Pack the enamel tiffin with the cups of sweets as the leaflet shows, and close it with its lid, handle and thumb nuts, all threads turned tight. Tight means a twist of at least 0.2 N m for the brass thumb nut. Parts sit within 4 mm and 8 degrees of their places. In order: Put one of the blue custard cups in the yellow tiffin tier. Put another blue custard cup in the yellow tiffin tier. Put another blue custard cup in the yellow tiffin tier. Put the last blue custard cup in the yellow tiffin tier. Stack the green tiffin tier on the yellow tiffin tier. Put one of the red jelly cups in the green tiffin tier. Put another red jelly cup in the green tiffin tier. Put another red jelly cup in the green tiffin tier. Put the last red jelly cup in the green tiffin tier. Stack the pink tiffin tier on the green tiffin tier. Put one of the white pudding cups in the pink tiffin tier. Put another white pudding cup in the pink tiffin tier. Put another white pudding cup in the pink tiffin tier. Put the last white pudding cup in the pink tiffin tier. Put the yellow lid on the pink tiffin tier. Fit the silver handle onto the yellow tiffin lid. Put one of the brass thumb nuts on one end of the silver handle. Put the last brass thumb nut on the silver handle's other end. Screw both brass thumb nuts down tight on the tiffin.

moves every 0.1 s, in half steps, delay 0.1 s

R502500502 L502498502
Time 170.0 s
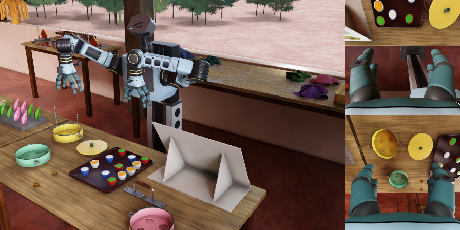C523 R370645673500600500581500441111t519434631i519566631m481566631r481434631e362603749 L457654654500600500419500559112t519566631i519434631m481434631r481566631e532614648

L515496495498500502500
L538494484493500505500
R502498502 L570488470488500510500
L600484456483500513500
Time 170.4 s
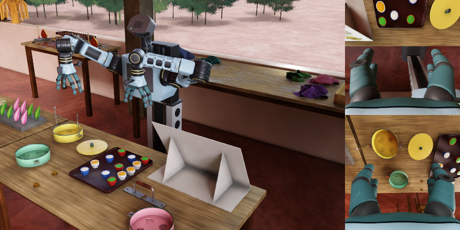C523 R370645673500600500581500441111t519434631i519566631m481566631r481434631e362603749 L460654652499600498419500559112t519566631i519434631m481434631r481566631e534615648

L620480447478500516500
L632478441476500515500
L636478440474500515500
L637478438474500515500
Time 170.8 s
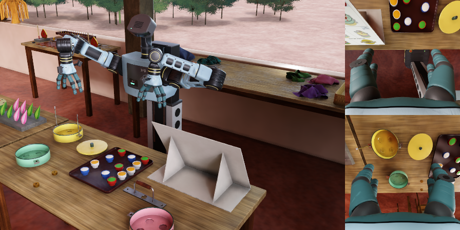C523 R370645673500600500581500441111t519434631i519566631m481566631r481434631e362603749 L478651643489599487419499559112t519566631i519434631m481434631r481566631e551626655

L639478438474498515500
L639478438474498515500e555598574
L639478438474498515500e542588571
L637478438474500515500e537574574
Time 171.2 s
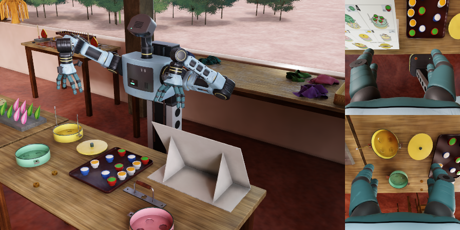C523 R370645673500600500581500441111t519434631i519566631m481566631r481434631e362603748 L500647632480594474419499559112t519566631i519434631m481434631r481566631e565641667

L637478438474500515500e532546577
L639478436474500515500e533530581
L639476438475498513500e531512581
L637478438475498513500e527498573
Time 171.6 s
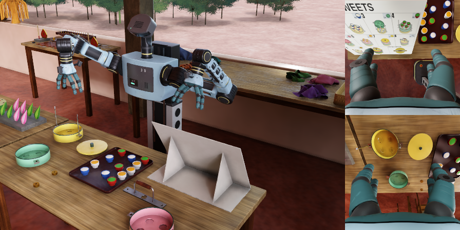C523 R370645673500600500581500441111t519434631i519566631m481566631r481434631e362603748 L521644622470588462420498560112t519566631i519434631m481434631r481566631e571652679

L623478445477498511500e520492558
L602480455479498510500
L572484469484498507500
L541490482
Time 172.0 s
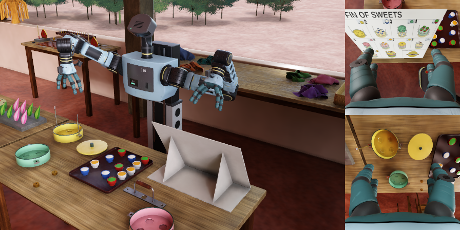C523 R370645673500600500581500441111t519434631i519566631m481566631r481434631e362603748 L539641613464581453420499560112t519566631i519434631m481434631r481566631e574651689

hold
hold
hold
hold
hold
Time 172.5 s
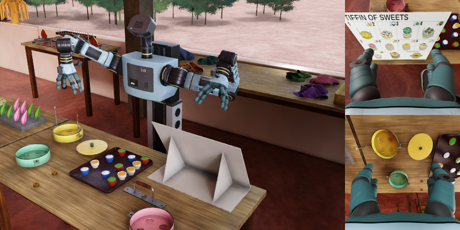C523 R370645673500600500581500441111t519434631i519566631m481566631r481434631e362603748 L543640611464579450419501559112t519566631i519434631m481434631r481566631e574651690

hold
L499496504
L499496506
hold
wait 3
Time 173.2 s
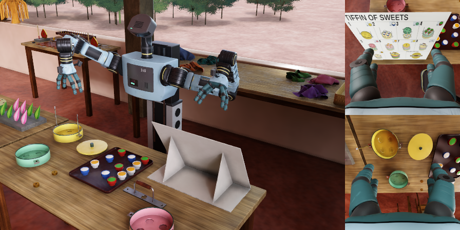C523 R370645673500600500581500441111t519434631i519566631m481566631r481434631e362603748 L543640611464579450419501559112t519566631i519434631m481434631r481566631e574651690

R502504500498496498500
R509512496494490490500
R519522488487480483500
R533532481477468472500
R547540473467456462500e465544519
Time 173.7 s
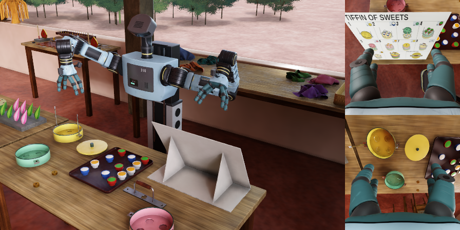C523 R372647672505600497584494447111t519434631i519566631m481566631r481434631e361605749 L543640611464579450419501559112t519566631i519434631m481434631r481566631e574651690

R560542468455448453500e459552528
R571536465440444448500e453564537
R580520462424442444500e451574545
R587500460410446443500e453582547
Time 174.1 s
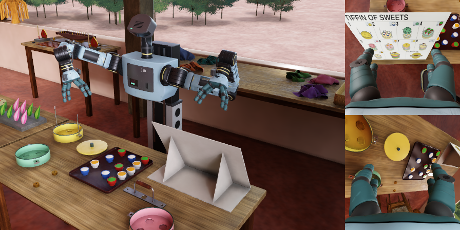C523 R382654666533592478590463477111t519434631i519566631m481566631r481434631e355612752 L543640611464579450419501559112t519566631i519434631m481434631r481566631e574651690

R590474454398452445500e461576547
R594448447388462449500e469574536
R591428440383476456500e481560522
R576420433383496464500e488552508
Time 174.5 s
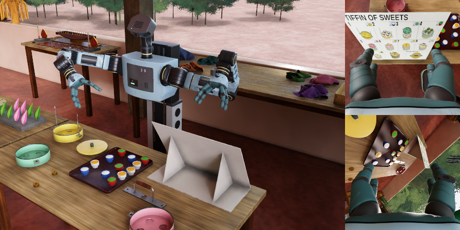C523 R398649657565557450575440528111t519434631i519566631m481566631r481434631e349624759 L543639611464579450419501559112t519566631i519434631m481434631r481566631e574651690

R550426429389518475500e492550500
R516446428402542489500e495548495
R482482433423564504500e495554493
R451530442453578520500e498552491
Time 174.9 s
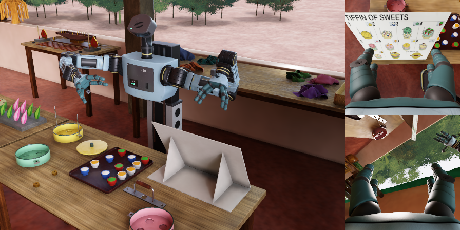C523 R407637644564511424572457554111t519434631i519566631m481566631r481434631e347631759 L543640611464579450419501559112t519566631i519434631m481434631r481566631e574651690

R437580461483584539500e498552491
R431628487516582557500e503548486
R428652513550576560500e503536484
R410638536576570543500e503512484
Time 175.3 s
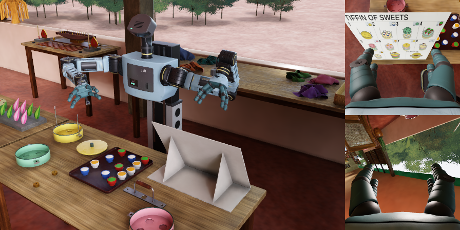C523 R396648637523511403596479521111t519434631i519566631m481566631r481434631e347638758 L543639611464579450419501559112t519566631i519434631m481434631r481566631e574651690

R392602554590568512500e502484492 Le500502500
R386560571590566483500
R399530588586562464500
R424510602579554456500
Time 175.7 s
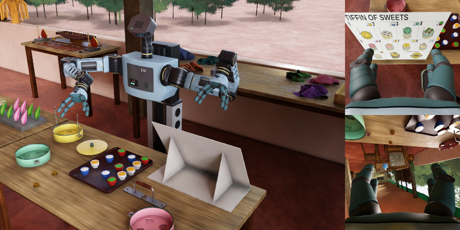C523 R379665645488553416596486477111t519434631i519566631m481566631r481434631e347639757 L543640611464579450419501559112t519566631i519434631m481434631r481566631e574651690

R449498618579544458500
R467490632580532462500
R476486646580518471500e498462526
R481482653578504478500
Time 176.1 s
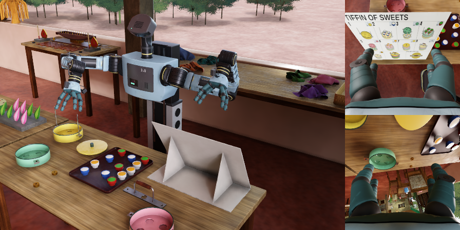C523 R370666664487585449584482448111t519434631i519566631m481566631r481434631e347632761 L543640611464579450419501559112t519566631i519434631m481434631r481566631e574651690

R484478648573494485500
R487476634564488488500
R490478612554486489500
R493480589541486491500
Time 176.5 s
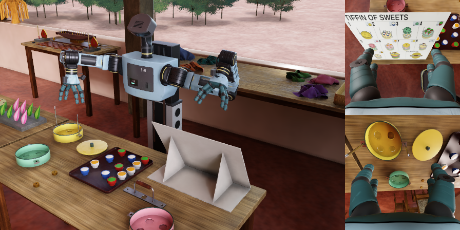C523 R367663687496599483584495446111t519434631i519566631m481566631r481434631e346628766 L543639611464579450419501559112t519566631i519434631m481434631r481566631e574651690

R494484564530488492500
R497488540
hold
hold
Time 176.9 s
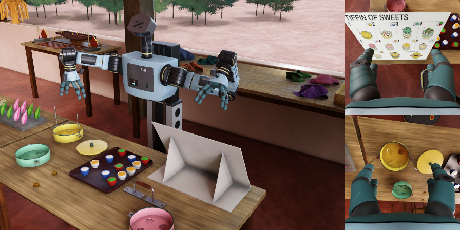C523 R367661697500600499587499451111t519434631i519566631m481566631r481434631e346627768 L543640611464579450419501559112t519566631i519434631m481434631r481566631e574651690

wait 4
R499498504
hold
hold
B501502500
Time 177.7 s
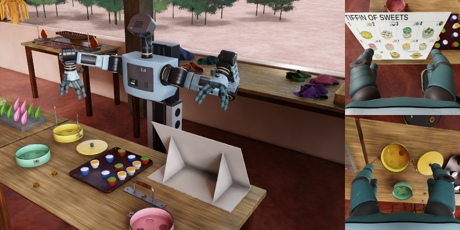C523 R367661697500600500587500451111t519434631i519566631m481566631r481434631e346627768 L543640611464579450419501559112t519566631i519434631m481434631r481566631e574651690

R499500504 B503507500
B506516500
B509526501
B512535501
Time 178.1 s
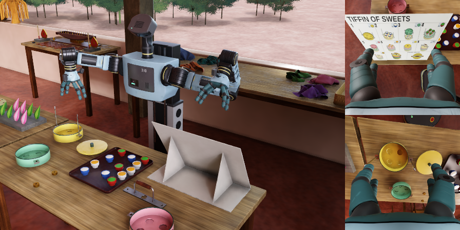C523 R368661694501600499587499451111t519434631i519566631m481566631r481434631e348627766 L545639608464579450419501559112t519566631i519434631m481434631r481566631e576651687

B515543501
L505502497500500502500 B517550501
B519556502
L502500500 B521560502
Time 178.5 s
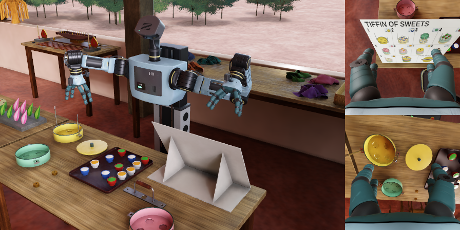C523 R381661677500600500587500451111t519434631i519566631m481566631r481434631e358627750 L557639591464579450419501559112t519566631i519434631m481434631r481566631e587651673

B522564502
B523566502
B523566501
B523564501
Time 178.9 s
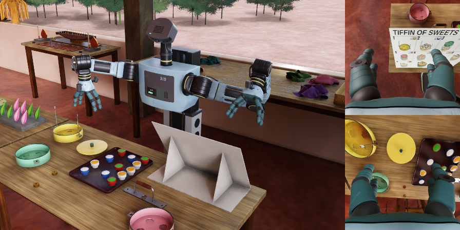C523 R398661653500600500588500452111t519434631i519566631m481566631r481434631e374627727 L574639568464579449419500558112t519566631i519434631m481434631r481566631e603651651

B521562502
R499500506500500500500 B520558502
B518553501
B516546501
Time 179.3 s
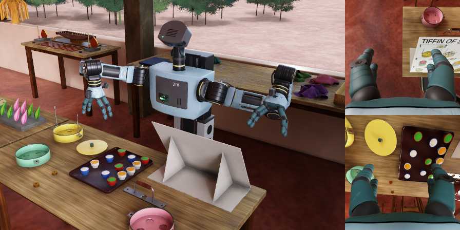C523 R414661630500600500588500452111t519434631i519566631m481566631r481434631e390627704 L591640546464579449418500558112t519566631i519434631m481434631r481566631e620651629

B514539501
B511530501
B508522501
B504512500
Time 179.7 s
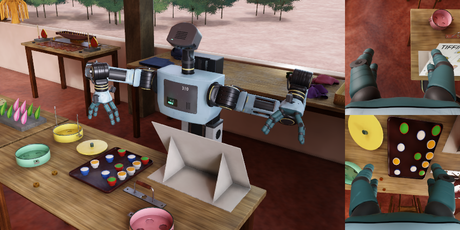C523 R423661617500600500588500452111t519434631i519566631m481566631r481434631e400627689 L601640533465579449418500558112t519566631i519434631m481434631r481566631e630651614

R499498506
hold
hold
hold
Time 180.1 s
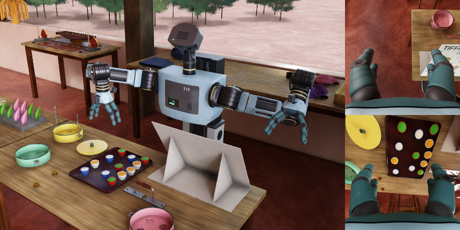C523 R424661616500600500588500452111t519434631i519566631m481566631r481434631e402627686 L601639532465578449418501558112t519566631i519434631m481434631r481566631e632651612

hold
hold
hold
hold
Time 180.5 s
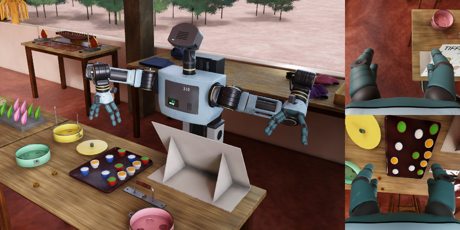C523 R424661615500600500588500452111t519434631i519566631m481566631r481434631e402627686 L602640532465579449418500558112t519566631i519434631m481434631r481566631e632651612

hold
hold
hold
R500522508t500511500i500489500m500489500r500511500
R499546512t500512500i500488500m500488500r500512500
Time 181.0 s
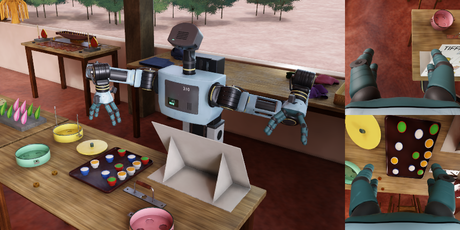C523 R424661616500600500588500452111t519434631i519566631m481566631r481434631e402627686 L602640532465579449418500558112t519566631i519434631m481434631r481566631e632651612

R500578520t500511500i500489500m500489500r500511500
R498602526t500511499i500490499m500490499r500510499
R500620529t500511500i500489500m500489500r500511500
R499628531t500511500i500489500m500489500r500511500
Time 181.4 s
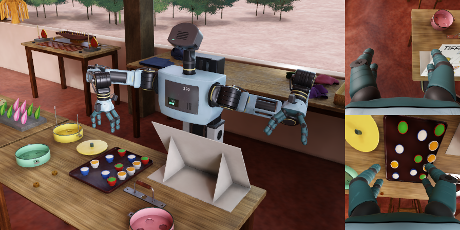C523 R424673618500600500588500452085t519450631i519552631m481552631r481448631e401631689 L602639532465579449418500558112t519566631i519434631m481434631r481566631e632651612

R500628529t500512500i500488500m500488500r500512500e497540534
R500624529t500512500i500489500m500489500r500511500e497534530
R501606525t500512500i500489500m500489500r500511500
R502584521t500511500i500488500m500488500r500512500
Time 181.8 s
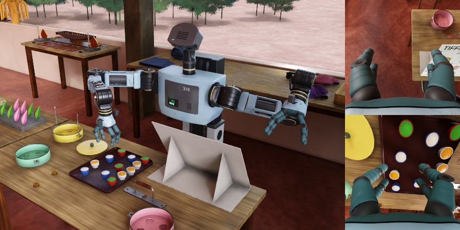C523 R424694622500600500588500452058t519464631i519539631m481539631r481461631e401638695 L602639532465579449418500558112t519566631i519434631m481434631r481566631e632651612

R501552515t500505500i500489500m500489500r500511500
Rt500504500i500495500m500495500r500505500
hold
Rt500507498i500493498m500493498r500507498
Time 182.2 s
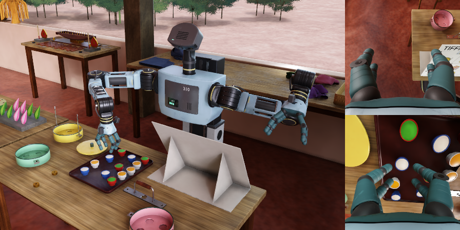C523 R424702624500600500588500452040t519472631i519529631m481529631r481471631e401641697 L601639532465579449418500558112t519566631i519434631m481434631r481566631e632651612

Rt500501500i500498500m500498500r500502500
hold
R502510502
R501528506500502500500
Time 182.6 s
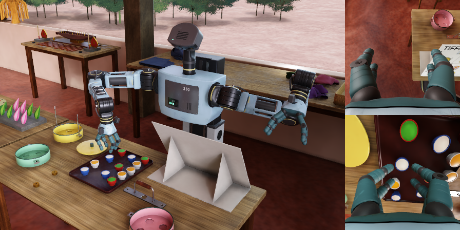C523 R424703624500600500588500452035t519474631i519526631m481526631r481474631e401641697 L602639532465579449418500558112t519566631i519434631m481434631r481566631e632651612

R500546508
R500558508
R501558506
R499552504
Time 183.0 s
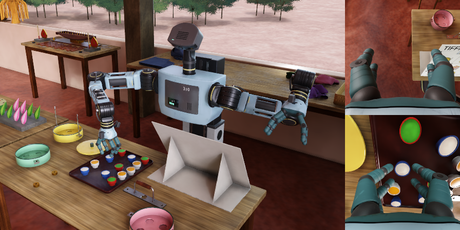C523 R424710625500600500587500452036t519474631i519527631m481527631r481473631e401643697 L602639532465579449418500558112t519566631i519434631m481434631r481566631e632651612

R499538504
hold
hold
hold
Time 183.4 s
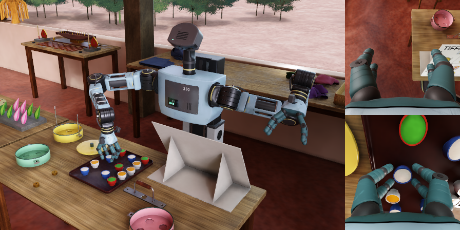C523 R424716625500600500587500452036t519474631i519527631m481527631r481473631e401646697 L601639532465579449418500558112t519566631i519434631m481434631r481566631e632651612

Rt500505500i500494500m500494500r500506500
hold
Rt500505500i500494500m500494500r500506500
Rt500505500i500494500m500494500r500506500
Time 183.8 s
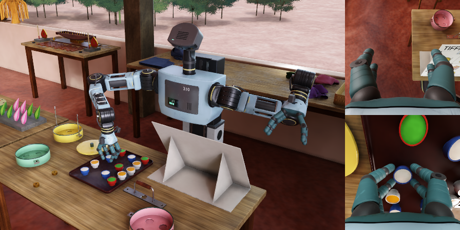C523 R424716625500600500587500452028t519478631i519522631m481522631r481478631e401646697 L602639532465579449418500558112t519566631i519434631m481434631r481566631e632651612

Rt500505500i500494500m500494500r500506500
Rt500505500i500494500m500494500r500506500
Rt500502499i500496499m500497499r500503499
Rt500506497i500490496m500491496r500509496
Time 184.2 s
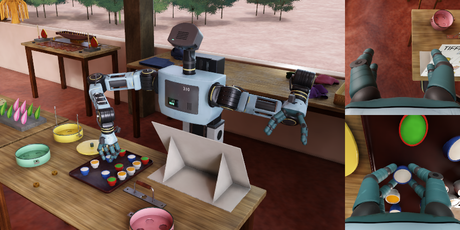C523 R424716625500600500587500452021t519482632i519519632m481519632r481482632e401646697 L602639532465578449418500558112t519566631i519434631m481434631r481566631e632651612

Rt500510496i500484494m500485494r500515494
Rt500511496i500483493m500483493r500517493
hold
hold
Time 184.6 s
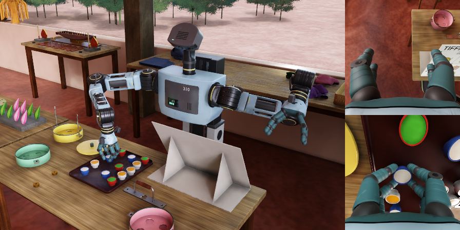C523 R424716625500600500587500452017t519484630i519517631m481516630r481483631e401646697 L601639532465579449418500558112t519566631i519434631m481434631r481566631e632651612

R500482502t499507498i500487495m500488496r500514495
R500460502t499505499i500489496m500491497r500511496
R492430507498496500500
R482412517498492500500t500505498
R459412538498484502500t500507497i500488495m500489496r500513495
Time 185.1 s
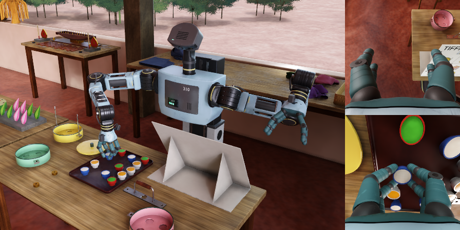C523 R424711625500600500588500452017t519484631i519517631m481516631r481483631e401644698 L601639532465579449418500558112t519566631i519434631m481434631r481566631e632651612

R433422561500478502500t500508497i500486494m500487495r500515494
R413434577500476502500t499509497i500485494m500485495r500516494
R405440586500474500500m500485494
R401442589500474500500
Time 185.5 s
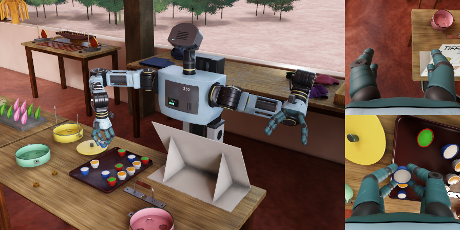C523 R416698633500600498592500461017t519483630i519517631m481516631r481483631e402641709 L602640532464578449418500558112t519566631i519434631m481434631r481566631e632651612

R401442589498472502500
R401442589498472502500
R403442589500472502500
R403440589500472502500
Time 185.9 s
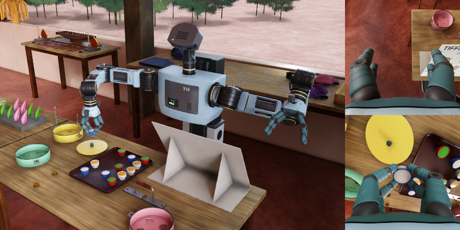C523 R400689646500600497597499475017t519483630i519517631m481516631r481483631e407639724 L601639532465578449418500558112t519566631i519434631m481434631r481566631e632651612

R403440589500472502500
R402442591500472502500
R400446591500474502500
R400454593498474502500
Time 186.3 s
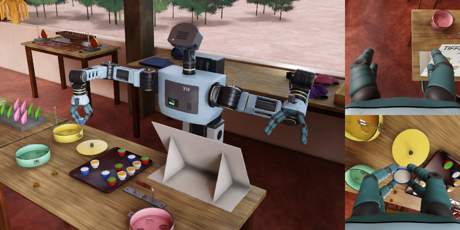C523 R384679660500600496600499490017t519483630i519517631m481516631r481483631e412638732 L601639532465578449418500558112t519566631i519434631m481434631r481566631e632651612

R397462594498474500500
R399476595498472500500
R402488591500474502500
R417500580500478502500
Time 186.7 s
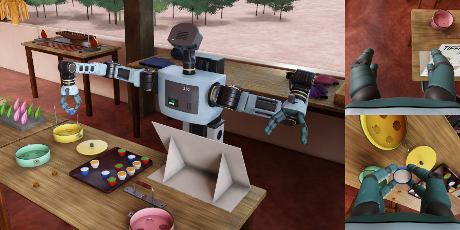C523 R368673674502600494600499505017t519483630i519517631m481516631r481483631e413638735 L601639532465578449418500558112t519566631i519434631m481434631r481566631e632651612

R432506565502482502500
R458506542
hold
hold
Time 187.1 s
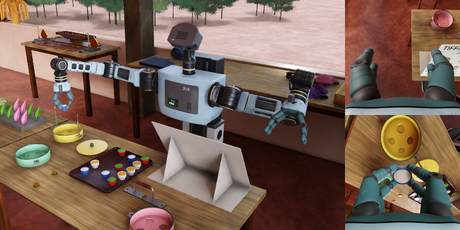C523 R357673685502600494599499516017t519483630i519517631m481516631r481483631e413638734 L601639532465578449418501558112t519566631i519434631m481434631r481566631e632651612

R499500504
hold
hold
R502522500500500502500
R504548499
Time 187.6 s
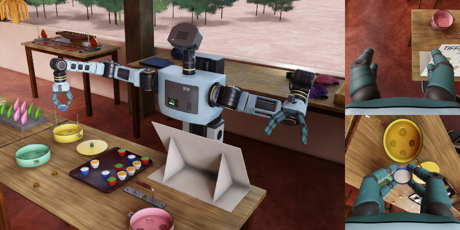C523 R356673686501600494599500516017t519483630i519517631m481516631r481483631e413638734 L601639532465578449418501558112t519566631i519434631m481434631r481566631e632651612

R506582499
R506606501
R504624501498500500500
R502632502
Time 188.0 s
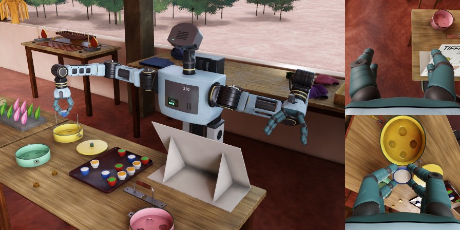C523 R356684685501600494599500517017t519483630i519517631m481516631r481483631e414638736 L601639532465578449418501558112t519566631i519434631m481434631r481566631e632651612

R502628502
R502618502
R502596502
R502572502
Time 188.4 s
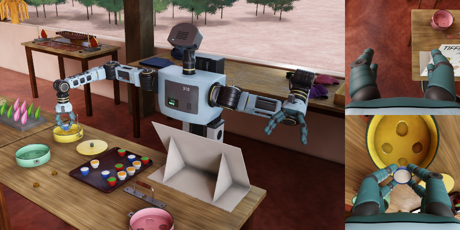C523 R356704685501600494599500517017t519483630i519517631m481516631r481483631e414639736 L601639532465578449418501558112t519566631i519434631m481434631r481566631e632651612

R502550500
R502534500t499507498i501488496m501489496r501512496
R502520502t500502500i500496499m500496499r500504499
Rt500499500i500501500m500501500r500499500
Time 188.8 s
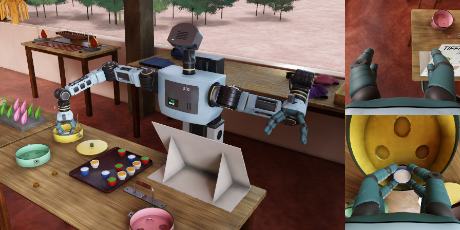C523 R356715685501600494599500517017t519483630i519517631m481516631r481483631e413640735 L601639532465578449418501558112t519566631i519434631m481434631r481566631e632651612

R500502502t500497500i500503500m500503500r500497500
Rt500495500i500505500m500505500r500495500
Rt500493500i500507500m500507500r500494500
Ri500506500m500507500r500494500
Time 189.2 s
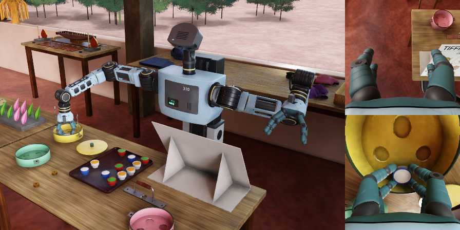C523 R356716686501600494599500517023t519480631i519520631m481520631r481480631e413640735 L601639532465578449418501558112t519566631i519434631m481434631r481566631e632651612

Rt499498500i500503500m500504500r500497500
Rm500501500
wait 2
Rr500498500
hold
R502500498
R501500496
hold
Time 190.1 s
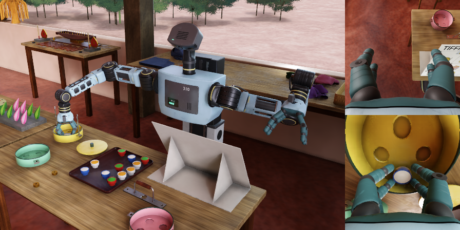C523 R356716686501600494599500516033t518476631i519525631m481525631r481475631e413640735 L601639532465578449418501558112t519566631i519434631m481434631r481566631e632651612

hold
hold
hold
R502476500
R502450500
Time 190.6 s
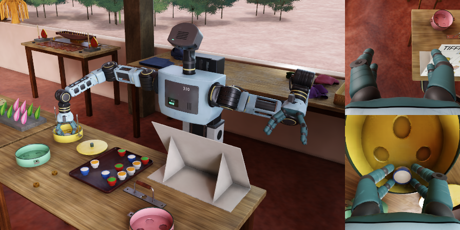C523 R356716685501600493599500516033t518476631i519525631m481524631r481475631e413640735 L601639532465578449418501558112t519566631i519434631m481434631r481566631e632651612

R502414500
R502388502r500501500
R502368502
R502358500
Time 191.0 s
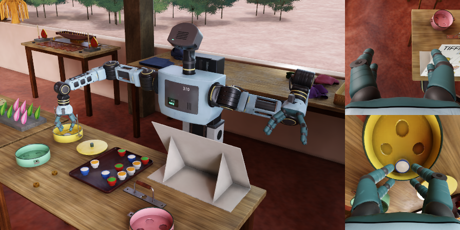C523 R356702685501600493599501516033t518476631i519525631m481524631r481475631e415638736 L601639532465578449418501558112t519566631i519434631m481434631r481566631e632651612

R506356493
R513364480
R529398445
R546440410502500498500t500498500i500502500m500502500r500498500
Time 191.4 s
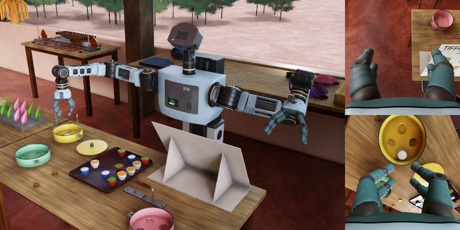C523 R357680683500600493599501516033t518476631i519525631m481524631r481475631e415637737 L601639532465578449418501558112t519566631i519434631m481434631r481566631e632651612

R561482382
R566508369504500501500
R568524368
R568534370502500500500
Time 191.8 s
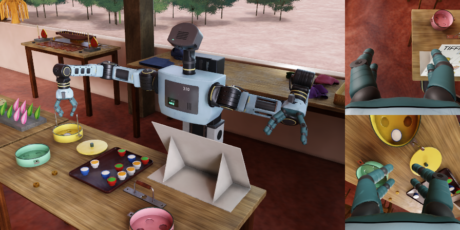C523 R366677665500600495599501516036t518474631i519526631m481526631r481474631e410638730 L601639532465579449418501558112t519566631i519434631m481434631r481566631e632651612

R567540371e467506427 Le500502500
R567546373500500498500e469506419
R565548373e470506412
R565550373502500500500e474508404
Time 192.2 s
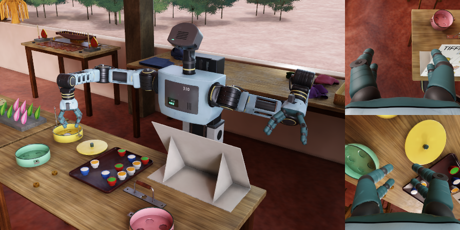C523 R376683645500600497599500516036t518474631i519527631m481526631r481474631e405639718 L601639532465579449418501558112t519566631i519434631m481434631r481566631e632651612

R565550373e480514395
R567550373e485514390
R566550375500502500500
R566550375
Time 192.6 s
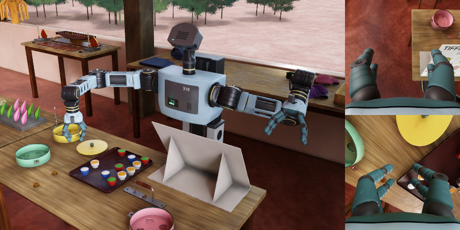C523 R387691624500600499599500516036t518474631i519527631m481526631r481474631e401641702 L601639532465579449418501558112t519566631i519434631m481434631r481566631e632651612

R564548377500502500500
R561548380
R553542397500500500500
R543534417
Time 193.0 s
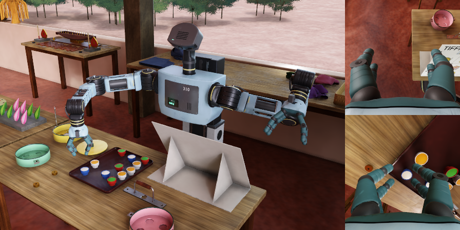C523 R397699604500600500599500515036t518474631i519527631m481526631r481474631e402644683 L601639532465579449418501558112t519566631i519434631m481434631r481566631e632651612

R528522449500500502500
hold
hold
hold
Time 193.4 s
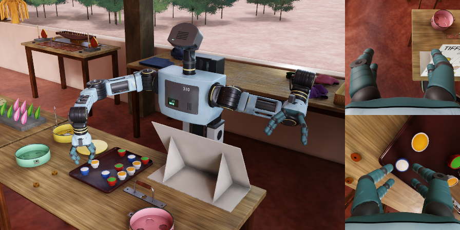C523 R401703596500600500599500515036t518474631i519527631m481526631r481474631e405646672 L602640532465579449418500558112t519566631i519434631m481434631r481566631e632652612

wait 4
R499498504
hold
hold
R497518505
R496536507500500498500
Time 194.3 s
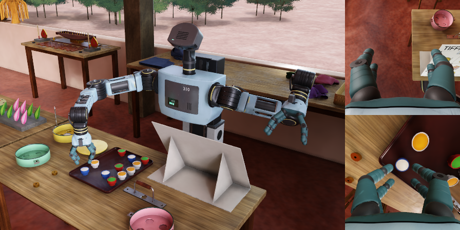C523 R401703596500600500599501515036t518474631i519527631m481526631r481474631e405646672 L602639532465579449418500558112t519566631i519434631m481434631r481566631e632651612

R496554509
R496560507
R499554504
R499544504
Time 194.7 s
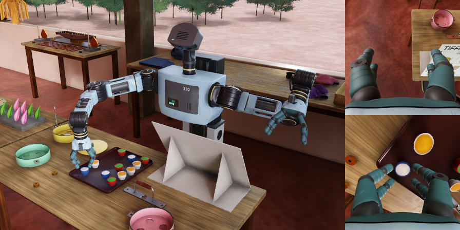C523 R400709596500600500599500515036t518474631i519527631m481526631r481474631e405649673 L602639532465579449418500558112t519566631i519434631m481434631r481566631e632651612

R500528502
hold
hold
Rt500504500i500495500m500495500r500505500
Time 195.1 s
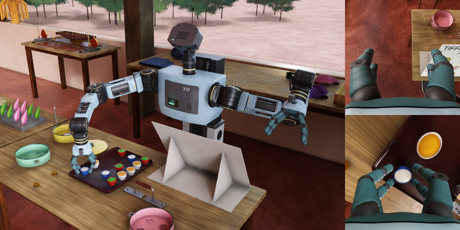C523 R400715597500600500599500515036t518474631i519527631m481526631r481474631e406652672 L602639532465579449418500558112t519566631i519434631m481434631r481566631e632651612

hold
Rt500504500i500495500m500495500r500505500
Rt500504500i500495500m500495500r500505500
Rt500504500i500495500m500495500r500505500
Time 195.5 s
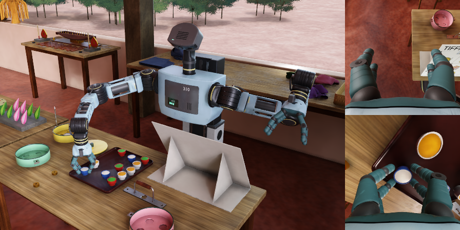C523 R400715597500600500599500515028t518478631i519522631m481522631r481478631e406652672 L602639532465579449418500558112t519566631i519434631m481434631r481566631e632651612

Rt500504500i500495500m500495500r500505500
Rt500504500i500495500m500500499r500500499
Rt501500500i500498499m500498499r500502499
Rt500504498i500492497m500491497r500509497
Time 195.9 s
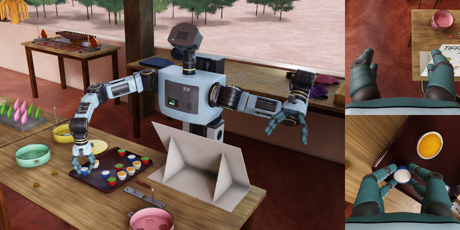C523 R400715597500600500599500515021t518481631i519518632m481520631r481480631e406652673 L602639532465579449418500558112t519566631i519434631m481434631r481566631e632651612

Rt500507497i500488495m500486496r500514496
hold
Rm500489496
Ri500491497m500490497
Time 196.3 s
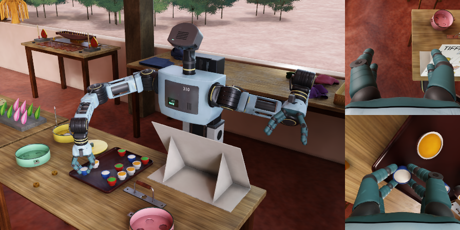C523 R400715597500600500599500515017t519483630i519516630m481517631r481482631e406652673 L602639532465579449418500558112t519566631i519434631m481434631r481566631e632651612

Rr500511496
hold
hold
R500480502
R499458504e495478503
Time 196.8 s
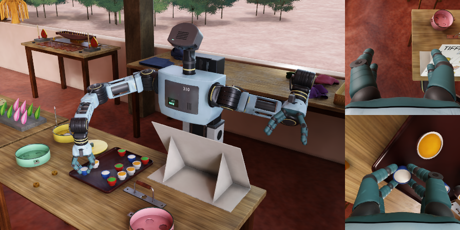C523 R400715597500600500599500515016t519483630i519516630m481518631r481483630e406652673 L602639532465579449418500558112t519566631i519434631m481434631r481566631e632651612

R495428513
R489412530m500489496r500509497
R475412560
R460422589502500500500t500507498i500490496m500486495r500511496
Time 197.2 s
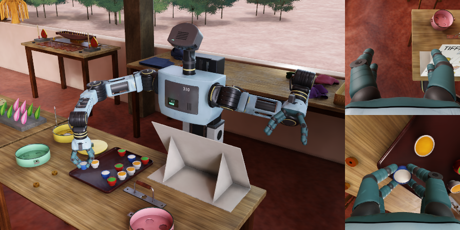C523 R400707598500600500599500515016t519483630i519515630m481518631r481484630e404648675 L602640532465579449418500558112t519566631i519434631m481434631r481566631e632652612

R451434612t500508497i500488495m500485494r500513495
R446444625i500486495r500515494
R445448629504498499500
R445448629
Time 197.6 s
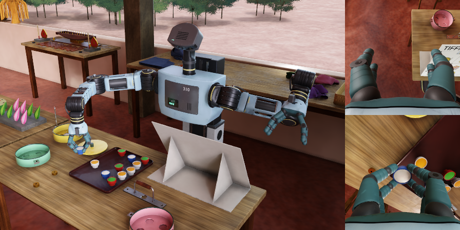C523 R393695613500600500599500515016t519483630i519516630m481517631r481483630e401644689 L602639532464578449418500558112t519566631i519434631m481434631r481566631e632652611

R443446627
R443446627504500501500
R445446629
R445446629504500501500
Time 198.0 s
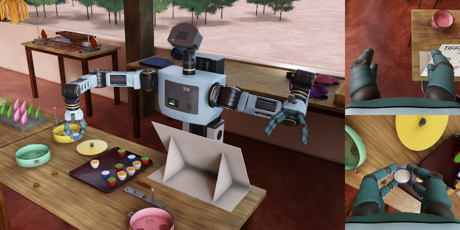C523 R384687633500600501599500516016t519484630i519516630m481517631r481483630e402641706 L601639532465578449418500558112t519566631i519434631m481434631r481566631e632652611

R445446629
R445448629504498499500
R444454631
R442458633
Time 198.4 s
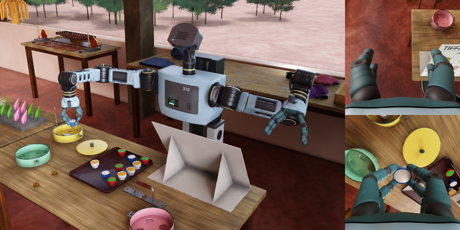C523 R376679653500600502599500516016t519484630i519516630m481517631r481483630e406639720 L601639532465578449418500558112t519566631i519434631m481434631r481566631e632652611

R442466635504500501500
R442472635504500501500
R443482637
R443488637504500501500i501486495m501485494r501515494
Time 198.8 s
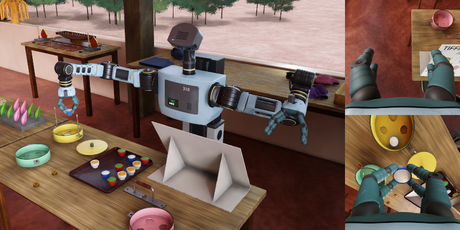C523 R366673673500600503599500517016t519484630i519516630m481517631r481483630e411638731 L601639532465578449418500558112t519566631i519434631m481434631r481566631e632652611

R444496635e526502539
R445502629504500501500i501486495m501485494r501515494e522504531
R453508610t499508498i501486495m501485494r501515494e516506522
R462508590503500503500i501486495m501485494r501515494
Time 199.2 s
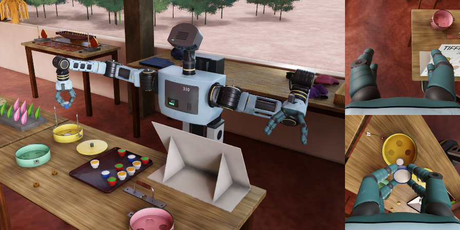C523 R357672694500600504599499517016t519484630i519516630m481517631r481483630e415638737 L601639532465578449418500558112t519566631i519434631m481434631r481566631e632652611

R477506558i501486495m501485494r501515494
Ri501486494m501485494r501515494
Ri502486494m502485494r502515494
Rt499504499i502491497m502490497r502510497
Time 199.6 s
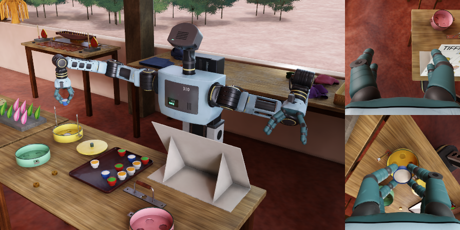C523 R352673706499600505599500517016t519484630i519516630m481517631r481483630e417638739 L601639532465578449418501558112t519566631i519434631m481434631r481566631e632652611

Ri502491497m502490496r502510496
Ri502491497m502490496r502510496
Rt499505498i502491497m502490496r502511496
Ri502491497m502490496r502511496
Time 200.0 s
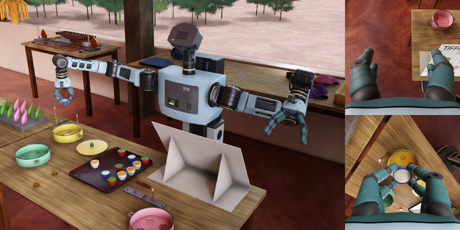C523 R352673706499600506599500517017t519483631i519516630m481517630r481482630e417638739 L601639532465578449418501558112t519566631i519434631m481434631r481566631e632652611

R502500498i502491497m502490496r502511496
Ri502491497m502490496r502511496
Ri502491497m502490496r502511496
Ri502491497m502490496r502511496
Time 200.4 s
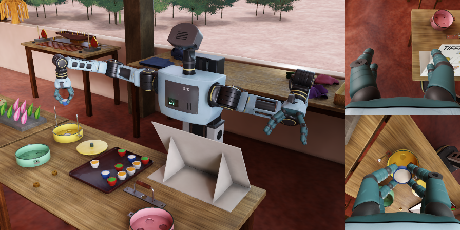C523 R352673706499600506599500517017t519483630i519516630m481517630r481482630e417638739 L601639532465578449418501558112t519566631i519434631m481434631r481566631e632652611

Ri502491497m502490496r502511496
Ri502491497m502490496r502511496
Ri502491497m502490497r502511497
R502510500i502491497m502490497r502511497
R503532497i502491497m502490497r502511497
R503564497500498498500i502491497m502490496r502511496
R503594497i502491497m502490496r502511496
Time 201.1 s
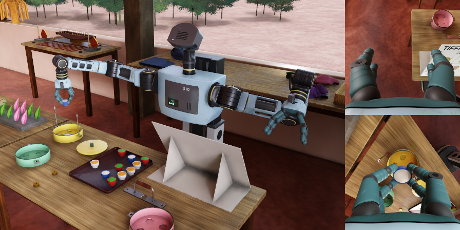C523 R352675705499600506599500517017t519483630i519516630m481517631r481483631e417638740 L601639532465578449418501558112t519566631i519434631m481434631r481566631e632652611

R502616498t499506498i502489497m502488496r502512496
R504630499t499507498i502488496m502486495r502514495
R504630501t499508497i502486495m502485494r502515494
R504626501i502486494m502485494r502515494
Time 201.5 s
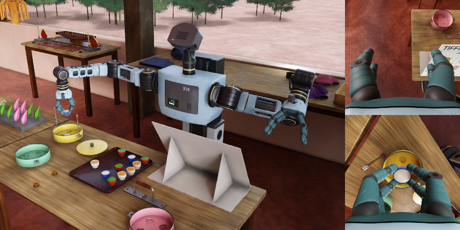C523 R353691705500600506598499518017t519483630i519516631m481517630r481483631e418638741 L601639532465578449418501558112t519566631i519434631m481434631r481566631e632652611

R502606502i502486494m502485494r502515494
R502584502i502486494m502485494r502515494
R502560502i502487495m502485494r502515494
R502542500500500502500i502487495m502485494r502515494
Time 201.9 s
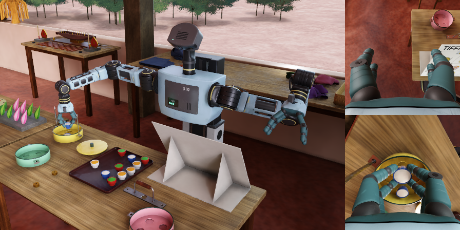C523 R353710705500600506598499518016t519483630i519516630m481517630r481483631e417639740 L601639532465578449418501558112t519566631i519434631m481434631r481566631e632652611

R502526500t500504499i501493498m501492498r501508498
R502514500t500499500i500499500m500499500r500499500
Rt500498500i500502500m500502500r500498500
Rt500496500i500504500m500504500r500496500
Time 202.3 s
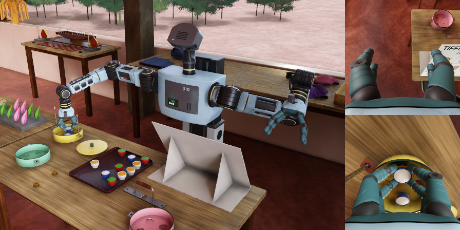C523 R353715705500600506598499518017t519483630i519517631m481518631r481482631e416639739 L601639532465578449418501558112t519566631i519434631m481434631r481566631e632652611

Rt500496500i500505500m500505500r500496500
hold
hold
Ri500502500
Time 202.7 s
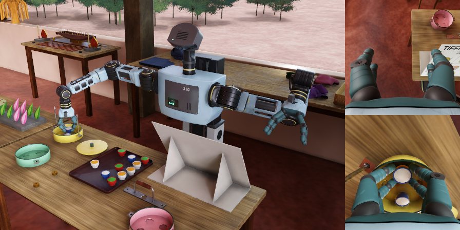C523 R353715705499600506598499518026t519478630i519521631m481522631r481478631e416639739 L601639532465578449418501558112t519566631i519434631m481434631r481566631e632652611

Rt500499500m500501500r500499500
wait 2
R500476500
R500450500
R500414500i500501500e511498515
R502386502t500499501m500501500r500499500e509500514
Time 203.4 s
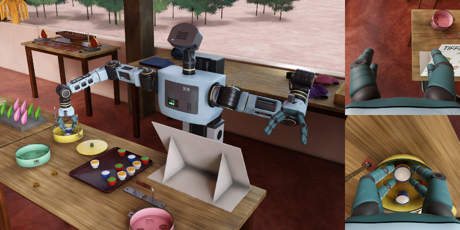C523 R353713705499600506598500518029t519477630i519523631m481523631r481477631e417639739 L601639532465578449418501558112t519566631i519434631m481434631r481566631e632652611

R502366502i500501500e508500510
R502356500i500501500e502500500
R511356494
R524366483500502498500
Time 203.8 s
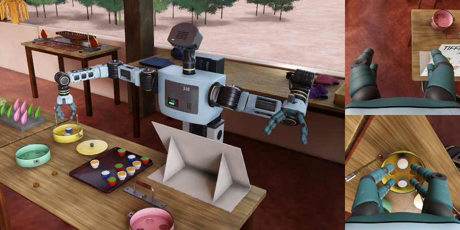C523 R353693705499600506598500518031t519476631i519524631m481524631r481476631e419639741 L601639532465578449418501558112t519566631i519434631m481434631r481566631e632651612

R557400457500504498500
R584440433498504498500t500497500i500502500m500502500r500498500
R606474417498504500500
R616494409498504500500i500502500m500502500
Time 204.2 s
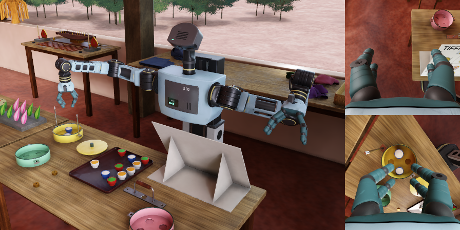C523 R360676699499600505599500516032t519476631i519525631m481524631r481475631e419638742 L601639532465578449418501558112t519566631i519434631m481434631r481566631e632651611

R621504406498506498500
R623510406
R621516406497506495500
R621522406
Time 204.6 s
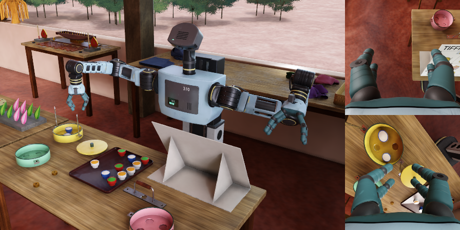C523 R378675685498600505599501514037t519473631i519526631m481526631r481474631e420638743 L601639532465579449418501558112t519566631i519434631m481434631r481566631e632651611

R621530406495506495500
R621534408
R619540407497506497500
R617542407497504497500
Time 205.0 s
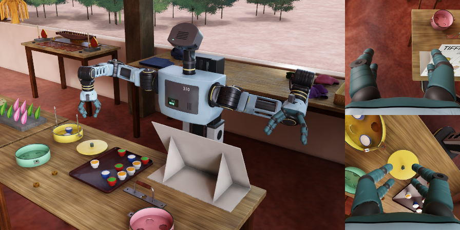C523 R396679670499600504599501511037t519473631i519526631m481526631r481474631e417638740 L601639532465579449418501558112t519566631i519434631m481434631r481566631e632651611

R617546407497504497500
R616546409495504497500
R618548409497506497500e449510399 Le500502500
R618548409495506497500
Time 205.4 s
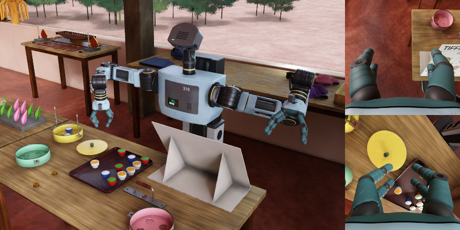C523 R414686655499600503600501508037t519473631i519526631m481526631r481474631e409639729 L601639532465579449418501558112t519566631i519434631m481434631r481566631e632651611

R616548409
R616550411497504497500
R615550413497504497500
R611548416497506497500e492522353
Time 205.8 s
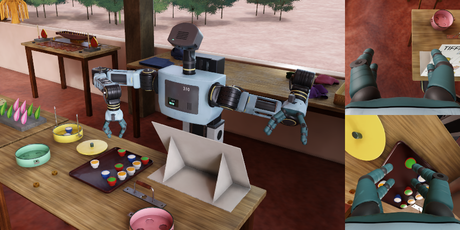C523 R432694640499600502600501505037t519473631i519526631m481526631r481474631e402641709 L601639532465579449418501558112t519566631i519434631m481434631r481566631e632652611

R598542427
R578534442
R551522464496502499500
hold
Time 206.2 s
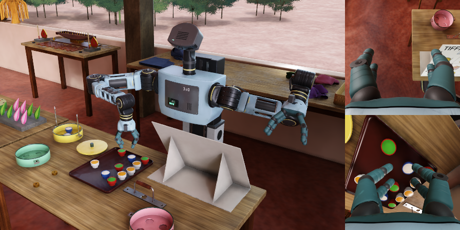C523 R448701627500600502600500503037t519473631i519526631m481526631r481474631e401644687 L602640532465579449418501558112t519566631i519434631m481434631r481566631e632652611

R511504496
hold
hold
hold
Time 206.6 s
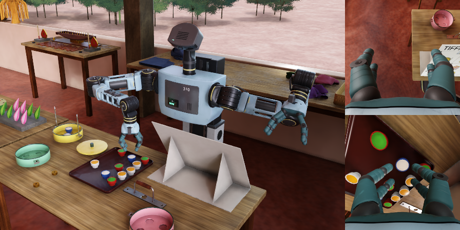C523 R451702625500600500600500502037t519473631i519526631m481526631r481474631e402645683 L602639532465578449418500558112t519566631i519434631m481434631r481566631e632652611

R499518504
R499538504
R499556506498500498500
R499564504
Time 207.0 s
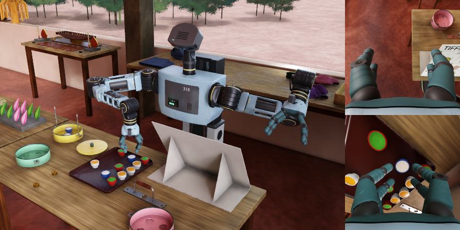C523 R451705625500600500600500502037t519473631i519526631m481526631r481474631e402646683 L602640532465579449418500558112t519566631i519434631m481434631r481566631e632652611

R499558504
R499546504
R499528504
hold
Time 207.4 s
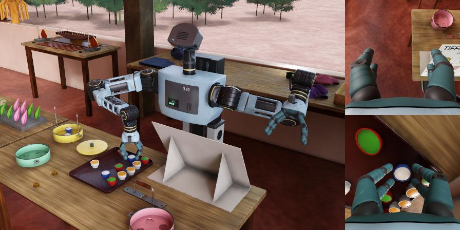C523 R451714625501600500600499502037t519473631i519526631m481526631r481474631e402650684 L602639532465579449418500558112t519566631i519434631m481434631r481566631e632652611

hold
R500502502t500506500i500495500m500495500r500505500
hold
Rt500506500i500495500m500495500r500505500
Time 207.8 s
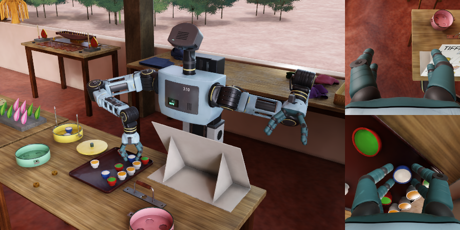C523 R451716625501600500600499502032t519476631i519525631m481525631r481476631e402651684 L602639532465579449418500558112t519566631i519434631m481434631r481566631e632652611

Rt500506500i500495500m500495500r500505500
Rt500506500i500495500m500495500r500505500
Rt500506500i500495500m500495500r500505500
Rt500501500i500499500m500501500r500505500
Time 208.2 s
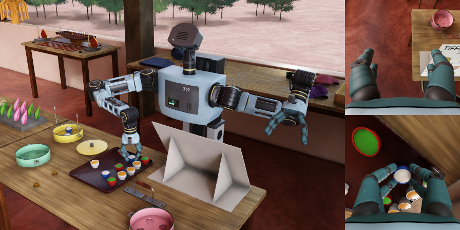C523 R451716625501600499600499502021t519482632i519520631m481520631r481481631e402651684 L602639532465579449418500558112t519566631i519434631m481434631r481566631e632652611

Rt500504499i500496499m500496499r500504499
Rt500508497i500489496m500489496r500510496
Rt500512495i500483493m500482493r500515494
Ri500482493m500482493r500515494
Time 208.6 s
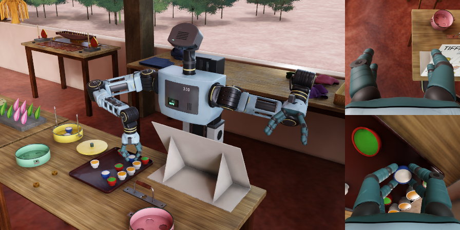C523 R451716625501600499600499502018t519484631i519519631m481519631r481483631e402651684 L602640532465579449418500558112t519566631i519434631m481434631r481566631e632652611

Rt499509497i500486495m500486495r500511496
Rt499508497
hold
hold
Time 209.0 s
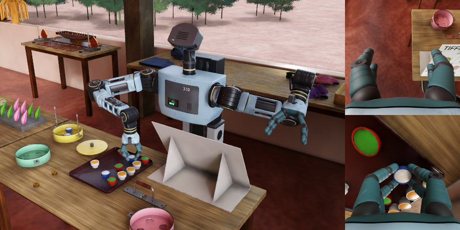C523 R451716625501600499600499502016t519485631i519517630m481517630r481484630e402651684 L602639532465579449418500558112t519566631i519434631m481434631r481566631e632652611

Rt499507498i500491497m500489497r500508497
Rt499507497
R499498504
Rm500489496
hold
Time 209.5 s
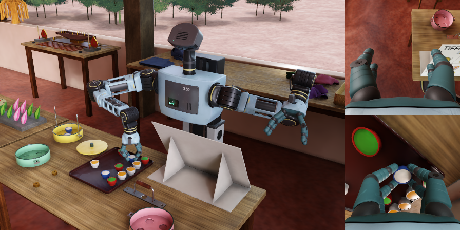C523 R451716625501600499600499502016t519484631i519517630m481518631r481484630e402651684 L602639532465579449418500558112t519566631i519434631m481434631r481566631e632652611

hold
R499480504
R497456505500502500500
R487428512500510500500
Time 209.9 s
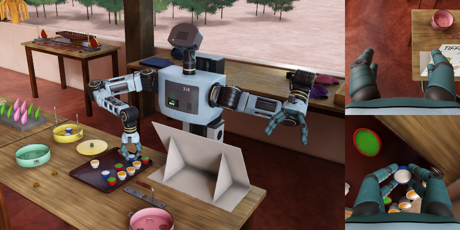C523 R451714625501600499600499502017t519484631i519518631m481518631r481484630e402651684 L602640532465579449418500558112t519566631i519434631m481434631r481566631e632652611

R472410525502520500500i500489496r500510496
R445414547502532500500t499508497i500487496m500487495r500512496
R419428568502542500500t499510497i500486495m500485494r500513495
R401442585504548499500i500485494m500484493r500514494
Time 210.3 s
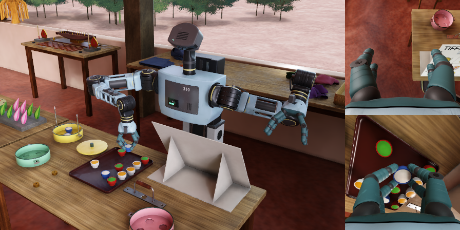C523 R446701630501600500600499491017t519484631i519517631m481517631r481484630e401646690 L602640532464579449418500558112t519566631i519434631m481434631r481566631e632652611

R391452593504550499500
R389454594504550499500m500485494
R389454594504552499500
R389452594504552499500
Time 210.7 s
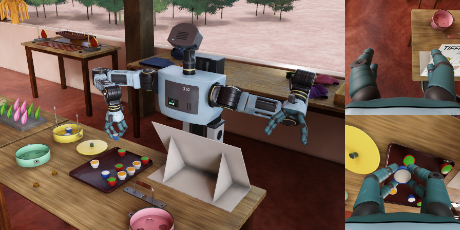C523 R429693643502600501594499465016t519484631i519517630m481517630r481484630e403641713 L601639532464578449418500558112t519566631i519434631m481434631r481566631e632652611

R389450594504552501500
R391450597504552501500
R391450595504552501500
R389450594502552498500e545498565
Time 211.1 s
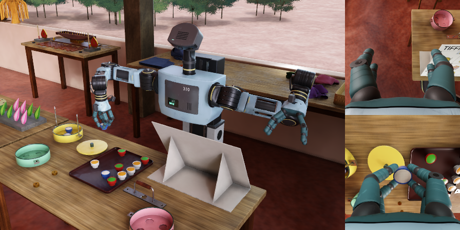C523 R412685658502600501580499440016t519484631i519517630m481517630r481484630e411638731 L601639532464578449418500558112t519566631i519434631m481434631r481566631e632652611

R389450594502552498500e540504552
R389452594502552498500
R389454594504552499500
R387460596504552499500
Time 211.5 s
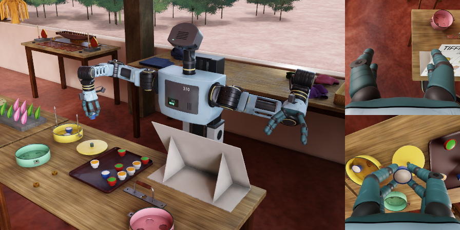C523 R394678672504600501560498420016t519484631i519517630m481517630r481484630e418638741 L601639532465578449418500558112t519566631i519434631m481434631r481566631e632652611

R386470598504552499500
R387482596502550498500
R389492594502548500500
R404498581502542500500
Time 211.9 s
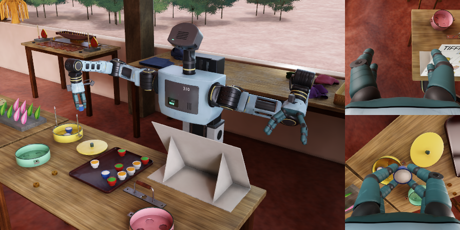C523 R376673687506600501536498407016t519484631i519517630m481517630r481484630e420638743 L601639532465578449418500558112t519566631i519434631m481434631r481566631e632652611

R424502567502534500500
R452504543502522502500
R474502523
R490502510503506503500
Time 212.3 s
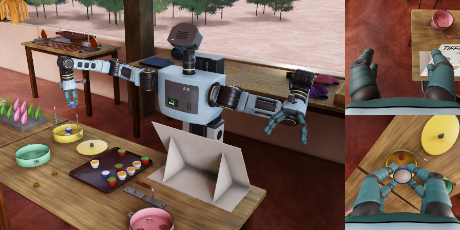C523 R365673697507600500519498402016t519484631i519517630m481517630r481484630e420637742 L601639532465578449418501558112t519566631i519434631m481434631r481566631e632652611

R499500504t499507497i501490496m501490496r501509497
hold
hold
R500522500t499507498
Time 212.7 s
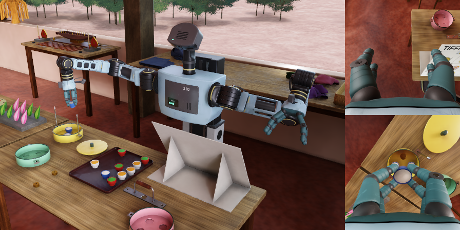C523 R364673698506600501517500401017t519484631i519518630m481518630r481484630e419637742 L601639532465578449418501558112t519566631i519434631m481434631r481566631e632652611

R500548498e505508507
R502582498e508510510
R502606498i501489497m501488496r501510497
R502624500t499509497i501487496m501487495r501512496
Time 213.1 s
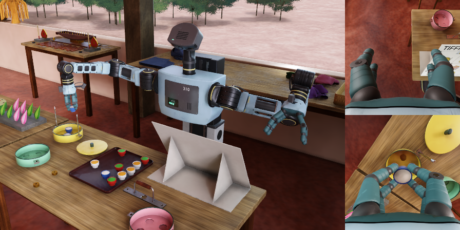C523 R364682697506600501517500401017t519484631i519517630m481517630r481483630e420638743 L601639532465578449418501558112t519566631i519434631m481434631r481566631e632652611

R502632500t499510496i501486495m501485494r501513495
R502628502i501485494m501484494r501514494
R502618502
R502596502r501514495
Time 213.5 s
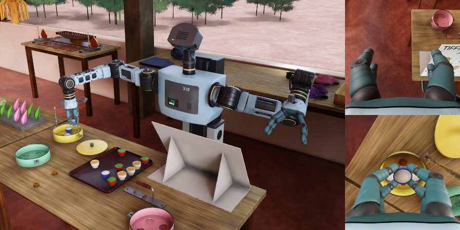C523 R364702697507600501517500401016t519485631i519517630m481517630r481484630e420639743 L601639532465578449418501558112t519566631i519434631m481434631r481566631e632652611

R502572500
R502550500
R502534500t500507497i500489496m500488496r500510496
R502520502t500503499i500496499m500496499r500504499
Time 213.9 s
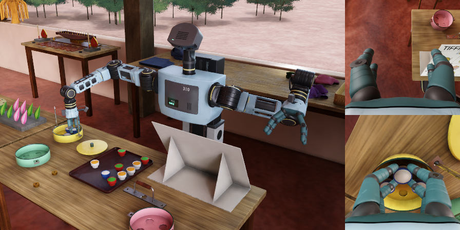C523 R364714697506600501517500401016t519484631i519517630m481517630r481484630e419639742 L601639532465578449418501558112t519566631i519434631m481434631r481566631e632652611

Rt500499500i500501500m500501500r500499500
Rt500497500i500503500m500503500r500497500
Rt500495500i500505500m500505500r500495500
Rt499492500i500507500m500507500r500492500
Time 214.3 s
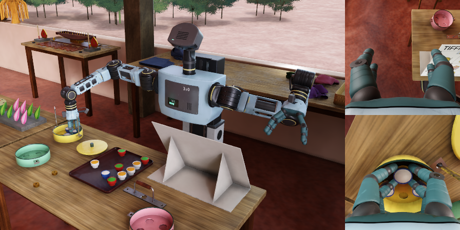C523 R365716697506600501517500401021t519482631i519520631m481520631r481482630e419639742 L602639532465578449418500558112t519566631i519434631m481434631r481566631e632652611

Rt499492500i500507500m500507500r500493500
Rt499492500i500503500m500504500r500493500
Rt499493501i500500501r500494501
Rt500494501m500503501r500494501
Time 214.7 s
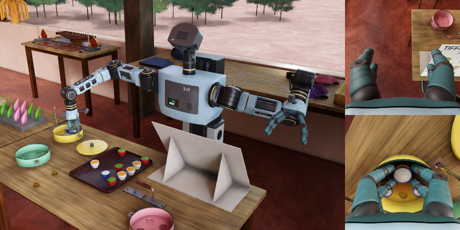C523 R364716697506600501517500401032t518476630i519525631m481524630r481476630e419639742 L602639532465578449418500558112t519566631i519434631m481434631r481566631e632652611

Rt500500501i500498499m500498500r500501500
Rt501505499i500492497m500492498r500509498
Rt501509498i500486496m500487497r500516496
Rt501499501i500502501m500502501r500500501
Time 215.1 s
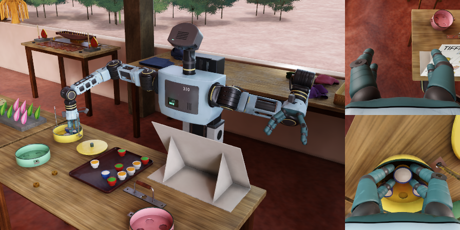C523 R364716697506600501517500401027t518478630i519521630m481521630r481478630e419639741 L601639532465578449418501558112t519566631i519434631m481434631r481566631e632652611

Rt500496501i500506502
Rt500494501i500507502m500508502r500492502
Rt500495501
Rt500496501i500501500r500495501
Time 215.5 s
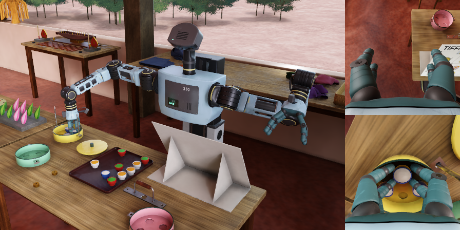C523 R365716697506600501517500401031t519477631i519524631m481523631r481478631e419639742 L601639532465578449418500558112t519566631i519434631m481434631r481566631e632652611

Rt500496501i500501500
Rr500496501
R500494502m500504501r500496501
R500474502t500497500r500496501
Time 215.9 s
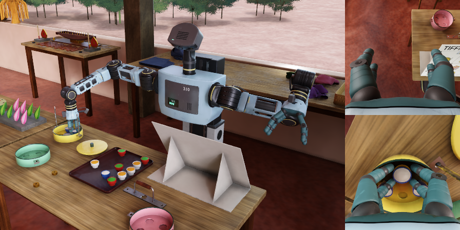C523 R365715697506600501517500401032t519475631i519524631m481523631r481476631e419639742 L602639532465578449418500558112t519566631i519434631m481434631r481566631e632652611

R500446502
R502412502t500499500m500501500r500499500
R502388500t500502500m500499500r500502500e511502515
R502370500
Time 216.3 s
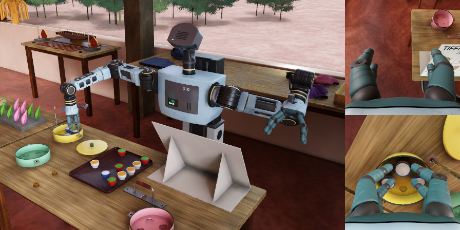C523 R364707697506600501517500401036t519473632i519525631m481526632r481473632e420638743 L601639532465578449418501558112t519566631i519434631m481434631r481566631e632652611

R500360498
R503358497500504498500
R513370480500514500500
R532402450500526500500
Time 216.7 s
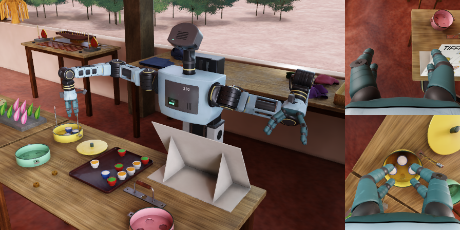C523 R365685697506600500516499401034t519475631i519525631m481525632r481475632e421638744 L601639532465578449418501558112t519566631i519434631m481434631r481566631e632652611

R551440417502538500500t500499500i500502500m500501500r500498500
R563472393500544500500
R569494384500548500500
R571508381500550500500
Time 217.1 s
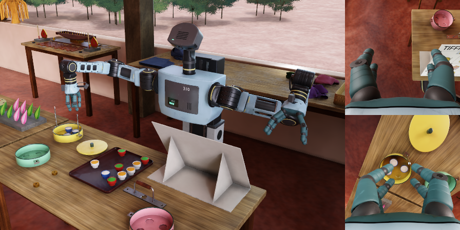C523 R372675684505600500496500400036t519474632i519526631m481526632r481474632e418638741 L601639532465578449418501558112t519566631i519434631m481434631r481566631e632652611

R571518381500550500500
R571524381500550500500
R571528381498548502500
R571530381498548502500
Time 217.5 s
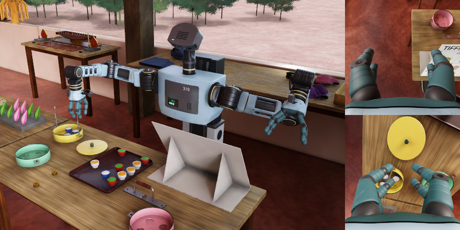C523 R383677665504600500469501405036t519474632i519527631m481526632r481473632e413638734 L601639532465579449418501558112t519566631i519434631m481434631r481566631e632652611

R571534383498548502500
R569536382498550500500
R569540382498550500500e463506410 Le500500500
R569542382500550500500e466506402
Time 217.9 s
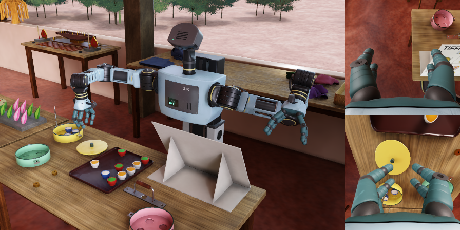C523 R393683646502600499445501416036t519474632i519527631m481526632r481473632e407639723 L601639532465579449418501558112t519566631i519434631m481434631r481566631e632652611

R569542384500550502500e472504395
R569540384500550502500
R569540384498550502500
R571542384498548500500
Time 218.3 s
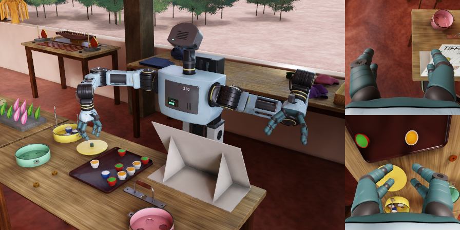C523 R404689628501600500424501435037t519474632i519527631m481526632r481473632e402640707 L601639532465579449418501558112t519566631i519434631m481434631r481566631e632652611

R571542384498548500500
R571542384500548500500
R569540384500550502500
R568538386500548502500e529512379
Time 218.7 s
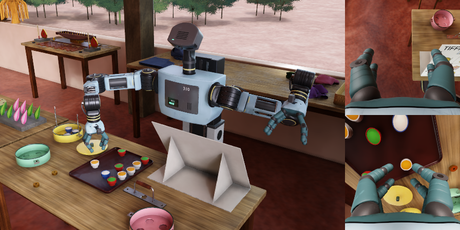C523 R414696609501600500410501457037t519474632i519527631m481526632r481473632e401643687 L601639532465579449418501558112t519566631i519434631m481434631r481566631e632652611

R564534395500546502500
R554528412498538502500
R541520433498528502500
R525512460498518502500
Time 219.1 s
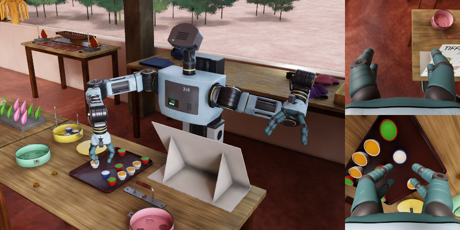C523 R424701593500600501402500480037t519474632i519527631m481526632r481473632e406645669 L602640532465579449418500558112t519566631i519434631m481434631r481566631e632652611

R512506482
hold
R500502500498500500500
R500500502
hold
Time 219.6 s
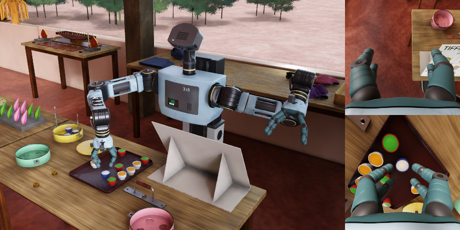C523 R426702589500600500401500485037t519474632i519527631m481526632r481473632e409646664 L602639532465578449418500558112t519566631i519434631m481434631r481566631e632652611

hold
R499514504
R501532504
R501552504
R502560502
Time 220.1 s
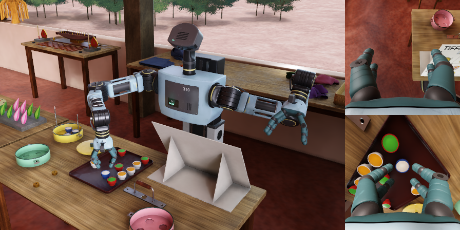C523 R426704589500600500401500485037t519474632i519527631m481526632r481473632e409647664 L602639532465578449418500558112t519566631i519434631m481434631r481566631e632652611

R500558502
R500548502
R499532504
hold
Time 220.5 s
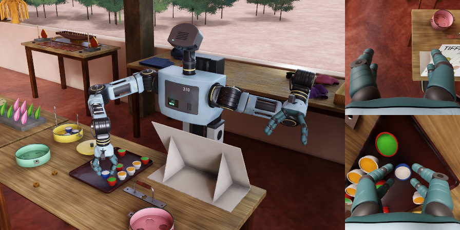C523 R426713589500600500401500485037t519474632i519527631m481526632r481473632e409651663 L602639532465579449418500558112t519566631i519434631m481434631r481566631e632652611

hold
Rt500505500i500496500m500495500r500505500
R500500502t500506500i500495500m500494500r500507500
Rt500506500i500495500m500494500
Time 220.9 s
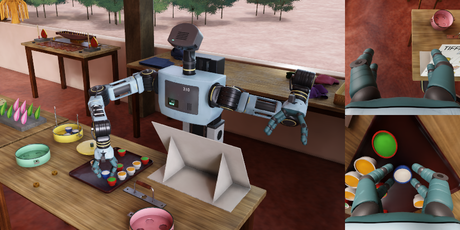C523 R426715589500600500401500485035t519475632i519526631m481525632r481474632e409652664 L602639532465578449418500558112t519566631i519434631m481434631r481566631e632652611

Rt500506500i500495500m500494500r500507500
Rt500506500i500495500m500494500r500507500
Rt500501500i500495500m500498500r500507500
Rt500503499i500498499m500496499r500504499
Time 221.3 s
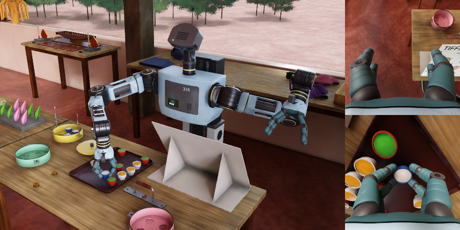C523 R426716589500600500401500485023t519482632i519521631m481519632r481481632e409652664 L602639532465579449418500558112t519566631i519434631m481434631r481566631e632652611

Rt500507497i500492497m500489496r500509496
Rt500511496i500486495m500483494r500515494
Rt500512495i500483493m500481492r500517492
Ri500484494
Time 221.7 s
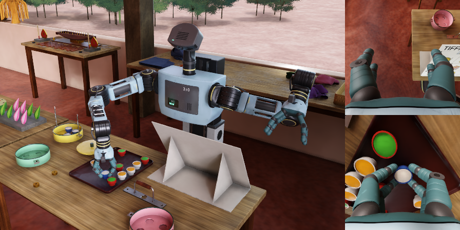C523 R426716589500600500401500485019t519484631i519519631m481518632r481484631e409652664 L602640532465579449418500558112t519566631i519434631m481434631r481566631e632652611

Rr500515494
Rm500483493r500514494
hold
hold
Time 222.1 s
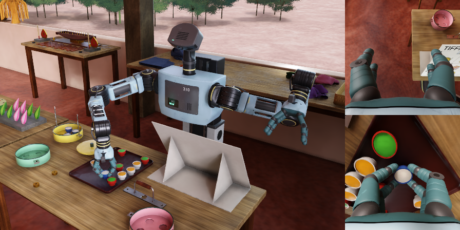C523 R426716589500600500401500485017t520485630i519518630m481517631r481486630e409652664 L602639532465579449418500558112t519566631i519434631m481434631r481566631e632652611

R500480502
R499458504500502500500
R491430512498508500500e490468510
R482414527498516500500e482462527
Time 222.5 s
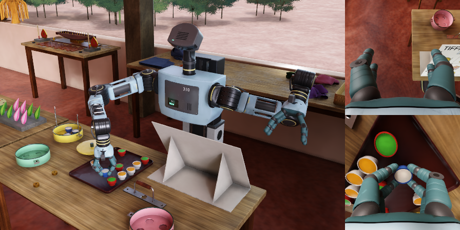C523 R426712589500600500401500485016t520485630i519517630m481517631r481486630e409651664 L602640532465579449418500558112t519566631i519434631m481434631r481566631e632652611

R459414555498528500500e471462555
R439428581498536500500t499509497r501512495e465472586
R422444602500542500500e464478607
R416454611500546500500e470482616
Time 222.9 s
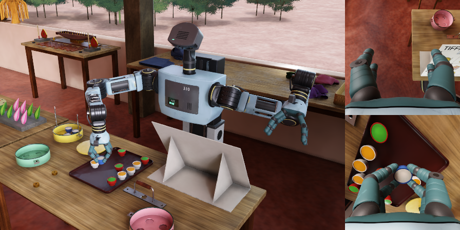C523 R419699597500600498400500500015t520485630i519516630m481517631r481487630e405645671 L602640532464578449418500558112t519566631i519434631m481434631r481566631e632651612

R413458614500548500500i501488496m501483493r501511496e478482618
R413460614500548500500e486480618
R413460614500548500500
R413458614500546500500
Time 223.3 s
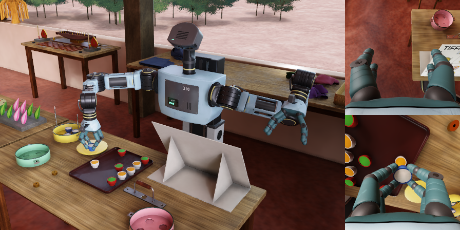C523 R406693615499600497403500525016t520484630i519517630m481517631r481486630e401642690 L602639532464578449418500558112t519566631i519434631m481434631r481566631e632652612

R413456614500546500500
R413454614500548500500i501487495m501483493r501513495
R413454614500548500500
R413454614500548500500i501486494m501483493r501514494
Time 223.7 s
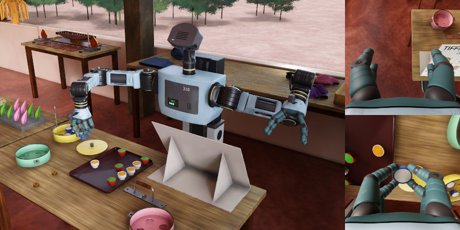C523 R392686632499600497413501549017t520484630i519518631m481516631r481485631e402640708 L601639532465578449418500558112t519566631i519434631m481434631r481566631e632652611

R413456614500548500500
R413456614502548502500
R413458614502548502500i501486495m501484493r501514495
R413460614502546502500i501486495m501484493r501514495
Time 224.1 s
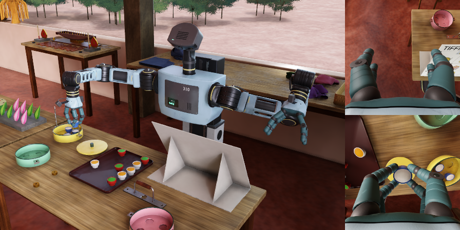C523 R378679650498600496429501570017t520484630i519518630m481516631r481485631e406638721 L601639532465578449418500558112t519566631i519434631m481434631r481566631e632652611

R413466616500546502500i501486495m501484493r501514495
R413472618500546502500t498510497i501486495m501484493r501514495
R411478618500548502500i501486495m501484493r501514494
R411486618502548502500i501486495m501484493r501514494
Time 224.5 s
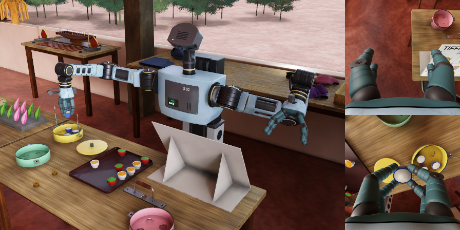C523 R365673668496600497448501586017t520484631i519518630m481516631r481485631e410638729 L601639532465578449418500558112t519566631i519434631m481434631r481566631e632652611

R413492616502548502500i502486495m502484493r502514494
R416500611502544502500i502486495m502484493r502514495
R427504597502538502500i502486495m502484493r502514495
R442506579502530502500i502486495m502484493r502514495
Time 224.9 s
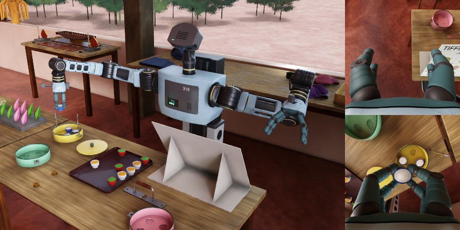C523 R351672685496600498471501596017t519484631i519518630m481516631r481485631e411637732 L601639532465578449418500558112t519566631i519434631m481434631r481566631e632652611

R464504551502520502500i502486495m502484493r502514494
Ri502486495m502484493r502514494
Ri502486495m502484493r502514494
Ri502486495m502484493r502514495
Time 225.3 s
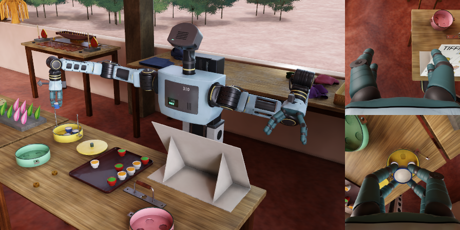C523 R345673693495600498482501598017t519484631i519518630m481516631r481485631e411637732 L601639532465578449418501558112t519566631i519434631m481434631r481566631e632652611

Ri502486495m502484493r502514495
Ri502486495m502484493r502514495
Ri502486495m502484493r502514495
Rt498510496i502486495m502484493r502514495
Ri502486495m502484493r502514495
Ri502486495m502484493r502514494
Ri502486495m502484493r502514495
Ri502486495m502484493r502514495
Ri502486495m502483493r502514495
Ri502486495m502483493r502514495
Ri502486495m502483493r502514495
R502512500i502486495m502483493r502514495
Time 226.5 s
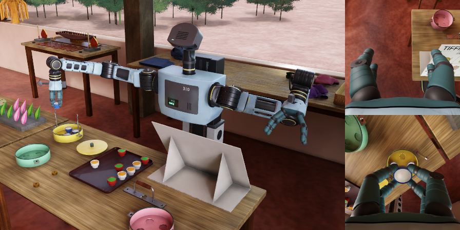C523 R345673694494600499482500598017t519484631i519518630m481516631r481485631e411637732 L601639532465578449418501558112t519566631i519434631m481434631r481566631e632652611

R502532500i502486495m502483493r502514495
R504564501i502486495m502483493r502514495
R502592500500500502500i502486495m502483493r502514495
R502616500i502486495m502483493r502514495
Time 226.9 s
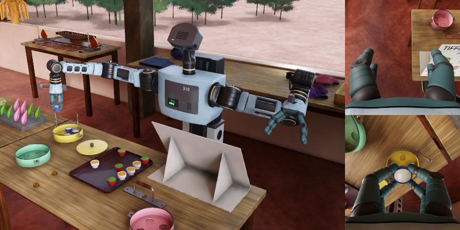C523 R345679693494600499482500598017t519484631i519518630m481516631r481485631e412638733 L601639532465578449418501558112t519566631i519434631m481434631r481566631e632652611

R502628500i502486495m502483493r502514494
R502630500i502486495m502483493r502514494
R504624501i502486495m502483493r502514494
R503606503i502486495m502483493r503514495
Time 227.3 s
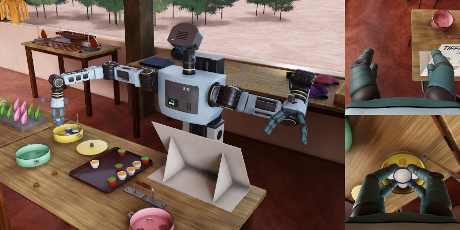C523 R345699693494600499482499598017t519484631i519518630m481516631r481485631e413638734 L601639532465578449418501558112t519566631i519434631m481434631r481566631e632652611

R502582502i503486495m502483493r503514495
R502560502i503486495m503483493r503514495
R502542502i503486495m503483493r503514495
R502526500t499505498i501493498m501491497r501507498
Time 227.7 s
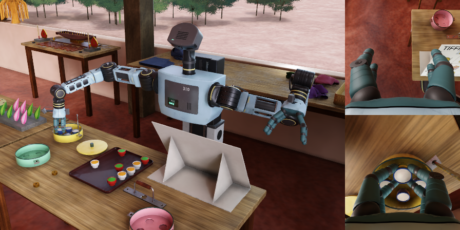C523 R345713693494600499482500598017t519484631i519518630m481516631r481485631e412640733 L601639532465578449418501558112t519566631i519434631m481434631r481566631e632652611

R502514500t500501500i500501500m500501500r500500499
Rt500498500i500502500m500502500r500498500
Rt500496500i500504500m500504500r500496500
Rt499492500i500507500m500506500r500492500
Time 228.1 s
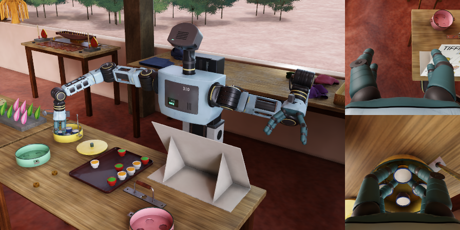C523 R345715693494600499482500598021t520483631i519520631m481519631r481483631e412640732 L601639532465578449418501558112t519566631i519434631m481434631r481566631e632652611

Rt499492500i500508500m500507500r500491500
Rm500507500
Rt500499500i500500501m500506500
Rm500505500r500495501
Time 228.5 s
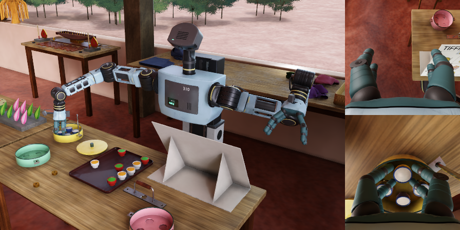C523 R345715693494600499482500598035t519475631i519526630m481524631r481477630e412640732 L601639532465578449418501558112t519566631i519434631m481434631r481566631e632652611

Ri500498501
Rr500496501
Ri500499500
Rm500501500
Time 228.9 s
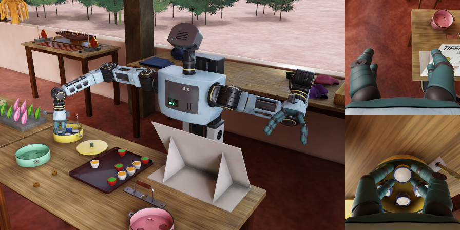C523 R345715693494600499482500598033t519476631i519525632m481527631r481475631e412640732 L601639532465578449418501558112t519566631i519434631m481434631r481566631e632652611

hold
R502496500
R502480500m500500501r500498500
R500456500
R500424500m500498500r500501500
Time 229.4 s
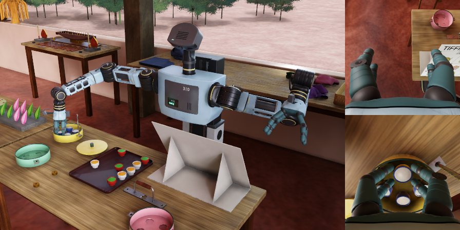C523 R345715693494600499482500598033t519476631i519525631m481527631r481473631e412640732 L601639532465578449418501558112t519566631i519434631m481434631r481566631e632652611

R500396502r500502500
R502376502
R502366502r500502500
R502362500500498500500m500499500
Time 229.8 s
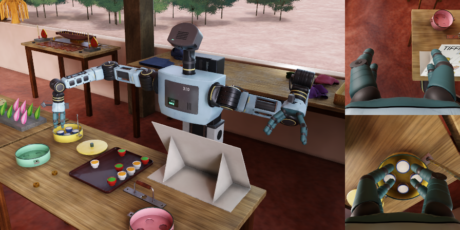C523 R345701693493600499482500598033t519476631i519525631m481525631r481474631e413638734 L601639532465578449418501558112t519566631i519434631m481434631r481566631e632652611

R501366494502494498500
R505392468506482499500
R507424438512470501500t500503500i500497500m500496500r500504500
R510458408516462501500t500503499i500494498m500495499r500505499
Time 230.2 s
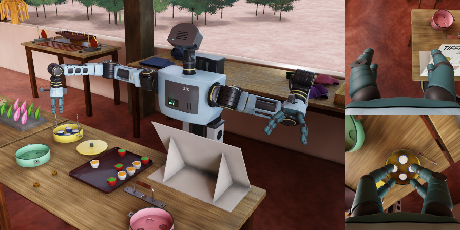C523 R345680692493600499479499598032t519476631i519525631m481525631r481476631e412637733 L601639532465578449418501558112t519566631i519434631m481434631r481566631e632652611

R512484392518458502500t500503500i500497500m500497500r500503500
R513502386516456503500t500504499i500493498m500495498r500506498
R513512386515456505500t500499500i500501500m500501500r500500501
R516522389515456507500t500500501i500501500m500500501r500499500
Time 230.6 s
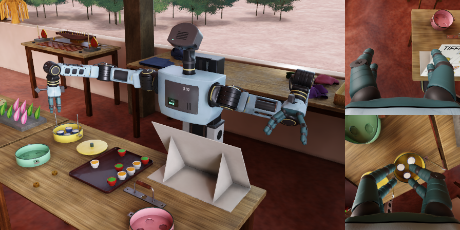C523 R347675677492599507458491590024t519479631i519520631m481521630r481480631e406639723 L601639532465579449418501558112t519566631i519434631m481434631r481566631e632652611

R518532391515456507500t500499501r500498501e478510434
R519542396512454509500e481508436
R518548398512454509500
R518552400512454509500
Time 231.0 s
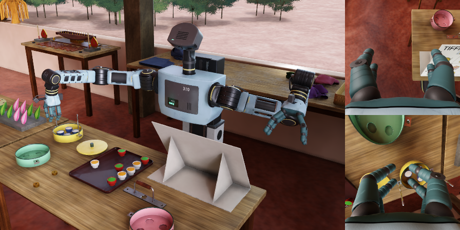C523 R349680659486598512438481576025t519479631i519521631m481521631r481479631e403641712 L601639532465579449418501558112t519566631i519434631m481434631r481566631e632652611

R518554401512456511500
R518556401510456510500
R519558404510456512500
R519556406508456512500
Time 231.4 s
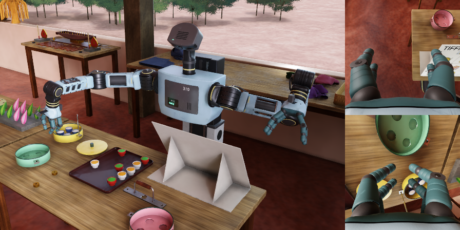C523 R351688643477596515423473557025t519479631i519521631m481521631r481479631e401643701 L601639532465579449418501558112t519566631i519434631m481434631r481566631e632652611

R517554412507458514500
R515546423506464511500
R511538439504470509500
R506524462
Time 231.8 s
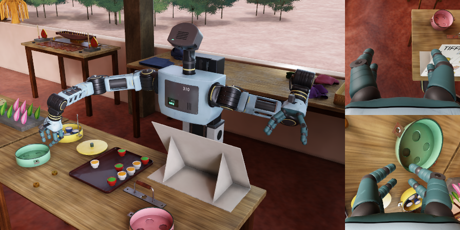C523 R353697628468594513414465537025t519479631i519521631m481521631r481479631e401647691 L601639532465579449418501558112t519566631i519434631m481434631r481566631e632652611

R504512482499490504500
hold
hold
hold
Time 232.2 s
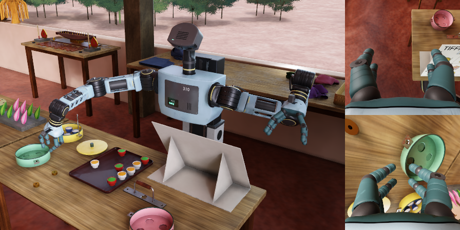C523 R354700623464593512412463529025t519479631i519521631m481521631r481479631e402648688 L601639532465579449418500558112t519566631i519434631m481434631r481566631e632652611

hold
hold
hold
R499498504
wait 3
R493518505
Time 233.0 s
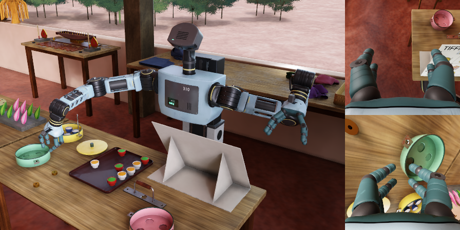C523 R354700623464593511412463529025t519479631i519521631m481521631r481479631e401648689 L601639532465579449418500558112t519566631i519434631m481434631r481566631e632652611

R484536509
R477556511502500500500
R475566513
R475566511e505518489
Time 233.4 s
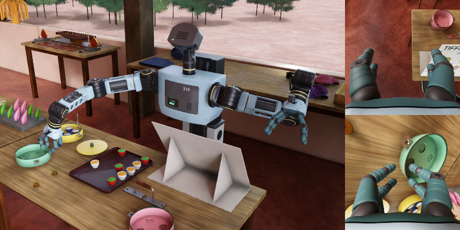C523 R352704624464593512412463529025t519479631i519521631m481521631r481479631e402650688 L602639532465578449418500558112t519566631i519434631m481434631r481566631e632652611

R477560511e503512488
R481550510
R486538507
R491524504
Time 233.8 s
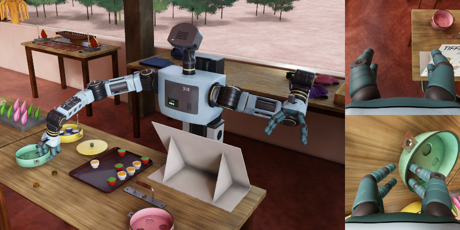C523 R348715626464593512412462529025t519479631i519521631m481521631r481479631e402652686 L601639532465579449418500558112t519566631i519434631m481434631r481566631e632652611

R495512503
hold
Rt500506500i500496501m500494500r500505500
hold
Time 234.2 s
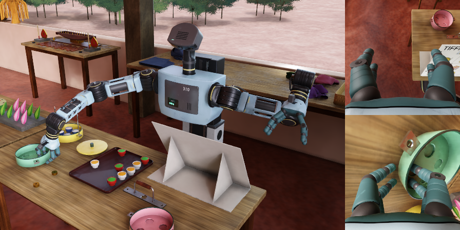C523 R347718626464593512412462529025t519479631i519521631m481521631r481479631e403653686 L601639532465578449418500558112t519566631i519434631m481434631r481566631e632652611

Rt500506500i500496500m500494500r500505500
Rt500506500i500494500m500494500r500505500
Rt500506500i500494500m500494500r500505500
Rt500506500m500494500r500505500
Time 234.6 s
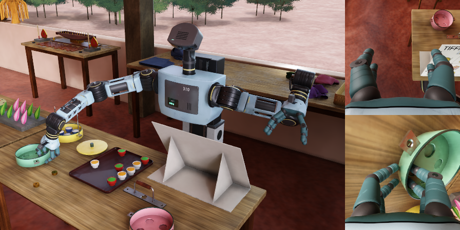C523 R347718626464593512412462529014t519486631i519516631m481514631r481484631e403653686 L601639532465579449418500558112t519566631i519434631m481434631r481566631e632652611

Rt500506500i500494500m500494500r500505500
Rt500501500i500494500m500494500r500505500
Ri500494500m500499500r500505500
Rt500503498i500498499m500496498r500502499
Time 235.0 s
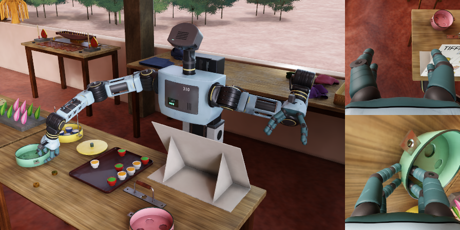C523 R347718626464593512412462529003t519491632i519510632m481509632r481490631e403653686 L602639532465579449418500558112t519566631i519434631m481434631r481566631e632652611

Rt500516492i500481489m500479488r500519489
Rt500525486i500468478m500466477r500532478
Rt500524486i500467477m500465475r500533477
Rt499525484i500464472m500462471r500535474
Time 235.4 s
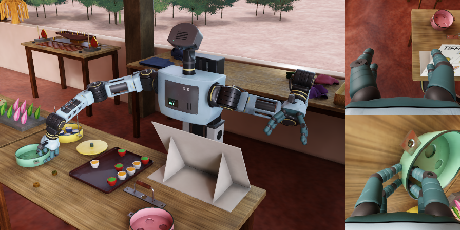C523 R347718626464593512412462529000t519494630i519508631m481507631r481492630e403653686 L601639532465579449418501558112t519566631i519434631m481434631r481566631e632652611

R502498502500500500500
Rt499524485
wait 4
R502496500
hold
hold
Rt500523486i500463471
Rt500521488i500466474m500465474r500532478
Ri500467475m500466475r500531479
hold
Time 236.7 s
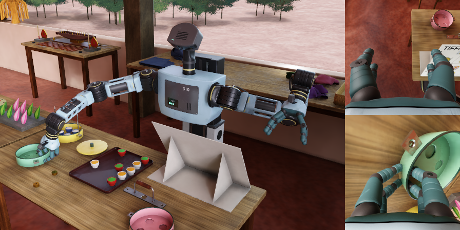C523 R347718626465593512412463529000t519494630i519508631m481507631r481493630e403653686 L601639532465579449418501558112t519566631i519434631m481434631r481566631e632652611

R500486502
R500468502
R502442509500498502500
R508416520500494502500
R514396540500488502500t499523486i500463470m500462470r500534474
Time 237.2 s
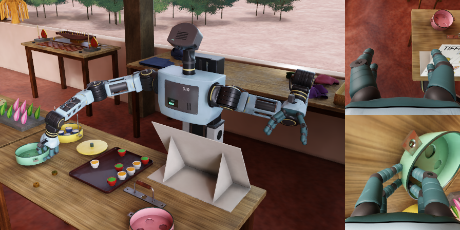C523 R347714626465593512412463529000t519494630i519508631m481507631r481493630e402652687 L601639532465579449418501558112t519566631i519434631m481434631r481566631e632652611

R521388564500484500500t499526484i500460465m500459465r500538470
R525388581500482500500t499528481i500457460m500457460r500540465
R529390592502482500500
R529392599502482500500
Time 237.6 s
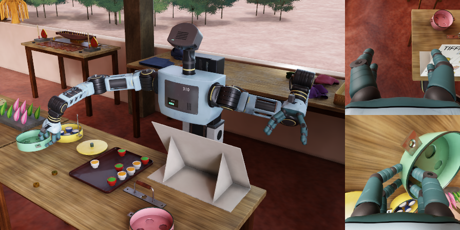C523 R350698634464593508410463522000t519494630i519508631m481507631r481493630e401646699 L601639532465579449418500558112t519566631i519434631m481434631r481566631e632652611

R531394601502482500500r500540466
R534402606502480500500
R539412613502480500500
R545432622502480500500
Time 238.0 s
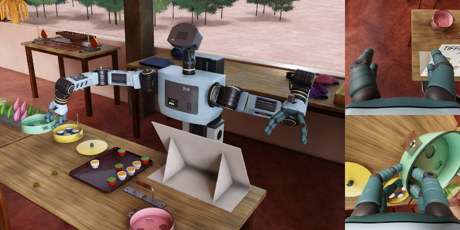C523 R354681649463593504408462513000t519495630i519508631m481507631r481493630e404641717 L601639532465579449418500558112t519566631i519434631m481434631r481566631e632652611

R552452628502482500500
R555472633502482498500e584482623
R558488636502482498500e600486620
R558498636500482498500e612496613
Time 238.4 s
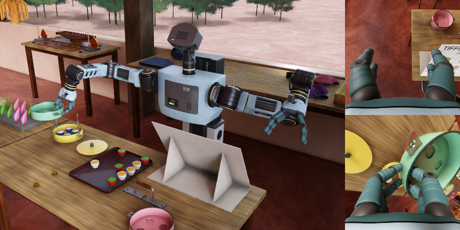C523 R361673668462592500408462502000t519495630i519508631m481507631r481493630e414637736 L601639532465579449418501558112t519566631i519434631m481434631r481566631e632652611

R557504633500482498500
R553506620500484500500
R546506600500486500500
R534504571502490500500t499527482i500457459
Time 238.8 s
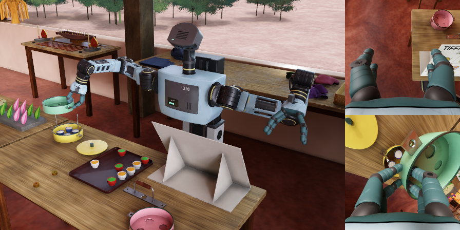C523 R370673689463593497408462493000t519495630i519508631m481507631r481493630e433636753 L601639532465578449418501558112t519566631i519434631m481434631r481566631e632651611

R520502541
hold
hold
R500498500500500500500
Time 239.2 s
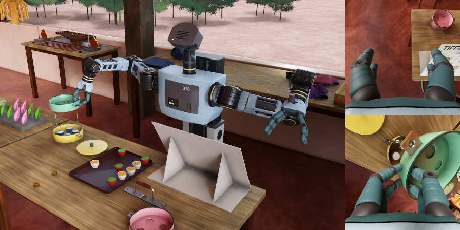C523 R374674698463593496408462489000t519494630i519508631m481507631r481493630e443636758 L602639532465578449418501558112t519566631i519434631m481434631r481566631e632651611

R500498500
R502500500
R502516500500498502500
R500534502
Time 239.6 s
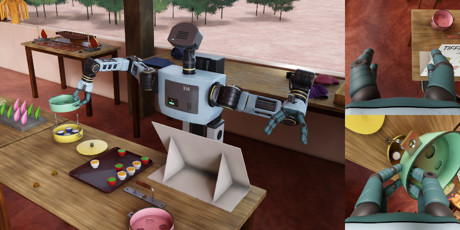C523 R374674698463593496408463489000t519494630i519508631m481507631r481493630e442636758 L601639532465578449418501558112t519566631i519434631m481434631r481566631e632651611

R500548502499496504500
R500550502499496504500
R502536500
hold
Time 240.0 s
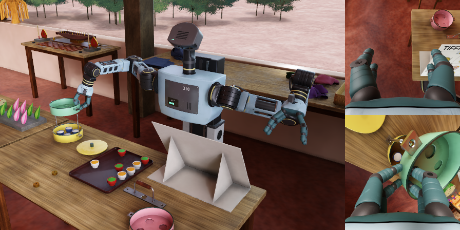C523 R374680698463593495408462487000t519494630i519508631m481507631r481493630e444636759 L601639532465578449418501558112t519566631i519434631m481434631r481566631e632651611

hold
Rt499527483i500457458m500457459
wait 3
R500498500
hold
R500500500
hold
hold
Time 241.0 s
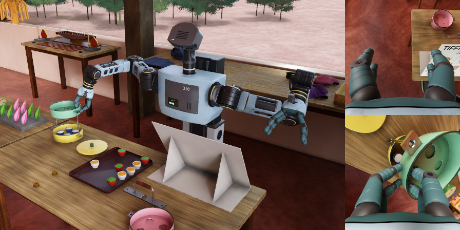C523 R374683698462592494409462487000t519494630i519508631m481507631r481493630e445636759 L601639532465578449418501558112t519566631i519434631m481434631r481566631e632651611

R500498500
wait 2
Rt499526484i500457457r501539467
R500500500502500500500
R500504500e495506497
R500508500
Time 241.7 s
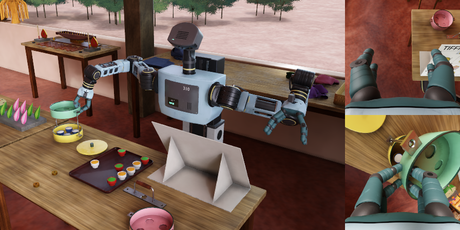C523 R374683698463593495408462486000t519494630i519508631m481507631r481493630e444636759 L601639532465578449418501558112t519566631i519434631m481434631r481566631e632651611

R500510500
R502510500
R502514500500500502500
R502516502
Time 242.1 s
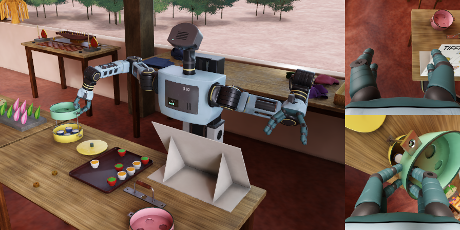C523 R374685698463593495408462486000t519494630i519508631m481507631r481493630e444637759 L601639532465578449418501558112t519566631i519434631m481434631r481566631e632652611

hold
hold
hold
R502500500
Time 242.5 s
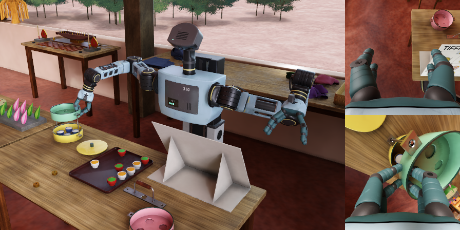C523 R374687698462593495408462486000t519494630i519508631m481507631r481493630e444637759 L601639532465578449418501558112t519566631i519434631m481434631r481566631e632652611

hold
hold
R500516500
R500534500
R500550500
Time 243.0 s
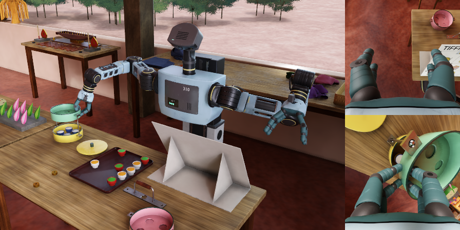C523 R374689698463593495408462486000t519494630i519508631m481507631r481493630e444637759 L601639532465578449418501558112t519566631i519434631m481434631r481566631e632652611

R502558500
R502562500
R502562502e496506499
R502554500
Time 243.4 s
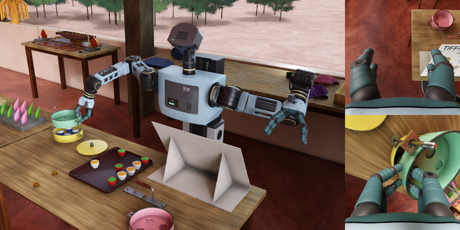C523 R374698698463593495408462486000t519494630i519508631m481507631r481493630e443636758 L601639532465578449418501558112t519566631i519434631m481434631r481566631e632652611

R502544500
R502534500t499526485i501457456m501457458r501539467
R500524500
R500514500
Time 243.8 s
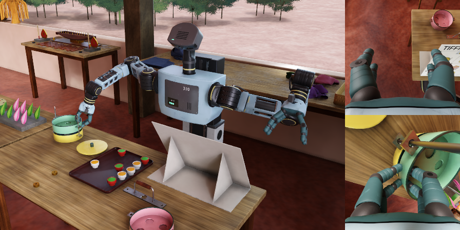C523 R374706698463593495408462486000t519494630i519508631m481507631r481493630e442637758 L601639532465578449418501558112t519566631i519434631m481434631r481566631e632652611

hold
hold
hold
R502500500500500500500t499514494i500473482m500473483r501523487
Rt500499500i500499500m500499500r500499500
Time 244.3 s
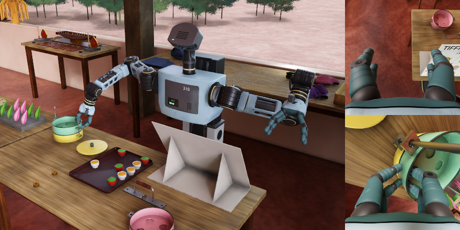C523 R374707698462593495408462486000t519494630i519508631m481507631r481493630e441637758 L601639532465578449418501558112t519566631i519434631m481434631r481566631e632652611

Rt500498500i500502500m500502500r500498500
R500502502t500496500i500504500m500504500r500496500
Rt500491500i500507499m500508499r500492500
Rt500490500i500508499m500509499r500490501
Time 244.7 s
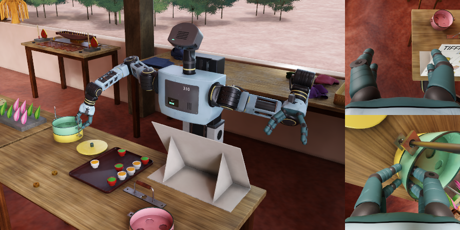C523 R374707698463593495408462486005t519491630i519512631m481511632r481490630e442637758 L602639532465578449418500558112t519566631i519434631m481434631r481566631e632652611

R500500500i500505500m500507500r500494501
Rt500497501i500502500m500503500r500498501
hold
Rm500499500
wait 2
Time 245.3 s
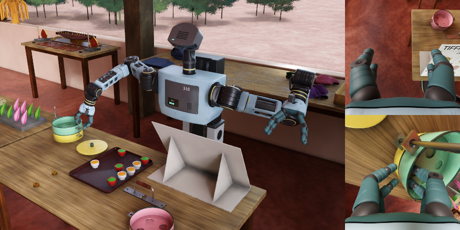C523 R374707698462593495408462486019t519482631i519518631m481517631r481483631e442637758 L602639532465578449418501558112t519566631i519434631m481434631r481566631e632652611

R500480500
R500456500
R500424500
R500400500e517502508
R500382502e511506505
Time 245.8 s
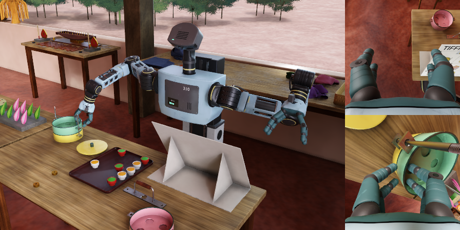C523 R374702698462593495408462486019t519482632i519518631m481517631r481483631e443636758 L601639532465578449418501558112t519566631i519434631m481434631r481566631e632652611

R502372498
R518374485501500496500
R537386469502500492500t499495500i500505500m500506500r500494500
R561414448503500488500t499491500i500509500m500510500r500490500
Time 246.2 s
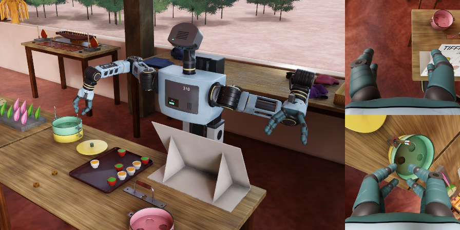C523 R375682698463593495408462486019t519482631i519518631m481517631r481483631e444637759 L602639532465578449418501558112t519566631i519434631m481434631r481566631e632651611

R574444434503500486500
R570474433503500486500e454498478
R560492442503500488500e458500478
R539502462e469506483
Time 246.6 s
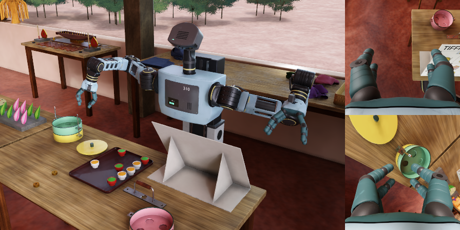C523 R385671689468595496406468486035t518474632i519526631m481526631r481474631e438635756 L602639532465578449418501558112t519566631i519434631m481434631r481566631e632652611

R521502480e484500490
R508502493498500498500e493502494
hold
hold
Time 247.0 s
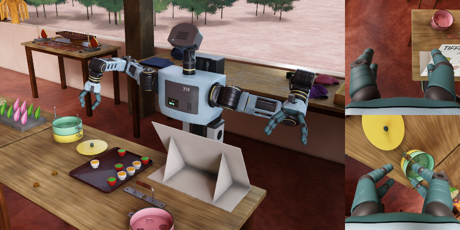C523 R390671684471596497405471486036t518474632i519526631m481527631r481473631e434636754 L601639532465578449418500558112t519566631i519434631m481434631r481566631e632652611

hold
hold
R500496500 L500496500
R500486502e500486500 L500486502e500488500
R500472502e500470500 L500472502e500472500
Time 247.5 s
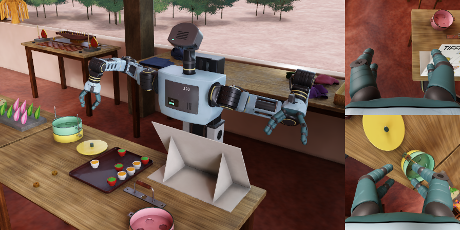C523 R390671684471596496405471486036t518474632i519526631m481527631r481473631e434636754 L602639532465578449418500558112t519566631i519434631m481434631r481566631e632652611

R500456502e500452500 L500454502e500454500
R500442500e498442500 L500440500e500442498
R500430500e497440497 L500430500e499436494
R500430500e497440497 L500430500e499436494
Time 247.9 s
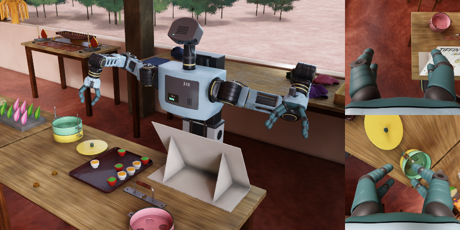C523 R390663684471596496405471486036t518474632i519526631m481527631r481473631e434630754 L602632532465578449418500558112t519566631i519434631m481434631r481566631e632646611

R500434500e498440500 L500434502e499438496
R500438500e500440500 L500438502e500438500
R500438502e500440500 L500438502e500440500
R500440502e500440500 L500438500e500440500
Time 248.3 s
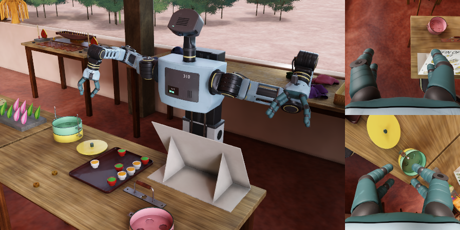C523 R390653684471596496405471486036t518474632i519526631m481527631r481473631e434621754 L602621532465578449418500558112t519566631i519434631m481434631r481566631e632636610

R500442502e500440500 L500440500e500440500
R500442500e500438500 L500440500e500440502
R500444500e502438500 L500444502e501440504
R500450500e502442500 L500450502e501446506
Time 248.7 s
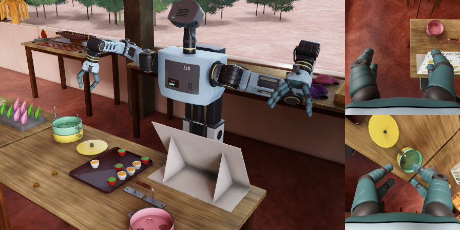C523 R390643684471596496405471486036t518474632i519526631m481527631r481473631e434611754 L602611532465578449418500558112t519566631i519434631m481434631r481566631e632626610

R500464502e503452503 L500464502e501458506
hold
hold
L500496500
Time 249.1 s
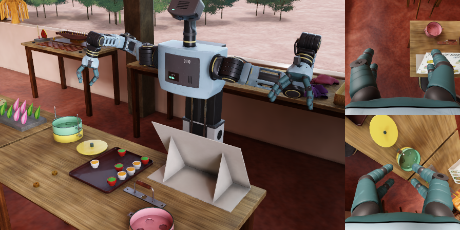C523 R390638684472596496405471486036t518474632i519526631m481527631r481473631e434603754 L601606532465578449418501558112t519566631i519434631m481434631r481566631e632619611

hold
R500498500
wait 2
R506512491500500498500
R515530479501500496500
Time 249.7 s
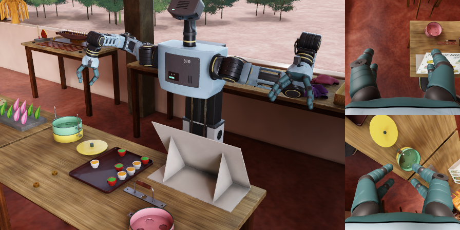C523 R390638684471596496405471486036t518474632i519526631m481527631r481473631e434603754 L601606532465578449418500558112t519566631i519434631m481434631r481566631e632618611

R526556459501500494500
R536578440500500490500
R545594428501498488500
R550602423501498486500
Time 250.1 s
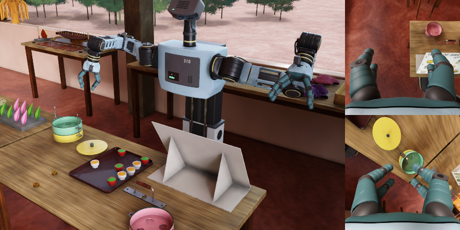C523 R393645678474597497405474486036t518474632i519526631m481527631r481473631e431602752 L602606532465578449418500558112t519566631i519434631m481434631r481566631e632618611

R556604422501498488500
R564606424501500488500
R571604428501500488500
R578602433499500485500
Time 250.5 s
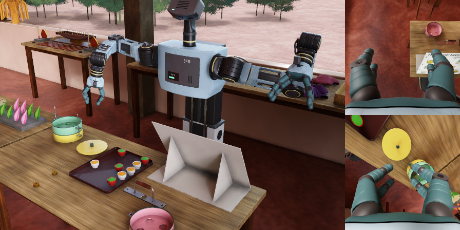C523 R401661666481598498403481485037t518474632i519526631m481527631r481473631e420602743 L601606532465578449418501558112t519566631i519434631m481434631r481566631e632618611

R584600437499500485500
R587598439499500485500
R591596440499498485500
R593596443499498485500
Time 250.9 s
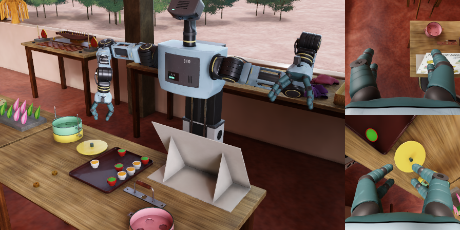C523 R414678655488599499402488485037t518474632i519526631m481527631r481473631e410608730 L601606532465579449418501558112t519566631i519434631m481434631r481566631e632618611

R590594444501498486500e467554400
R588592446501500486500e475554400
R578582452501500488500
R566568461
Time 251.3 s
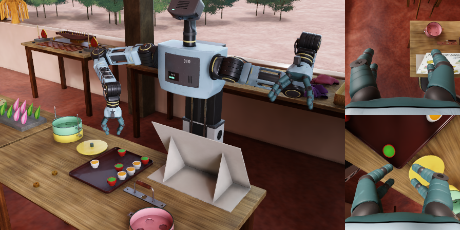C523 R428693646495600500401495484037t518474632i519526631m481527631r481473631e404616714 L601606532465579449418501558112t519566631i519434631m481434631r481566631e632618611

R544546475497500493500
R525524487
hold
hold
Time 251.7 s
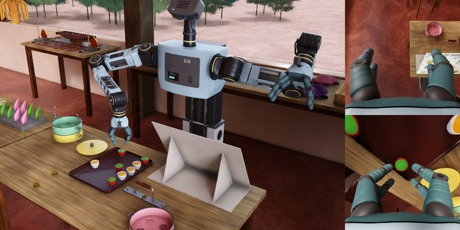C523 R437702640499600501401500485037t518474632i519526631m481527631r481473631e403622704 L601606532465579449418500558112t519566631i519434631m481434631r481566631e632618611

hold
R500500502500500500500
R498504502
R497522503
R497540503
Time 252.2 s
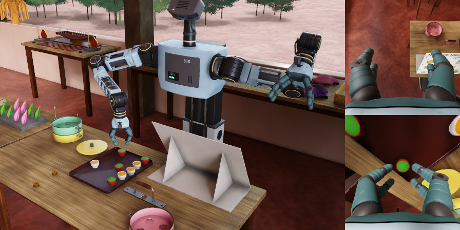C523 R437702640500600500401500485037t518474632i519526631m481527631r481473631e403623704 L601606532465579449418500558112t519566631i519434631m481434631r481566631e632618611

R499556504
R499560504
R500554502
R501542504
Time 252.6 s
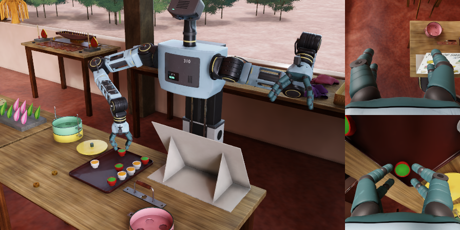C523 R437710640500600500401500485037t518474632i519526631m481527631r481473631e404626703 L601606532465579449418500558112t519566631i519434631m481434631r481566631e632618611

R502526502
hold
R500504502
Rt500506500i500495500m500495500r500506500
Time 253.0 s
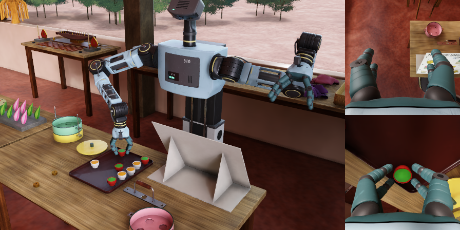C523 R437715641500600500401500485037t518474632i519526631m481527631r481473631e405628701 L601606532465579449418500558112t519566631i519434631m481434631r481566631e632618611

hold
Rt500506500m500495500
Rt500506500i500495500m500495500r500506500
Rt500506500i500495500m500495500r500506500
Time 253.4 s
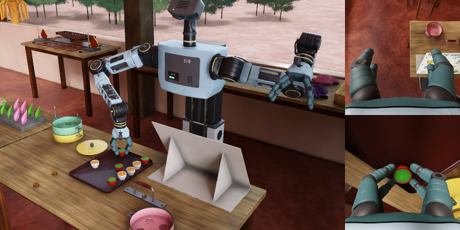C523 R437716641500600500401500485027t518479632i519522631m481523631r481478631e405628702 L601606532465579449418500558112t519566631i519434631m481434631r481566631e632618611

Rt500506500m500495500r500506500
Rt500502499i500499500m500498499r500501499
Rt500506497i500493497m500492497r500507497
Rt500509496i500486495m500485495r500513495
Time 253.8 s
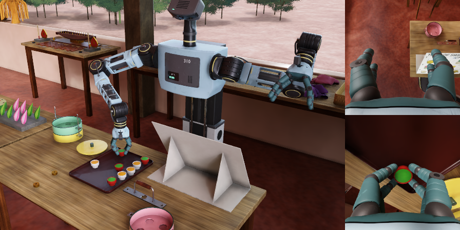C523 R437715641500600500401500485021t518483632i519520631m481521632r481482632e405628702 L602606532465578449418500558112t519566631i519434631m481434631r481566631e632618611

Rt500512495i500483493m500482493r500517493
Ri500484494r500516494
hold
Rt500508497i500487495m500486495r500514494
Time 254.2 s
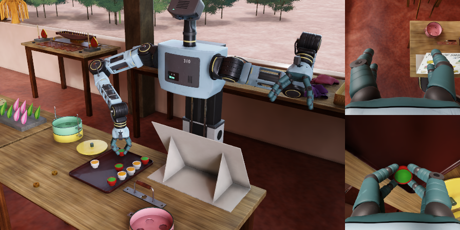C523 R437716641500600500401500485016t519486630i519518630m481518630r481484630e405628702 L601606532465579449418500558112t519566631i519434631m481434631r481566631e632618611

Rt500506498i500489496m500489496r500512495
Rt499505499i500490497m500490497r500510496
Rr500511496
hold
R500486502
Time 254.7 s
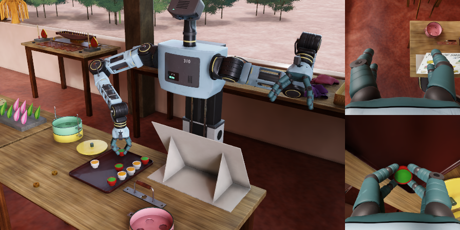C523 R437716641500600500401500485016t519486630i519518630m481517630r481483630e405628702 L601606532465579449418500558112t519566631i519434631m481434631r481566631e632618611

R500466502
R493440505
R485416511
R459410526498500500500i500488496r500513496
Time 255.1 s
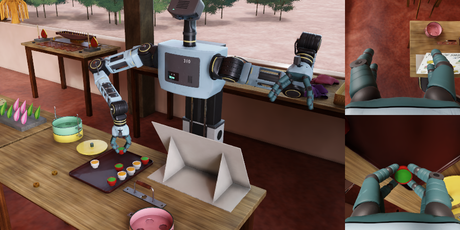C523 R437711640500600500401500485015t519486630i519518630m481516630r481483630e404626703 L601606532465579449418500558112t519566631i519434631m481434631r481566631e632618611

R430418540t500506498i500486495m500489496r500514495
R406430555t500507497i500484494m500487495r500516494
R392440562498500500500
R385442565
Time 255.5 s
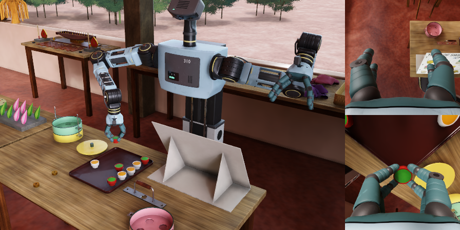C523 R428698645500600499401500485014t519487630i519517630m481515630r481484631e404618714 L602606532465578449418500558112t519566631i519434631m481434631r481566631e632618611

R383442566498500500500i500485495
R385440567m501489496
R385438565498500500500
R385440565
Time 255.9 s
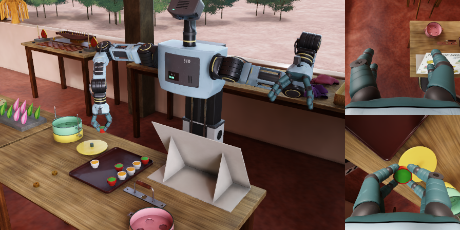C523 R410689655501600498401500484014t519487630i519517630m481516630r481484631e410609729 L601606532465578449418500558112t519566631i519434631m481434631r481566631e632618611

R385442565498500500500e530482548
R385444565i501485494m501487495r501515494
R385446567498498502500
R384454569
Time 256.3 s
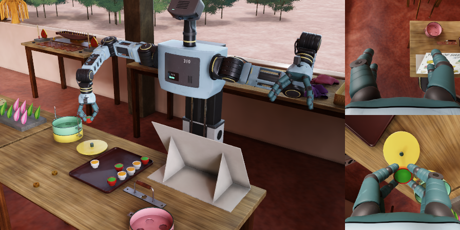C523 R391679665501600496401501484015t520486630i519517631m481517631r481484631e415604737 L601606532465578449418500558112t519566631i519434631m481434631r481566631e632618611

R382462570498500502500
R382474570
R383486568498500502500
R396496563i501485494m501486495r501515494
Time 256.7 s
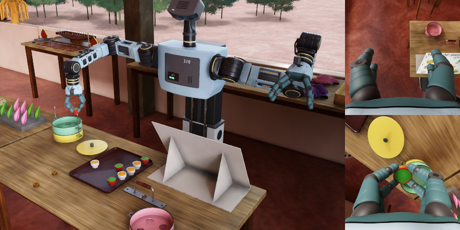C523 R373673676501600495401500484015t520486630i519517631m481517631r481484631e417604739 L601606532465578449418500558112t519566631i519434631m481434631r481566631e632618611

R415502551i501485494m501486495r501515494
R443504535i501485494m501486495r501515494
R469502520i501485494m501486495r501515494
Ri501485494m501486495r501515494
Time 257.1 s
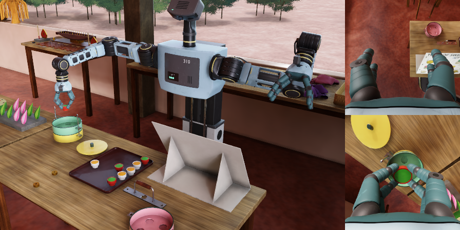C523 R358673685501600494401500484015t520486630i519517631m481517631r481484631e415604737 L601606532465578449418501558112t519566631i519434631m481434631r481566631e632618611

Rt498506498i501488495m501489496r501512495
Rt498505499i502490496m502491497r502510496
Ri502490496m502491497r502510496
R502506500i502490496m502490497r502511496
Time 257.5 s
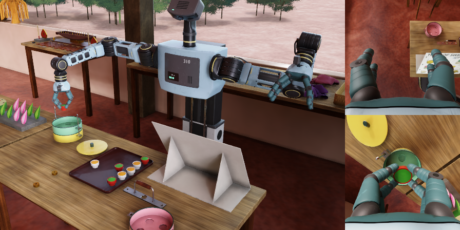C523 R356673686501600494401500484016t519485630i519517631m481517631r481484631e415605736 L601606532465578449418501558112t519566631i519434631m481434631r481566631e632618611

R502528500i502490496m502490496r502511496
R502556500i502490496m502490497r502511496
R502588500i502490496m502490497r502511496
R502608500t499507498i502489495m502489496r502512495
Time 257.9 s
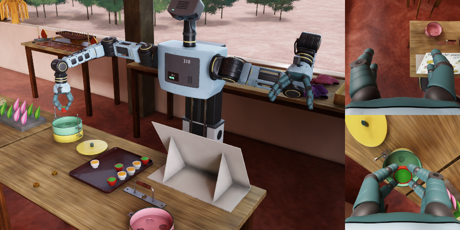C523 R356676686501600494401500484016t519485631i519517630m481517631r481484631e414605736 L601606532465578449418501558112t519566631i519434631m481434631r481566631e632618611

R502616500t499508497i502487494m502487495r502514494
R502610502498500500500t499509497i502485494m502486495r502516494
R503590503i502485494m502486495r502515494
R503568503i502485494m502486495r502515494
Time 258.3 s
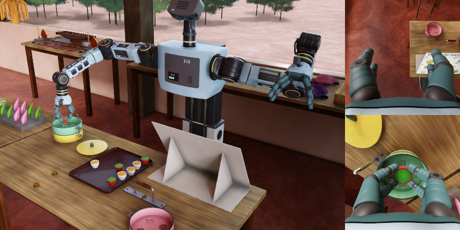C523 R356694686501600494401500484015t519485631i519517630m481517631r481484631e411608731 L601606532465578449418501558112t519566631i519434631m481434631r481566631e632618611

R504548501i502485494m502486494r502515494
R502532500t499505498i501490496m501490496r501510496
R502518500t500501499i500498499m500498499r500502499
Rt500498500i500502500m500502500r500498500
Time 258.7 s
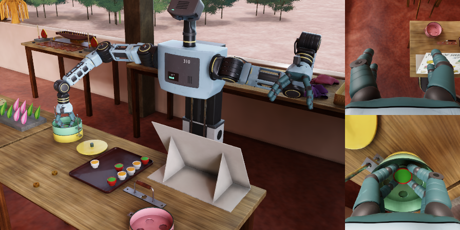C523 R357703686502600494401501484015t519485631i519517630m481517630r481484631e409611728 L601606532465578449418501558112t519566631i519434631m481434631r481566631e632618611

Rt500496500i500504500m500504500r500497500
Rt499492500i500507500m500507500r500493500
Rt499491500i500508500m500507500r500493500
hold
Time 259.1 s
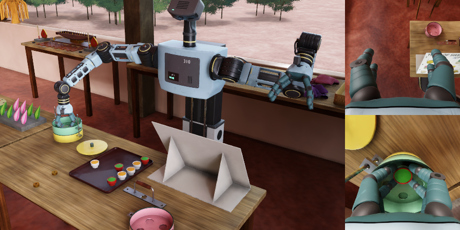C523 R357704686501600494401500484024t519481631i519521630m481521630r481480631e409611728 L601606532465578449418501558112t519566631i519434631m481434631r481566631e632618611

Rt500497501i500501501m500501501
Ri500501501m500500501
Rt500502500i500496500m500496500r500505500
Rt500501500i500499500m500499500r500501500
hold
Rt500499500m500501500
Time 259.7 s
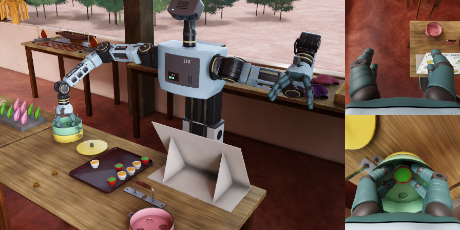C523 R357704686501600493401500484032t519476631i519524631m481524631r481476631e409611728 L601606532465578449418501558112t519566631i519434631m481434631r481566631e632618611

hold
Rr500499500
R500484502
R502462502
R500430502
R500402500
R502382500
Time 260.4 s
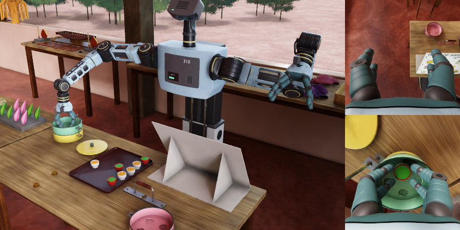C523 R356700686501600493401500484033t519475631i519524631m481524631r481476631e410609730 L601606532465579449418501558112t519566631i519434631m481434631r481566631e632618611

R507370497500498500500
R528386477502494498500
R554416448502492498500t500498500i500502500m500502500r500498500e511494517 Le500500502
R579454421502488498500
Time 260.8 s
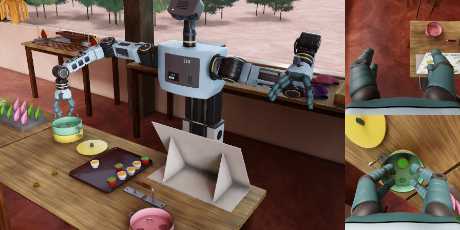C523 R357681685501600493402499483033t519475631i519524631m481525631r481475631e414605735 L601606532465578449418501558112t519566631i519434631m481434631r481566631e632618611

R594484408502488498500
R602506402502488500500
R604518400502488500500
R604526400502486500500
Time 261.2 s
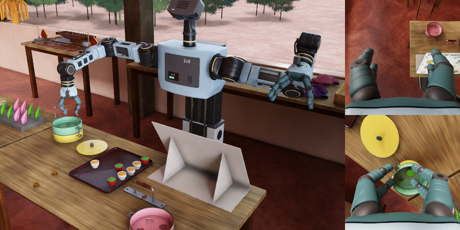C523 R371676672501600495403500477036t519473631i519526631m481526631r481474631e414605735 L601606532465578449418501558112t519566631i519434631m481434631r481566631e632618611

R602530402500486498500
R601534404500486498500
R601538405500488498500
R601540405500488500500
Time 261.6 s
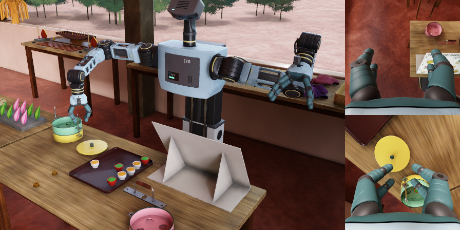C523 R387680656501600497405500470036t519473631i519526631m481526631r481474631e409608728 L601606532465579449418501558112t519566631i519434631m481434631r481566631e632618611

R601540405500488500500
R601540405500486500500e472530406
R601540405500486500500
R601540405500486500500
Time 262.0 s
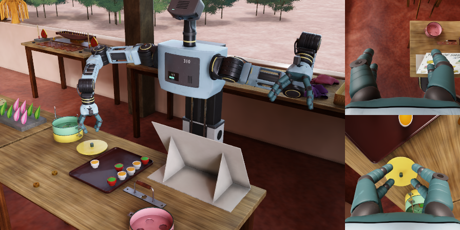C523 R402687640501600498407500463036t519473631i519526631m481526631r481474631e404613716 L601606532465579449418501558112t519566631i519434631m481434631r481566631e632618611

R600540407500488500500
R598540407500488500500
R599540405500488500500
R598540407500488500500
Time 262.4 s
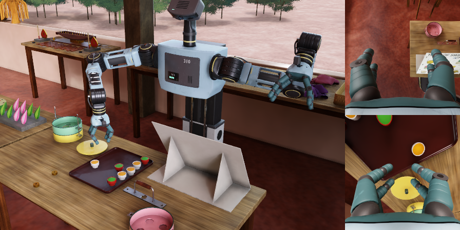C523 R418694625501600499410500457036t519473631i519526631m481526631r481474631e402619698 L601606532465579449418501558112t519566631i519434631m481434631r481566631e632618611

R596540409500488500500
R585534420500488500500e531530396
R570528435500490502500
R546518457
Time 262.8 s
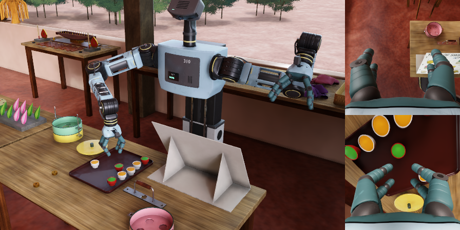C523 R433700610501600500413501451036t519473631i519526631m481526631r481474631e406626679 L602606532465579449418501558112t519566631i519434631m481434631r481566631e632618611

R525510479
hold
hold
hold
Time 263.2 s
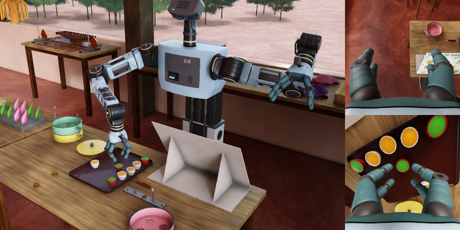C523 R439703604500600500414500448036t519473631i519526631m481526631r481474631e409628671 L602606532465579449418500558112t519566631i519434631m481434631r481566631e632618611

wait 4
R499500504
hold
hold
R497518503
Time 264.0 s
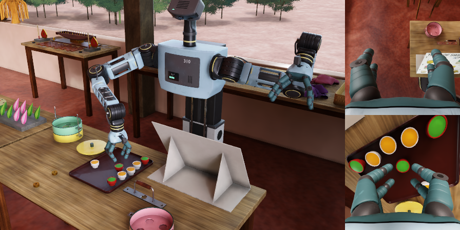C523 R439703604500600500414500448036t519473631i519526631m481526631r481474631e409628672 L602606532465578449418500558112t519566631i519434631m481434631r481566631e632618611

R497536503
R497552503
R497558503
R499556504
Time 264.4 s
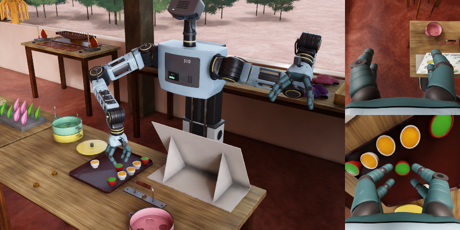C523 R439708604500600500414500448036t519473631i519526631m481526631r481474631e409630671 L602606532465579449418500558112t519566631i519434631m481434631r481566631e632618611

R499544504498500500500
R501528504
hold
hold
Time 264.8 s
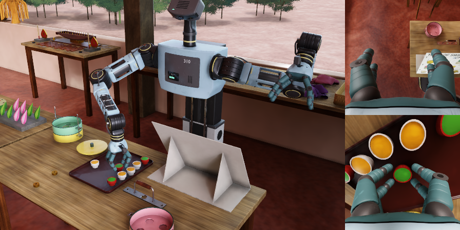C523 R439715604500600500414500448036t519473631i519526631m481526631r481474631e411633671 L602606532465579449418500558112t519566631i519434631m481434631r481566631e632618611

Rt500505500i500495500m500495500r500505500
R500500502
Rt500505500m500495500
Rt500505500i500495500m500495500r500504500
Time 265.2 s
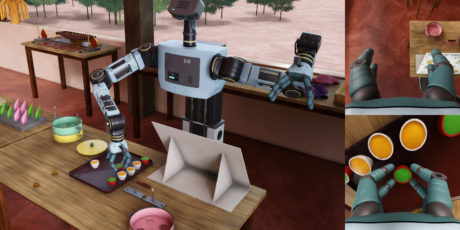C523 R439716604500600500414500448029t519477631i519523631m481523631r481477631e411634671 L602606532465578449418500558112t519566631i519434631m481434631r481566631e632618611

Rt500505500i500495500m500495500r500504500
Rt500505500m500495500r500504500
Rt500499500i500501500m500498500r500504500
Rt500499500i500501500m500501500r500504500
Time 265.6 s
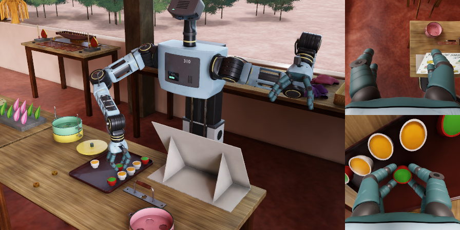C523 R439716604500600500414500448022t519481631i519519631m481519631r481481631e411634671 L602606532465579449418500558112t519566631i519434631m481434631r481566631e632618611

Rt500505498i500493498m500494498r500505498
Rt500509497i500488496m500488496r500510496
Rt500509497i500487496m500487495r500511496
Rm500488496
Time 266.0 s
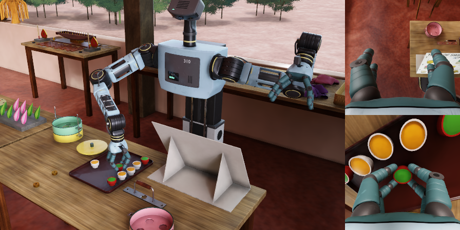C523 R439716604500600500414500448019t519483630i519518631m481518631r481483630e411634671 L602606532465579449418500558112t519566631i519434631m481434631r481566631e632618611

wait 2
R500480502
R497458503
R489428512e478464516
R478412526500504500500
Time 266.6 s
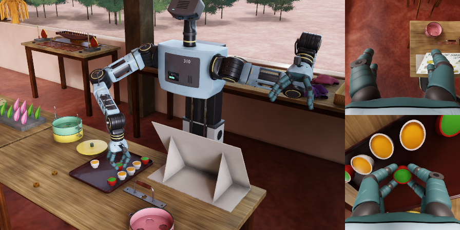C523 R439713604500600500414500448018t519483630i519518631m481517631r481483630e411633671 L602606532465579449418500558112t519566631i519434631m481434631r481566631e632618611

R457414554502506500500t500508498i500487496m500488496r500512496
R436426578502510500500t500509497i500486495m500486495r500513495
R419442597502510500500t500510497i500484494m500484494r500515494
R411452607504512501500
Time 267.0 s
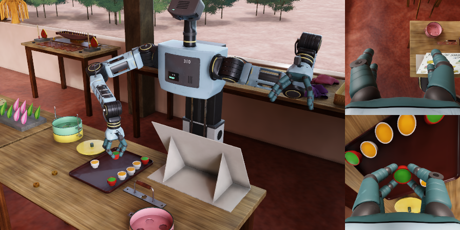C523 R433700611500600499413499451018t519483630i519518631m481517631r481483630e405626680 L602606532464578449418500558112t519566631i519434631m481434631r481566631e632618611

R410456611504512501500
R408456611504512501500
R408454611504512501500
R408454611504510501500
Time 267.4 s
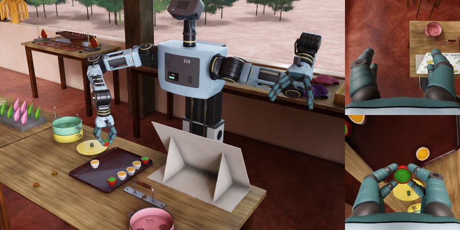C523 R419693627499600500410499456017t519484630i519517631m481517631r481483630e402619699 L601606532464578449418500558112t519566631i519434631m481434631r481566631e632618611

R408454611504510501500
R408454611502512500500
R410452611502512500500
R410452609504512501500
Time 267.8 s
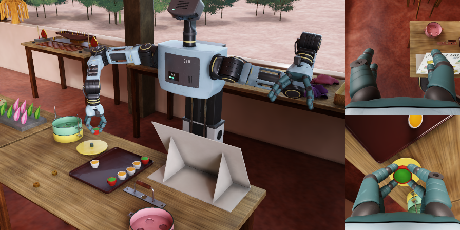C523 R405685644499600501408500461017t519484630i519517631m481517631r481483630e405612718 L601606532464578449418500558112t519566631i519434631m481434631r481566631e632618611

R410454609504512501500
R410456609504512501500
R408460611504512501500
R408464613502512500500e537484555
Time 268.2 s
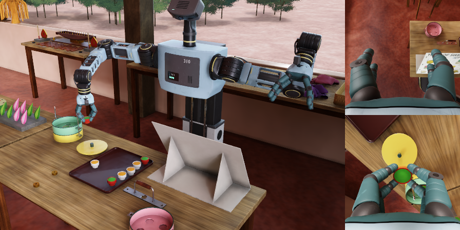C523 R391678661499600502405500468017t519484630i519517631m481517631r481483630e411606732 L601606532465578449418500558112t519566631i519434631m481434631r481566631e632618611

R406470612502510500500
R406476612502510500500
R406484612504510501500
R406490612504512501500
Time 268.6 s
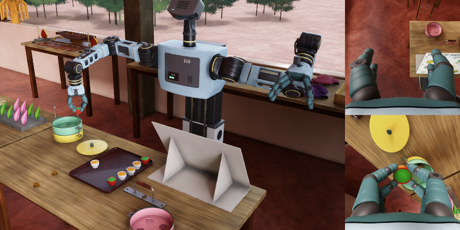C523 R376673679500600503404500473017t519484630i519517631m481517631r481483630e417604740 L601606532465578449418500558112t519566631i519434631m481434631r481566631e632618611

R408498611503512503500
R411502605503512503500
R422506591
R439506573502508502500
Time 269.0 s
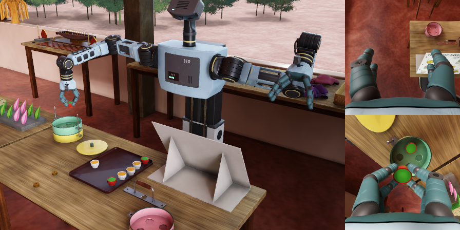C523 R361672697500600504402501480017t519484630i519517631m481517631r481483630e419603742 L601606532465578449418500558112t519566631i519434631m481434631r481566631e632618611

R461504547
R480502524
Rt499508498i501486495m501487496r501512496
Rt499506498i501489496m501490497r501509497
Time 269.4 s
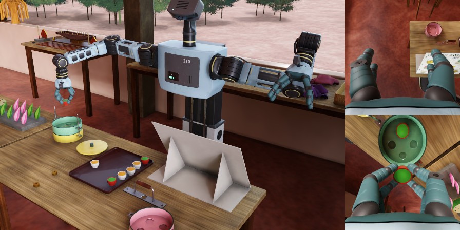C523 R353673706500600505401501483017t519484630i519517631m481517631r481483630e418603741 L601606532465578449418501558112t519566631i519434631m481434631r481566631e632618611

Ri501489496m501490497r501510497
R502500500502500500500i501489496m501490496r501510497
Ri501489496m501490496r501510497
hold
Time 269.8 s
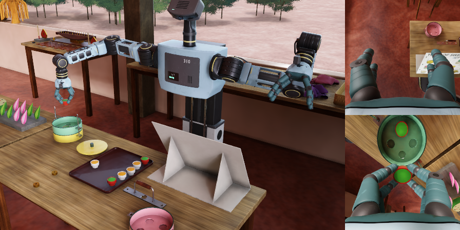C523 R353673706499600506401500483018t519483631i519517631m481517631r481483631e418603741 L601606532465578449418501558112t519566631i519434631m481434631r481566631e632618611

R502510498
R502532498
R503564497
R502594498
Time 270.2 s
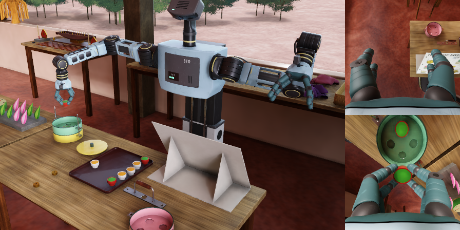C523 R353676706499600506401500483018t519483631i519517631m481517631r481483631e418603740 L601606532465578449418501558112t519566631i519434631m481434631r481566631e632618611

R502612498t499508497i501487495m501488496r501512496
R502616500t499509497i501486495m501486495r501513495
R502604500500498502500t499510496i501484494m501485494r501515494
R502582502i501484494m501485494r501515494
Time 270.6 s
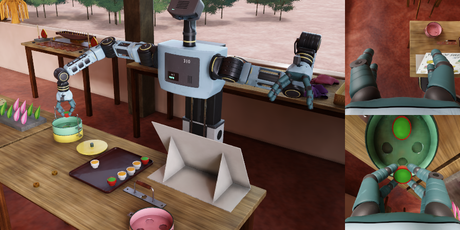C523 R353693706500600506401501483018t519483631i519517631m481517631r481483631e414606736 L601606532465578449418501558112t519566631i519434631m481434631r481566631e632618611

R502560502i501484493m501485494r501514494
R502540502i501484494m501485495r501514495
R502526500t500505498i501492497m501492497r501507497
R502514500t500500501i500500501m500500499r500500501
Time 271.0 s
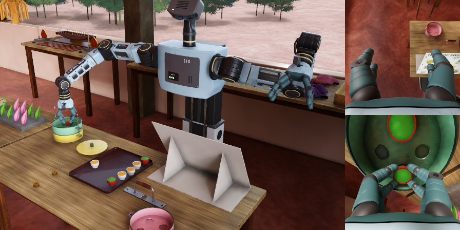C523 R353703706499600506402500482017t519484630i519517631m481517631r481483630e412608732 L601606532465578449418501558112t519566631i519434631m481434631r481566631e632618611

Rt500498500i500502500m500502500r500498500
Rt500496500i500504500m500504500r500496500
Rt500494500i500506500m500506501r500494500
Rt500493500i500506500m500506500r500493500
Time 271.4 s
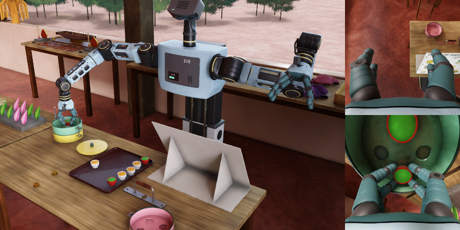C523 R353704706499600506402500482024t519480631i519520631m481520631r481480631e411609732 L601606532465578449418501558112t519566631i519434631m481434631r481566631e632618611

Rt500496500i500504500m500506500r500493500
Ri500501500m500505500
Rm500505500r500495500
hold
Rm500504501
Rr500497501
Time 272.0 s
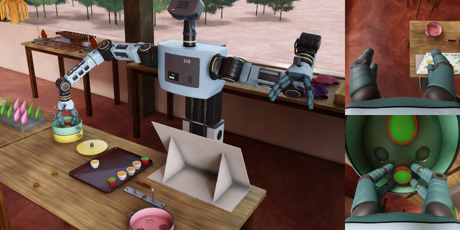C523 R353704705499600506402500482033t519475631i519524631m481525631r481475630e411609732 L601606532465579449418500558112t519566631i519434631m481434631r481566631e632618611

Rm500503501
hold
R501496504r500498501
R501478504
R501454504m500501500
R501420504
R502394500m500499500r500501500
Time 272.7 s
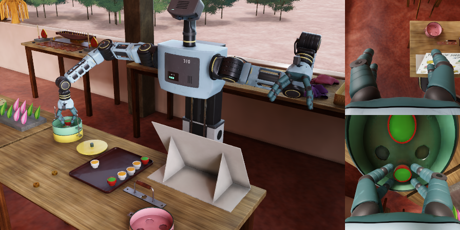C523 R353702706499600506402500482033t519475631i519524631m481527631r481473631e412608733 L601606532465579449418501558112t519566631i519434631m481434631r481566631e632618611

R505374497500502500500m500498500r500502500e528482539
R514370491e529484537
R541394470500506498500e531490536
R575428449498508498500t500498500i500502500m500501500r500499499
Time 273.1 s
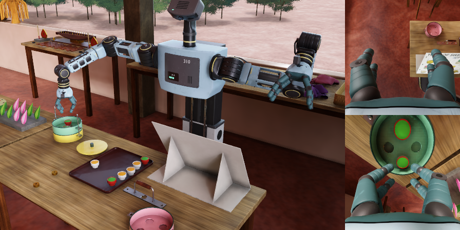C523 R353684705498600506401499483033t519475631i519524631m481525631r481474632e417604739 L601606532465578449418501558112t519566631i519434631m481434631r481566631e632619611

R601464430498510498500
R614486421498512498500r500499500
R619498416498512498500
R621506414498512498500
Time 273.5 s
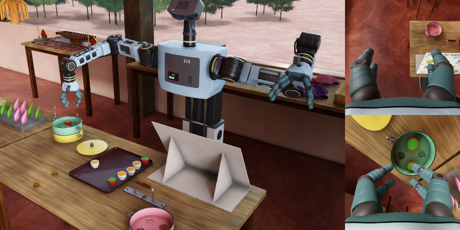C523 R367675696498600505401499487036t519474631i519526631m481526631r481474631e421603744 L601606532465578449418501558112t519566631i519434631m481434631r481566631e632618611

R621512414497512497500
R621516414497512497500
R621520414497512497500e480514481
R621526414497512497500
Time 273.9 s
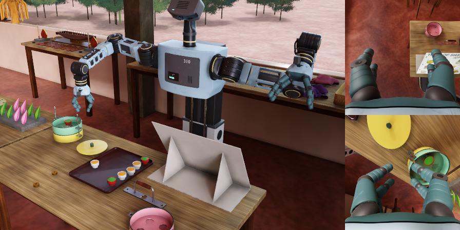C523 R385676682499600505400499494036t519473631i519526631m481526631r481474631e422602744 L601606532465578449418501558112t519566631i519434631m481434631r481566631e632618611

R619530414497512497500
R617534415497512497500
R617536417497512497500
R617538417497512497500
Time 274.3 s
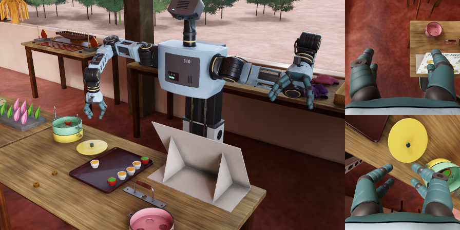C523 R404681668499600504400499501036t519473631i519526631m481526631r481474631e416605739 L601606532465578449418501558112t519566631i519434631m481434631r481566631e632618611

R616540419496512499500
R617540417496512499500
R616540419496512499500
R616538419496512499500e462550373
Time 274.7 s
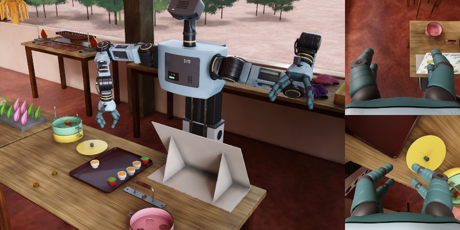C523 R422687655500600503400499508036t519473631i519526631m481526631r481474631e408610725 L601606532465579449418501558112t519566631i519434631m481434631r481566631e632618611

R616538419496512499500e474556365
R615536417496512499500e486556358
R616536419496512499500
R616536419496512499500
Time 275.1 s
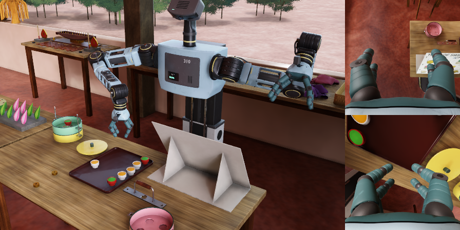C523 R440693641500600502401499514036t519473631i519526631m481526631r481474631e403619704 L601606532465579449418501558112t519566631i519434631m481434631r481566631e632618611

R614536421496510499500
R609534426496510499500
R594528435496510499500e544546393
R575522449
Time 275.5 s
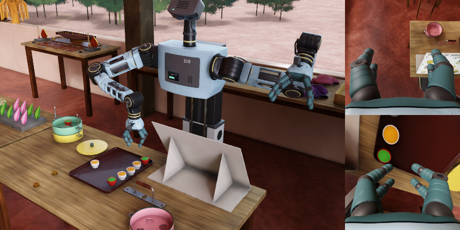C523 R458699628500600501402499520036t519473631i519526631m481526631r481474631e406630682 L601606532465579449418501558112t519566631i519434631m481434631r481566631e632618611

R548514468
hold
hold
hold
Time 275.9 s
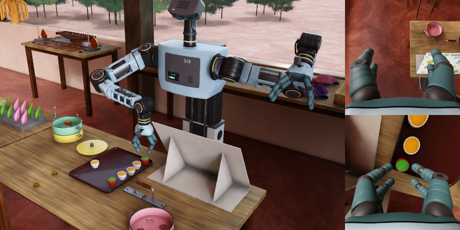C523 R468702621500600500403499523036t519473631i519526631m481526631r481474631e411634671 L602606532465579449418500558112t519566631i519434631m481434631r481566631e632618611

hold
hold
R497518503500502500500
R495536503
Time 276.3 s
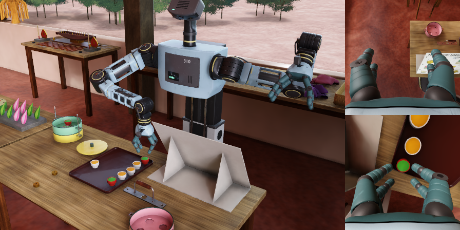C523 R468702621500600500403500523036t519473631i519526631m481526631r481474631e412634671 L602606532465578449418500558112t519566631i519434631m481434631r481566631e632618611

R495554503
R495560503
R497556503
R499546504
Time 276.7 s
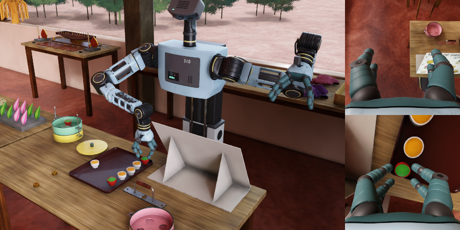C523 R468711621500600500403500524036t519473631i519526631m481526631r481474631e413637671 L602606532465579449418500558112t519566631i519434631m481434631r481566631e632618611

R499530504
hold
hold
Rt500504500i500495500m500495500r500506500
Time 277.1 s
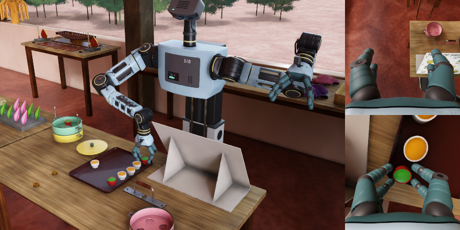C523 R467715621500600500403500524036t519473631i519526631m481526631r481474631e414639672 L602606532465579449418500558112t519566631i519434631m481434631r481566631e632618611

hold
Rt500504500i500495500m500495500r500506500
Rt500504500i500495500m500495500r500506500
Rt500504500i500495500m500495500r500506500
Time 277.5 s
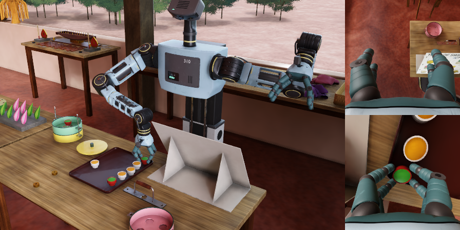C523 R467716621500600500403500524028t519477631i519521631m481522631r481479631e414640672 L602606532465579449418500558112t519566631i519434631m481434631r481566631e632618611

Rt500504500i500495500m500495500r500506500
Rt500504501i500499500m500495500r500501500
Rt499500500i500498499m500498499r500503499
Rt500504498i500491497m500492497r500510496
Rt500508496i500485494m500486494r500516493
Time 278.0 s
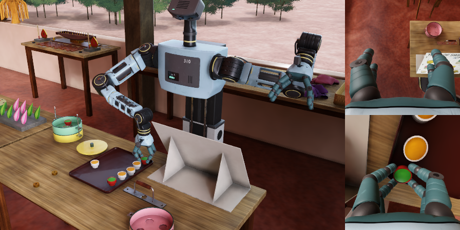C523 R467715621500600500403500524022t519481632i519519631m481518632r481481632e414639672 L602606532465578449418500558112t519566631i519434631m481434631r481566631e632618611

Rt500510496i500483493m500483493r500519492
hold
Ri500484494
Rm500486495r500517494
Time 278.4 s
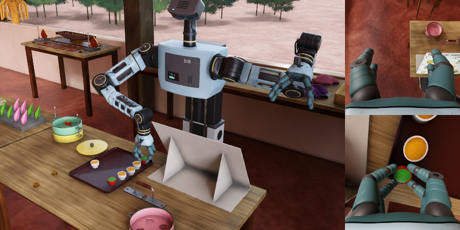C523 R467716621500600500403500524018t519483630i519517630m481516630r481484631e414640672 L602606532465579449418500558112t519566631i519434631m481434631r481566631e632618611

hold
hold
R500478502e493488496
R497454503500502500500e488478499
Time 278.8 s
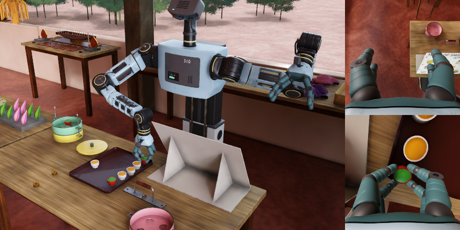C523 R467716621500600500403500524017t519484629i519517630m481515630r481483631e414640672 L602606532465579449418500558112t519566631i519434631m481434631r481566631e632618611

R485426511500508500500e477466513
R468412524500516498500e466456533
R439418546500524498500
R410432566502530498500
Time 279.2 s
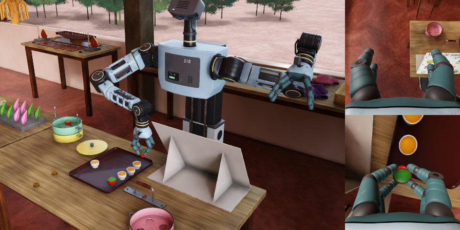C523 R465704623500600500404500529016t519484629i519517630m481515630r481483631e411635674 L602606532465579449418500558112t519566631i519434631m481434631r481566631e632618611

R390446580502534500500
R381456586504536501500
R380460590504538499500
R380460590504538499500
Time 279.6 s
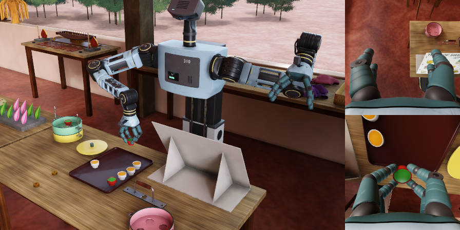C523 R448696635501600500411501546017t519483630i519517630m481516631r481483631e404626692 L601606532464578449418500558112t519566631i519434631m481434631r481566631e632618611

R380458590502538498500
R380456590502538500500
R380454590502538500500
R380454590504538501500
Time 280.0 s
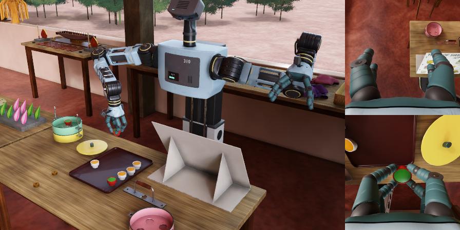C523 R429689649502600501423501563017t519483630i519517630m481516631r481483631e405616716 L601606532464578449418500558112t519566631i519434631m481434631r481566631e632618611

R380454588502538498500
R380454588502538498500
R380454588502538498500e551464575
R382456591502538498500e550474562
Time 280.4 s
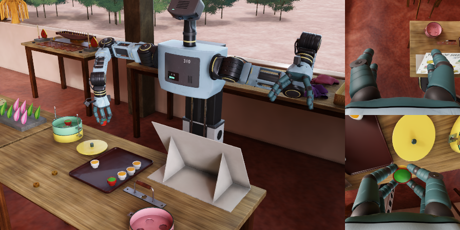C523 R410682663503600501438501578017t519483630i519517630m481516631r481483631e412606733 L601606532464578449418500558112t519566631i519434631m481434631r481566631e632618611

R382458591502538498500
R383462593502538498500
R381468593502538500500
R381474593502538500500
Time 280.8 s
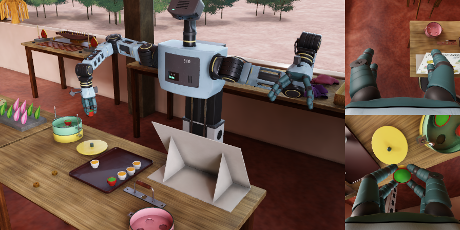C523 R391675677505600501455501589017t519483630i519517630m481516631r481483631e420602742 L601606532465578449418500558112t519566631i519434631m481434631r481566631e632618611

R381484593502536500500t499507498r500518492
R386492592502536500500
R402498581502530500500
R422502565502524500500
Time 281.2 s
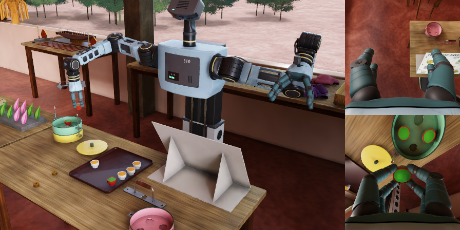C523 R373673691506600500474501597017t519483630i519517630m481516631r481484631e422601744 L601606532465578449418500558112t519566631i519434631m481434631r481566631e632618611

R452502541502516500500
R475502521
hold
hold
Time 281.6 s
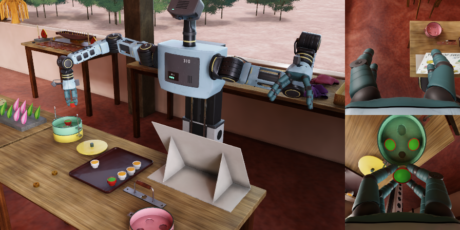C523 R364673698507600500483501599017t519483630i519517630m481516631r481484631e420601743 L601606532465578449418501558112t519566631i519434631m481434631r481566631e632618611

hold
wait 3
R502500498
hold
hold
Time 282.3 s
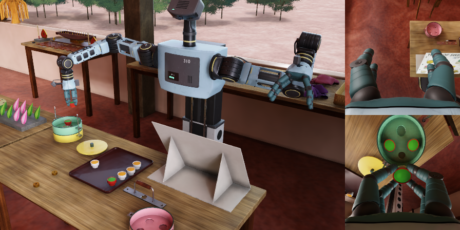C523 R364673698506600501483500599017t519483630i519517630m481516631r481484631e420601743 L601606532465578449418501558112t519566631i519434631m481434631r481566631e632618611

hold
hold
R502522500
R502548500
R502582498
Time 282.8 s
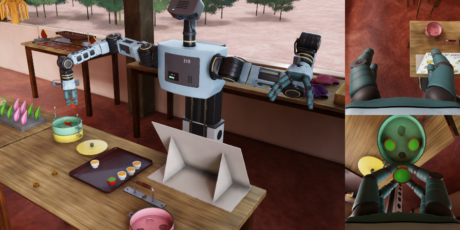C523 R365674698506600501483500599017t519483630i519517630m481516631r481484631e420601743 L601606532465578449418501558112t519566631i519434631m481434631r481566631e632618611

R502606498500498502500
R502616500i500486495
R502614502
R502592502
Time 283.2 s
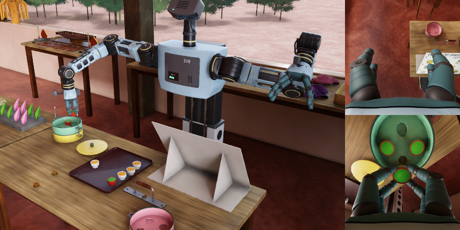C523 R365689698506600501482500598017t519483630i519517630m481516631r481484631e417603739 L601606532465578449418500558112t519566631i519434631m481434631r481566631e632618611

R502570500
R502548500
R502534500t500505498i500489496m500489496r500514494
R502520500t500502500i500496499m500496499r500505499
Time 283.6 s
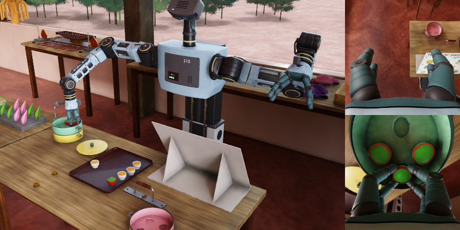C523 R365702698506600501482500598018t519483630i519517630m481516631r481484631e414606735 L601606532465578449418501558112t519566631i519434631m481434631r481566631e632618611

R502510502t500499500i500501500m500501500r500499500
R500504502500500500500t500497500i500503500m500503500r500497500
Rt500495500i500505500m500505500r500495500
hold
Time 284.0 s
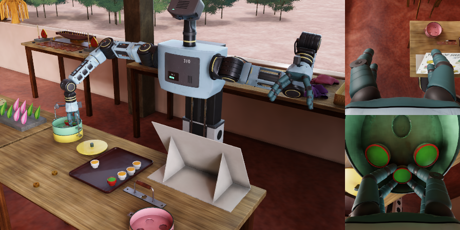C523 R365704698506600501482500598021t519481630i519518631m481517631r481482632e413607734 L601606532465578449418500558112t519566631i519434631m481434631r481566631e632618611

R500500500
Rm500503500
Rm500503500
Ri500501500
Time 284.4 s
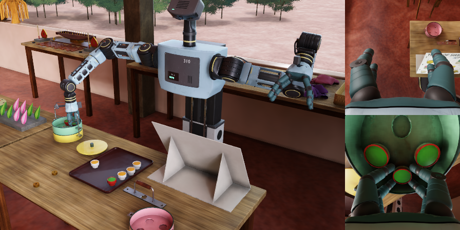C523 R365705698506600501482500598028t519478630i519522631m481520631r481478632e413607734 L601606532465578449418501558112t519566631i519434631m481434631r481566631e632618611

Rm500503500
Rt499499500i500502500
hold
hold
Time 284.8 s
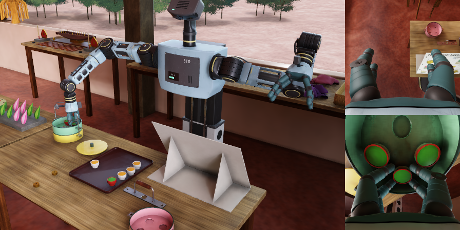C523 R365704698506600501482500598028t519478630i519522631m481521630r481478632e413607734 L601606532465578449418501558112t519566631i519434631m481434631r481566631e632618611

hold
hold
R502496502t501500500
R502478502r500500499
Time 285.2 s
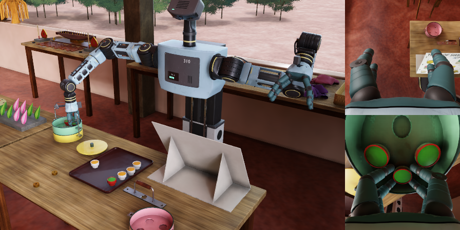C523 R365704697506600501482500598030t518477630i519523630m481522630r481478632e413607734 L601606532465578449418501558112t519566631i519434631m481434631r481566631e632618611

R502454502m500502501
R502422502t500501500m500502501r500499500e522484531
R502396500t500500501r500498500e527482535
R502376498e531486537
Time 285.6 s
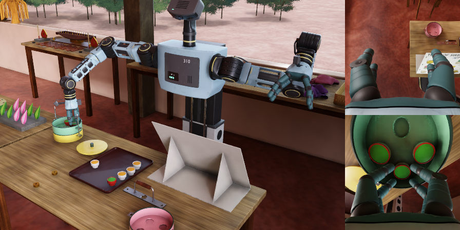C523 R365699698506600501482500598030t519477630i519524631m481524631r481478631e415605737 L601606532465578449418501558112t519566631i519434631m481434631r481566631e632618611

R508370490500496500500t499499501r500498500e528484531
R525394460500490500500
R545428426500482500500t500497500i500503501m500502500r500497500
R562462397500478500500t500497500
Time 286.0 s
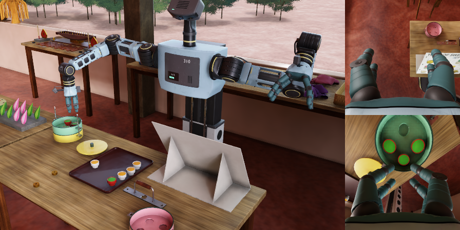C523 R366680696505600501480500598031t519476631i519524631m481524631r481476631e419603742 L601606532465578449418501558112t519566631i519434631m481434631r481566631e632618611

R569486382500476500500m500502500
R572502377500474500500
R573512375500474500500
R573518375498474500500
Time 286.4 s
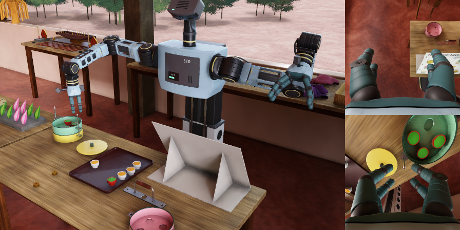C523 R376675679504600502468500595036t519474631i519526631m481526631r481473631e416603739 L601606532465578449418501558112t519566631i519434631m481434631r481566631e632618611

R574522377498474500500
R574526379498474502500
R574528379498474502500
R572530379498476502500
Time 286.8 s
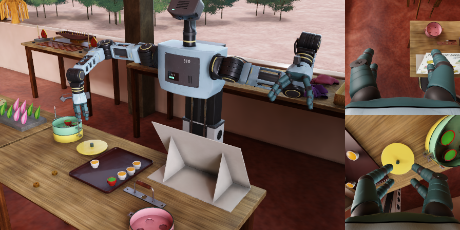C523 R387679659504600502455499589036t519474631i519526631m481526631r481473631e409608728 L601606532465579449418501558112t519566631i519434631m481434631r481566631e632618611

R572532379498476502500e465530398
R571534381498476502500e472532394
R571534381496474501500e480532387
R571534381498474502500e489538385
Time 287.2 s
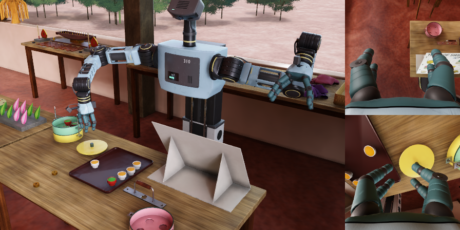C523 R398684639502600502443499582036t519474631i519526631m481526631r481473631e403613712 L601606532465579449418501558112t519566631i519434631m481434631r481566631e632618611

R573534381496474501500e497538383
R571534381498474502500e506536379
R571534381496474501500e515530374
R571534381498474502500
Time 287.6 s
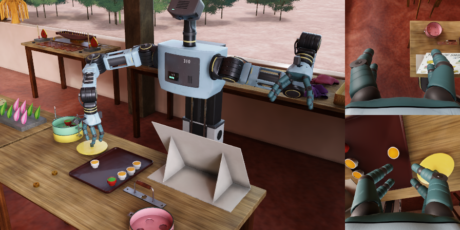C523 R410690619502600502432500573036t519474631i519526631m481526631r481473631e402619693 L601606532465579449418501558112t519566631i519434631m481434631r481566631e632618611

R571534381496476501500
R571534383496476501500
R571534383496476501500
R569532384496474501500
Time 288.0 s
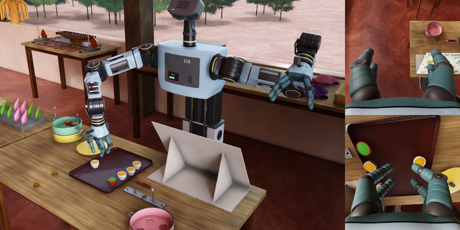C523 R421695600501600502422500563036t519474631i519526631m481526631r481473631e407624673 L601606532465579449418501558112t519566631i519434631m481434631r481566631e632618611

R565532389496476501500
R556528406496480501500
R545522426496484501500
R528512455
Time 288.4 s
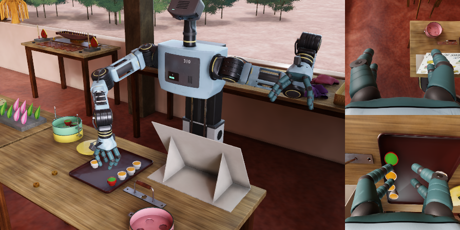C523 R432701582501600501415500552036t519474631i519526631m481526631r481473631e418628655 L602606532465579449418500558112t519566631i519434631m481434631r481566631e632618611

R513506478498494502500
hold
hold
hold
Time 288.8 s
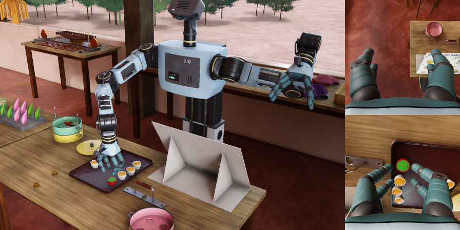C523 R435702575500600500412500548036t519474631i519526631m481526631r481473631e424629649 L602606532465578449418500558112t519566631i519434631m481434631r481566631e632618611

hold
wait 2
R497498503
hold
hold
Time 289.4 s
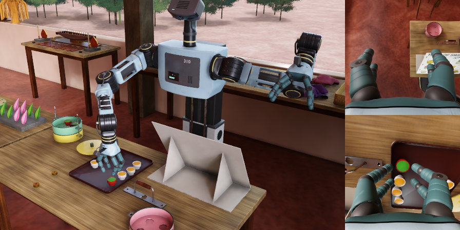C523 R435702575500600500412500548036t519474631i519526631m481526631r481473631e424629649 L602606532465579449418500558112t519566631i519434631m481434631r481566631e632618611

R499498504
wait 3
R501518504e505502497
R501538504e511510494
R501556504
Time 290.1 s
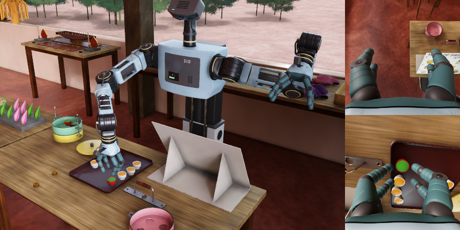C523 R435703576500600500412500548036t519474631i519526631m481526631r481473631e423629649 L602606532465578449418500558112t519566631i519434631m481434631r481566631e632618611

R499560504
R501556504
R499546504
R502528502
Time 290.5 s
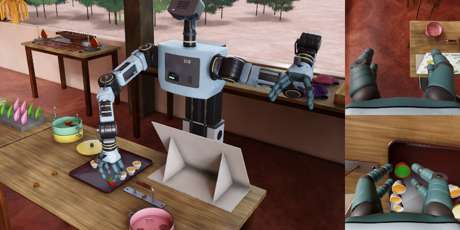C523 R435712576500600500412500548036t519474631i519526631m481526631r481473631e427633648 L602606532465579449418500558112t519566631i519434631m481434631r481566631e632618611

hold
R500504502
Rt500505500i500494500m500494500r500505500
hold
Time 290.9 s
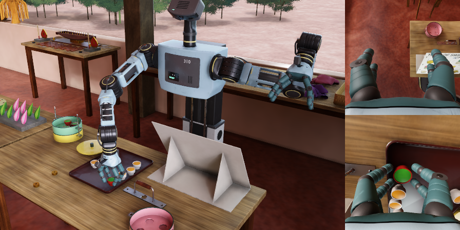C523 R435716576500600500412500548036t519474631i519526631m481526631r481473631e428634648 L602606532465579449418500558112t519566631i519434631m481434631r481566631e632618611

Rt500505500i500494500r500505500
Rt500505500i500494500m500494500r500505500
Rt500505500i500494500m500494500r500505500
Rt500505500i500494500m500494500r500505500
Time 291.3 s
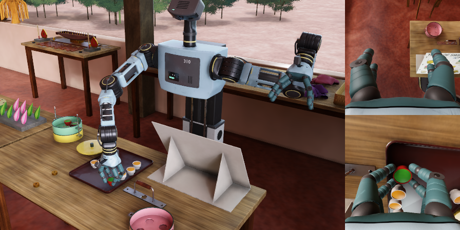C523 R435716576500600500412500548024t519479631i519520631m481520631r481479631e428634648 L602606532465579449418500558112t519566631i519434631m481434631r481566631e632618611

Rt500499500i500499500m500499500r500502500
Rt500504498i500492497m500493497r500506498
Rt500509497i500486495m500487495r500512496
Rt500511497i500485494m500485494r500514495
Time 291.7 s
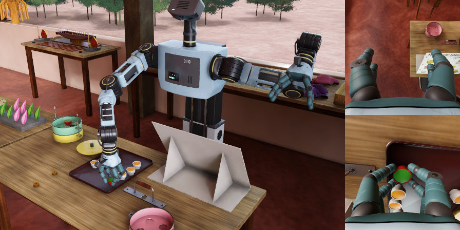C523 R435716576500600500412500548021t519480631i519518632m481518632r481481631e428634648 L602606532465578449418500558112t519566631i519434631m481434631r481566631e632618611

Rt500508498i500489496m500489496r500511496
hold
hold
R499478504
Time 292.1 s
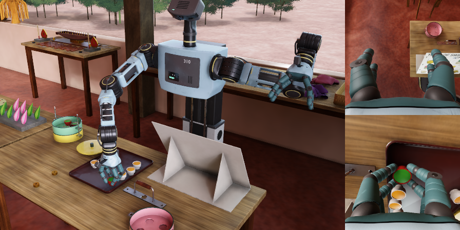C523 R435716576500600500412500548018t519483631i519517631m481517631r481482631e428634648 L602606532465579449418500558112t519566631i519434631m481434631r481566631e632618611

R497456505
R488428516498504500500
R479412530498510500500i500488495m500488496r500512496
R456416560500516500500t500508497i500486494m500487495r500513495e427458562
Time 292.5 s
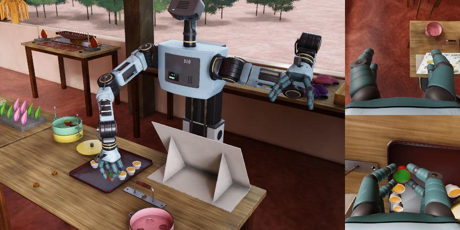C523 R434709577500600499413500549018t519483631i519517631m481517631r481482631e425632649 L602606532465579449418500558112t519566631i519434631m481434631r481566631e632618611

R436430586500520500500t500509496i500484493m500485494r500515494
R421446608500522500500t499510496m500484494r500516494
R413458616500524500500
R410462619500524500500
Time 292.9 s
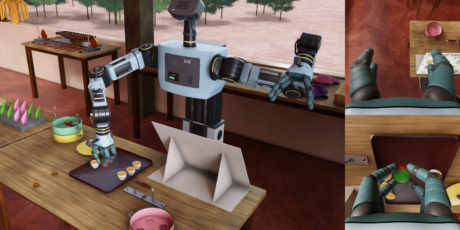C523 R425698589499600498418500558017t519483630i519516631m481516631r481482631e413627662 L601606532464578449418500558112t519566631i519434631m481434631r481566631e632619611

R410464619500526500500e451468620
R412464620502526500500
R412462620502526500500
R412462620502524500500
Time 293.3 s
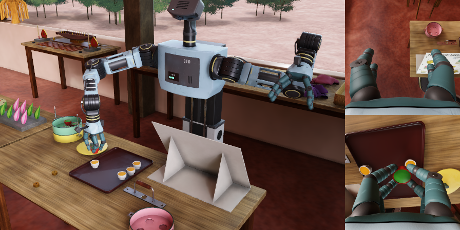C523 R411692608498600497427501569017t519483630i519516631m481516631r481482631e404622681 L601606532464578449418500558112t519566631i519434631m481434631r481566631e632618611

R410462619500524500500
R410462619500524500500
R410460619500526500500
R410460619502526502500
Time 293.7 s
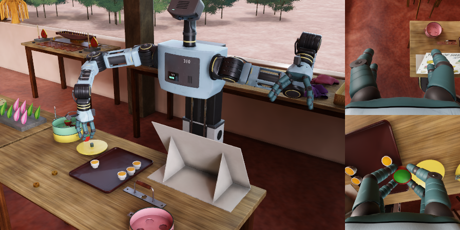C523 R397686626498600497437501578017t519483630i519516631m481516631r481482631e402617701 L601606532464578449418500558112t519566631i519434631m481434631r481566631e632618611

R410460619502526502500
R413460618502524502500
R413460618500524500500
R413462618500524502500
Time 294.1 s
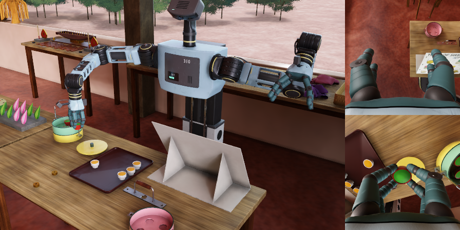C523 R382679645497600497448500586017t519483630i519516631m481516631r481482631e404612717 L601606532465578449418500558112t519566631i519434631m481434631r481566631e632618611

R413464618500526502500
R412470620500526502500
R412474620502526502500
R412482620502524502500
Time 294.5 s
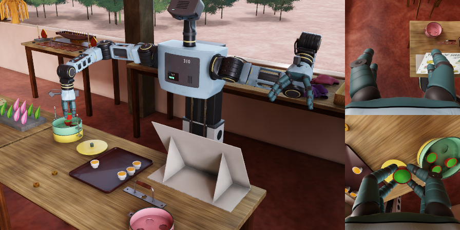C523 R368674663496600497461501592017t519483630i519516631m481516631r481482631e409607728 L601606532465578449418500558112t519566631i519434631m481434631r481566631e632618611

R410486619502524502500
R411494618500524502500
R415500614500524502500
R427504599500520502500
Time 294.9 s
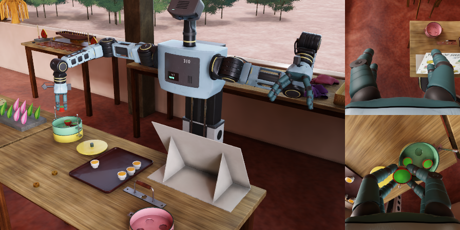C523 R354672682495600498473501596017t519483630i519516631m481516631r481482631e412605733 L601606532465578449418500558112t519566631i519434631m481434631r481566631e632618611

R444504580502516502500
R464502551502510502500
hold
hold
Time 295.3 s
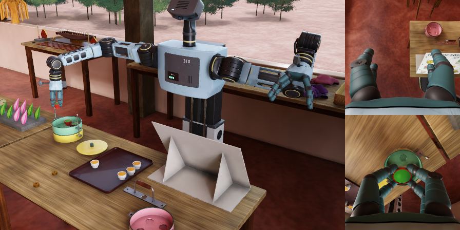C523 R345673694495600498482501598017t519483630i519516631m481516631r481482631e413605734 L601606532465578449418501558112t519566631i519434631m481434631r481566631e632618611

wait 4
R502500500
R502500498
hold
hold
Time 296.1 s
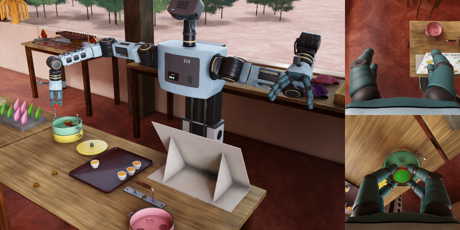C523 R345673695494600499482500598017t519483630i519516631m481516631r481482631e413605734 L601606532465578449418501558112t519566631i519434631m481434631r481566631e632618611

hold
R502522500
R502548498
R502582498
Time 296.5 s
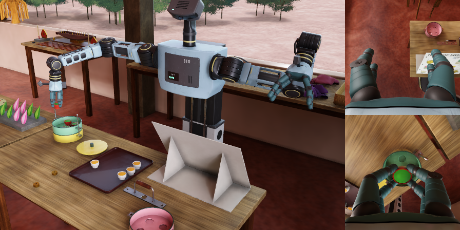C523 R345675694494600499482500598017t519483630i519516631m481516631r481482631e412605734 L601606532465578449418501558112t519566631i519434631m481434631r481566631e632618611

R502604498
R502616500
R502612502
R502594502
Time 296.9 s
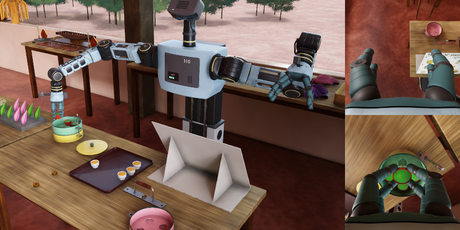C523 R345691694495600499482500598017t519483630i519516631m481516631r481482631e410608730 L601606532465578449418501558112t519566631i519434631m481434631r481566631e632618611

R502570502
R502548502
R502534500t500507498i500488495m500488495r500512495
R502520500t500502500i500496499m500496499r500504499
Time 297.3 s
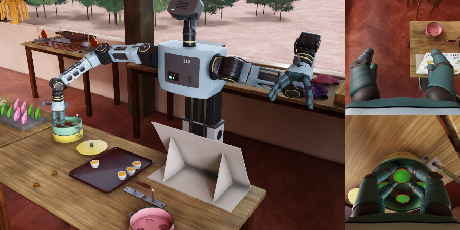C523 R345703694494600499482500598017t519483630i519516631m481516631r481482631e408612726 L601606532465578449418501558112t519566631i519434631m481434631r481566631e632618611

Rt500499500i500501500m500501500r500499500
Rt500497500i500503500m500503500r500497500
Rt500495500i500505500m500505500r500495500
Rt500494500i500508500m500507500r500494500
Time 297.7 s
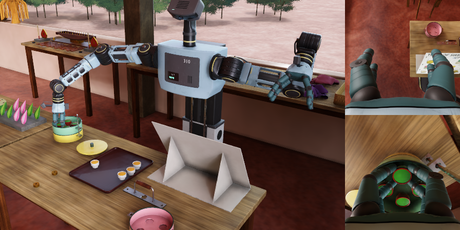C523 R345704694494600499482500598022t519480631i519519631m481518631r481480631e408613725 L601606532465578449418501558112t519566631i519434631m481434631r481566631e632618611

Rt499494500m500507500r500494500
Rt500497500m500506500
Rm500506500
Ri500503500
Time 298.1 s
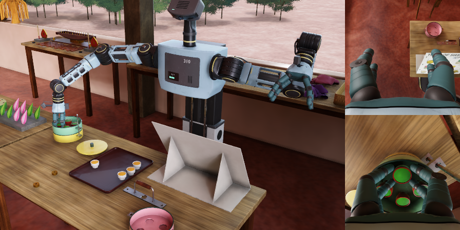C523 R345704694494600499482500598032t519476631i519524631m481523631r481475631e408613725 L601606532465578449418500558112t519566631i519434631m481434631r481566631e632618611

Rm500505501
hold
Ri500501500
Rt500502500i500495499m500496499r500505499
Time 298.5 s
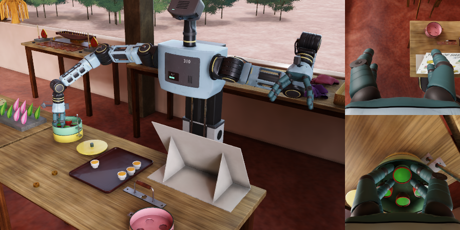C523 R345704694494600499482500598032t519476631i519524631m481526631r481474631e408613725 L601606532465578449418500558112t519566631i519434631m481434631r481566631e632618611

Rt500506499i500490498m500490498r500510498
R500490502t500507498i500488497m500488497r500512497
R500470500t500498501i500504501m500502501r500498501
R502440500i500508502r500494502
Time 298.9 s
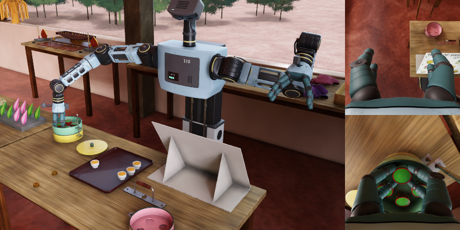C523 R345704694494600499482500598021t519480630i519518630m481518629r481481629e408613725 L601606532465579449418501558112t519566631i519434631m481434631r481566631e632618611

R502414500t500494502i500509502m500508502r500493502
R502426502t500497501i500504501m500504501r500496501
R502454502t500499500i500501500r500499500
hold
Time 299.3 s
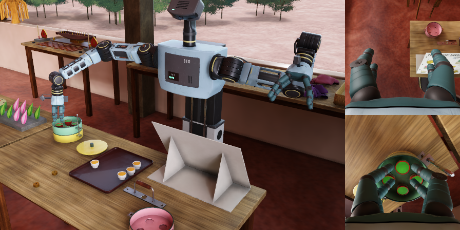C523 R345693694494600499482500598034t519475632i519525632m481525631r481475631e410609729 L601606532465578449418501558112t519566631i519434631m481434631r481566631e632618611

hold
Ri500499500
R502494500t500502499i500498499m500498499r500502499
R502474500t500505498i500492498m500493498r500507498
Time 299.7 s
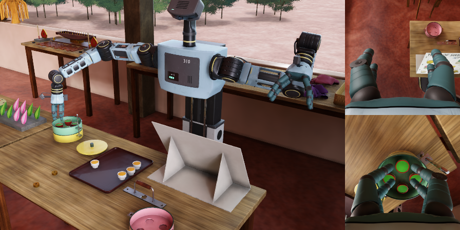C523 R345692694494600499482500598033t519475631i519525631m481525631r481475631e410609730 L601606532465579449418501558112t519566631i519434631m481434631r481566631e632618611

R502448500t500501500i500498500m500499500r500501500
R503418497502498500500t500504500i500493499m500494499r500506499
R512406484504492501500t500499501i500501501m500501501r500499501
R527420453506486501500t500504499i500494499m500494499r500506499
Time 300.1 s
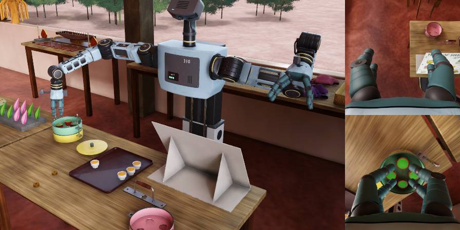C523 R345683694494600499482500598025t519479631i519520630m481521630r481480630e411607731 L601606532465578449418501558112t519566631i519434631m481434631r481566631e632618611

R544446420508480500500t500500501i500502501m500501501r500499501
R556472396510476500500
R562490385512474501500t500499501
R563504381512474501500
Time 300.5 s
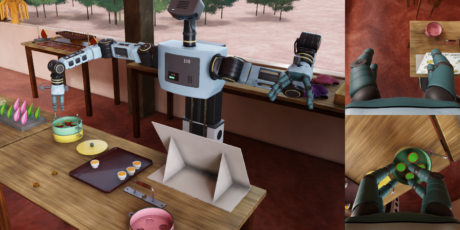C523 R351675681493600503471495596024t519479632i519520631m481520631r481480631e411606731 L601606532465578449418501558112t519566631i519434631m481434631r481566631e632618611

R565514383512474503500
R566530388512472503500
R564544393512472503500
R560558403512474503500
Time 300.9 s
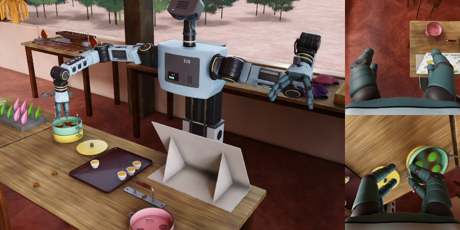C523 R361677663491599509458488590025t519479632i519521631m481521631r481479631e407610723 L601606532465579449418501558112t519566631i519434631m481434631r481566631e632618611

R555564416509476504500
R546560432507480504500e488528444
R535548450505484503500
R523528472
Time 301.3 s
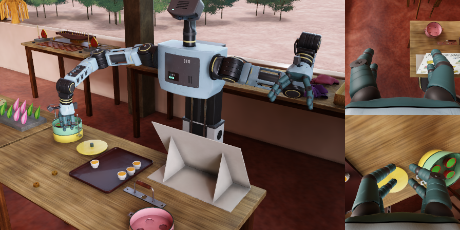C523 R369687649488598513447482583025t519479632i519521631m481521631r481479631e404616713 L601606532465579449418501558112t519566631i519434631m481434631r481566631e632618611

hold
hold
hold
R500500502
hold
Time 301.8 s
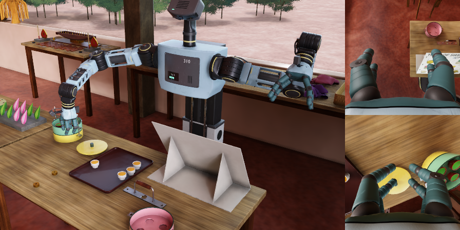C523 R372690647487598514444481581025t519479632i519521631m481521631r481479631e403618709 L601606532465578449418500558112t519566631i519434631m481434631r481566631e632618611

B501501504
B502504513
B504509526
B506513538
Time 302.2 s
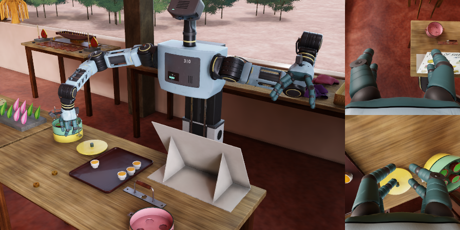C523 R372690642487598513442481580025t519479632i519521631m481521631r481479631e403618707 L605606533466579448417501556112t519566631i519434631m481434631r481566631e633618612

B508516550
B509519559
B510523567
B510525573
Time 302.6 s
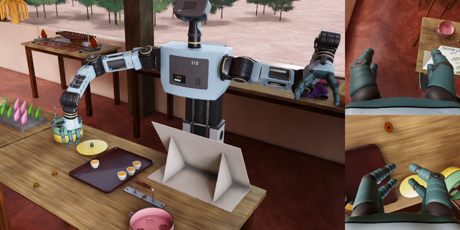C523 R383690612485598511431481570025t519479632i519521631m481521631r481479631e403618683 L630606539474579444409501542112t519566631i519434631m481434631r481566631e644618621

B511526578
B511526580
B512526579
B511526577
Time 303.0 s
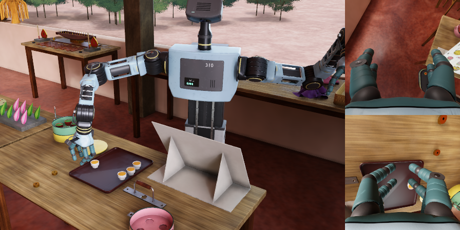C523 R408690571482598508417481552025t519479632i519521631m481521631r481479631e411618646 L665606556487579439402500521112t519566631i519434631m481434631r481566631e660618639

B511525573
B510522567
B509519558
B507516548
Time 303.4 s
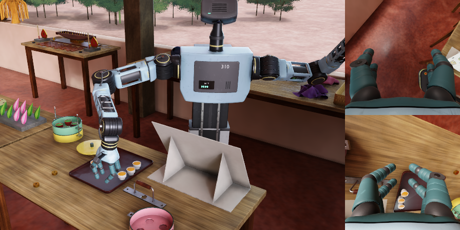C523 R439690540481598504408481534025t519479632i519521631m481521631r481479631e426618613 L693606578500579438400500500112t519566631i519434631m481434631r481566631e671618658

B505512537
B504508526
B502504513
hold
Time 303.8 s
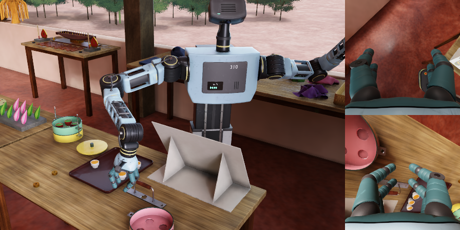C523 R455690527480598502405481525025t519479632i519521631m481521631r481479631e437618596 L704606591506578438400500490112t519566631i519434631m481434631r481566631e675618670

hold
hold
hold
hold
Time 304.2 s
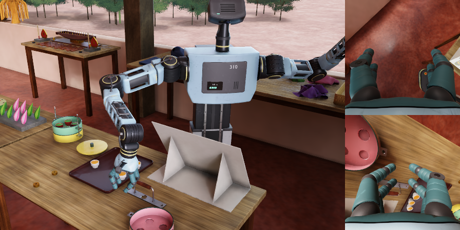C523 R455690527481598502405481525025t519479632i519521631m481521631r481479631e438618595 L704606591506578438400501490112t519566631i519434631m481434631r481566631e675618670

R524504493502494502500
R548508486501488504500
R583516475502482509500
R608520466504476511500
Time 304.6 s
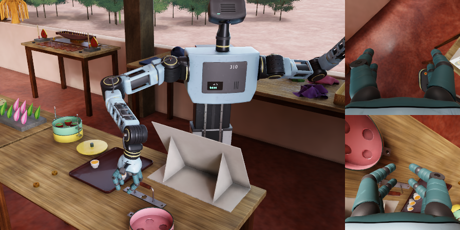C523 R459691526479598502405479521025t519479632i519521631m481521631r481479631e439619594 L704606591506578438400501490112t519566631i519434631m481434631r481566631e675618670

R626524460503472513500
R634524458503470513500
R639524457501468513500e593530422
R639524457501468513500e603522424
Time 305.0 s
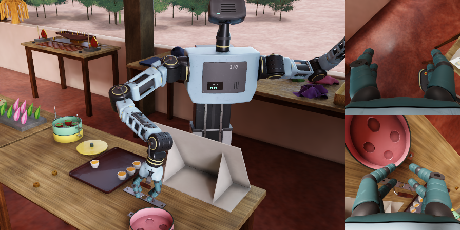C523 R478695519472596501404472506025t519479632i519521631m481521631r481479631e449624582 L704606590506579438400501490112t519566631i519434631m481434631r481566631e675618670

R636524458499468512500
R630522459499470512500
R612518465499474512500
R590514473498478510500
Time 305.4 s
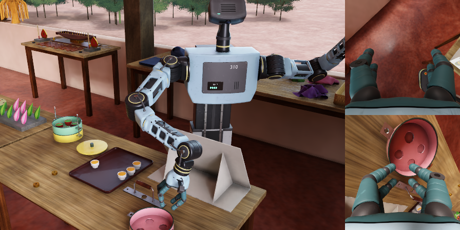C523 R500698512466594496407466490025t519479632i519521631m481521631r481479631e466628571 L704606590506579438400501490112t519566631i519434631m481434631r481566631e675618670

R555508483
R526504493
hold
hold
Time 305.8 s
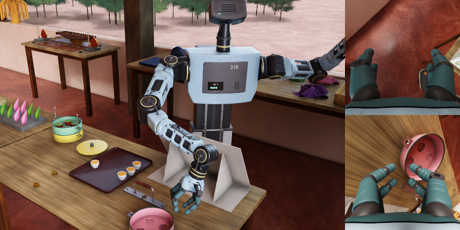C523 R509700509463593493409462483025t519479632i519521631m481521631r481479631e478630566 L704606591506579438400500490112t519566631i519434631m481434631r481566631e675618670

hold
hold
hold
hold
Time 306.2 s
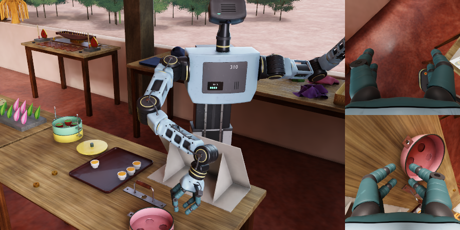C523 R509700509463593493409462483025t519479632i519521631m481521631r481479631e478630566 L704606591506578438400500490112t519566631i519434631m481434631r481566631e675618670

R496500501
hold
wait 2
R489516502
R482534500
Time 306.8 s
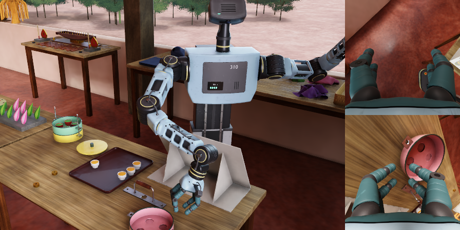C523 R509700509463593493409462483025t519479632i519521631m481521631r481479631e478630566 L704606591506579438400500490112t519566631i519434631m481434631r481566631e675618670

R474554498
R470566497
R470566497500500500500
R473560500
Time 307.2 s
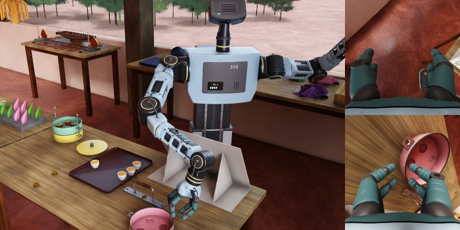C523 R506707508463593493409462483025t519479632i519521631m481521631r481479631e478633567 L704606591506578438400500490112t519566631i519434631m481434631r481566631e675618670

R478550499
R482540500
R488524499
hold
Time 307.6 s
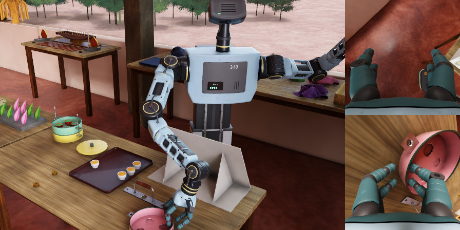C523 R502716508463593494409462483025t519479632i519521631m481521631r481479631e480636569 L704606591506579438400500490112t519566631i519434631m481434631r481566631e675618670

hold
Rt500506500i500494500m500495500r500505500
R498500502
Rt500506500m500495500r500505500
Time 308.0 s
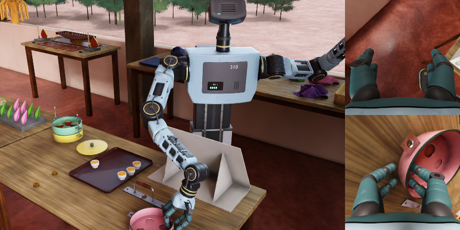C523 R501717508463593493409462483024t519480632i519520631m481520631r481480631e480637569 L704606591506579438400500490112t519566631i519434631m481434631r481566631e675618670

Rt500506500i500494500m500495500r500505500
Rt500506500i500494500m500495500r500505500
Rt500506500i500494500m500495500r500505500
Rt500506500i500494500m500495500r500505500
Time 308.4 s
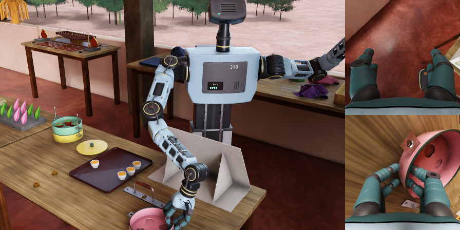C523 R501718508463593493409462483008t519488632i519513631m481514631r481486631e480637569 L704606591506579438400500490112t519566631i519434631m481434631r481566631e675618670

Rt500502500i500494500m500495500r500505500
Rt500501499i500499500m500495500r500505500
Rt500504498i500497498m500498499r500501499
Rt500516492i500479489m500481490r500519490
Rt500527484i500463474m500466475r500535475
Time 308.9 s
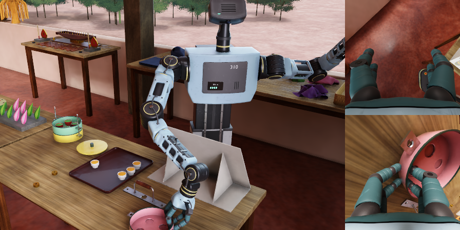C523 R501718508463593493409462483002t519491632i519509632m481510632r481490632e480637569 L704606591506578438400500490112t519566631i519434631m481434631r481566631e675618670

Rt500533476i500456460m500457462r500543462
Rt499531478i500456460r500540464
R499498504500500500500t499529479r500539466
hold
Rt499529480
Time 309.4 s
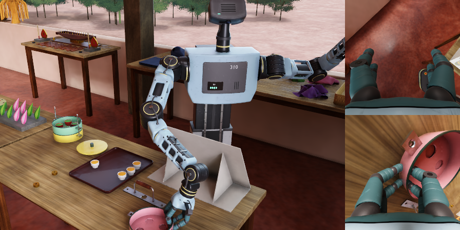C523 R501718508463593493409463483000t519495630i519508631m481508631r481494629e480637569 L704606590506579438400500490112t519566631i519434631m481434631r481566631e675618670

R500496502
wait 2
R500480502
R497462505e483478494
R484442515500496500500
R467430530500492500500
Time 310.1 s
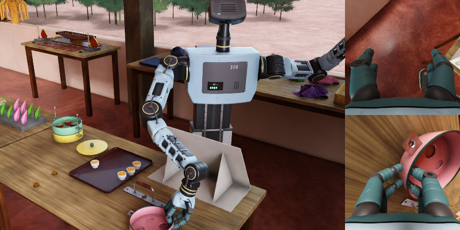C523 R502716508464593493409463483000t519495630i519508631m481508631r481494629e479636569 L704606590506579438400500490112t519566631i519434631m481434631r481566631e675618670

R446426550500488500500t499528481i500456459
R429426564500484502500
R419430572502482502500
R416436574502482502500
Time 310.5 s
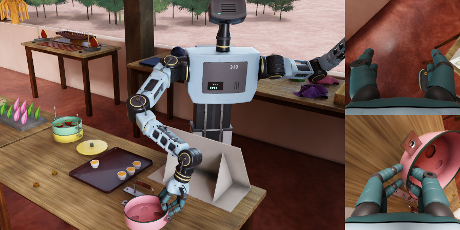C523 R495705514465593490410463478000t519495630i519508631m481508631r481494629e465630572 L704606590506579438400500490112t519566631i519434631m481434631r481566631e675618670

R429446564502486502500
R442456551502490502500
R464472533502494502500
R480484518
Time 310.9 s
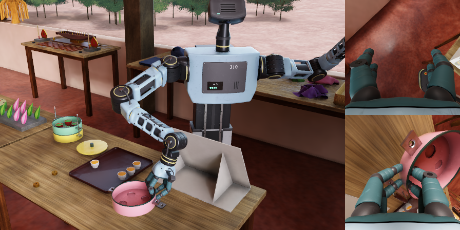C523 R484696524465593487412463470000t519495630i519508631m481508631r481494629e450624582 L704606591506578438400500490112t519566631i519434631m481434631r481566631e675618670

hold
hold
hold
hold
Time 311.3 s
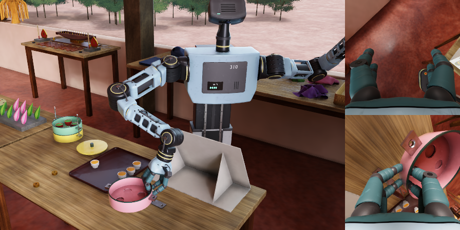C523 R481694526465593488413463469000t519495630i519508631m481508631r481494629e447623584 L704606590506579438400500490112t519566631i519434631m481434631r481566631e675618670

Ri500455458m500458462r500539467
hold
R498498500
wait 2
R500498502
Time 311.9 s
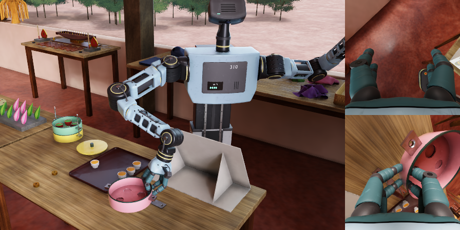C523 R481694526465593488413463469000t519495630i519508631m481508631r481494630e447623584 L704606590506579438400500490112t519566631i519434631m481434631r481566631e675618670

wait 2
Rt499527482i500455457m500458461 B500499497
B499496489
B499492477
B498488465
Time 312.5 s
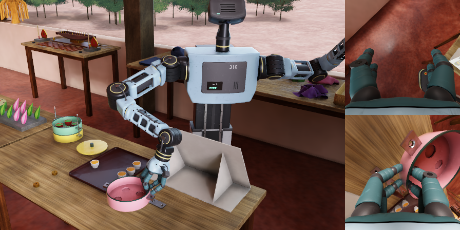C523 R478694527465593488412463470000t519495630i519508631m481508631r481494630e446623586 L703606587505579438400500492112t519566631i519434631m481434631r481566631e675618669

B497485453
B497482443
B496479434
B495476428
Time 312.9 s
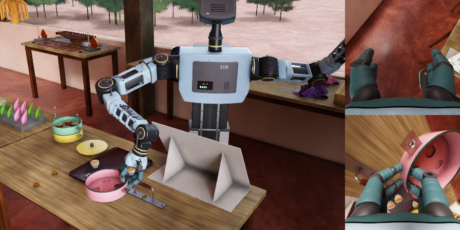C523 R454694540464593494409463483000t519495630i519508631m481508631r481494630e432623601 L684606568496578438400500507112t519566631i519434631m481434631r481566631e670618654

B495475423
B495474420
B495474419
B495474421
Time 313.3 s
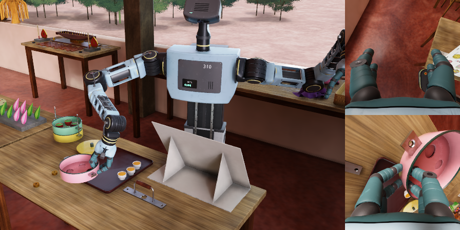C523 R421694568463593502407463504000t519495630i519508631m481508631r481494630e414623630 L651606542482579441404500529112t519566631i519434631m481434631r481566631e657618630

B495475425
R502498502 B495477431
B496480438
Rt499527483i500455456m500458460r500538468 B497483447
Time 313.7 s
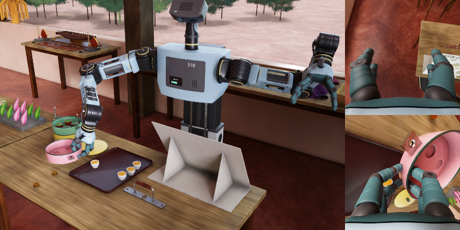C523 R395695600465593510410463524000t519495630i519508631m481508631r481494630e402623663 L615606526470579446413501549112t519566631i519434631m481434631r481566631e640618610

B497486457
B498489468
B499494481
hold
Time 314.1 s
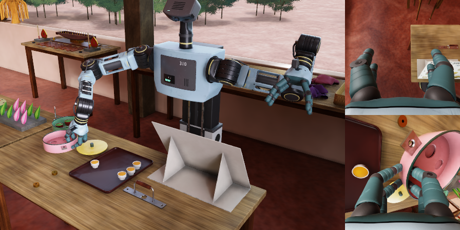C523 R385695619466593514414463534000t519495630i519508631m481508630r481494630e399623684 L595606520464579450419501559112t519566631i519434631m481434631r481566631e627618599

hold
hold
R502496500502500502500
hold
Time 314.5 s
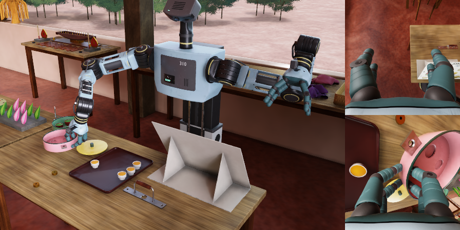C523 R385694619466593514414463535000t519495630i519508631m481508630r481494630e399623686 L595606519464579450419500559112t519566631i519434631m481434631r481566631e626618598

R499498504
hold
hold
R500484518500496502500
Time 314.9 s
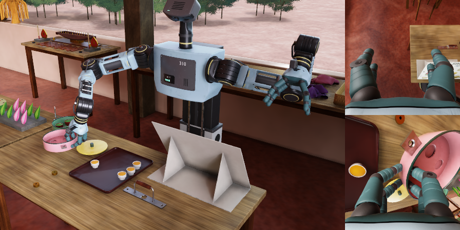C523 R385695620466593514414463535000t519495630i519508631m481508630r481494630e399623685 L595606520464579450419501559112t519566631i519434631m481434631r481566631e626618598

R496468538500492502500
R490448565500486502500
R487436587500482502500
R485428603502480500500
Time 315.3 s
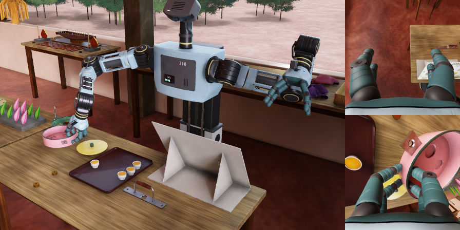C523 R384690625465593512412463531000t519495630i519508631m481508630r481494630e398621691 L595606519464579450419500559112t519566631i519434631m481434631r481566631e626618598

R486426612502478500500t499526484i500455455m500458459
R484428617502478500500
R483434623502476500500
R484448630502478500500
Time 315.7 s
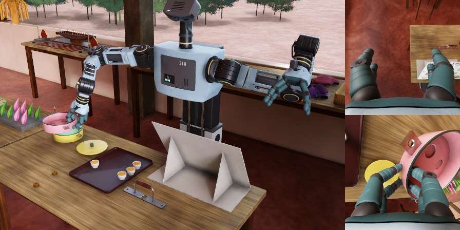C523 R382678643463593507409463520000t519494630i519508631m481508630r481494630e402612711 L595606520464578450419500559112t519566631i519434631m481434631r481566631e626618598

R485462634502478502500
R484478636502478502500
R486488638502476502500e611444602
R486496638502476500500e616448589
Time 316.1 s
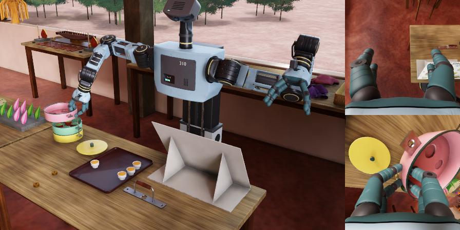C523 R379673663462593503408462508000t519494630i519508631m481508630r481494630e415602731 L595606520464578450419500559112t519566631i519434631m481434631r481566631e626618598

R486500638502476500500e619452575
R486502636502478500500
R486502628502480502500
R488502610502484502500
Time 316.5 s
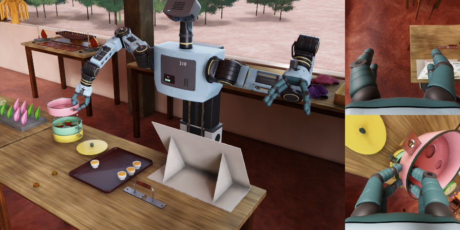C523 R376673685463593498407463495000t519494630i519508631m481508630r481494630e433593744 L595606520464578450419501559112t519566631i519434631m481434631r481566631e626618598

R491500588502486502500
R494500556
hold
R498498510
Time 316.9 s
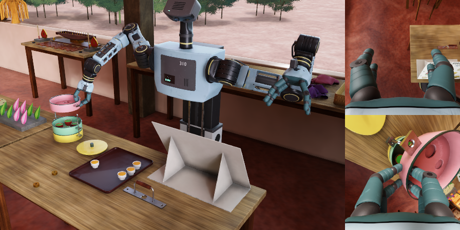C523 R375674698463593496408462488000t519494630i519508631m481508630r481494630e444588748 L595606520464578450419501559112t519566631i519434631m481434631r481566631e626618598

hold
hold
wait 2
R502498500498500502500
R502498498
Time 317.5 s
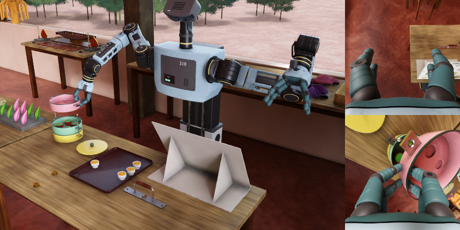C523 R375674699463593496408462488000t519494630i519508631m481508630r481494630e445588748 L595606520464578450419501559112t519566631i519434631m481434631r481566631e626618598

Ri500455454r501538469
R500498498
hold
hold
R498516500
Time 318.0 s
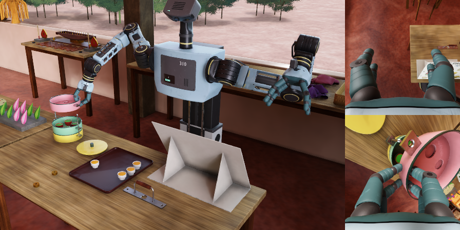C523 R375674698463593495408462489000t519494630i519508631m481508630r481494630e445588748 L595606520464578450419501559112t519566631i519434631m481434631r481566631e626618598

R496534499500498500500
R494550499
R492550498
R494536499500498500500e479518495
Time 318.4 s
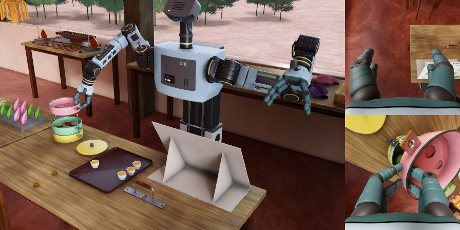C523 R374679698463593495408463488000t519494630i519508631m481508630r481494630e442589747 L595606520464578450419500559112t519566631i519434631m481434631r481566631e626618598

hold
hold
hold
R502498500t499526485i500455453m501458458r501538469
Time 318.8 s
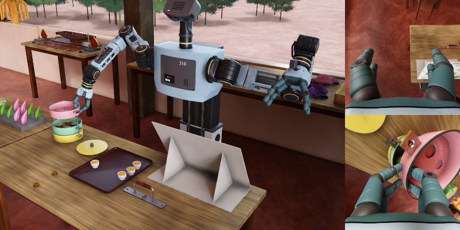C523 R374683698464593495408463487000t519494630i519508631m481508630r481494630e439591747 L595606520464578450419501559112t519566631i519434631m481434631r481566631e626618598

hold
R502498500
R504498501500502502500
hold
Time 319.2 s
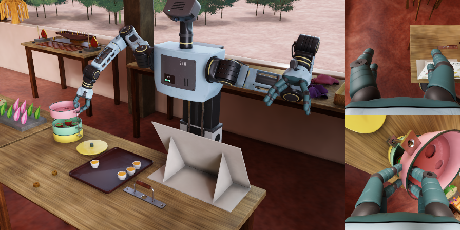C523 R374683698464593495408463487000t519494631i519508631m481508630r481494630e440591747 L595606520464578450419501559112t519566631i519434631m481434631r481566631e626618598

hold
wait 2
R500500500
R500502500
R502506500
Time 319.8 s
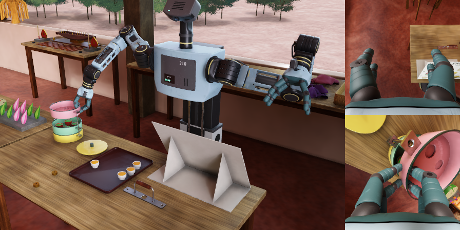C523 R374683698464593495408463488000t519494631i519508631m481508630r481494630e440591747 L595606520464578450419501559112t519566631i519434631m481434631r481566631e626618598

R502508500
R502510500
R500510500498500502500
R500514500
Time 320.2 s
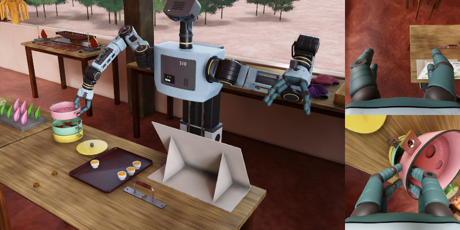C523 R374684698464593495408463488000t519494631i519508631m481508630r481494630e439592747 L595606520464578450419501559112t519566631i519434631m481434631r481566631e626618598

R500516500
hold
hold
hold
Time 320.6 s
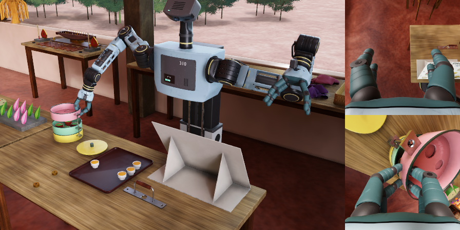C523 R374687698464593494408463488000t519494631i519508631m481508630r481494630e438592746 L595606520464578450419501559112t519566631i519434631m481434631r481566631e626618598

hold
R500516498
R500532498
R500540500
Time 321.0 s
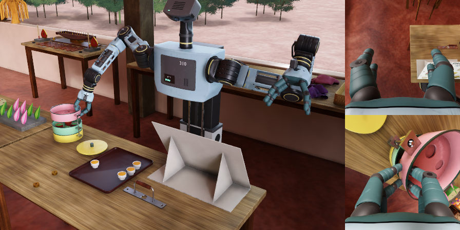C523 R374688698463593494408463488000t519494631i519508631m481507630r481494630e438593746 L595606520464578450419501559112t519566631i519434631m481434631r481566631e626618598

R502536502m501458458r501538470
R502528500
R502520500
R502512500
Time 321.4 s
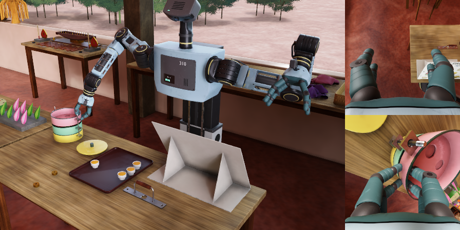C523 R374695698464593494408463488000t519494631i519508631m481507630r481493630e434595745 L595606520464578450419501559112t519566631i519434631m481434631r481566631e626618598

hold
hold
hold
R500502500500500500500t499520489i501461467m501464471r501531479
Rt500507497i500484492m500486493r500511495
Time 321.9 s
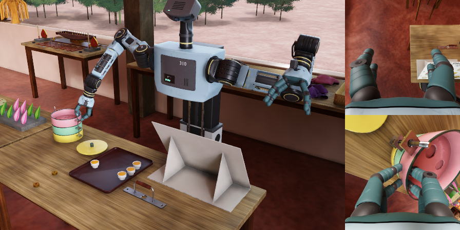C523 R374695698463593494408463488000t519494631i519508631m481507630r481493630e434595745 L595606520464578450419501559112t519566631i519434631m481434631r481566631e626618598

Rt500499500i500501500m500501500r500499500
Rt500497500i500503500m500503500r500497500
Rt500495500i500504500m500504500r500495500
Rt500489500i500507499m500508499r500490500
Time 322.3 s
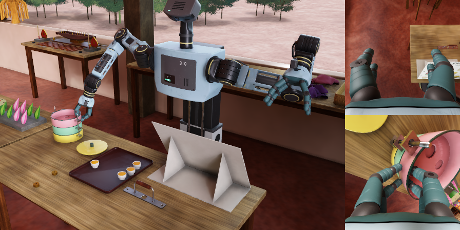C523 R374696698463593494408463488003t519492631i519511632m481511631r481491630e433595745 L595606520464578450419500559112t519566631i519434631m481434631r481566631e626618598

Ri500508499m500509500r500489501
Rt499494500i500505499m500504500r500495501
Ri500501500
hold
Rt500501500
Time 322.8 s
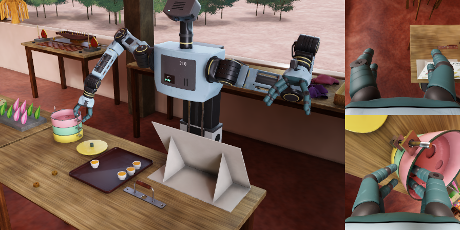C523 R374696698463593494408463488019t518482631i519517631m481517631r481483631e433596745 L595606520464578450419500559112t519566631i519434631m481434631r481566631e626618598

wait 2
R500478500
R500454500e525486510
R500418502e544474516
R503396497
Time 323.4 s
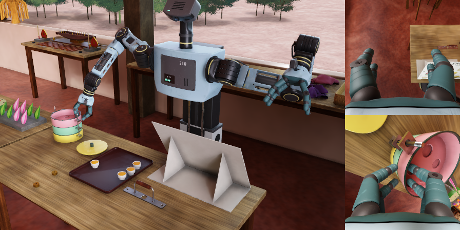C523 R374692698463593494408463488017t518483631i519517631m481517631r481483631e435594745 L595606520464578450419501559112t519566631i519434631m481434631r481566631e626618598

R515398469501500494500
R531418433502498490500t500493500i500506500m500506500r500494500
R543456399503498486500t500490500i500510500m500509500r500490500
R549490380503498484500i500509500r500491500
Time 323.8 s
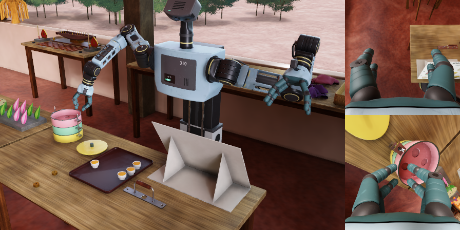C523 R377677692466594495407465488023t518480631i519519631m481519631r481481631e440590747 L595606520464578450419501559112t519566631i519434631m481434631r481566631e626618598

R551518370502500482500
R552534368501500484500
R554542368501500484500
R553546370501498484500
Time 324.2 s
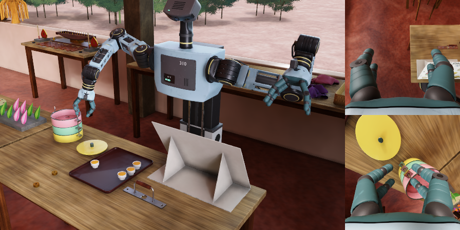C523 R385679672474597496404474487036t518473631i519526631m481526631r481474631e427594741 L595606520464578450419501559112t519566631i519434631m481434631r481566631e626618598

R553550370501498484500
R553550372501498484500
R551550372501498484500
R551550372501500484500
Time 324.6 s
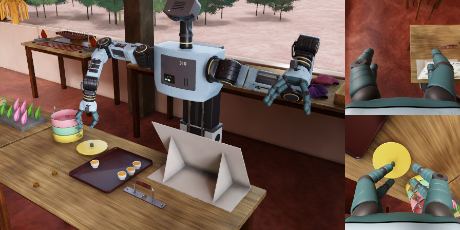C523 R393687651483599498402483486037t518473631i519527631m481526631r481473631e410605726 L595606520464578450419501559112t519566631i519434631m481434631r481566631e626618598

R553550370501500484500
R553550372501500484500e459560370
R552548374499498485500
R547546379499498485500
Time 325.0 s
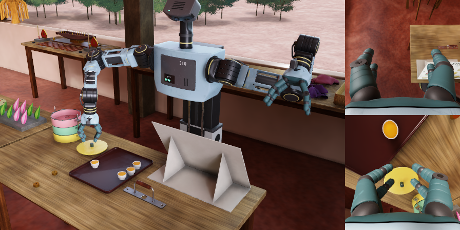C523 R402695631492600500401492486037t518473631i519527631m481526631r481473631e401616706 L595606520464579450419501559112t519566631i519434631m481434631r481566631e626618598

R541540396499498487500
R533530417500500490500
R521518449
R511508476498500498500
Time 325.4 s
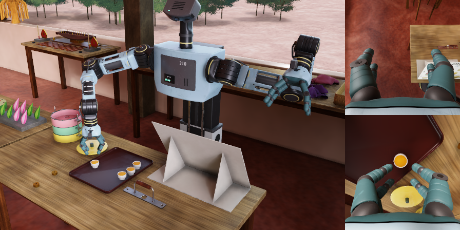C523 R408702614499600500401499485037t518473631i519527631m481526631r481473631e399623688 L595606519464579450419500559112t519566631i519434631m481434631r481566631e626618598

hold
hold
hold
hold
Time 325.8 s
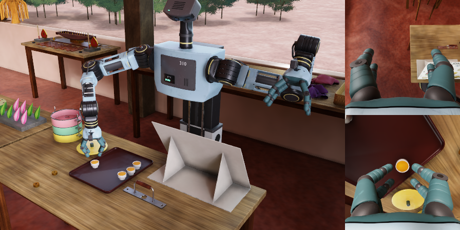C523 R409702612500600500401500485037t518473631i519527631m481526631r481473631e399625684 L595606520464578450419500559112t519566631i519434631m481434631r481566631e626618599

hold
hold
R497500503
R497500505
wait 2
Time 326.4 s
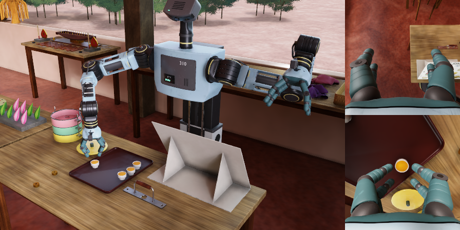C523 R409702612500600500401500485037t518473631i519527631m481526631r481473631e399625685 L595606519464579450419500559112t519566631i519434631m481434631r481566631e626618598

hold
hold
R502518502
R503536503
R505554503
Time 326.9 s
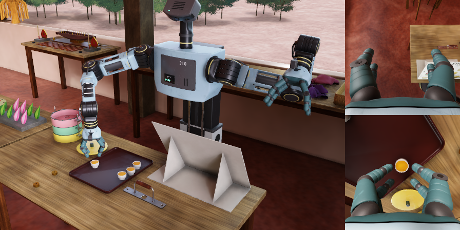C523 R409704612500600500401500485037t518473631i519527631m481526631r481473631e399625685 L595606519464578450419500559112t519566631i519434631m481434631r481566631e626618598

R503560503
R502556502
R502546502
R502530502
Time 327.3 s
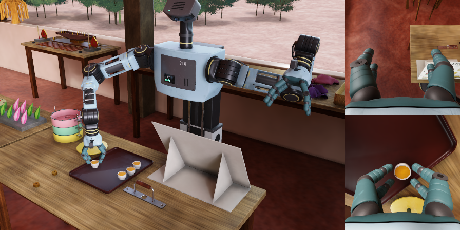C523 R409713612500600500401500485037t518473631i519527631m481526631r481473631e400629683 L595606519464579450419500559112t519566631i519434631m481434631r481566631e626618598

hold
hold
R500500502t500504500i500494500m500496500r500505500
hold
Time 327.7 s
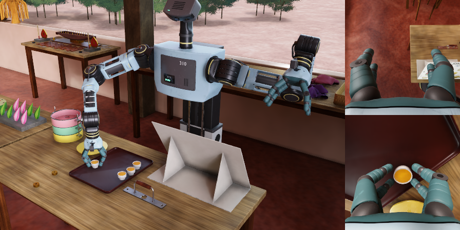C523 R409716612500600500401500485037t518473631i519526631m481526631r481473631e401630682 L595606519464578450419500559112t519566631i519434631m481434631r481566631e626618598

Rt500504500m500496500r500505500
Rt500504500i500494500m500496500r500505500
Rt500504500i500495500m500496500r500505500
Rt500504500i500494500m500496500r500505500
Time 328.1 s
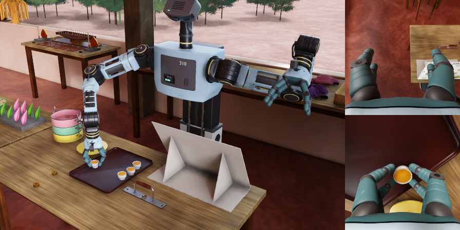C523 R409716612500600500401500485025t518479631i519520631m481521631r481479631e401630682 L595606519464579450419500559112t519566631i519434631m481434631r481566631e626618598

Rt500504500i500499500m500496500r500501500
Rt500502500m500501500
Rt500503499i500492497m500495498r500507497
Rt500506497i500485494m500488496r500514495
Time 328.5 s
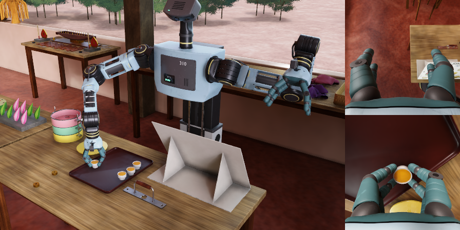C523 R409715612500600500401500485021t519481631i519519632m481520631r481480631e401630682 L595606519464578450419500559112t519566631i519434631m481434631r481566631e626618598

Rt500508497i500483494m500485495r500516495
hold
Rm500488496
Rr500515495
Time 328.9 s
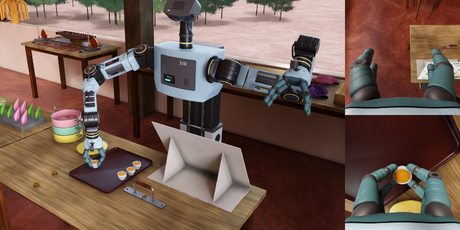C523 R409716612500600500401500485017t519482630i519516631m481517630r481482631e401630682 L595606519464579450419500559112t519566631i519434631m481434631r481566631e626618598

Rt500508497m500488495r500515494
Ri500485494m500487495r500516494
hold
R500490502i500484494m500486495
R500472502
R497446505e489472512
R493422513500498500500
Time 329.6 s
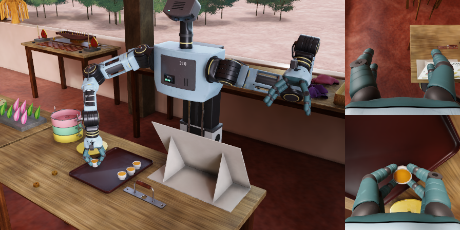C523 R409713612500600500401500485017t519483630i519516631m481517630r481482631e401630683 L595606519464579450419500559112t519566631i519434631m481434631r481566631e626618598

R479412532
R458416558498498500500
R440428585
R429440601
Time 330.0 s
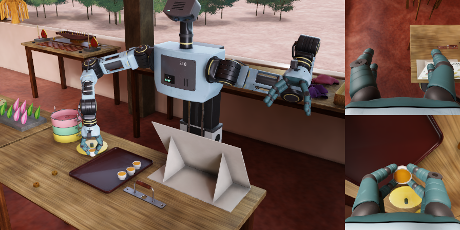C523 R405700617499600499401499484017t519483630i519516631m481517630r481482631e399623689 L595606519464579450419500559112t519566631i519434631m481434631r481566631e626618598

R425446608498500498500
R423446608
R423444608498498500500
R423442606
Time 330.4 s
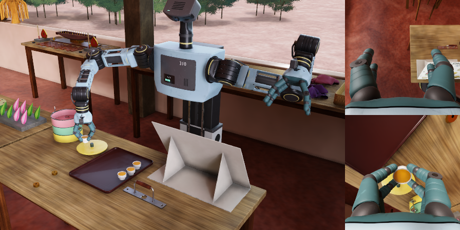C523 R394691634500600497401500484017t519483630i519516631m481517630r481482631e401615706 L595606520464578450419500559112t519566631i519434631m481434631r481566631e626618598

R423442606
R425442606498500500500
R425442606
R425444606
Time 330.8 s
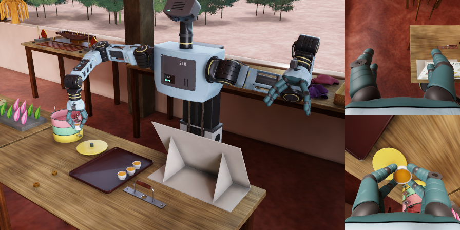C523 R381682650500600496401500483017t519483630i519516631m481517630r481482631e406608720 L595606520464578450419500559112t519566631i519434631m481434631r481566631e626618598

R425448608498498500500
R424454610r500517493e534484542
R424466610
R425478608
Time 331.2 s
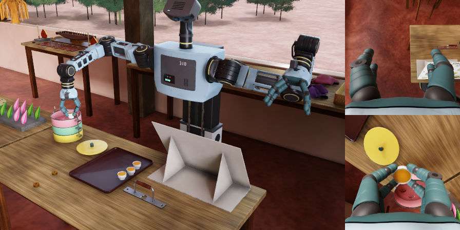C523 R369674667501600495402500482017t519483630i519516631m481517630r481482631e413602729 L595606520464578450419500559112t519566631i519434631m481434631r481566631e626618598

R431492601500500500500
R442500586
R460502561
R478502536500500500500
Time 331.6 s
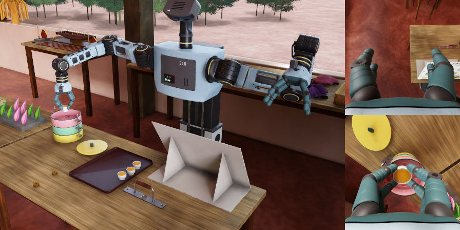C523 R359673683501600494402500482017t519483630i519516631m481517630r481483631e416602733 L595606520464578450419501559112t519566631i519434631m481434631r481566631e626618598

hold
hold
hold
hold
hold
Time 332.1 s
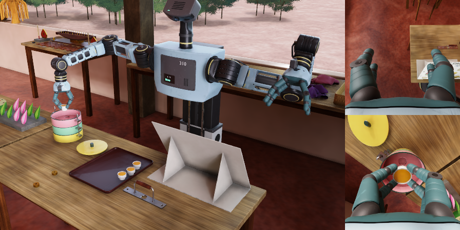C523 R357673686501600494402500482017t519483630i519516631m481517630r481483631e416601733 L595606520464578450419501559112t519566631i519434631m481434631r481566631e626618598

hold
R502500498
hold
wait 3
R500520500
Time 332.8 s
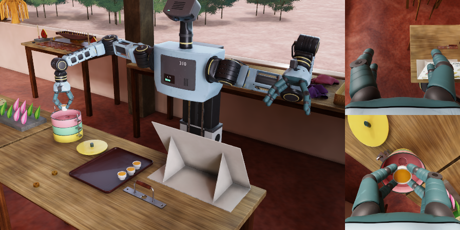C523 R357673685501600494402500482017t519483630i519516631m481517630r481482631e416601733 L595606520464578450419501559112t519566631i519434631m481434631r481566631e626618598

R500546500500498500500
R500572500
R500586500
R500580500
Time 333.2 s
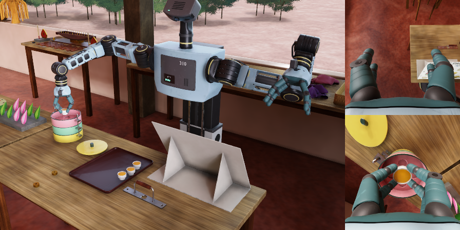C523 R357680685502600494402501482017t519483630i519516631m481517630r481483631e415602732 L595606520464578450419501559112t519566631i519434631m481434631r481566631e626618598

R500566500500500502500
R502546502
R502532500t499506498i501488495m501490496r501513495
R502520500t500502500i500496499m500496499r500504499
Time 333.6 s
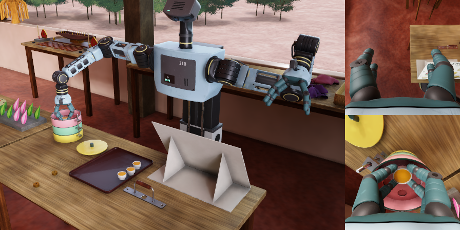C523 R356691685501600494402500482017t519483630i519516631m481517630r481482631e413604729 L595606520464578450419501559112t519566631i519434631m481434631r481566631e626618598

R502510500t500499500i500501500m500501500r500499500
Rt500497500i500503500m500503500r500497500
Rt500495500i500504500m500504500r500496500
Rt500496500
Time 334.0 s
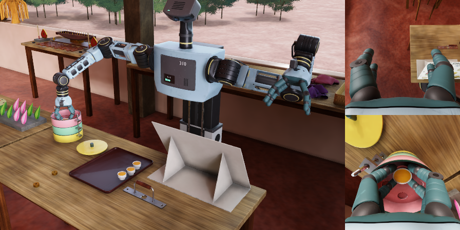C523 R357693685501600494402500482022t519480630i519519631m481519630r481480631e412604728 L595606520464578450419501559112t519566631i519434631m481434631r481566631e626618598

Rt500498500m500503500
Rm500501500
Rt500501500
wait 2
R500478502t500499500i500503500m500501500r500499500
R500454500
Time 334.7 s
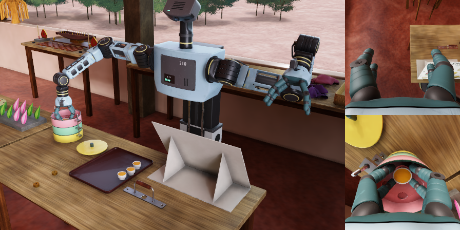C523 R357693685501600494402500482026t519479630i519521631m481522631r481477631e412604728 L595606520464578450419501559112t519566631i519434631m481434631r481566631e626618598

R502420500t500498501
R511402494m500501501r500499500
R538410476500504500500t500498501r500499500
R570432452500506500500t500497500i500503500m500503500r500497500e523490524
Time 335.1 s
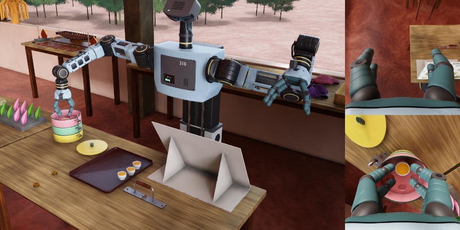C523 R357681685501600494402499482031t519477631i519524631m481523631r481476631e415602731 L595606520464578450419501559112t519566631i519434631m481434631r481566631e626618598

R597464431502508498500m500503500
R609488422502508498500
R615508417502510498500
R617518415500510498500
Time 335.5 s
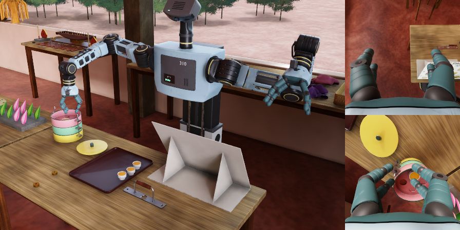C523 R371675674500600495401499486036t519474631i519527631m481526631r481474631e418600734 L595606520464578450419501559112t519566631i519434631m481434631r481566631e626618598

R617524415500510498500
R617528417500508498500
R617532417500508498500
R616534419500508498500
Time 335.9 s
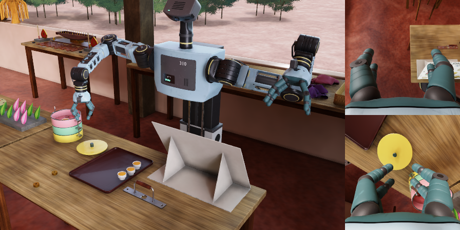C523 R390679661499600496400499491037t519474631i519527631m481526631r481474631e416601732 L595606520464578450419501559112t519566631i519434631m481434631r481566631e626618598

R616536419500510498500
R614536419500510498500
R614538421500510500500
R614538421500508500500
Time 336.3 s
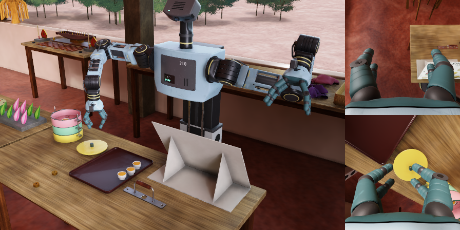C523 R408685648500600497400500496037t519474631i519527631m481526631r481474631e409606724 L595606520464579450419501559112t519566631i519434631m481434631r481566631e626618598

R614538421500508500500e455558396
R614538419500508498500
R612536418500510498500
R612536420500510498500
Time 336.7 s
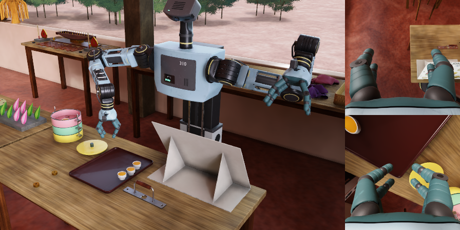C523 R426691634499600498400499501037t519474631i519527631m481526631r481474631e401615708 L595606520464579450419501559112t519566631i519434631m481434631r481566631e626618598

R614536421500510500500
R614536421500508500500
R611534422500508500500
R607534425500508498500e536558375
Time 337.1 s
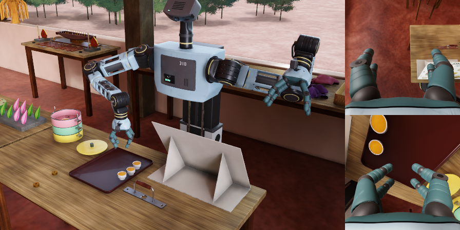C523 R443697621499600500400499506037t519474631i519527631m481526631r481474631e400627686 L595606519464579450419501559112t519566631i519434631m481434631r481566631e626618598

R592528436e537544396
R574522451498506500500
R545514471498504500500
R523506487
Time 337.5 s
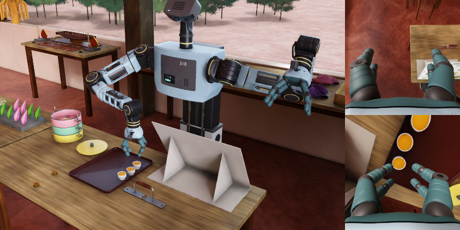C523 R458702611499600500400499510037t519474631i519527631m481526631r481474631e406635667 L595606519464579450419500559112t519566631i519434631m481434631r481566631e626618598

hold
hold
hold
hold
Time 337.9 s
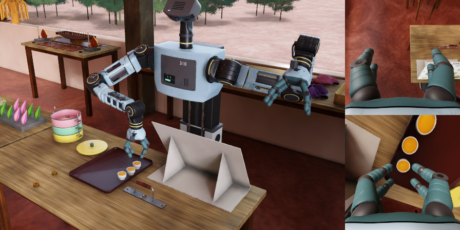C523 R460702610500600500401500511037t519474631i519527631m481526631r481474631e407637665 L595606519464578450419500559112t519566631i519434631m481434631r481566631e626618598

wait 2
R497500503
hold
R497500503
hold
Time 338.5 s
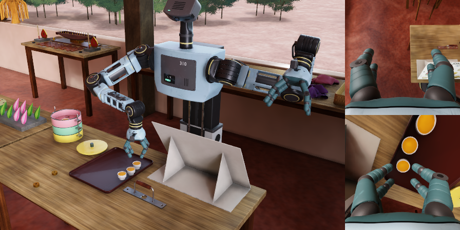C523 R459702610500600500401500510037t519474631i519527631m481526631r481474631e407637665 L595606519464579450419500559112t519566631i519434631m481434631r481566631e626618598

hold
R499518504
R497536505
R497554505
R497562505
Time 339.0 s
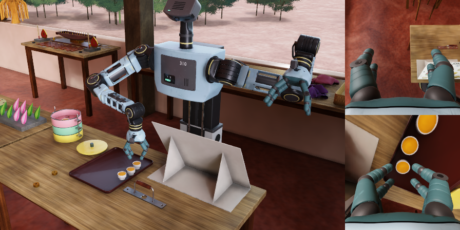C523 R459705610500600500401500510037t519474631i519527631m481526631r481474631e407637665 L595606519464579450419500559112t519566631i519434631m481434631r481566631e626618598

R499556504
R500546502
R502528502
hold
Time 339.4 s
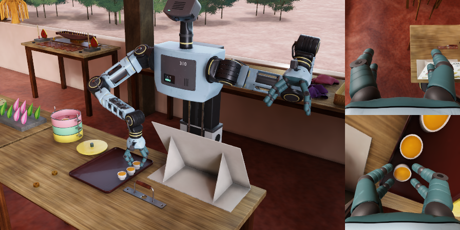C523 R459714610500600500401500511037t519474631i519527631m481526631r481474631e409641666 L595606519464579450419500559112t519566631i519434631m481434631r481566631e626618598

hold
Rt500505500i500495500m500495500r500505500
hold
Rt500505500i500494500m500495500r500505500
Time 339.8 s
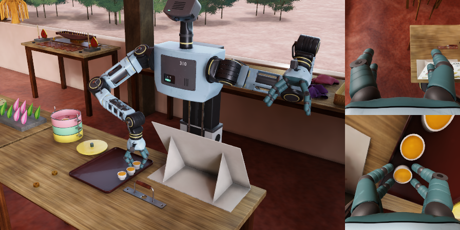C523 R459715610500600500401500510033t519476631i519525631m481525631r481475631e410642666 L595606519464579450419500559112t519566631i519434631m481434631r481566631e626618598

Rt500505500i500494500m500495500r500505500
Rt500505500i500494500m500495500r500505500
Rt500505500i500494500m500495500r500505500
Rt500499500i500499500m500499500r500503500
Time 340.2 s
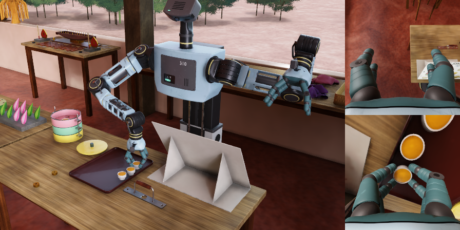C523 R459715610500600500401500510022t519481631i519520632m481520631r481480631e410642666 L595606519464579450419500559112t519566631i519434631m481434631r481566631e626618598

Rt500504499i500493498m500494498r500506498
Rt500508497i500487495m500488495r500512495
Rm500488496
Rr500511496
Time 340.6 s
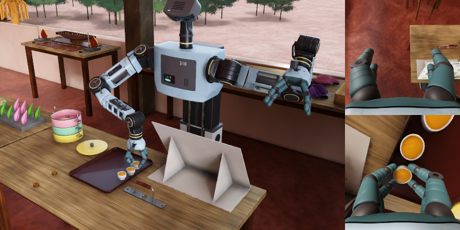C523 R459715610500600500401500510018t519483631i519518631m481517630r481483631e410642666 L595606519464579450419500559112t519566631i519434631m481434631r481566631e626618598

hold
Rr500509497
Rt499506498
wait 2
R500480502
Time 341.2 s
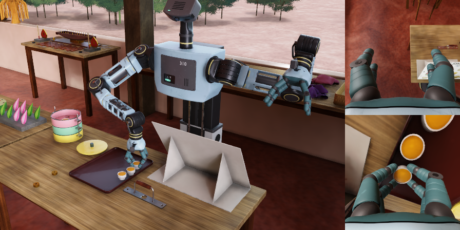C523 R459715610500600500401500510017t519483631i519516630m481517631r481483630e410642666 L595606519464579450419500559112t519566631i519434631m481434631r481566631e626618598

R497460503e488480497
R490432510
R474416523500498500500
R449418544502496500500t499507497i500489496m500489496r500511496
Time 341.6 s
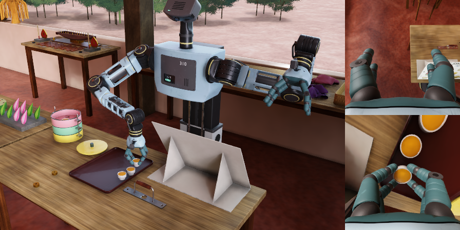C523 R459710610500600499401500510017t519483631i519517631m481517631r481483630e408639666 L595606519464578450419500559112t519566631i519434631m481434631r481566631e626618598

R422430565502494500500t499509497i500487495m500487495r500513495
R402448581504492499500i500485494m500486494r500514494
R392456589504492499500r500514495
R391462593504492499500
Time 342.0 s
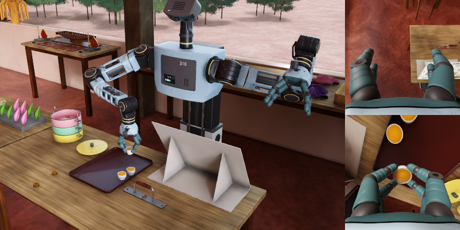C523 R449699618500600500400500508017t519483630i519517631m481517630r481483630e402631678 L595606519464578450419500559112t519566631i519434631m481434631r481566631e626618598

R390462592502492500500
R391462593502492500500
R391462593504492501500
R393460593504492501500
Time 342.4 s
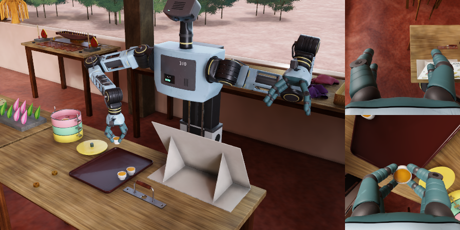C523 R431693633501600501400500503017t519483630i519516630m481516630r481483630e400620700 L595606519464578450419500559112t519566631i519434631m481434631r481566631e626618598

R393458593504492501500
R393456593502492502500
R395456594502492502500
R397456594502492500500e557452584
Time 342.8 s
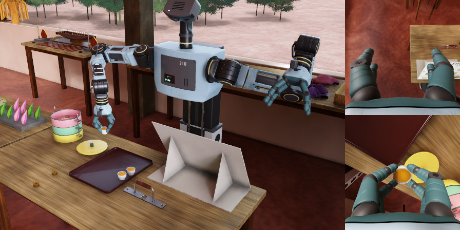C523 R414686647500600502400500499017t519483630i519516630m481516630r481483630e406609719 L595606520464578450419500559112t519566631i519434631m481434631r481566631e626618598

R397458596504492501500
R397458596504492501500
R397462596504492501500
R398464598502492500500
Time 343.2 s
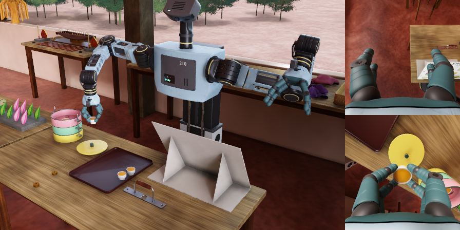C523 R398679662500600503400500494017t519483630i519516630m481516630r481483630e415602731 L595606520464578450419500559112t519566631i519434631m481434631r481566631e626618598

R398466598502492500500
R398470600502492500500e528490523
R398476600503492503500e521498517
R398484600503492503500
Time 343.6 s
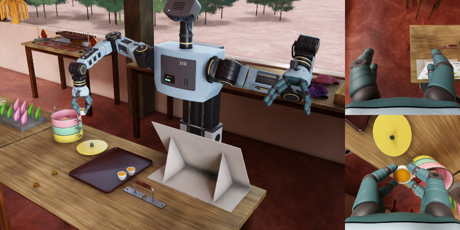C523 R382674677500600504401501490017t519483630i519516630m481516630r481483630e421598737 L595606520464578450419500559112t519566631i519434631m481434631r481566631e626618598

R398492602503492503500
R400498601504492501500
R405502598504492501500
R418506584
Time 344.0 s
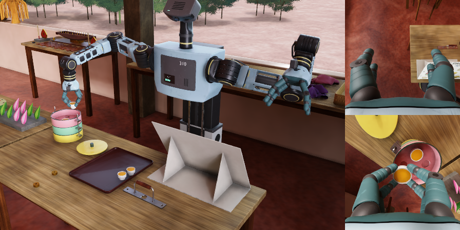C523 R365672693500600504401500485017t519483630i519516630m481516630r481483630e423598738 L595606520464578450419500559112t519566631i519434631m481434631r481566631e626618598

R434506565502494502500
R460504542
hold
R494502507
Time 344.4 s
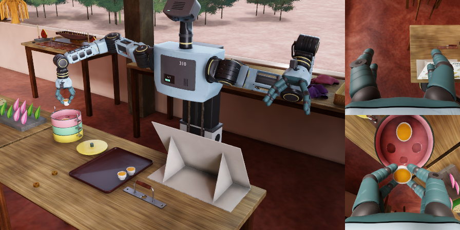C523 R354673705500600505402501482017t519483630i519516630m481516630r481483630e420599736 L595606520464578450419501559112t519566631i519434631m481434631r481566631e626618598

Rt499506498i500491497m500491497r500509497
R500500500
hold
R500512500
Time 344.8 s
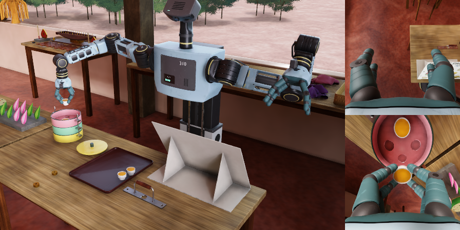C523 R353673706499600505402500482018t519483630i519517631m481517630r481483630e420599736 L595606520464578450419501559112t519566631i519434631m481434631r481566631e626618598

R500532498502502500500
R501560496
R501582496
R501586496t500508497i500489496m500489496r500511496
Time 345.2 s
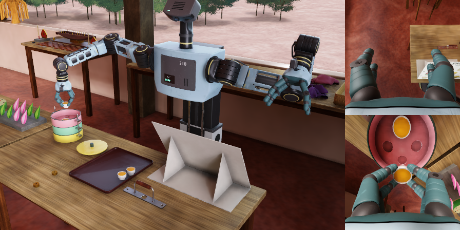C523 R353679706499600506402500483018t519483630i519517631m481517630r481483630e419600735 L595606520464578450419501559112t519566631i519434631m481434631r481566631e626618598

R500574498500500502500i500487495m500487495r500513495
R502556500t500510497i500486495m500486495r500514495
R502540502
R502526502t499505499i500493498m500493498r500507498
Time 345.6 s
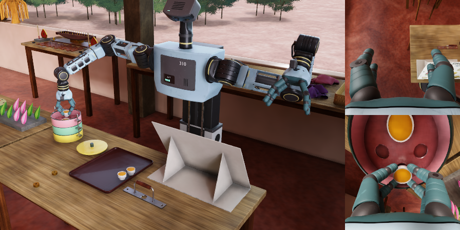C523 R353691705499600506402500483017t519484630i519517631m481517630r481483630e415602732 L595606520464578450419501559112t519566631i519434631m481434631r481566631e626618598

Rt500499500i500500499m500501500r500499500
Rt500497500i500502500m500502500r500498500
Rt500496500i500504500m500505500r500496500
Rt500495500i500505500m500505500r500496500
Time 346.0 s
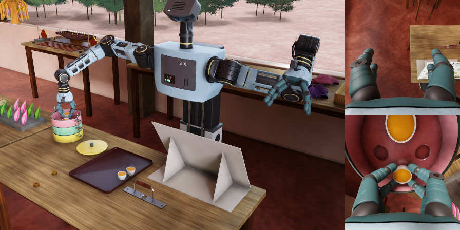C523 R353693706498600506402499483021t520481631i519519631m481519631r481481631e415603731 L595606520464578450419500559112t519566631i519434631m481434631r481566631e626618598

hold
Rt500498500m500504500
Ri500501500
Rm500503500r500499500
Rm500503500
Rr500499500
Rm500503501
Rr500498500
Rm500504501
R500496502
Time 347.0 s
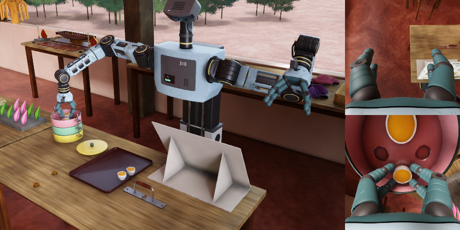C523 R353693705498600506402499483029t520477631i519523631m481522630r481477631e415603731 L595606520464578450419500559112t519566631i519434631m481434631r481566631e626618598

R500478502
R500454500
R502420498500496500500r500500499e523490524
R512400490500490500500i500501500m500499500r500500501
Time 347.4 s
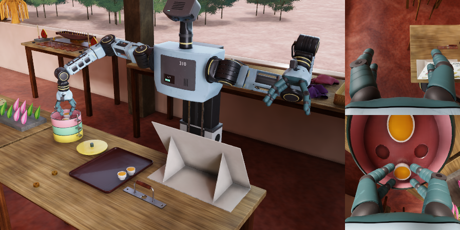C523 R352689706498600506402499483029t520477631i519523631m481525631r481476631e416602732 L595606520464578450419501559112t519566631i519434631m481434631r481566631e626618598

R534410467498478500500t499499500m500499500
R558434441498464498500t499497500i500503500m500501500r500497500
R575464420498456498500r500497500
R586484408500450498500t500497500i500503500
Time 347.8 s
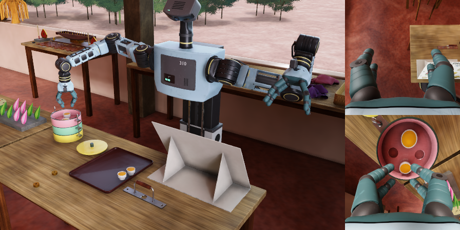C523 R358676700497600505405499470033t519475631i519524631m481525631r481475631e420600736 L595606520464578450419501559112t519566631i519434631m481434631r481566631e626618598

R591498405498450498500
R591506403498448498500
R593510404498448498500
R591512403498448498500
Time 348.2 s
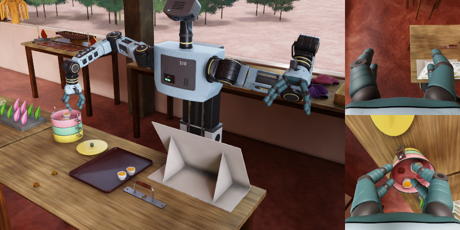C523 R372675685496600505416499445037t519473631i519527631m481526631r481474631e422598738 L595606520464578450419501559112t519566631i519434631m481434631r481566631e626618598

R591514403497448497500e478516481
R591516403497450497500
R591520405498450498500
R591520405498450498500
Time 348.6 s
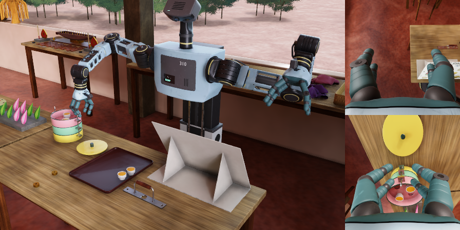C523 R386677670496600503435499424037t519473631i519527631m481526631r481474631e419600735 L595606520464578450419501559112t519566631i519434631m481434631r481566631e626618598

R590522407498448498500
R588524407498448498500
R588526407498448498500
R588528407499450496500
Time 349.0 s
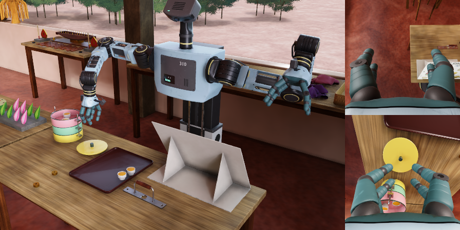C523 R400681654496600502459500409037t519473631i519527631m481526631r481474631e412604728 L595606520464578450419501559112t519566631i519434631m481434631r481566631e626618598

R588528409499450496500
R588528409498450498500e454544404
R588530409498450498500e461550399
R588532409498450498500e467548388
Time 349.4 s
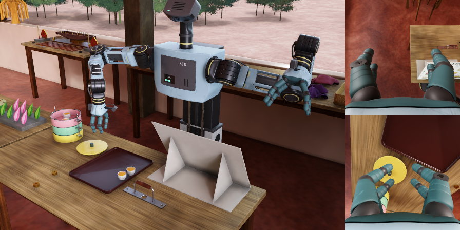C523 R414686639497600501486500401037t519473631i519527631m481526631r481474631e403612714 L595606520464579450419501559112t519566631i519434631m481434631r481566631e626618598

R587534411498450498500
R587534411498450498500
R585534410498448498500
R587534411498448498500
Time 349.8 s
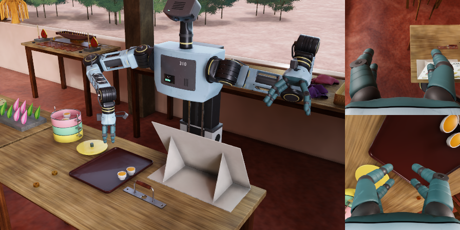C523 R427691624498600500513501401037t519473631i519527631m481526631r481474631e399620695 L595606519464579450419501559112t519566631i519434631m481434631r481566631e626618598

R587536411498450498500
R587536411498450498500
R585536412498450500500
R580534415498452500500e539528390
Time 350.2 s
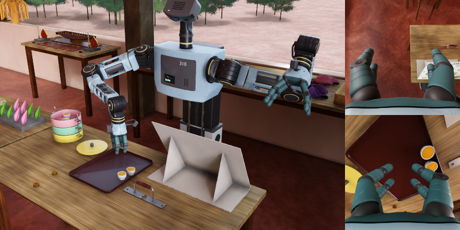C523 R441697610499600500541501409037t519473631i519527631m481526631r481474631e401628676 L595606519464579450419501559112t519566631i519434631m481434631r481566631e626618598

R569528429498458500500
R556522443498468498500
R534514465498480498500
hold
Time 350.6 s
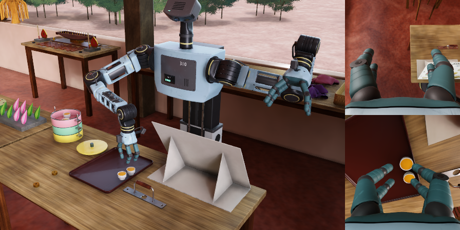C523 R452702598499600500560501420037t519473631i519527631m481526631r481474631e407632659 L595606519464579450419500559112t519566631i519434631m481434631r481566631e626618598

R505502495498496500500
hold
hold
hold
R501518504
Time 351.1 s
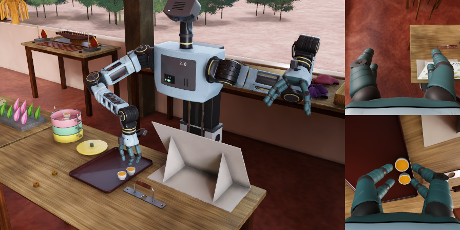C523 R453702596500600500562500422037t519473631i519527631m481526631r481474631e408633657 L595606519464578450419500559112t519566631i519434631m481434631r481566631e626618598

R501536506
R500554508
R498560508
R499554506498498498500
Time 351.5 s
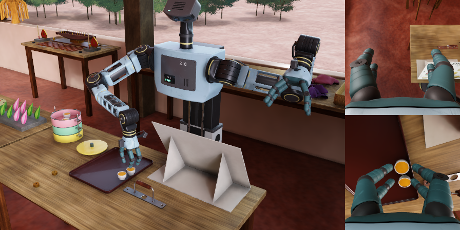C523 R454707597499600500562500422037t519473631i519527631m481526631r481474631e409634657 L595606519464579450419500559112t519566631i519434631m481434631r481566631e626618598

R499544504
R500528502
hold
R500504502
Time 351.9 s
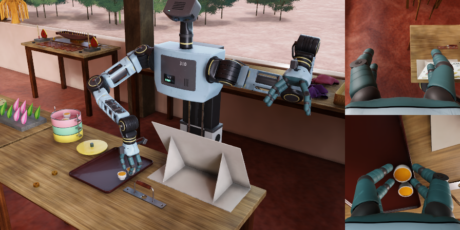C523 R453715597500600500563499422037t519473631i519527631m481526631r481474631e411638657 L595606519464579450419500559112t519566631i519434631m481434631r481566631e626618598

Rt500504500i500496500m500495500r500505500
hold
Rt500504500i500496500
Rt500504500i500496500m500496500r500505500
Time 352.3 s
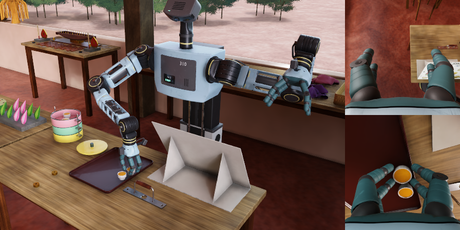C523 R454715597501600499563499422032t519476631i519524631m481523631r481476631e411638657 L595606519464579450419500559112t519566631i519434631m481434631r481566631e626618598

Rt500504500i500496500m500496500r500505500
Rt500504500i500496500m500496500
Rt500504500i500496500m500496500r500505500
Rt500504500i500496500m500501500r500499500
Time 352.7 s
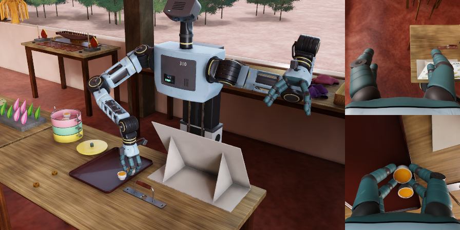C523 R453715597501600499563499422024t519480631i519520631m481519631r481481631e411638657 L595606519464579450419500559112t519566631i519434631m481434631r481566631e626618598

Rt500501499i500497499m500497499r500504499
Rt500505498i500491497m500490496r500510496
Rt500506497i500489496m500487495r500513495
Rm500488496r500511496
Rm500490497
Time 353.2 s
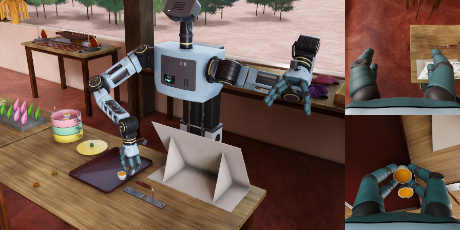C523 R453715597501600499563499422019t519483630i519518630m481517630r481483630e411638657 L595606519464579450419500559112t519566631i519434631m481434631r481566631e626618598

hold
Rr500511496
Ri500490497
hold
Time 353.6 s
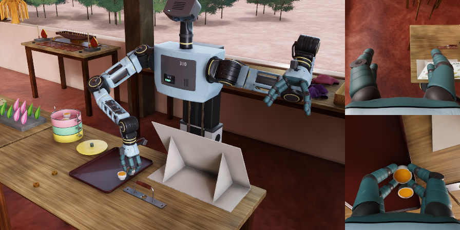C523 R453715597501600499563499422018t519483630i519518630m481516630r481483630e411638657 L595606519464579450419500559112t519566631i519434631m481434631r481566631e626618598

hold
R500480502
R499458504t499506499i500490496m500490496r500512496
R491430514500504500500
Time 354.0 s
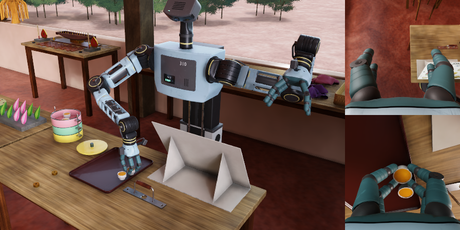C523 R454715597501600499563499422018t519483630i519518630m481517630r481483630e411638657 L595606519464579450419500559112t519566631i519434631m481434631r481566631e626618598

R477414528500506500500m500489496
R453418553502510500500t500507498i500488496m500488496r500513495e454452560
R431432579502512500500t500508497i500486495m500486495r500515494e450450587
R415448598502514498500e452450614
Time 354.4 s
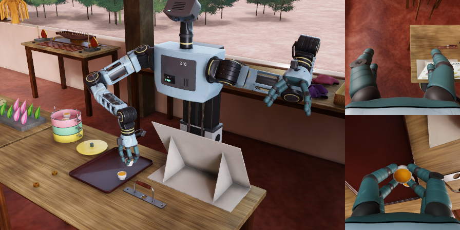C523 R451703600500600499561499421018t519483630i519517630m481517630r481483630e406633662 L595606519464579450419500559112t519566631i519434631m481434631r481566631e626618598

R407458606502514498500e461452629
R406462610502514498500e472448637
R404464610502514498500
R406462610502516498500
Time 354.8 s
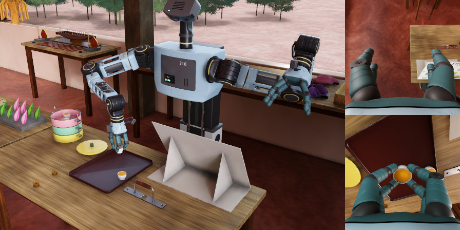C523 R437695616501600499555499416017t519483630i519517630m481516630r481483630e399625681 L595606520464578450419500559112t519566631i519434631m481434631r481566631e626618598

R404460610502516498500
R404458610502516498500
R406458610502514498500
R406458610502514498500
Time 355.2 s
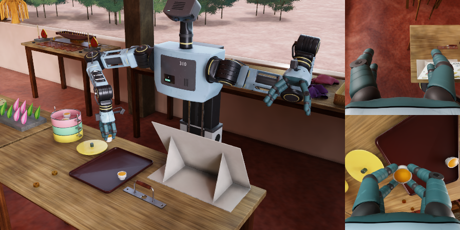C523 R422689633502600499547499412017t519483630i519517630m481516630r481483630e400616704 L595606519464578450419500559112t519566631i519434631m481434631r481566631e626618598

R406458610502516498500
R406458610502516498500
R404458610502516498500
R404458610502514498500
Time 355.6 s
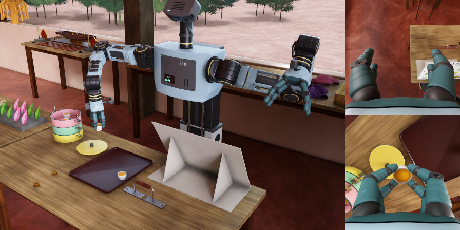C523 R407683650503600500540498408017t519483630i519517630m481516630r481483630e408606723 L595606520464578450419500559112t519566631i519434631m481434631r481566631e626618598

R404458610502514498500e561472567
R406462608502514498500
R406466608502516498500
R404474610502516498500
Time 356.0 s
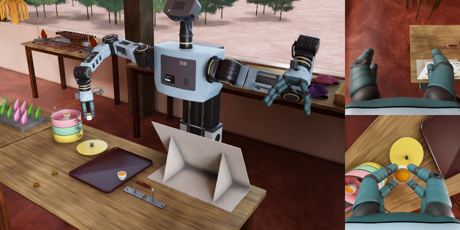C523 R392676667505600500533499405017t519483630i519517630m481516630r481483630e418601735 L595606520464578450419500559112t519566631i519434631m481434631r481566631e626618598

R404482612502516498500
R404490610502516500500
R407496605502514500500
R421500591502512500500e500504500
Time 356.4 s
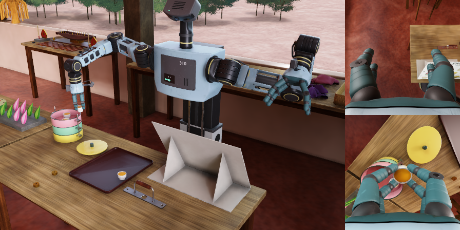C523 R377673684506600500524499403017t519483630i519517630m481516630r481483630e423599739 L595606520464578450419500559112t519566631i519434631m481434631r481566631e626618598

R437502572502510500500e495508497
R459502546
hold
hold
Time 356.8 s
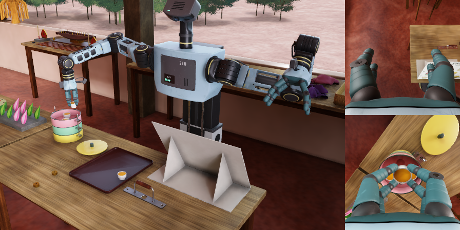C523 R365673697507600500518499402017t519483630i519517630m481516630r481483630e423600739 L595606520464578450419501559112t519566631i519434631m481434631r481566631e626618598

hold
hold
hold
hold
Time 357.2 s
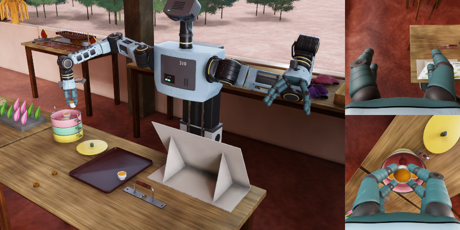C523 R365673698506600501518499402017t519483630i519517630m481516630r481483630e423600739 L595606520464578450419501559112t519566631i519434631m481434631r481566631e626618598

hold
R502500498
hold
hold
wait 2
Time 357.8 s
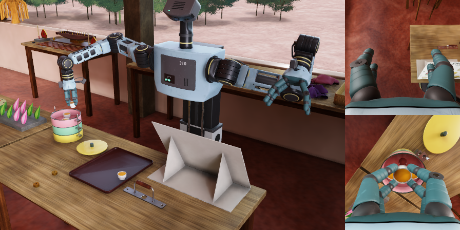C523 R365673698506600501518500402017t519483630i519517630m481516630r481483630e423600739 L595606520464578450419501559112t519566631i519434631m481434631r481566631e626618598

R500522500
R498546498
R498574498
R498586498
R498580500
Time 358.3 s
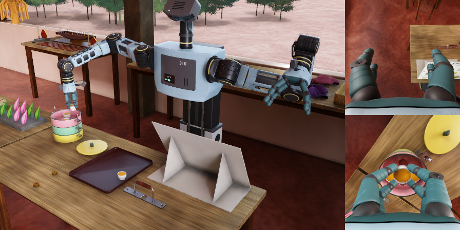C523 R365679697506600501518500402017t519483630i519517630m481516630r481483630e421600737 L595606520464578450419500559112t519566631i519434631m481434631r481566631e626618598

R500564500
R502546500
R502532500t499506498i501489496m501490496r501511496
R502520500t500502500i500496499m500497499r500504499
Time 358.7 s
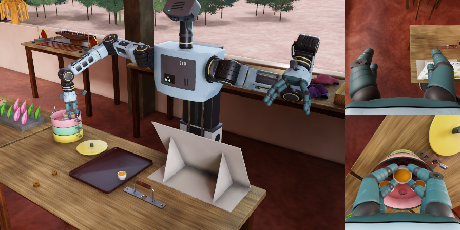C523 R364690697506600501518500402017t519483630i519517630m481516630r481483630e418602734 L595606520464578450419501559112t519566631i519434631m481434631r481566631e626618598

Rt500499500i500501500m500501500r500499500
Rt500497500i500503500m500503500r500497500
Rt500495500i500505500m500504500r500495500
Rt500496500m500504500r500496500
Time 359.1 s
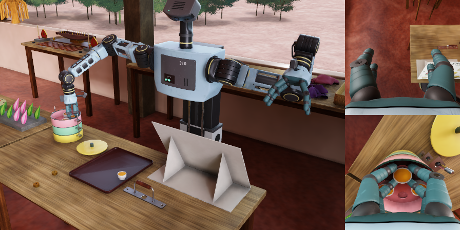C523 R364693697506600501518500402021t519482630i519519631m481518630r481482631e417602734 L595606520464578450419501559112t519566631i519434631m481434631r481566631e626618598

hold
Ri500501500
hold
Ri500499500
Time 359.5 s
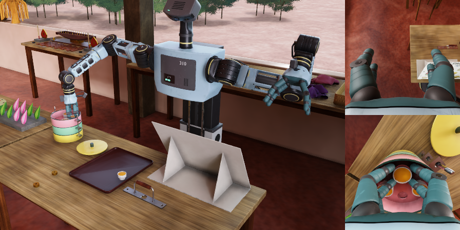C523 R364693697506600501518500402029t519478630i519523631m481522630r481478631e417602734 L595606520464578450419501559112t519566631i519434631m481434631r481566631e626618598

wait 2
R500478500
R500452500
R503416497i500501500m500501500r500499500
R513398487t499499500i500502500m500502500r500498500e529490525
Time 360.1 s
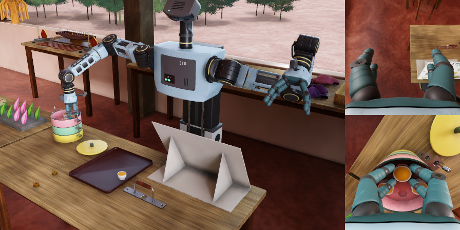C523 R364690697506600501518500402028t519478630i519522630m481522630r481478631e418602735 L595606520464578450419501559112t519566631i519434631m481434631r481566631e626618598

R536410457
R560438423500500500500t499496501i500504501m500504501r500496501
R578470398
R587492384500502502500r500498500
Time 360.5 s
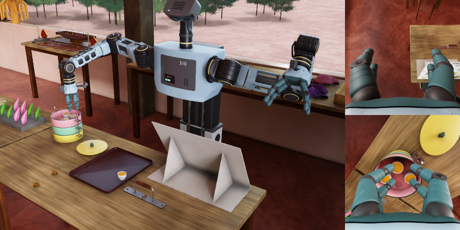C523 R368676692505600501518500402031t518476631i519524631m481524631r481476631e422600738 L595606520464578450419501559112t519566631i519434631m481434631r481566631e626618598

R590508379i500501500
R590516379
R590522379
R590526379498500500500
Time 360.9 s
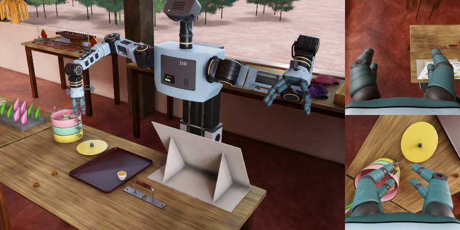C523 R382676673504600501517500401036t518474631i519526631m481526631r481474631e419601735 L595606520464578450419501559112t519566631i519434631m481434631r481566631e626618598

R590530379
R590532381498500502500
R590534381
R589536382
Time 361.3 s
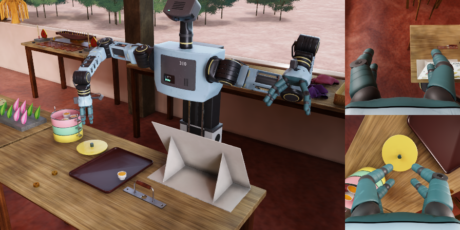C523 R396681654503600501517501401036t518474631i519526631m481526631r481474631e410605725 L595606520464579450419501559112t519566631i519434631m481434631r481566631e626618598

R589538382498502502500e450550393
R587538384e457548380
R587536382
R587536382498500502500
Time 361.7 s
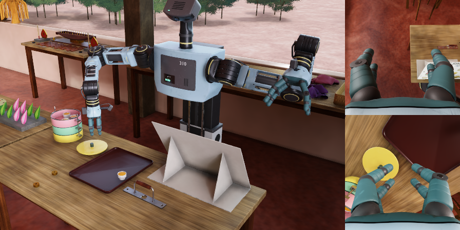C523 R410687635502600501516501401036t518474631i519526631m481526631r481474631e401613708 L595606520464579450419501559112t519566631i519434631m481434631r481566631e626618598

R587536384
R589538384498500502500
R589538384
R589536384
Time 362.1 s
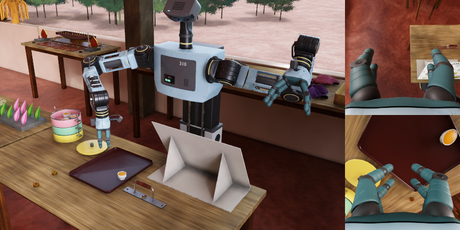C523 R423693616502600501516501401036t518474631i519526631m481526631r481474631e398621686 L595606519464579450419501559112t519566631i519434631m481434631r481566631e626618598

R587536386498502502500e540538365
R581534391
R572530405
R557524427496500501500
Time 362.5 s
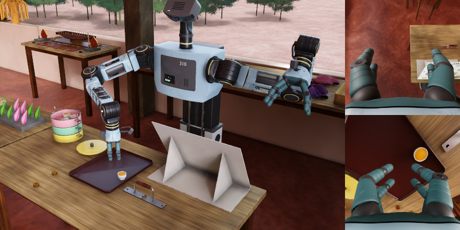C523 R437699597501600501515501401036t518474631i519526631m481526631r481474631e404628664 L595606519464579450419501559112t519566631i519434631m481434631r481566631e626618598

R535514454
R517508479
R503502495498500502500
R500500500
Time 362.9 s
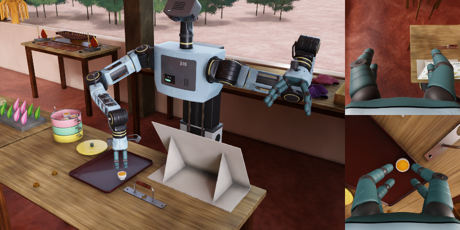C523 R445702587500600500515500401036t518474631i519526631m481526631r481474631e409631654 L595606519464579450419500559112t519566631i519434631m481434631r481566631e626618598

hold
hold
R499518504
R499538506
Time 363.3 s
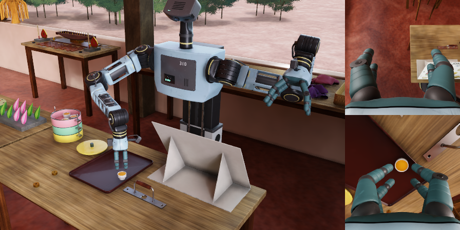C523 R445702587500600500515500401036t518474631i519526631m481526631r481474631e410631653 L595606519464578450419500559112t519566631i519434631m481434631r481566631e626618598

R499556506
R499560504
R499556504
R499546504
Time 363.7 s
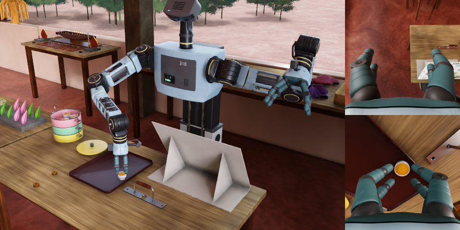C523 R445709587500600500515500401036t518474631i519526631m481526631r481474631e411634653 L595606519464579450419500559112t519566631i519434631m481434631r481566631e626618598

R499530504
hold
R500504502
Rt500506500i500495500m500494500r500505500
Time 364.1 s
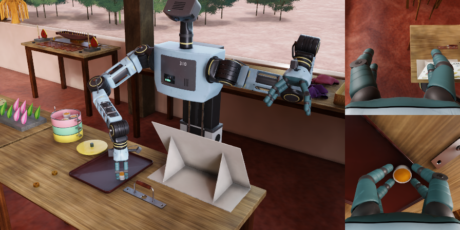C523 R444715587500600500515500401036t518474631i519526631m481526631r481474631e413637653 L595606519464579450419500559112t519566631i519434631m481434631r481566631e626618598

hold
Ri500495500
Rt500506500i500495500m500494500r500505500
Rt500506500i500495500m500494500r500505500
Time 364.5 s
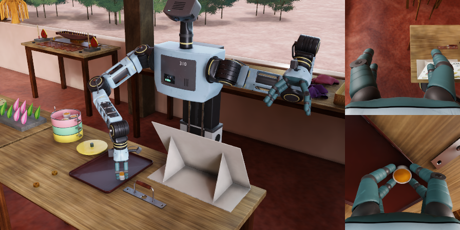C523 R445715587500600500515500401027t518479631i519522631m481521631r481478631e413637653 L595606519464579450419500559112t519566631i519434631m481434631r481566631e626618598

Rt500506500i500495500m500494500
Rt500500499i500499500m500500499r500502500
Rt500505498i500494498m500492497r500506498
Rt500509496i500487495m500486494r500512495
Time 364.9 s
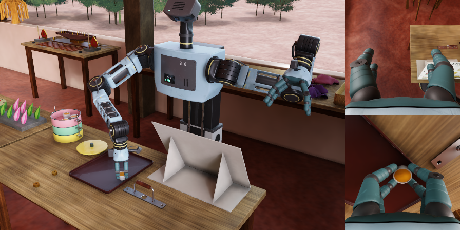C523 R445715587500600500515500401021t518482632i519519632m481519632r481481631e413637653 L595606519464578450419500559112t519566631i519434631m481434631r481566631e626618598

Rt500513495i500483493m500481493r500516494
hold
Rt500511496
hold
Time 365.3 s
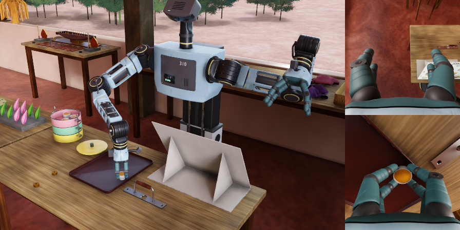C523 R445715587500600500515500401017t519484630i519517630m481517631r481483630e413637653 L595606519464579450419500559112t519566631i519434631m481434631r481566631e626618598

hold
hold
hold
R499498504
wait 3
R499480504
R497458505
R489430514e475464513
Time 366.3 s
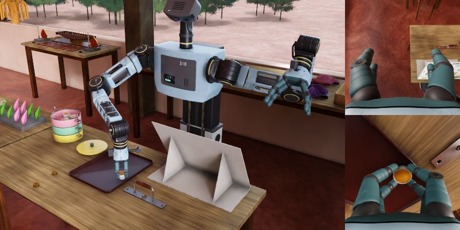C523 R444714587500600500515500401017t519484630i519517630m481517631r481483630e413637653 L595606519464579450419500559112t519566631i519434631m481434631r481566631e626618598

R477414528
R453416553
R430430577
R411446595502498500500
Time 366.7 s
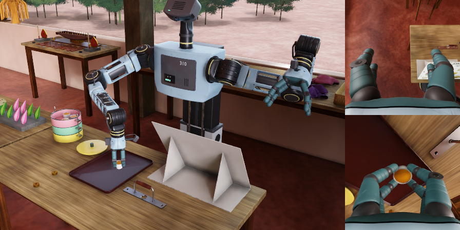C523 R440702592500600499515499401017t519484630i519517630m481517631r481483630e407631658 L595606519464579450419500559112t519566631i519434631m481434631r481566631e626618599

R403458604502498502500
R403464608
R403464608
R401464607502500502500
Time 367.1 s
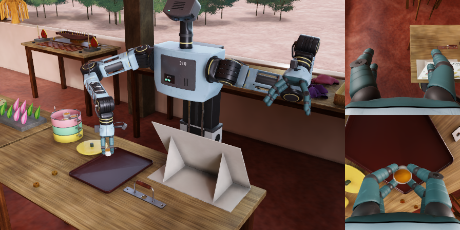C523 R425695608499600499516499401017t519484630i519517630m481517631r481483630e400625676 L595606520464578450419500559112t519566631i519434631m481434631r481566631e626618599

R400462609
R400462609
R402460610502498502500
R403460608
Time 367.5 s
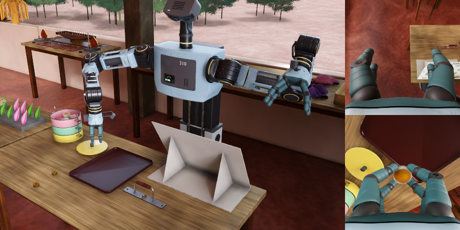C523 R410689624498600499516499401017t519484630i519517630m481517631r481483630e399618696 L595606519464578450419500559112t519566631i519434631m481434631r481566631e626618599

R403458608
R403460606502500502500
R403460608
R403460608502500502500
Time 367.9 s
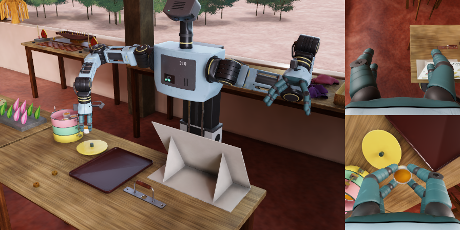C523 R394682641497600499517499401017t519484630i519517630m481517631r481483630e403610714 L595606520464578450419500559112t519566631i519434631m481434631r481566631e626618598

R403460608
R403462606500498502500e538480560
R401466605
R401470607499500504500
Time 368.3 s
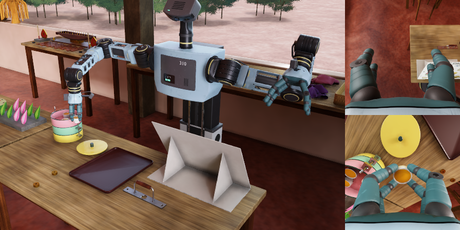C523 R378676658497600499517499401017t519484630i519517630m481517631r481483630e410605725 L595606520464578450419500559112t519566631i519434631m481434631r481566631e626618598

R401476607t499510497i501485494m501484494r501515494
R400482609501500504500
R400488609
R403494608i501485494m501484493r501515494
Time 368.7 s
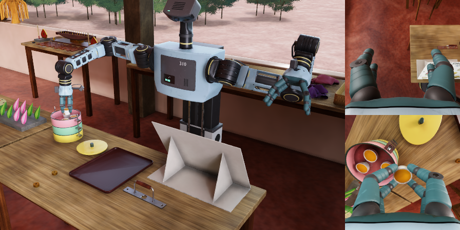C523 R362672674496600498517499402017t519484631i519517630m481517631r481483630e415603731 L595606520464578450419500559112t519566631i519434631m481434631r481566631e626618598

R406500602i501485494m501484493r501515494
R419504589502500502500i501485494m501484493r501515494
R435506570i501485494m501484494r501515494
R460504544i501485494m501484494r501515494
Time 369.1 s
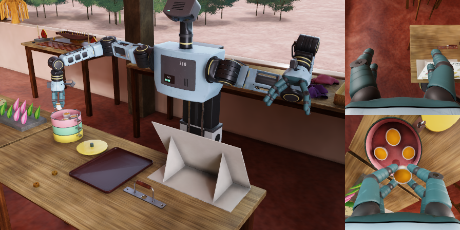C523 R348672690496600498518499402017t519484631i519517630m481517631r481483630e414603731 L595606520464578450419500559112t519566631i519434631m481434631r481566631e626618598

Ri501485494m501484494r501515494
R494500509502500502500i501485494m501484494r501515494
Ri501485494m501484494r501515494
Ri501485494m501484494r501515494
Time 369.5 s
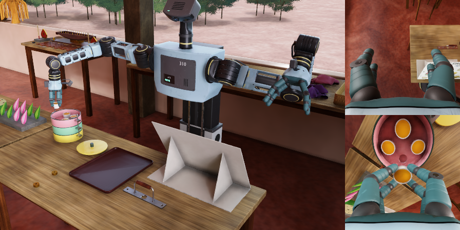C523 R344673694495600498518499402017t519484631i519517630m481517631r481483630e413603730 L595606520464578450419501559112t519566631i519434631m481434631r481566631e626618598

Ri501485494m501484494r501515494
Ri501485494m501484494r501515494
Ri501485494m501484494r501515494
R502500498i501485494m501484494r501515494
Ri501485494m501484494r501515494
Ri501485494m501484494r501515494
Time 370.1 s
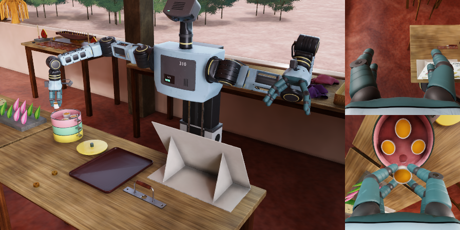C523 R344673694494600499518500402017t519484631i519517630m481517631r481483630e414603730 L595606520464578450419501559112t519566631i519434631m481434631r481566631e626618598

Ri502485494m502484494r502515494
Ri502485494m502484494r502515494
Ri502485494m502484494r502515494
Ri502485494m502484494r502515494
R502510500i502485494m502484494r502515494
R502532498i502485494m502484494r502515494
R502558498i502485494m502484494r502515494
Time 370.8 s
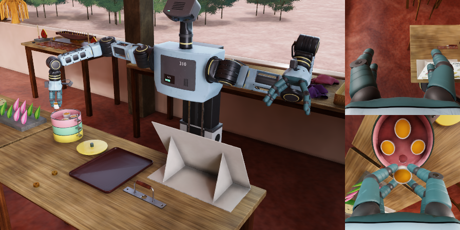C523 R344674694494600499518500402017t519484631i519517630m481517631r481483630e413603730 L595606520464578450419501559112t519566631i519434631m481434631r481566631e626618598

R502580498i502485494m502484494r502515494
R502584498i502485494m502484494r502515494
R502572500500500502500i502485494m502484494r502515494
R502554500i502485494m502484494r502515494
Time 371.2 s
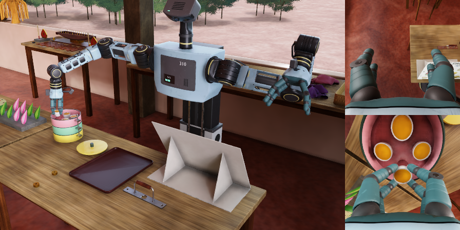C523 R344686694495600499518500402017t519484631i519517630m481517631r481483630e412605728 L595606520464578450419501559112t519566631i519434631m481434631r481566631e626618598

R502538502i502485494m502484494r502515494
R502526500t500505498i501492497m501492497r501508497
Rt500501500i500501500m500501500r500501500
Rt500498500i500502500m500502500r500498500
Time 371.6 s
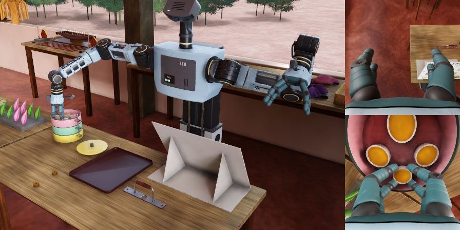C523 R344692694494600499518500402018t519483631i519517630m481518631r481483630e410606726 L595606520464578450419501559112t519566631i519434631m481434631r481566631e626618598

Rt500496500i500504500m500504500r500496500
Rt500493500i500505500m500505500r500493500
Rt500492500i500506500m500506500r500492500
Rt500495500i500504500r500496500
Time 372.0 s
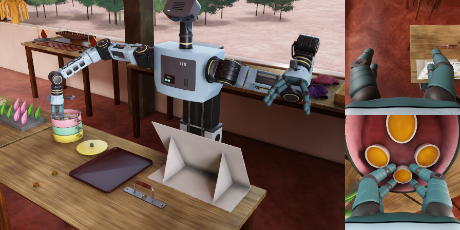C523 R344693694494600499518500402027t519478631i519522631m481522631r481478630e410606725 L595606520464578450419501559112t519566631i519434631m481434631r481566631e626618598

Rt500498500i500502500m500504500r500497501
Rm500504500r500497501
hold
Ri500501501m500504501
Rt499499501
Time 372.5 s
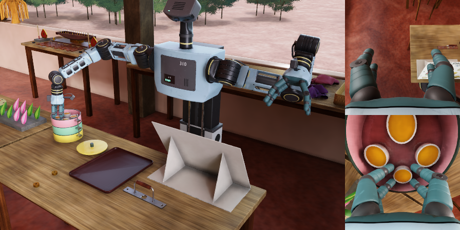C523 R345693694494600499518500402032t519476631i519524631m481524630r481476631e410606726 L595606520464578450419500559112t519566631i519434631m481434631r481566631e626618598

Rm500504501r500497501
hold
hold
hold
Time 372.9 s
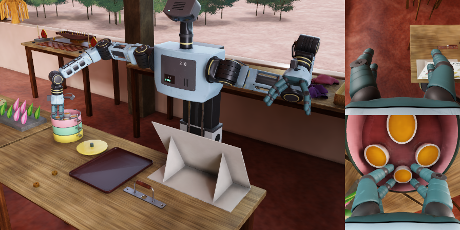C523 R345693694494600499518500402033t518475632i519524631m481525631r481476631e410606726 L595606520464578450419500559112t519566631i519434631m481434631r481566631e626618598

hold
Rt501500500
hold
R500488500m500504501r500496501
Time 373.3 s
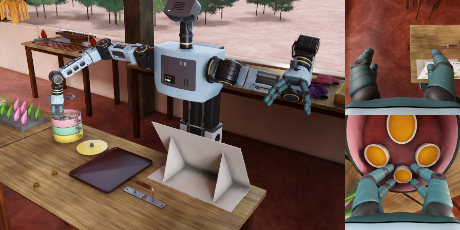C523 R345693694494600499518500402033t518475632i519524631m481525631r481476631e410606726 L595606520464578450419500559112t519566631i519434631m481434631r481566631e626618598

R500468500
R500436500i500501500
R502408498500498500500m500499500r500500499
R520404482500494498500i500500499m500497499r500502499e521490527
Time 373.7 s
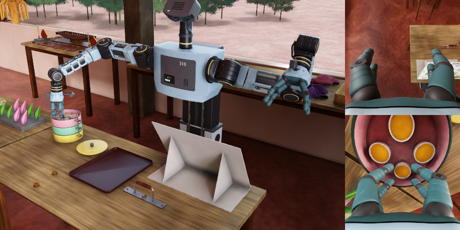C523 R344687693494600499518500402033t519475632i519525631m481528632r481473632e411605727 L594606520464579450419501559112t519566631i519434631m481434631r481566631e626618598

R549424453500488498500
R574452426501484496500
R592476410501482496500
R598490401501480496500
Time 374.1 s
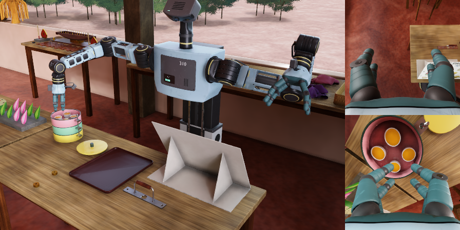C523 R352675686494600499524500403033t519475632i519525631m481525631r481474631e414603731 L595606520464578450419501559112t519566631i519434631m481434631r481566631e626618598

R602498398501480496500
R605514404501478494500
R605532413499478494500
R602558426499478494500
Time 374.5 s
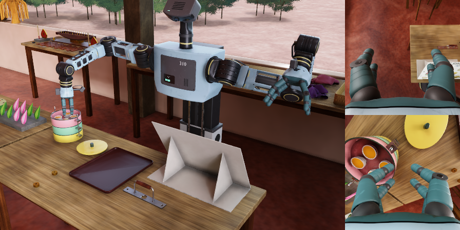C523 R367675670496600499534501406033t519475632i519525631m481525631r481474631e414603731 L595606520464579450419501559112t519566631i519434631m481434631r481566631e626618598

R597582441499480494500
R588598454501480496500
R582606465501482496500
R572598473501482496500
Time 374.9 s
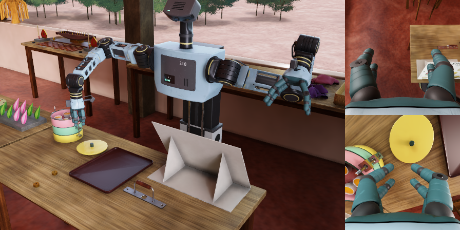C523 R382688661498600500545501411033t519475632i519525631m481525631r481474631e411605727 L595606520464579450419501559112t519566631i519434631m481434631r481566631e626618598

R560582480499486496500
R541556489498490498500
R524532495
hold
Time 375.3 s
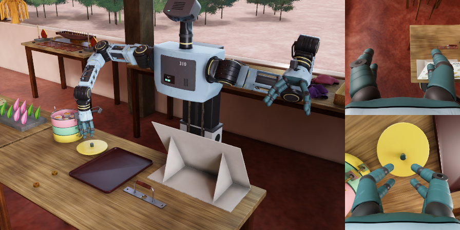C523 R391701657500600500551500414033t519475632i519525631m481525631r481474631e408608722 L595606520464579450419500559112t519566631i519434631m481434631r481566631e626618598

hold
hold
R500504502
R500520502
R500542502
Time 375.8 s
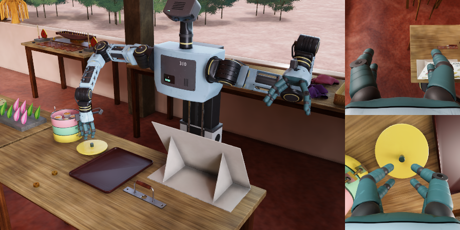C523 R392702657500600499552500414033t519475632i519525631m481525631r481474631e408609722 L595606520464578450419500559112t519566631i519434631m481434631r481566631e626618598

R500560502
R500568502500498500500
R500562502
R500550502
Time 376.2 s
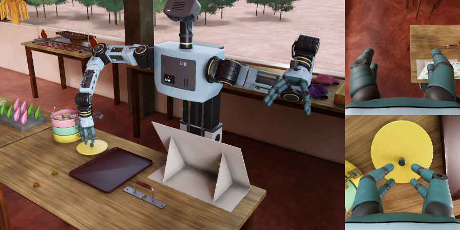C523 R392710657500600500552500414033t519475632i519525631m481525631r481474631e406612719 L595606520464578450419500559112t519566631i519434631m481434631r481566631e626618598

R500532502500500500500
hold
hold
Rt500506499i500496500m500496500r500505500
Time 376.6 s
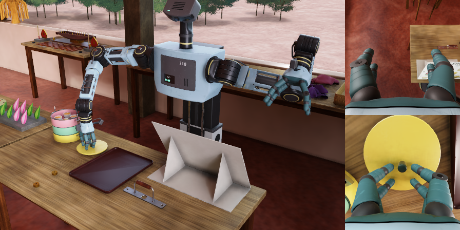C523 R391716657500600500552500415033t519475632i519525631m481525631r481474631e405614716 L595606520464579450419500559112t519566631i519434631m481434631r481566631e626618598

hold
Rt500506500i500496501m500496500r500505500
Rt500505500i500496500m500496500r500505500
Rt500504500i500496500m500496500r500505500
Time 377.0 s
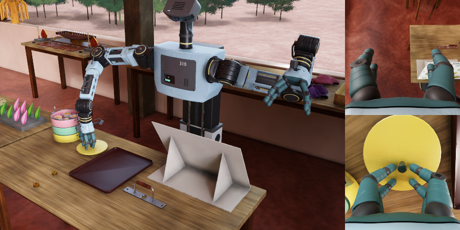C523 R391717657500600500552500415024t519481631i519521631m481522631r481478631e405614716 L595606520464578450419500559112t519566631i519434631m481434631r481566631e626618598

Rt500505500i500495500m500496500r500505500
Rt500505500m500496500r500505500
Rt500499500i500496500m500496500r500505500
Ri500501500m500496500r500505500
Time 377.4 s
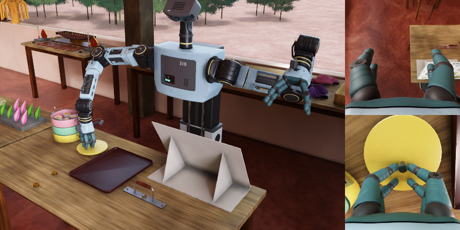C523 R391716657500600500552500415016t519485631i519517631m481517631r481484631e405614716 L595606520464578450419500559112t519566631i519434631m481434631r481566631e626618598

Rt500498500m500496500r500505500
Ri500501500m500496500r500505500
Rm500496500r500505500
Rm500501500r500505500
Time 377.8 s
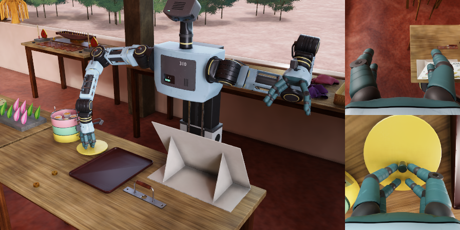C523 R391716657500600500552500415018t519484631i519518631m481513631r481490631e405614716 L595606520464578450419500559112t519566631i519434631m481434631r481566631e626618598

Rr500505500
Rt500504499i500495499m500496499r500504498
Rt500507498i500490497m500490497r500507496
Rt500510497i500486495m500486495r500510494
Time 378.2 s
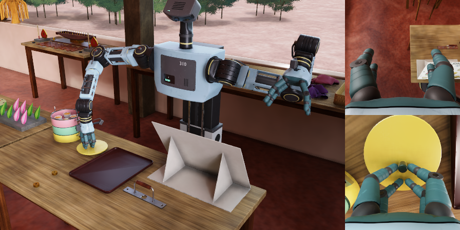C523 R391716657500600500552500415017t519484631i519517631m481513631r481495631e405614716 L595606520464578450419500559112t519566631i519434631m481434631r481566631e626618598

Rt500508497
Rt500508497i500487495m500489495
Rr500509496
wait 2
R502482502
R502462502500498500500
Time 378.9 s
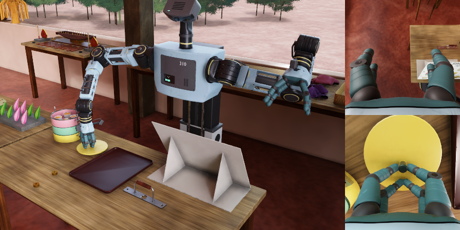C523 R391717657500600500552500415013t519486631i519515631m481508630r481496630e405614716 L595606520464578450419501559112t519566631i519434631m481434631r481566631e626618598

R503432507500490500500
R504408511500480500500
R508390518500470500500
R509378523500464500500e536458559
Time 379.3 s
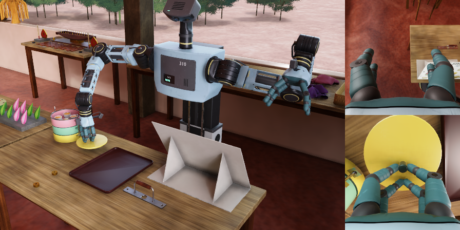C523 R392706658500600500557500418013t519486631i519515631m481508630r481496630e406611720 L595606520464579450419501559112t519566631i519434631m481434631r481566631e626618598

R511370525500462500500e542464558
R508368528502462500500
R498374538502460498500
R481386549502460498500
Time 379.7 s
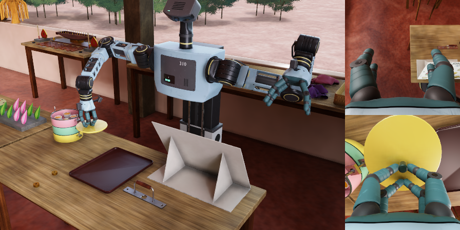C523 R393685662499600500573500431013t519486631i519515631m481508630r481496630e413604729 L595606520464578450419501559112t519566631i519434631m481434631r481566631e626618598

R453416565500460498500
R427446578500460498500
R412476585500460498500e526496522
R410492585500462500500
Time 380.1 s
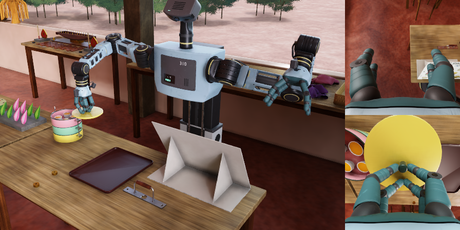C523 R386673672500600500586499449013t519486631i519515631m481508630r481496630e421600737 L595606520464578450419500559112t519566631i519434631m481434631r481566631e626618598

R421500573502468500500
R438502560502476502500
R461502538502484502500
hold
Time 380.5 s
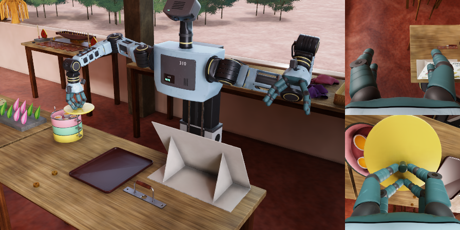C523 R373672683501600500594499465013t519486631i519515631m481508630r481496630e423600738 L595606520464578450419501559112t519566631i519434631m481434631r481566631e626618598

hold
hold
hold
R480500508
R456502515
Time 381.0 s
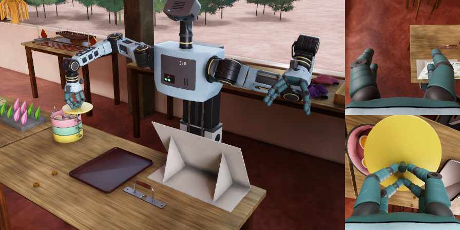C523 R372673684500600500594500467013t519486631i519515631m481508630r481496630e423600738 L595606520464578450419501559112t519566631i519434631m481434631r481566631e626618598

R429504525500502500500
R412506530
R413512530
R425518524
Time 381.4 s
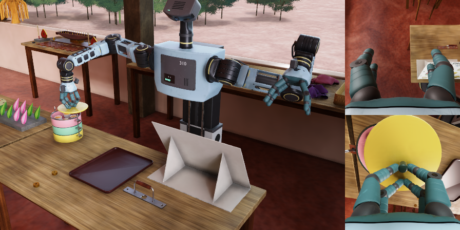C523 R363673688500600500594499466013t519486631i519515631m481508630r481496630e419601736 L595606520464578450419500559112t519566631i519434631m481434631r481566631e626618599

R451532518
R475542511
R493540505
R500532502
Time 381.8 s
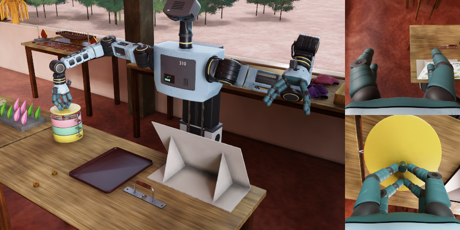C523 R353678691501600500594499466013t519486631i519515631m481508630r481496630e415603731 L594606520464578450419501559112t519566631i519434631m481434631r481566631e626618598

R502522500
R502518500
R502516500
R502514500
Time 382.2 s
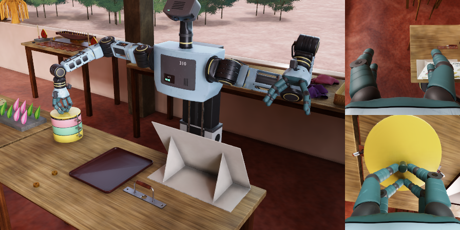C523 R353683691500600500594500466013t519486631i519515631m481508630r481496630e414603730 L595606520464578450419501559112t519566631i519434631m481434631r481566631e626618598

R502510500
hold
hold
hold
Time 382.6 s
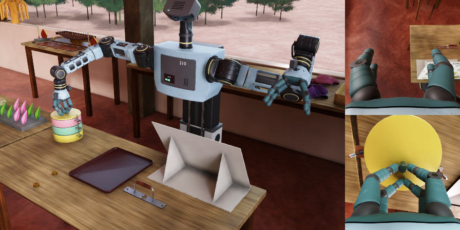C523 R353685691500600500594500466012t519486631i519515631m481508630r481496630e413604730 L595606520464578450419501559112t519566631i519434631m481434631r481566631e626618598

Rt500504499i500493498m500495498r500505498
Rt500501500i500501500m500499500r500499500
Rt500498500i500502500m500502500r500498500
Rt500496500i500504500m500504500r500496500
Rt500490500i500510500m500512500r500485500
Rt500489500i500511500m500512501r500484501
Rt500489500i500511500m500510501
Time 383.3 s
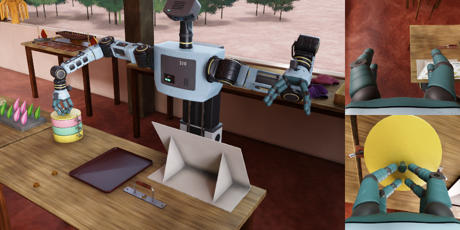C523 R353685691500600500594500466025t519480631i519521631m481515630r481488630e413604730 L595606520464578450419501559112t519566631i519434631m481434631r481566631e626618599

R500502502t500492500i500508500r500493501
Rt500496500i500506500m500504500r500496500
Rt499500500i500499500m500501500r500500499
Rt500506499i500491499m500495498r500505498
Rt500510498i500485497m500489497r500511497
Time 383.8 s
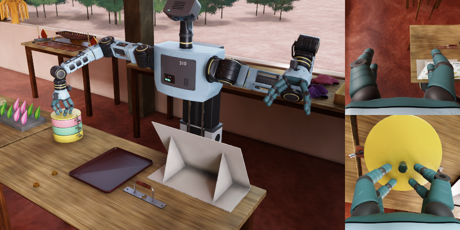C523 R353685691500600500594500466043t519471631i519530631m481521631r481478631e413604730 L595606520464578450419501559112t519566631i519434631m481434631r481566631e626618599

Rt500510498i500485497m500488496r500512497
R500500500t500507499i500489498r500508498
R500494500t500497502i500504502m500510503r500490503
R500476500i500508503
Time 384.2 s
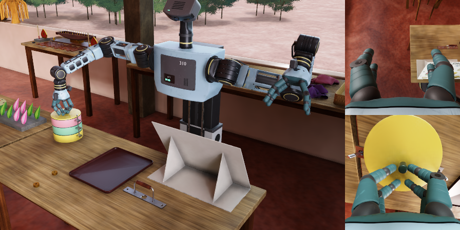C523 R353685691500600500594500466018t519481629i519516628m481511627r481489628e413604730 L595606520464578450419501559112t519566631i519434631m481434631r481566631e626618598

R505456497
R521442478500492500500i500504501
R541440454500484500500t500497500i500504500m500505500r500495500
R563458426500476500500e507500508
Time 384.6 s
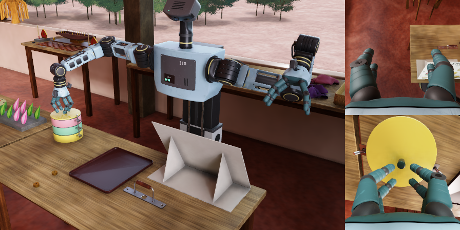C523 R353680690500600500594500467030t519477631i519523631m481522631r481478631e414603731 L595606520464578450419501559112t519566631i519434631m481434631r481566631e626618598

R580480405500472498500e500504500
R589498393500470498500e490508490
R594508388500470498500e482510482
R596512388500470498500
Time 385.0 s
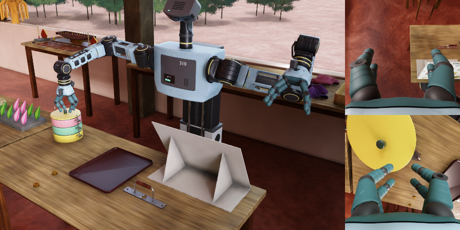C523 R364675677500600500598501480035t519474631i519526631m481526631r481474631e415603731 L595606520464578450419501559112t519566631i519434631m481434631r481566631e626618598

R596514388498468498500
R596514388498468500500
R596514390498468500500
R598514390498470500500
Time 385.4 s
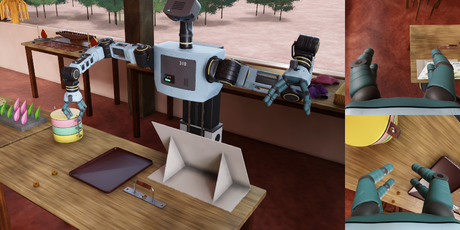C523 R379677659500600501600500497036t519474631i519526631m481526631r481474631e410605726 L595606520464579450419501559112t519566631i519434631m481434631r481566631e626618598

R598514390498470498500
R598514390498470498500
R596516390498468498500
R596516390498468500500e464532394
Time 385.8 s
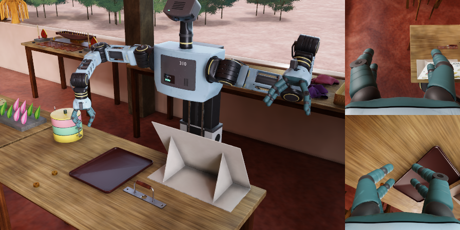C523 R395679641500600501599500514036t519474631i519526631m481526631r481474631e404609715 L595606520464579450419501559112t519566631i519434631m481434631r481566631e626618598

R596518390498468500500
R596516390498470500500
R597516392498470500500
R597516392498470500500
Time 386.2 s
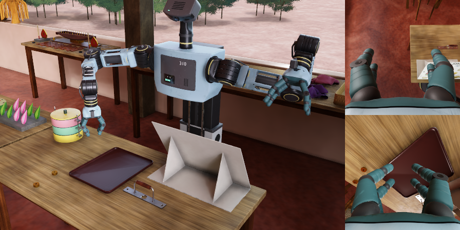C523 R410682623500600501595500531036t519474631i519526631m481526631r481474631e398615697 L595606519464579450419501559112t519566631i519434631m481434631r481566631e626618598

R597518392498468500500
R595518392498468500500e517524367
R595518392498468500500
R595518392498470500500
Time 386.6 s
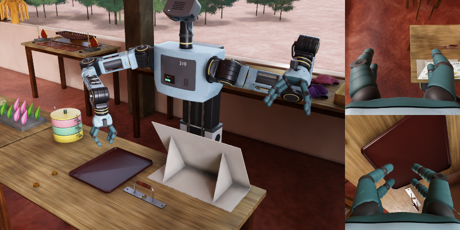C523 R425685605500600501588500547036t519474631i519526631m481526631r481474631e399620676 L595606519464579450419501559112t519566631i519434631m481434631r481566631e626618598

R595518392498470500500
R595518392498470500500
R595518392498470500500
R594518392498470500500
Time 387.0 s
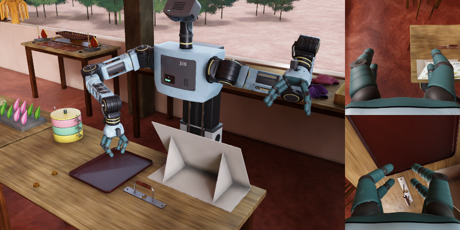C523 R440688587500600501579499561036t519474631i519526631m481526631r481474631e406624655 L595606519464579450419501559112t519566631i519434631m481434631r481566631e626618598

R594518392498468500500
R591518393496470499500
R588516399496470501500
R576514414496476501500
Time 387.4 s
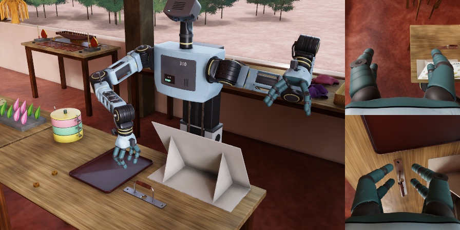C523 R455691570500600502567498574036t519474631i519526631m481526631r481474631e421626637 L595606519464579450419501559112t519566631i519434631m481434631r481566631e626618598

R560510431496480501500
R538506457
hold
hold
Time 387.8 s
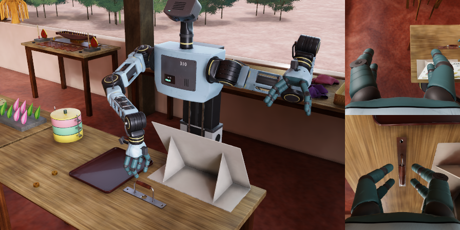C523 R466693557500600501558499581036t519474631i519526631m481526631r481474631e436626626 L595606519464579450419500559112t519566631i519434631m481434631r481566631e626618598

R498500502498498500500
hold
hold
hold
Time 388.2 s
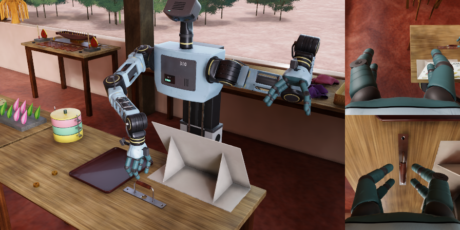C523 R467694556500600500557500582036t519474631i519526631m481526631r481474631e437626626 L595606519464579450419500559112t519566631i519434631m481434631r481566631e626618598

R506516501500502500500
R510534500
R515550499
R515554497498502500500
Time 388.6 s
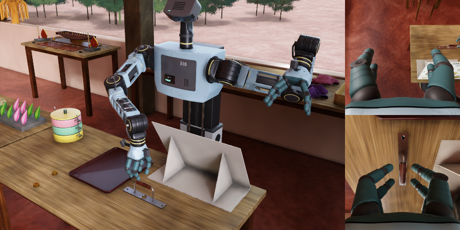C523 R467696556500600500557500582036t519474631i519526631m481526631r481474631e438627625 L595606519464579450419500559112t519566631i519434631m481434631r481566631e626618598

R515550495
R511540496
R509526498
hold
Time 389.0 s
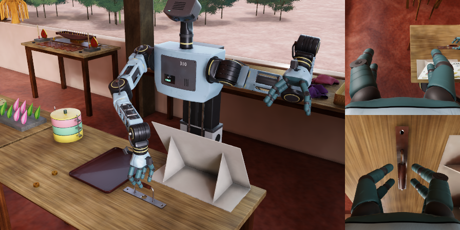C523 R470704555500600500558500581036t519474631i519526631m481526631r481474631e443631625 L595606519464579450419500559112t519566631i519434631m481434631r481566631e626618598

hold
Rt500505500i500495500m500495500r500505500
hold
Rt500505500r500505500
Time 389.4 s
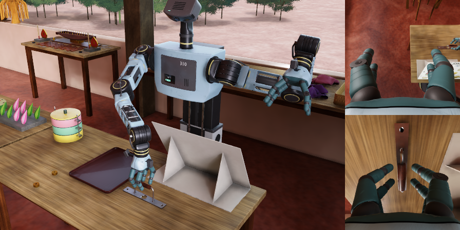C523 R470706554500600500558500581034t519475631i519526631m481525631r481475631e444632624 L595606519464579450419500559112t519566631i519434631m481434631r481566631e626618598

Rt500505500i500495500m500495500r500505500
Rt500505500i500495500m500495500r500505500
Rt500505500r500505500
Rt500505500i500495500m500496500r500505500
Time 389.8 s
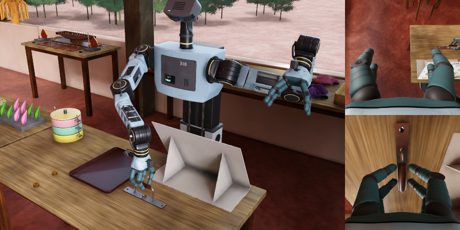C523 R470706554500600500558500581021t519482631i519519631m481519631r481481631e444632624 L595606519464579450419500559112t519566631i519434631m481434631r481566631e626618598

Rt500505500i500495500m500496500r500505500
Rt500505500m500496500r500505500
Rt500501500i500499500m500499500r500501500
Rt500505497i500493497m500493497r500507497
Rt500508496i500487495m500487495r500512495
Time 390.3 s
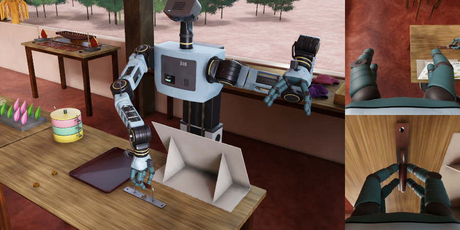C523 R470706554500600500558500581013t519486631i519516631m481516631r481485631e444632624 L595606519464579450419500559112t519566631i519434631m481434631r481566631e626618598

Rt500511495i500483493m500483493r500516493
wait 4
R499496506e499492496
hold
hold
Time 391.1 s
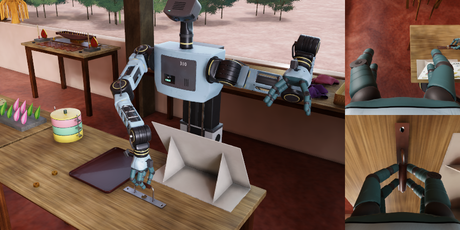C523 R470706554500600500558500581011t519487630i519514631m481514631r481486631e444632624 L595606519464579450419500559112t519566631i519434631m481434631r481566631e626618598

hold
hold
R499478504500502500500
R494456507500506500500
R478438526500522500500
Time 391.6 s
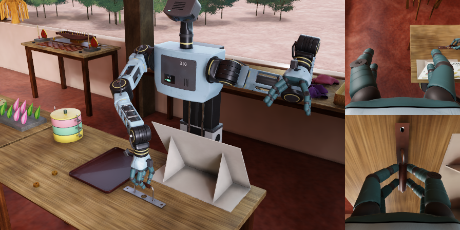C523 R470705555500600500558500581011t519487630i519514631m481514631r481486631e443631624 L595606519464579450419500559112t519566631i519434631m481434631r481566631e626618598

R456434550500538500500
R434440576500554500500
R418450593500562498500
R412458603500568498500e390488582
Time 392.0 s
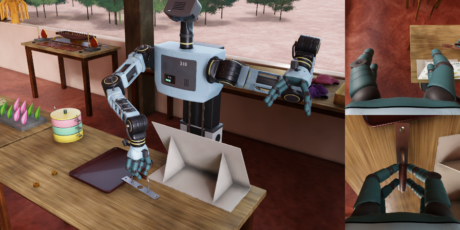C523 R465696560500600499571501571011t519487630i519514631m481514631r481486631e432628629 L595606519464578450419500559112t519566631i519434631m481434631r481566631e626618598

R409464607502570498500
R409466607502570498500
R406468608502570498500
R406470608504570499500
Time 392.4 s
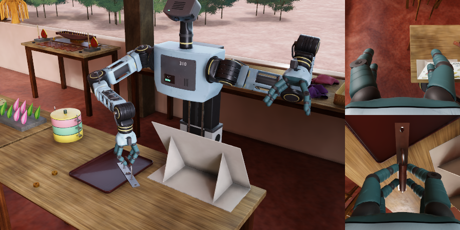C523 R451690576500600498592501540011t519487630i519514631m481514631r481486631e414626644 L595606519464578450419500559112t519566631i519434631m481434631r481566631e626618599

R406470608502570498500
R406468608504568501500
R407466606502568500500
R409466607502570500500e463466621
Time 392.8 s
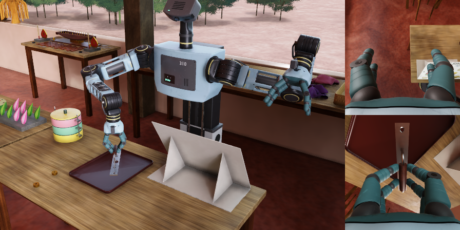C523 R436685593500600499600500503011t519487630i519514631m481514631r481486631e403624662 L595606519464578450419500559112t519566631i519434631m481434631r481566631e626618599

R409466607502570498500
R407466606502570498500
R407464606502570498500
R407464606502570500500
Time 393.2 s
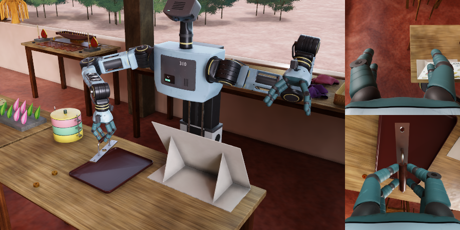C523 R422679609500600499594500466011t519487630i519514631m481514631r481486631e398619682 L595606519464578450419500559112t519566631i519434631m481434631r481566631e626618598

R409462607502570500500
R409462607502570500500t500509496
R409462607502570500500
R407462606502570500500
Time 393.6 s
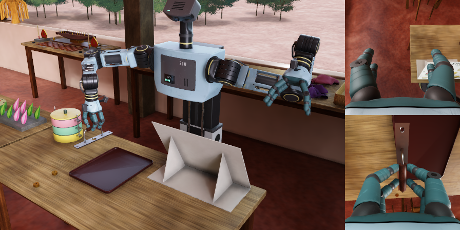C523 R408674625500600499574500433011t519487630i519514631m481514631r481486631e399613702 L595606520464578450419500559112t519566631i519434631m481434631r481566631e626618598

R409462607502570500500
R409464607500570500500
R409464607500568500500
R409468607500568500500
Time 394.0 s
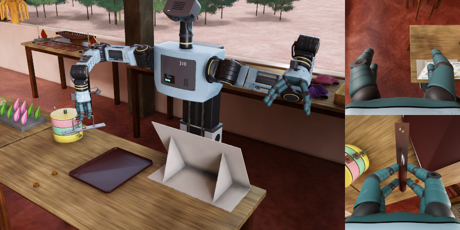C523 R393668642500600500544500410011t519487630i519514631m481514631r481486631e405607718 L595606520464578450419500559112t519566631i519434631m481434631r481566631e626618598

R409470607502568500500
R409476607502568500500
R407478606502568500500e530492539
R407484606502568500500e525494528
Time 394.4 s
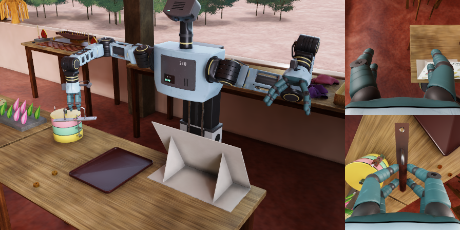C523 R378663659500600500507500400011t519487630i519514631m481514631r481486631e412603727 L595606520464578450419500559112t519566631i519434631m481434631r481566631e626618598

R409488607502570500500
R409494605502568502500
R412498601502566502500
R425500588502556502500
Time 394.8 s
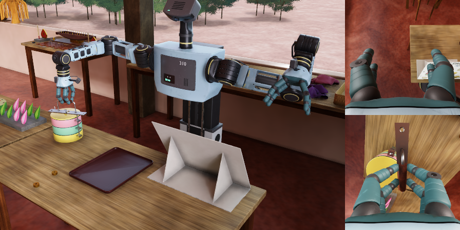C523 R363661676501600500470500405011t519487630i519514631m481514631r481486631e415602731 L595606520464578450419500559112t519566631i519434631m481434631r481566631e626618598

R439502571500546502500
R461502545t500508497i500484493r500515493
R481500522502514502500
hold
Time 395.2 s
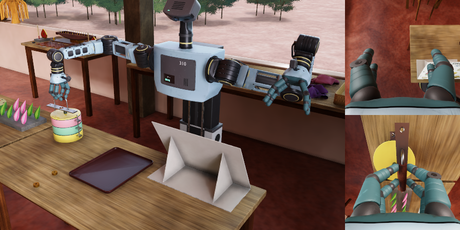C523 R353662688501600499445500417011t519487630i519514631m481514631r481486631e415601731 L595606520464578450419501559112t519566631i519434631m481434631r481566631e626618598

hold
R502498500
hold
hold
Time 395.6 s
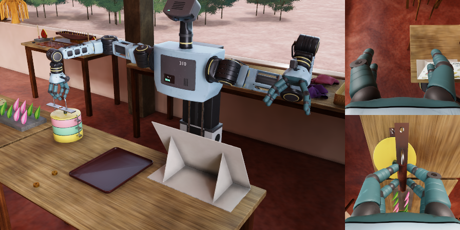C523 R352662689500600500443500418011t519487630i519514631m481514631r481487631e415601731 L595606520464578450419501559112t519566631i519434631m481434631r481566631e626618598

hold
R502500498
hold
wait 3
R513502517498500500500
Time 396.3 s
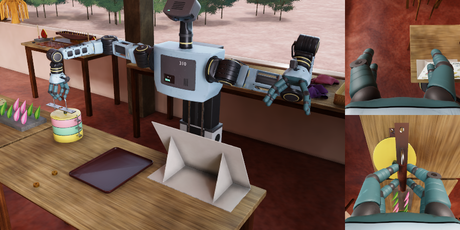C523 R352662689500600500443500418011t519487630i519514631m481514631r481487631e415601731 L595606520464578450419501559112t519566631i519434631m481434631r481566631e626618598

R522506529496500501500
R526514539
R523516534
R517514524498500502500
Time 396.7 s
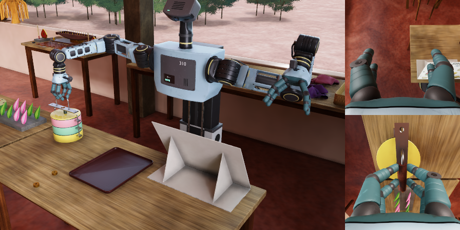C523 R355663693499600499443499418011t519487630i519514631m481514631r481487631e418600734 L595606520464578450419501559112t519566631i519434631m481434631r481566631e626618598

hold
hold
hold
hold
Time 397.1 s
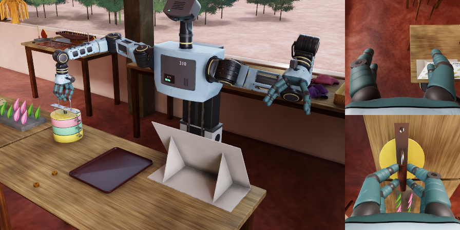C523 R356665695499600498443498418011t519487630i519514631m481514631r481487631e421599736 L595606520464578450419501559112t519566631i519434631m481434631r481566631e626618598

hold
R500500500500498500500
hold
R500502500502498500500
R500504502
R500506502
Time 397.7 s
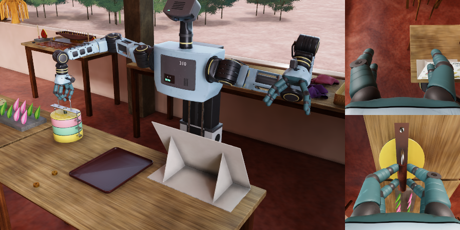C523 R356665695499600498444498417011t519487630i519514631m481514631r481487631e420599736 L595606520464578450419501559112t519566631i519434631m481434631r481566631e626618598

R500508502
R500510500500500502500
R500512500
R502514500
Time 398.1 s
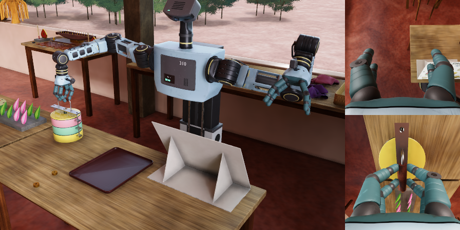C523 R356667695499600499444498417011t519487630i519514631m481514631r481487631e420599736 L595606520464578450419501559112t519566631i519434631m481434631r481566631e626618598

R502520500
R500524502
R498522502
R500514502
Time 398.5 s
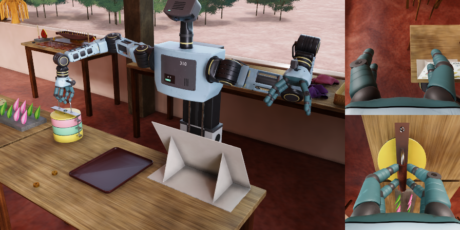C523 R356669695498600499444498417010t519487630i519514631m481514631r481486630e420600736 L595606520464578450419500559112t519566631i519434631m481434631r481566631e626618598

hold
hold
hold
hold
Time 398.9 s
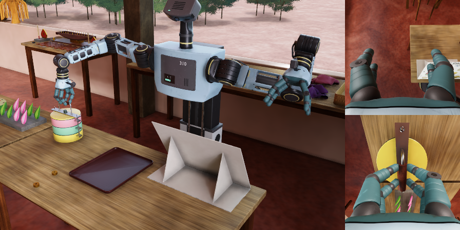C523 R356671695498600498444498417010t519487630i519514631m481514631r481486630e420600736 L595606520464578450419500559112t519566631i519434631m481434631r481566631e626618598

Rt500506499i500488495m500488495r500512496
Rt500502500i500496499m500496499r500504499
Rt500499500i500501500m500501500r500499500
Rt500497499i500503500m500503500r500497499
Rt500495500i500505500m500505500r500495500
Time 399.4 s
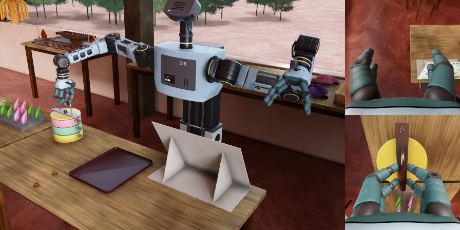C523 R356671695498600499444498417013t519486631i519516631m481516631r481485631e420600736 L595606520464578450419500559112t519566631i519434631m481434631r481566631e626618598

Rt500491500i500508500m500508500r500492500
Rt500493500i500506500m500506500r500494500
Rt500496500r500496500
hold
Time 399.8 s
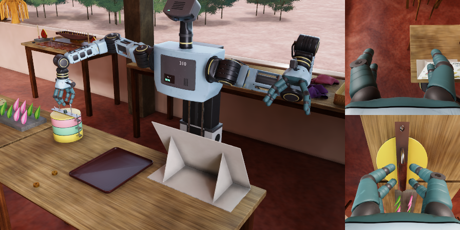C523 R356671695498600499444498417028t519478631i519522631m481522631r481478631e420600736 L595606520464578450419501559112t519566631i519434631m481434631r481566631e626618598

hold
R500476500
R501454496
R503442468500504500500
R506446434500510498500t500497500i500503500m500503500r500497500
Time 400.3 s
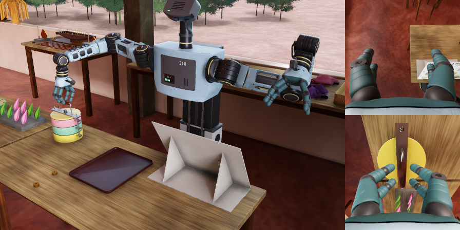C523 R356667694498600498444498417029t519477631i519523631m481523631r481477631e420599736 L595606520464578450419501559112t519566631i519434631m481434631r481566631e626618598

R506472397500514498500
R508502373500518498500
R509526359500518500500
R511538355500518500500
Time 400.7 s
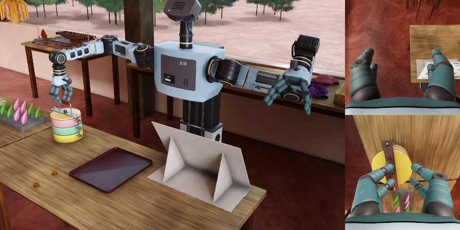C523 R357663679499600499438499422035t519474631i519525631m481526631r481475631e415601731 L595606520464578450419501559112t519566631i519434631m481434631r481566631e626618598

R513544356500518500500
R515548356500518500500
R515548356498518500500
R515550356498520500500e456538394
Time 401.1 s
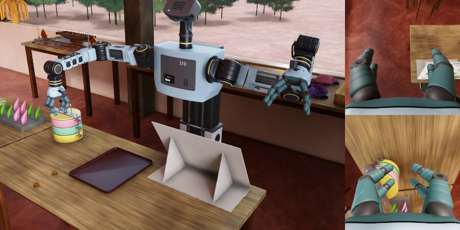C523 R358670655499600500430500428035t519474631i519526631m481526631r481474631e405607718 L595606520464579450419501559112t519566631i519434631m481434631r481566631e626618598

R515550356498520500500
R515550358498518500500
R515550358500518500500
R513550359500518502500
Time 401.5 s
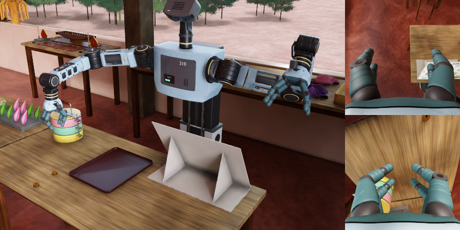C523 R360679632500600500423500436035t519474631i519526631m481526631r481474631e399613700 L595606519464579450419501559112t519566631i519434631m481434631r481566631e626618598

R513550359500518502500
R513548366498518502500
R513540384498516502500
R510532408498512502500
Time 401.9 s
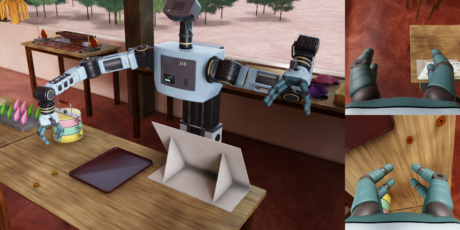C523 R362687610501600501417501444035t519474631i519526631m481526631r481474631e398619679 L595606519464579450419501559112t519566631i519434631m481434631r481566631e626618598

R507518442
hold
R500502492
hold
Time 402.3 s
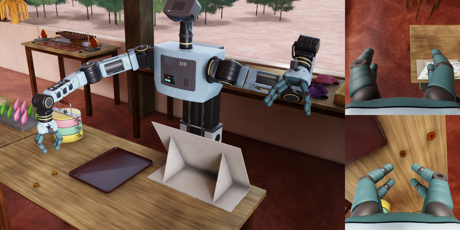C523 R364690600501600500415501448035t519474631i519526631m481526631r481474631e401622666 L595606519464579450419500559112t519566631i519434631m481434631r481566631e626618598

hold
hold
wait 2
R497500503
hold
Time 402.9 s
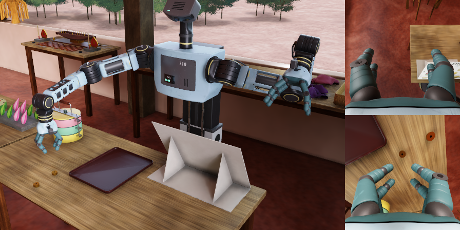C523 R363690600500600500415500447035t519474631i519526631m481526631r481474631e401622665 L595606519464579450419500559112t519566631i519434631m481434631r481566631e626618598

hold
hold
hold
R500502502 L500504502
R499516504e500512498 L499516504e500516500
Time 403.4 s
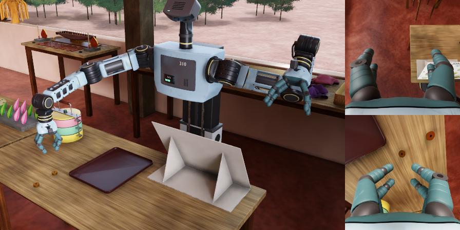C523 R363690600500600500415500448035t519474631i519526631m481526631r481474631e401622665 L595606519464579450419500559112t519566631i519434631m481434631r481566631e626618598

R501536504e500530498 L501534504e500534502
R502554502e501546496 L501552504e501548504
R502560502e501556496 L500560502e501556504
R500562502e501558496 L500562502e502558502
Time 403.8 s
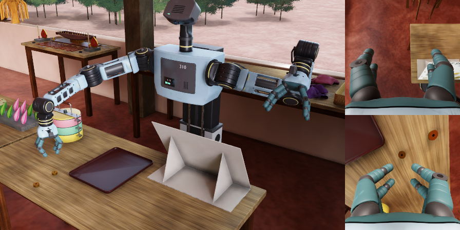C523 R363696600500600500415500448035t519474631i519526631m481526631r481474631e401626665 L595612520464578450419500559112t519566631i519434631m481434631r481566631e626622599

R500552502e500556498 L500552502e499556496
R500536502e498546500 L501536504e498546489
Le498526489
R502506502
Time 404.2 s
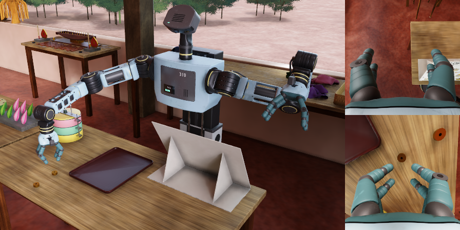C523 R363704600500600500415500447035t519474631i519526631m481526631r481474631e401634665 L595620519464579450419500559112t519566631i519434631m481434631r481566631e626631599

hold
hold
R501504504 L500500502
R502522502500498500500
R502542502500494500500
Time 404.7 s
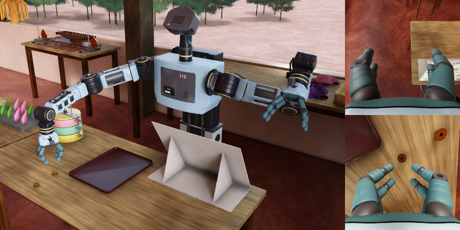C523 R363704600500600500415500447035t519474631i519526631m481526631r481474631e401636665 L595620520464578450419500559112t519566631i519434631m481434631r481566631e626633598

R502562502
R502570502
R501564504
R502552502500498502500
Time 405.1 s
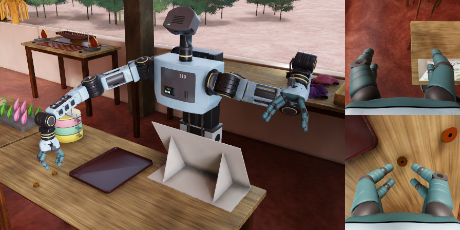C523 R363713600500600500416501445035t519474631i519526631m481526631r481474631e403639663 L595620519464579450419500559112t519566631i519434631m481434631r481566631e626633598

R502532502
R502516502
hold
Rt500505500i500495500m500495500r500504500
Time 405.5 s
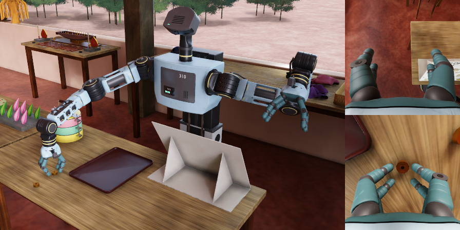C523 R363719600500600500417500445035t519474631i519526631m481526631r481474631e405642661 L595620519464579450419500559112t519566631i519434631m481434631r481566631e626633598

hold
Rr500504500
Rt500504500i500495500m500495500r500504500
Rt500504500i500495500m500495500r500504500
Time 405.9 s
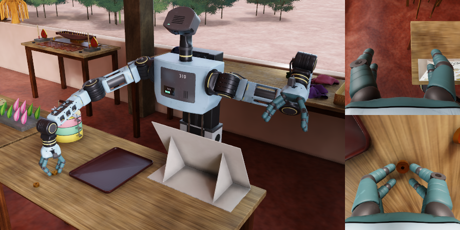C523 R363719600500600500417500445026t519479631i519522631m481522631r481478631e405642661 L595620519464578450419500559112t519566631i519434631m481434631r481566631e626633598

Rt500504500i500495500r500504500
Rt500499500i500501500m500495500r500504500
Rt500499500m500495500r500504500
Ri500500499r500504500
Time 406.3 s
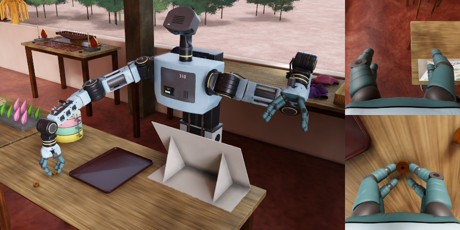C523 R363719600500600500417500445022t519481631i519520632m481517631r481482631e404642661 L595620519464578450419500559112t519566631i519434631m481434631r481566631e626633598

Rm500495500r500504500
Rm500495500r500504500
Rr500504500
Ri500501500m500495500r500501500
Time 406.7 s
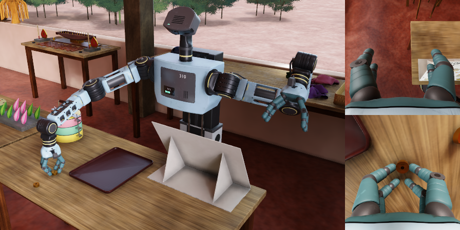C523 R363719600500600500417500445024t519480631i519520631m481511631r481486631e405642661 L595621519464579450419500559112t519566631i519434631m481434631r481566631e626633598

Rm500495500r500498500
hold
Rt500504499i500495499m500496498r500505498
Rt500510497i500485496m500489494r500515495
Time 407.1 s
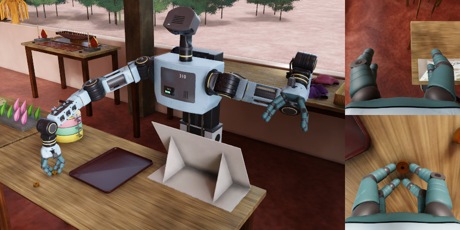C523 R363719600500600500417500445025t519480631i519521631m481506631r481487631e405642661 L595621519464578450419500559112t519566631i519434631m481434631r481566631e626633598

Rt500515494i500477491m500481488r500523489
Rt500515494i500477490m500482489r500521489
Rt500515494i500477490m500481489
hold
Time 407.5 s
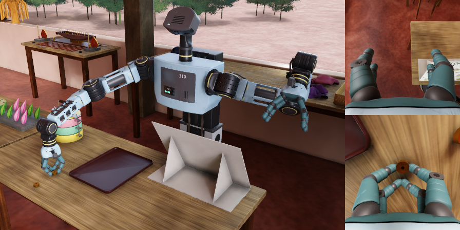C523 R363720600500600500417500445019t519483630i519518631m481503629r481492629e405642661 L595621519464579450419500559112t519566631i519434631m481434631r481566631e626633598

hold
R500480502m500482489
R502460502500498500500
R506430501498488500500
R515410499500474500500
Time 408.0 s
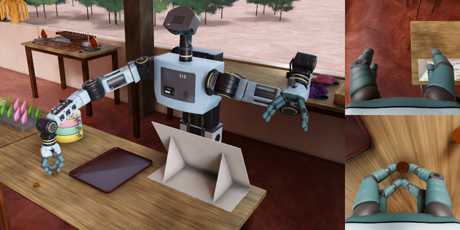C523 R363717600500600500417500445019t519483630i519518631m481503629r481493629e404641662 L595621519464579450419500559112t519566631i519434631m481434631r481566631e626633598

R524392495500464498500
R533382491500456498500e483450523
R539378488500454498500
R541376489500452498500
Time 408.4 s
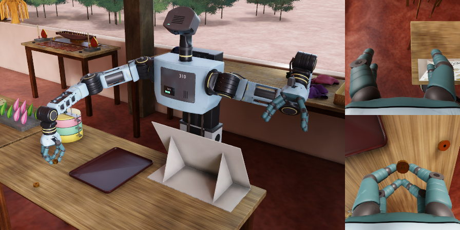C523 R366702599499600500427499432019t519483630i519518631m481503629r481493629e401636667 L595620520464578450419500559112t519566631i519434631m481434631r481566631e626633598

R541376489500452498500
R541374489500452498500
R542374487500452498500
R544374487502452500500
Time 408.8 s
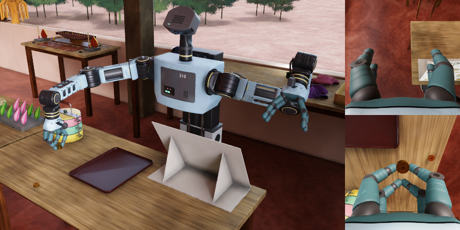C523 R372682597500600499447499415019t519483630i519518631m481503629r481493629e399628670 L595621519464579450419500559112t519566631i519434631m481434631r481566631e626633599

R544374487502452500500e501450484
R544374487500452500500
R544376487500452498500
R541382489500454498500
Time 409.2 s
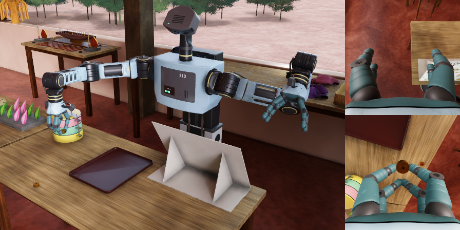C523 R379663594499600499471499404019t519483630i519518631m481503629r481493629e399621668 L595620519464579450419500559112t519566631i519434631m481434631r481566631e626633599

R537400490502460498500
R530420492502468498500e511458476
R519450496
R510472500500490500500
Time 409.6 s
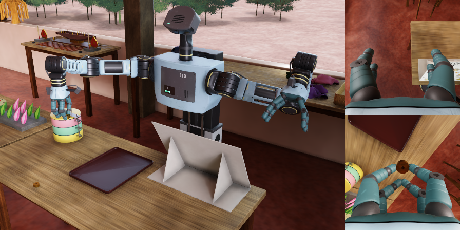C523 R385646592500600500493500400019t519483630i519518631m481503629r481493629e400614664 L595621519464578450419500559112t519566631i519434631m481434631r481566631e626633599

hold
hold
hold
R500500502
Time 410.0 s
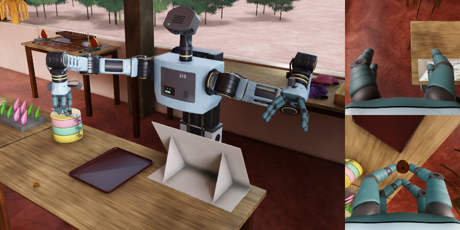C523 R386643592500600500498500400019t519483630i519518631m481503629r481493629e400612664 L595620519464579450419500559112t519566631i519434631m481434631r481566631e626633599

B501498497
B503492488
B506482475
B509472462
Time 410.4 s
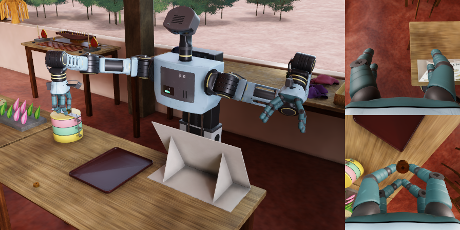C523 R384642595500600500495500400019t519483630i519518631m481503629r481493629e399612665 L591621518462578451421500561112t519566631i519434631m481434631r481566631e624633597

B511463450
B513456440
Rt500514495i500476489 B515450432
B516446426
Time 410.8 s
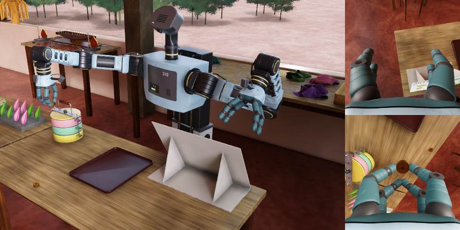C523 R358643624500600500480500402019t519483630i519518631m481503629r481493629e386612688 L550620516456579457431500572112t519566631i519434631m481434631r481566631e600633589

B516443423
B516442422
B516443423
B515446427
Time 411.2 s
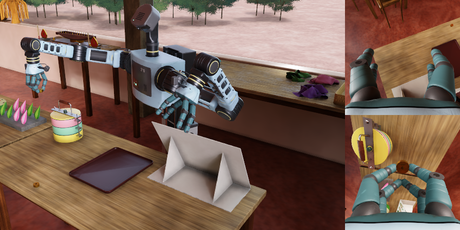C523 R330643671500600500459500409019t519483630i519518630m481503629r481493629e372612727 L494621523447579468449500586112t519566631i519434631m481434631r481566631e559633584

B514451433
B512457442
B511465452
B508474464
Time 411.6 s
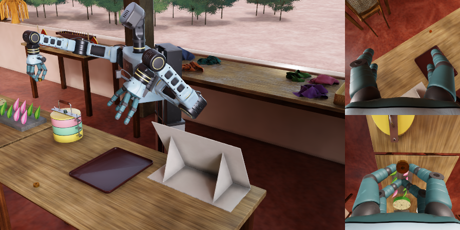C523 R316643716500600500442500418019t519483630i519518630m481503629r481493629e368612764 L449620540442579478465501594112t519566631i519434631m481434631r481566631e523633587

B506484477
B502493490
hold
hold
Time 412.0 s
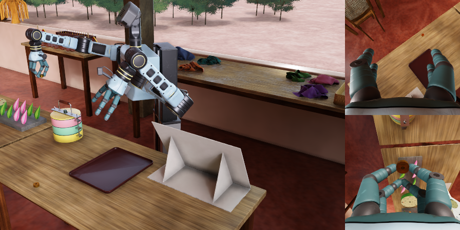C523 R313643730500600500438500422019t519483630i519518630m481503629r481493629e368612778 L436620546441579481471501596112t519566631i519434631m481434631r481566631e509633590

hold
hold
hold
hold
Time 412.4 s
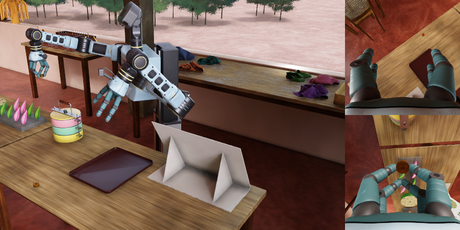C523 R314643728500600500438500422019t519483630i519518630m481503629r481493629e368612777 L437621545441579482471500596112t519566631i519434631m481434631r481566631e509633589

hold
hold
R507508495500492500500 L486516507501500496500t500488500i500512500m500512500r500488500
R511520488500482500500 L466536515502500492500
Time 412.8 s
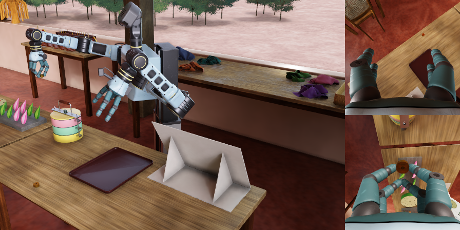C523 R314643728500600500438500422019t519483630i519518630m481503629r481493629e368612777 L437621545441578482471500596112t519566631i519434631m481434631r481566631e509633590

R515536479500470500500 L439562525503500486500t500489500i500511500m500511500r500489500
R521546472500460500500 L423580532506500483500t500489499i500510499m500510499r500490499
R524552466500454500500 L412594536507500479500t500489500i500511500m500511500r500489500
R526554465500450500500 L405600539507502479500t500489500i500511500m500511500r500489500e467476472
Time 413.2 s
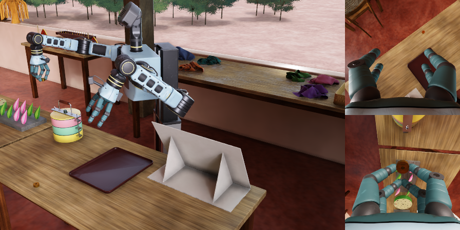C523 R316648725500600500452500412019t519483630i519518630m481503629r481493629e368614777 L427631549447583483471501596085t519550631i519449631m481449631r481551631e509632589

R527556463498448500500 L404602538507502477500t500488500i500512500m500512500r500488500e456476466
R527556463498448500500 L403602540507500479500t500488500i500511500m500511500r500489500
R527558463498450500500 L403602540507500479500t500488500i500511500m500511500r500489500
R526558465500450500500 L403604540507500479500t500489500i500512500m500512500r500488500
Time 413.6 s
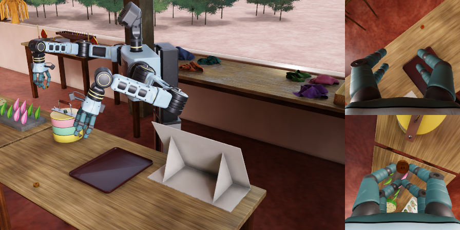C523 R320657718500600500478500402019t519483630i519518630m481503629r481493629e367618777 L412647554458590487471500596058t519535631i519462631m481462631r481538631e503628584

R526558465500450500500 L401604540507500477500t500495500i500511500m500511500r500489500
R524556464500450500500 L401604540507500477500t500496500i500505500m500505500r500495500
R525556462500450500500 L401604540507500479500
R524554464498452500500 L401604540507500479500t500493498i500507498m500507498r500493498
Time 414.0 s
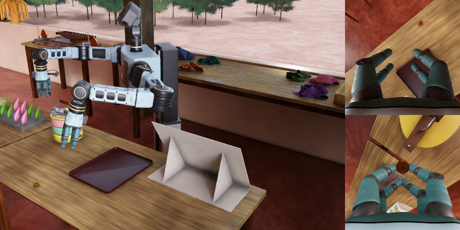C523 R323667712500600501506501400019t519483630i519518630m481503629r481493629e367622775 L396664560471595491471500596040t519527631i519472631m481472631r481528631e490622577

R523546470498458500500e497512487 L401604540507500479500t500499500i500502500m500502500r500499500
R519536478498466500500 L401604540507502479500r500498500e354490492
R513522487500478500500 L399604539505502479500e348496503
L399602539505500479500
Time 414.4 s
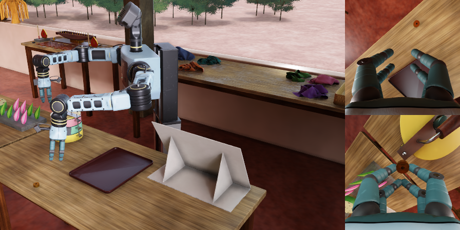C523 R327674707500600500528500404019t519483630i519518630m481503629r481493629e366625773 L380681566483598496471499596035t519525631i519474631m481474631r481526631e469619574

L402600538504500480500
L404596536504500480500
L419584533503500484500
L434566529503500488500
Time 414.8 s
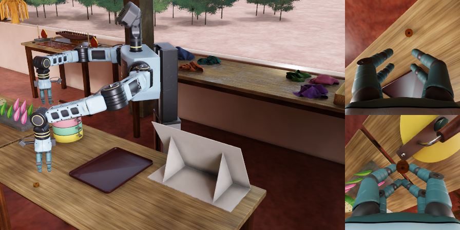C523 R327675707500600500531501405019t519483630i519518630m481503629r481493629e366625773 L365697571496600499472500596036t519526631i519473631m481473631r481526631e445621577

L459542520501500494500
hold
L495506505500500500500
hold
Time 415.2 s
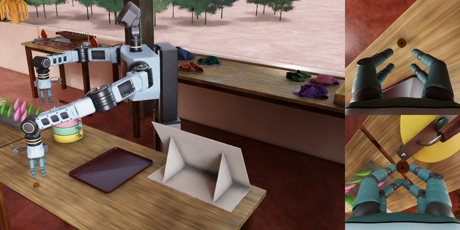C523 R327675707500600500531500405019t519483630i519518630m481503629r481493629e366625773 L358705574500600500471500596036t519526631i519473631m481473631r481526631e431626584

hold
hold
L500518500500504500500
L501540496498508500500
L501560496498508500500
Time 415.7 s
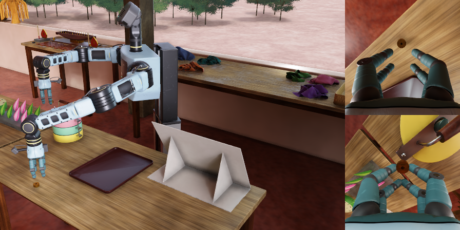C523 R327675707500600500531500405019t519483630i519518630m481503629r481493629e366625773 L358705574500600500472500596036t519526631i519473631m481473631r481526631e431626584

L501568496
L502562500500504502500
L502548500
L502530502
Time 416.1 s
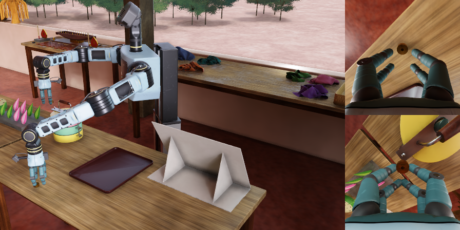C523 R327675707500600500531500405019t519483630i519518630m481503629r481493629e366625773 L358715573501600500475500597036t519526631i519473631m481473631r481526631e428631587

hold
hold
Lt500495500i500506500m500506500r500495500
hold
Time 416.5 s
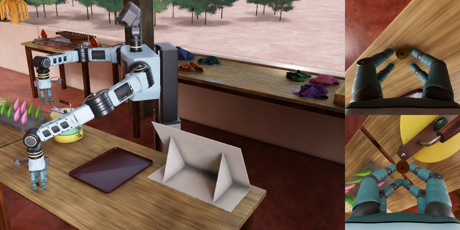C523 R327675707500600500531500405019t519483630i519518630m481503629r481493629e366625773 L358719573500600500476500597036t519526631i519473631m481473631r481526631e427633588

Lt500495500i500506500m500506500r500495500
Lt500495500i500506500m500506500r500495500
Lt500495500i500506500m500506500r500495500
Lt500495500i500506500m500506500r500495500
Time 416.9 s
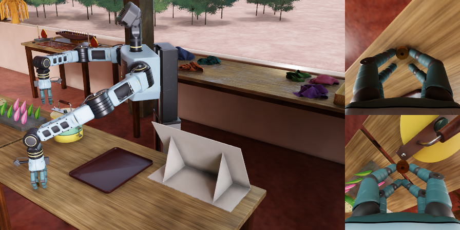C523 R327675707500600500531500405019t519483630i519518630m481503629r481493629e366625773 L358719573500600500476500597024t519520631i519480631m481480631r481521631e427633588

Lt500500499i500501500m500506500r500495500
Lt500500499i500500499m500506500r500495500
Lm500506500r500495500
Lm500506500r500495500
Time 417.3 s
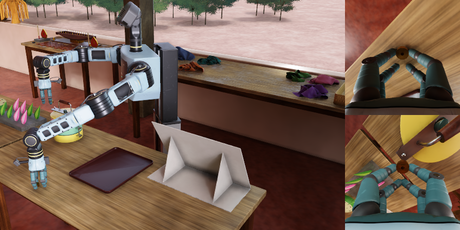C523 R327675707500600500531500405019t519483630i519518630m481503629r481493629e366625773 L358719573500600500476500597023t519519631i519480632m481487631r481515631e427633588

Rt500513496i500475488 Lm500506500r500495500
Lm500506500r500495500
Lr500495500
Lr500495500
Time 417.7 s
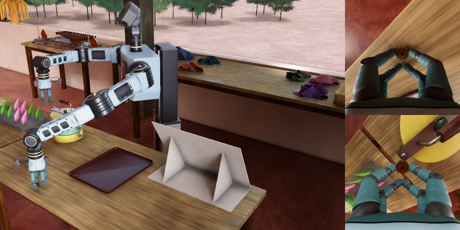C523 R327675707500600500531500405019t519482631i519517630m481503629r481493629e366625773 L358719573500600500476500597024t519519631i519480631m481493631r481509631e427633588

Rt500515494i500477489 Lt500495498i500510497m500509495r500492496
Lt500489496i500519493m500517490r500484491
Lt500484494i500525489m500524485r500478486
hold
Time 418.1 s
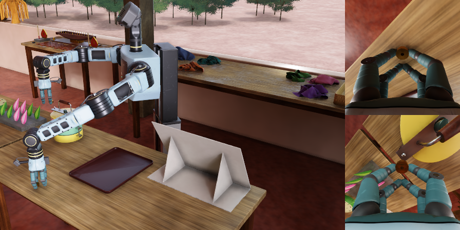C523 R327675707500600500531500405019t519482631i519517630m481503629r481493629e366625773 L358719573500600500476500597021t519518630i519482631m481496631r481507631e427633588

hold
hold
hold
L504498501
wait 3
L503478503
L505456507
L510436529
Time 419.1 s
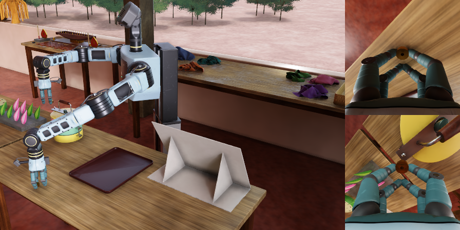C523 R327675707500600500531500405019t519482631i519517630m481503629r481493629e366625773 L358719573500600500476500597019t519518630i519482631m481496631r481506630e428633587

L516426559
L524430593500498498500e528454477
L529438617e522460482
L535444631500496498500e517464487
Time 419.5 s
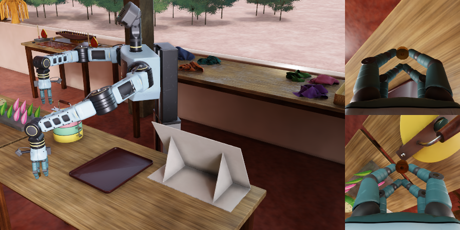C523 R327675707500600500531500405019t519482631i519517630m481503629r481493629e366625773 L360709580499600499476500597019t519518630i519482631m481496631r481506630e432627583

L535446637e512470492
L535444637e500474498
L535444637502498498500e493474505
L535442637502498498500
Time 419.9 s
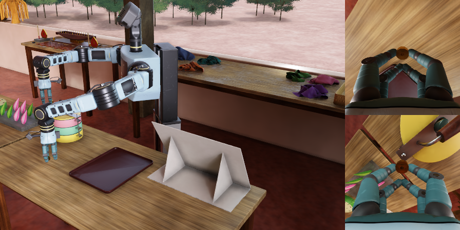C523 R327675707500600500531500405019t519482631i519517630m481503629r481493629e366625773 L364700601499600499474501597019t519517630i519482631m481496631r481506630e435621581

L533442636
L533442638500498498500
L531442638500498498500
L531444638500496498500
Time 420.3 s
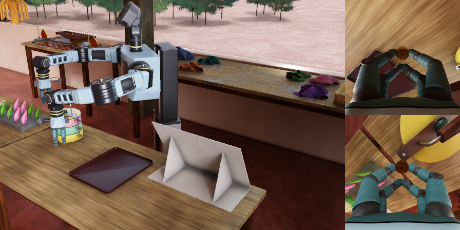C523 R327675707500600500531500405019t519482631i519517630m481503629r481493629e366625773 L369691622499600499473501596019t519517630i519482631m481496631r481506630e433617583

L531446638
L531452640e437472552
L530458642502498500500
Ri500478490 L527464645502498500500
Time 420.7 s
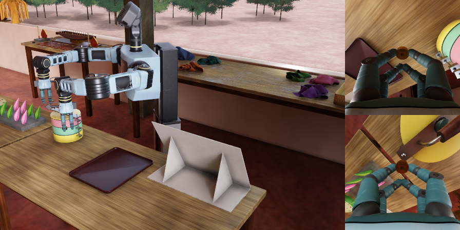C523 R327675707500600500531500405019t519482631i519517630m481503629r481493629e366625773 L374682644500600499472501596019t519517630i519482631m481496631r481506630e425614588

L525468647
L523474644502498498500
L523478638
L520484621
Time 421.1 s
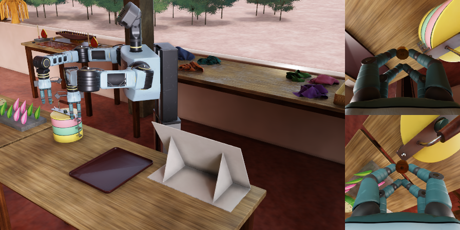C523 R327675707500600500531500405019t519482631i519517630m481503629r481493629e366625773 L378677667499600499471501596019t519517630i519482631m481496631r481506630e413610600

L517488598502498500500
L511494562
L508496530
hold
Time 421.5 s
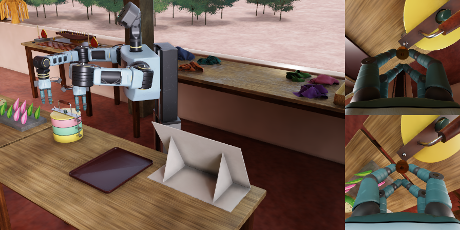C523 R327675707500600500531500405019t519482631i519517630m481503629r481493629e366625773 L380675684500600499470501595019t519517630i519482631m481496631r481506630e406609613

hold
hold
hold
hold
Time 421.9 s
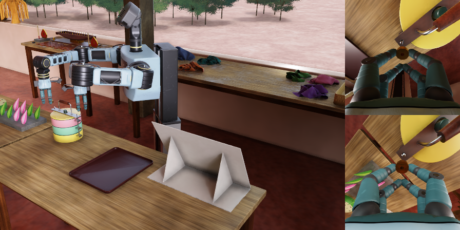C523 R327675707500600500531500405019t519482631i519517630m481503629r481493629e366625773 L380675685500600500469500595019t519517630i519482631m481496631r481506630e405609614

hold
L503500497
hold
hold
L502500498
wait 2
R513510499 L493510496
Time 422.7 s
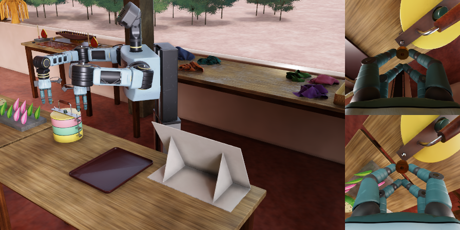C523 R327675707500600500531500405019t519482631i519517630m481503629r481493629e366625773 L380675685500600500469500595019t519517630i519482631m481496631r481506630e406609613

R522520501 L485520495
R524526501498502498500 L483526494
R520522500 L489522495
R512516501 L495516497
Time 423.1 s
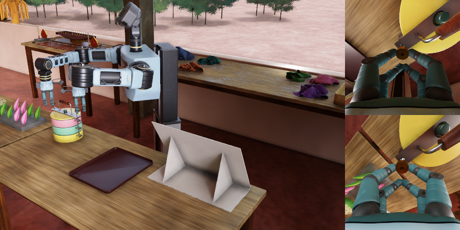C523 R329678707500600500531500405019t519482631i519517630m481503629r481493629e367626774 L378678684500600500469500595019t519517630i519482631m481496631r481506630e405611614

R508512500500500500500 L500512498
R504512499 L502510498
R504510499 L502510498
hold
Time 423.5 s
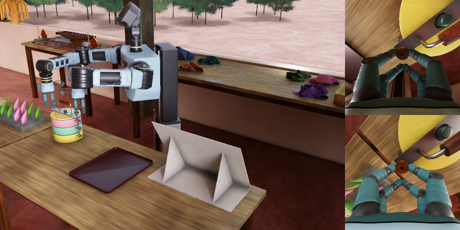C523 R330681707500600500530499405019t519482631i519517630m481503629r481493629e367627775 L377680684500600500469500595019t519518630i519482631m481496631r481506630e405612614

L502508498
hold
hold
hold
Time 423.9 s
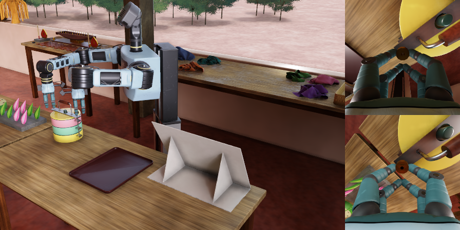C523 R331681707500600500530499405019t519482631i519517630m481503629r481493629e367628775 L377680684499600500469500595019t519518630i519483630m481496631r481506630e405612614

hold
R502498498
R503498497
hold
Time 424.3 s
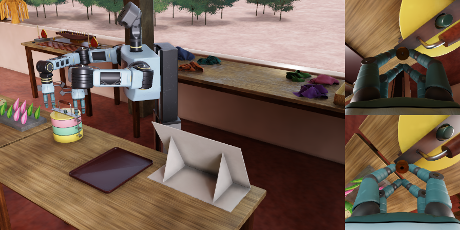C523 R331681707500600500530500405019t519482631i519517630m481503629r481493629e367628775 L377681684499600500469500595019t519518630i519483630m481496631r481506630e405612614

hold
hold
L504496499
L504490499
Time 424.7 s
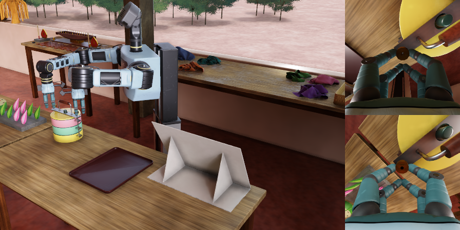C523 R331681707500600500530500405019t519482631i519517630m481503629r481493629e367628774 L377681684499600500469500595019t519518630i519483630m481496631r481506630e405612614

L504490501
L502494502
L502500502
L502506500
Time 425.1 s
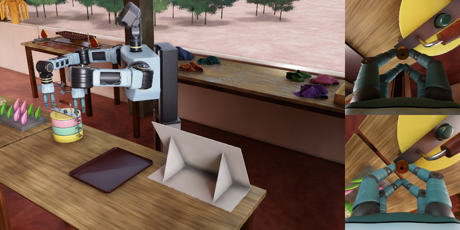C523 R331681707500600500530500405019t519482631i519517630m481503629r481493629e367628774 L377680684500600500469500595019t519518630i519482631m481496631r481506630e405612614

Rt500516494i500479491 L502508500
L502510498
hold
hold
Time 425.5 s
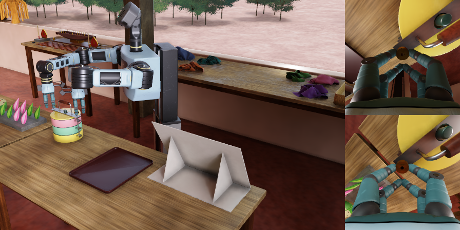C523 R331681707500600500530500405019t519482631i519517630m481503629r481493629e367628774 L377680684500600500469500595019t519518630i519482630m481496631r481506630e405612614

hold
L502498498
L502490498
L503490495
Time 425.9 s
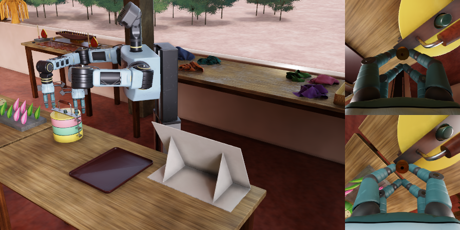C523 R331681707500600500530500405019t519482631i519517630m481503629r481493629e367628774 L377680684499600500469500595019t519518630i519482630m481496631r481506630e405612614

L504492493
L506498493
L505506497
L504510499
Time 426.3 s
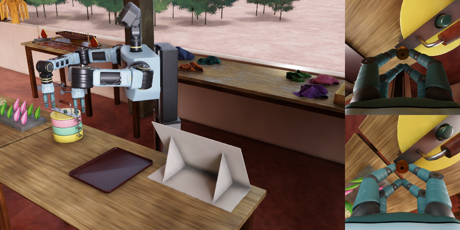C523 R331681707500600500530500405019t519482631i519517630m481503629r481493629e367628774 L377679683500600500469500595019t519518630i519482631m481496631r481506630e405612613

L502512498
hold
hold
hold
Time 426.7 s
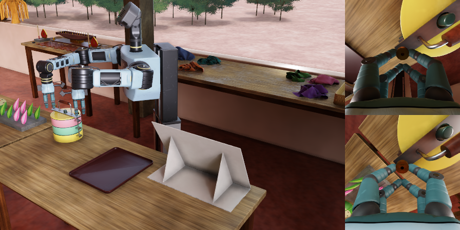C523 R331681707500600500530500405019t519482631i519517630m481503629r481493629e367628774 L377681683500600500469500595019t519518630i519482631m481496631r481506630e405613613

hold
R504502499t500524488i500467481m500472479r500530480 L504504499t500477489i500534481m500532476r500468477
R506506499500508500500t500531482i500458470m500463467r500538468 L504506499498508500500t500470483i500543469m500540463r500460465
R507506506500546500500i500457469m500463466r500539467 L506506493498546500500t500469482i500544468m500541462r500460464
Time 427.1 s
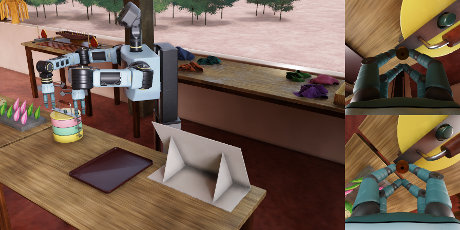C523 R331682707500600500530500405018t519483630i519517630m481503629r481493629e367628774 L378681683500600500470500595019t519517630i519483630m481496630r481506630e405613613

R506504511500592500500t500531482 L505504485500592500500e504500493
R507502516500628500500i500457468 L503502478500626500500m500540462
R510500519500644500500 L499500475500644500500
R515498518500650500500 L493498476500650500500
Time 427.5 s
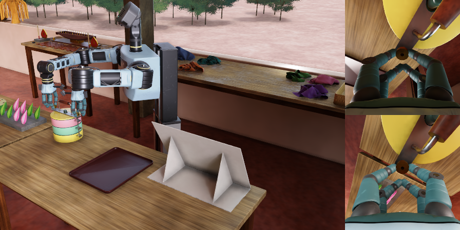C523 R331682709500600500483500401018t519483630i519517630m481503629r481494629e367629776 L378682681500600499517501599018t518516629i519482631m481497630r481506630e406613612

R519498515500652500500e506502518 L488498479500652500500
R522498511498654500500 L485498482500652500500
R523498507498646500500t500524488i500465478m500470476r500531477 L483498486502644500500t500477489i500536478m500533474r500467475
R520498502498608500500t500508497i500487495m500488494r500512494 L486498491502606500500t500492497i500514495m500513493r500487494
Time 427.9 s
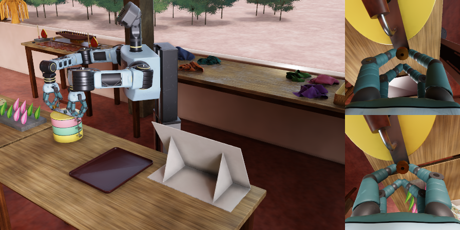C523 R333683712499600500416499446018t518483630i519517630m481503629r481494629e369629780 L376682678500600499584501554018t518517629i519482630m481497630r481506630e407614610

Rt500499500i500501500m500501500r500499500 Lt500501500i500499500m500499500r500501500
R507498495500526498500t500497500i500503500m500503500r500497500 Lt500503500i500497500m500497500r500503500
Rt500495500i500504500m500505500r500495500 L500498498t500504500i500495500m500495500r500505500
Rt500493500i500506500m500515501r500489501 L502498498500502500500t500507500i500493500m500484500r500513500
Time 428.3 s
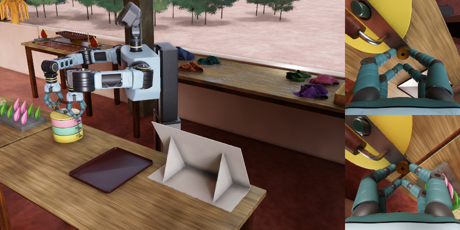C523 R335682712499600500402499479024t518480630i519520630m481505630r481491629e370630781 L374682678500600500598500521024t518520630i519480631m481494631r481509631e407615609

Rm500515501r500489501 Lt500508501i500495500r500513500
Rt500499501i500500501m500513501r500491501 Lt500503501i500499500
R502498500500492502500t500502501r500494501 L504498501500492500500t500497501i500502500m500494500
R496498499500456502500 L510500502500454500500m500497500
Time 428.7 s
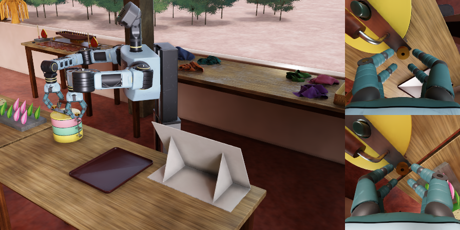C523 R335682712500600500402500479033t518475631i519524631m481520631r481480630e369630781 L375682678500600500598500521035t518527631i519476631m481480631r481521631e407615609

R491498494500412500500i500499500 L515500505500412500500
R486498489500376500500m500501500e492492482 L519500508500378502500e496492507
R487498485500360500500e490490479 L518498512500360502500e496486507
R489498483500354500500 L515498516500354500500
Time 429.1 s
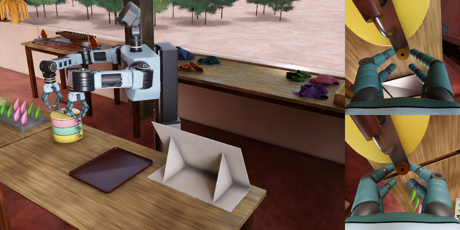C523 R333682711500600500422500438029t518477631i519523631m481522631r481478631e369630780 L376682679500600500578501562029t518523631i519478631m481478631r481522631e407615610

R492498480500354502500 L512498519500352500500
R496498479500354502500 L510500521500354500500
R499498477500360502500t500505500i500495500m500496500r500505500 L506500520500360500500t500495500i500504500m500505500r500496500
R502498482500392500500 L503500515500392500500
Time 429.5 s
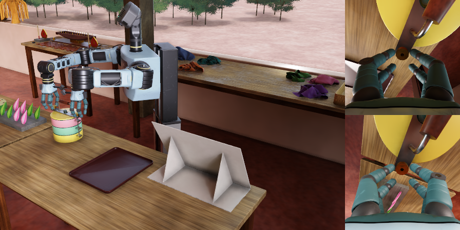C523 R331682708500600499490499400029t518477631i519523631m481522631r481478631e368629777 L378682682500600499509501600029t518522631i519478631m481478631r481522631e406613612

R502498490500438500500t500505500i500495500m500496500r500505500 L502500509500438500500t500495500i500504500m500505500r500496500
R502498500500514500500t500503499i500497499r500503499e498494498 L503498497500514500500t500496499i500505499m500506499r500495499
R504498511500582500500t500509496i500487495m500488496r500512495 L503498486500582500500t500488495i500519493m500517493r500483493
R504500519500630500500t500515493i500478490m500480491r500521490 L501498478500630500500t500482491i500529486m500526486r500474487
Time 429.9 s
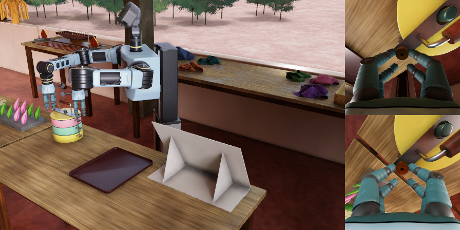C523 R331682707501600499518499402022t518480631i519519631m481518631r481483631e367629775 L378682683500600499482501598022t518518631i519480631m481484631r481517630e405613614

R507498522500652500500i500478490m500481491 L497500477500652500500t500485493i500524489m500519490r500481491
R514498521500658500500t501516494i500478490m500487494r500513494 L493498476500658500500t500486495i500522491m500509496r500491497
R518498518502660500500t501514495i500479491m500492497r500508497e506502518 L488498479502660500500t500487496i500520492m500506498r500494498
R521498515500660500500r500507497e507502516 L483498482500660500500t500488496i500519493m500505498r500495498e506502489
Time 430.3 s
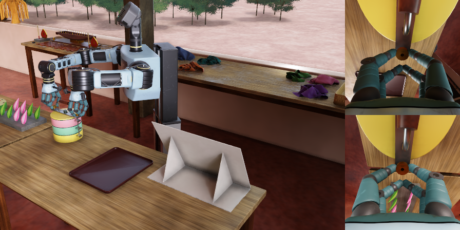C523 R332683711500600499441499419019t518482630i519518631m481507626r481495626e368630778 L377682680500600499559501581019t519517630i519482630m481495626r481506626e406614611

R523498509500654500500t500510497i500484494m500495498r500505498e505502513 L483498486500652500500t500491497i500514495m500504498r500496498e500500498
R520498504500616500500t500503499i500494498m500498499r500502499 L486498491500616500500t500496499i500504499m500502499r500499499
Rt500499500i500501500m500501500r500499500 Lt500501500i500499500m500499500r500501500
R500498498500488498500t500497500i500503500m500503500r500497500 L504498499500488500500t500503500i500496500m500497500r500503500
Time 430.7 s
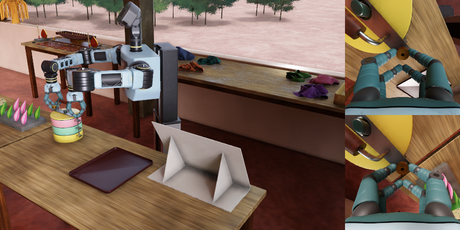C523 R335683712499600500401499483021t519481630i519519631m481507627r481494627e369630781 L374682678500600500599500517021t519519631i519481631m481494627r481507627e407614610

R491498496500418498500t500497500i500503500r500497500 L514498503500418502500t500503499i500496500m500496500r500503500
R486498491500370500500 L521500507500370502500
R485498486500350500500i500501500m500506501r500494501e492490482 L522500513500350502500i500500499
R485498482500342500500m500509503r500490503 L519500516502342500500i500501500m500496501r500504501
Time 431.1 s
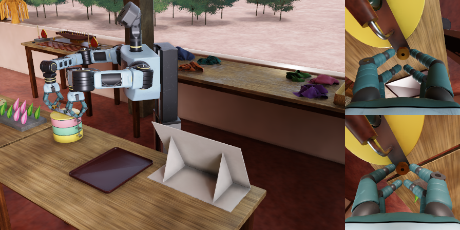C523 R333682712500600500416500446027t519478630i519522631m481510627r481491627e369630780 L376682678499600499584501554028t519522630i519478631m481490627r481510627e407614610

R488498479500340500500i500501500m500510503r500489503 L516498520502340500500t500500501i500501500m500492502r500508502
R495498476500340500500m500508503r500491503 L510498521502340500500i500499501m500491503r500509503e492492519
R499498477500348502500t500504501i500496500m500500502r500499502 L505498522500348500500t500497501i500504501m500496504r500504504
R502498482500384502500m500498501 L502500517500384500500t500496500
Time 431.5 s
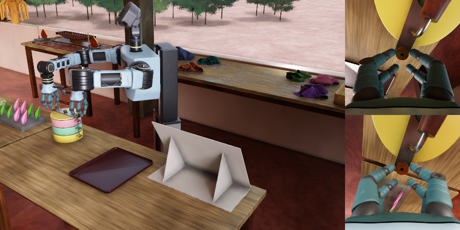C523 R331682708501600500487500401028t519478630i519522631m481519630r481481630e368629776 L378682682500600500512500599028t519522631i519478631m481483629r481517629e406614611

R503498488500426502500t500501500 L504500511500426500500t500497500i500502500m500498501r500502501
R504498493500464500500t500502499i500497499m500497499r500502499 L503500505500464500500t500494498i500510496m500507497r500493497
R503498497t500508497i500488496m500489496r500511496 Lt500490496i500518493m500515493r500485493
Rt500514494i500480491m500481491r500519491 Lt500488495i500520491m500518492r500482492
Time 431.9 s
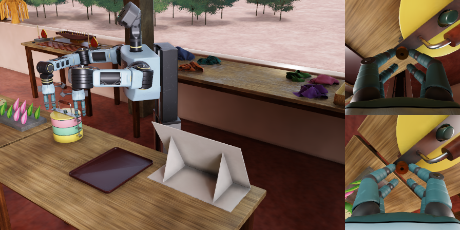C523 R331682707501600500529500404022t519480631i519519631m481516630r481483630e367629775 L378682683500600499470501596021t519518631i519481631m481485630r481515630e405613614

Rt500518492i500475488m500477488r500522489 Lt500488495i500521491m500514493
Rt500516493i500477489m500485492r500514492 Lt500489496i500520492m500507497r500493497
Rt500516494i500476489m500488494r500511495 Lt500490496i500519492m500506498r500494498
Rt500515495i500477490m500489495 Lm500505498r500495498
Rr500510496 Li500518493
R504496499i500478491m500490496
Rt500514495i500479491m500491496r500508496
Rt500513496i500481493m500493497r500507497 Lt500491497i500517493m500504498r500496498
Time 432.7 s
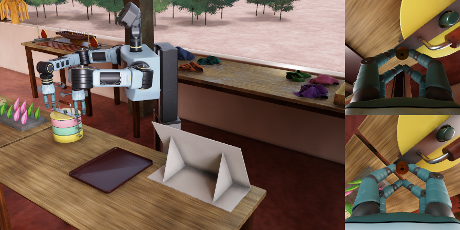C523 R331682707501600500530500405019t519482630i519517630m481506627r481494627e367629775 L378683683500600499470501595020t519517630i519481631m481494627r481506626e405613614

Rt500511496i500483493m500494497r500505498
Rt500511497i500484494m500496498r500504499
Rt500510497i500486495m500497499r500503499
Rt500509497i500487495m500498499r500502499
R502496502500524500500t500508498i500488496m500499500r500501500 L505498497500526502500
R500498510500570502500t500507498i500490496m500501500r500499500e501500504 L506496489500572502500
R500498516500616502500i500490497e503496513 L506496481500616500500
R504498521500644502500t500507498i500491497m500501500r500499500 L501496478500642500500
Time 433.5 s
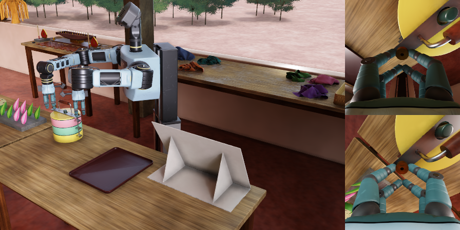C523 R331682707500600500519500402020t519481631i519518631m481507628r481493628e367629775 L378682683500600499482501598020t519517630i519481631m481494627r481506627e405613613

R509498523500654500500t500506498r500499500 L497496477500654500500
R514498519500658500500t500507498 L491496477500658500500
R519498516500660498500i500490497 L488496481500660500500i500516494
R522498513500660500500t500508498m500499500r500501500 L483496484500660500500
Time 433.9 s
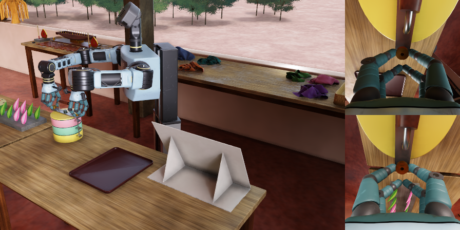C523 R332682711499600500442500418020t519481631i519518631m481508628r481491628e368629778 L377682679500600500558500581020t519518630i519482631m481494627r481506627e407614610

R521498509500638500500t500504499i500495498e506504511 L484496488500638500500t500495498i500508497m500502499r500498499
R516498503500596500500t501500500i500500499m500501500r500501500 L489498494500596500500t500500499i500501500m500501500r500499500
R506498499500528500500t500498500i500502500m500503500r500497500 L498498498500528500500t500502500i500498500m500498500r500502500
R495498497500450500500t500496500i500504500m500505500r500495500 L510498502500450500500t500503500i500496500m500496500r500504500
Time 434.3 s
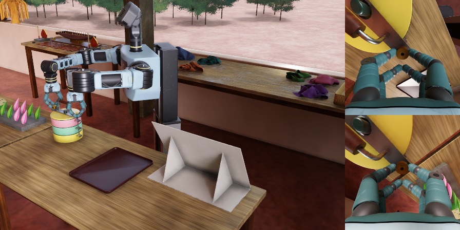C523 R334682713499600500402499482021t518480631i519518631m481507628r481492628e369630781 L375682678500600500598500518021t519519630i519481631m481493627r481507627e407615609

R487498493500392500500 L517498506502390500500m500497500r500503500e500492502
R484498488500358500500i500502500 L521498509502358502500e499488506
R485500484500346500500t500501500m500508502r500493502 L522498513500346502500i500500499m500494502r500506502
R488500481500340500500t500501500m500509503r500492503e491492477 L518500518500342500500t500500501i500501500m500491503r500509503
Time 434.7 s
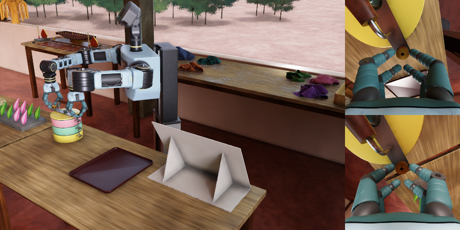C523 R333682712500600500416500445029t519477631i519522631m481512628r481488628e369630779 L376682678500600500584500555028t519521630i519478631m481490627r481510627e407614609

R493498478500340500500r500492503 L514498521500340500500t500501501i500500501m500490503r500510503
R497498477500340502500i500501501m500506502 L507500522502340500500i500500501m500492503r500508503
R501498478500364502500t500505500i500496500m500498501r500502501 L504500519500362500500t500495500i500504500m500500502r500500502
R503498484500404502500 L503500513500404500500t500495500i500505500
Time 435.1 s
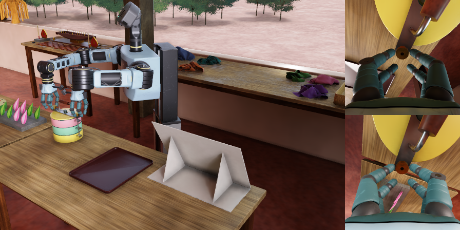C523 R331682709500600500489500401028t519478631i519522631m481520631r481480631e367629776 L378682682500600500512500599028t519522631i519478631m481481630r481519630e406613612

R503498495500472500500t500501500i500499500m500499500r500501500 L503498503500472500500t500499500i500502500m500501500r500499500
R503498507500550500500t500506498i500490497m500491497r500509497e501498504 L504498493500550500500t500494498i500511497m500510497r500490497
R503498515500610500500t500513494i500481492m500482492r500518492 L502498482500608500500t500487495i500521492m500519492r500481492
R506498520500642500500t500516493i500476489m500478489r500523489 L499500477500642500500t500485494i500524489m500522490r500478490
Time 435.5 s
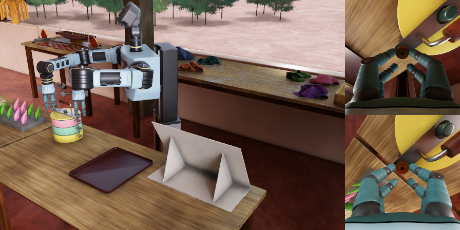C523 R331682707500600499518499402023t519480631i519519631m481517631r481483631e367629775 L378682683500600500482500598023t519519631i519480631m481483631r481517631e405613613

R509498523500654500500t500515494i500479491m500485493r500515493 L495498476500656500500t500487495i500521491m500513494r500487494e507502485
R514496519500658500500m500491496r500509496 L490498479500660500500t500488496i500520492m500507497r500494497
R519496516500660500500t500514495i500480492m500492497r500508497 L485498482500660500500t500490497i500517494m500504499r500496499
R522496513500662500500e505504513 L483498486500660500500t500491498i500515495m500502500r500498500
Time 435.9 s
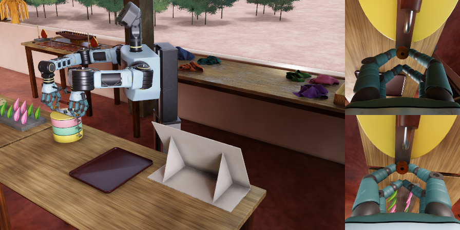C523 R332682711499600500442500418019t518482630i519517630m481506626r481494626e368629778 L377682679500600499558500581019t519517630i519482631m481494627r481506627e407614610

R521498509500638500500t500507498i500490497m500496498r500504498e504504509 L484498490500636500500t500495499i500508498m500501500r500499500
R516498503500596498500t501500500i500500499m500500499r500500499e503500507 L489498494500596500500t500500499i500501500m500501500r500499500
R506498499500528498500t500498500i500502500m500502500r500498500 L498498498500528500500t500502499i500498499m500499499r500501499
R495498497500450500500t500497500i500503500m500503500r500497500 L510500502502452500500t500504499i500496499m500496499r500504499
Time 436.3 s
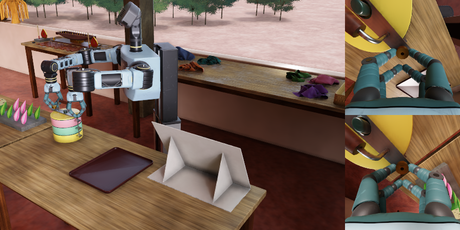C523 R334682713499600500402499482021t518481631i519518631m481507627r481494627e369630781 L375682678500600500598500518021t519518631i519481632m481493628r481507628e407614609

R487498493500392500500 L517500506502392500500t500503500
R484498488500358500500 L521500509500358500500m500497500r500503500e500490502
R485498484500346500500 L521498515500344500500m500492502r500508502
R488498481500340500500t500501500m500506501r500494501e491488477 L517498518500340502500m500490503r500510503
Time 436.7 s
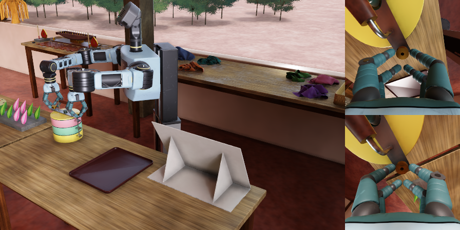C523 R333682712500600500416500445026t518478631i519521631m481509627r481491627e369630779 L376682678500600500584500555028t519522630i519477631m481490627r481510627e407614609

R493498478500340502500t501500500i500501500m500509503r500491503 L514498521500340502500m500490503r500510503
R497498477500340502500t500499500m500510503r500490503 L509500523500340500500
R501498478500364502500t500504500i500496500m500504503r500496503 L506500520500364500500t500497501i500504501m500501502r500499502
R503498484500404500500 L503500513500404500500r500498501
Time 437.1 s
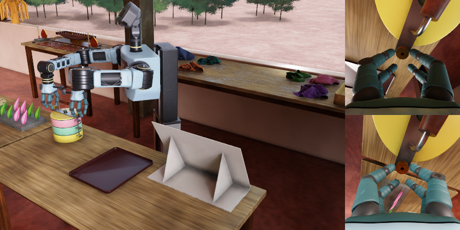C523 R331682709500600500488500401027t519478631i519521631m481516629r481484629e367628776 L378682681500600500512501599029t519522630i519477631m481480630r481520630e406613612

R502498490500446500500 L501498506500446500500t500496501r500497501
R503498497t500503499i500494499m500495499r500505499 L502498502t500497499i500504499m500503499r500497499
Rt500512495i500480492m500481492r500519492 Lt500491496i500514495m500513495r500487495
Rt500520490i500469483m500471484r500529484 Lt500485494i500523490m500521490r500479491
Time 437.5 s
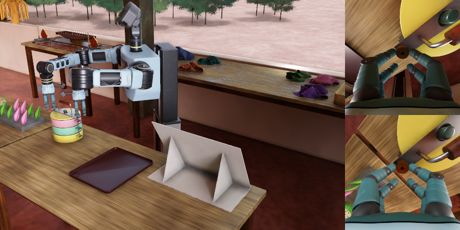C523 R331682707500600500531499405022t519481631i519519631m481517630r481483631e367628774 L378682683500600499470501595023t519519632i519480632m481483631r481518631e405613613

Rt500518492i500471485m500477487r500523487 Lt500486495i500521491m500518492r500482492
Rt500517494i500473487m500486493r500514493 Lm500511495r500489495
R502498500500508500500t500515495i500475489m500489495r500511495 L502498498500508502500t500489496i500517493m500505498r500495498
R503498507502550500500i500476490m500490496r500510496 L502500490500548502500t500490497i500516494m500504499r500496499
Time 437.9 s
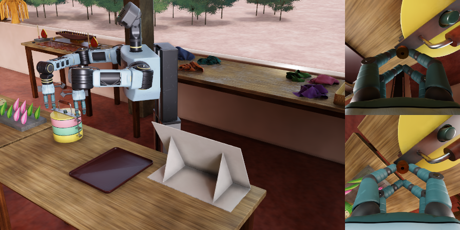C523 R331682707500600499531499405019t519483630i519518630m481505626r481495626e367629775 L378682683500600500469501595020t519518630i519482631m481494626r481506627e405613613

R503500515502598500500t500513495i500478491m500491496r500509496e501500504 L501500484502596500500t500491497i500514495m500503499r500497499
R504500519502634500500t500512496i500480492m500493497r500507497e504500511 L501500478500634500500i500513495m500502499r500498499
R508500520500652500500t500510497i500482493m500495498r500505498e506502518 L497500477500652500500t500492498i500512496m500501500r500499500
R512498519500658500500t500509497i500484494m500497498r500504498e506502518 L491500477500658500500t500493498i500511496m500501500
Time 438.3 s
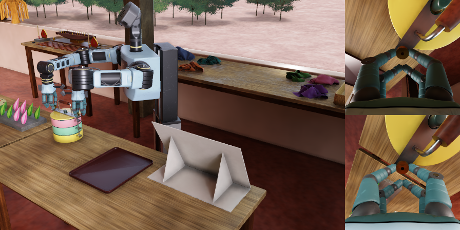C523 R331682709500600500491500400019t518482630i519518631m481506627r481494627e367629776 L378682682500600500508500600020t519518630i519482631m481494627r481507627e406613612

R517498518500660500500t500509497i500486495m500498499r500502499 L486500479500660500500m500500501r500500501
R521500515500660500500t500508498i500487496m500499500 L483498484500662500500i500510497m500499500r500501500
R522500511500652500500t500506499i500490497m500499500r500501500 L480498487500654500500t500495499i500507498
R519500506498616500500t500502500i500497499m500499500r500501500 L485500493500618500500t500498500i500502500
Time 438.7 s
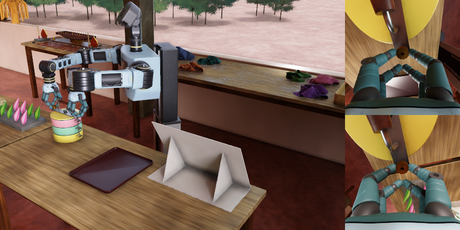C523 R333682712500600500418500442020t518482631i519518631m481507627r481494627e369629779 L376682678500600500581500558020t519518631i519482631m481493628r481508628e407614609

R512498503500566500500t500499500i500501500m500501500r500499500 L491500496500568500500t500501500i500499500
R500500498500488500500t500497500i500503500m500503500r500497500 L504500501500488500500t500503500i500497500m500497500r500503500
R491500494500418500500t500496500i500504500m500504500r500496500 L514500503500420500500t500504499i500496499m500496500r500504500e500492502
R484500490500372500500 L521500509500370500500t500503500
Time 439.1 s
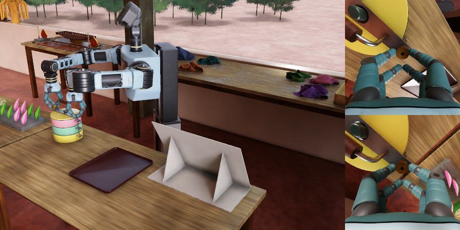C523 R335682713500600500401500484023t518480631i519520631m481508628r481492628e369630781 L374682677500600500599500516024t519520631i519480631m481492628r481509628e407615609

R483498486500350500500t500499500i500501500m500506501r500493501e492488482 L522498513500350502500t500501500i500499500m500493501r500507501
R487498483500342500500m500508502r500491502 L519498516500342502500m500491502r500508502
R490498479500340502500i500501500m500509503r500490503 L514498519500340502500m500491502r500509502
R495498476500340502500m500508502 L510498521502340500500m500493502r500507502
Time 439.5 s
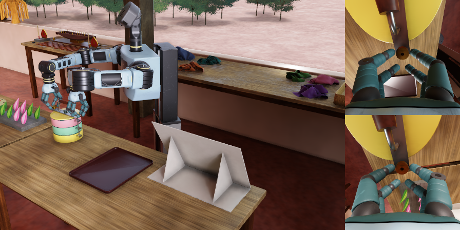C523 R332683711500600500438500422028t518477631i519522631m481514629r481486629e368629778 L377682679500600500562500578029t519523631i519478631m481485629r481515629e407614610

R499498477500348502500t501505500i500495500m500500502r500500502 L507500522502348500500t500495500i500504500m500501502r500499502
R502498482502384502500i500495500 L504500517502384500500m500502501r500498501
R502498490502434500500t501505500 L502500509500434500500i500504500m500503501r500497501
R502498500502512500500t500504499i500494498m500494498r500506498e498494498 L503498497500512500500t500496499i500507498m500506498r500494498e500494500
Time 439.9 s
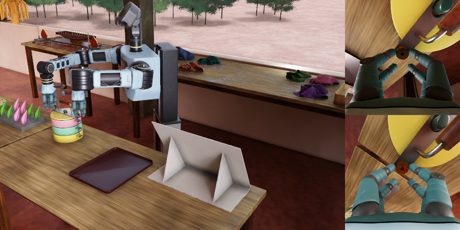C523 R331683707500600500515500401023t519480631i519520631m481519631r481482631e367629775 L378682683500600500484500599023t519519631i519480631m481481631r481519631e405614612

R502498511500582500500t500510496i500483493m500485493r500516493 L503498486500582500500t500488495i500520492m500518492r500482492
R504498519500630500500t500514494i500477490m500480490r500521490 L501498478500628500500t500481491i500529486m500527486r500473486
R507498522500650500500t500511495i500482493m500487494r500514494 L497498477500650500500t500484493i500525488m500519490r500481490
R512498521500656500500t500512496m500494498r500506498e508506520 L493498478500658500500i500524489m500511495r500489495
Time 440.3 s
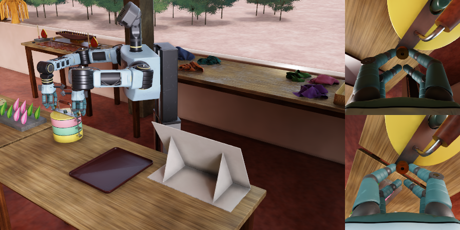C523 R331683709500600500491500400019t519482631i519518630m481507627r481494627e367629776 L378682682500600500508500600019t519517630i519482631m481494626r481506626e406613612

R517498518500658500500t500511497i500484494m500496499r500504499e508504520 L488498479500660500500t500486495i500522491m500508497r500492497
R521498515500660500500t500510497i500484495e508502520 L483498482500660500500t500487495i500521491m500507497r500493497
R522498511500654500500t500508498i500489497m500497499r500503499e507504516 L483498486500652500500t500490497i500515495m500505498r500495498
R519498506500618500500t500503499i500496499m500499499r500501499 L486498491500618500500t500497499i500505499m500502499r500498499
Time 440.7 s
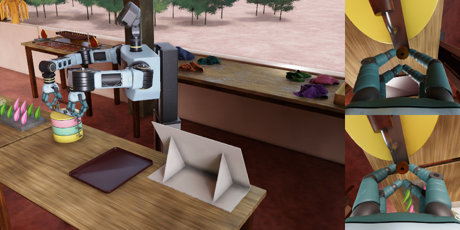C523 R333683712500600500419500442020t519482631i519518631m481507627r481494627e369630779 L376682678500600500582500558019t519517630i519482631m481494627r481506627e407614609

R512498503500568500500t500499500i500501500m500501500r500499500 L493498496500566502500t500501500i500499500m500499500r500501500
R500498498500488500500t500497500i500503500m500503500r500497500 L504498499500488502500t500503500i500497500m500497500r500503500
R491498496500418500500t500497500i500504500m500504500r500496500 L514498503500418502500t500503500i500497500m500497500r500503500
R484498490500370500500m500503500r500497500 L521500507502370500500
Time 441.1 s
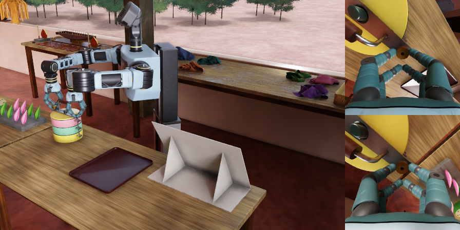C523 R335683713500600500401500485023t519480631i519520631m481508627r481493627e369630781 L374682677500600500599500516024t519520631i519480631m481493627r481508627e407615609

R483498486500350500500i500501500m500506501r500493501e490492479 L522500513502350500500i500500499e497492505
R485498482500344500500m500508503r500491503e491490477 L519500516502342500500m500496501r500504501
R490498479500340500500m500509503r500490503e491488477 L516498520500342500500i500499500m500492502r500508502
R497498477500340502500m500508503 L510498521500340500500m500490503r500510503
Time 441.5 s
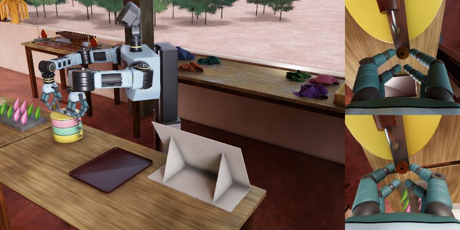C523 R332682711500600500438500422028t519478631i519522631m481514628r481486628e368629778 L377682679500600500562500579027t519522631i519479630m481490627r481510627e407614610

R499498475500346502500t500505500i500495500m500500502r500500502 L507498522500348500500t499496501i500503501m500495504r500505504
R502498480500384502500m500498501r500502501 L504500517500382500500
R503500488502426500500t500501500i500498500m500499500r500501500 L502500511500426500500t500496500i500504500m500501501r500499501
R503500495502464500500t500506498i500490497m500491497r500509497 L501500504500464500500t500497498i500505498m500504498r500496498
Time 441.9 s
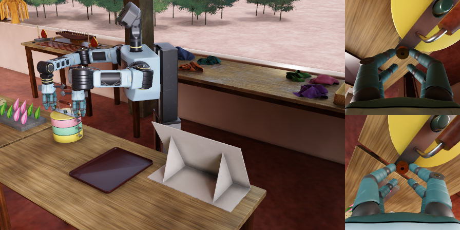C523 R331682707500600500516500401023t519481631i519520631m481518631r481482631e367628775 L378682683500600500484500599023t518520631i519480631m481482631r481518631e405613613

Rt500512495i500481492m500482492r500518492 Lt500491496i500514495m500513495r500487495
Rt500514494i500477490m500480491r500520491 Lt500487495i500519492m500518492r500482492
Rt500512495i500479491m500487494r500513494 Lt500486495i500520492m500516493r500483493
Rt500512496i500480492m500492497r500507497 Lr500490495
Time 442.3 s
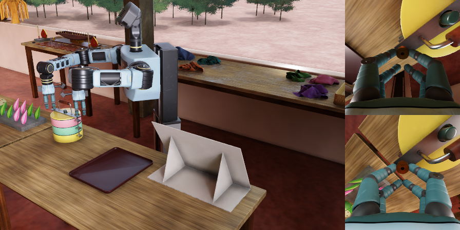C523 R331683707500600501531501405019t519482630i519518631m481506626r481494626e367628774 L378682683500600500469500595020t518518630i519482630m481492627r481508627e405613613

Ri500481493m500494498r500506498 Lt500489496i500518493m500506497r500494497
R503498503498526500500t500511497r500505498 L503498495500526500500t500491496i500515494m500504498r500497498
R502498511498572500500t500510497i500483493m500496498r500505498 L505498489500572500500t500491497i500514495m500502499r500498499
R502498517498618500500t500509497i500484494m500497499r500503499e506502518 L502500482500616500500t500492497i500513495r500498499
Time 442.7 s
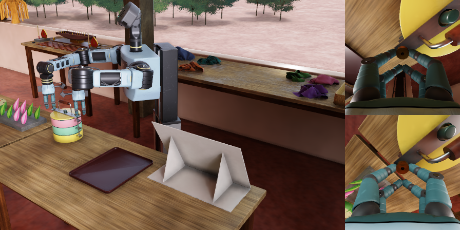C523 R331683707500600500525500403019t519482630i519518631m481506627r481494627e367628774 L378682683500600500475500597020t518518630i519482630m481494627r481506627e405613613

R505498522498644500500t500508498i500486496m500499500r500501500e506504518 L499500477500644500500t500491497i500514495m500503499r500497499
R510498521500656500500t500507498i500488496m500500501r500500501e506502518 L495498476500654500500i500515494m500504498r500496498
R514498519500658500500t500506498i500489496m500501500r500499500e508502520 L491498477500658500500
R519500516500660500500t500505499i500491497m500502501r500498501 L486498481500660500500
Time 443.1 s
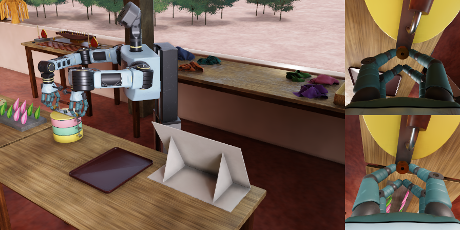C523 R331683710500600500451499413020t518482631i519518631m481507628r481493628e368629778 L378682680500600500549500587020t518518630i519482630m481494627r481507627e406614611

R522498513500660500500i500492498m500503501r500497501 L483498486500660500500
R521498509500638500500t500502499i500496499m500501500r500499500 L484498490500638500500t500495498i500508497m500502499r500498499
R516498503500596500500t500501500i500501500m500499500r500501500 L489498494500596500500t500499500i500499500m500500501r500500501
R506500499500528500500t500498500i500502500m500501500r500499500 L498498498500528500500t500502500i500498500m500498500r500502500
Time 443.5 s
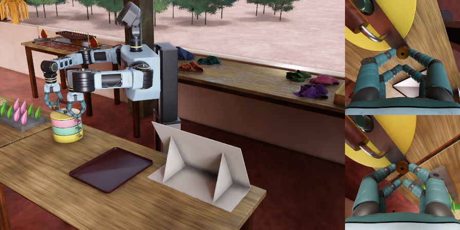C523 R334682713499600500403499477021t518481631i519519631m481509628r481491628e369630781 L375682678500600500597500523021t518518630i519482630m481493627r481507627e407615609

R495500497500450500500t500497500i500504500m500503500r500497500 L510498502502450500500t500504500i500497500m500496500r500504500e500496502
R487500493500390500500t500496500i500504500m500504500r500496500 L517500506502392500500t500503500e500492502
R484498488500358500500i500502500 L521500509502358500500m500498500r500502500e499490504
R485498484500346500500t500500499m500507501r500493501 L521500515500346500500t500499500m500492502r500508502
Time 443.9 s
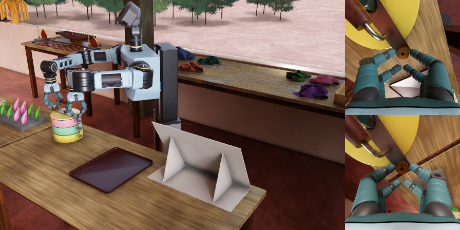C523 R333683712500600500411499454029t518477631i519522631m481511628r481489628e369630780 L376682678500600500589500546027t518522630i519479631m481490627r481510627e407615609

R488498481500342500500t500501500m500508502r500492502 L518500518500342500500t500500501m500490503r500509503
R491498477500340502500m500508502r500492502e491490477 L514498521500340500500m500490503r500510503
R497498477500340502500m500506502r500494502 L507498522500340500500m500493502r500507502
R501498478500362502500t500505500i500494500m500499501r500501501 L504498519500362500500t500495500i500504501m500501502r500499502
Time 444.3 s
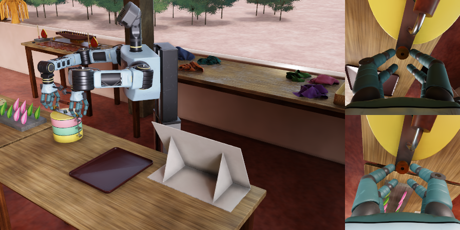C523 R331683709500600499477499403028t518478631i519522631m481519630r481481630e368629777 L378682681500600500523500597027t518522631i519478631m481481630r481519630e406613611

R503498484500404500500 L503498513500404500500
R503498497500474500500t500504499i500493498m500494499r500505499 L503500503500472502500
R503498507500550500500t500511496i500483493m500483494r500517494 L504500491500550502500t500496498i500505498m500504498r500496498
R502498517500610500500t500517492i500473487m500475488r500525488 L502500482500608500500t500490496i500514494m500512495r500488495
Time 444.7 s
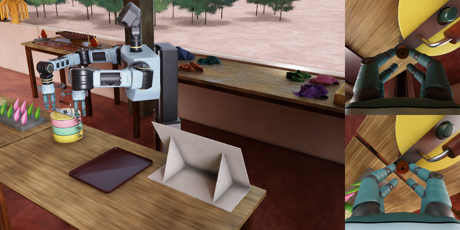C523 R331683707500600499523499403022t518481631i519519631m481516630r481483630e367628775 L378682683500600500477500597023t518519632i519480632m481483631r481517631e405613613

R505498522500642500500t500515494i500476489m500481491r500520491e505500515 L499500477500642500500t500487494i500519491m500517492r500484492
R509498523500654500500i500477490m500490495r500510495 L495498476500654500500t500488496i500517493m500513495r500487495
R514498519500658500500t501513496i500480492m500493497r500507497 L491498477500660500500t500487496i500518493m500508497r500492497
R519498516500660500500t501512497i500481493m500494498r500506498 L486498481500660500500t500488496e504502493
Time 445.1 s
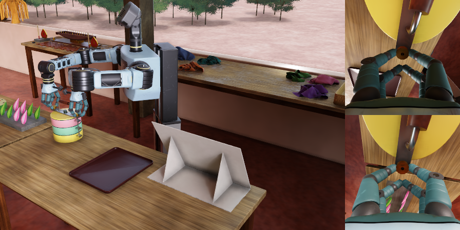C523 R331683710499600499451499413019t518482630i519518631m481506626r481494626e368629778 L378683680500600500549500587020t518518630i519482630m481494626r481506626e406614610

R522498513500660498500t501511496i500483493m500495498r500505498 L483498484500660500500i500517494m500505498r500495498e503498495
R521498509500638498500t500506498i500491497m500498499r500503499 L484498488500636500500t500494498i500509497m500502499r500498499
R516498503500596500500t499500500i500500499m500500499r500500499 L489498494500596500500t500500499i500501500m500500499r500500499
R506498499500528500500t499498500i500502500m500502500r500498500 L498498498500528500500t500502500i500498500m500498500r500502500
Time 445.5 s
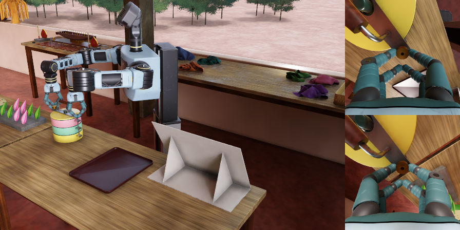C523 R334683713500600500403499477020t519482631i519518631m481506627r481494627e369630781 L375683678500600500597500524020t518518631i519481631m481493627r481506627e407614609

R495498495500450500500t500497500i500504500m500503500r500496500e496494491 L510498502500452502500t500504500i500496500m500496500r500504500
R485498493500392500500m500503500 L517498506500392502500
R484498488500358500500i500502500 L521500509500358502500
R485498486500346500500 L521500515500344500500i500501500m500493502r500507502
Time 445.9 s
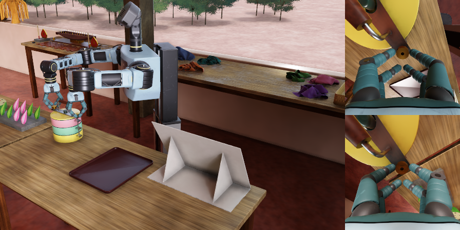C523 R333683712500600500411500454027t518478631i519522631m481509627r481490627e369630780 L376682678500600500589500546028t518522631i519478631m481490627r481510627e407614609

R488498481500342502500m500505501r500495501e489490475 L517500518502340500500i500501500m500491503r500509503
R493498478500340502500m500508502r500492502 L514498521502340500500i500500501m500490503r500510503
R497498475500340502500m500510503r500491503 L507498522502340500500i500499500
R501498478500362502500t500505500i500496500m500504503r500497503 L506498520500364500500t500496500i500505500m500500502r500500502
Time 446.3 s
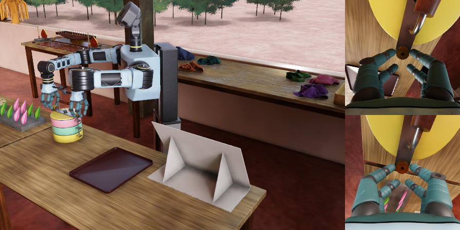C523 R331683709500600499477499403027t518478631i519522631m481515628r481485628e368629777 L378682681500600500522500597028t518522631i519478631m481481630r481518630e406613611

R501498484500404502500 L503500513500404500500
R502498492500446500500i500496500 L503500507500446500500
Rt500503499i500495499m500496499r500504499 Lt500497499i500506498m500506498r500495498
Rt500511495i500482493m500484493r500516493 Lt500487495i500521491m500519491r500481491
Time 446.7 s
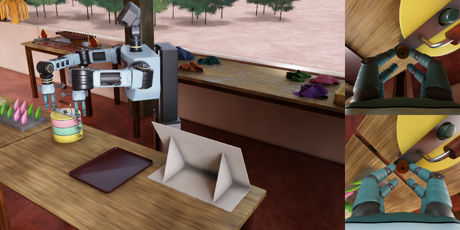C523 R331683707500600499529499404022t518481631i519520631m481517631r481483631e367629775 L378682683500600500470500596023t518520631i519481631m481482631r481518631e405613613

Rt500517492i500473487m500476488r500524488 Lt500479491i500532483m500529484r500470484
Rt500514494i500477489m500482491r500518491 Lt500481492i500529485m500523487r500476487
Rt500514495i500478491m500490496r500510496 Li500528487m500515493r500485493
R504498501502508502500t500513496i500479492m500493497r500507497 L502498498500508500500t500484494i500525489m500512495r500489495
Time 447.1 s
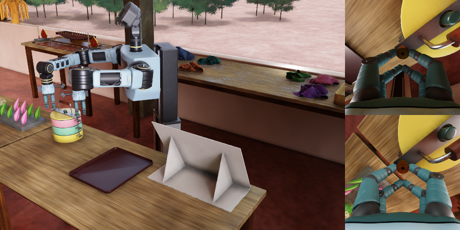C523 R331683707501600499531499405019t518483630i519518630m481506626r481495626e367629775 L378683683500600500469500595019t518518630i519483630m481494626r481505626e405613613

R503498507502550502500t500512496i500480492 L502498492500550500500t500485495i500524490m500510496r500490496
R503500513502596500500i500481493m500494498r500506498e502496509 L501498486498596500500t500486496i500522491m500509496r500491496
R506500520502634500500t500510497i500484494m500496499r500504499 L500498480498634500500t500488496i500520492m500507497r500493497e507500485
R508500520500652500500t500509497i500485495m500497499r500503499 L497500477500652500500t500490497i500518493m500505498r500495498e507502485
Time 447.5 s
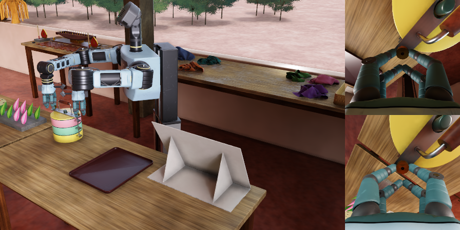C523 R331683708499600500502500400019t518482630i519518631m481506627r481494627e367629775 L378682682500600500498500600019t518518630i519482631m481494627r481506627e405614612

R514500519500658500500t500508497i500487495m500499499r500501499 L491500477500658500500t500492497i500515494m500502499r500498499e507502485
R517500518500660500500t500507498i500489496m500501500r500500499 L488500479500660500500t500493498i500513495m500499500r500500499e507502485
R521500515498660498500i500490497r500499500 L483500484500662500500t501494498i500511496m500498500r500501500
R522498511498654500500t501505499i500493498 L480498487500654500500t500496499i500508497r500501500
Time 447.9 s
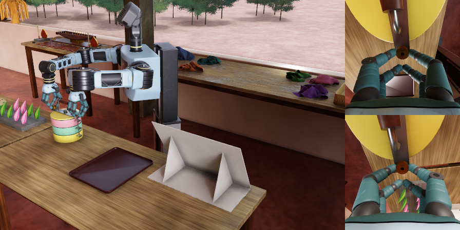C523 R332683712499600501425500434020t518482631i519518630m481508627r481493627e368628779 L377683679500600499574501567020t518518630i519482631m481493628r481507627e407614610

R519498506498618500500t500502499i500498499 L485498493500618500500t500499500i500503499m500501500r500500501
R512500501500566500500t500499500i500501500 L493500496500566500500t500501500i500499500m500501500
R501500496500488500500t500497500i500503500m500503500r500497500 L504500501500488500500t500503500i500497500m500498500r500502500
R489500494502418500500t500496500i500504500m500504500r500496500 L514500503500418500500t500504500i500496500m500496500r500504500
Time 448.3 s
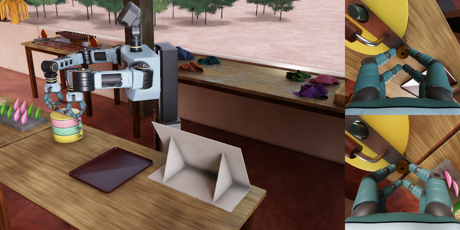C523 R335683713500600500401500487023t518480631i519519631m481508627r481492627e369630781 L374682678500600500599500513023t518520631i519480631m481492628r481508628e407615609

R484498490502370500500i500503500 L519500508502370502500
R482498488502350500500t500499500i500501500m500507502r500493502 L522498511502350502500t500501500i500498500m500492501r500508501
R487498483500342500500m500508502r500491502e491490477 L519498516500344502500m500491502r500509502
R490498479500340500500m500509503r500491503e492490480 L516498520500340500500m500491503r500509502
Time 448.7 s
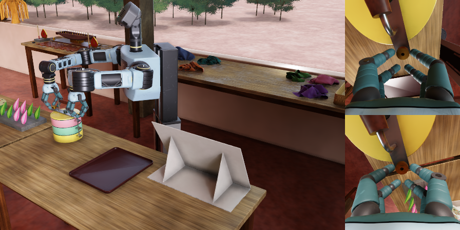C523 R332683711500600501430500429029t518477631i519522631m481513628r481487628e369630779 L377683679499600500570501571029t518523631i519477631m481487628r481513628e407614610

R495498476500340500500t501500500m500507502r500493502e491490477 L511500523500340500500m500493502r500507502e490490518
R499498477500348502500t501504500i500496500m500500502r500500502e491494476 L505500522502346500500t500495500i500505500m500501502r500499502
R502498482500384502500 L502500517502382500500r500498501
Rt500505500i500496500 L502500509500434500500i500505500r500497501
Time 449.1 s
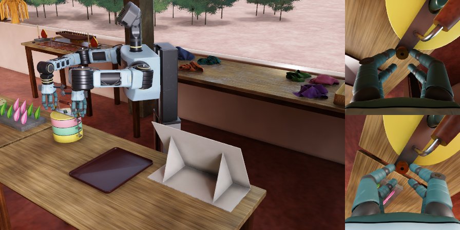C523 R331683708500600500508500400025t519479631i519521631m481519631r481481631e367628775 L378683682500600500492500600025t518520631i519479631m481481631r481519631e405613612

R504500501500512500500t500504499i500493498m500493498r500507498 L505498497500514500500t500496499i500508498m500506498r500493498
R501498513500582500500t500513495i500479492m500480491r500520491 L503498486500582500500t500488495i500520492m500518492r500482492
R504498519500630500500t500520491i500469484m500471484r500529484 L500498480500630500500t500482492i500528486m500525487r500475487
R507498522500650500500t500517492i500474487m500480489r500520489e505502515 L497498477500650500500t500485494i500523489m500517492r500483492
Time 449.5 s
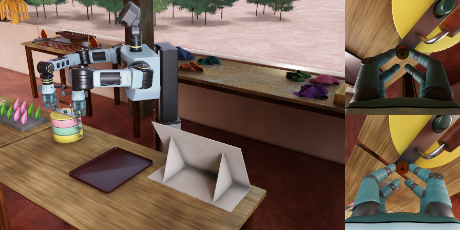C523 R331683708500600500501500400019t519482630i519518631m481508627r481492627e367629775 L378683682500600500499500600020t518518630i519482631m481492628r481508628e405613613

R512498521500658500500t500516494i500476490m500489495r500512495e506502518 L493498478500658500500t500486495i500522491m500508496r500491496
R517498518500660500500t500514495i500479491m500492496r500509496e506502518 L488498479500660500500t500488496i500520492m500506498r500493498
R519498515500660500500t500513496i500480492m500493497r500508497e507506516 L485498482500660500500t500489496i500518493m500505498r500495498
R522498511498654500500t500509497i500486495m500495498r500505498e507506516 L483498486500652500500t500492498i500513496m500504499r500496499
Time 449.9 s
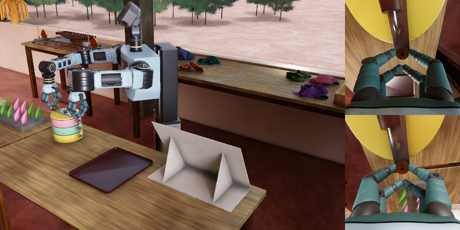C523 R332683712499600500425500434019t519482630i519518631m481506627r481494627e368629778 L377683679500600500575500566020t518518630i519482631m481494627r481506627e407614610

R519498506498618500500t500503499i500495499m500498499r500502499 L486498491500616500500t500497499i500505499m500502499r500499499
R512498503500566500500t500499500i500501500m500501500r500499500 Lt500501500i500499500m500500499r500501500
R500498498500488500500t500497500i500503500m500503500r500497500 L504498499500488502500t500503500i500497500m500497500r500503500
R489498494500418500500t500497500i500504500m500503500r500497500 L514498503500418502500t500503500i500496500m500497500r500503500
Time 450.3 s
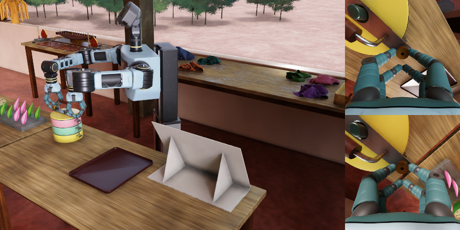C523 R335683713500600500401500487022t518480631i519519631m481507627r481493627e369630781 L374683677500600500599500513023t519519631i519481631m481493627r481507627e407615609

R484498490500372500500 L521500509500370502500m500497500
R483498486502350500500i500501500 L522500513502350500500i500499500e499492504
R487498483502342500500e491490477 L519500516502342500500m500495501r500506501
R490498479502340500500t500501500m500507502r500493502e490490473 L516498520502340500500m500492502r500509502
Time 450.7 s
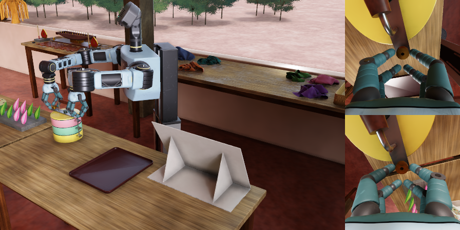C523 R332683711500600500430500429028t518478631i519522631m481510627r481491627e369630779 L377683679499600500570501571028t518522631i519478631m481490627r481510627e407614610

R495498476500340500500i500501500m500509503r500490503e491488476 L512498521500340500500m500491503r500510503
R499500477500348500500t500504500i500495500m500506503r500493503 L507500522500348500500t500496500i500505500m500496503r500504503
R502498482500382502500t500504500 L502500517500384500500
R503498488500426502500t500504500 L502500511500426500500t500496500
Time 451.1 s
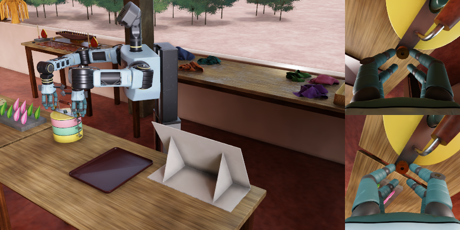C523 R331683708500600500508500400024t518480631i519520631m481517630r481483630e367628775 L378683682500600499492501600024t518520631i519480631m481482630r481518630e406612612

R503498495500464502500t500505498i500490496m500492497r500509497 L501498504500464500500t500497498i500507497m500505498r500494498
R505500497500486500500t500513494i500478490m500480491r500521491 Lt500489496i500520492m500517493r500482493
Rt500518492i500470485m500473486r500527486 Lt500482492i500529485m500526487r500474486
Rt500516493i500474487m500481490r500519490 Lt500483493i500527487m500520490r500480489
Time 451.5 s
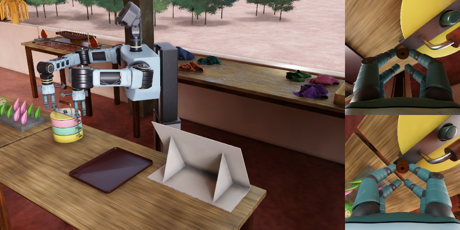C523 R331683707499600500531500405019t519482630i519518631m481507626r481494627e367628775 L378683683500600499469501595020t518519630i519482631m481491627r481508628e405612614

Rt500516494i500474488m500487494r500513493 Li500526488m500513494r500487494
Rt500515495i500476490m500489495r500512495 Lt500485494i500524489m500511495r500490495
Rt500514495i500477490m500490495r500511495 Lt500486495i500523490m500509496r500491496
Rt500513496i500479491m500491496r500510496 Lt500487496i500521491m500508496r500492496
Rt500512496i500481492m500492497r500508496 L504496501i500520492m500507497r500493497
Rt500511496i500482493m500494497r500506497 Lt500488496i500519492m500506497r500494497
Rt500510497i500484494m500495498r500505498 Lt500489497i500518493m500505498r500495498
Rt500509497i500485494m500496498r500504498 Lt500490497i500516494m500503499r500496499
R504498501i500486495m500497499r500503499 Lt500491497i500515494m500502499r500498499
Rt500508498 Lt500492497i500514495m500501499r500499499
Ri500487496m500498499r500502499 Lt500493498i500512496m500499500r500501500
R503500505500526500500m500498499 L503498495500526502500t500494499i500511497m500499501
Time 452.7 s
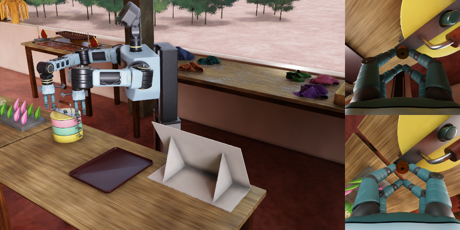C523 R331683707500600500531500405020t519482630i519518631m481507627r481494628e367628775 L378683683500600499469501595020t518518631i519482631m481493627r481507627e405612614

R501500513500572500500t500507498i500488496m500499499r500501499 L505500489502572502500t500494498i500511496
R504500519500616500500t500506498i500489496m500499500 L502500482502616500500
R505500522500644500500i500490496m500501500r500499500e505502515 L501500478500644500500m500499500r500501500
R511500523500656500500t500505499i500490497 L495500476500654500500t500495499i500510497r500502501
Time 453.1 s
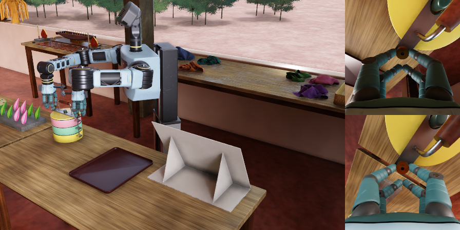C523 R331683709500600500492500400020t518482631i519518631m481507628r481493627e367629776 L378683682500600500508500600021t518518631i519482631m481492628r481508627e406613612

R516500522500660500500 L490500479500658500500m500499500
R519500516498660500500t500506498i500489496m500499499r500502499 L485498482500660500500t500493498i500511496m500501500r500499500
R522500513498660500500i500488496m500498500 L483498486500660500500
R521500509498636500500t500503499i500494498m500499500r500501500e506506511 L484500490500638500500t500497499i500506498m500501500r500499500
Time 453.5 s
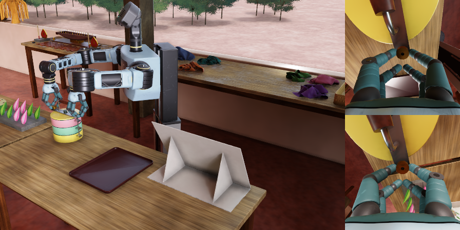C523 R333683712500600500418500442020t518482631i519519631m481508627r481493627e369630779 L376683678500600500581500558021t518518631i519482631m481492628r481509628e407614609

R516500503500596500500t500500501i500501500m500501500r500499500e503500507 L489500494500596500500t500501500i500500501m500499500r500501500
R506500499500528500500t500498500i500503500m500503500r500497500 L498500498500528502500t500502500i500498500m500497500r500503500
R495500497500450500500t500496500i500505500m500505500r500495500 L510498502500452502500t500504500i500496500m500495500r500505500e500494502
R487498493500390500500 L517498506500392500500t500504500m500495500r500505500e500490502
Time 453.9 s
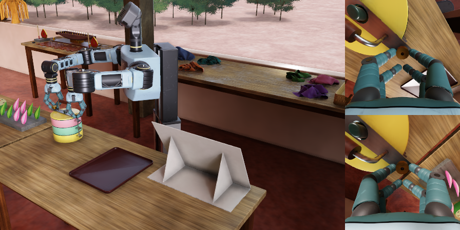C523 R335683713500600500401500485024t518480631i519520631m481509628r481491627e370630781 L374683678500600500599500516024t518520631i519480632m481491628r481509628e407615609

R482498488502358500500i500501500 L522498511500358500500
R485498484502346500500t501500500m500507502r500493502 L521500515500344500500t501500500m500493502r500507502
R488498481502342500500m500508503r500491503 L519500516500340500500t500499500m500492502r500508502
R493498478500340500500m500508503 L512500519500340500500r500507502
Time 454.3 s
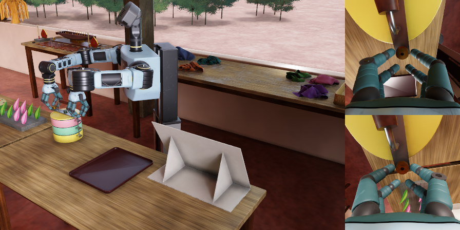C523 R332683711500600500438500422029t518477631i519522631m481514628r481486628e369629779 L377683679500600500562500579030t519523631i519477631m481485629r481515629e407614610

R497498477500340502500m500506502r500494502e492492480 L507498522502340500500m500495502r500505502
R501498478500362502500t500505500i500496500m500498501r500502501 L504498519500364502500t500495500i500506499m500502501r500498501
R503498486500404502500 L503498513500404502500i500506500r500497501
R503498497500472500500i500496500 L503500503500472500500t500495500
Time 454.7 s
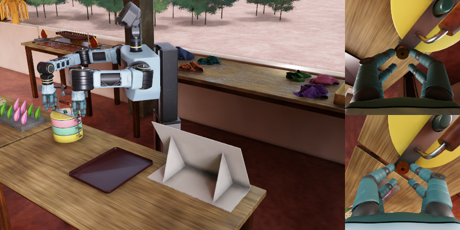C523 R331683708500600500516500401024t519480631i519521631m481519631r481481631e367629775 L378683683500600500484500599025t518520631i519479631m481480631r481520631e406614612

R502498509500550500500t500503499i500495498m500495498r500505498 L504500493500550500500t500494498i500510497m500509497r500491497e504496493
R502498517500610500500t500510496i500482493m500484493r500516493 L502500482500610500500t500486494i500521490m500520491r500480491
R505498522500642500500t500516493i500473488m500476488r500524488 L499500477500642500500t500484493i500526487m500523489r500477489
R510498521500656500500t500514494i500476490m500482491r500518491e508504520 L495498476500654500500t500487495i500521491m500513494r500487494
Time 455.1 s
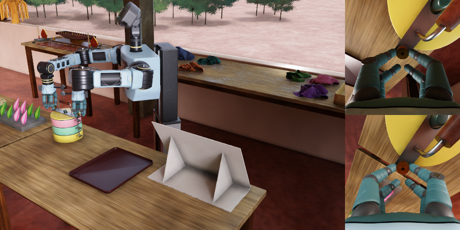C523 R331683709500600500492500400020t519483630i519519630m481509628r481491628e367629776 L378683682499600500508500600020t518518630i519482631m481493627r481507627e406613612

R514498519500658500500t500514495i500477491m500490496r500510496e506502518 L490498479500658500500t500489496i500518493m500505498r500495498
R519498516500660500500t500513496i500480492m500492497r500508497e508502520 L485498482500660500500t500490497i500516494m500503499r500497499
R522498513498660500500t500512496i500481493m500493498r500506498e507506516 L483498486500660500500t500491497i500515494m500502499r500498499
R521498509498638500500t500506498i500490497m500497498r500503498e506506511 L484498490500638500500t500496498i500508497m500501499r500499499
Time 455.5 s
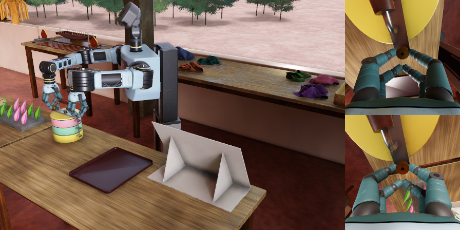C523 R333683712499600500419500442019t519483631i519518630m481506627r481494627e369629779 L376683678500600500581500558020t518518630i519482631m481494627r481506627e407614609

R515498505498596500500t500500499i500500499m500500499r500500499 L489498494500596500500t500499500i500501500m500501500r500499500
R504498501500528500500t500498500i500502500m500502500r500498500 L498498498500528500500t500502500i500498500m500498500r500502500
R495498497500450500500t500497500i500504500m500503500r500497500 L510498502500452502500t500504500i500496500m500496500r500503500
R487498493500390500500m500503500 L519500506500392502500m500497500r500503500
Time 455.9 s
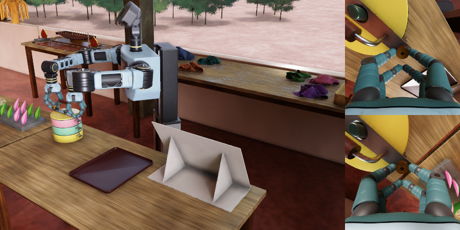C523 R334683713500600500401499484023t519480631i519520630m481507627r481492627e370630781 L375683677500600500599500516024t519520631i519480631m481492627r481508627e407615609

R484498488500358500500i500501500 L522500511500358500500t500502500
R485498484502346500500m500506501r500495501e491494477 L521500515502344500500t500499500m500492502r500508502
R488498481502342500500m500509502r500491502e489490475 L517498518502340500500t500500501m500490503r500510503e493492513
R493498478502340502500i500501500m500510503r500490503e488490471 L512498519500340500500m500490503r500510503
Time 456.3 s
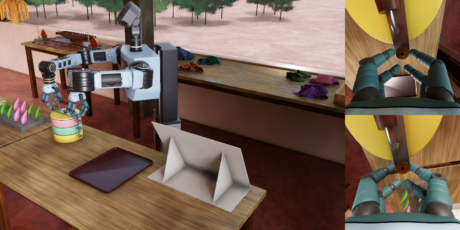C523 R332683711500600500438500422027t519478631i519522631m481512627r481489627e369630779 L377683679500600500562500579028t519522631i519478631m481487628r481513628e407615610

R497498477500340500500t500499500m500508503r500491503e491492476 L509498523500340500500t500501500m500493502r500507502
R500500480500362500500t500504500i500496500m500501502r500499502 L506500520500364500500t500495500i500505500m500501502r500499502
R501498486500404500500 L503500513500404500500m500502501
R502498490500446502500r500503501 L501500506500446500500t500495500i500505500m500503501
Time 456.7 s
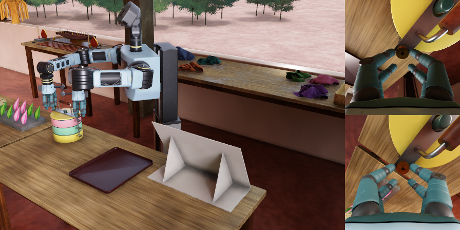C523 R331683708500600500516500401025t519480631i519521631m481519630r481481630e367628775 L378683683500600500484500599025t519520631i519479631m481481631r481519631e405613612

Ri500496499m500497499r500503499 L502498502t500496498i500506498m500505498r500495498
R504500499t500509496i500484494m500485494r500514494 Lt500489495i500517493m500515494r500485493
Rt500516493i500473488m500475488r500524488 Lt500485493i500523489m500521490r500479489
Rt500517492i500473487m500477488r500522488 Lt500486495i500520491m500515493r500484493
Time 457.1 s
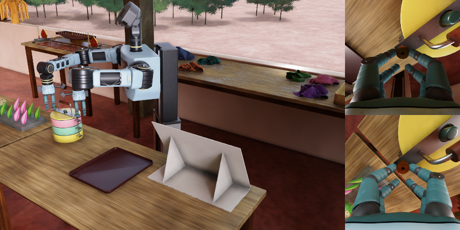C523 R331683707500600500531500405020t519483630i519519631m481511628r481489628e367628775 L378683683500600500469500595020t518518630i519482631m481490628r481510628e405613613

Ri500472488m500485493r500515493 Lt500486495i500521491m500509496
R504498501500508500500t500514495i500475489m500489495r500511495 L502498498500508502500i500520492m500507497r500493497
R503498507500550498500i500476490m500490496r500510496 L502498490500548502500r500493497
R503496513500598498500t500513496i500477491m500491496r500509496 L501500484500596500500t500487496i500519493m500506498r500494498
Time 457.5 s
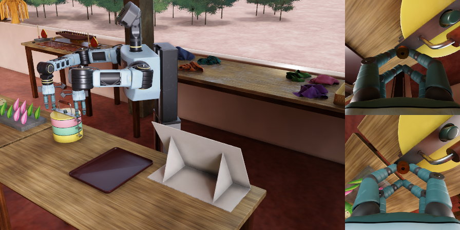C523 R331683707500600500529500404019t519483630i519519630m481505626r481494626e367628775 L378683683500600500471500596020t518518630i519482630m481494627r481505626e405613613

R504498517500634498500t500512496i500479492m500492497r500508497e504502511 L501500478500634500500t500488496i500518493r500495498
R508498520500652500500t500511496i500481493m500494497r500506497e505502515 L497500477500652500500m500505498
R514498519500658500500t500510497i500484494m500496498r500504498e506504518 L493500478500660500500t500490497i500516494m500504499r500497499
R517498518500660500500t500509497i500486495m500498499r500502499e508504520 L488500479500662500500t500491497i500515495m500502499r500498499
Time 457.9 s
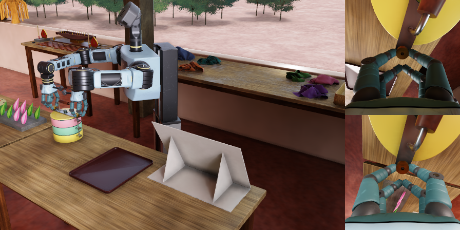C523 R331683710500600500460500408019t518483630i519518631m481506627r481494627e368629777 L378683680500600500539500592020t518518630i519482631m481493627r481506627e406614611

R522498513500660500500t500508498i500488496m500499500r500501500 L483498484500662500500t500492498i500514496m500501500r500499500
R523498509500652500500t500506498i500491497m500499500r500501500 L482498488500654500500t500494499i500510497m500501500r500499500
R520498504500616500500t500502499i500497499m500499500r500501500 L485500493500618500500t500498500i500504499m500501500r500499500
Rt500499500i500501500m500501500r500499500 L493500496500568500500t500501500i500499500m500499500r500501500
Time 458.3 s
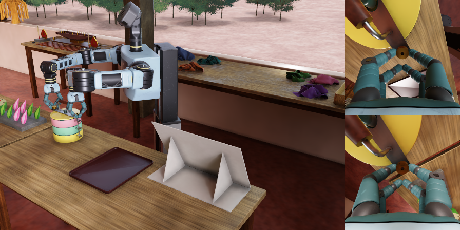C523 R334683713500600500405500470020t518482631i519518631m481507628r481493628e369630780 L375683678500600500595500531021t518518631i519481631m481493628r481507628e407615609

R500498498500488500500t500497500i500503500m500503500r500497500 L504500501500488500500t500503500i500497500m500497500r500503500
R489498494500420500500t500496500i500504500m500504500r500496500 L514500503500418500500t500504500i500496500m500496500r500504500
R484498490500370500500t500497500e491492484 L519500508500370500500e498494502
R483498486500350500500t500499500i500501500m500507501r500494501e490490479 L522500513500350502500t500501500i500499500m500493501r500507501e497490505
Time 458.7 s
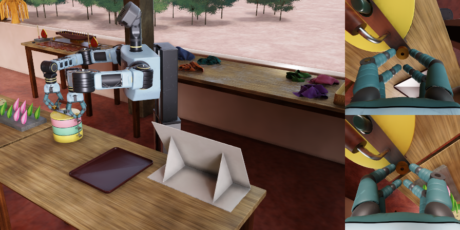C523 R334683712500600500407500464027t518478631i519522631m481509628r481490628e369630780 L375683678500600500593500537027t518522631i519478631m481490628r481509628e407615609

R485498482500342500500m500509502r500492502e491490477 L519498516502344502500m500491502r500509502e496490509
R490498479500340500500m500509502r500491502e489492475 L516498520502340502500m500491503r500509503e493492513
R495498478500340500500m500507502r500492502e491494476 L510498521502340500500m500493502r500508502e492494517
R499498477500348500500t501504500i500496500m500500502r500500502e493494478 L505500522500346500500t500495500i500505500m500501502r500500502
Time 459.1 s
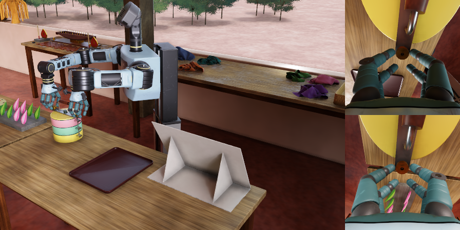C523 R331683710501600500467500406028t518478631i519522631m481518630r481482629e368629777 L378683680499600500533500594028t518522631i519478631m481481630r481518630e406614610

R502498482500384502500 L502500517500382500500m500503501
R503500488500434502500t500504500i500496500 L502500509500434500500t500497499i500505498m500504499r500496499
R504500501500512502500t500504499i500493498m500494498r500506498 L505498497500514500500t500490496i500516494m500516494r500485494
R502498511500580500500t500513495i500479491m500481491r500519491 L505498487500582500500t500485493i500524489m500522489r500478489
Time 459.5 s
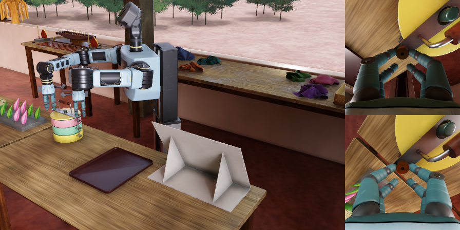C523 R331683707500600500525500403023t519481631i519520631m481517631r481483631e367628775 L378683683499600500475500597022t518519631i519481631m481483631r481517630e405613613

R504498519500630500500t500520491i500469484m500471484r500529484 L502498480500630500500t500486494i500522490m500519491r500482491
R507498522500650500500t500518492i500473487m500478488r500521489e506504518 L497498477500650500500t500485495i500523491m500511495r500489496
R514498521500658500500t500517494i500475489m500487494r500512494e508504520 L493498478500658500500t500487495i500522491m500508496r500492497
R517498518500660500500t500515494i500477490m500489495r500510495e508502520 L488498479500660500500t500487496i500521492m500507497
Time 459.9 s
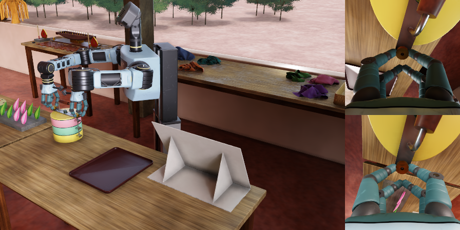C523 R331683710500600500461500408019t519482630i519517630m481505626r481495626e368629777 L378683680500600500539500592019t518517630i519482631m481494626r481506626e406614611

R521498515500660500500t500514495i500479491m500491496r500509496e507506516 L485498482500660500500t500488496i500520492r500494497
R522498511500654500500t500510496i500484494m500493497r500506497e507506516 L483498486500652500500t500491497i500514495m500504498r500496498
R519498506498618500500t500504499i500495498m500498499r500502499 L486498491500616500500t500497499i500505498m500502499r500499499
R512498503498566500500t500499500i500501500m500501500r500499500 L493498496500566500500t500501500i500499500m500499500r500501500
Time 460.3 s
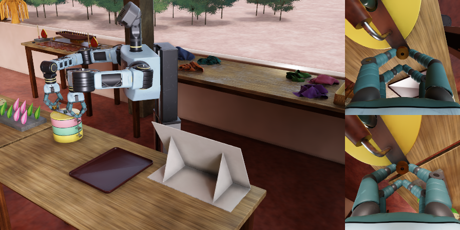C523 R334683713500600500405500470019t518482630i519518630m481506627r481494627e369630780 L375683678500600500595500530020t518518630i519482631m481494627r481506627e407615609

R500498498500488500500t500497500i500503500m500503500r500497500 L504498499500488500500t500503500i500497500m500497500r500503500
R489498494500418500500t500497500i500503500m500503500r500497500 L514498503500420500500t500503500i500497500m500497500r500503500
R484498490500370500500 L521498509500372502500
R483498486500350500500i500501500e491492477 L522500513500350502500i500499500m500498500
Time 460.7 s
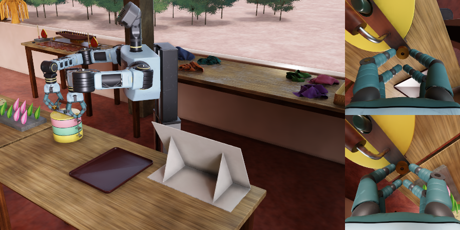C523 R334683712500600499407500464026t518479630i519521631m481509627r481491627e369630781 L375683678500600500593500536026t518521631i519479631m481491627r481509627e407615609

R485498482502342500500e490492473 L519500516502342500500m500494501r500506501
R490498479502340502500t500501500m500507502r500494502e490492473 L516500520502340500500m500491503r500509503
R495498476500340500500t500500501i500501500m500510503r500491503e490492473 L512498521502340500500m500490503r500510503e492490517
R499498475500348500500t500504501i500496501m500507504r500494504 L507498522500346500500t500496500i500504500m500496503r500503503
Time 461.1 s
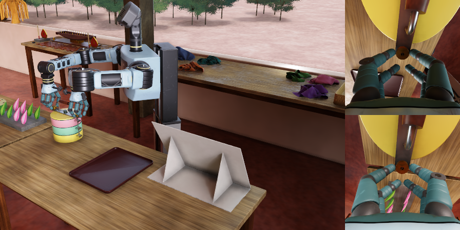C523 R331683710500600500467500406026t518478630i519521631m481512628r481488628e368629777 L378683680500600500533500594027t518522631i519478631m481485629r481515628e406614610

R502498482500384500500 L502498517500382500500r500500502
R505498489500426502500t500504500 L502500511500426500500i500504500
R503500495500464502500t500504498i500496498m500496499r500503499 L501500504500464500500t500497499i500507498m500505499r500495499
Rt500509496i500487494m500487495r500512495 Lt500488495i500521491m500519492r500482492
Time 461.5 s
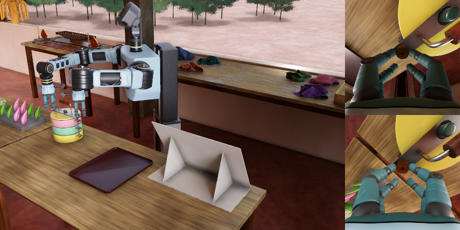C523 R331683707500600500527500404022t518481632i519520632m481517631r481483631e367628774 L378683683500600500472500596023t518519631i519480631m481483631r481517631e405613613

Rt500511495i500482492m500484493r500515493 Lt500480491i500532483m500529484r500471484
Rt500509497i500484494m500488495r500511495 Lt500482492i500529485m500523487r500478487
Rt500511497i500483494m500493497r500507498 Lt500482493i500527487m500514493r500486493
Lt500484494i500525489m500512495r500489495
R503498503500526500500t500510497 L503498495500526500500t501485495i500523490m500510496r500490496
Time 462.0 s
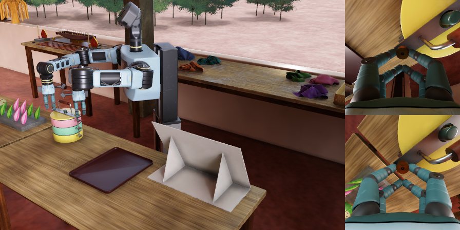C523 R331683707500600500531500405020t518482630i519518631m481506627r481493627e367628774 L378683683500600500469500595019t518517630i519482630m481495626r481505626e405613613

R502498511500572500500t500509497i500485495m500497499r500503499 L503498486500574500500t501486495i500522491m500509496r500491496
R504498517500616500500t500507498i500488496m500499500r500501500 L502498480500618500500t500488496i500520492m500507496r500492496
R506498520500644498500t500506498i500490497m500501500r500499500e506502518 L499498477500646500500t500489496i500518493m500506497r500494497
R510498521500656500500t500505499i500492498m500502501r500497501e506502518 L495498476500656500500t500490497i500517494m500504498r500496498
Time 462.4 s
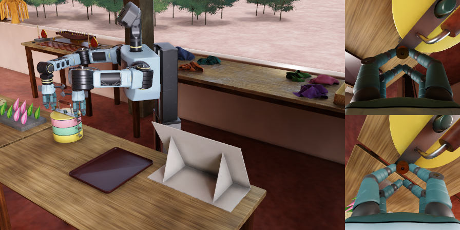C523 R331683708500600500502500400020t518482631i519519631m481507627r481494627e367629776 L378683682500600500498500600019t519518630i519482630m481494627r481506627e406614612

R514498519500660500500t500504499i500493498m500503501r500496501e506500518 L491498477500660500500t500491497i500516494m500503498r500497498
R519498516500660500500m500503501 L485498482500660502500i500515495m500503499r500497499
R522498513500660500500i500494498r500497501 L481500485500660500500t500491498m500502499r500498499
R521498507500636500500t500502499i500497499m500501500r500499500 L482498490500636500500t500496499i500508498m500501500r500499500
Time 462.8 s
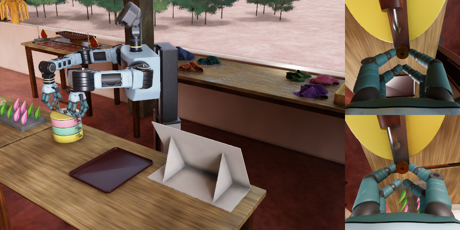C523 R332683712500600500425500434021t518481631i519518631m481509628r481490628e369629779 L377683678500600500575500566020t519518630i519482631m481494627r481507627e407614609

R516498503500596500500t500501500i500499500m500498500r500502500 L487498493500596500500t500499500i500500499m500501500r500499500
R506498499500528500500t500498500i500502500m500501500r500500499 L498498498500528500500t500502500i500497500m500498500r500502500
R495498497500452500500t500496500i500504500m500503500r500497500 L510500502500450502500t500504500i500496500m500496500r500504500
R487498493500392500500t500496500i500505500m500504500r500496500e493492486 L517500506500390500500e500492502
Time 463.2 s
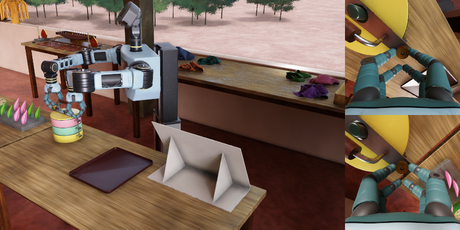C523 R335683713500600500401500487023t518480631i519519631m481510629r481490628e370631781 L374683677500600500599500513023t519519631i519480631m481493628r481507628e407615609

R484498488500358500500i500502500e492490482 L522500511502358500500i500499500
R485498484500344500500t501500500m500507501r500493501e490486479 L521498515502346500500t500499500m500492502r500507502
R488498481500340500500m500508502r500492502 L518498518500342500500t500499500m500491502r500509502
R493498478500340500500m500508502r500492502 L512500519500340500500m500490503r500509503
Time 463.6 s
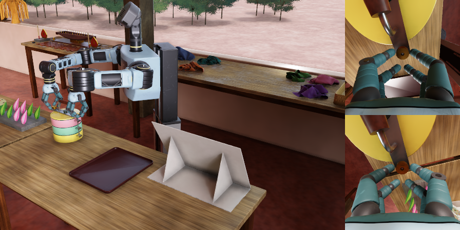C523 R332683711500600500430500429030t518477631i519523631m481514629r481486629e368629779 L377683679500600500570500571028t519522631i519478631m481489628r481512628e407614610

R497498477500340500500 L507500522500340500500t500501500i500499500r500507502
R501498478500364500500t500506500i500495500m500498501r500502501 L504500519500362500500t500496500i500505500m500501501r500499501
R501500486500404502500 L503498513500404500500m500503501r500498501
R503498495500474502500i500495500 L503498503500472502500
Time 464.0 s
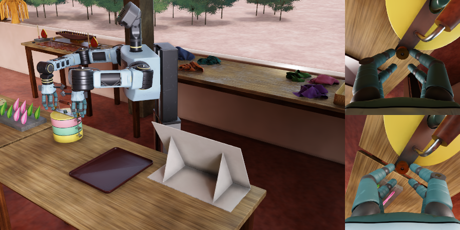C523 R331683708501600500508500400027t519478631i519522631m481521631r481479631e367629775 L378683682500600500492500600027t519521631i519478631m481480631r481520631e405614612

R503498507500550502500t500504498i500494498m500495498r500505498e501498504 L504498491500550502500t500496499i500506498m500506498r500494498
R503498515500610500500t500510495i500484493m500486494r500514494 L502500482500610500500t500487495i500520492m500518492r500482492
R506498520500642500500t500514494i500479491m500481492r500519492 L499500477500642500500t500481491i500529485m500527485r500473485
R510498521500654500500t500513495i500481492m500486494r500514494 L495498476500654500500t500484493i500525488m500519490r500481490
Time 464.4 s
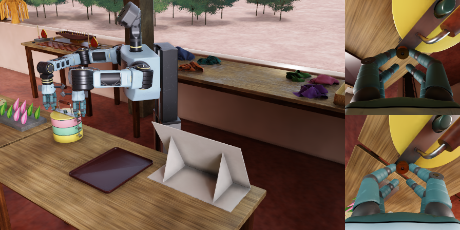C523 R331683708500600500501500400020t519482631i519519631m481514629r481486629e367629776 L378683682500600500499500600021t519518631i519482631m481488629r481513629e406614612

R514498519500658500500t500513495i500481492e508504520 L491498477500658500500t500484494i500524489m500511495r500489495
R519498516500660500500i500482493m500495498r500505498e506502518 L488498481500660500500t500486495i500522491m500509497r500491497
R522498513500660500500t500512496i500483493r500504498e508502520 L483498484500660500500i500521491m500508497
R521498509500638500500t500506498i500491497m500498499r500502499 L484498490500638500500t500493498i500511496m500504498r500496498
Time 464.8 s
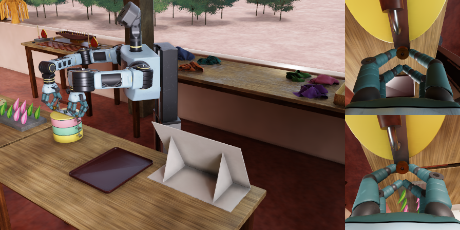C523 R332683712500600500425500433019t519482630i519518630m481506626r481494626e369630779 L377683679500600500575500566019t519518630i519482630m481494626r481506626e407615609

R516496503500596500500t501500500i500499500m500500499r500501500 L489498494500596500500t500500499i500501500m500500499r500500499
R506496499500528500500t500498500i500502500m500502500r500498500 L498498498500528500500t500502500i500498500m500498499r500502499
R495498497500450500500t500497500i500504500m500503500r500497500 L510498500500450500500t500503500i500497500m500497500r500503500e500492502
R487498493500392500500r500497500 L519498506500392502500m500498500r500502500
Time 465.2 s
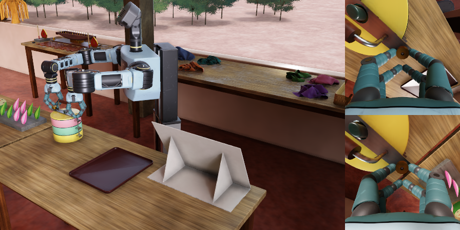C523 R335683713500600500401500487022t519480631i519519631m481507627r481493627e369630781 L374683677500600500599500513023t519519630i519481631m481493627r481507627e407616609

R484498488500358500500i500501500 L523498509500358502500
R485498484500346500500m500506501r500494501 L521500515500346500500
R488498481500342500500i500501500m500509503r500491503e488492471 L517500518502340500500t500499500m500495501r500505501
R491500477500340500500m500510503r500490503e490490473 L512500521502340500500t500500501m500491502r500509502
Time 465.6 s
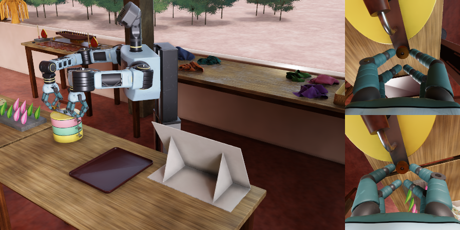C523 R332683711500600500430500429027t519478631i519521631m481510627r481490627e369630779 L377683679500600500571501571026t519521630i519479631m481491627r481509627e407614610

R497500477500340500500m500508503r500492503e491490476 L507500522502340500500t500501500i500499500m500489503r500510503
R501500478500362500500t500504500i500496500m500501502r500499502 L506498520500364500500t500496501i500504501m500495504r500504504
R503498486500404502500 L503498513500404500500i500504500
R504498493500446502500m500497501r500503501 L503498507500446500500i500505500m500502501
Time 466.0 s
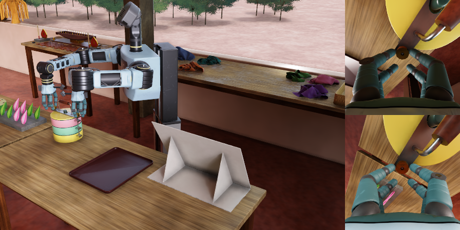C523 R331683708501600500508500400027t519479631i519522631m481520630r481480630e367628775 L378683682500600500492500600026t519521631i519479631m481482630r481518630e406614612

Rt500499500i500501500m500496500r500504500 Lt500500499i500500499m500504500r500496500
Rm500496500r500504500 Lt500500499m500505500r500495500
Rm500495500r500505500 Lm500505500r500495500
Rr500504500 Lm500505500r500495500
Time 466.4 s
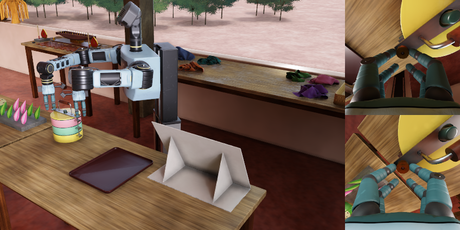C523 R331683707500600500531500405025t519480631i519521631m481516631r481484631e367628775 L378683683500600500469500595024t519520631i519480631m481485631r481515631e405614613

Rm500496500r500504500 Li500499500m500505500r500495500
Rm500496500r500504500 Lm500505500r500495500
Rm500496500r500504500 Lm500505500r500495500
Rm500496500r500504500 Lm500505500r500495500
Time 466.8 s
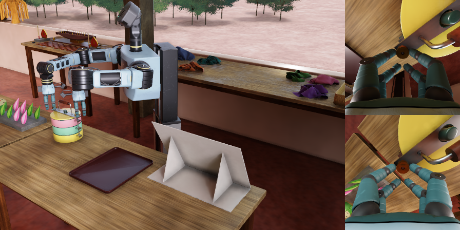C523 R331683707500600500531500405025t519480631i519521631m481511631r481489631e367628775 L378683683500600500469500595024t519520631i519479631m481491631r481509631e405614613

Rm500496500r500504500 Lt500494498i500508498m500508496r500491496
Rm500496500r500504500 Lt500481492i500527488m500525484r500474483
R502498498t500506498i500490497m500492496r500508496 Lt500470484i500541474m500538468r500462467
Rt500519492i500471487m500474483r500526483 Lt500468481i500543469m500540463r500460462
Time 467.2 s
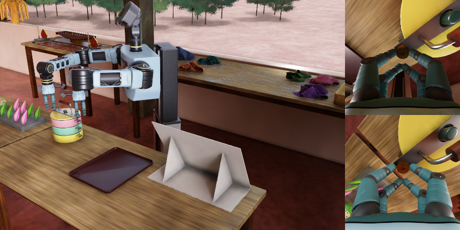C523 R331683707500600500531500405025t519480631i519521631m481507631r481493631e367628775 L378683683500600500469500595019t519518630i519482630m481495630r481505630e405614613

Rt500529485i500458473m500462468r500538468 Lt500469482
Rt500530483i500456468m500460463r500540463 L502498498r500461464
Ri500456469m500461464r500539464 Lm500539464
Rt500528484 Li500543469
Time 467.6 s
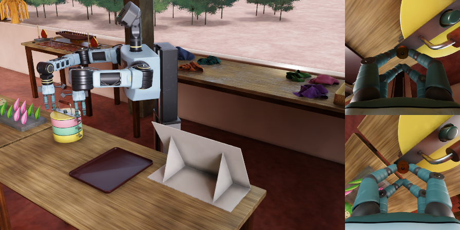C523 R331683707500600500531500405018t519484629i519518630m481505629r481496629e367628775 L378683683500600500469500595018t519517630i519483630m481495630r481504630e405614613

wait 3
R503498505502542500500 L504498491500542502500
R501498513502584498500 L503498484500584502500
R504498517500620498500 L502500480500620500500
R506498520500634500500e505502515 L499498477500634500500
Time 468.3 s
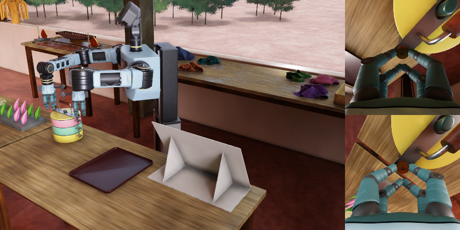C523 R331683708500600500506500400018t519484629i519518630m481505629r481496629e367629775 L378683682500600500494500600018t519517629i519483630m481495630r481504630e405614612

R510498519500638500500e506502518 L495498478500638500500
R513498517500638500500e506502518 L492498480500640500500
R515498514500640500500e505506513 L487498483500640500500
R518498512500632500500e505504513 L487498487500634500500
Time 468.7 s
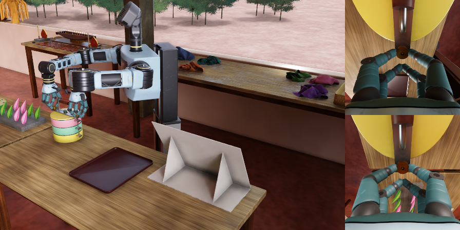C523 R332683711500600500436500423018t519483629i519517630m481505629r481495629e368629778 L377683679500600500564500577018t519517629i519483630m481495630r481504630e407615610

R513498507500598500500 L490498492500596500500
R508498502 L495498495500556500500
L498498498
hold
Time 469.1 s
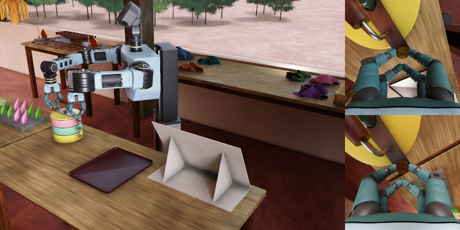C523 R334683713500600500407500464018t518483629i519517630m481505629r481496629e369630781 L375683677500600499593500536018t519517629i519483630m481495630r481504630e407615609

Lt499470483
hold
hold
Rt500515494i500475488m500477486r500523486 Lt500484493i500525488m500523485r500477485
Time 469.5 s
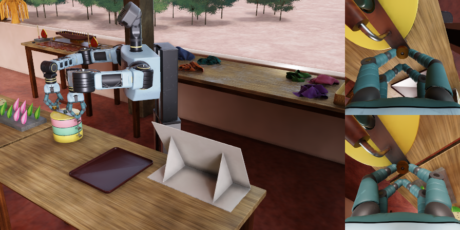C523 R334683713500600500406500465018t518483629i519517630m481505629r481496629e369630781 L375683677500600499594501534018t519517629i519483630m481495630r481504630e407615609

Rt500499500i500499500m500499500r500500499 Lt501500500i500499500m500501500r500501500
Rt500498500i500502500m500502500r500498500 Lt501502500i500498500m500498500r500502500
Rt500497500i500504500m500504500r500496500 Lt500504500i500496500m500496500r500504500
Rt500497500i500505500m500504500r500497500 Lt500506500i500494500m500488500r500511500
Lt499507500i500493500m500486500r500514500
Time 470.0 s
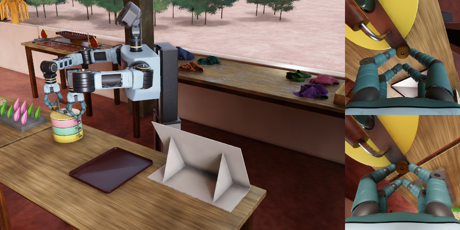C523 R334683712500600500406500465024t518480630i519520630m481507630r481492630e369630780 L375683677500600500594500534024t520520630i519480630m481492630r481507631e407615609

Ri500499500m500502500r500498500 Lt499503501i500498501m500488501
Ri500498500m500508500r500492500 Lt499498501i500502501r500508501
R504498501t500502501i500499501m500511501r500489501 Lt500497501
Rt500501501m500511501r500489501 Li500502500m500498500r500502500
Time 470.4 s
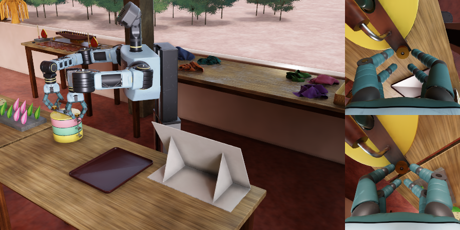C523 R333683712500600500406500465027t518478630i519521630m481511630r481489630e369630780 L375683677500600500594500534033t519525631i519476631m481480631r481520631e407615609

R500498498500484500500t500500501i500501501 L504500501500482500500r500501500
R497498495500456500500i500501500 L508500502502454500500
R493498492500428500500m500502500r500498500 L511500505502426500500e500494502
R492498492500412500500 L515498507502410500500
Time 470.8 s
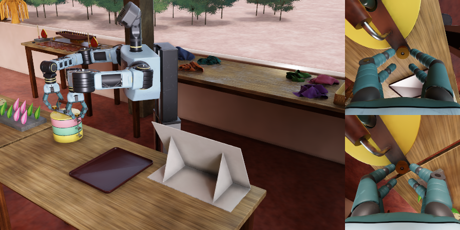C523 R333683712500600500409500458027t518478631i519522631m481521631r481479631e369630780 L375683678500600500591500542029t519522631i519478631m481478631r481522631e407615609

R492498490500404500500 L514498509500402500500
R492498488500402500500 L512500511500400500500
R495498487500402500500 L510500512500400500500
R497500485500402500500e493490484 L508500512500400500500
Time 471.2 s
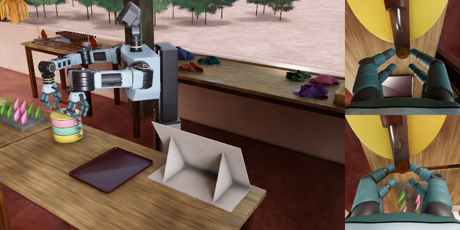C523 R332683711501600500440500420028t518478631i519522631m481522631r481478631e368630778 L377683679500600500559500581029t519522631i519478631m481478631r481522631e407614610

R499500487500418502500t500504500i500495500m500495500r500505500e493494484 L508498512500418500500t500495500i500505500m500505500r500495500
R500498490500446502500 L505498507500446500500
R501498496t500504500m500495500 Lt500495500r500495500
R502498498t500499500i500499500m500495500r500505500 Lt500501500i500502500m500505500r500495500
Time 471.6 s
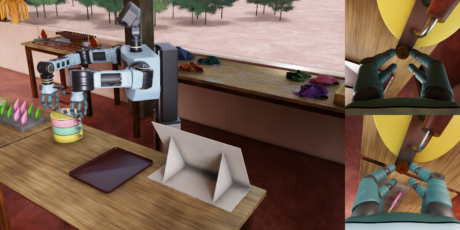C523 R331683709500600500483500401023t518480631i519520631m481519631r481481631e368629776 L378683681500600500516500599023t519520631i519480631m481481631r481519631e406614611

Rm500495500r500505500 L502500498i500499500m500505500r500495500
Rm500495500 Lr500495500
Rm500495500r500505500 Lm500505500r500495500
Rm500495500r500505500 Lm500505500r500495500
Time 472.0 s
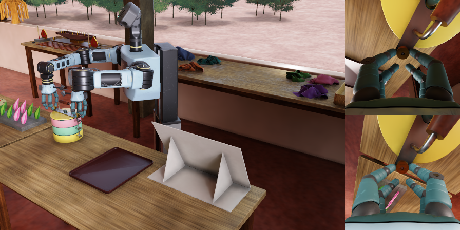C523 R331683709500600500487500401024t518479631i519520631m481514631r481486631e368629776 L378683681500600500512500599025t519521631i519480631m481486631r481514631e406614611

Rm500495500 Lt500499500r500495500
Rm500495500r500505500 Lm500505500r500495500
Rm500495500r500505500 Li500501500m500505500r500495500
Rm500495500r500505500 Lm500505500r500496500
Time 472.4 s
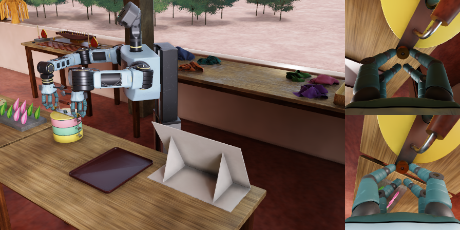C523 R331683709500600500487500401024t518479631i519520631m481509631r481491631e368629776 L378683681500600500512500599025t519521631i519480631m481491631r481508631e406614611

Rt500506498i500490497m500491496r500508496 Lt500493498i500509497m500508496r500492496
Rt500519492i500471486m500474483r500525484 Lt500480492i500528487m500525484r500474483
Rt500529485i500457472m500462467r500538468 Lt500470484i500541473m500537468r500462467
Rt500530483i500455466m500460462r500540463 Lt500468481i500544468m500540463r500460462
Rt500530483 Lr500460463
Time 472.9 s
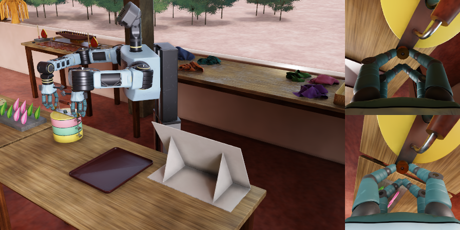C523 R331683709500600500487500401018t518482630i519517631m481504630r481495630e368629776 L378683681500600500512500599019t519518630i519483630m481495630r481505630e406614611

Rt500529484i500455466 Lm500539464
Li500544467
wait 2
R505498505502542500500 L502498492500542502500
R506498511502578500500 L499498487500578502500
R508496512500578500500 L499498487500578500500
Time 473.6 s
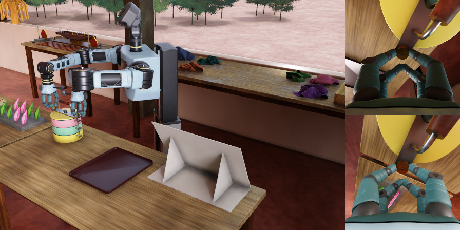C523 R331683709500600500483500402018t518483629i519517631m481504630r481495630e368629776 L378683681500600500516500599018t519517630i519483630m481495630r481504630e406614611

hold
R503498503
hold
hold
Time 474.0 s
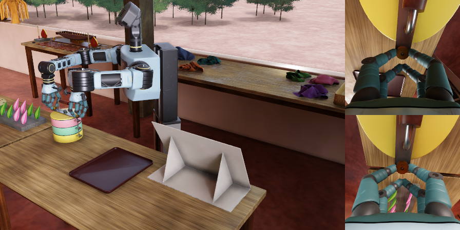C523 R331683710500600500451499413018t518483629i519517631m481504630r481495630e368630778 L378683680500600500547500588018t519517630i519483630m481495630r481504630e406615610

hold
R505496503500530498500 L499498494502544500500
R509496506500554498500 L496498489500580500500
R509496506500554500500 L496496489500578500500
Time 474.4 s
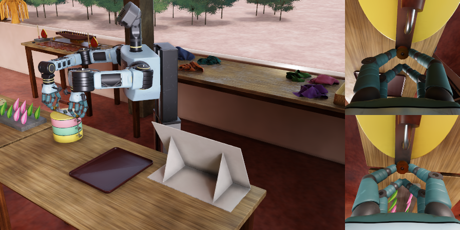C523 R331683711500600500449500414018t518483629i519517631m481504630r481495630e368630778 L377683679500600500551500586018t519517630i519483630m481495630r481504630e406615610

Re500494502 L497496493500550500500
hold
R502496500 Lt499470483
hold
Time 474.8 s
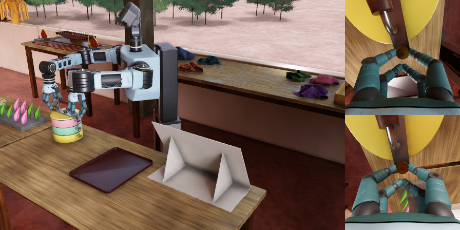C523 R332683711500600499431499428018t518483629i519517631m481504630r481495630e369629779 L376683678500600499577500564018t520517630i519483630m481495630r481504630e407615609

R502498500500502498500
hold
hold
hold
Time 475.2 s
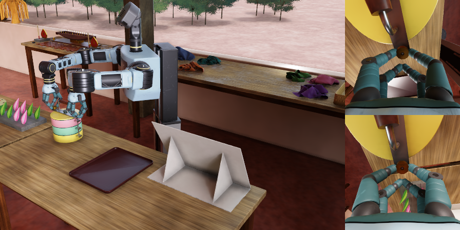C523 R332683712500600500430500428018t518483629i519517631m481504630r481495630e369629779 L376683678500600499577500564018t520517630i519483630m481495630r481504630e407615609

R505496503500530500500 L499498496502530500500e503492497
R509496504502554500500 L497498495502554500500
R509496504502554500500 L497498495500554500500
R507498504500536500500 L499496496500536502500
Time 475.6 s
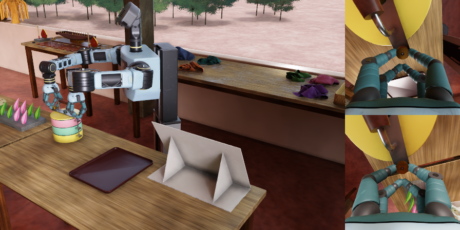C523 R333683712500600500420500440018t517483629i519517631m481504630r481495630e369629780 L376683678500600500586500551018t520517630i519483630m481495630r481504630e407614609

hold
hold
hold
hold
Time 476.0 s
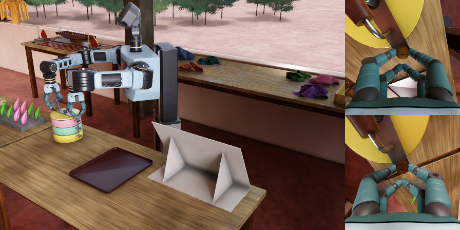C523 R333683712500600500414500449018t517483629i519517631m481504630r481495630e369630780 L375683677499600500591501542018t520517630i519483630m481495630r481504630e407614609

L500498498500526500500i501544466
Ri499455465 L497498497500548500500i501544466
R502496498 L497498497500548498500t498471484i501544466
Ri499455465 Li501544466
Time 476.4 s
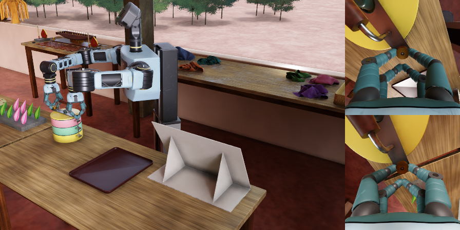C523 R333683712500600500414500449018t517483629i519517631m481504630r481495630e369630780 L375683677499600499596501529018t520517630i519483630m481495630r481504630e407614609

Ri499455465 Li501544466
Ri499455465 Li502544466
Ri499455465 Li502544466
Ri499455465 Li502544466
R504496501500514500500i498455465 Li502544466
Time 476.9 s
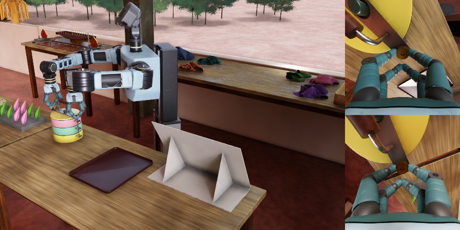C523 R333683712500600500414500449018t517483629i519517631m481504630r481495630e369630780 L374683677500600499598500521018t519517630i519483630m481495630r481504630e407615609

R508496502500538500500t502529485i498455465 Li502544466
R510496502500546500500i498455465 Li502544466
R508496502500538500500i498455465 Li502544466
Ri498456465 Li502544466
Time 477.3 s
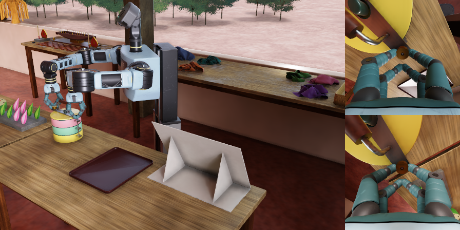C523 R334683713500600500407500464018t518482630i519516631m481504630r481495630e369630781 L374683677500600499598500521018t519517630i519483630m481495630r481504630e407615609

Ri498456465 Li502544466
Ri498456465 Li502544466
Ri498456465 Li502544466
Ri498456465 L504496499502504500500i502544466
Ri498456465 L502496498502518500500i502544466
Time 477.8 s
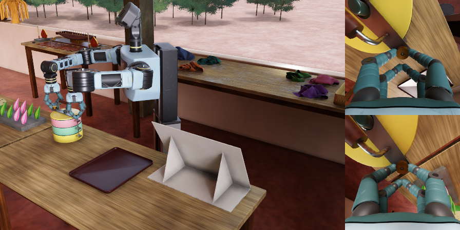C523 R334683713500600500405500469018t518482630i519516630m481504630r481495630e369630781 L374683677500600499598500521018t519517630i519483630m481495630r481504630e407615609

Ri498456465 L501496496500530500500i502544466
Ri498456465 L500498498500530500500i502544466
Ri498456466 L500498498i502544466
Ri498456466 Li501545465
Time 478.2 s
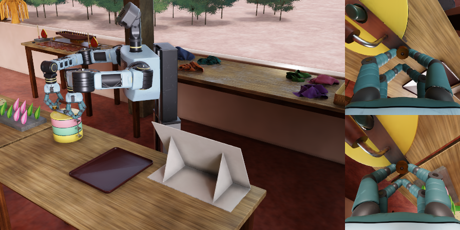C523 R334683713500600500405500468018t518482630i519516630m481504630r481495630e369630781 L374683677500600500600500509018t519517630i519483630m481495630r481504630e407615609

Ri498456466 Li501545465
Ri498456466 Li501544465
Ri498456466 Li501544465
Ri498456466 Lt500484494i501526487m500523486r500476485
Ri498456465 Lt500501500i500500501m500499500r500499500
Ri498456465 Lt500502500i500498500m500498500r500502500
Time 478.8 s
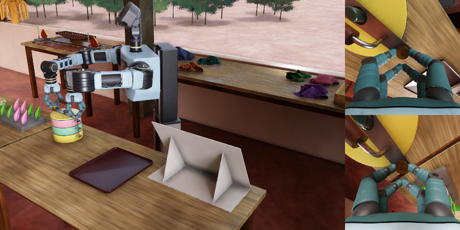C523 R334683713500600500405500468018t518482630i519516630m481504630r481495630e369630781 L374683677500600500600500507019t519517630i519482630m481495630r481505630e407615609

Ri498456465 L504498499t500504500i500496500m500496500r500504500
Ri498456465 Lt500506500i500495499m500489500r500512500
Ri498456465 Lt500507500i500494499m500487500r500515500
Ri498456465 Lt500503501i500496500m500488501
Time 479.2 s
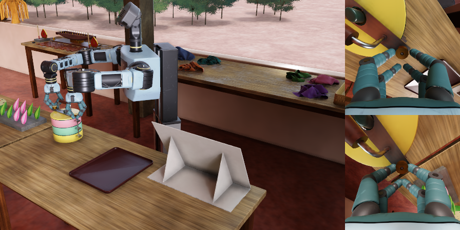C523 R334683713500600500405500469018t518482630i519516630m481504630r481495630e369630781 L374683677500600500600500506029t519523630i519477631m481488630r481512631e407615609

Ri498456465 Lt500498501i500501501
Ri498456465 L506498499500474500500
Ri498456465 L512498501500428500500m500498500r500502500
Ri498456465 L518498504500384502500
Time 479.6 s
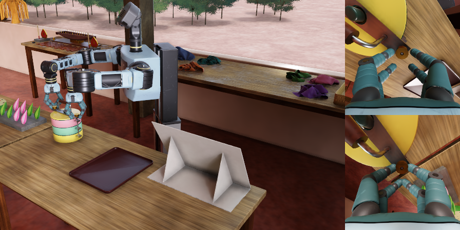C523 R334683713500600500405500469018t518482630i519516630m481504630r481495630e369630781 L374683677500600500599500513030t519523631i519477631m481479631r481522631e407615609

Ri498456465 L521500509500356502500
Ri498456465 L520500513502346502500
Ri498456465 L517500516502342500500
Ri498456465 L514498519502340500500e493492515
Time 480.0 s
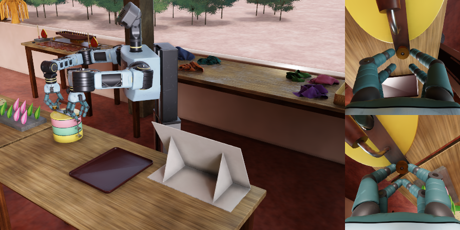C523 R334683713500600500405500469018t518482630i519516630m481504630r481495630e369630781 L377683678499600500563501577029t519522631i519477631m481478631r481522631e407615609

Ri498456465 L510498521502340500500
Ri498456465 L504498517500366500500t499495500i500506499m500505500r500496500
Ri498456465 L504500511500414500500
Ri498456465 Lt500495500i500506500r500496500
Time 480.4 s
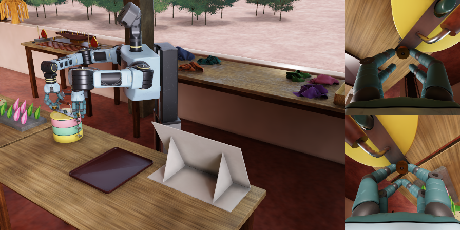C523 R334683713500600500405500469018t518482630i519516630m481504630r481495630e369630781 L378683682500600500487500599025t519520631i519480631m481479631r481521631e406613611

Ri498456465 Lt500500499i500502500m500505500r500496500
Ri498456465 Li500499500m500505500r500496500
Ri498456465 Lm500505500r500496500
Ri498456465 Lm500505500r500496500
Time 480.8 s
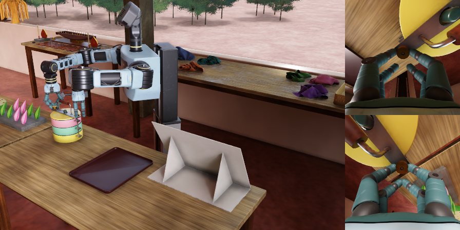C523 R334683713500600500405500469018t518482630i519516630m481504630r481495630e369630781 L378683682500600500476500597024t518521631i519481631m481485631r481517631e406613612

Ri498456465 L502498498t500501500m500505500r500496500
Ri498456465 Lm500505500r500496500
Ri498456465 Lm500505500r500496500
Ri499456465 Li500501500m500505500r500496500
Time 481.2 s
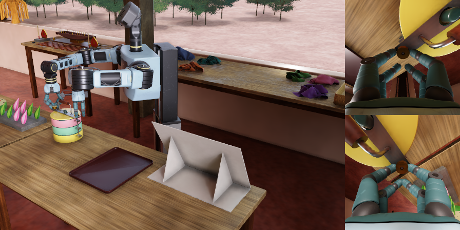C523 R334683713500600500405500469018t518482630i519516630m481504630r481495630e369630781 L378683682500600500476500597025t518521631i519480631m481491631r481512631e406613612

Ri499456465 Lm500505500r500496500
Ri499456465 Lm500502500r500501500
Ri499456465 Lt500487496i500520492m500517490r500483491
Ri499456465 Lt500475489i500536480m500532476r500467478
Ri499456465 Lt500468482i500545466m500540462r500459464
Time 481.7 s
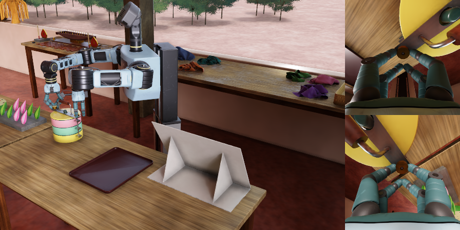C523 R334683713500600500405500469018t518482630i519516630m481504630r481495630e369630781 L378683682500600500476500597022t518520630i519482631m481496630r481509630e406613612

Ri499456465 Li500544467m500538464r500460466
Ri499456465 Lt500470483
Ri499456465 Lm500538464r500461466
Rt500530484i499456465
Ri499456465
Ri499456465
R502498498500504500500i499456465
R506498499500518500500i499456465
R508496502500530500500i498456465
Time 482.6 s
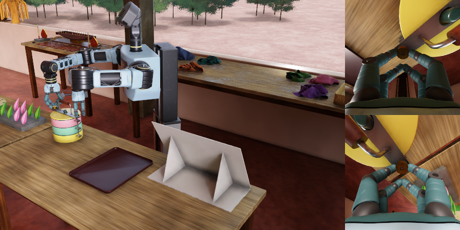C523 R334683713500600500405500469018t518482630i519516630m481504630r481495630e369630781 L378683682500600500476500597018t518518629i519484630m481497629r481506629e405613612

R508496502500530500500i498456465
Ri498456465
Ri498456465
Ri498456465
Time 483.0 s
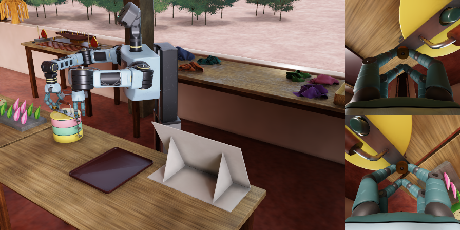C523 R335683713500600500402500482018t517482630i519516630m481504630r481495630e370630781 L378683682500600500476500597018t518518629i519484630m481497629r481506629e405613612

Rt502529484i498456465
Ri498456465
Ri498456465
Ri498456465
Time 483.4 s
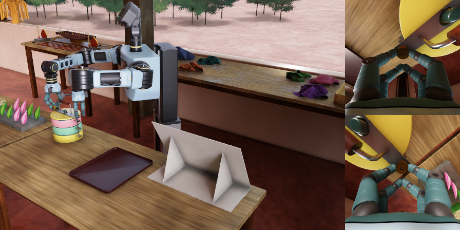C523 R335683713500600500402500482018t518482630i519516630m481504630r481495630e370630781 L378683682500600500476500597018t518518629i519484630m481497629r481506629e405613612

Ri498456465
Ri498456465
Ri498456465
Ri498456465
Ri498456465
Ri498456465
Ri498456465
Ri498456465 L503498497500514500500
Ri498456465 L504498493500540500500
Ri498456465 L504498491500548500500
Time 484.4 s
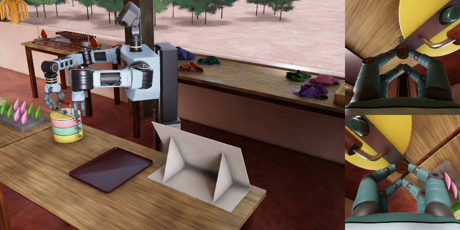C523 R335683713500600500402500482018t518482630i519516630m481504630r481495630e370630782 L378683682500600500479500598018t518518629i519484630m481497629r481506629e405613612

Ri498456465 L504498493502538500500
Ri498456465
Ri498456465 L502498498
Ri498456465
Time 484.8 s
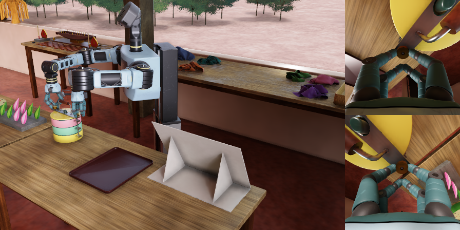C523 R335683713500600500402500482018t518482630i519516630m481504630r481495630e370630782 L378683681500600500498500600018t519518629i519484630m481497629r481506629e406614611

Ri498456465 L502498500500504502500
Ri498456465
Ri498456465 Lt499471485i500544466
R502496498500504500500i498456465 L502498500500500500500
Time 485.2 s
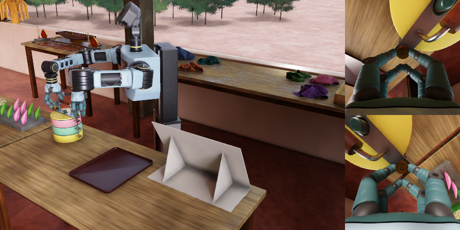C523 R335683713500600500402500482018t518482630i519516630m481504630r481495630e370630782 L378683681500600500499500600018t519518629i519483630m481497629r481506629e406614611

R504496499500516500500i498456465 L502498502502486500500
R506496499500526500500i498456465 L502498502502474500500
R506496499500526500500i498456465 L502498502502476500500
Ri498456465
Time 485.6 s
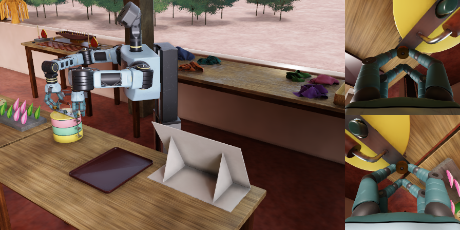C523 R335683713500600500401500489018t518482630i519516630m481504630r481495630e370630782 L378683681500600500490500599018t519518629i519484630m481497629r481506629e406614611

R504496499i498456465
Ri498456465
Rt501529485i498456465
Ri498456465
Rt501516494i498474486m500476485r500523485 Lt500484494i500526487m500523485r500477486
Rt501500500i500499500m500501500r500499500 Lt501500500i500499500m500499500r500499500
Rt500498500i500502500m500502500r500498500 Lt500502500i500498500m500498500r500502500
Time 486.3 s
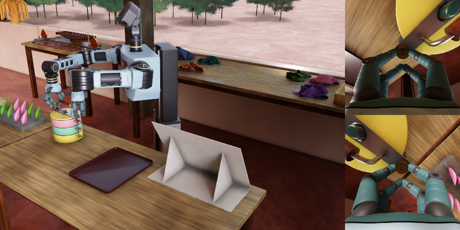C523 R335683713500600500400500494019t518482630i519517630m481504630r481495630e370631782 L378683681500600500486500599019t519518630i519483631m481497630r481507629e406614611

Rt500496500i500504500m500504500r500496500 Lt500504500i500496500m500496500r500504500
Rt500492500i500507500m500512500r500488500 Lt499507500i500494500m500488500r500513500
Rt500491500i500508499m500516500r500485500 Lt499509501i500493500m500483501r500513501
Rt500496500i500504500 Lt500504501i500497500r500512501
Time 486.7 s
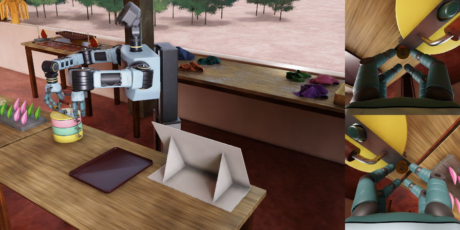C523 R335683713500600500400500495031t518475630i519522631m481512631r481487630e370630782 L378683681500600500486500599030t519524630i519478631m481489630r481514630e406614611

Rt500502500i500501500m500509500r500492500 Lt500498501m500490501
Rt500504501 Lm500495500
Rr500498501 Lr500502500
Ri500499500 Lt500499500
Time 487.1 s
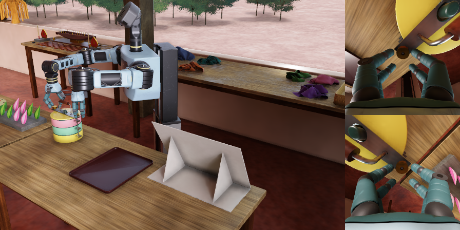C523 R336683713500600500400500495033t518475631i519525631m481523631r481477631e370631782 L378683681500600500486500599032t519524631i519476631m481477631r481523631e406614611

Rm500501500
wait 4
R502500498
L502500498
hold
hold
hold
R502480500 L502480500
R503460505 L508460500
R508440528 L530442494
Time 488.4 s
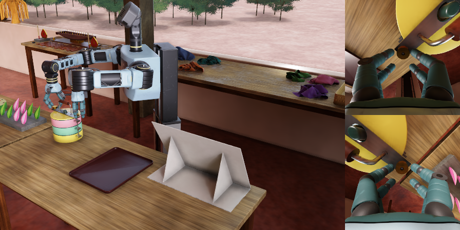C523 R335683713500600500400500495032t518476631i519524631m481524631r481476631e370630782 L378683681500600500486500599032t519524631i519476631m481476631r481524631e406614611

R514434556t500494500i500506500m500506500r500494500 L560434487t500506500i500494500m500494500r500506500
R522434587r500493500 L589436477t500507500m500493500r500507500
R526440604m500506500e545472582 L605440470i500494500m500494500
R528448598e547472576 L600450467498500500500
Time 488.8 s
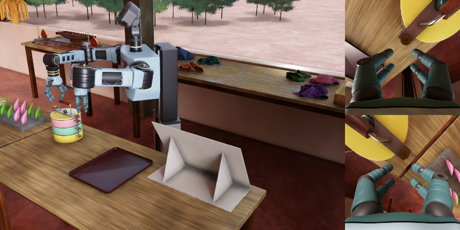C523 R337673720500600500400500495039t518472631i519528631m481528631r481473631e372627788 L385673680499600501486499599039t519528631i519473631m481472631r481527631e409609607

R526458579 L583460469
R518474549 L554476479
R509486524 L529488488
hold
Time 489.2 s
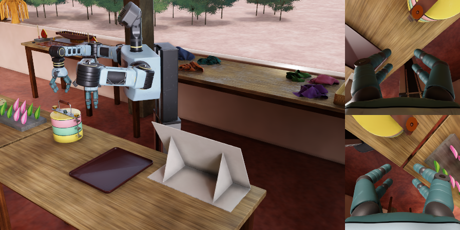C523 R341666734500600499400499495044t518470631i519530631m481530631r481469631e380623799 L398666675498600500486500599045t519531631i519470631m481470631r481530631e415605600

hold
hold
hold
hold
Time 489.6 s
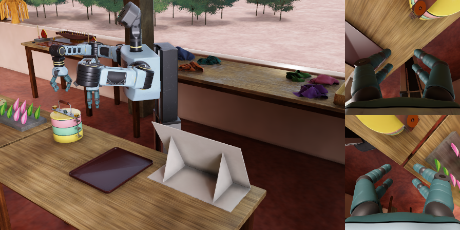C523 R341666735500600500400500495044t518470631i519530631m481531631r481469631e380623800 L399666675499600500486500599045t519531631i519470631m481470631r481530631e415605600

hold
hold
hold
hold
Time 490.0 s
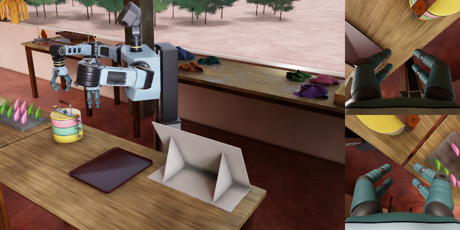C523 R341666735500600500400500495044t518470631i519530631m481531631r481469631e380623800 L399666675500600500486500599045t519531631i519470631m481470631r481530631e415605600

hold
hold
hold
hold
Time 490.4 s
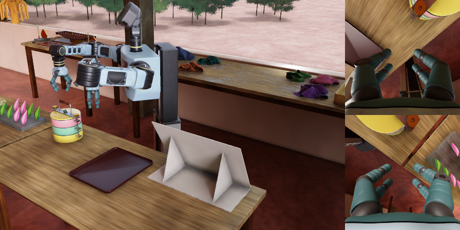C523 R341666735500600500400500495044t518470631i519530631m481531631r481469631e380623800 L399666675500600500486500599045t519531631i519470631m481470631r481530631e415605600

done
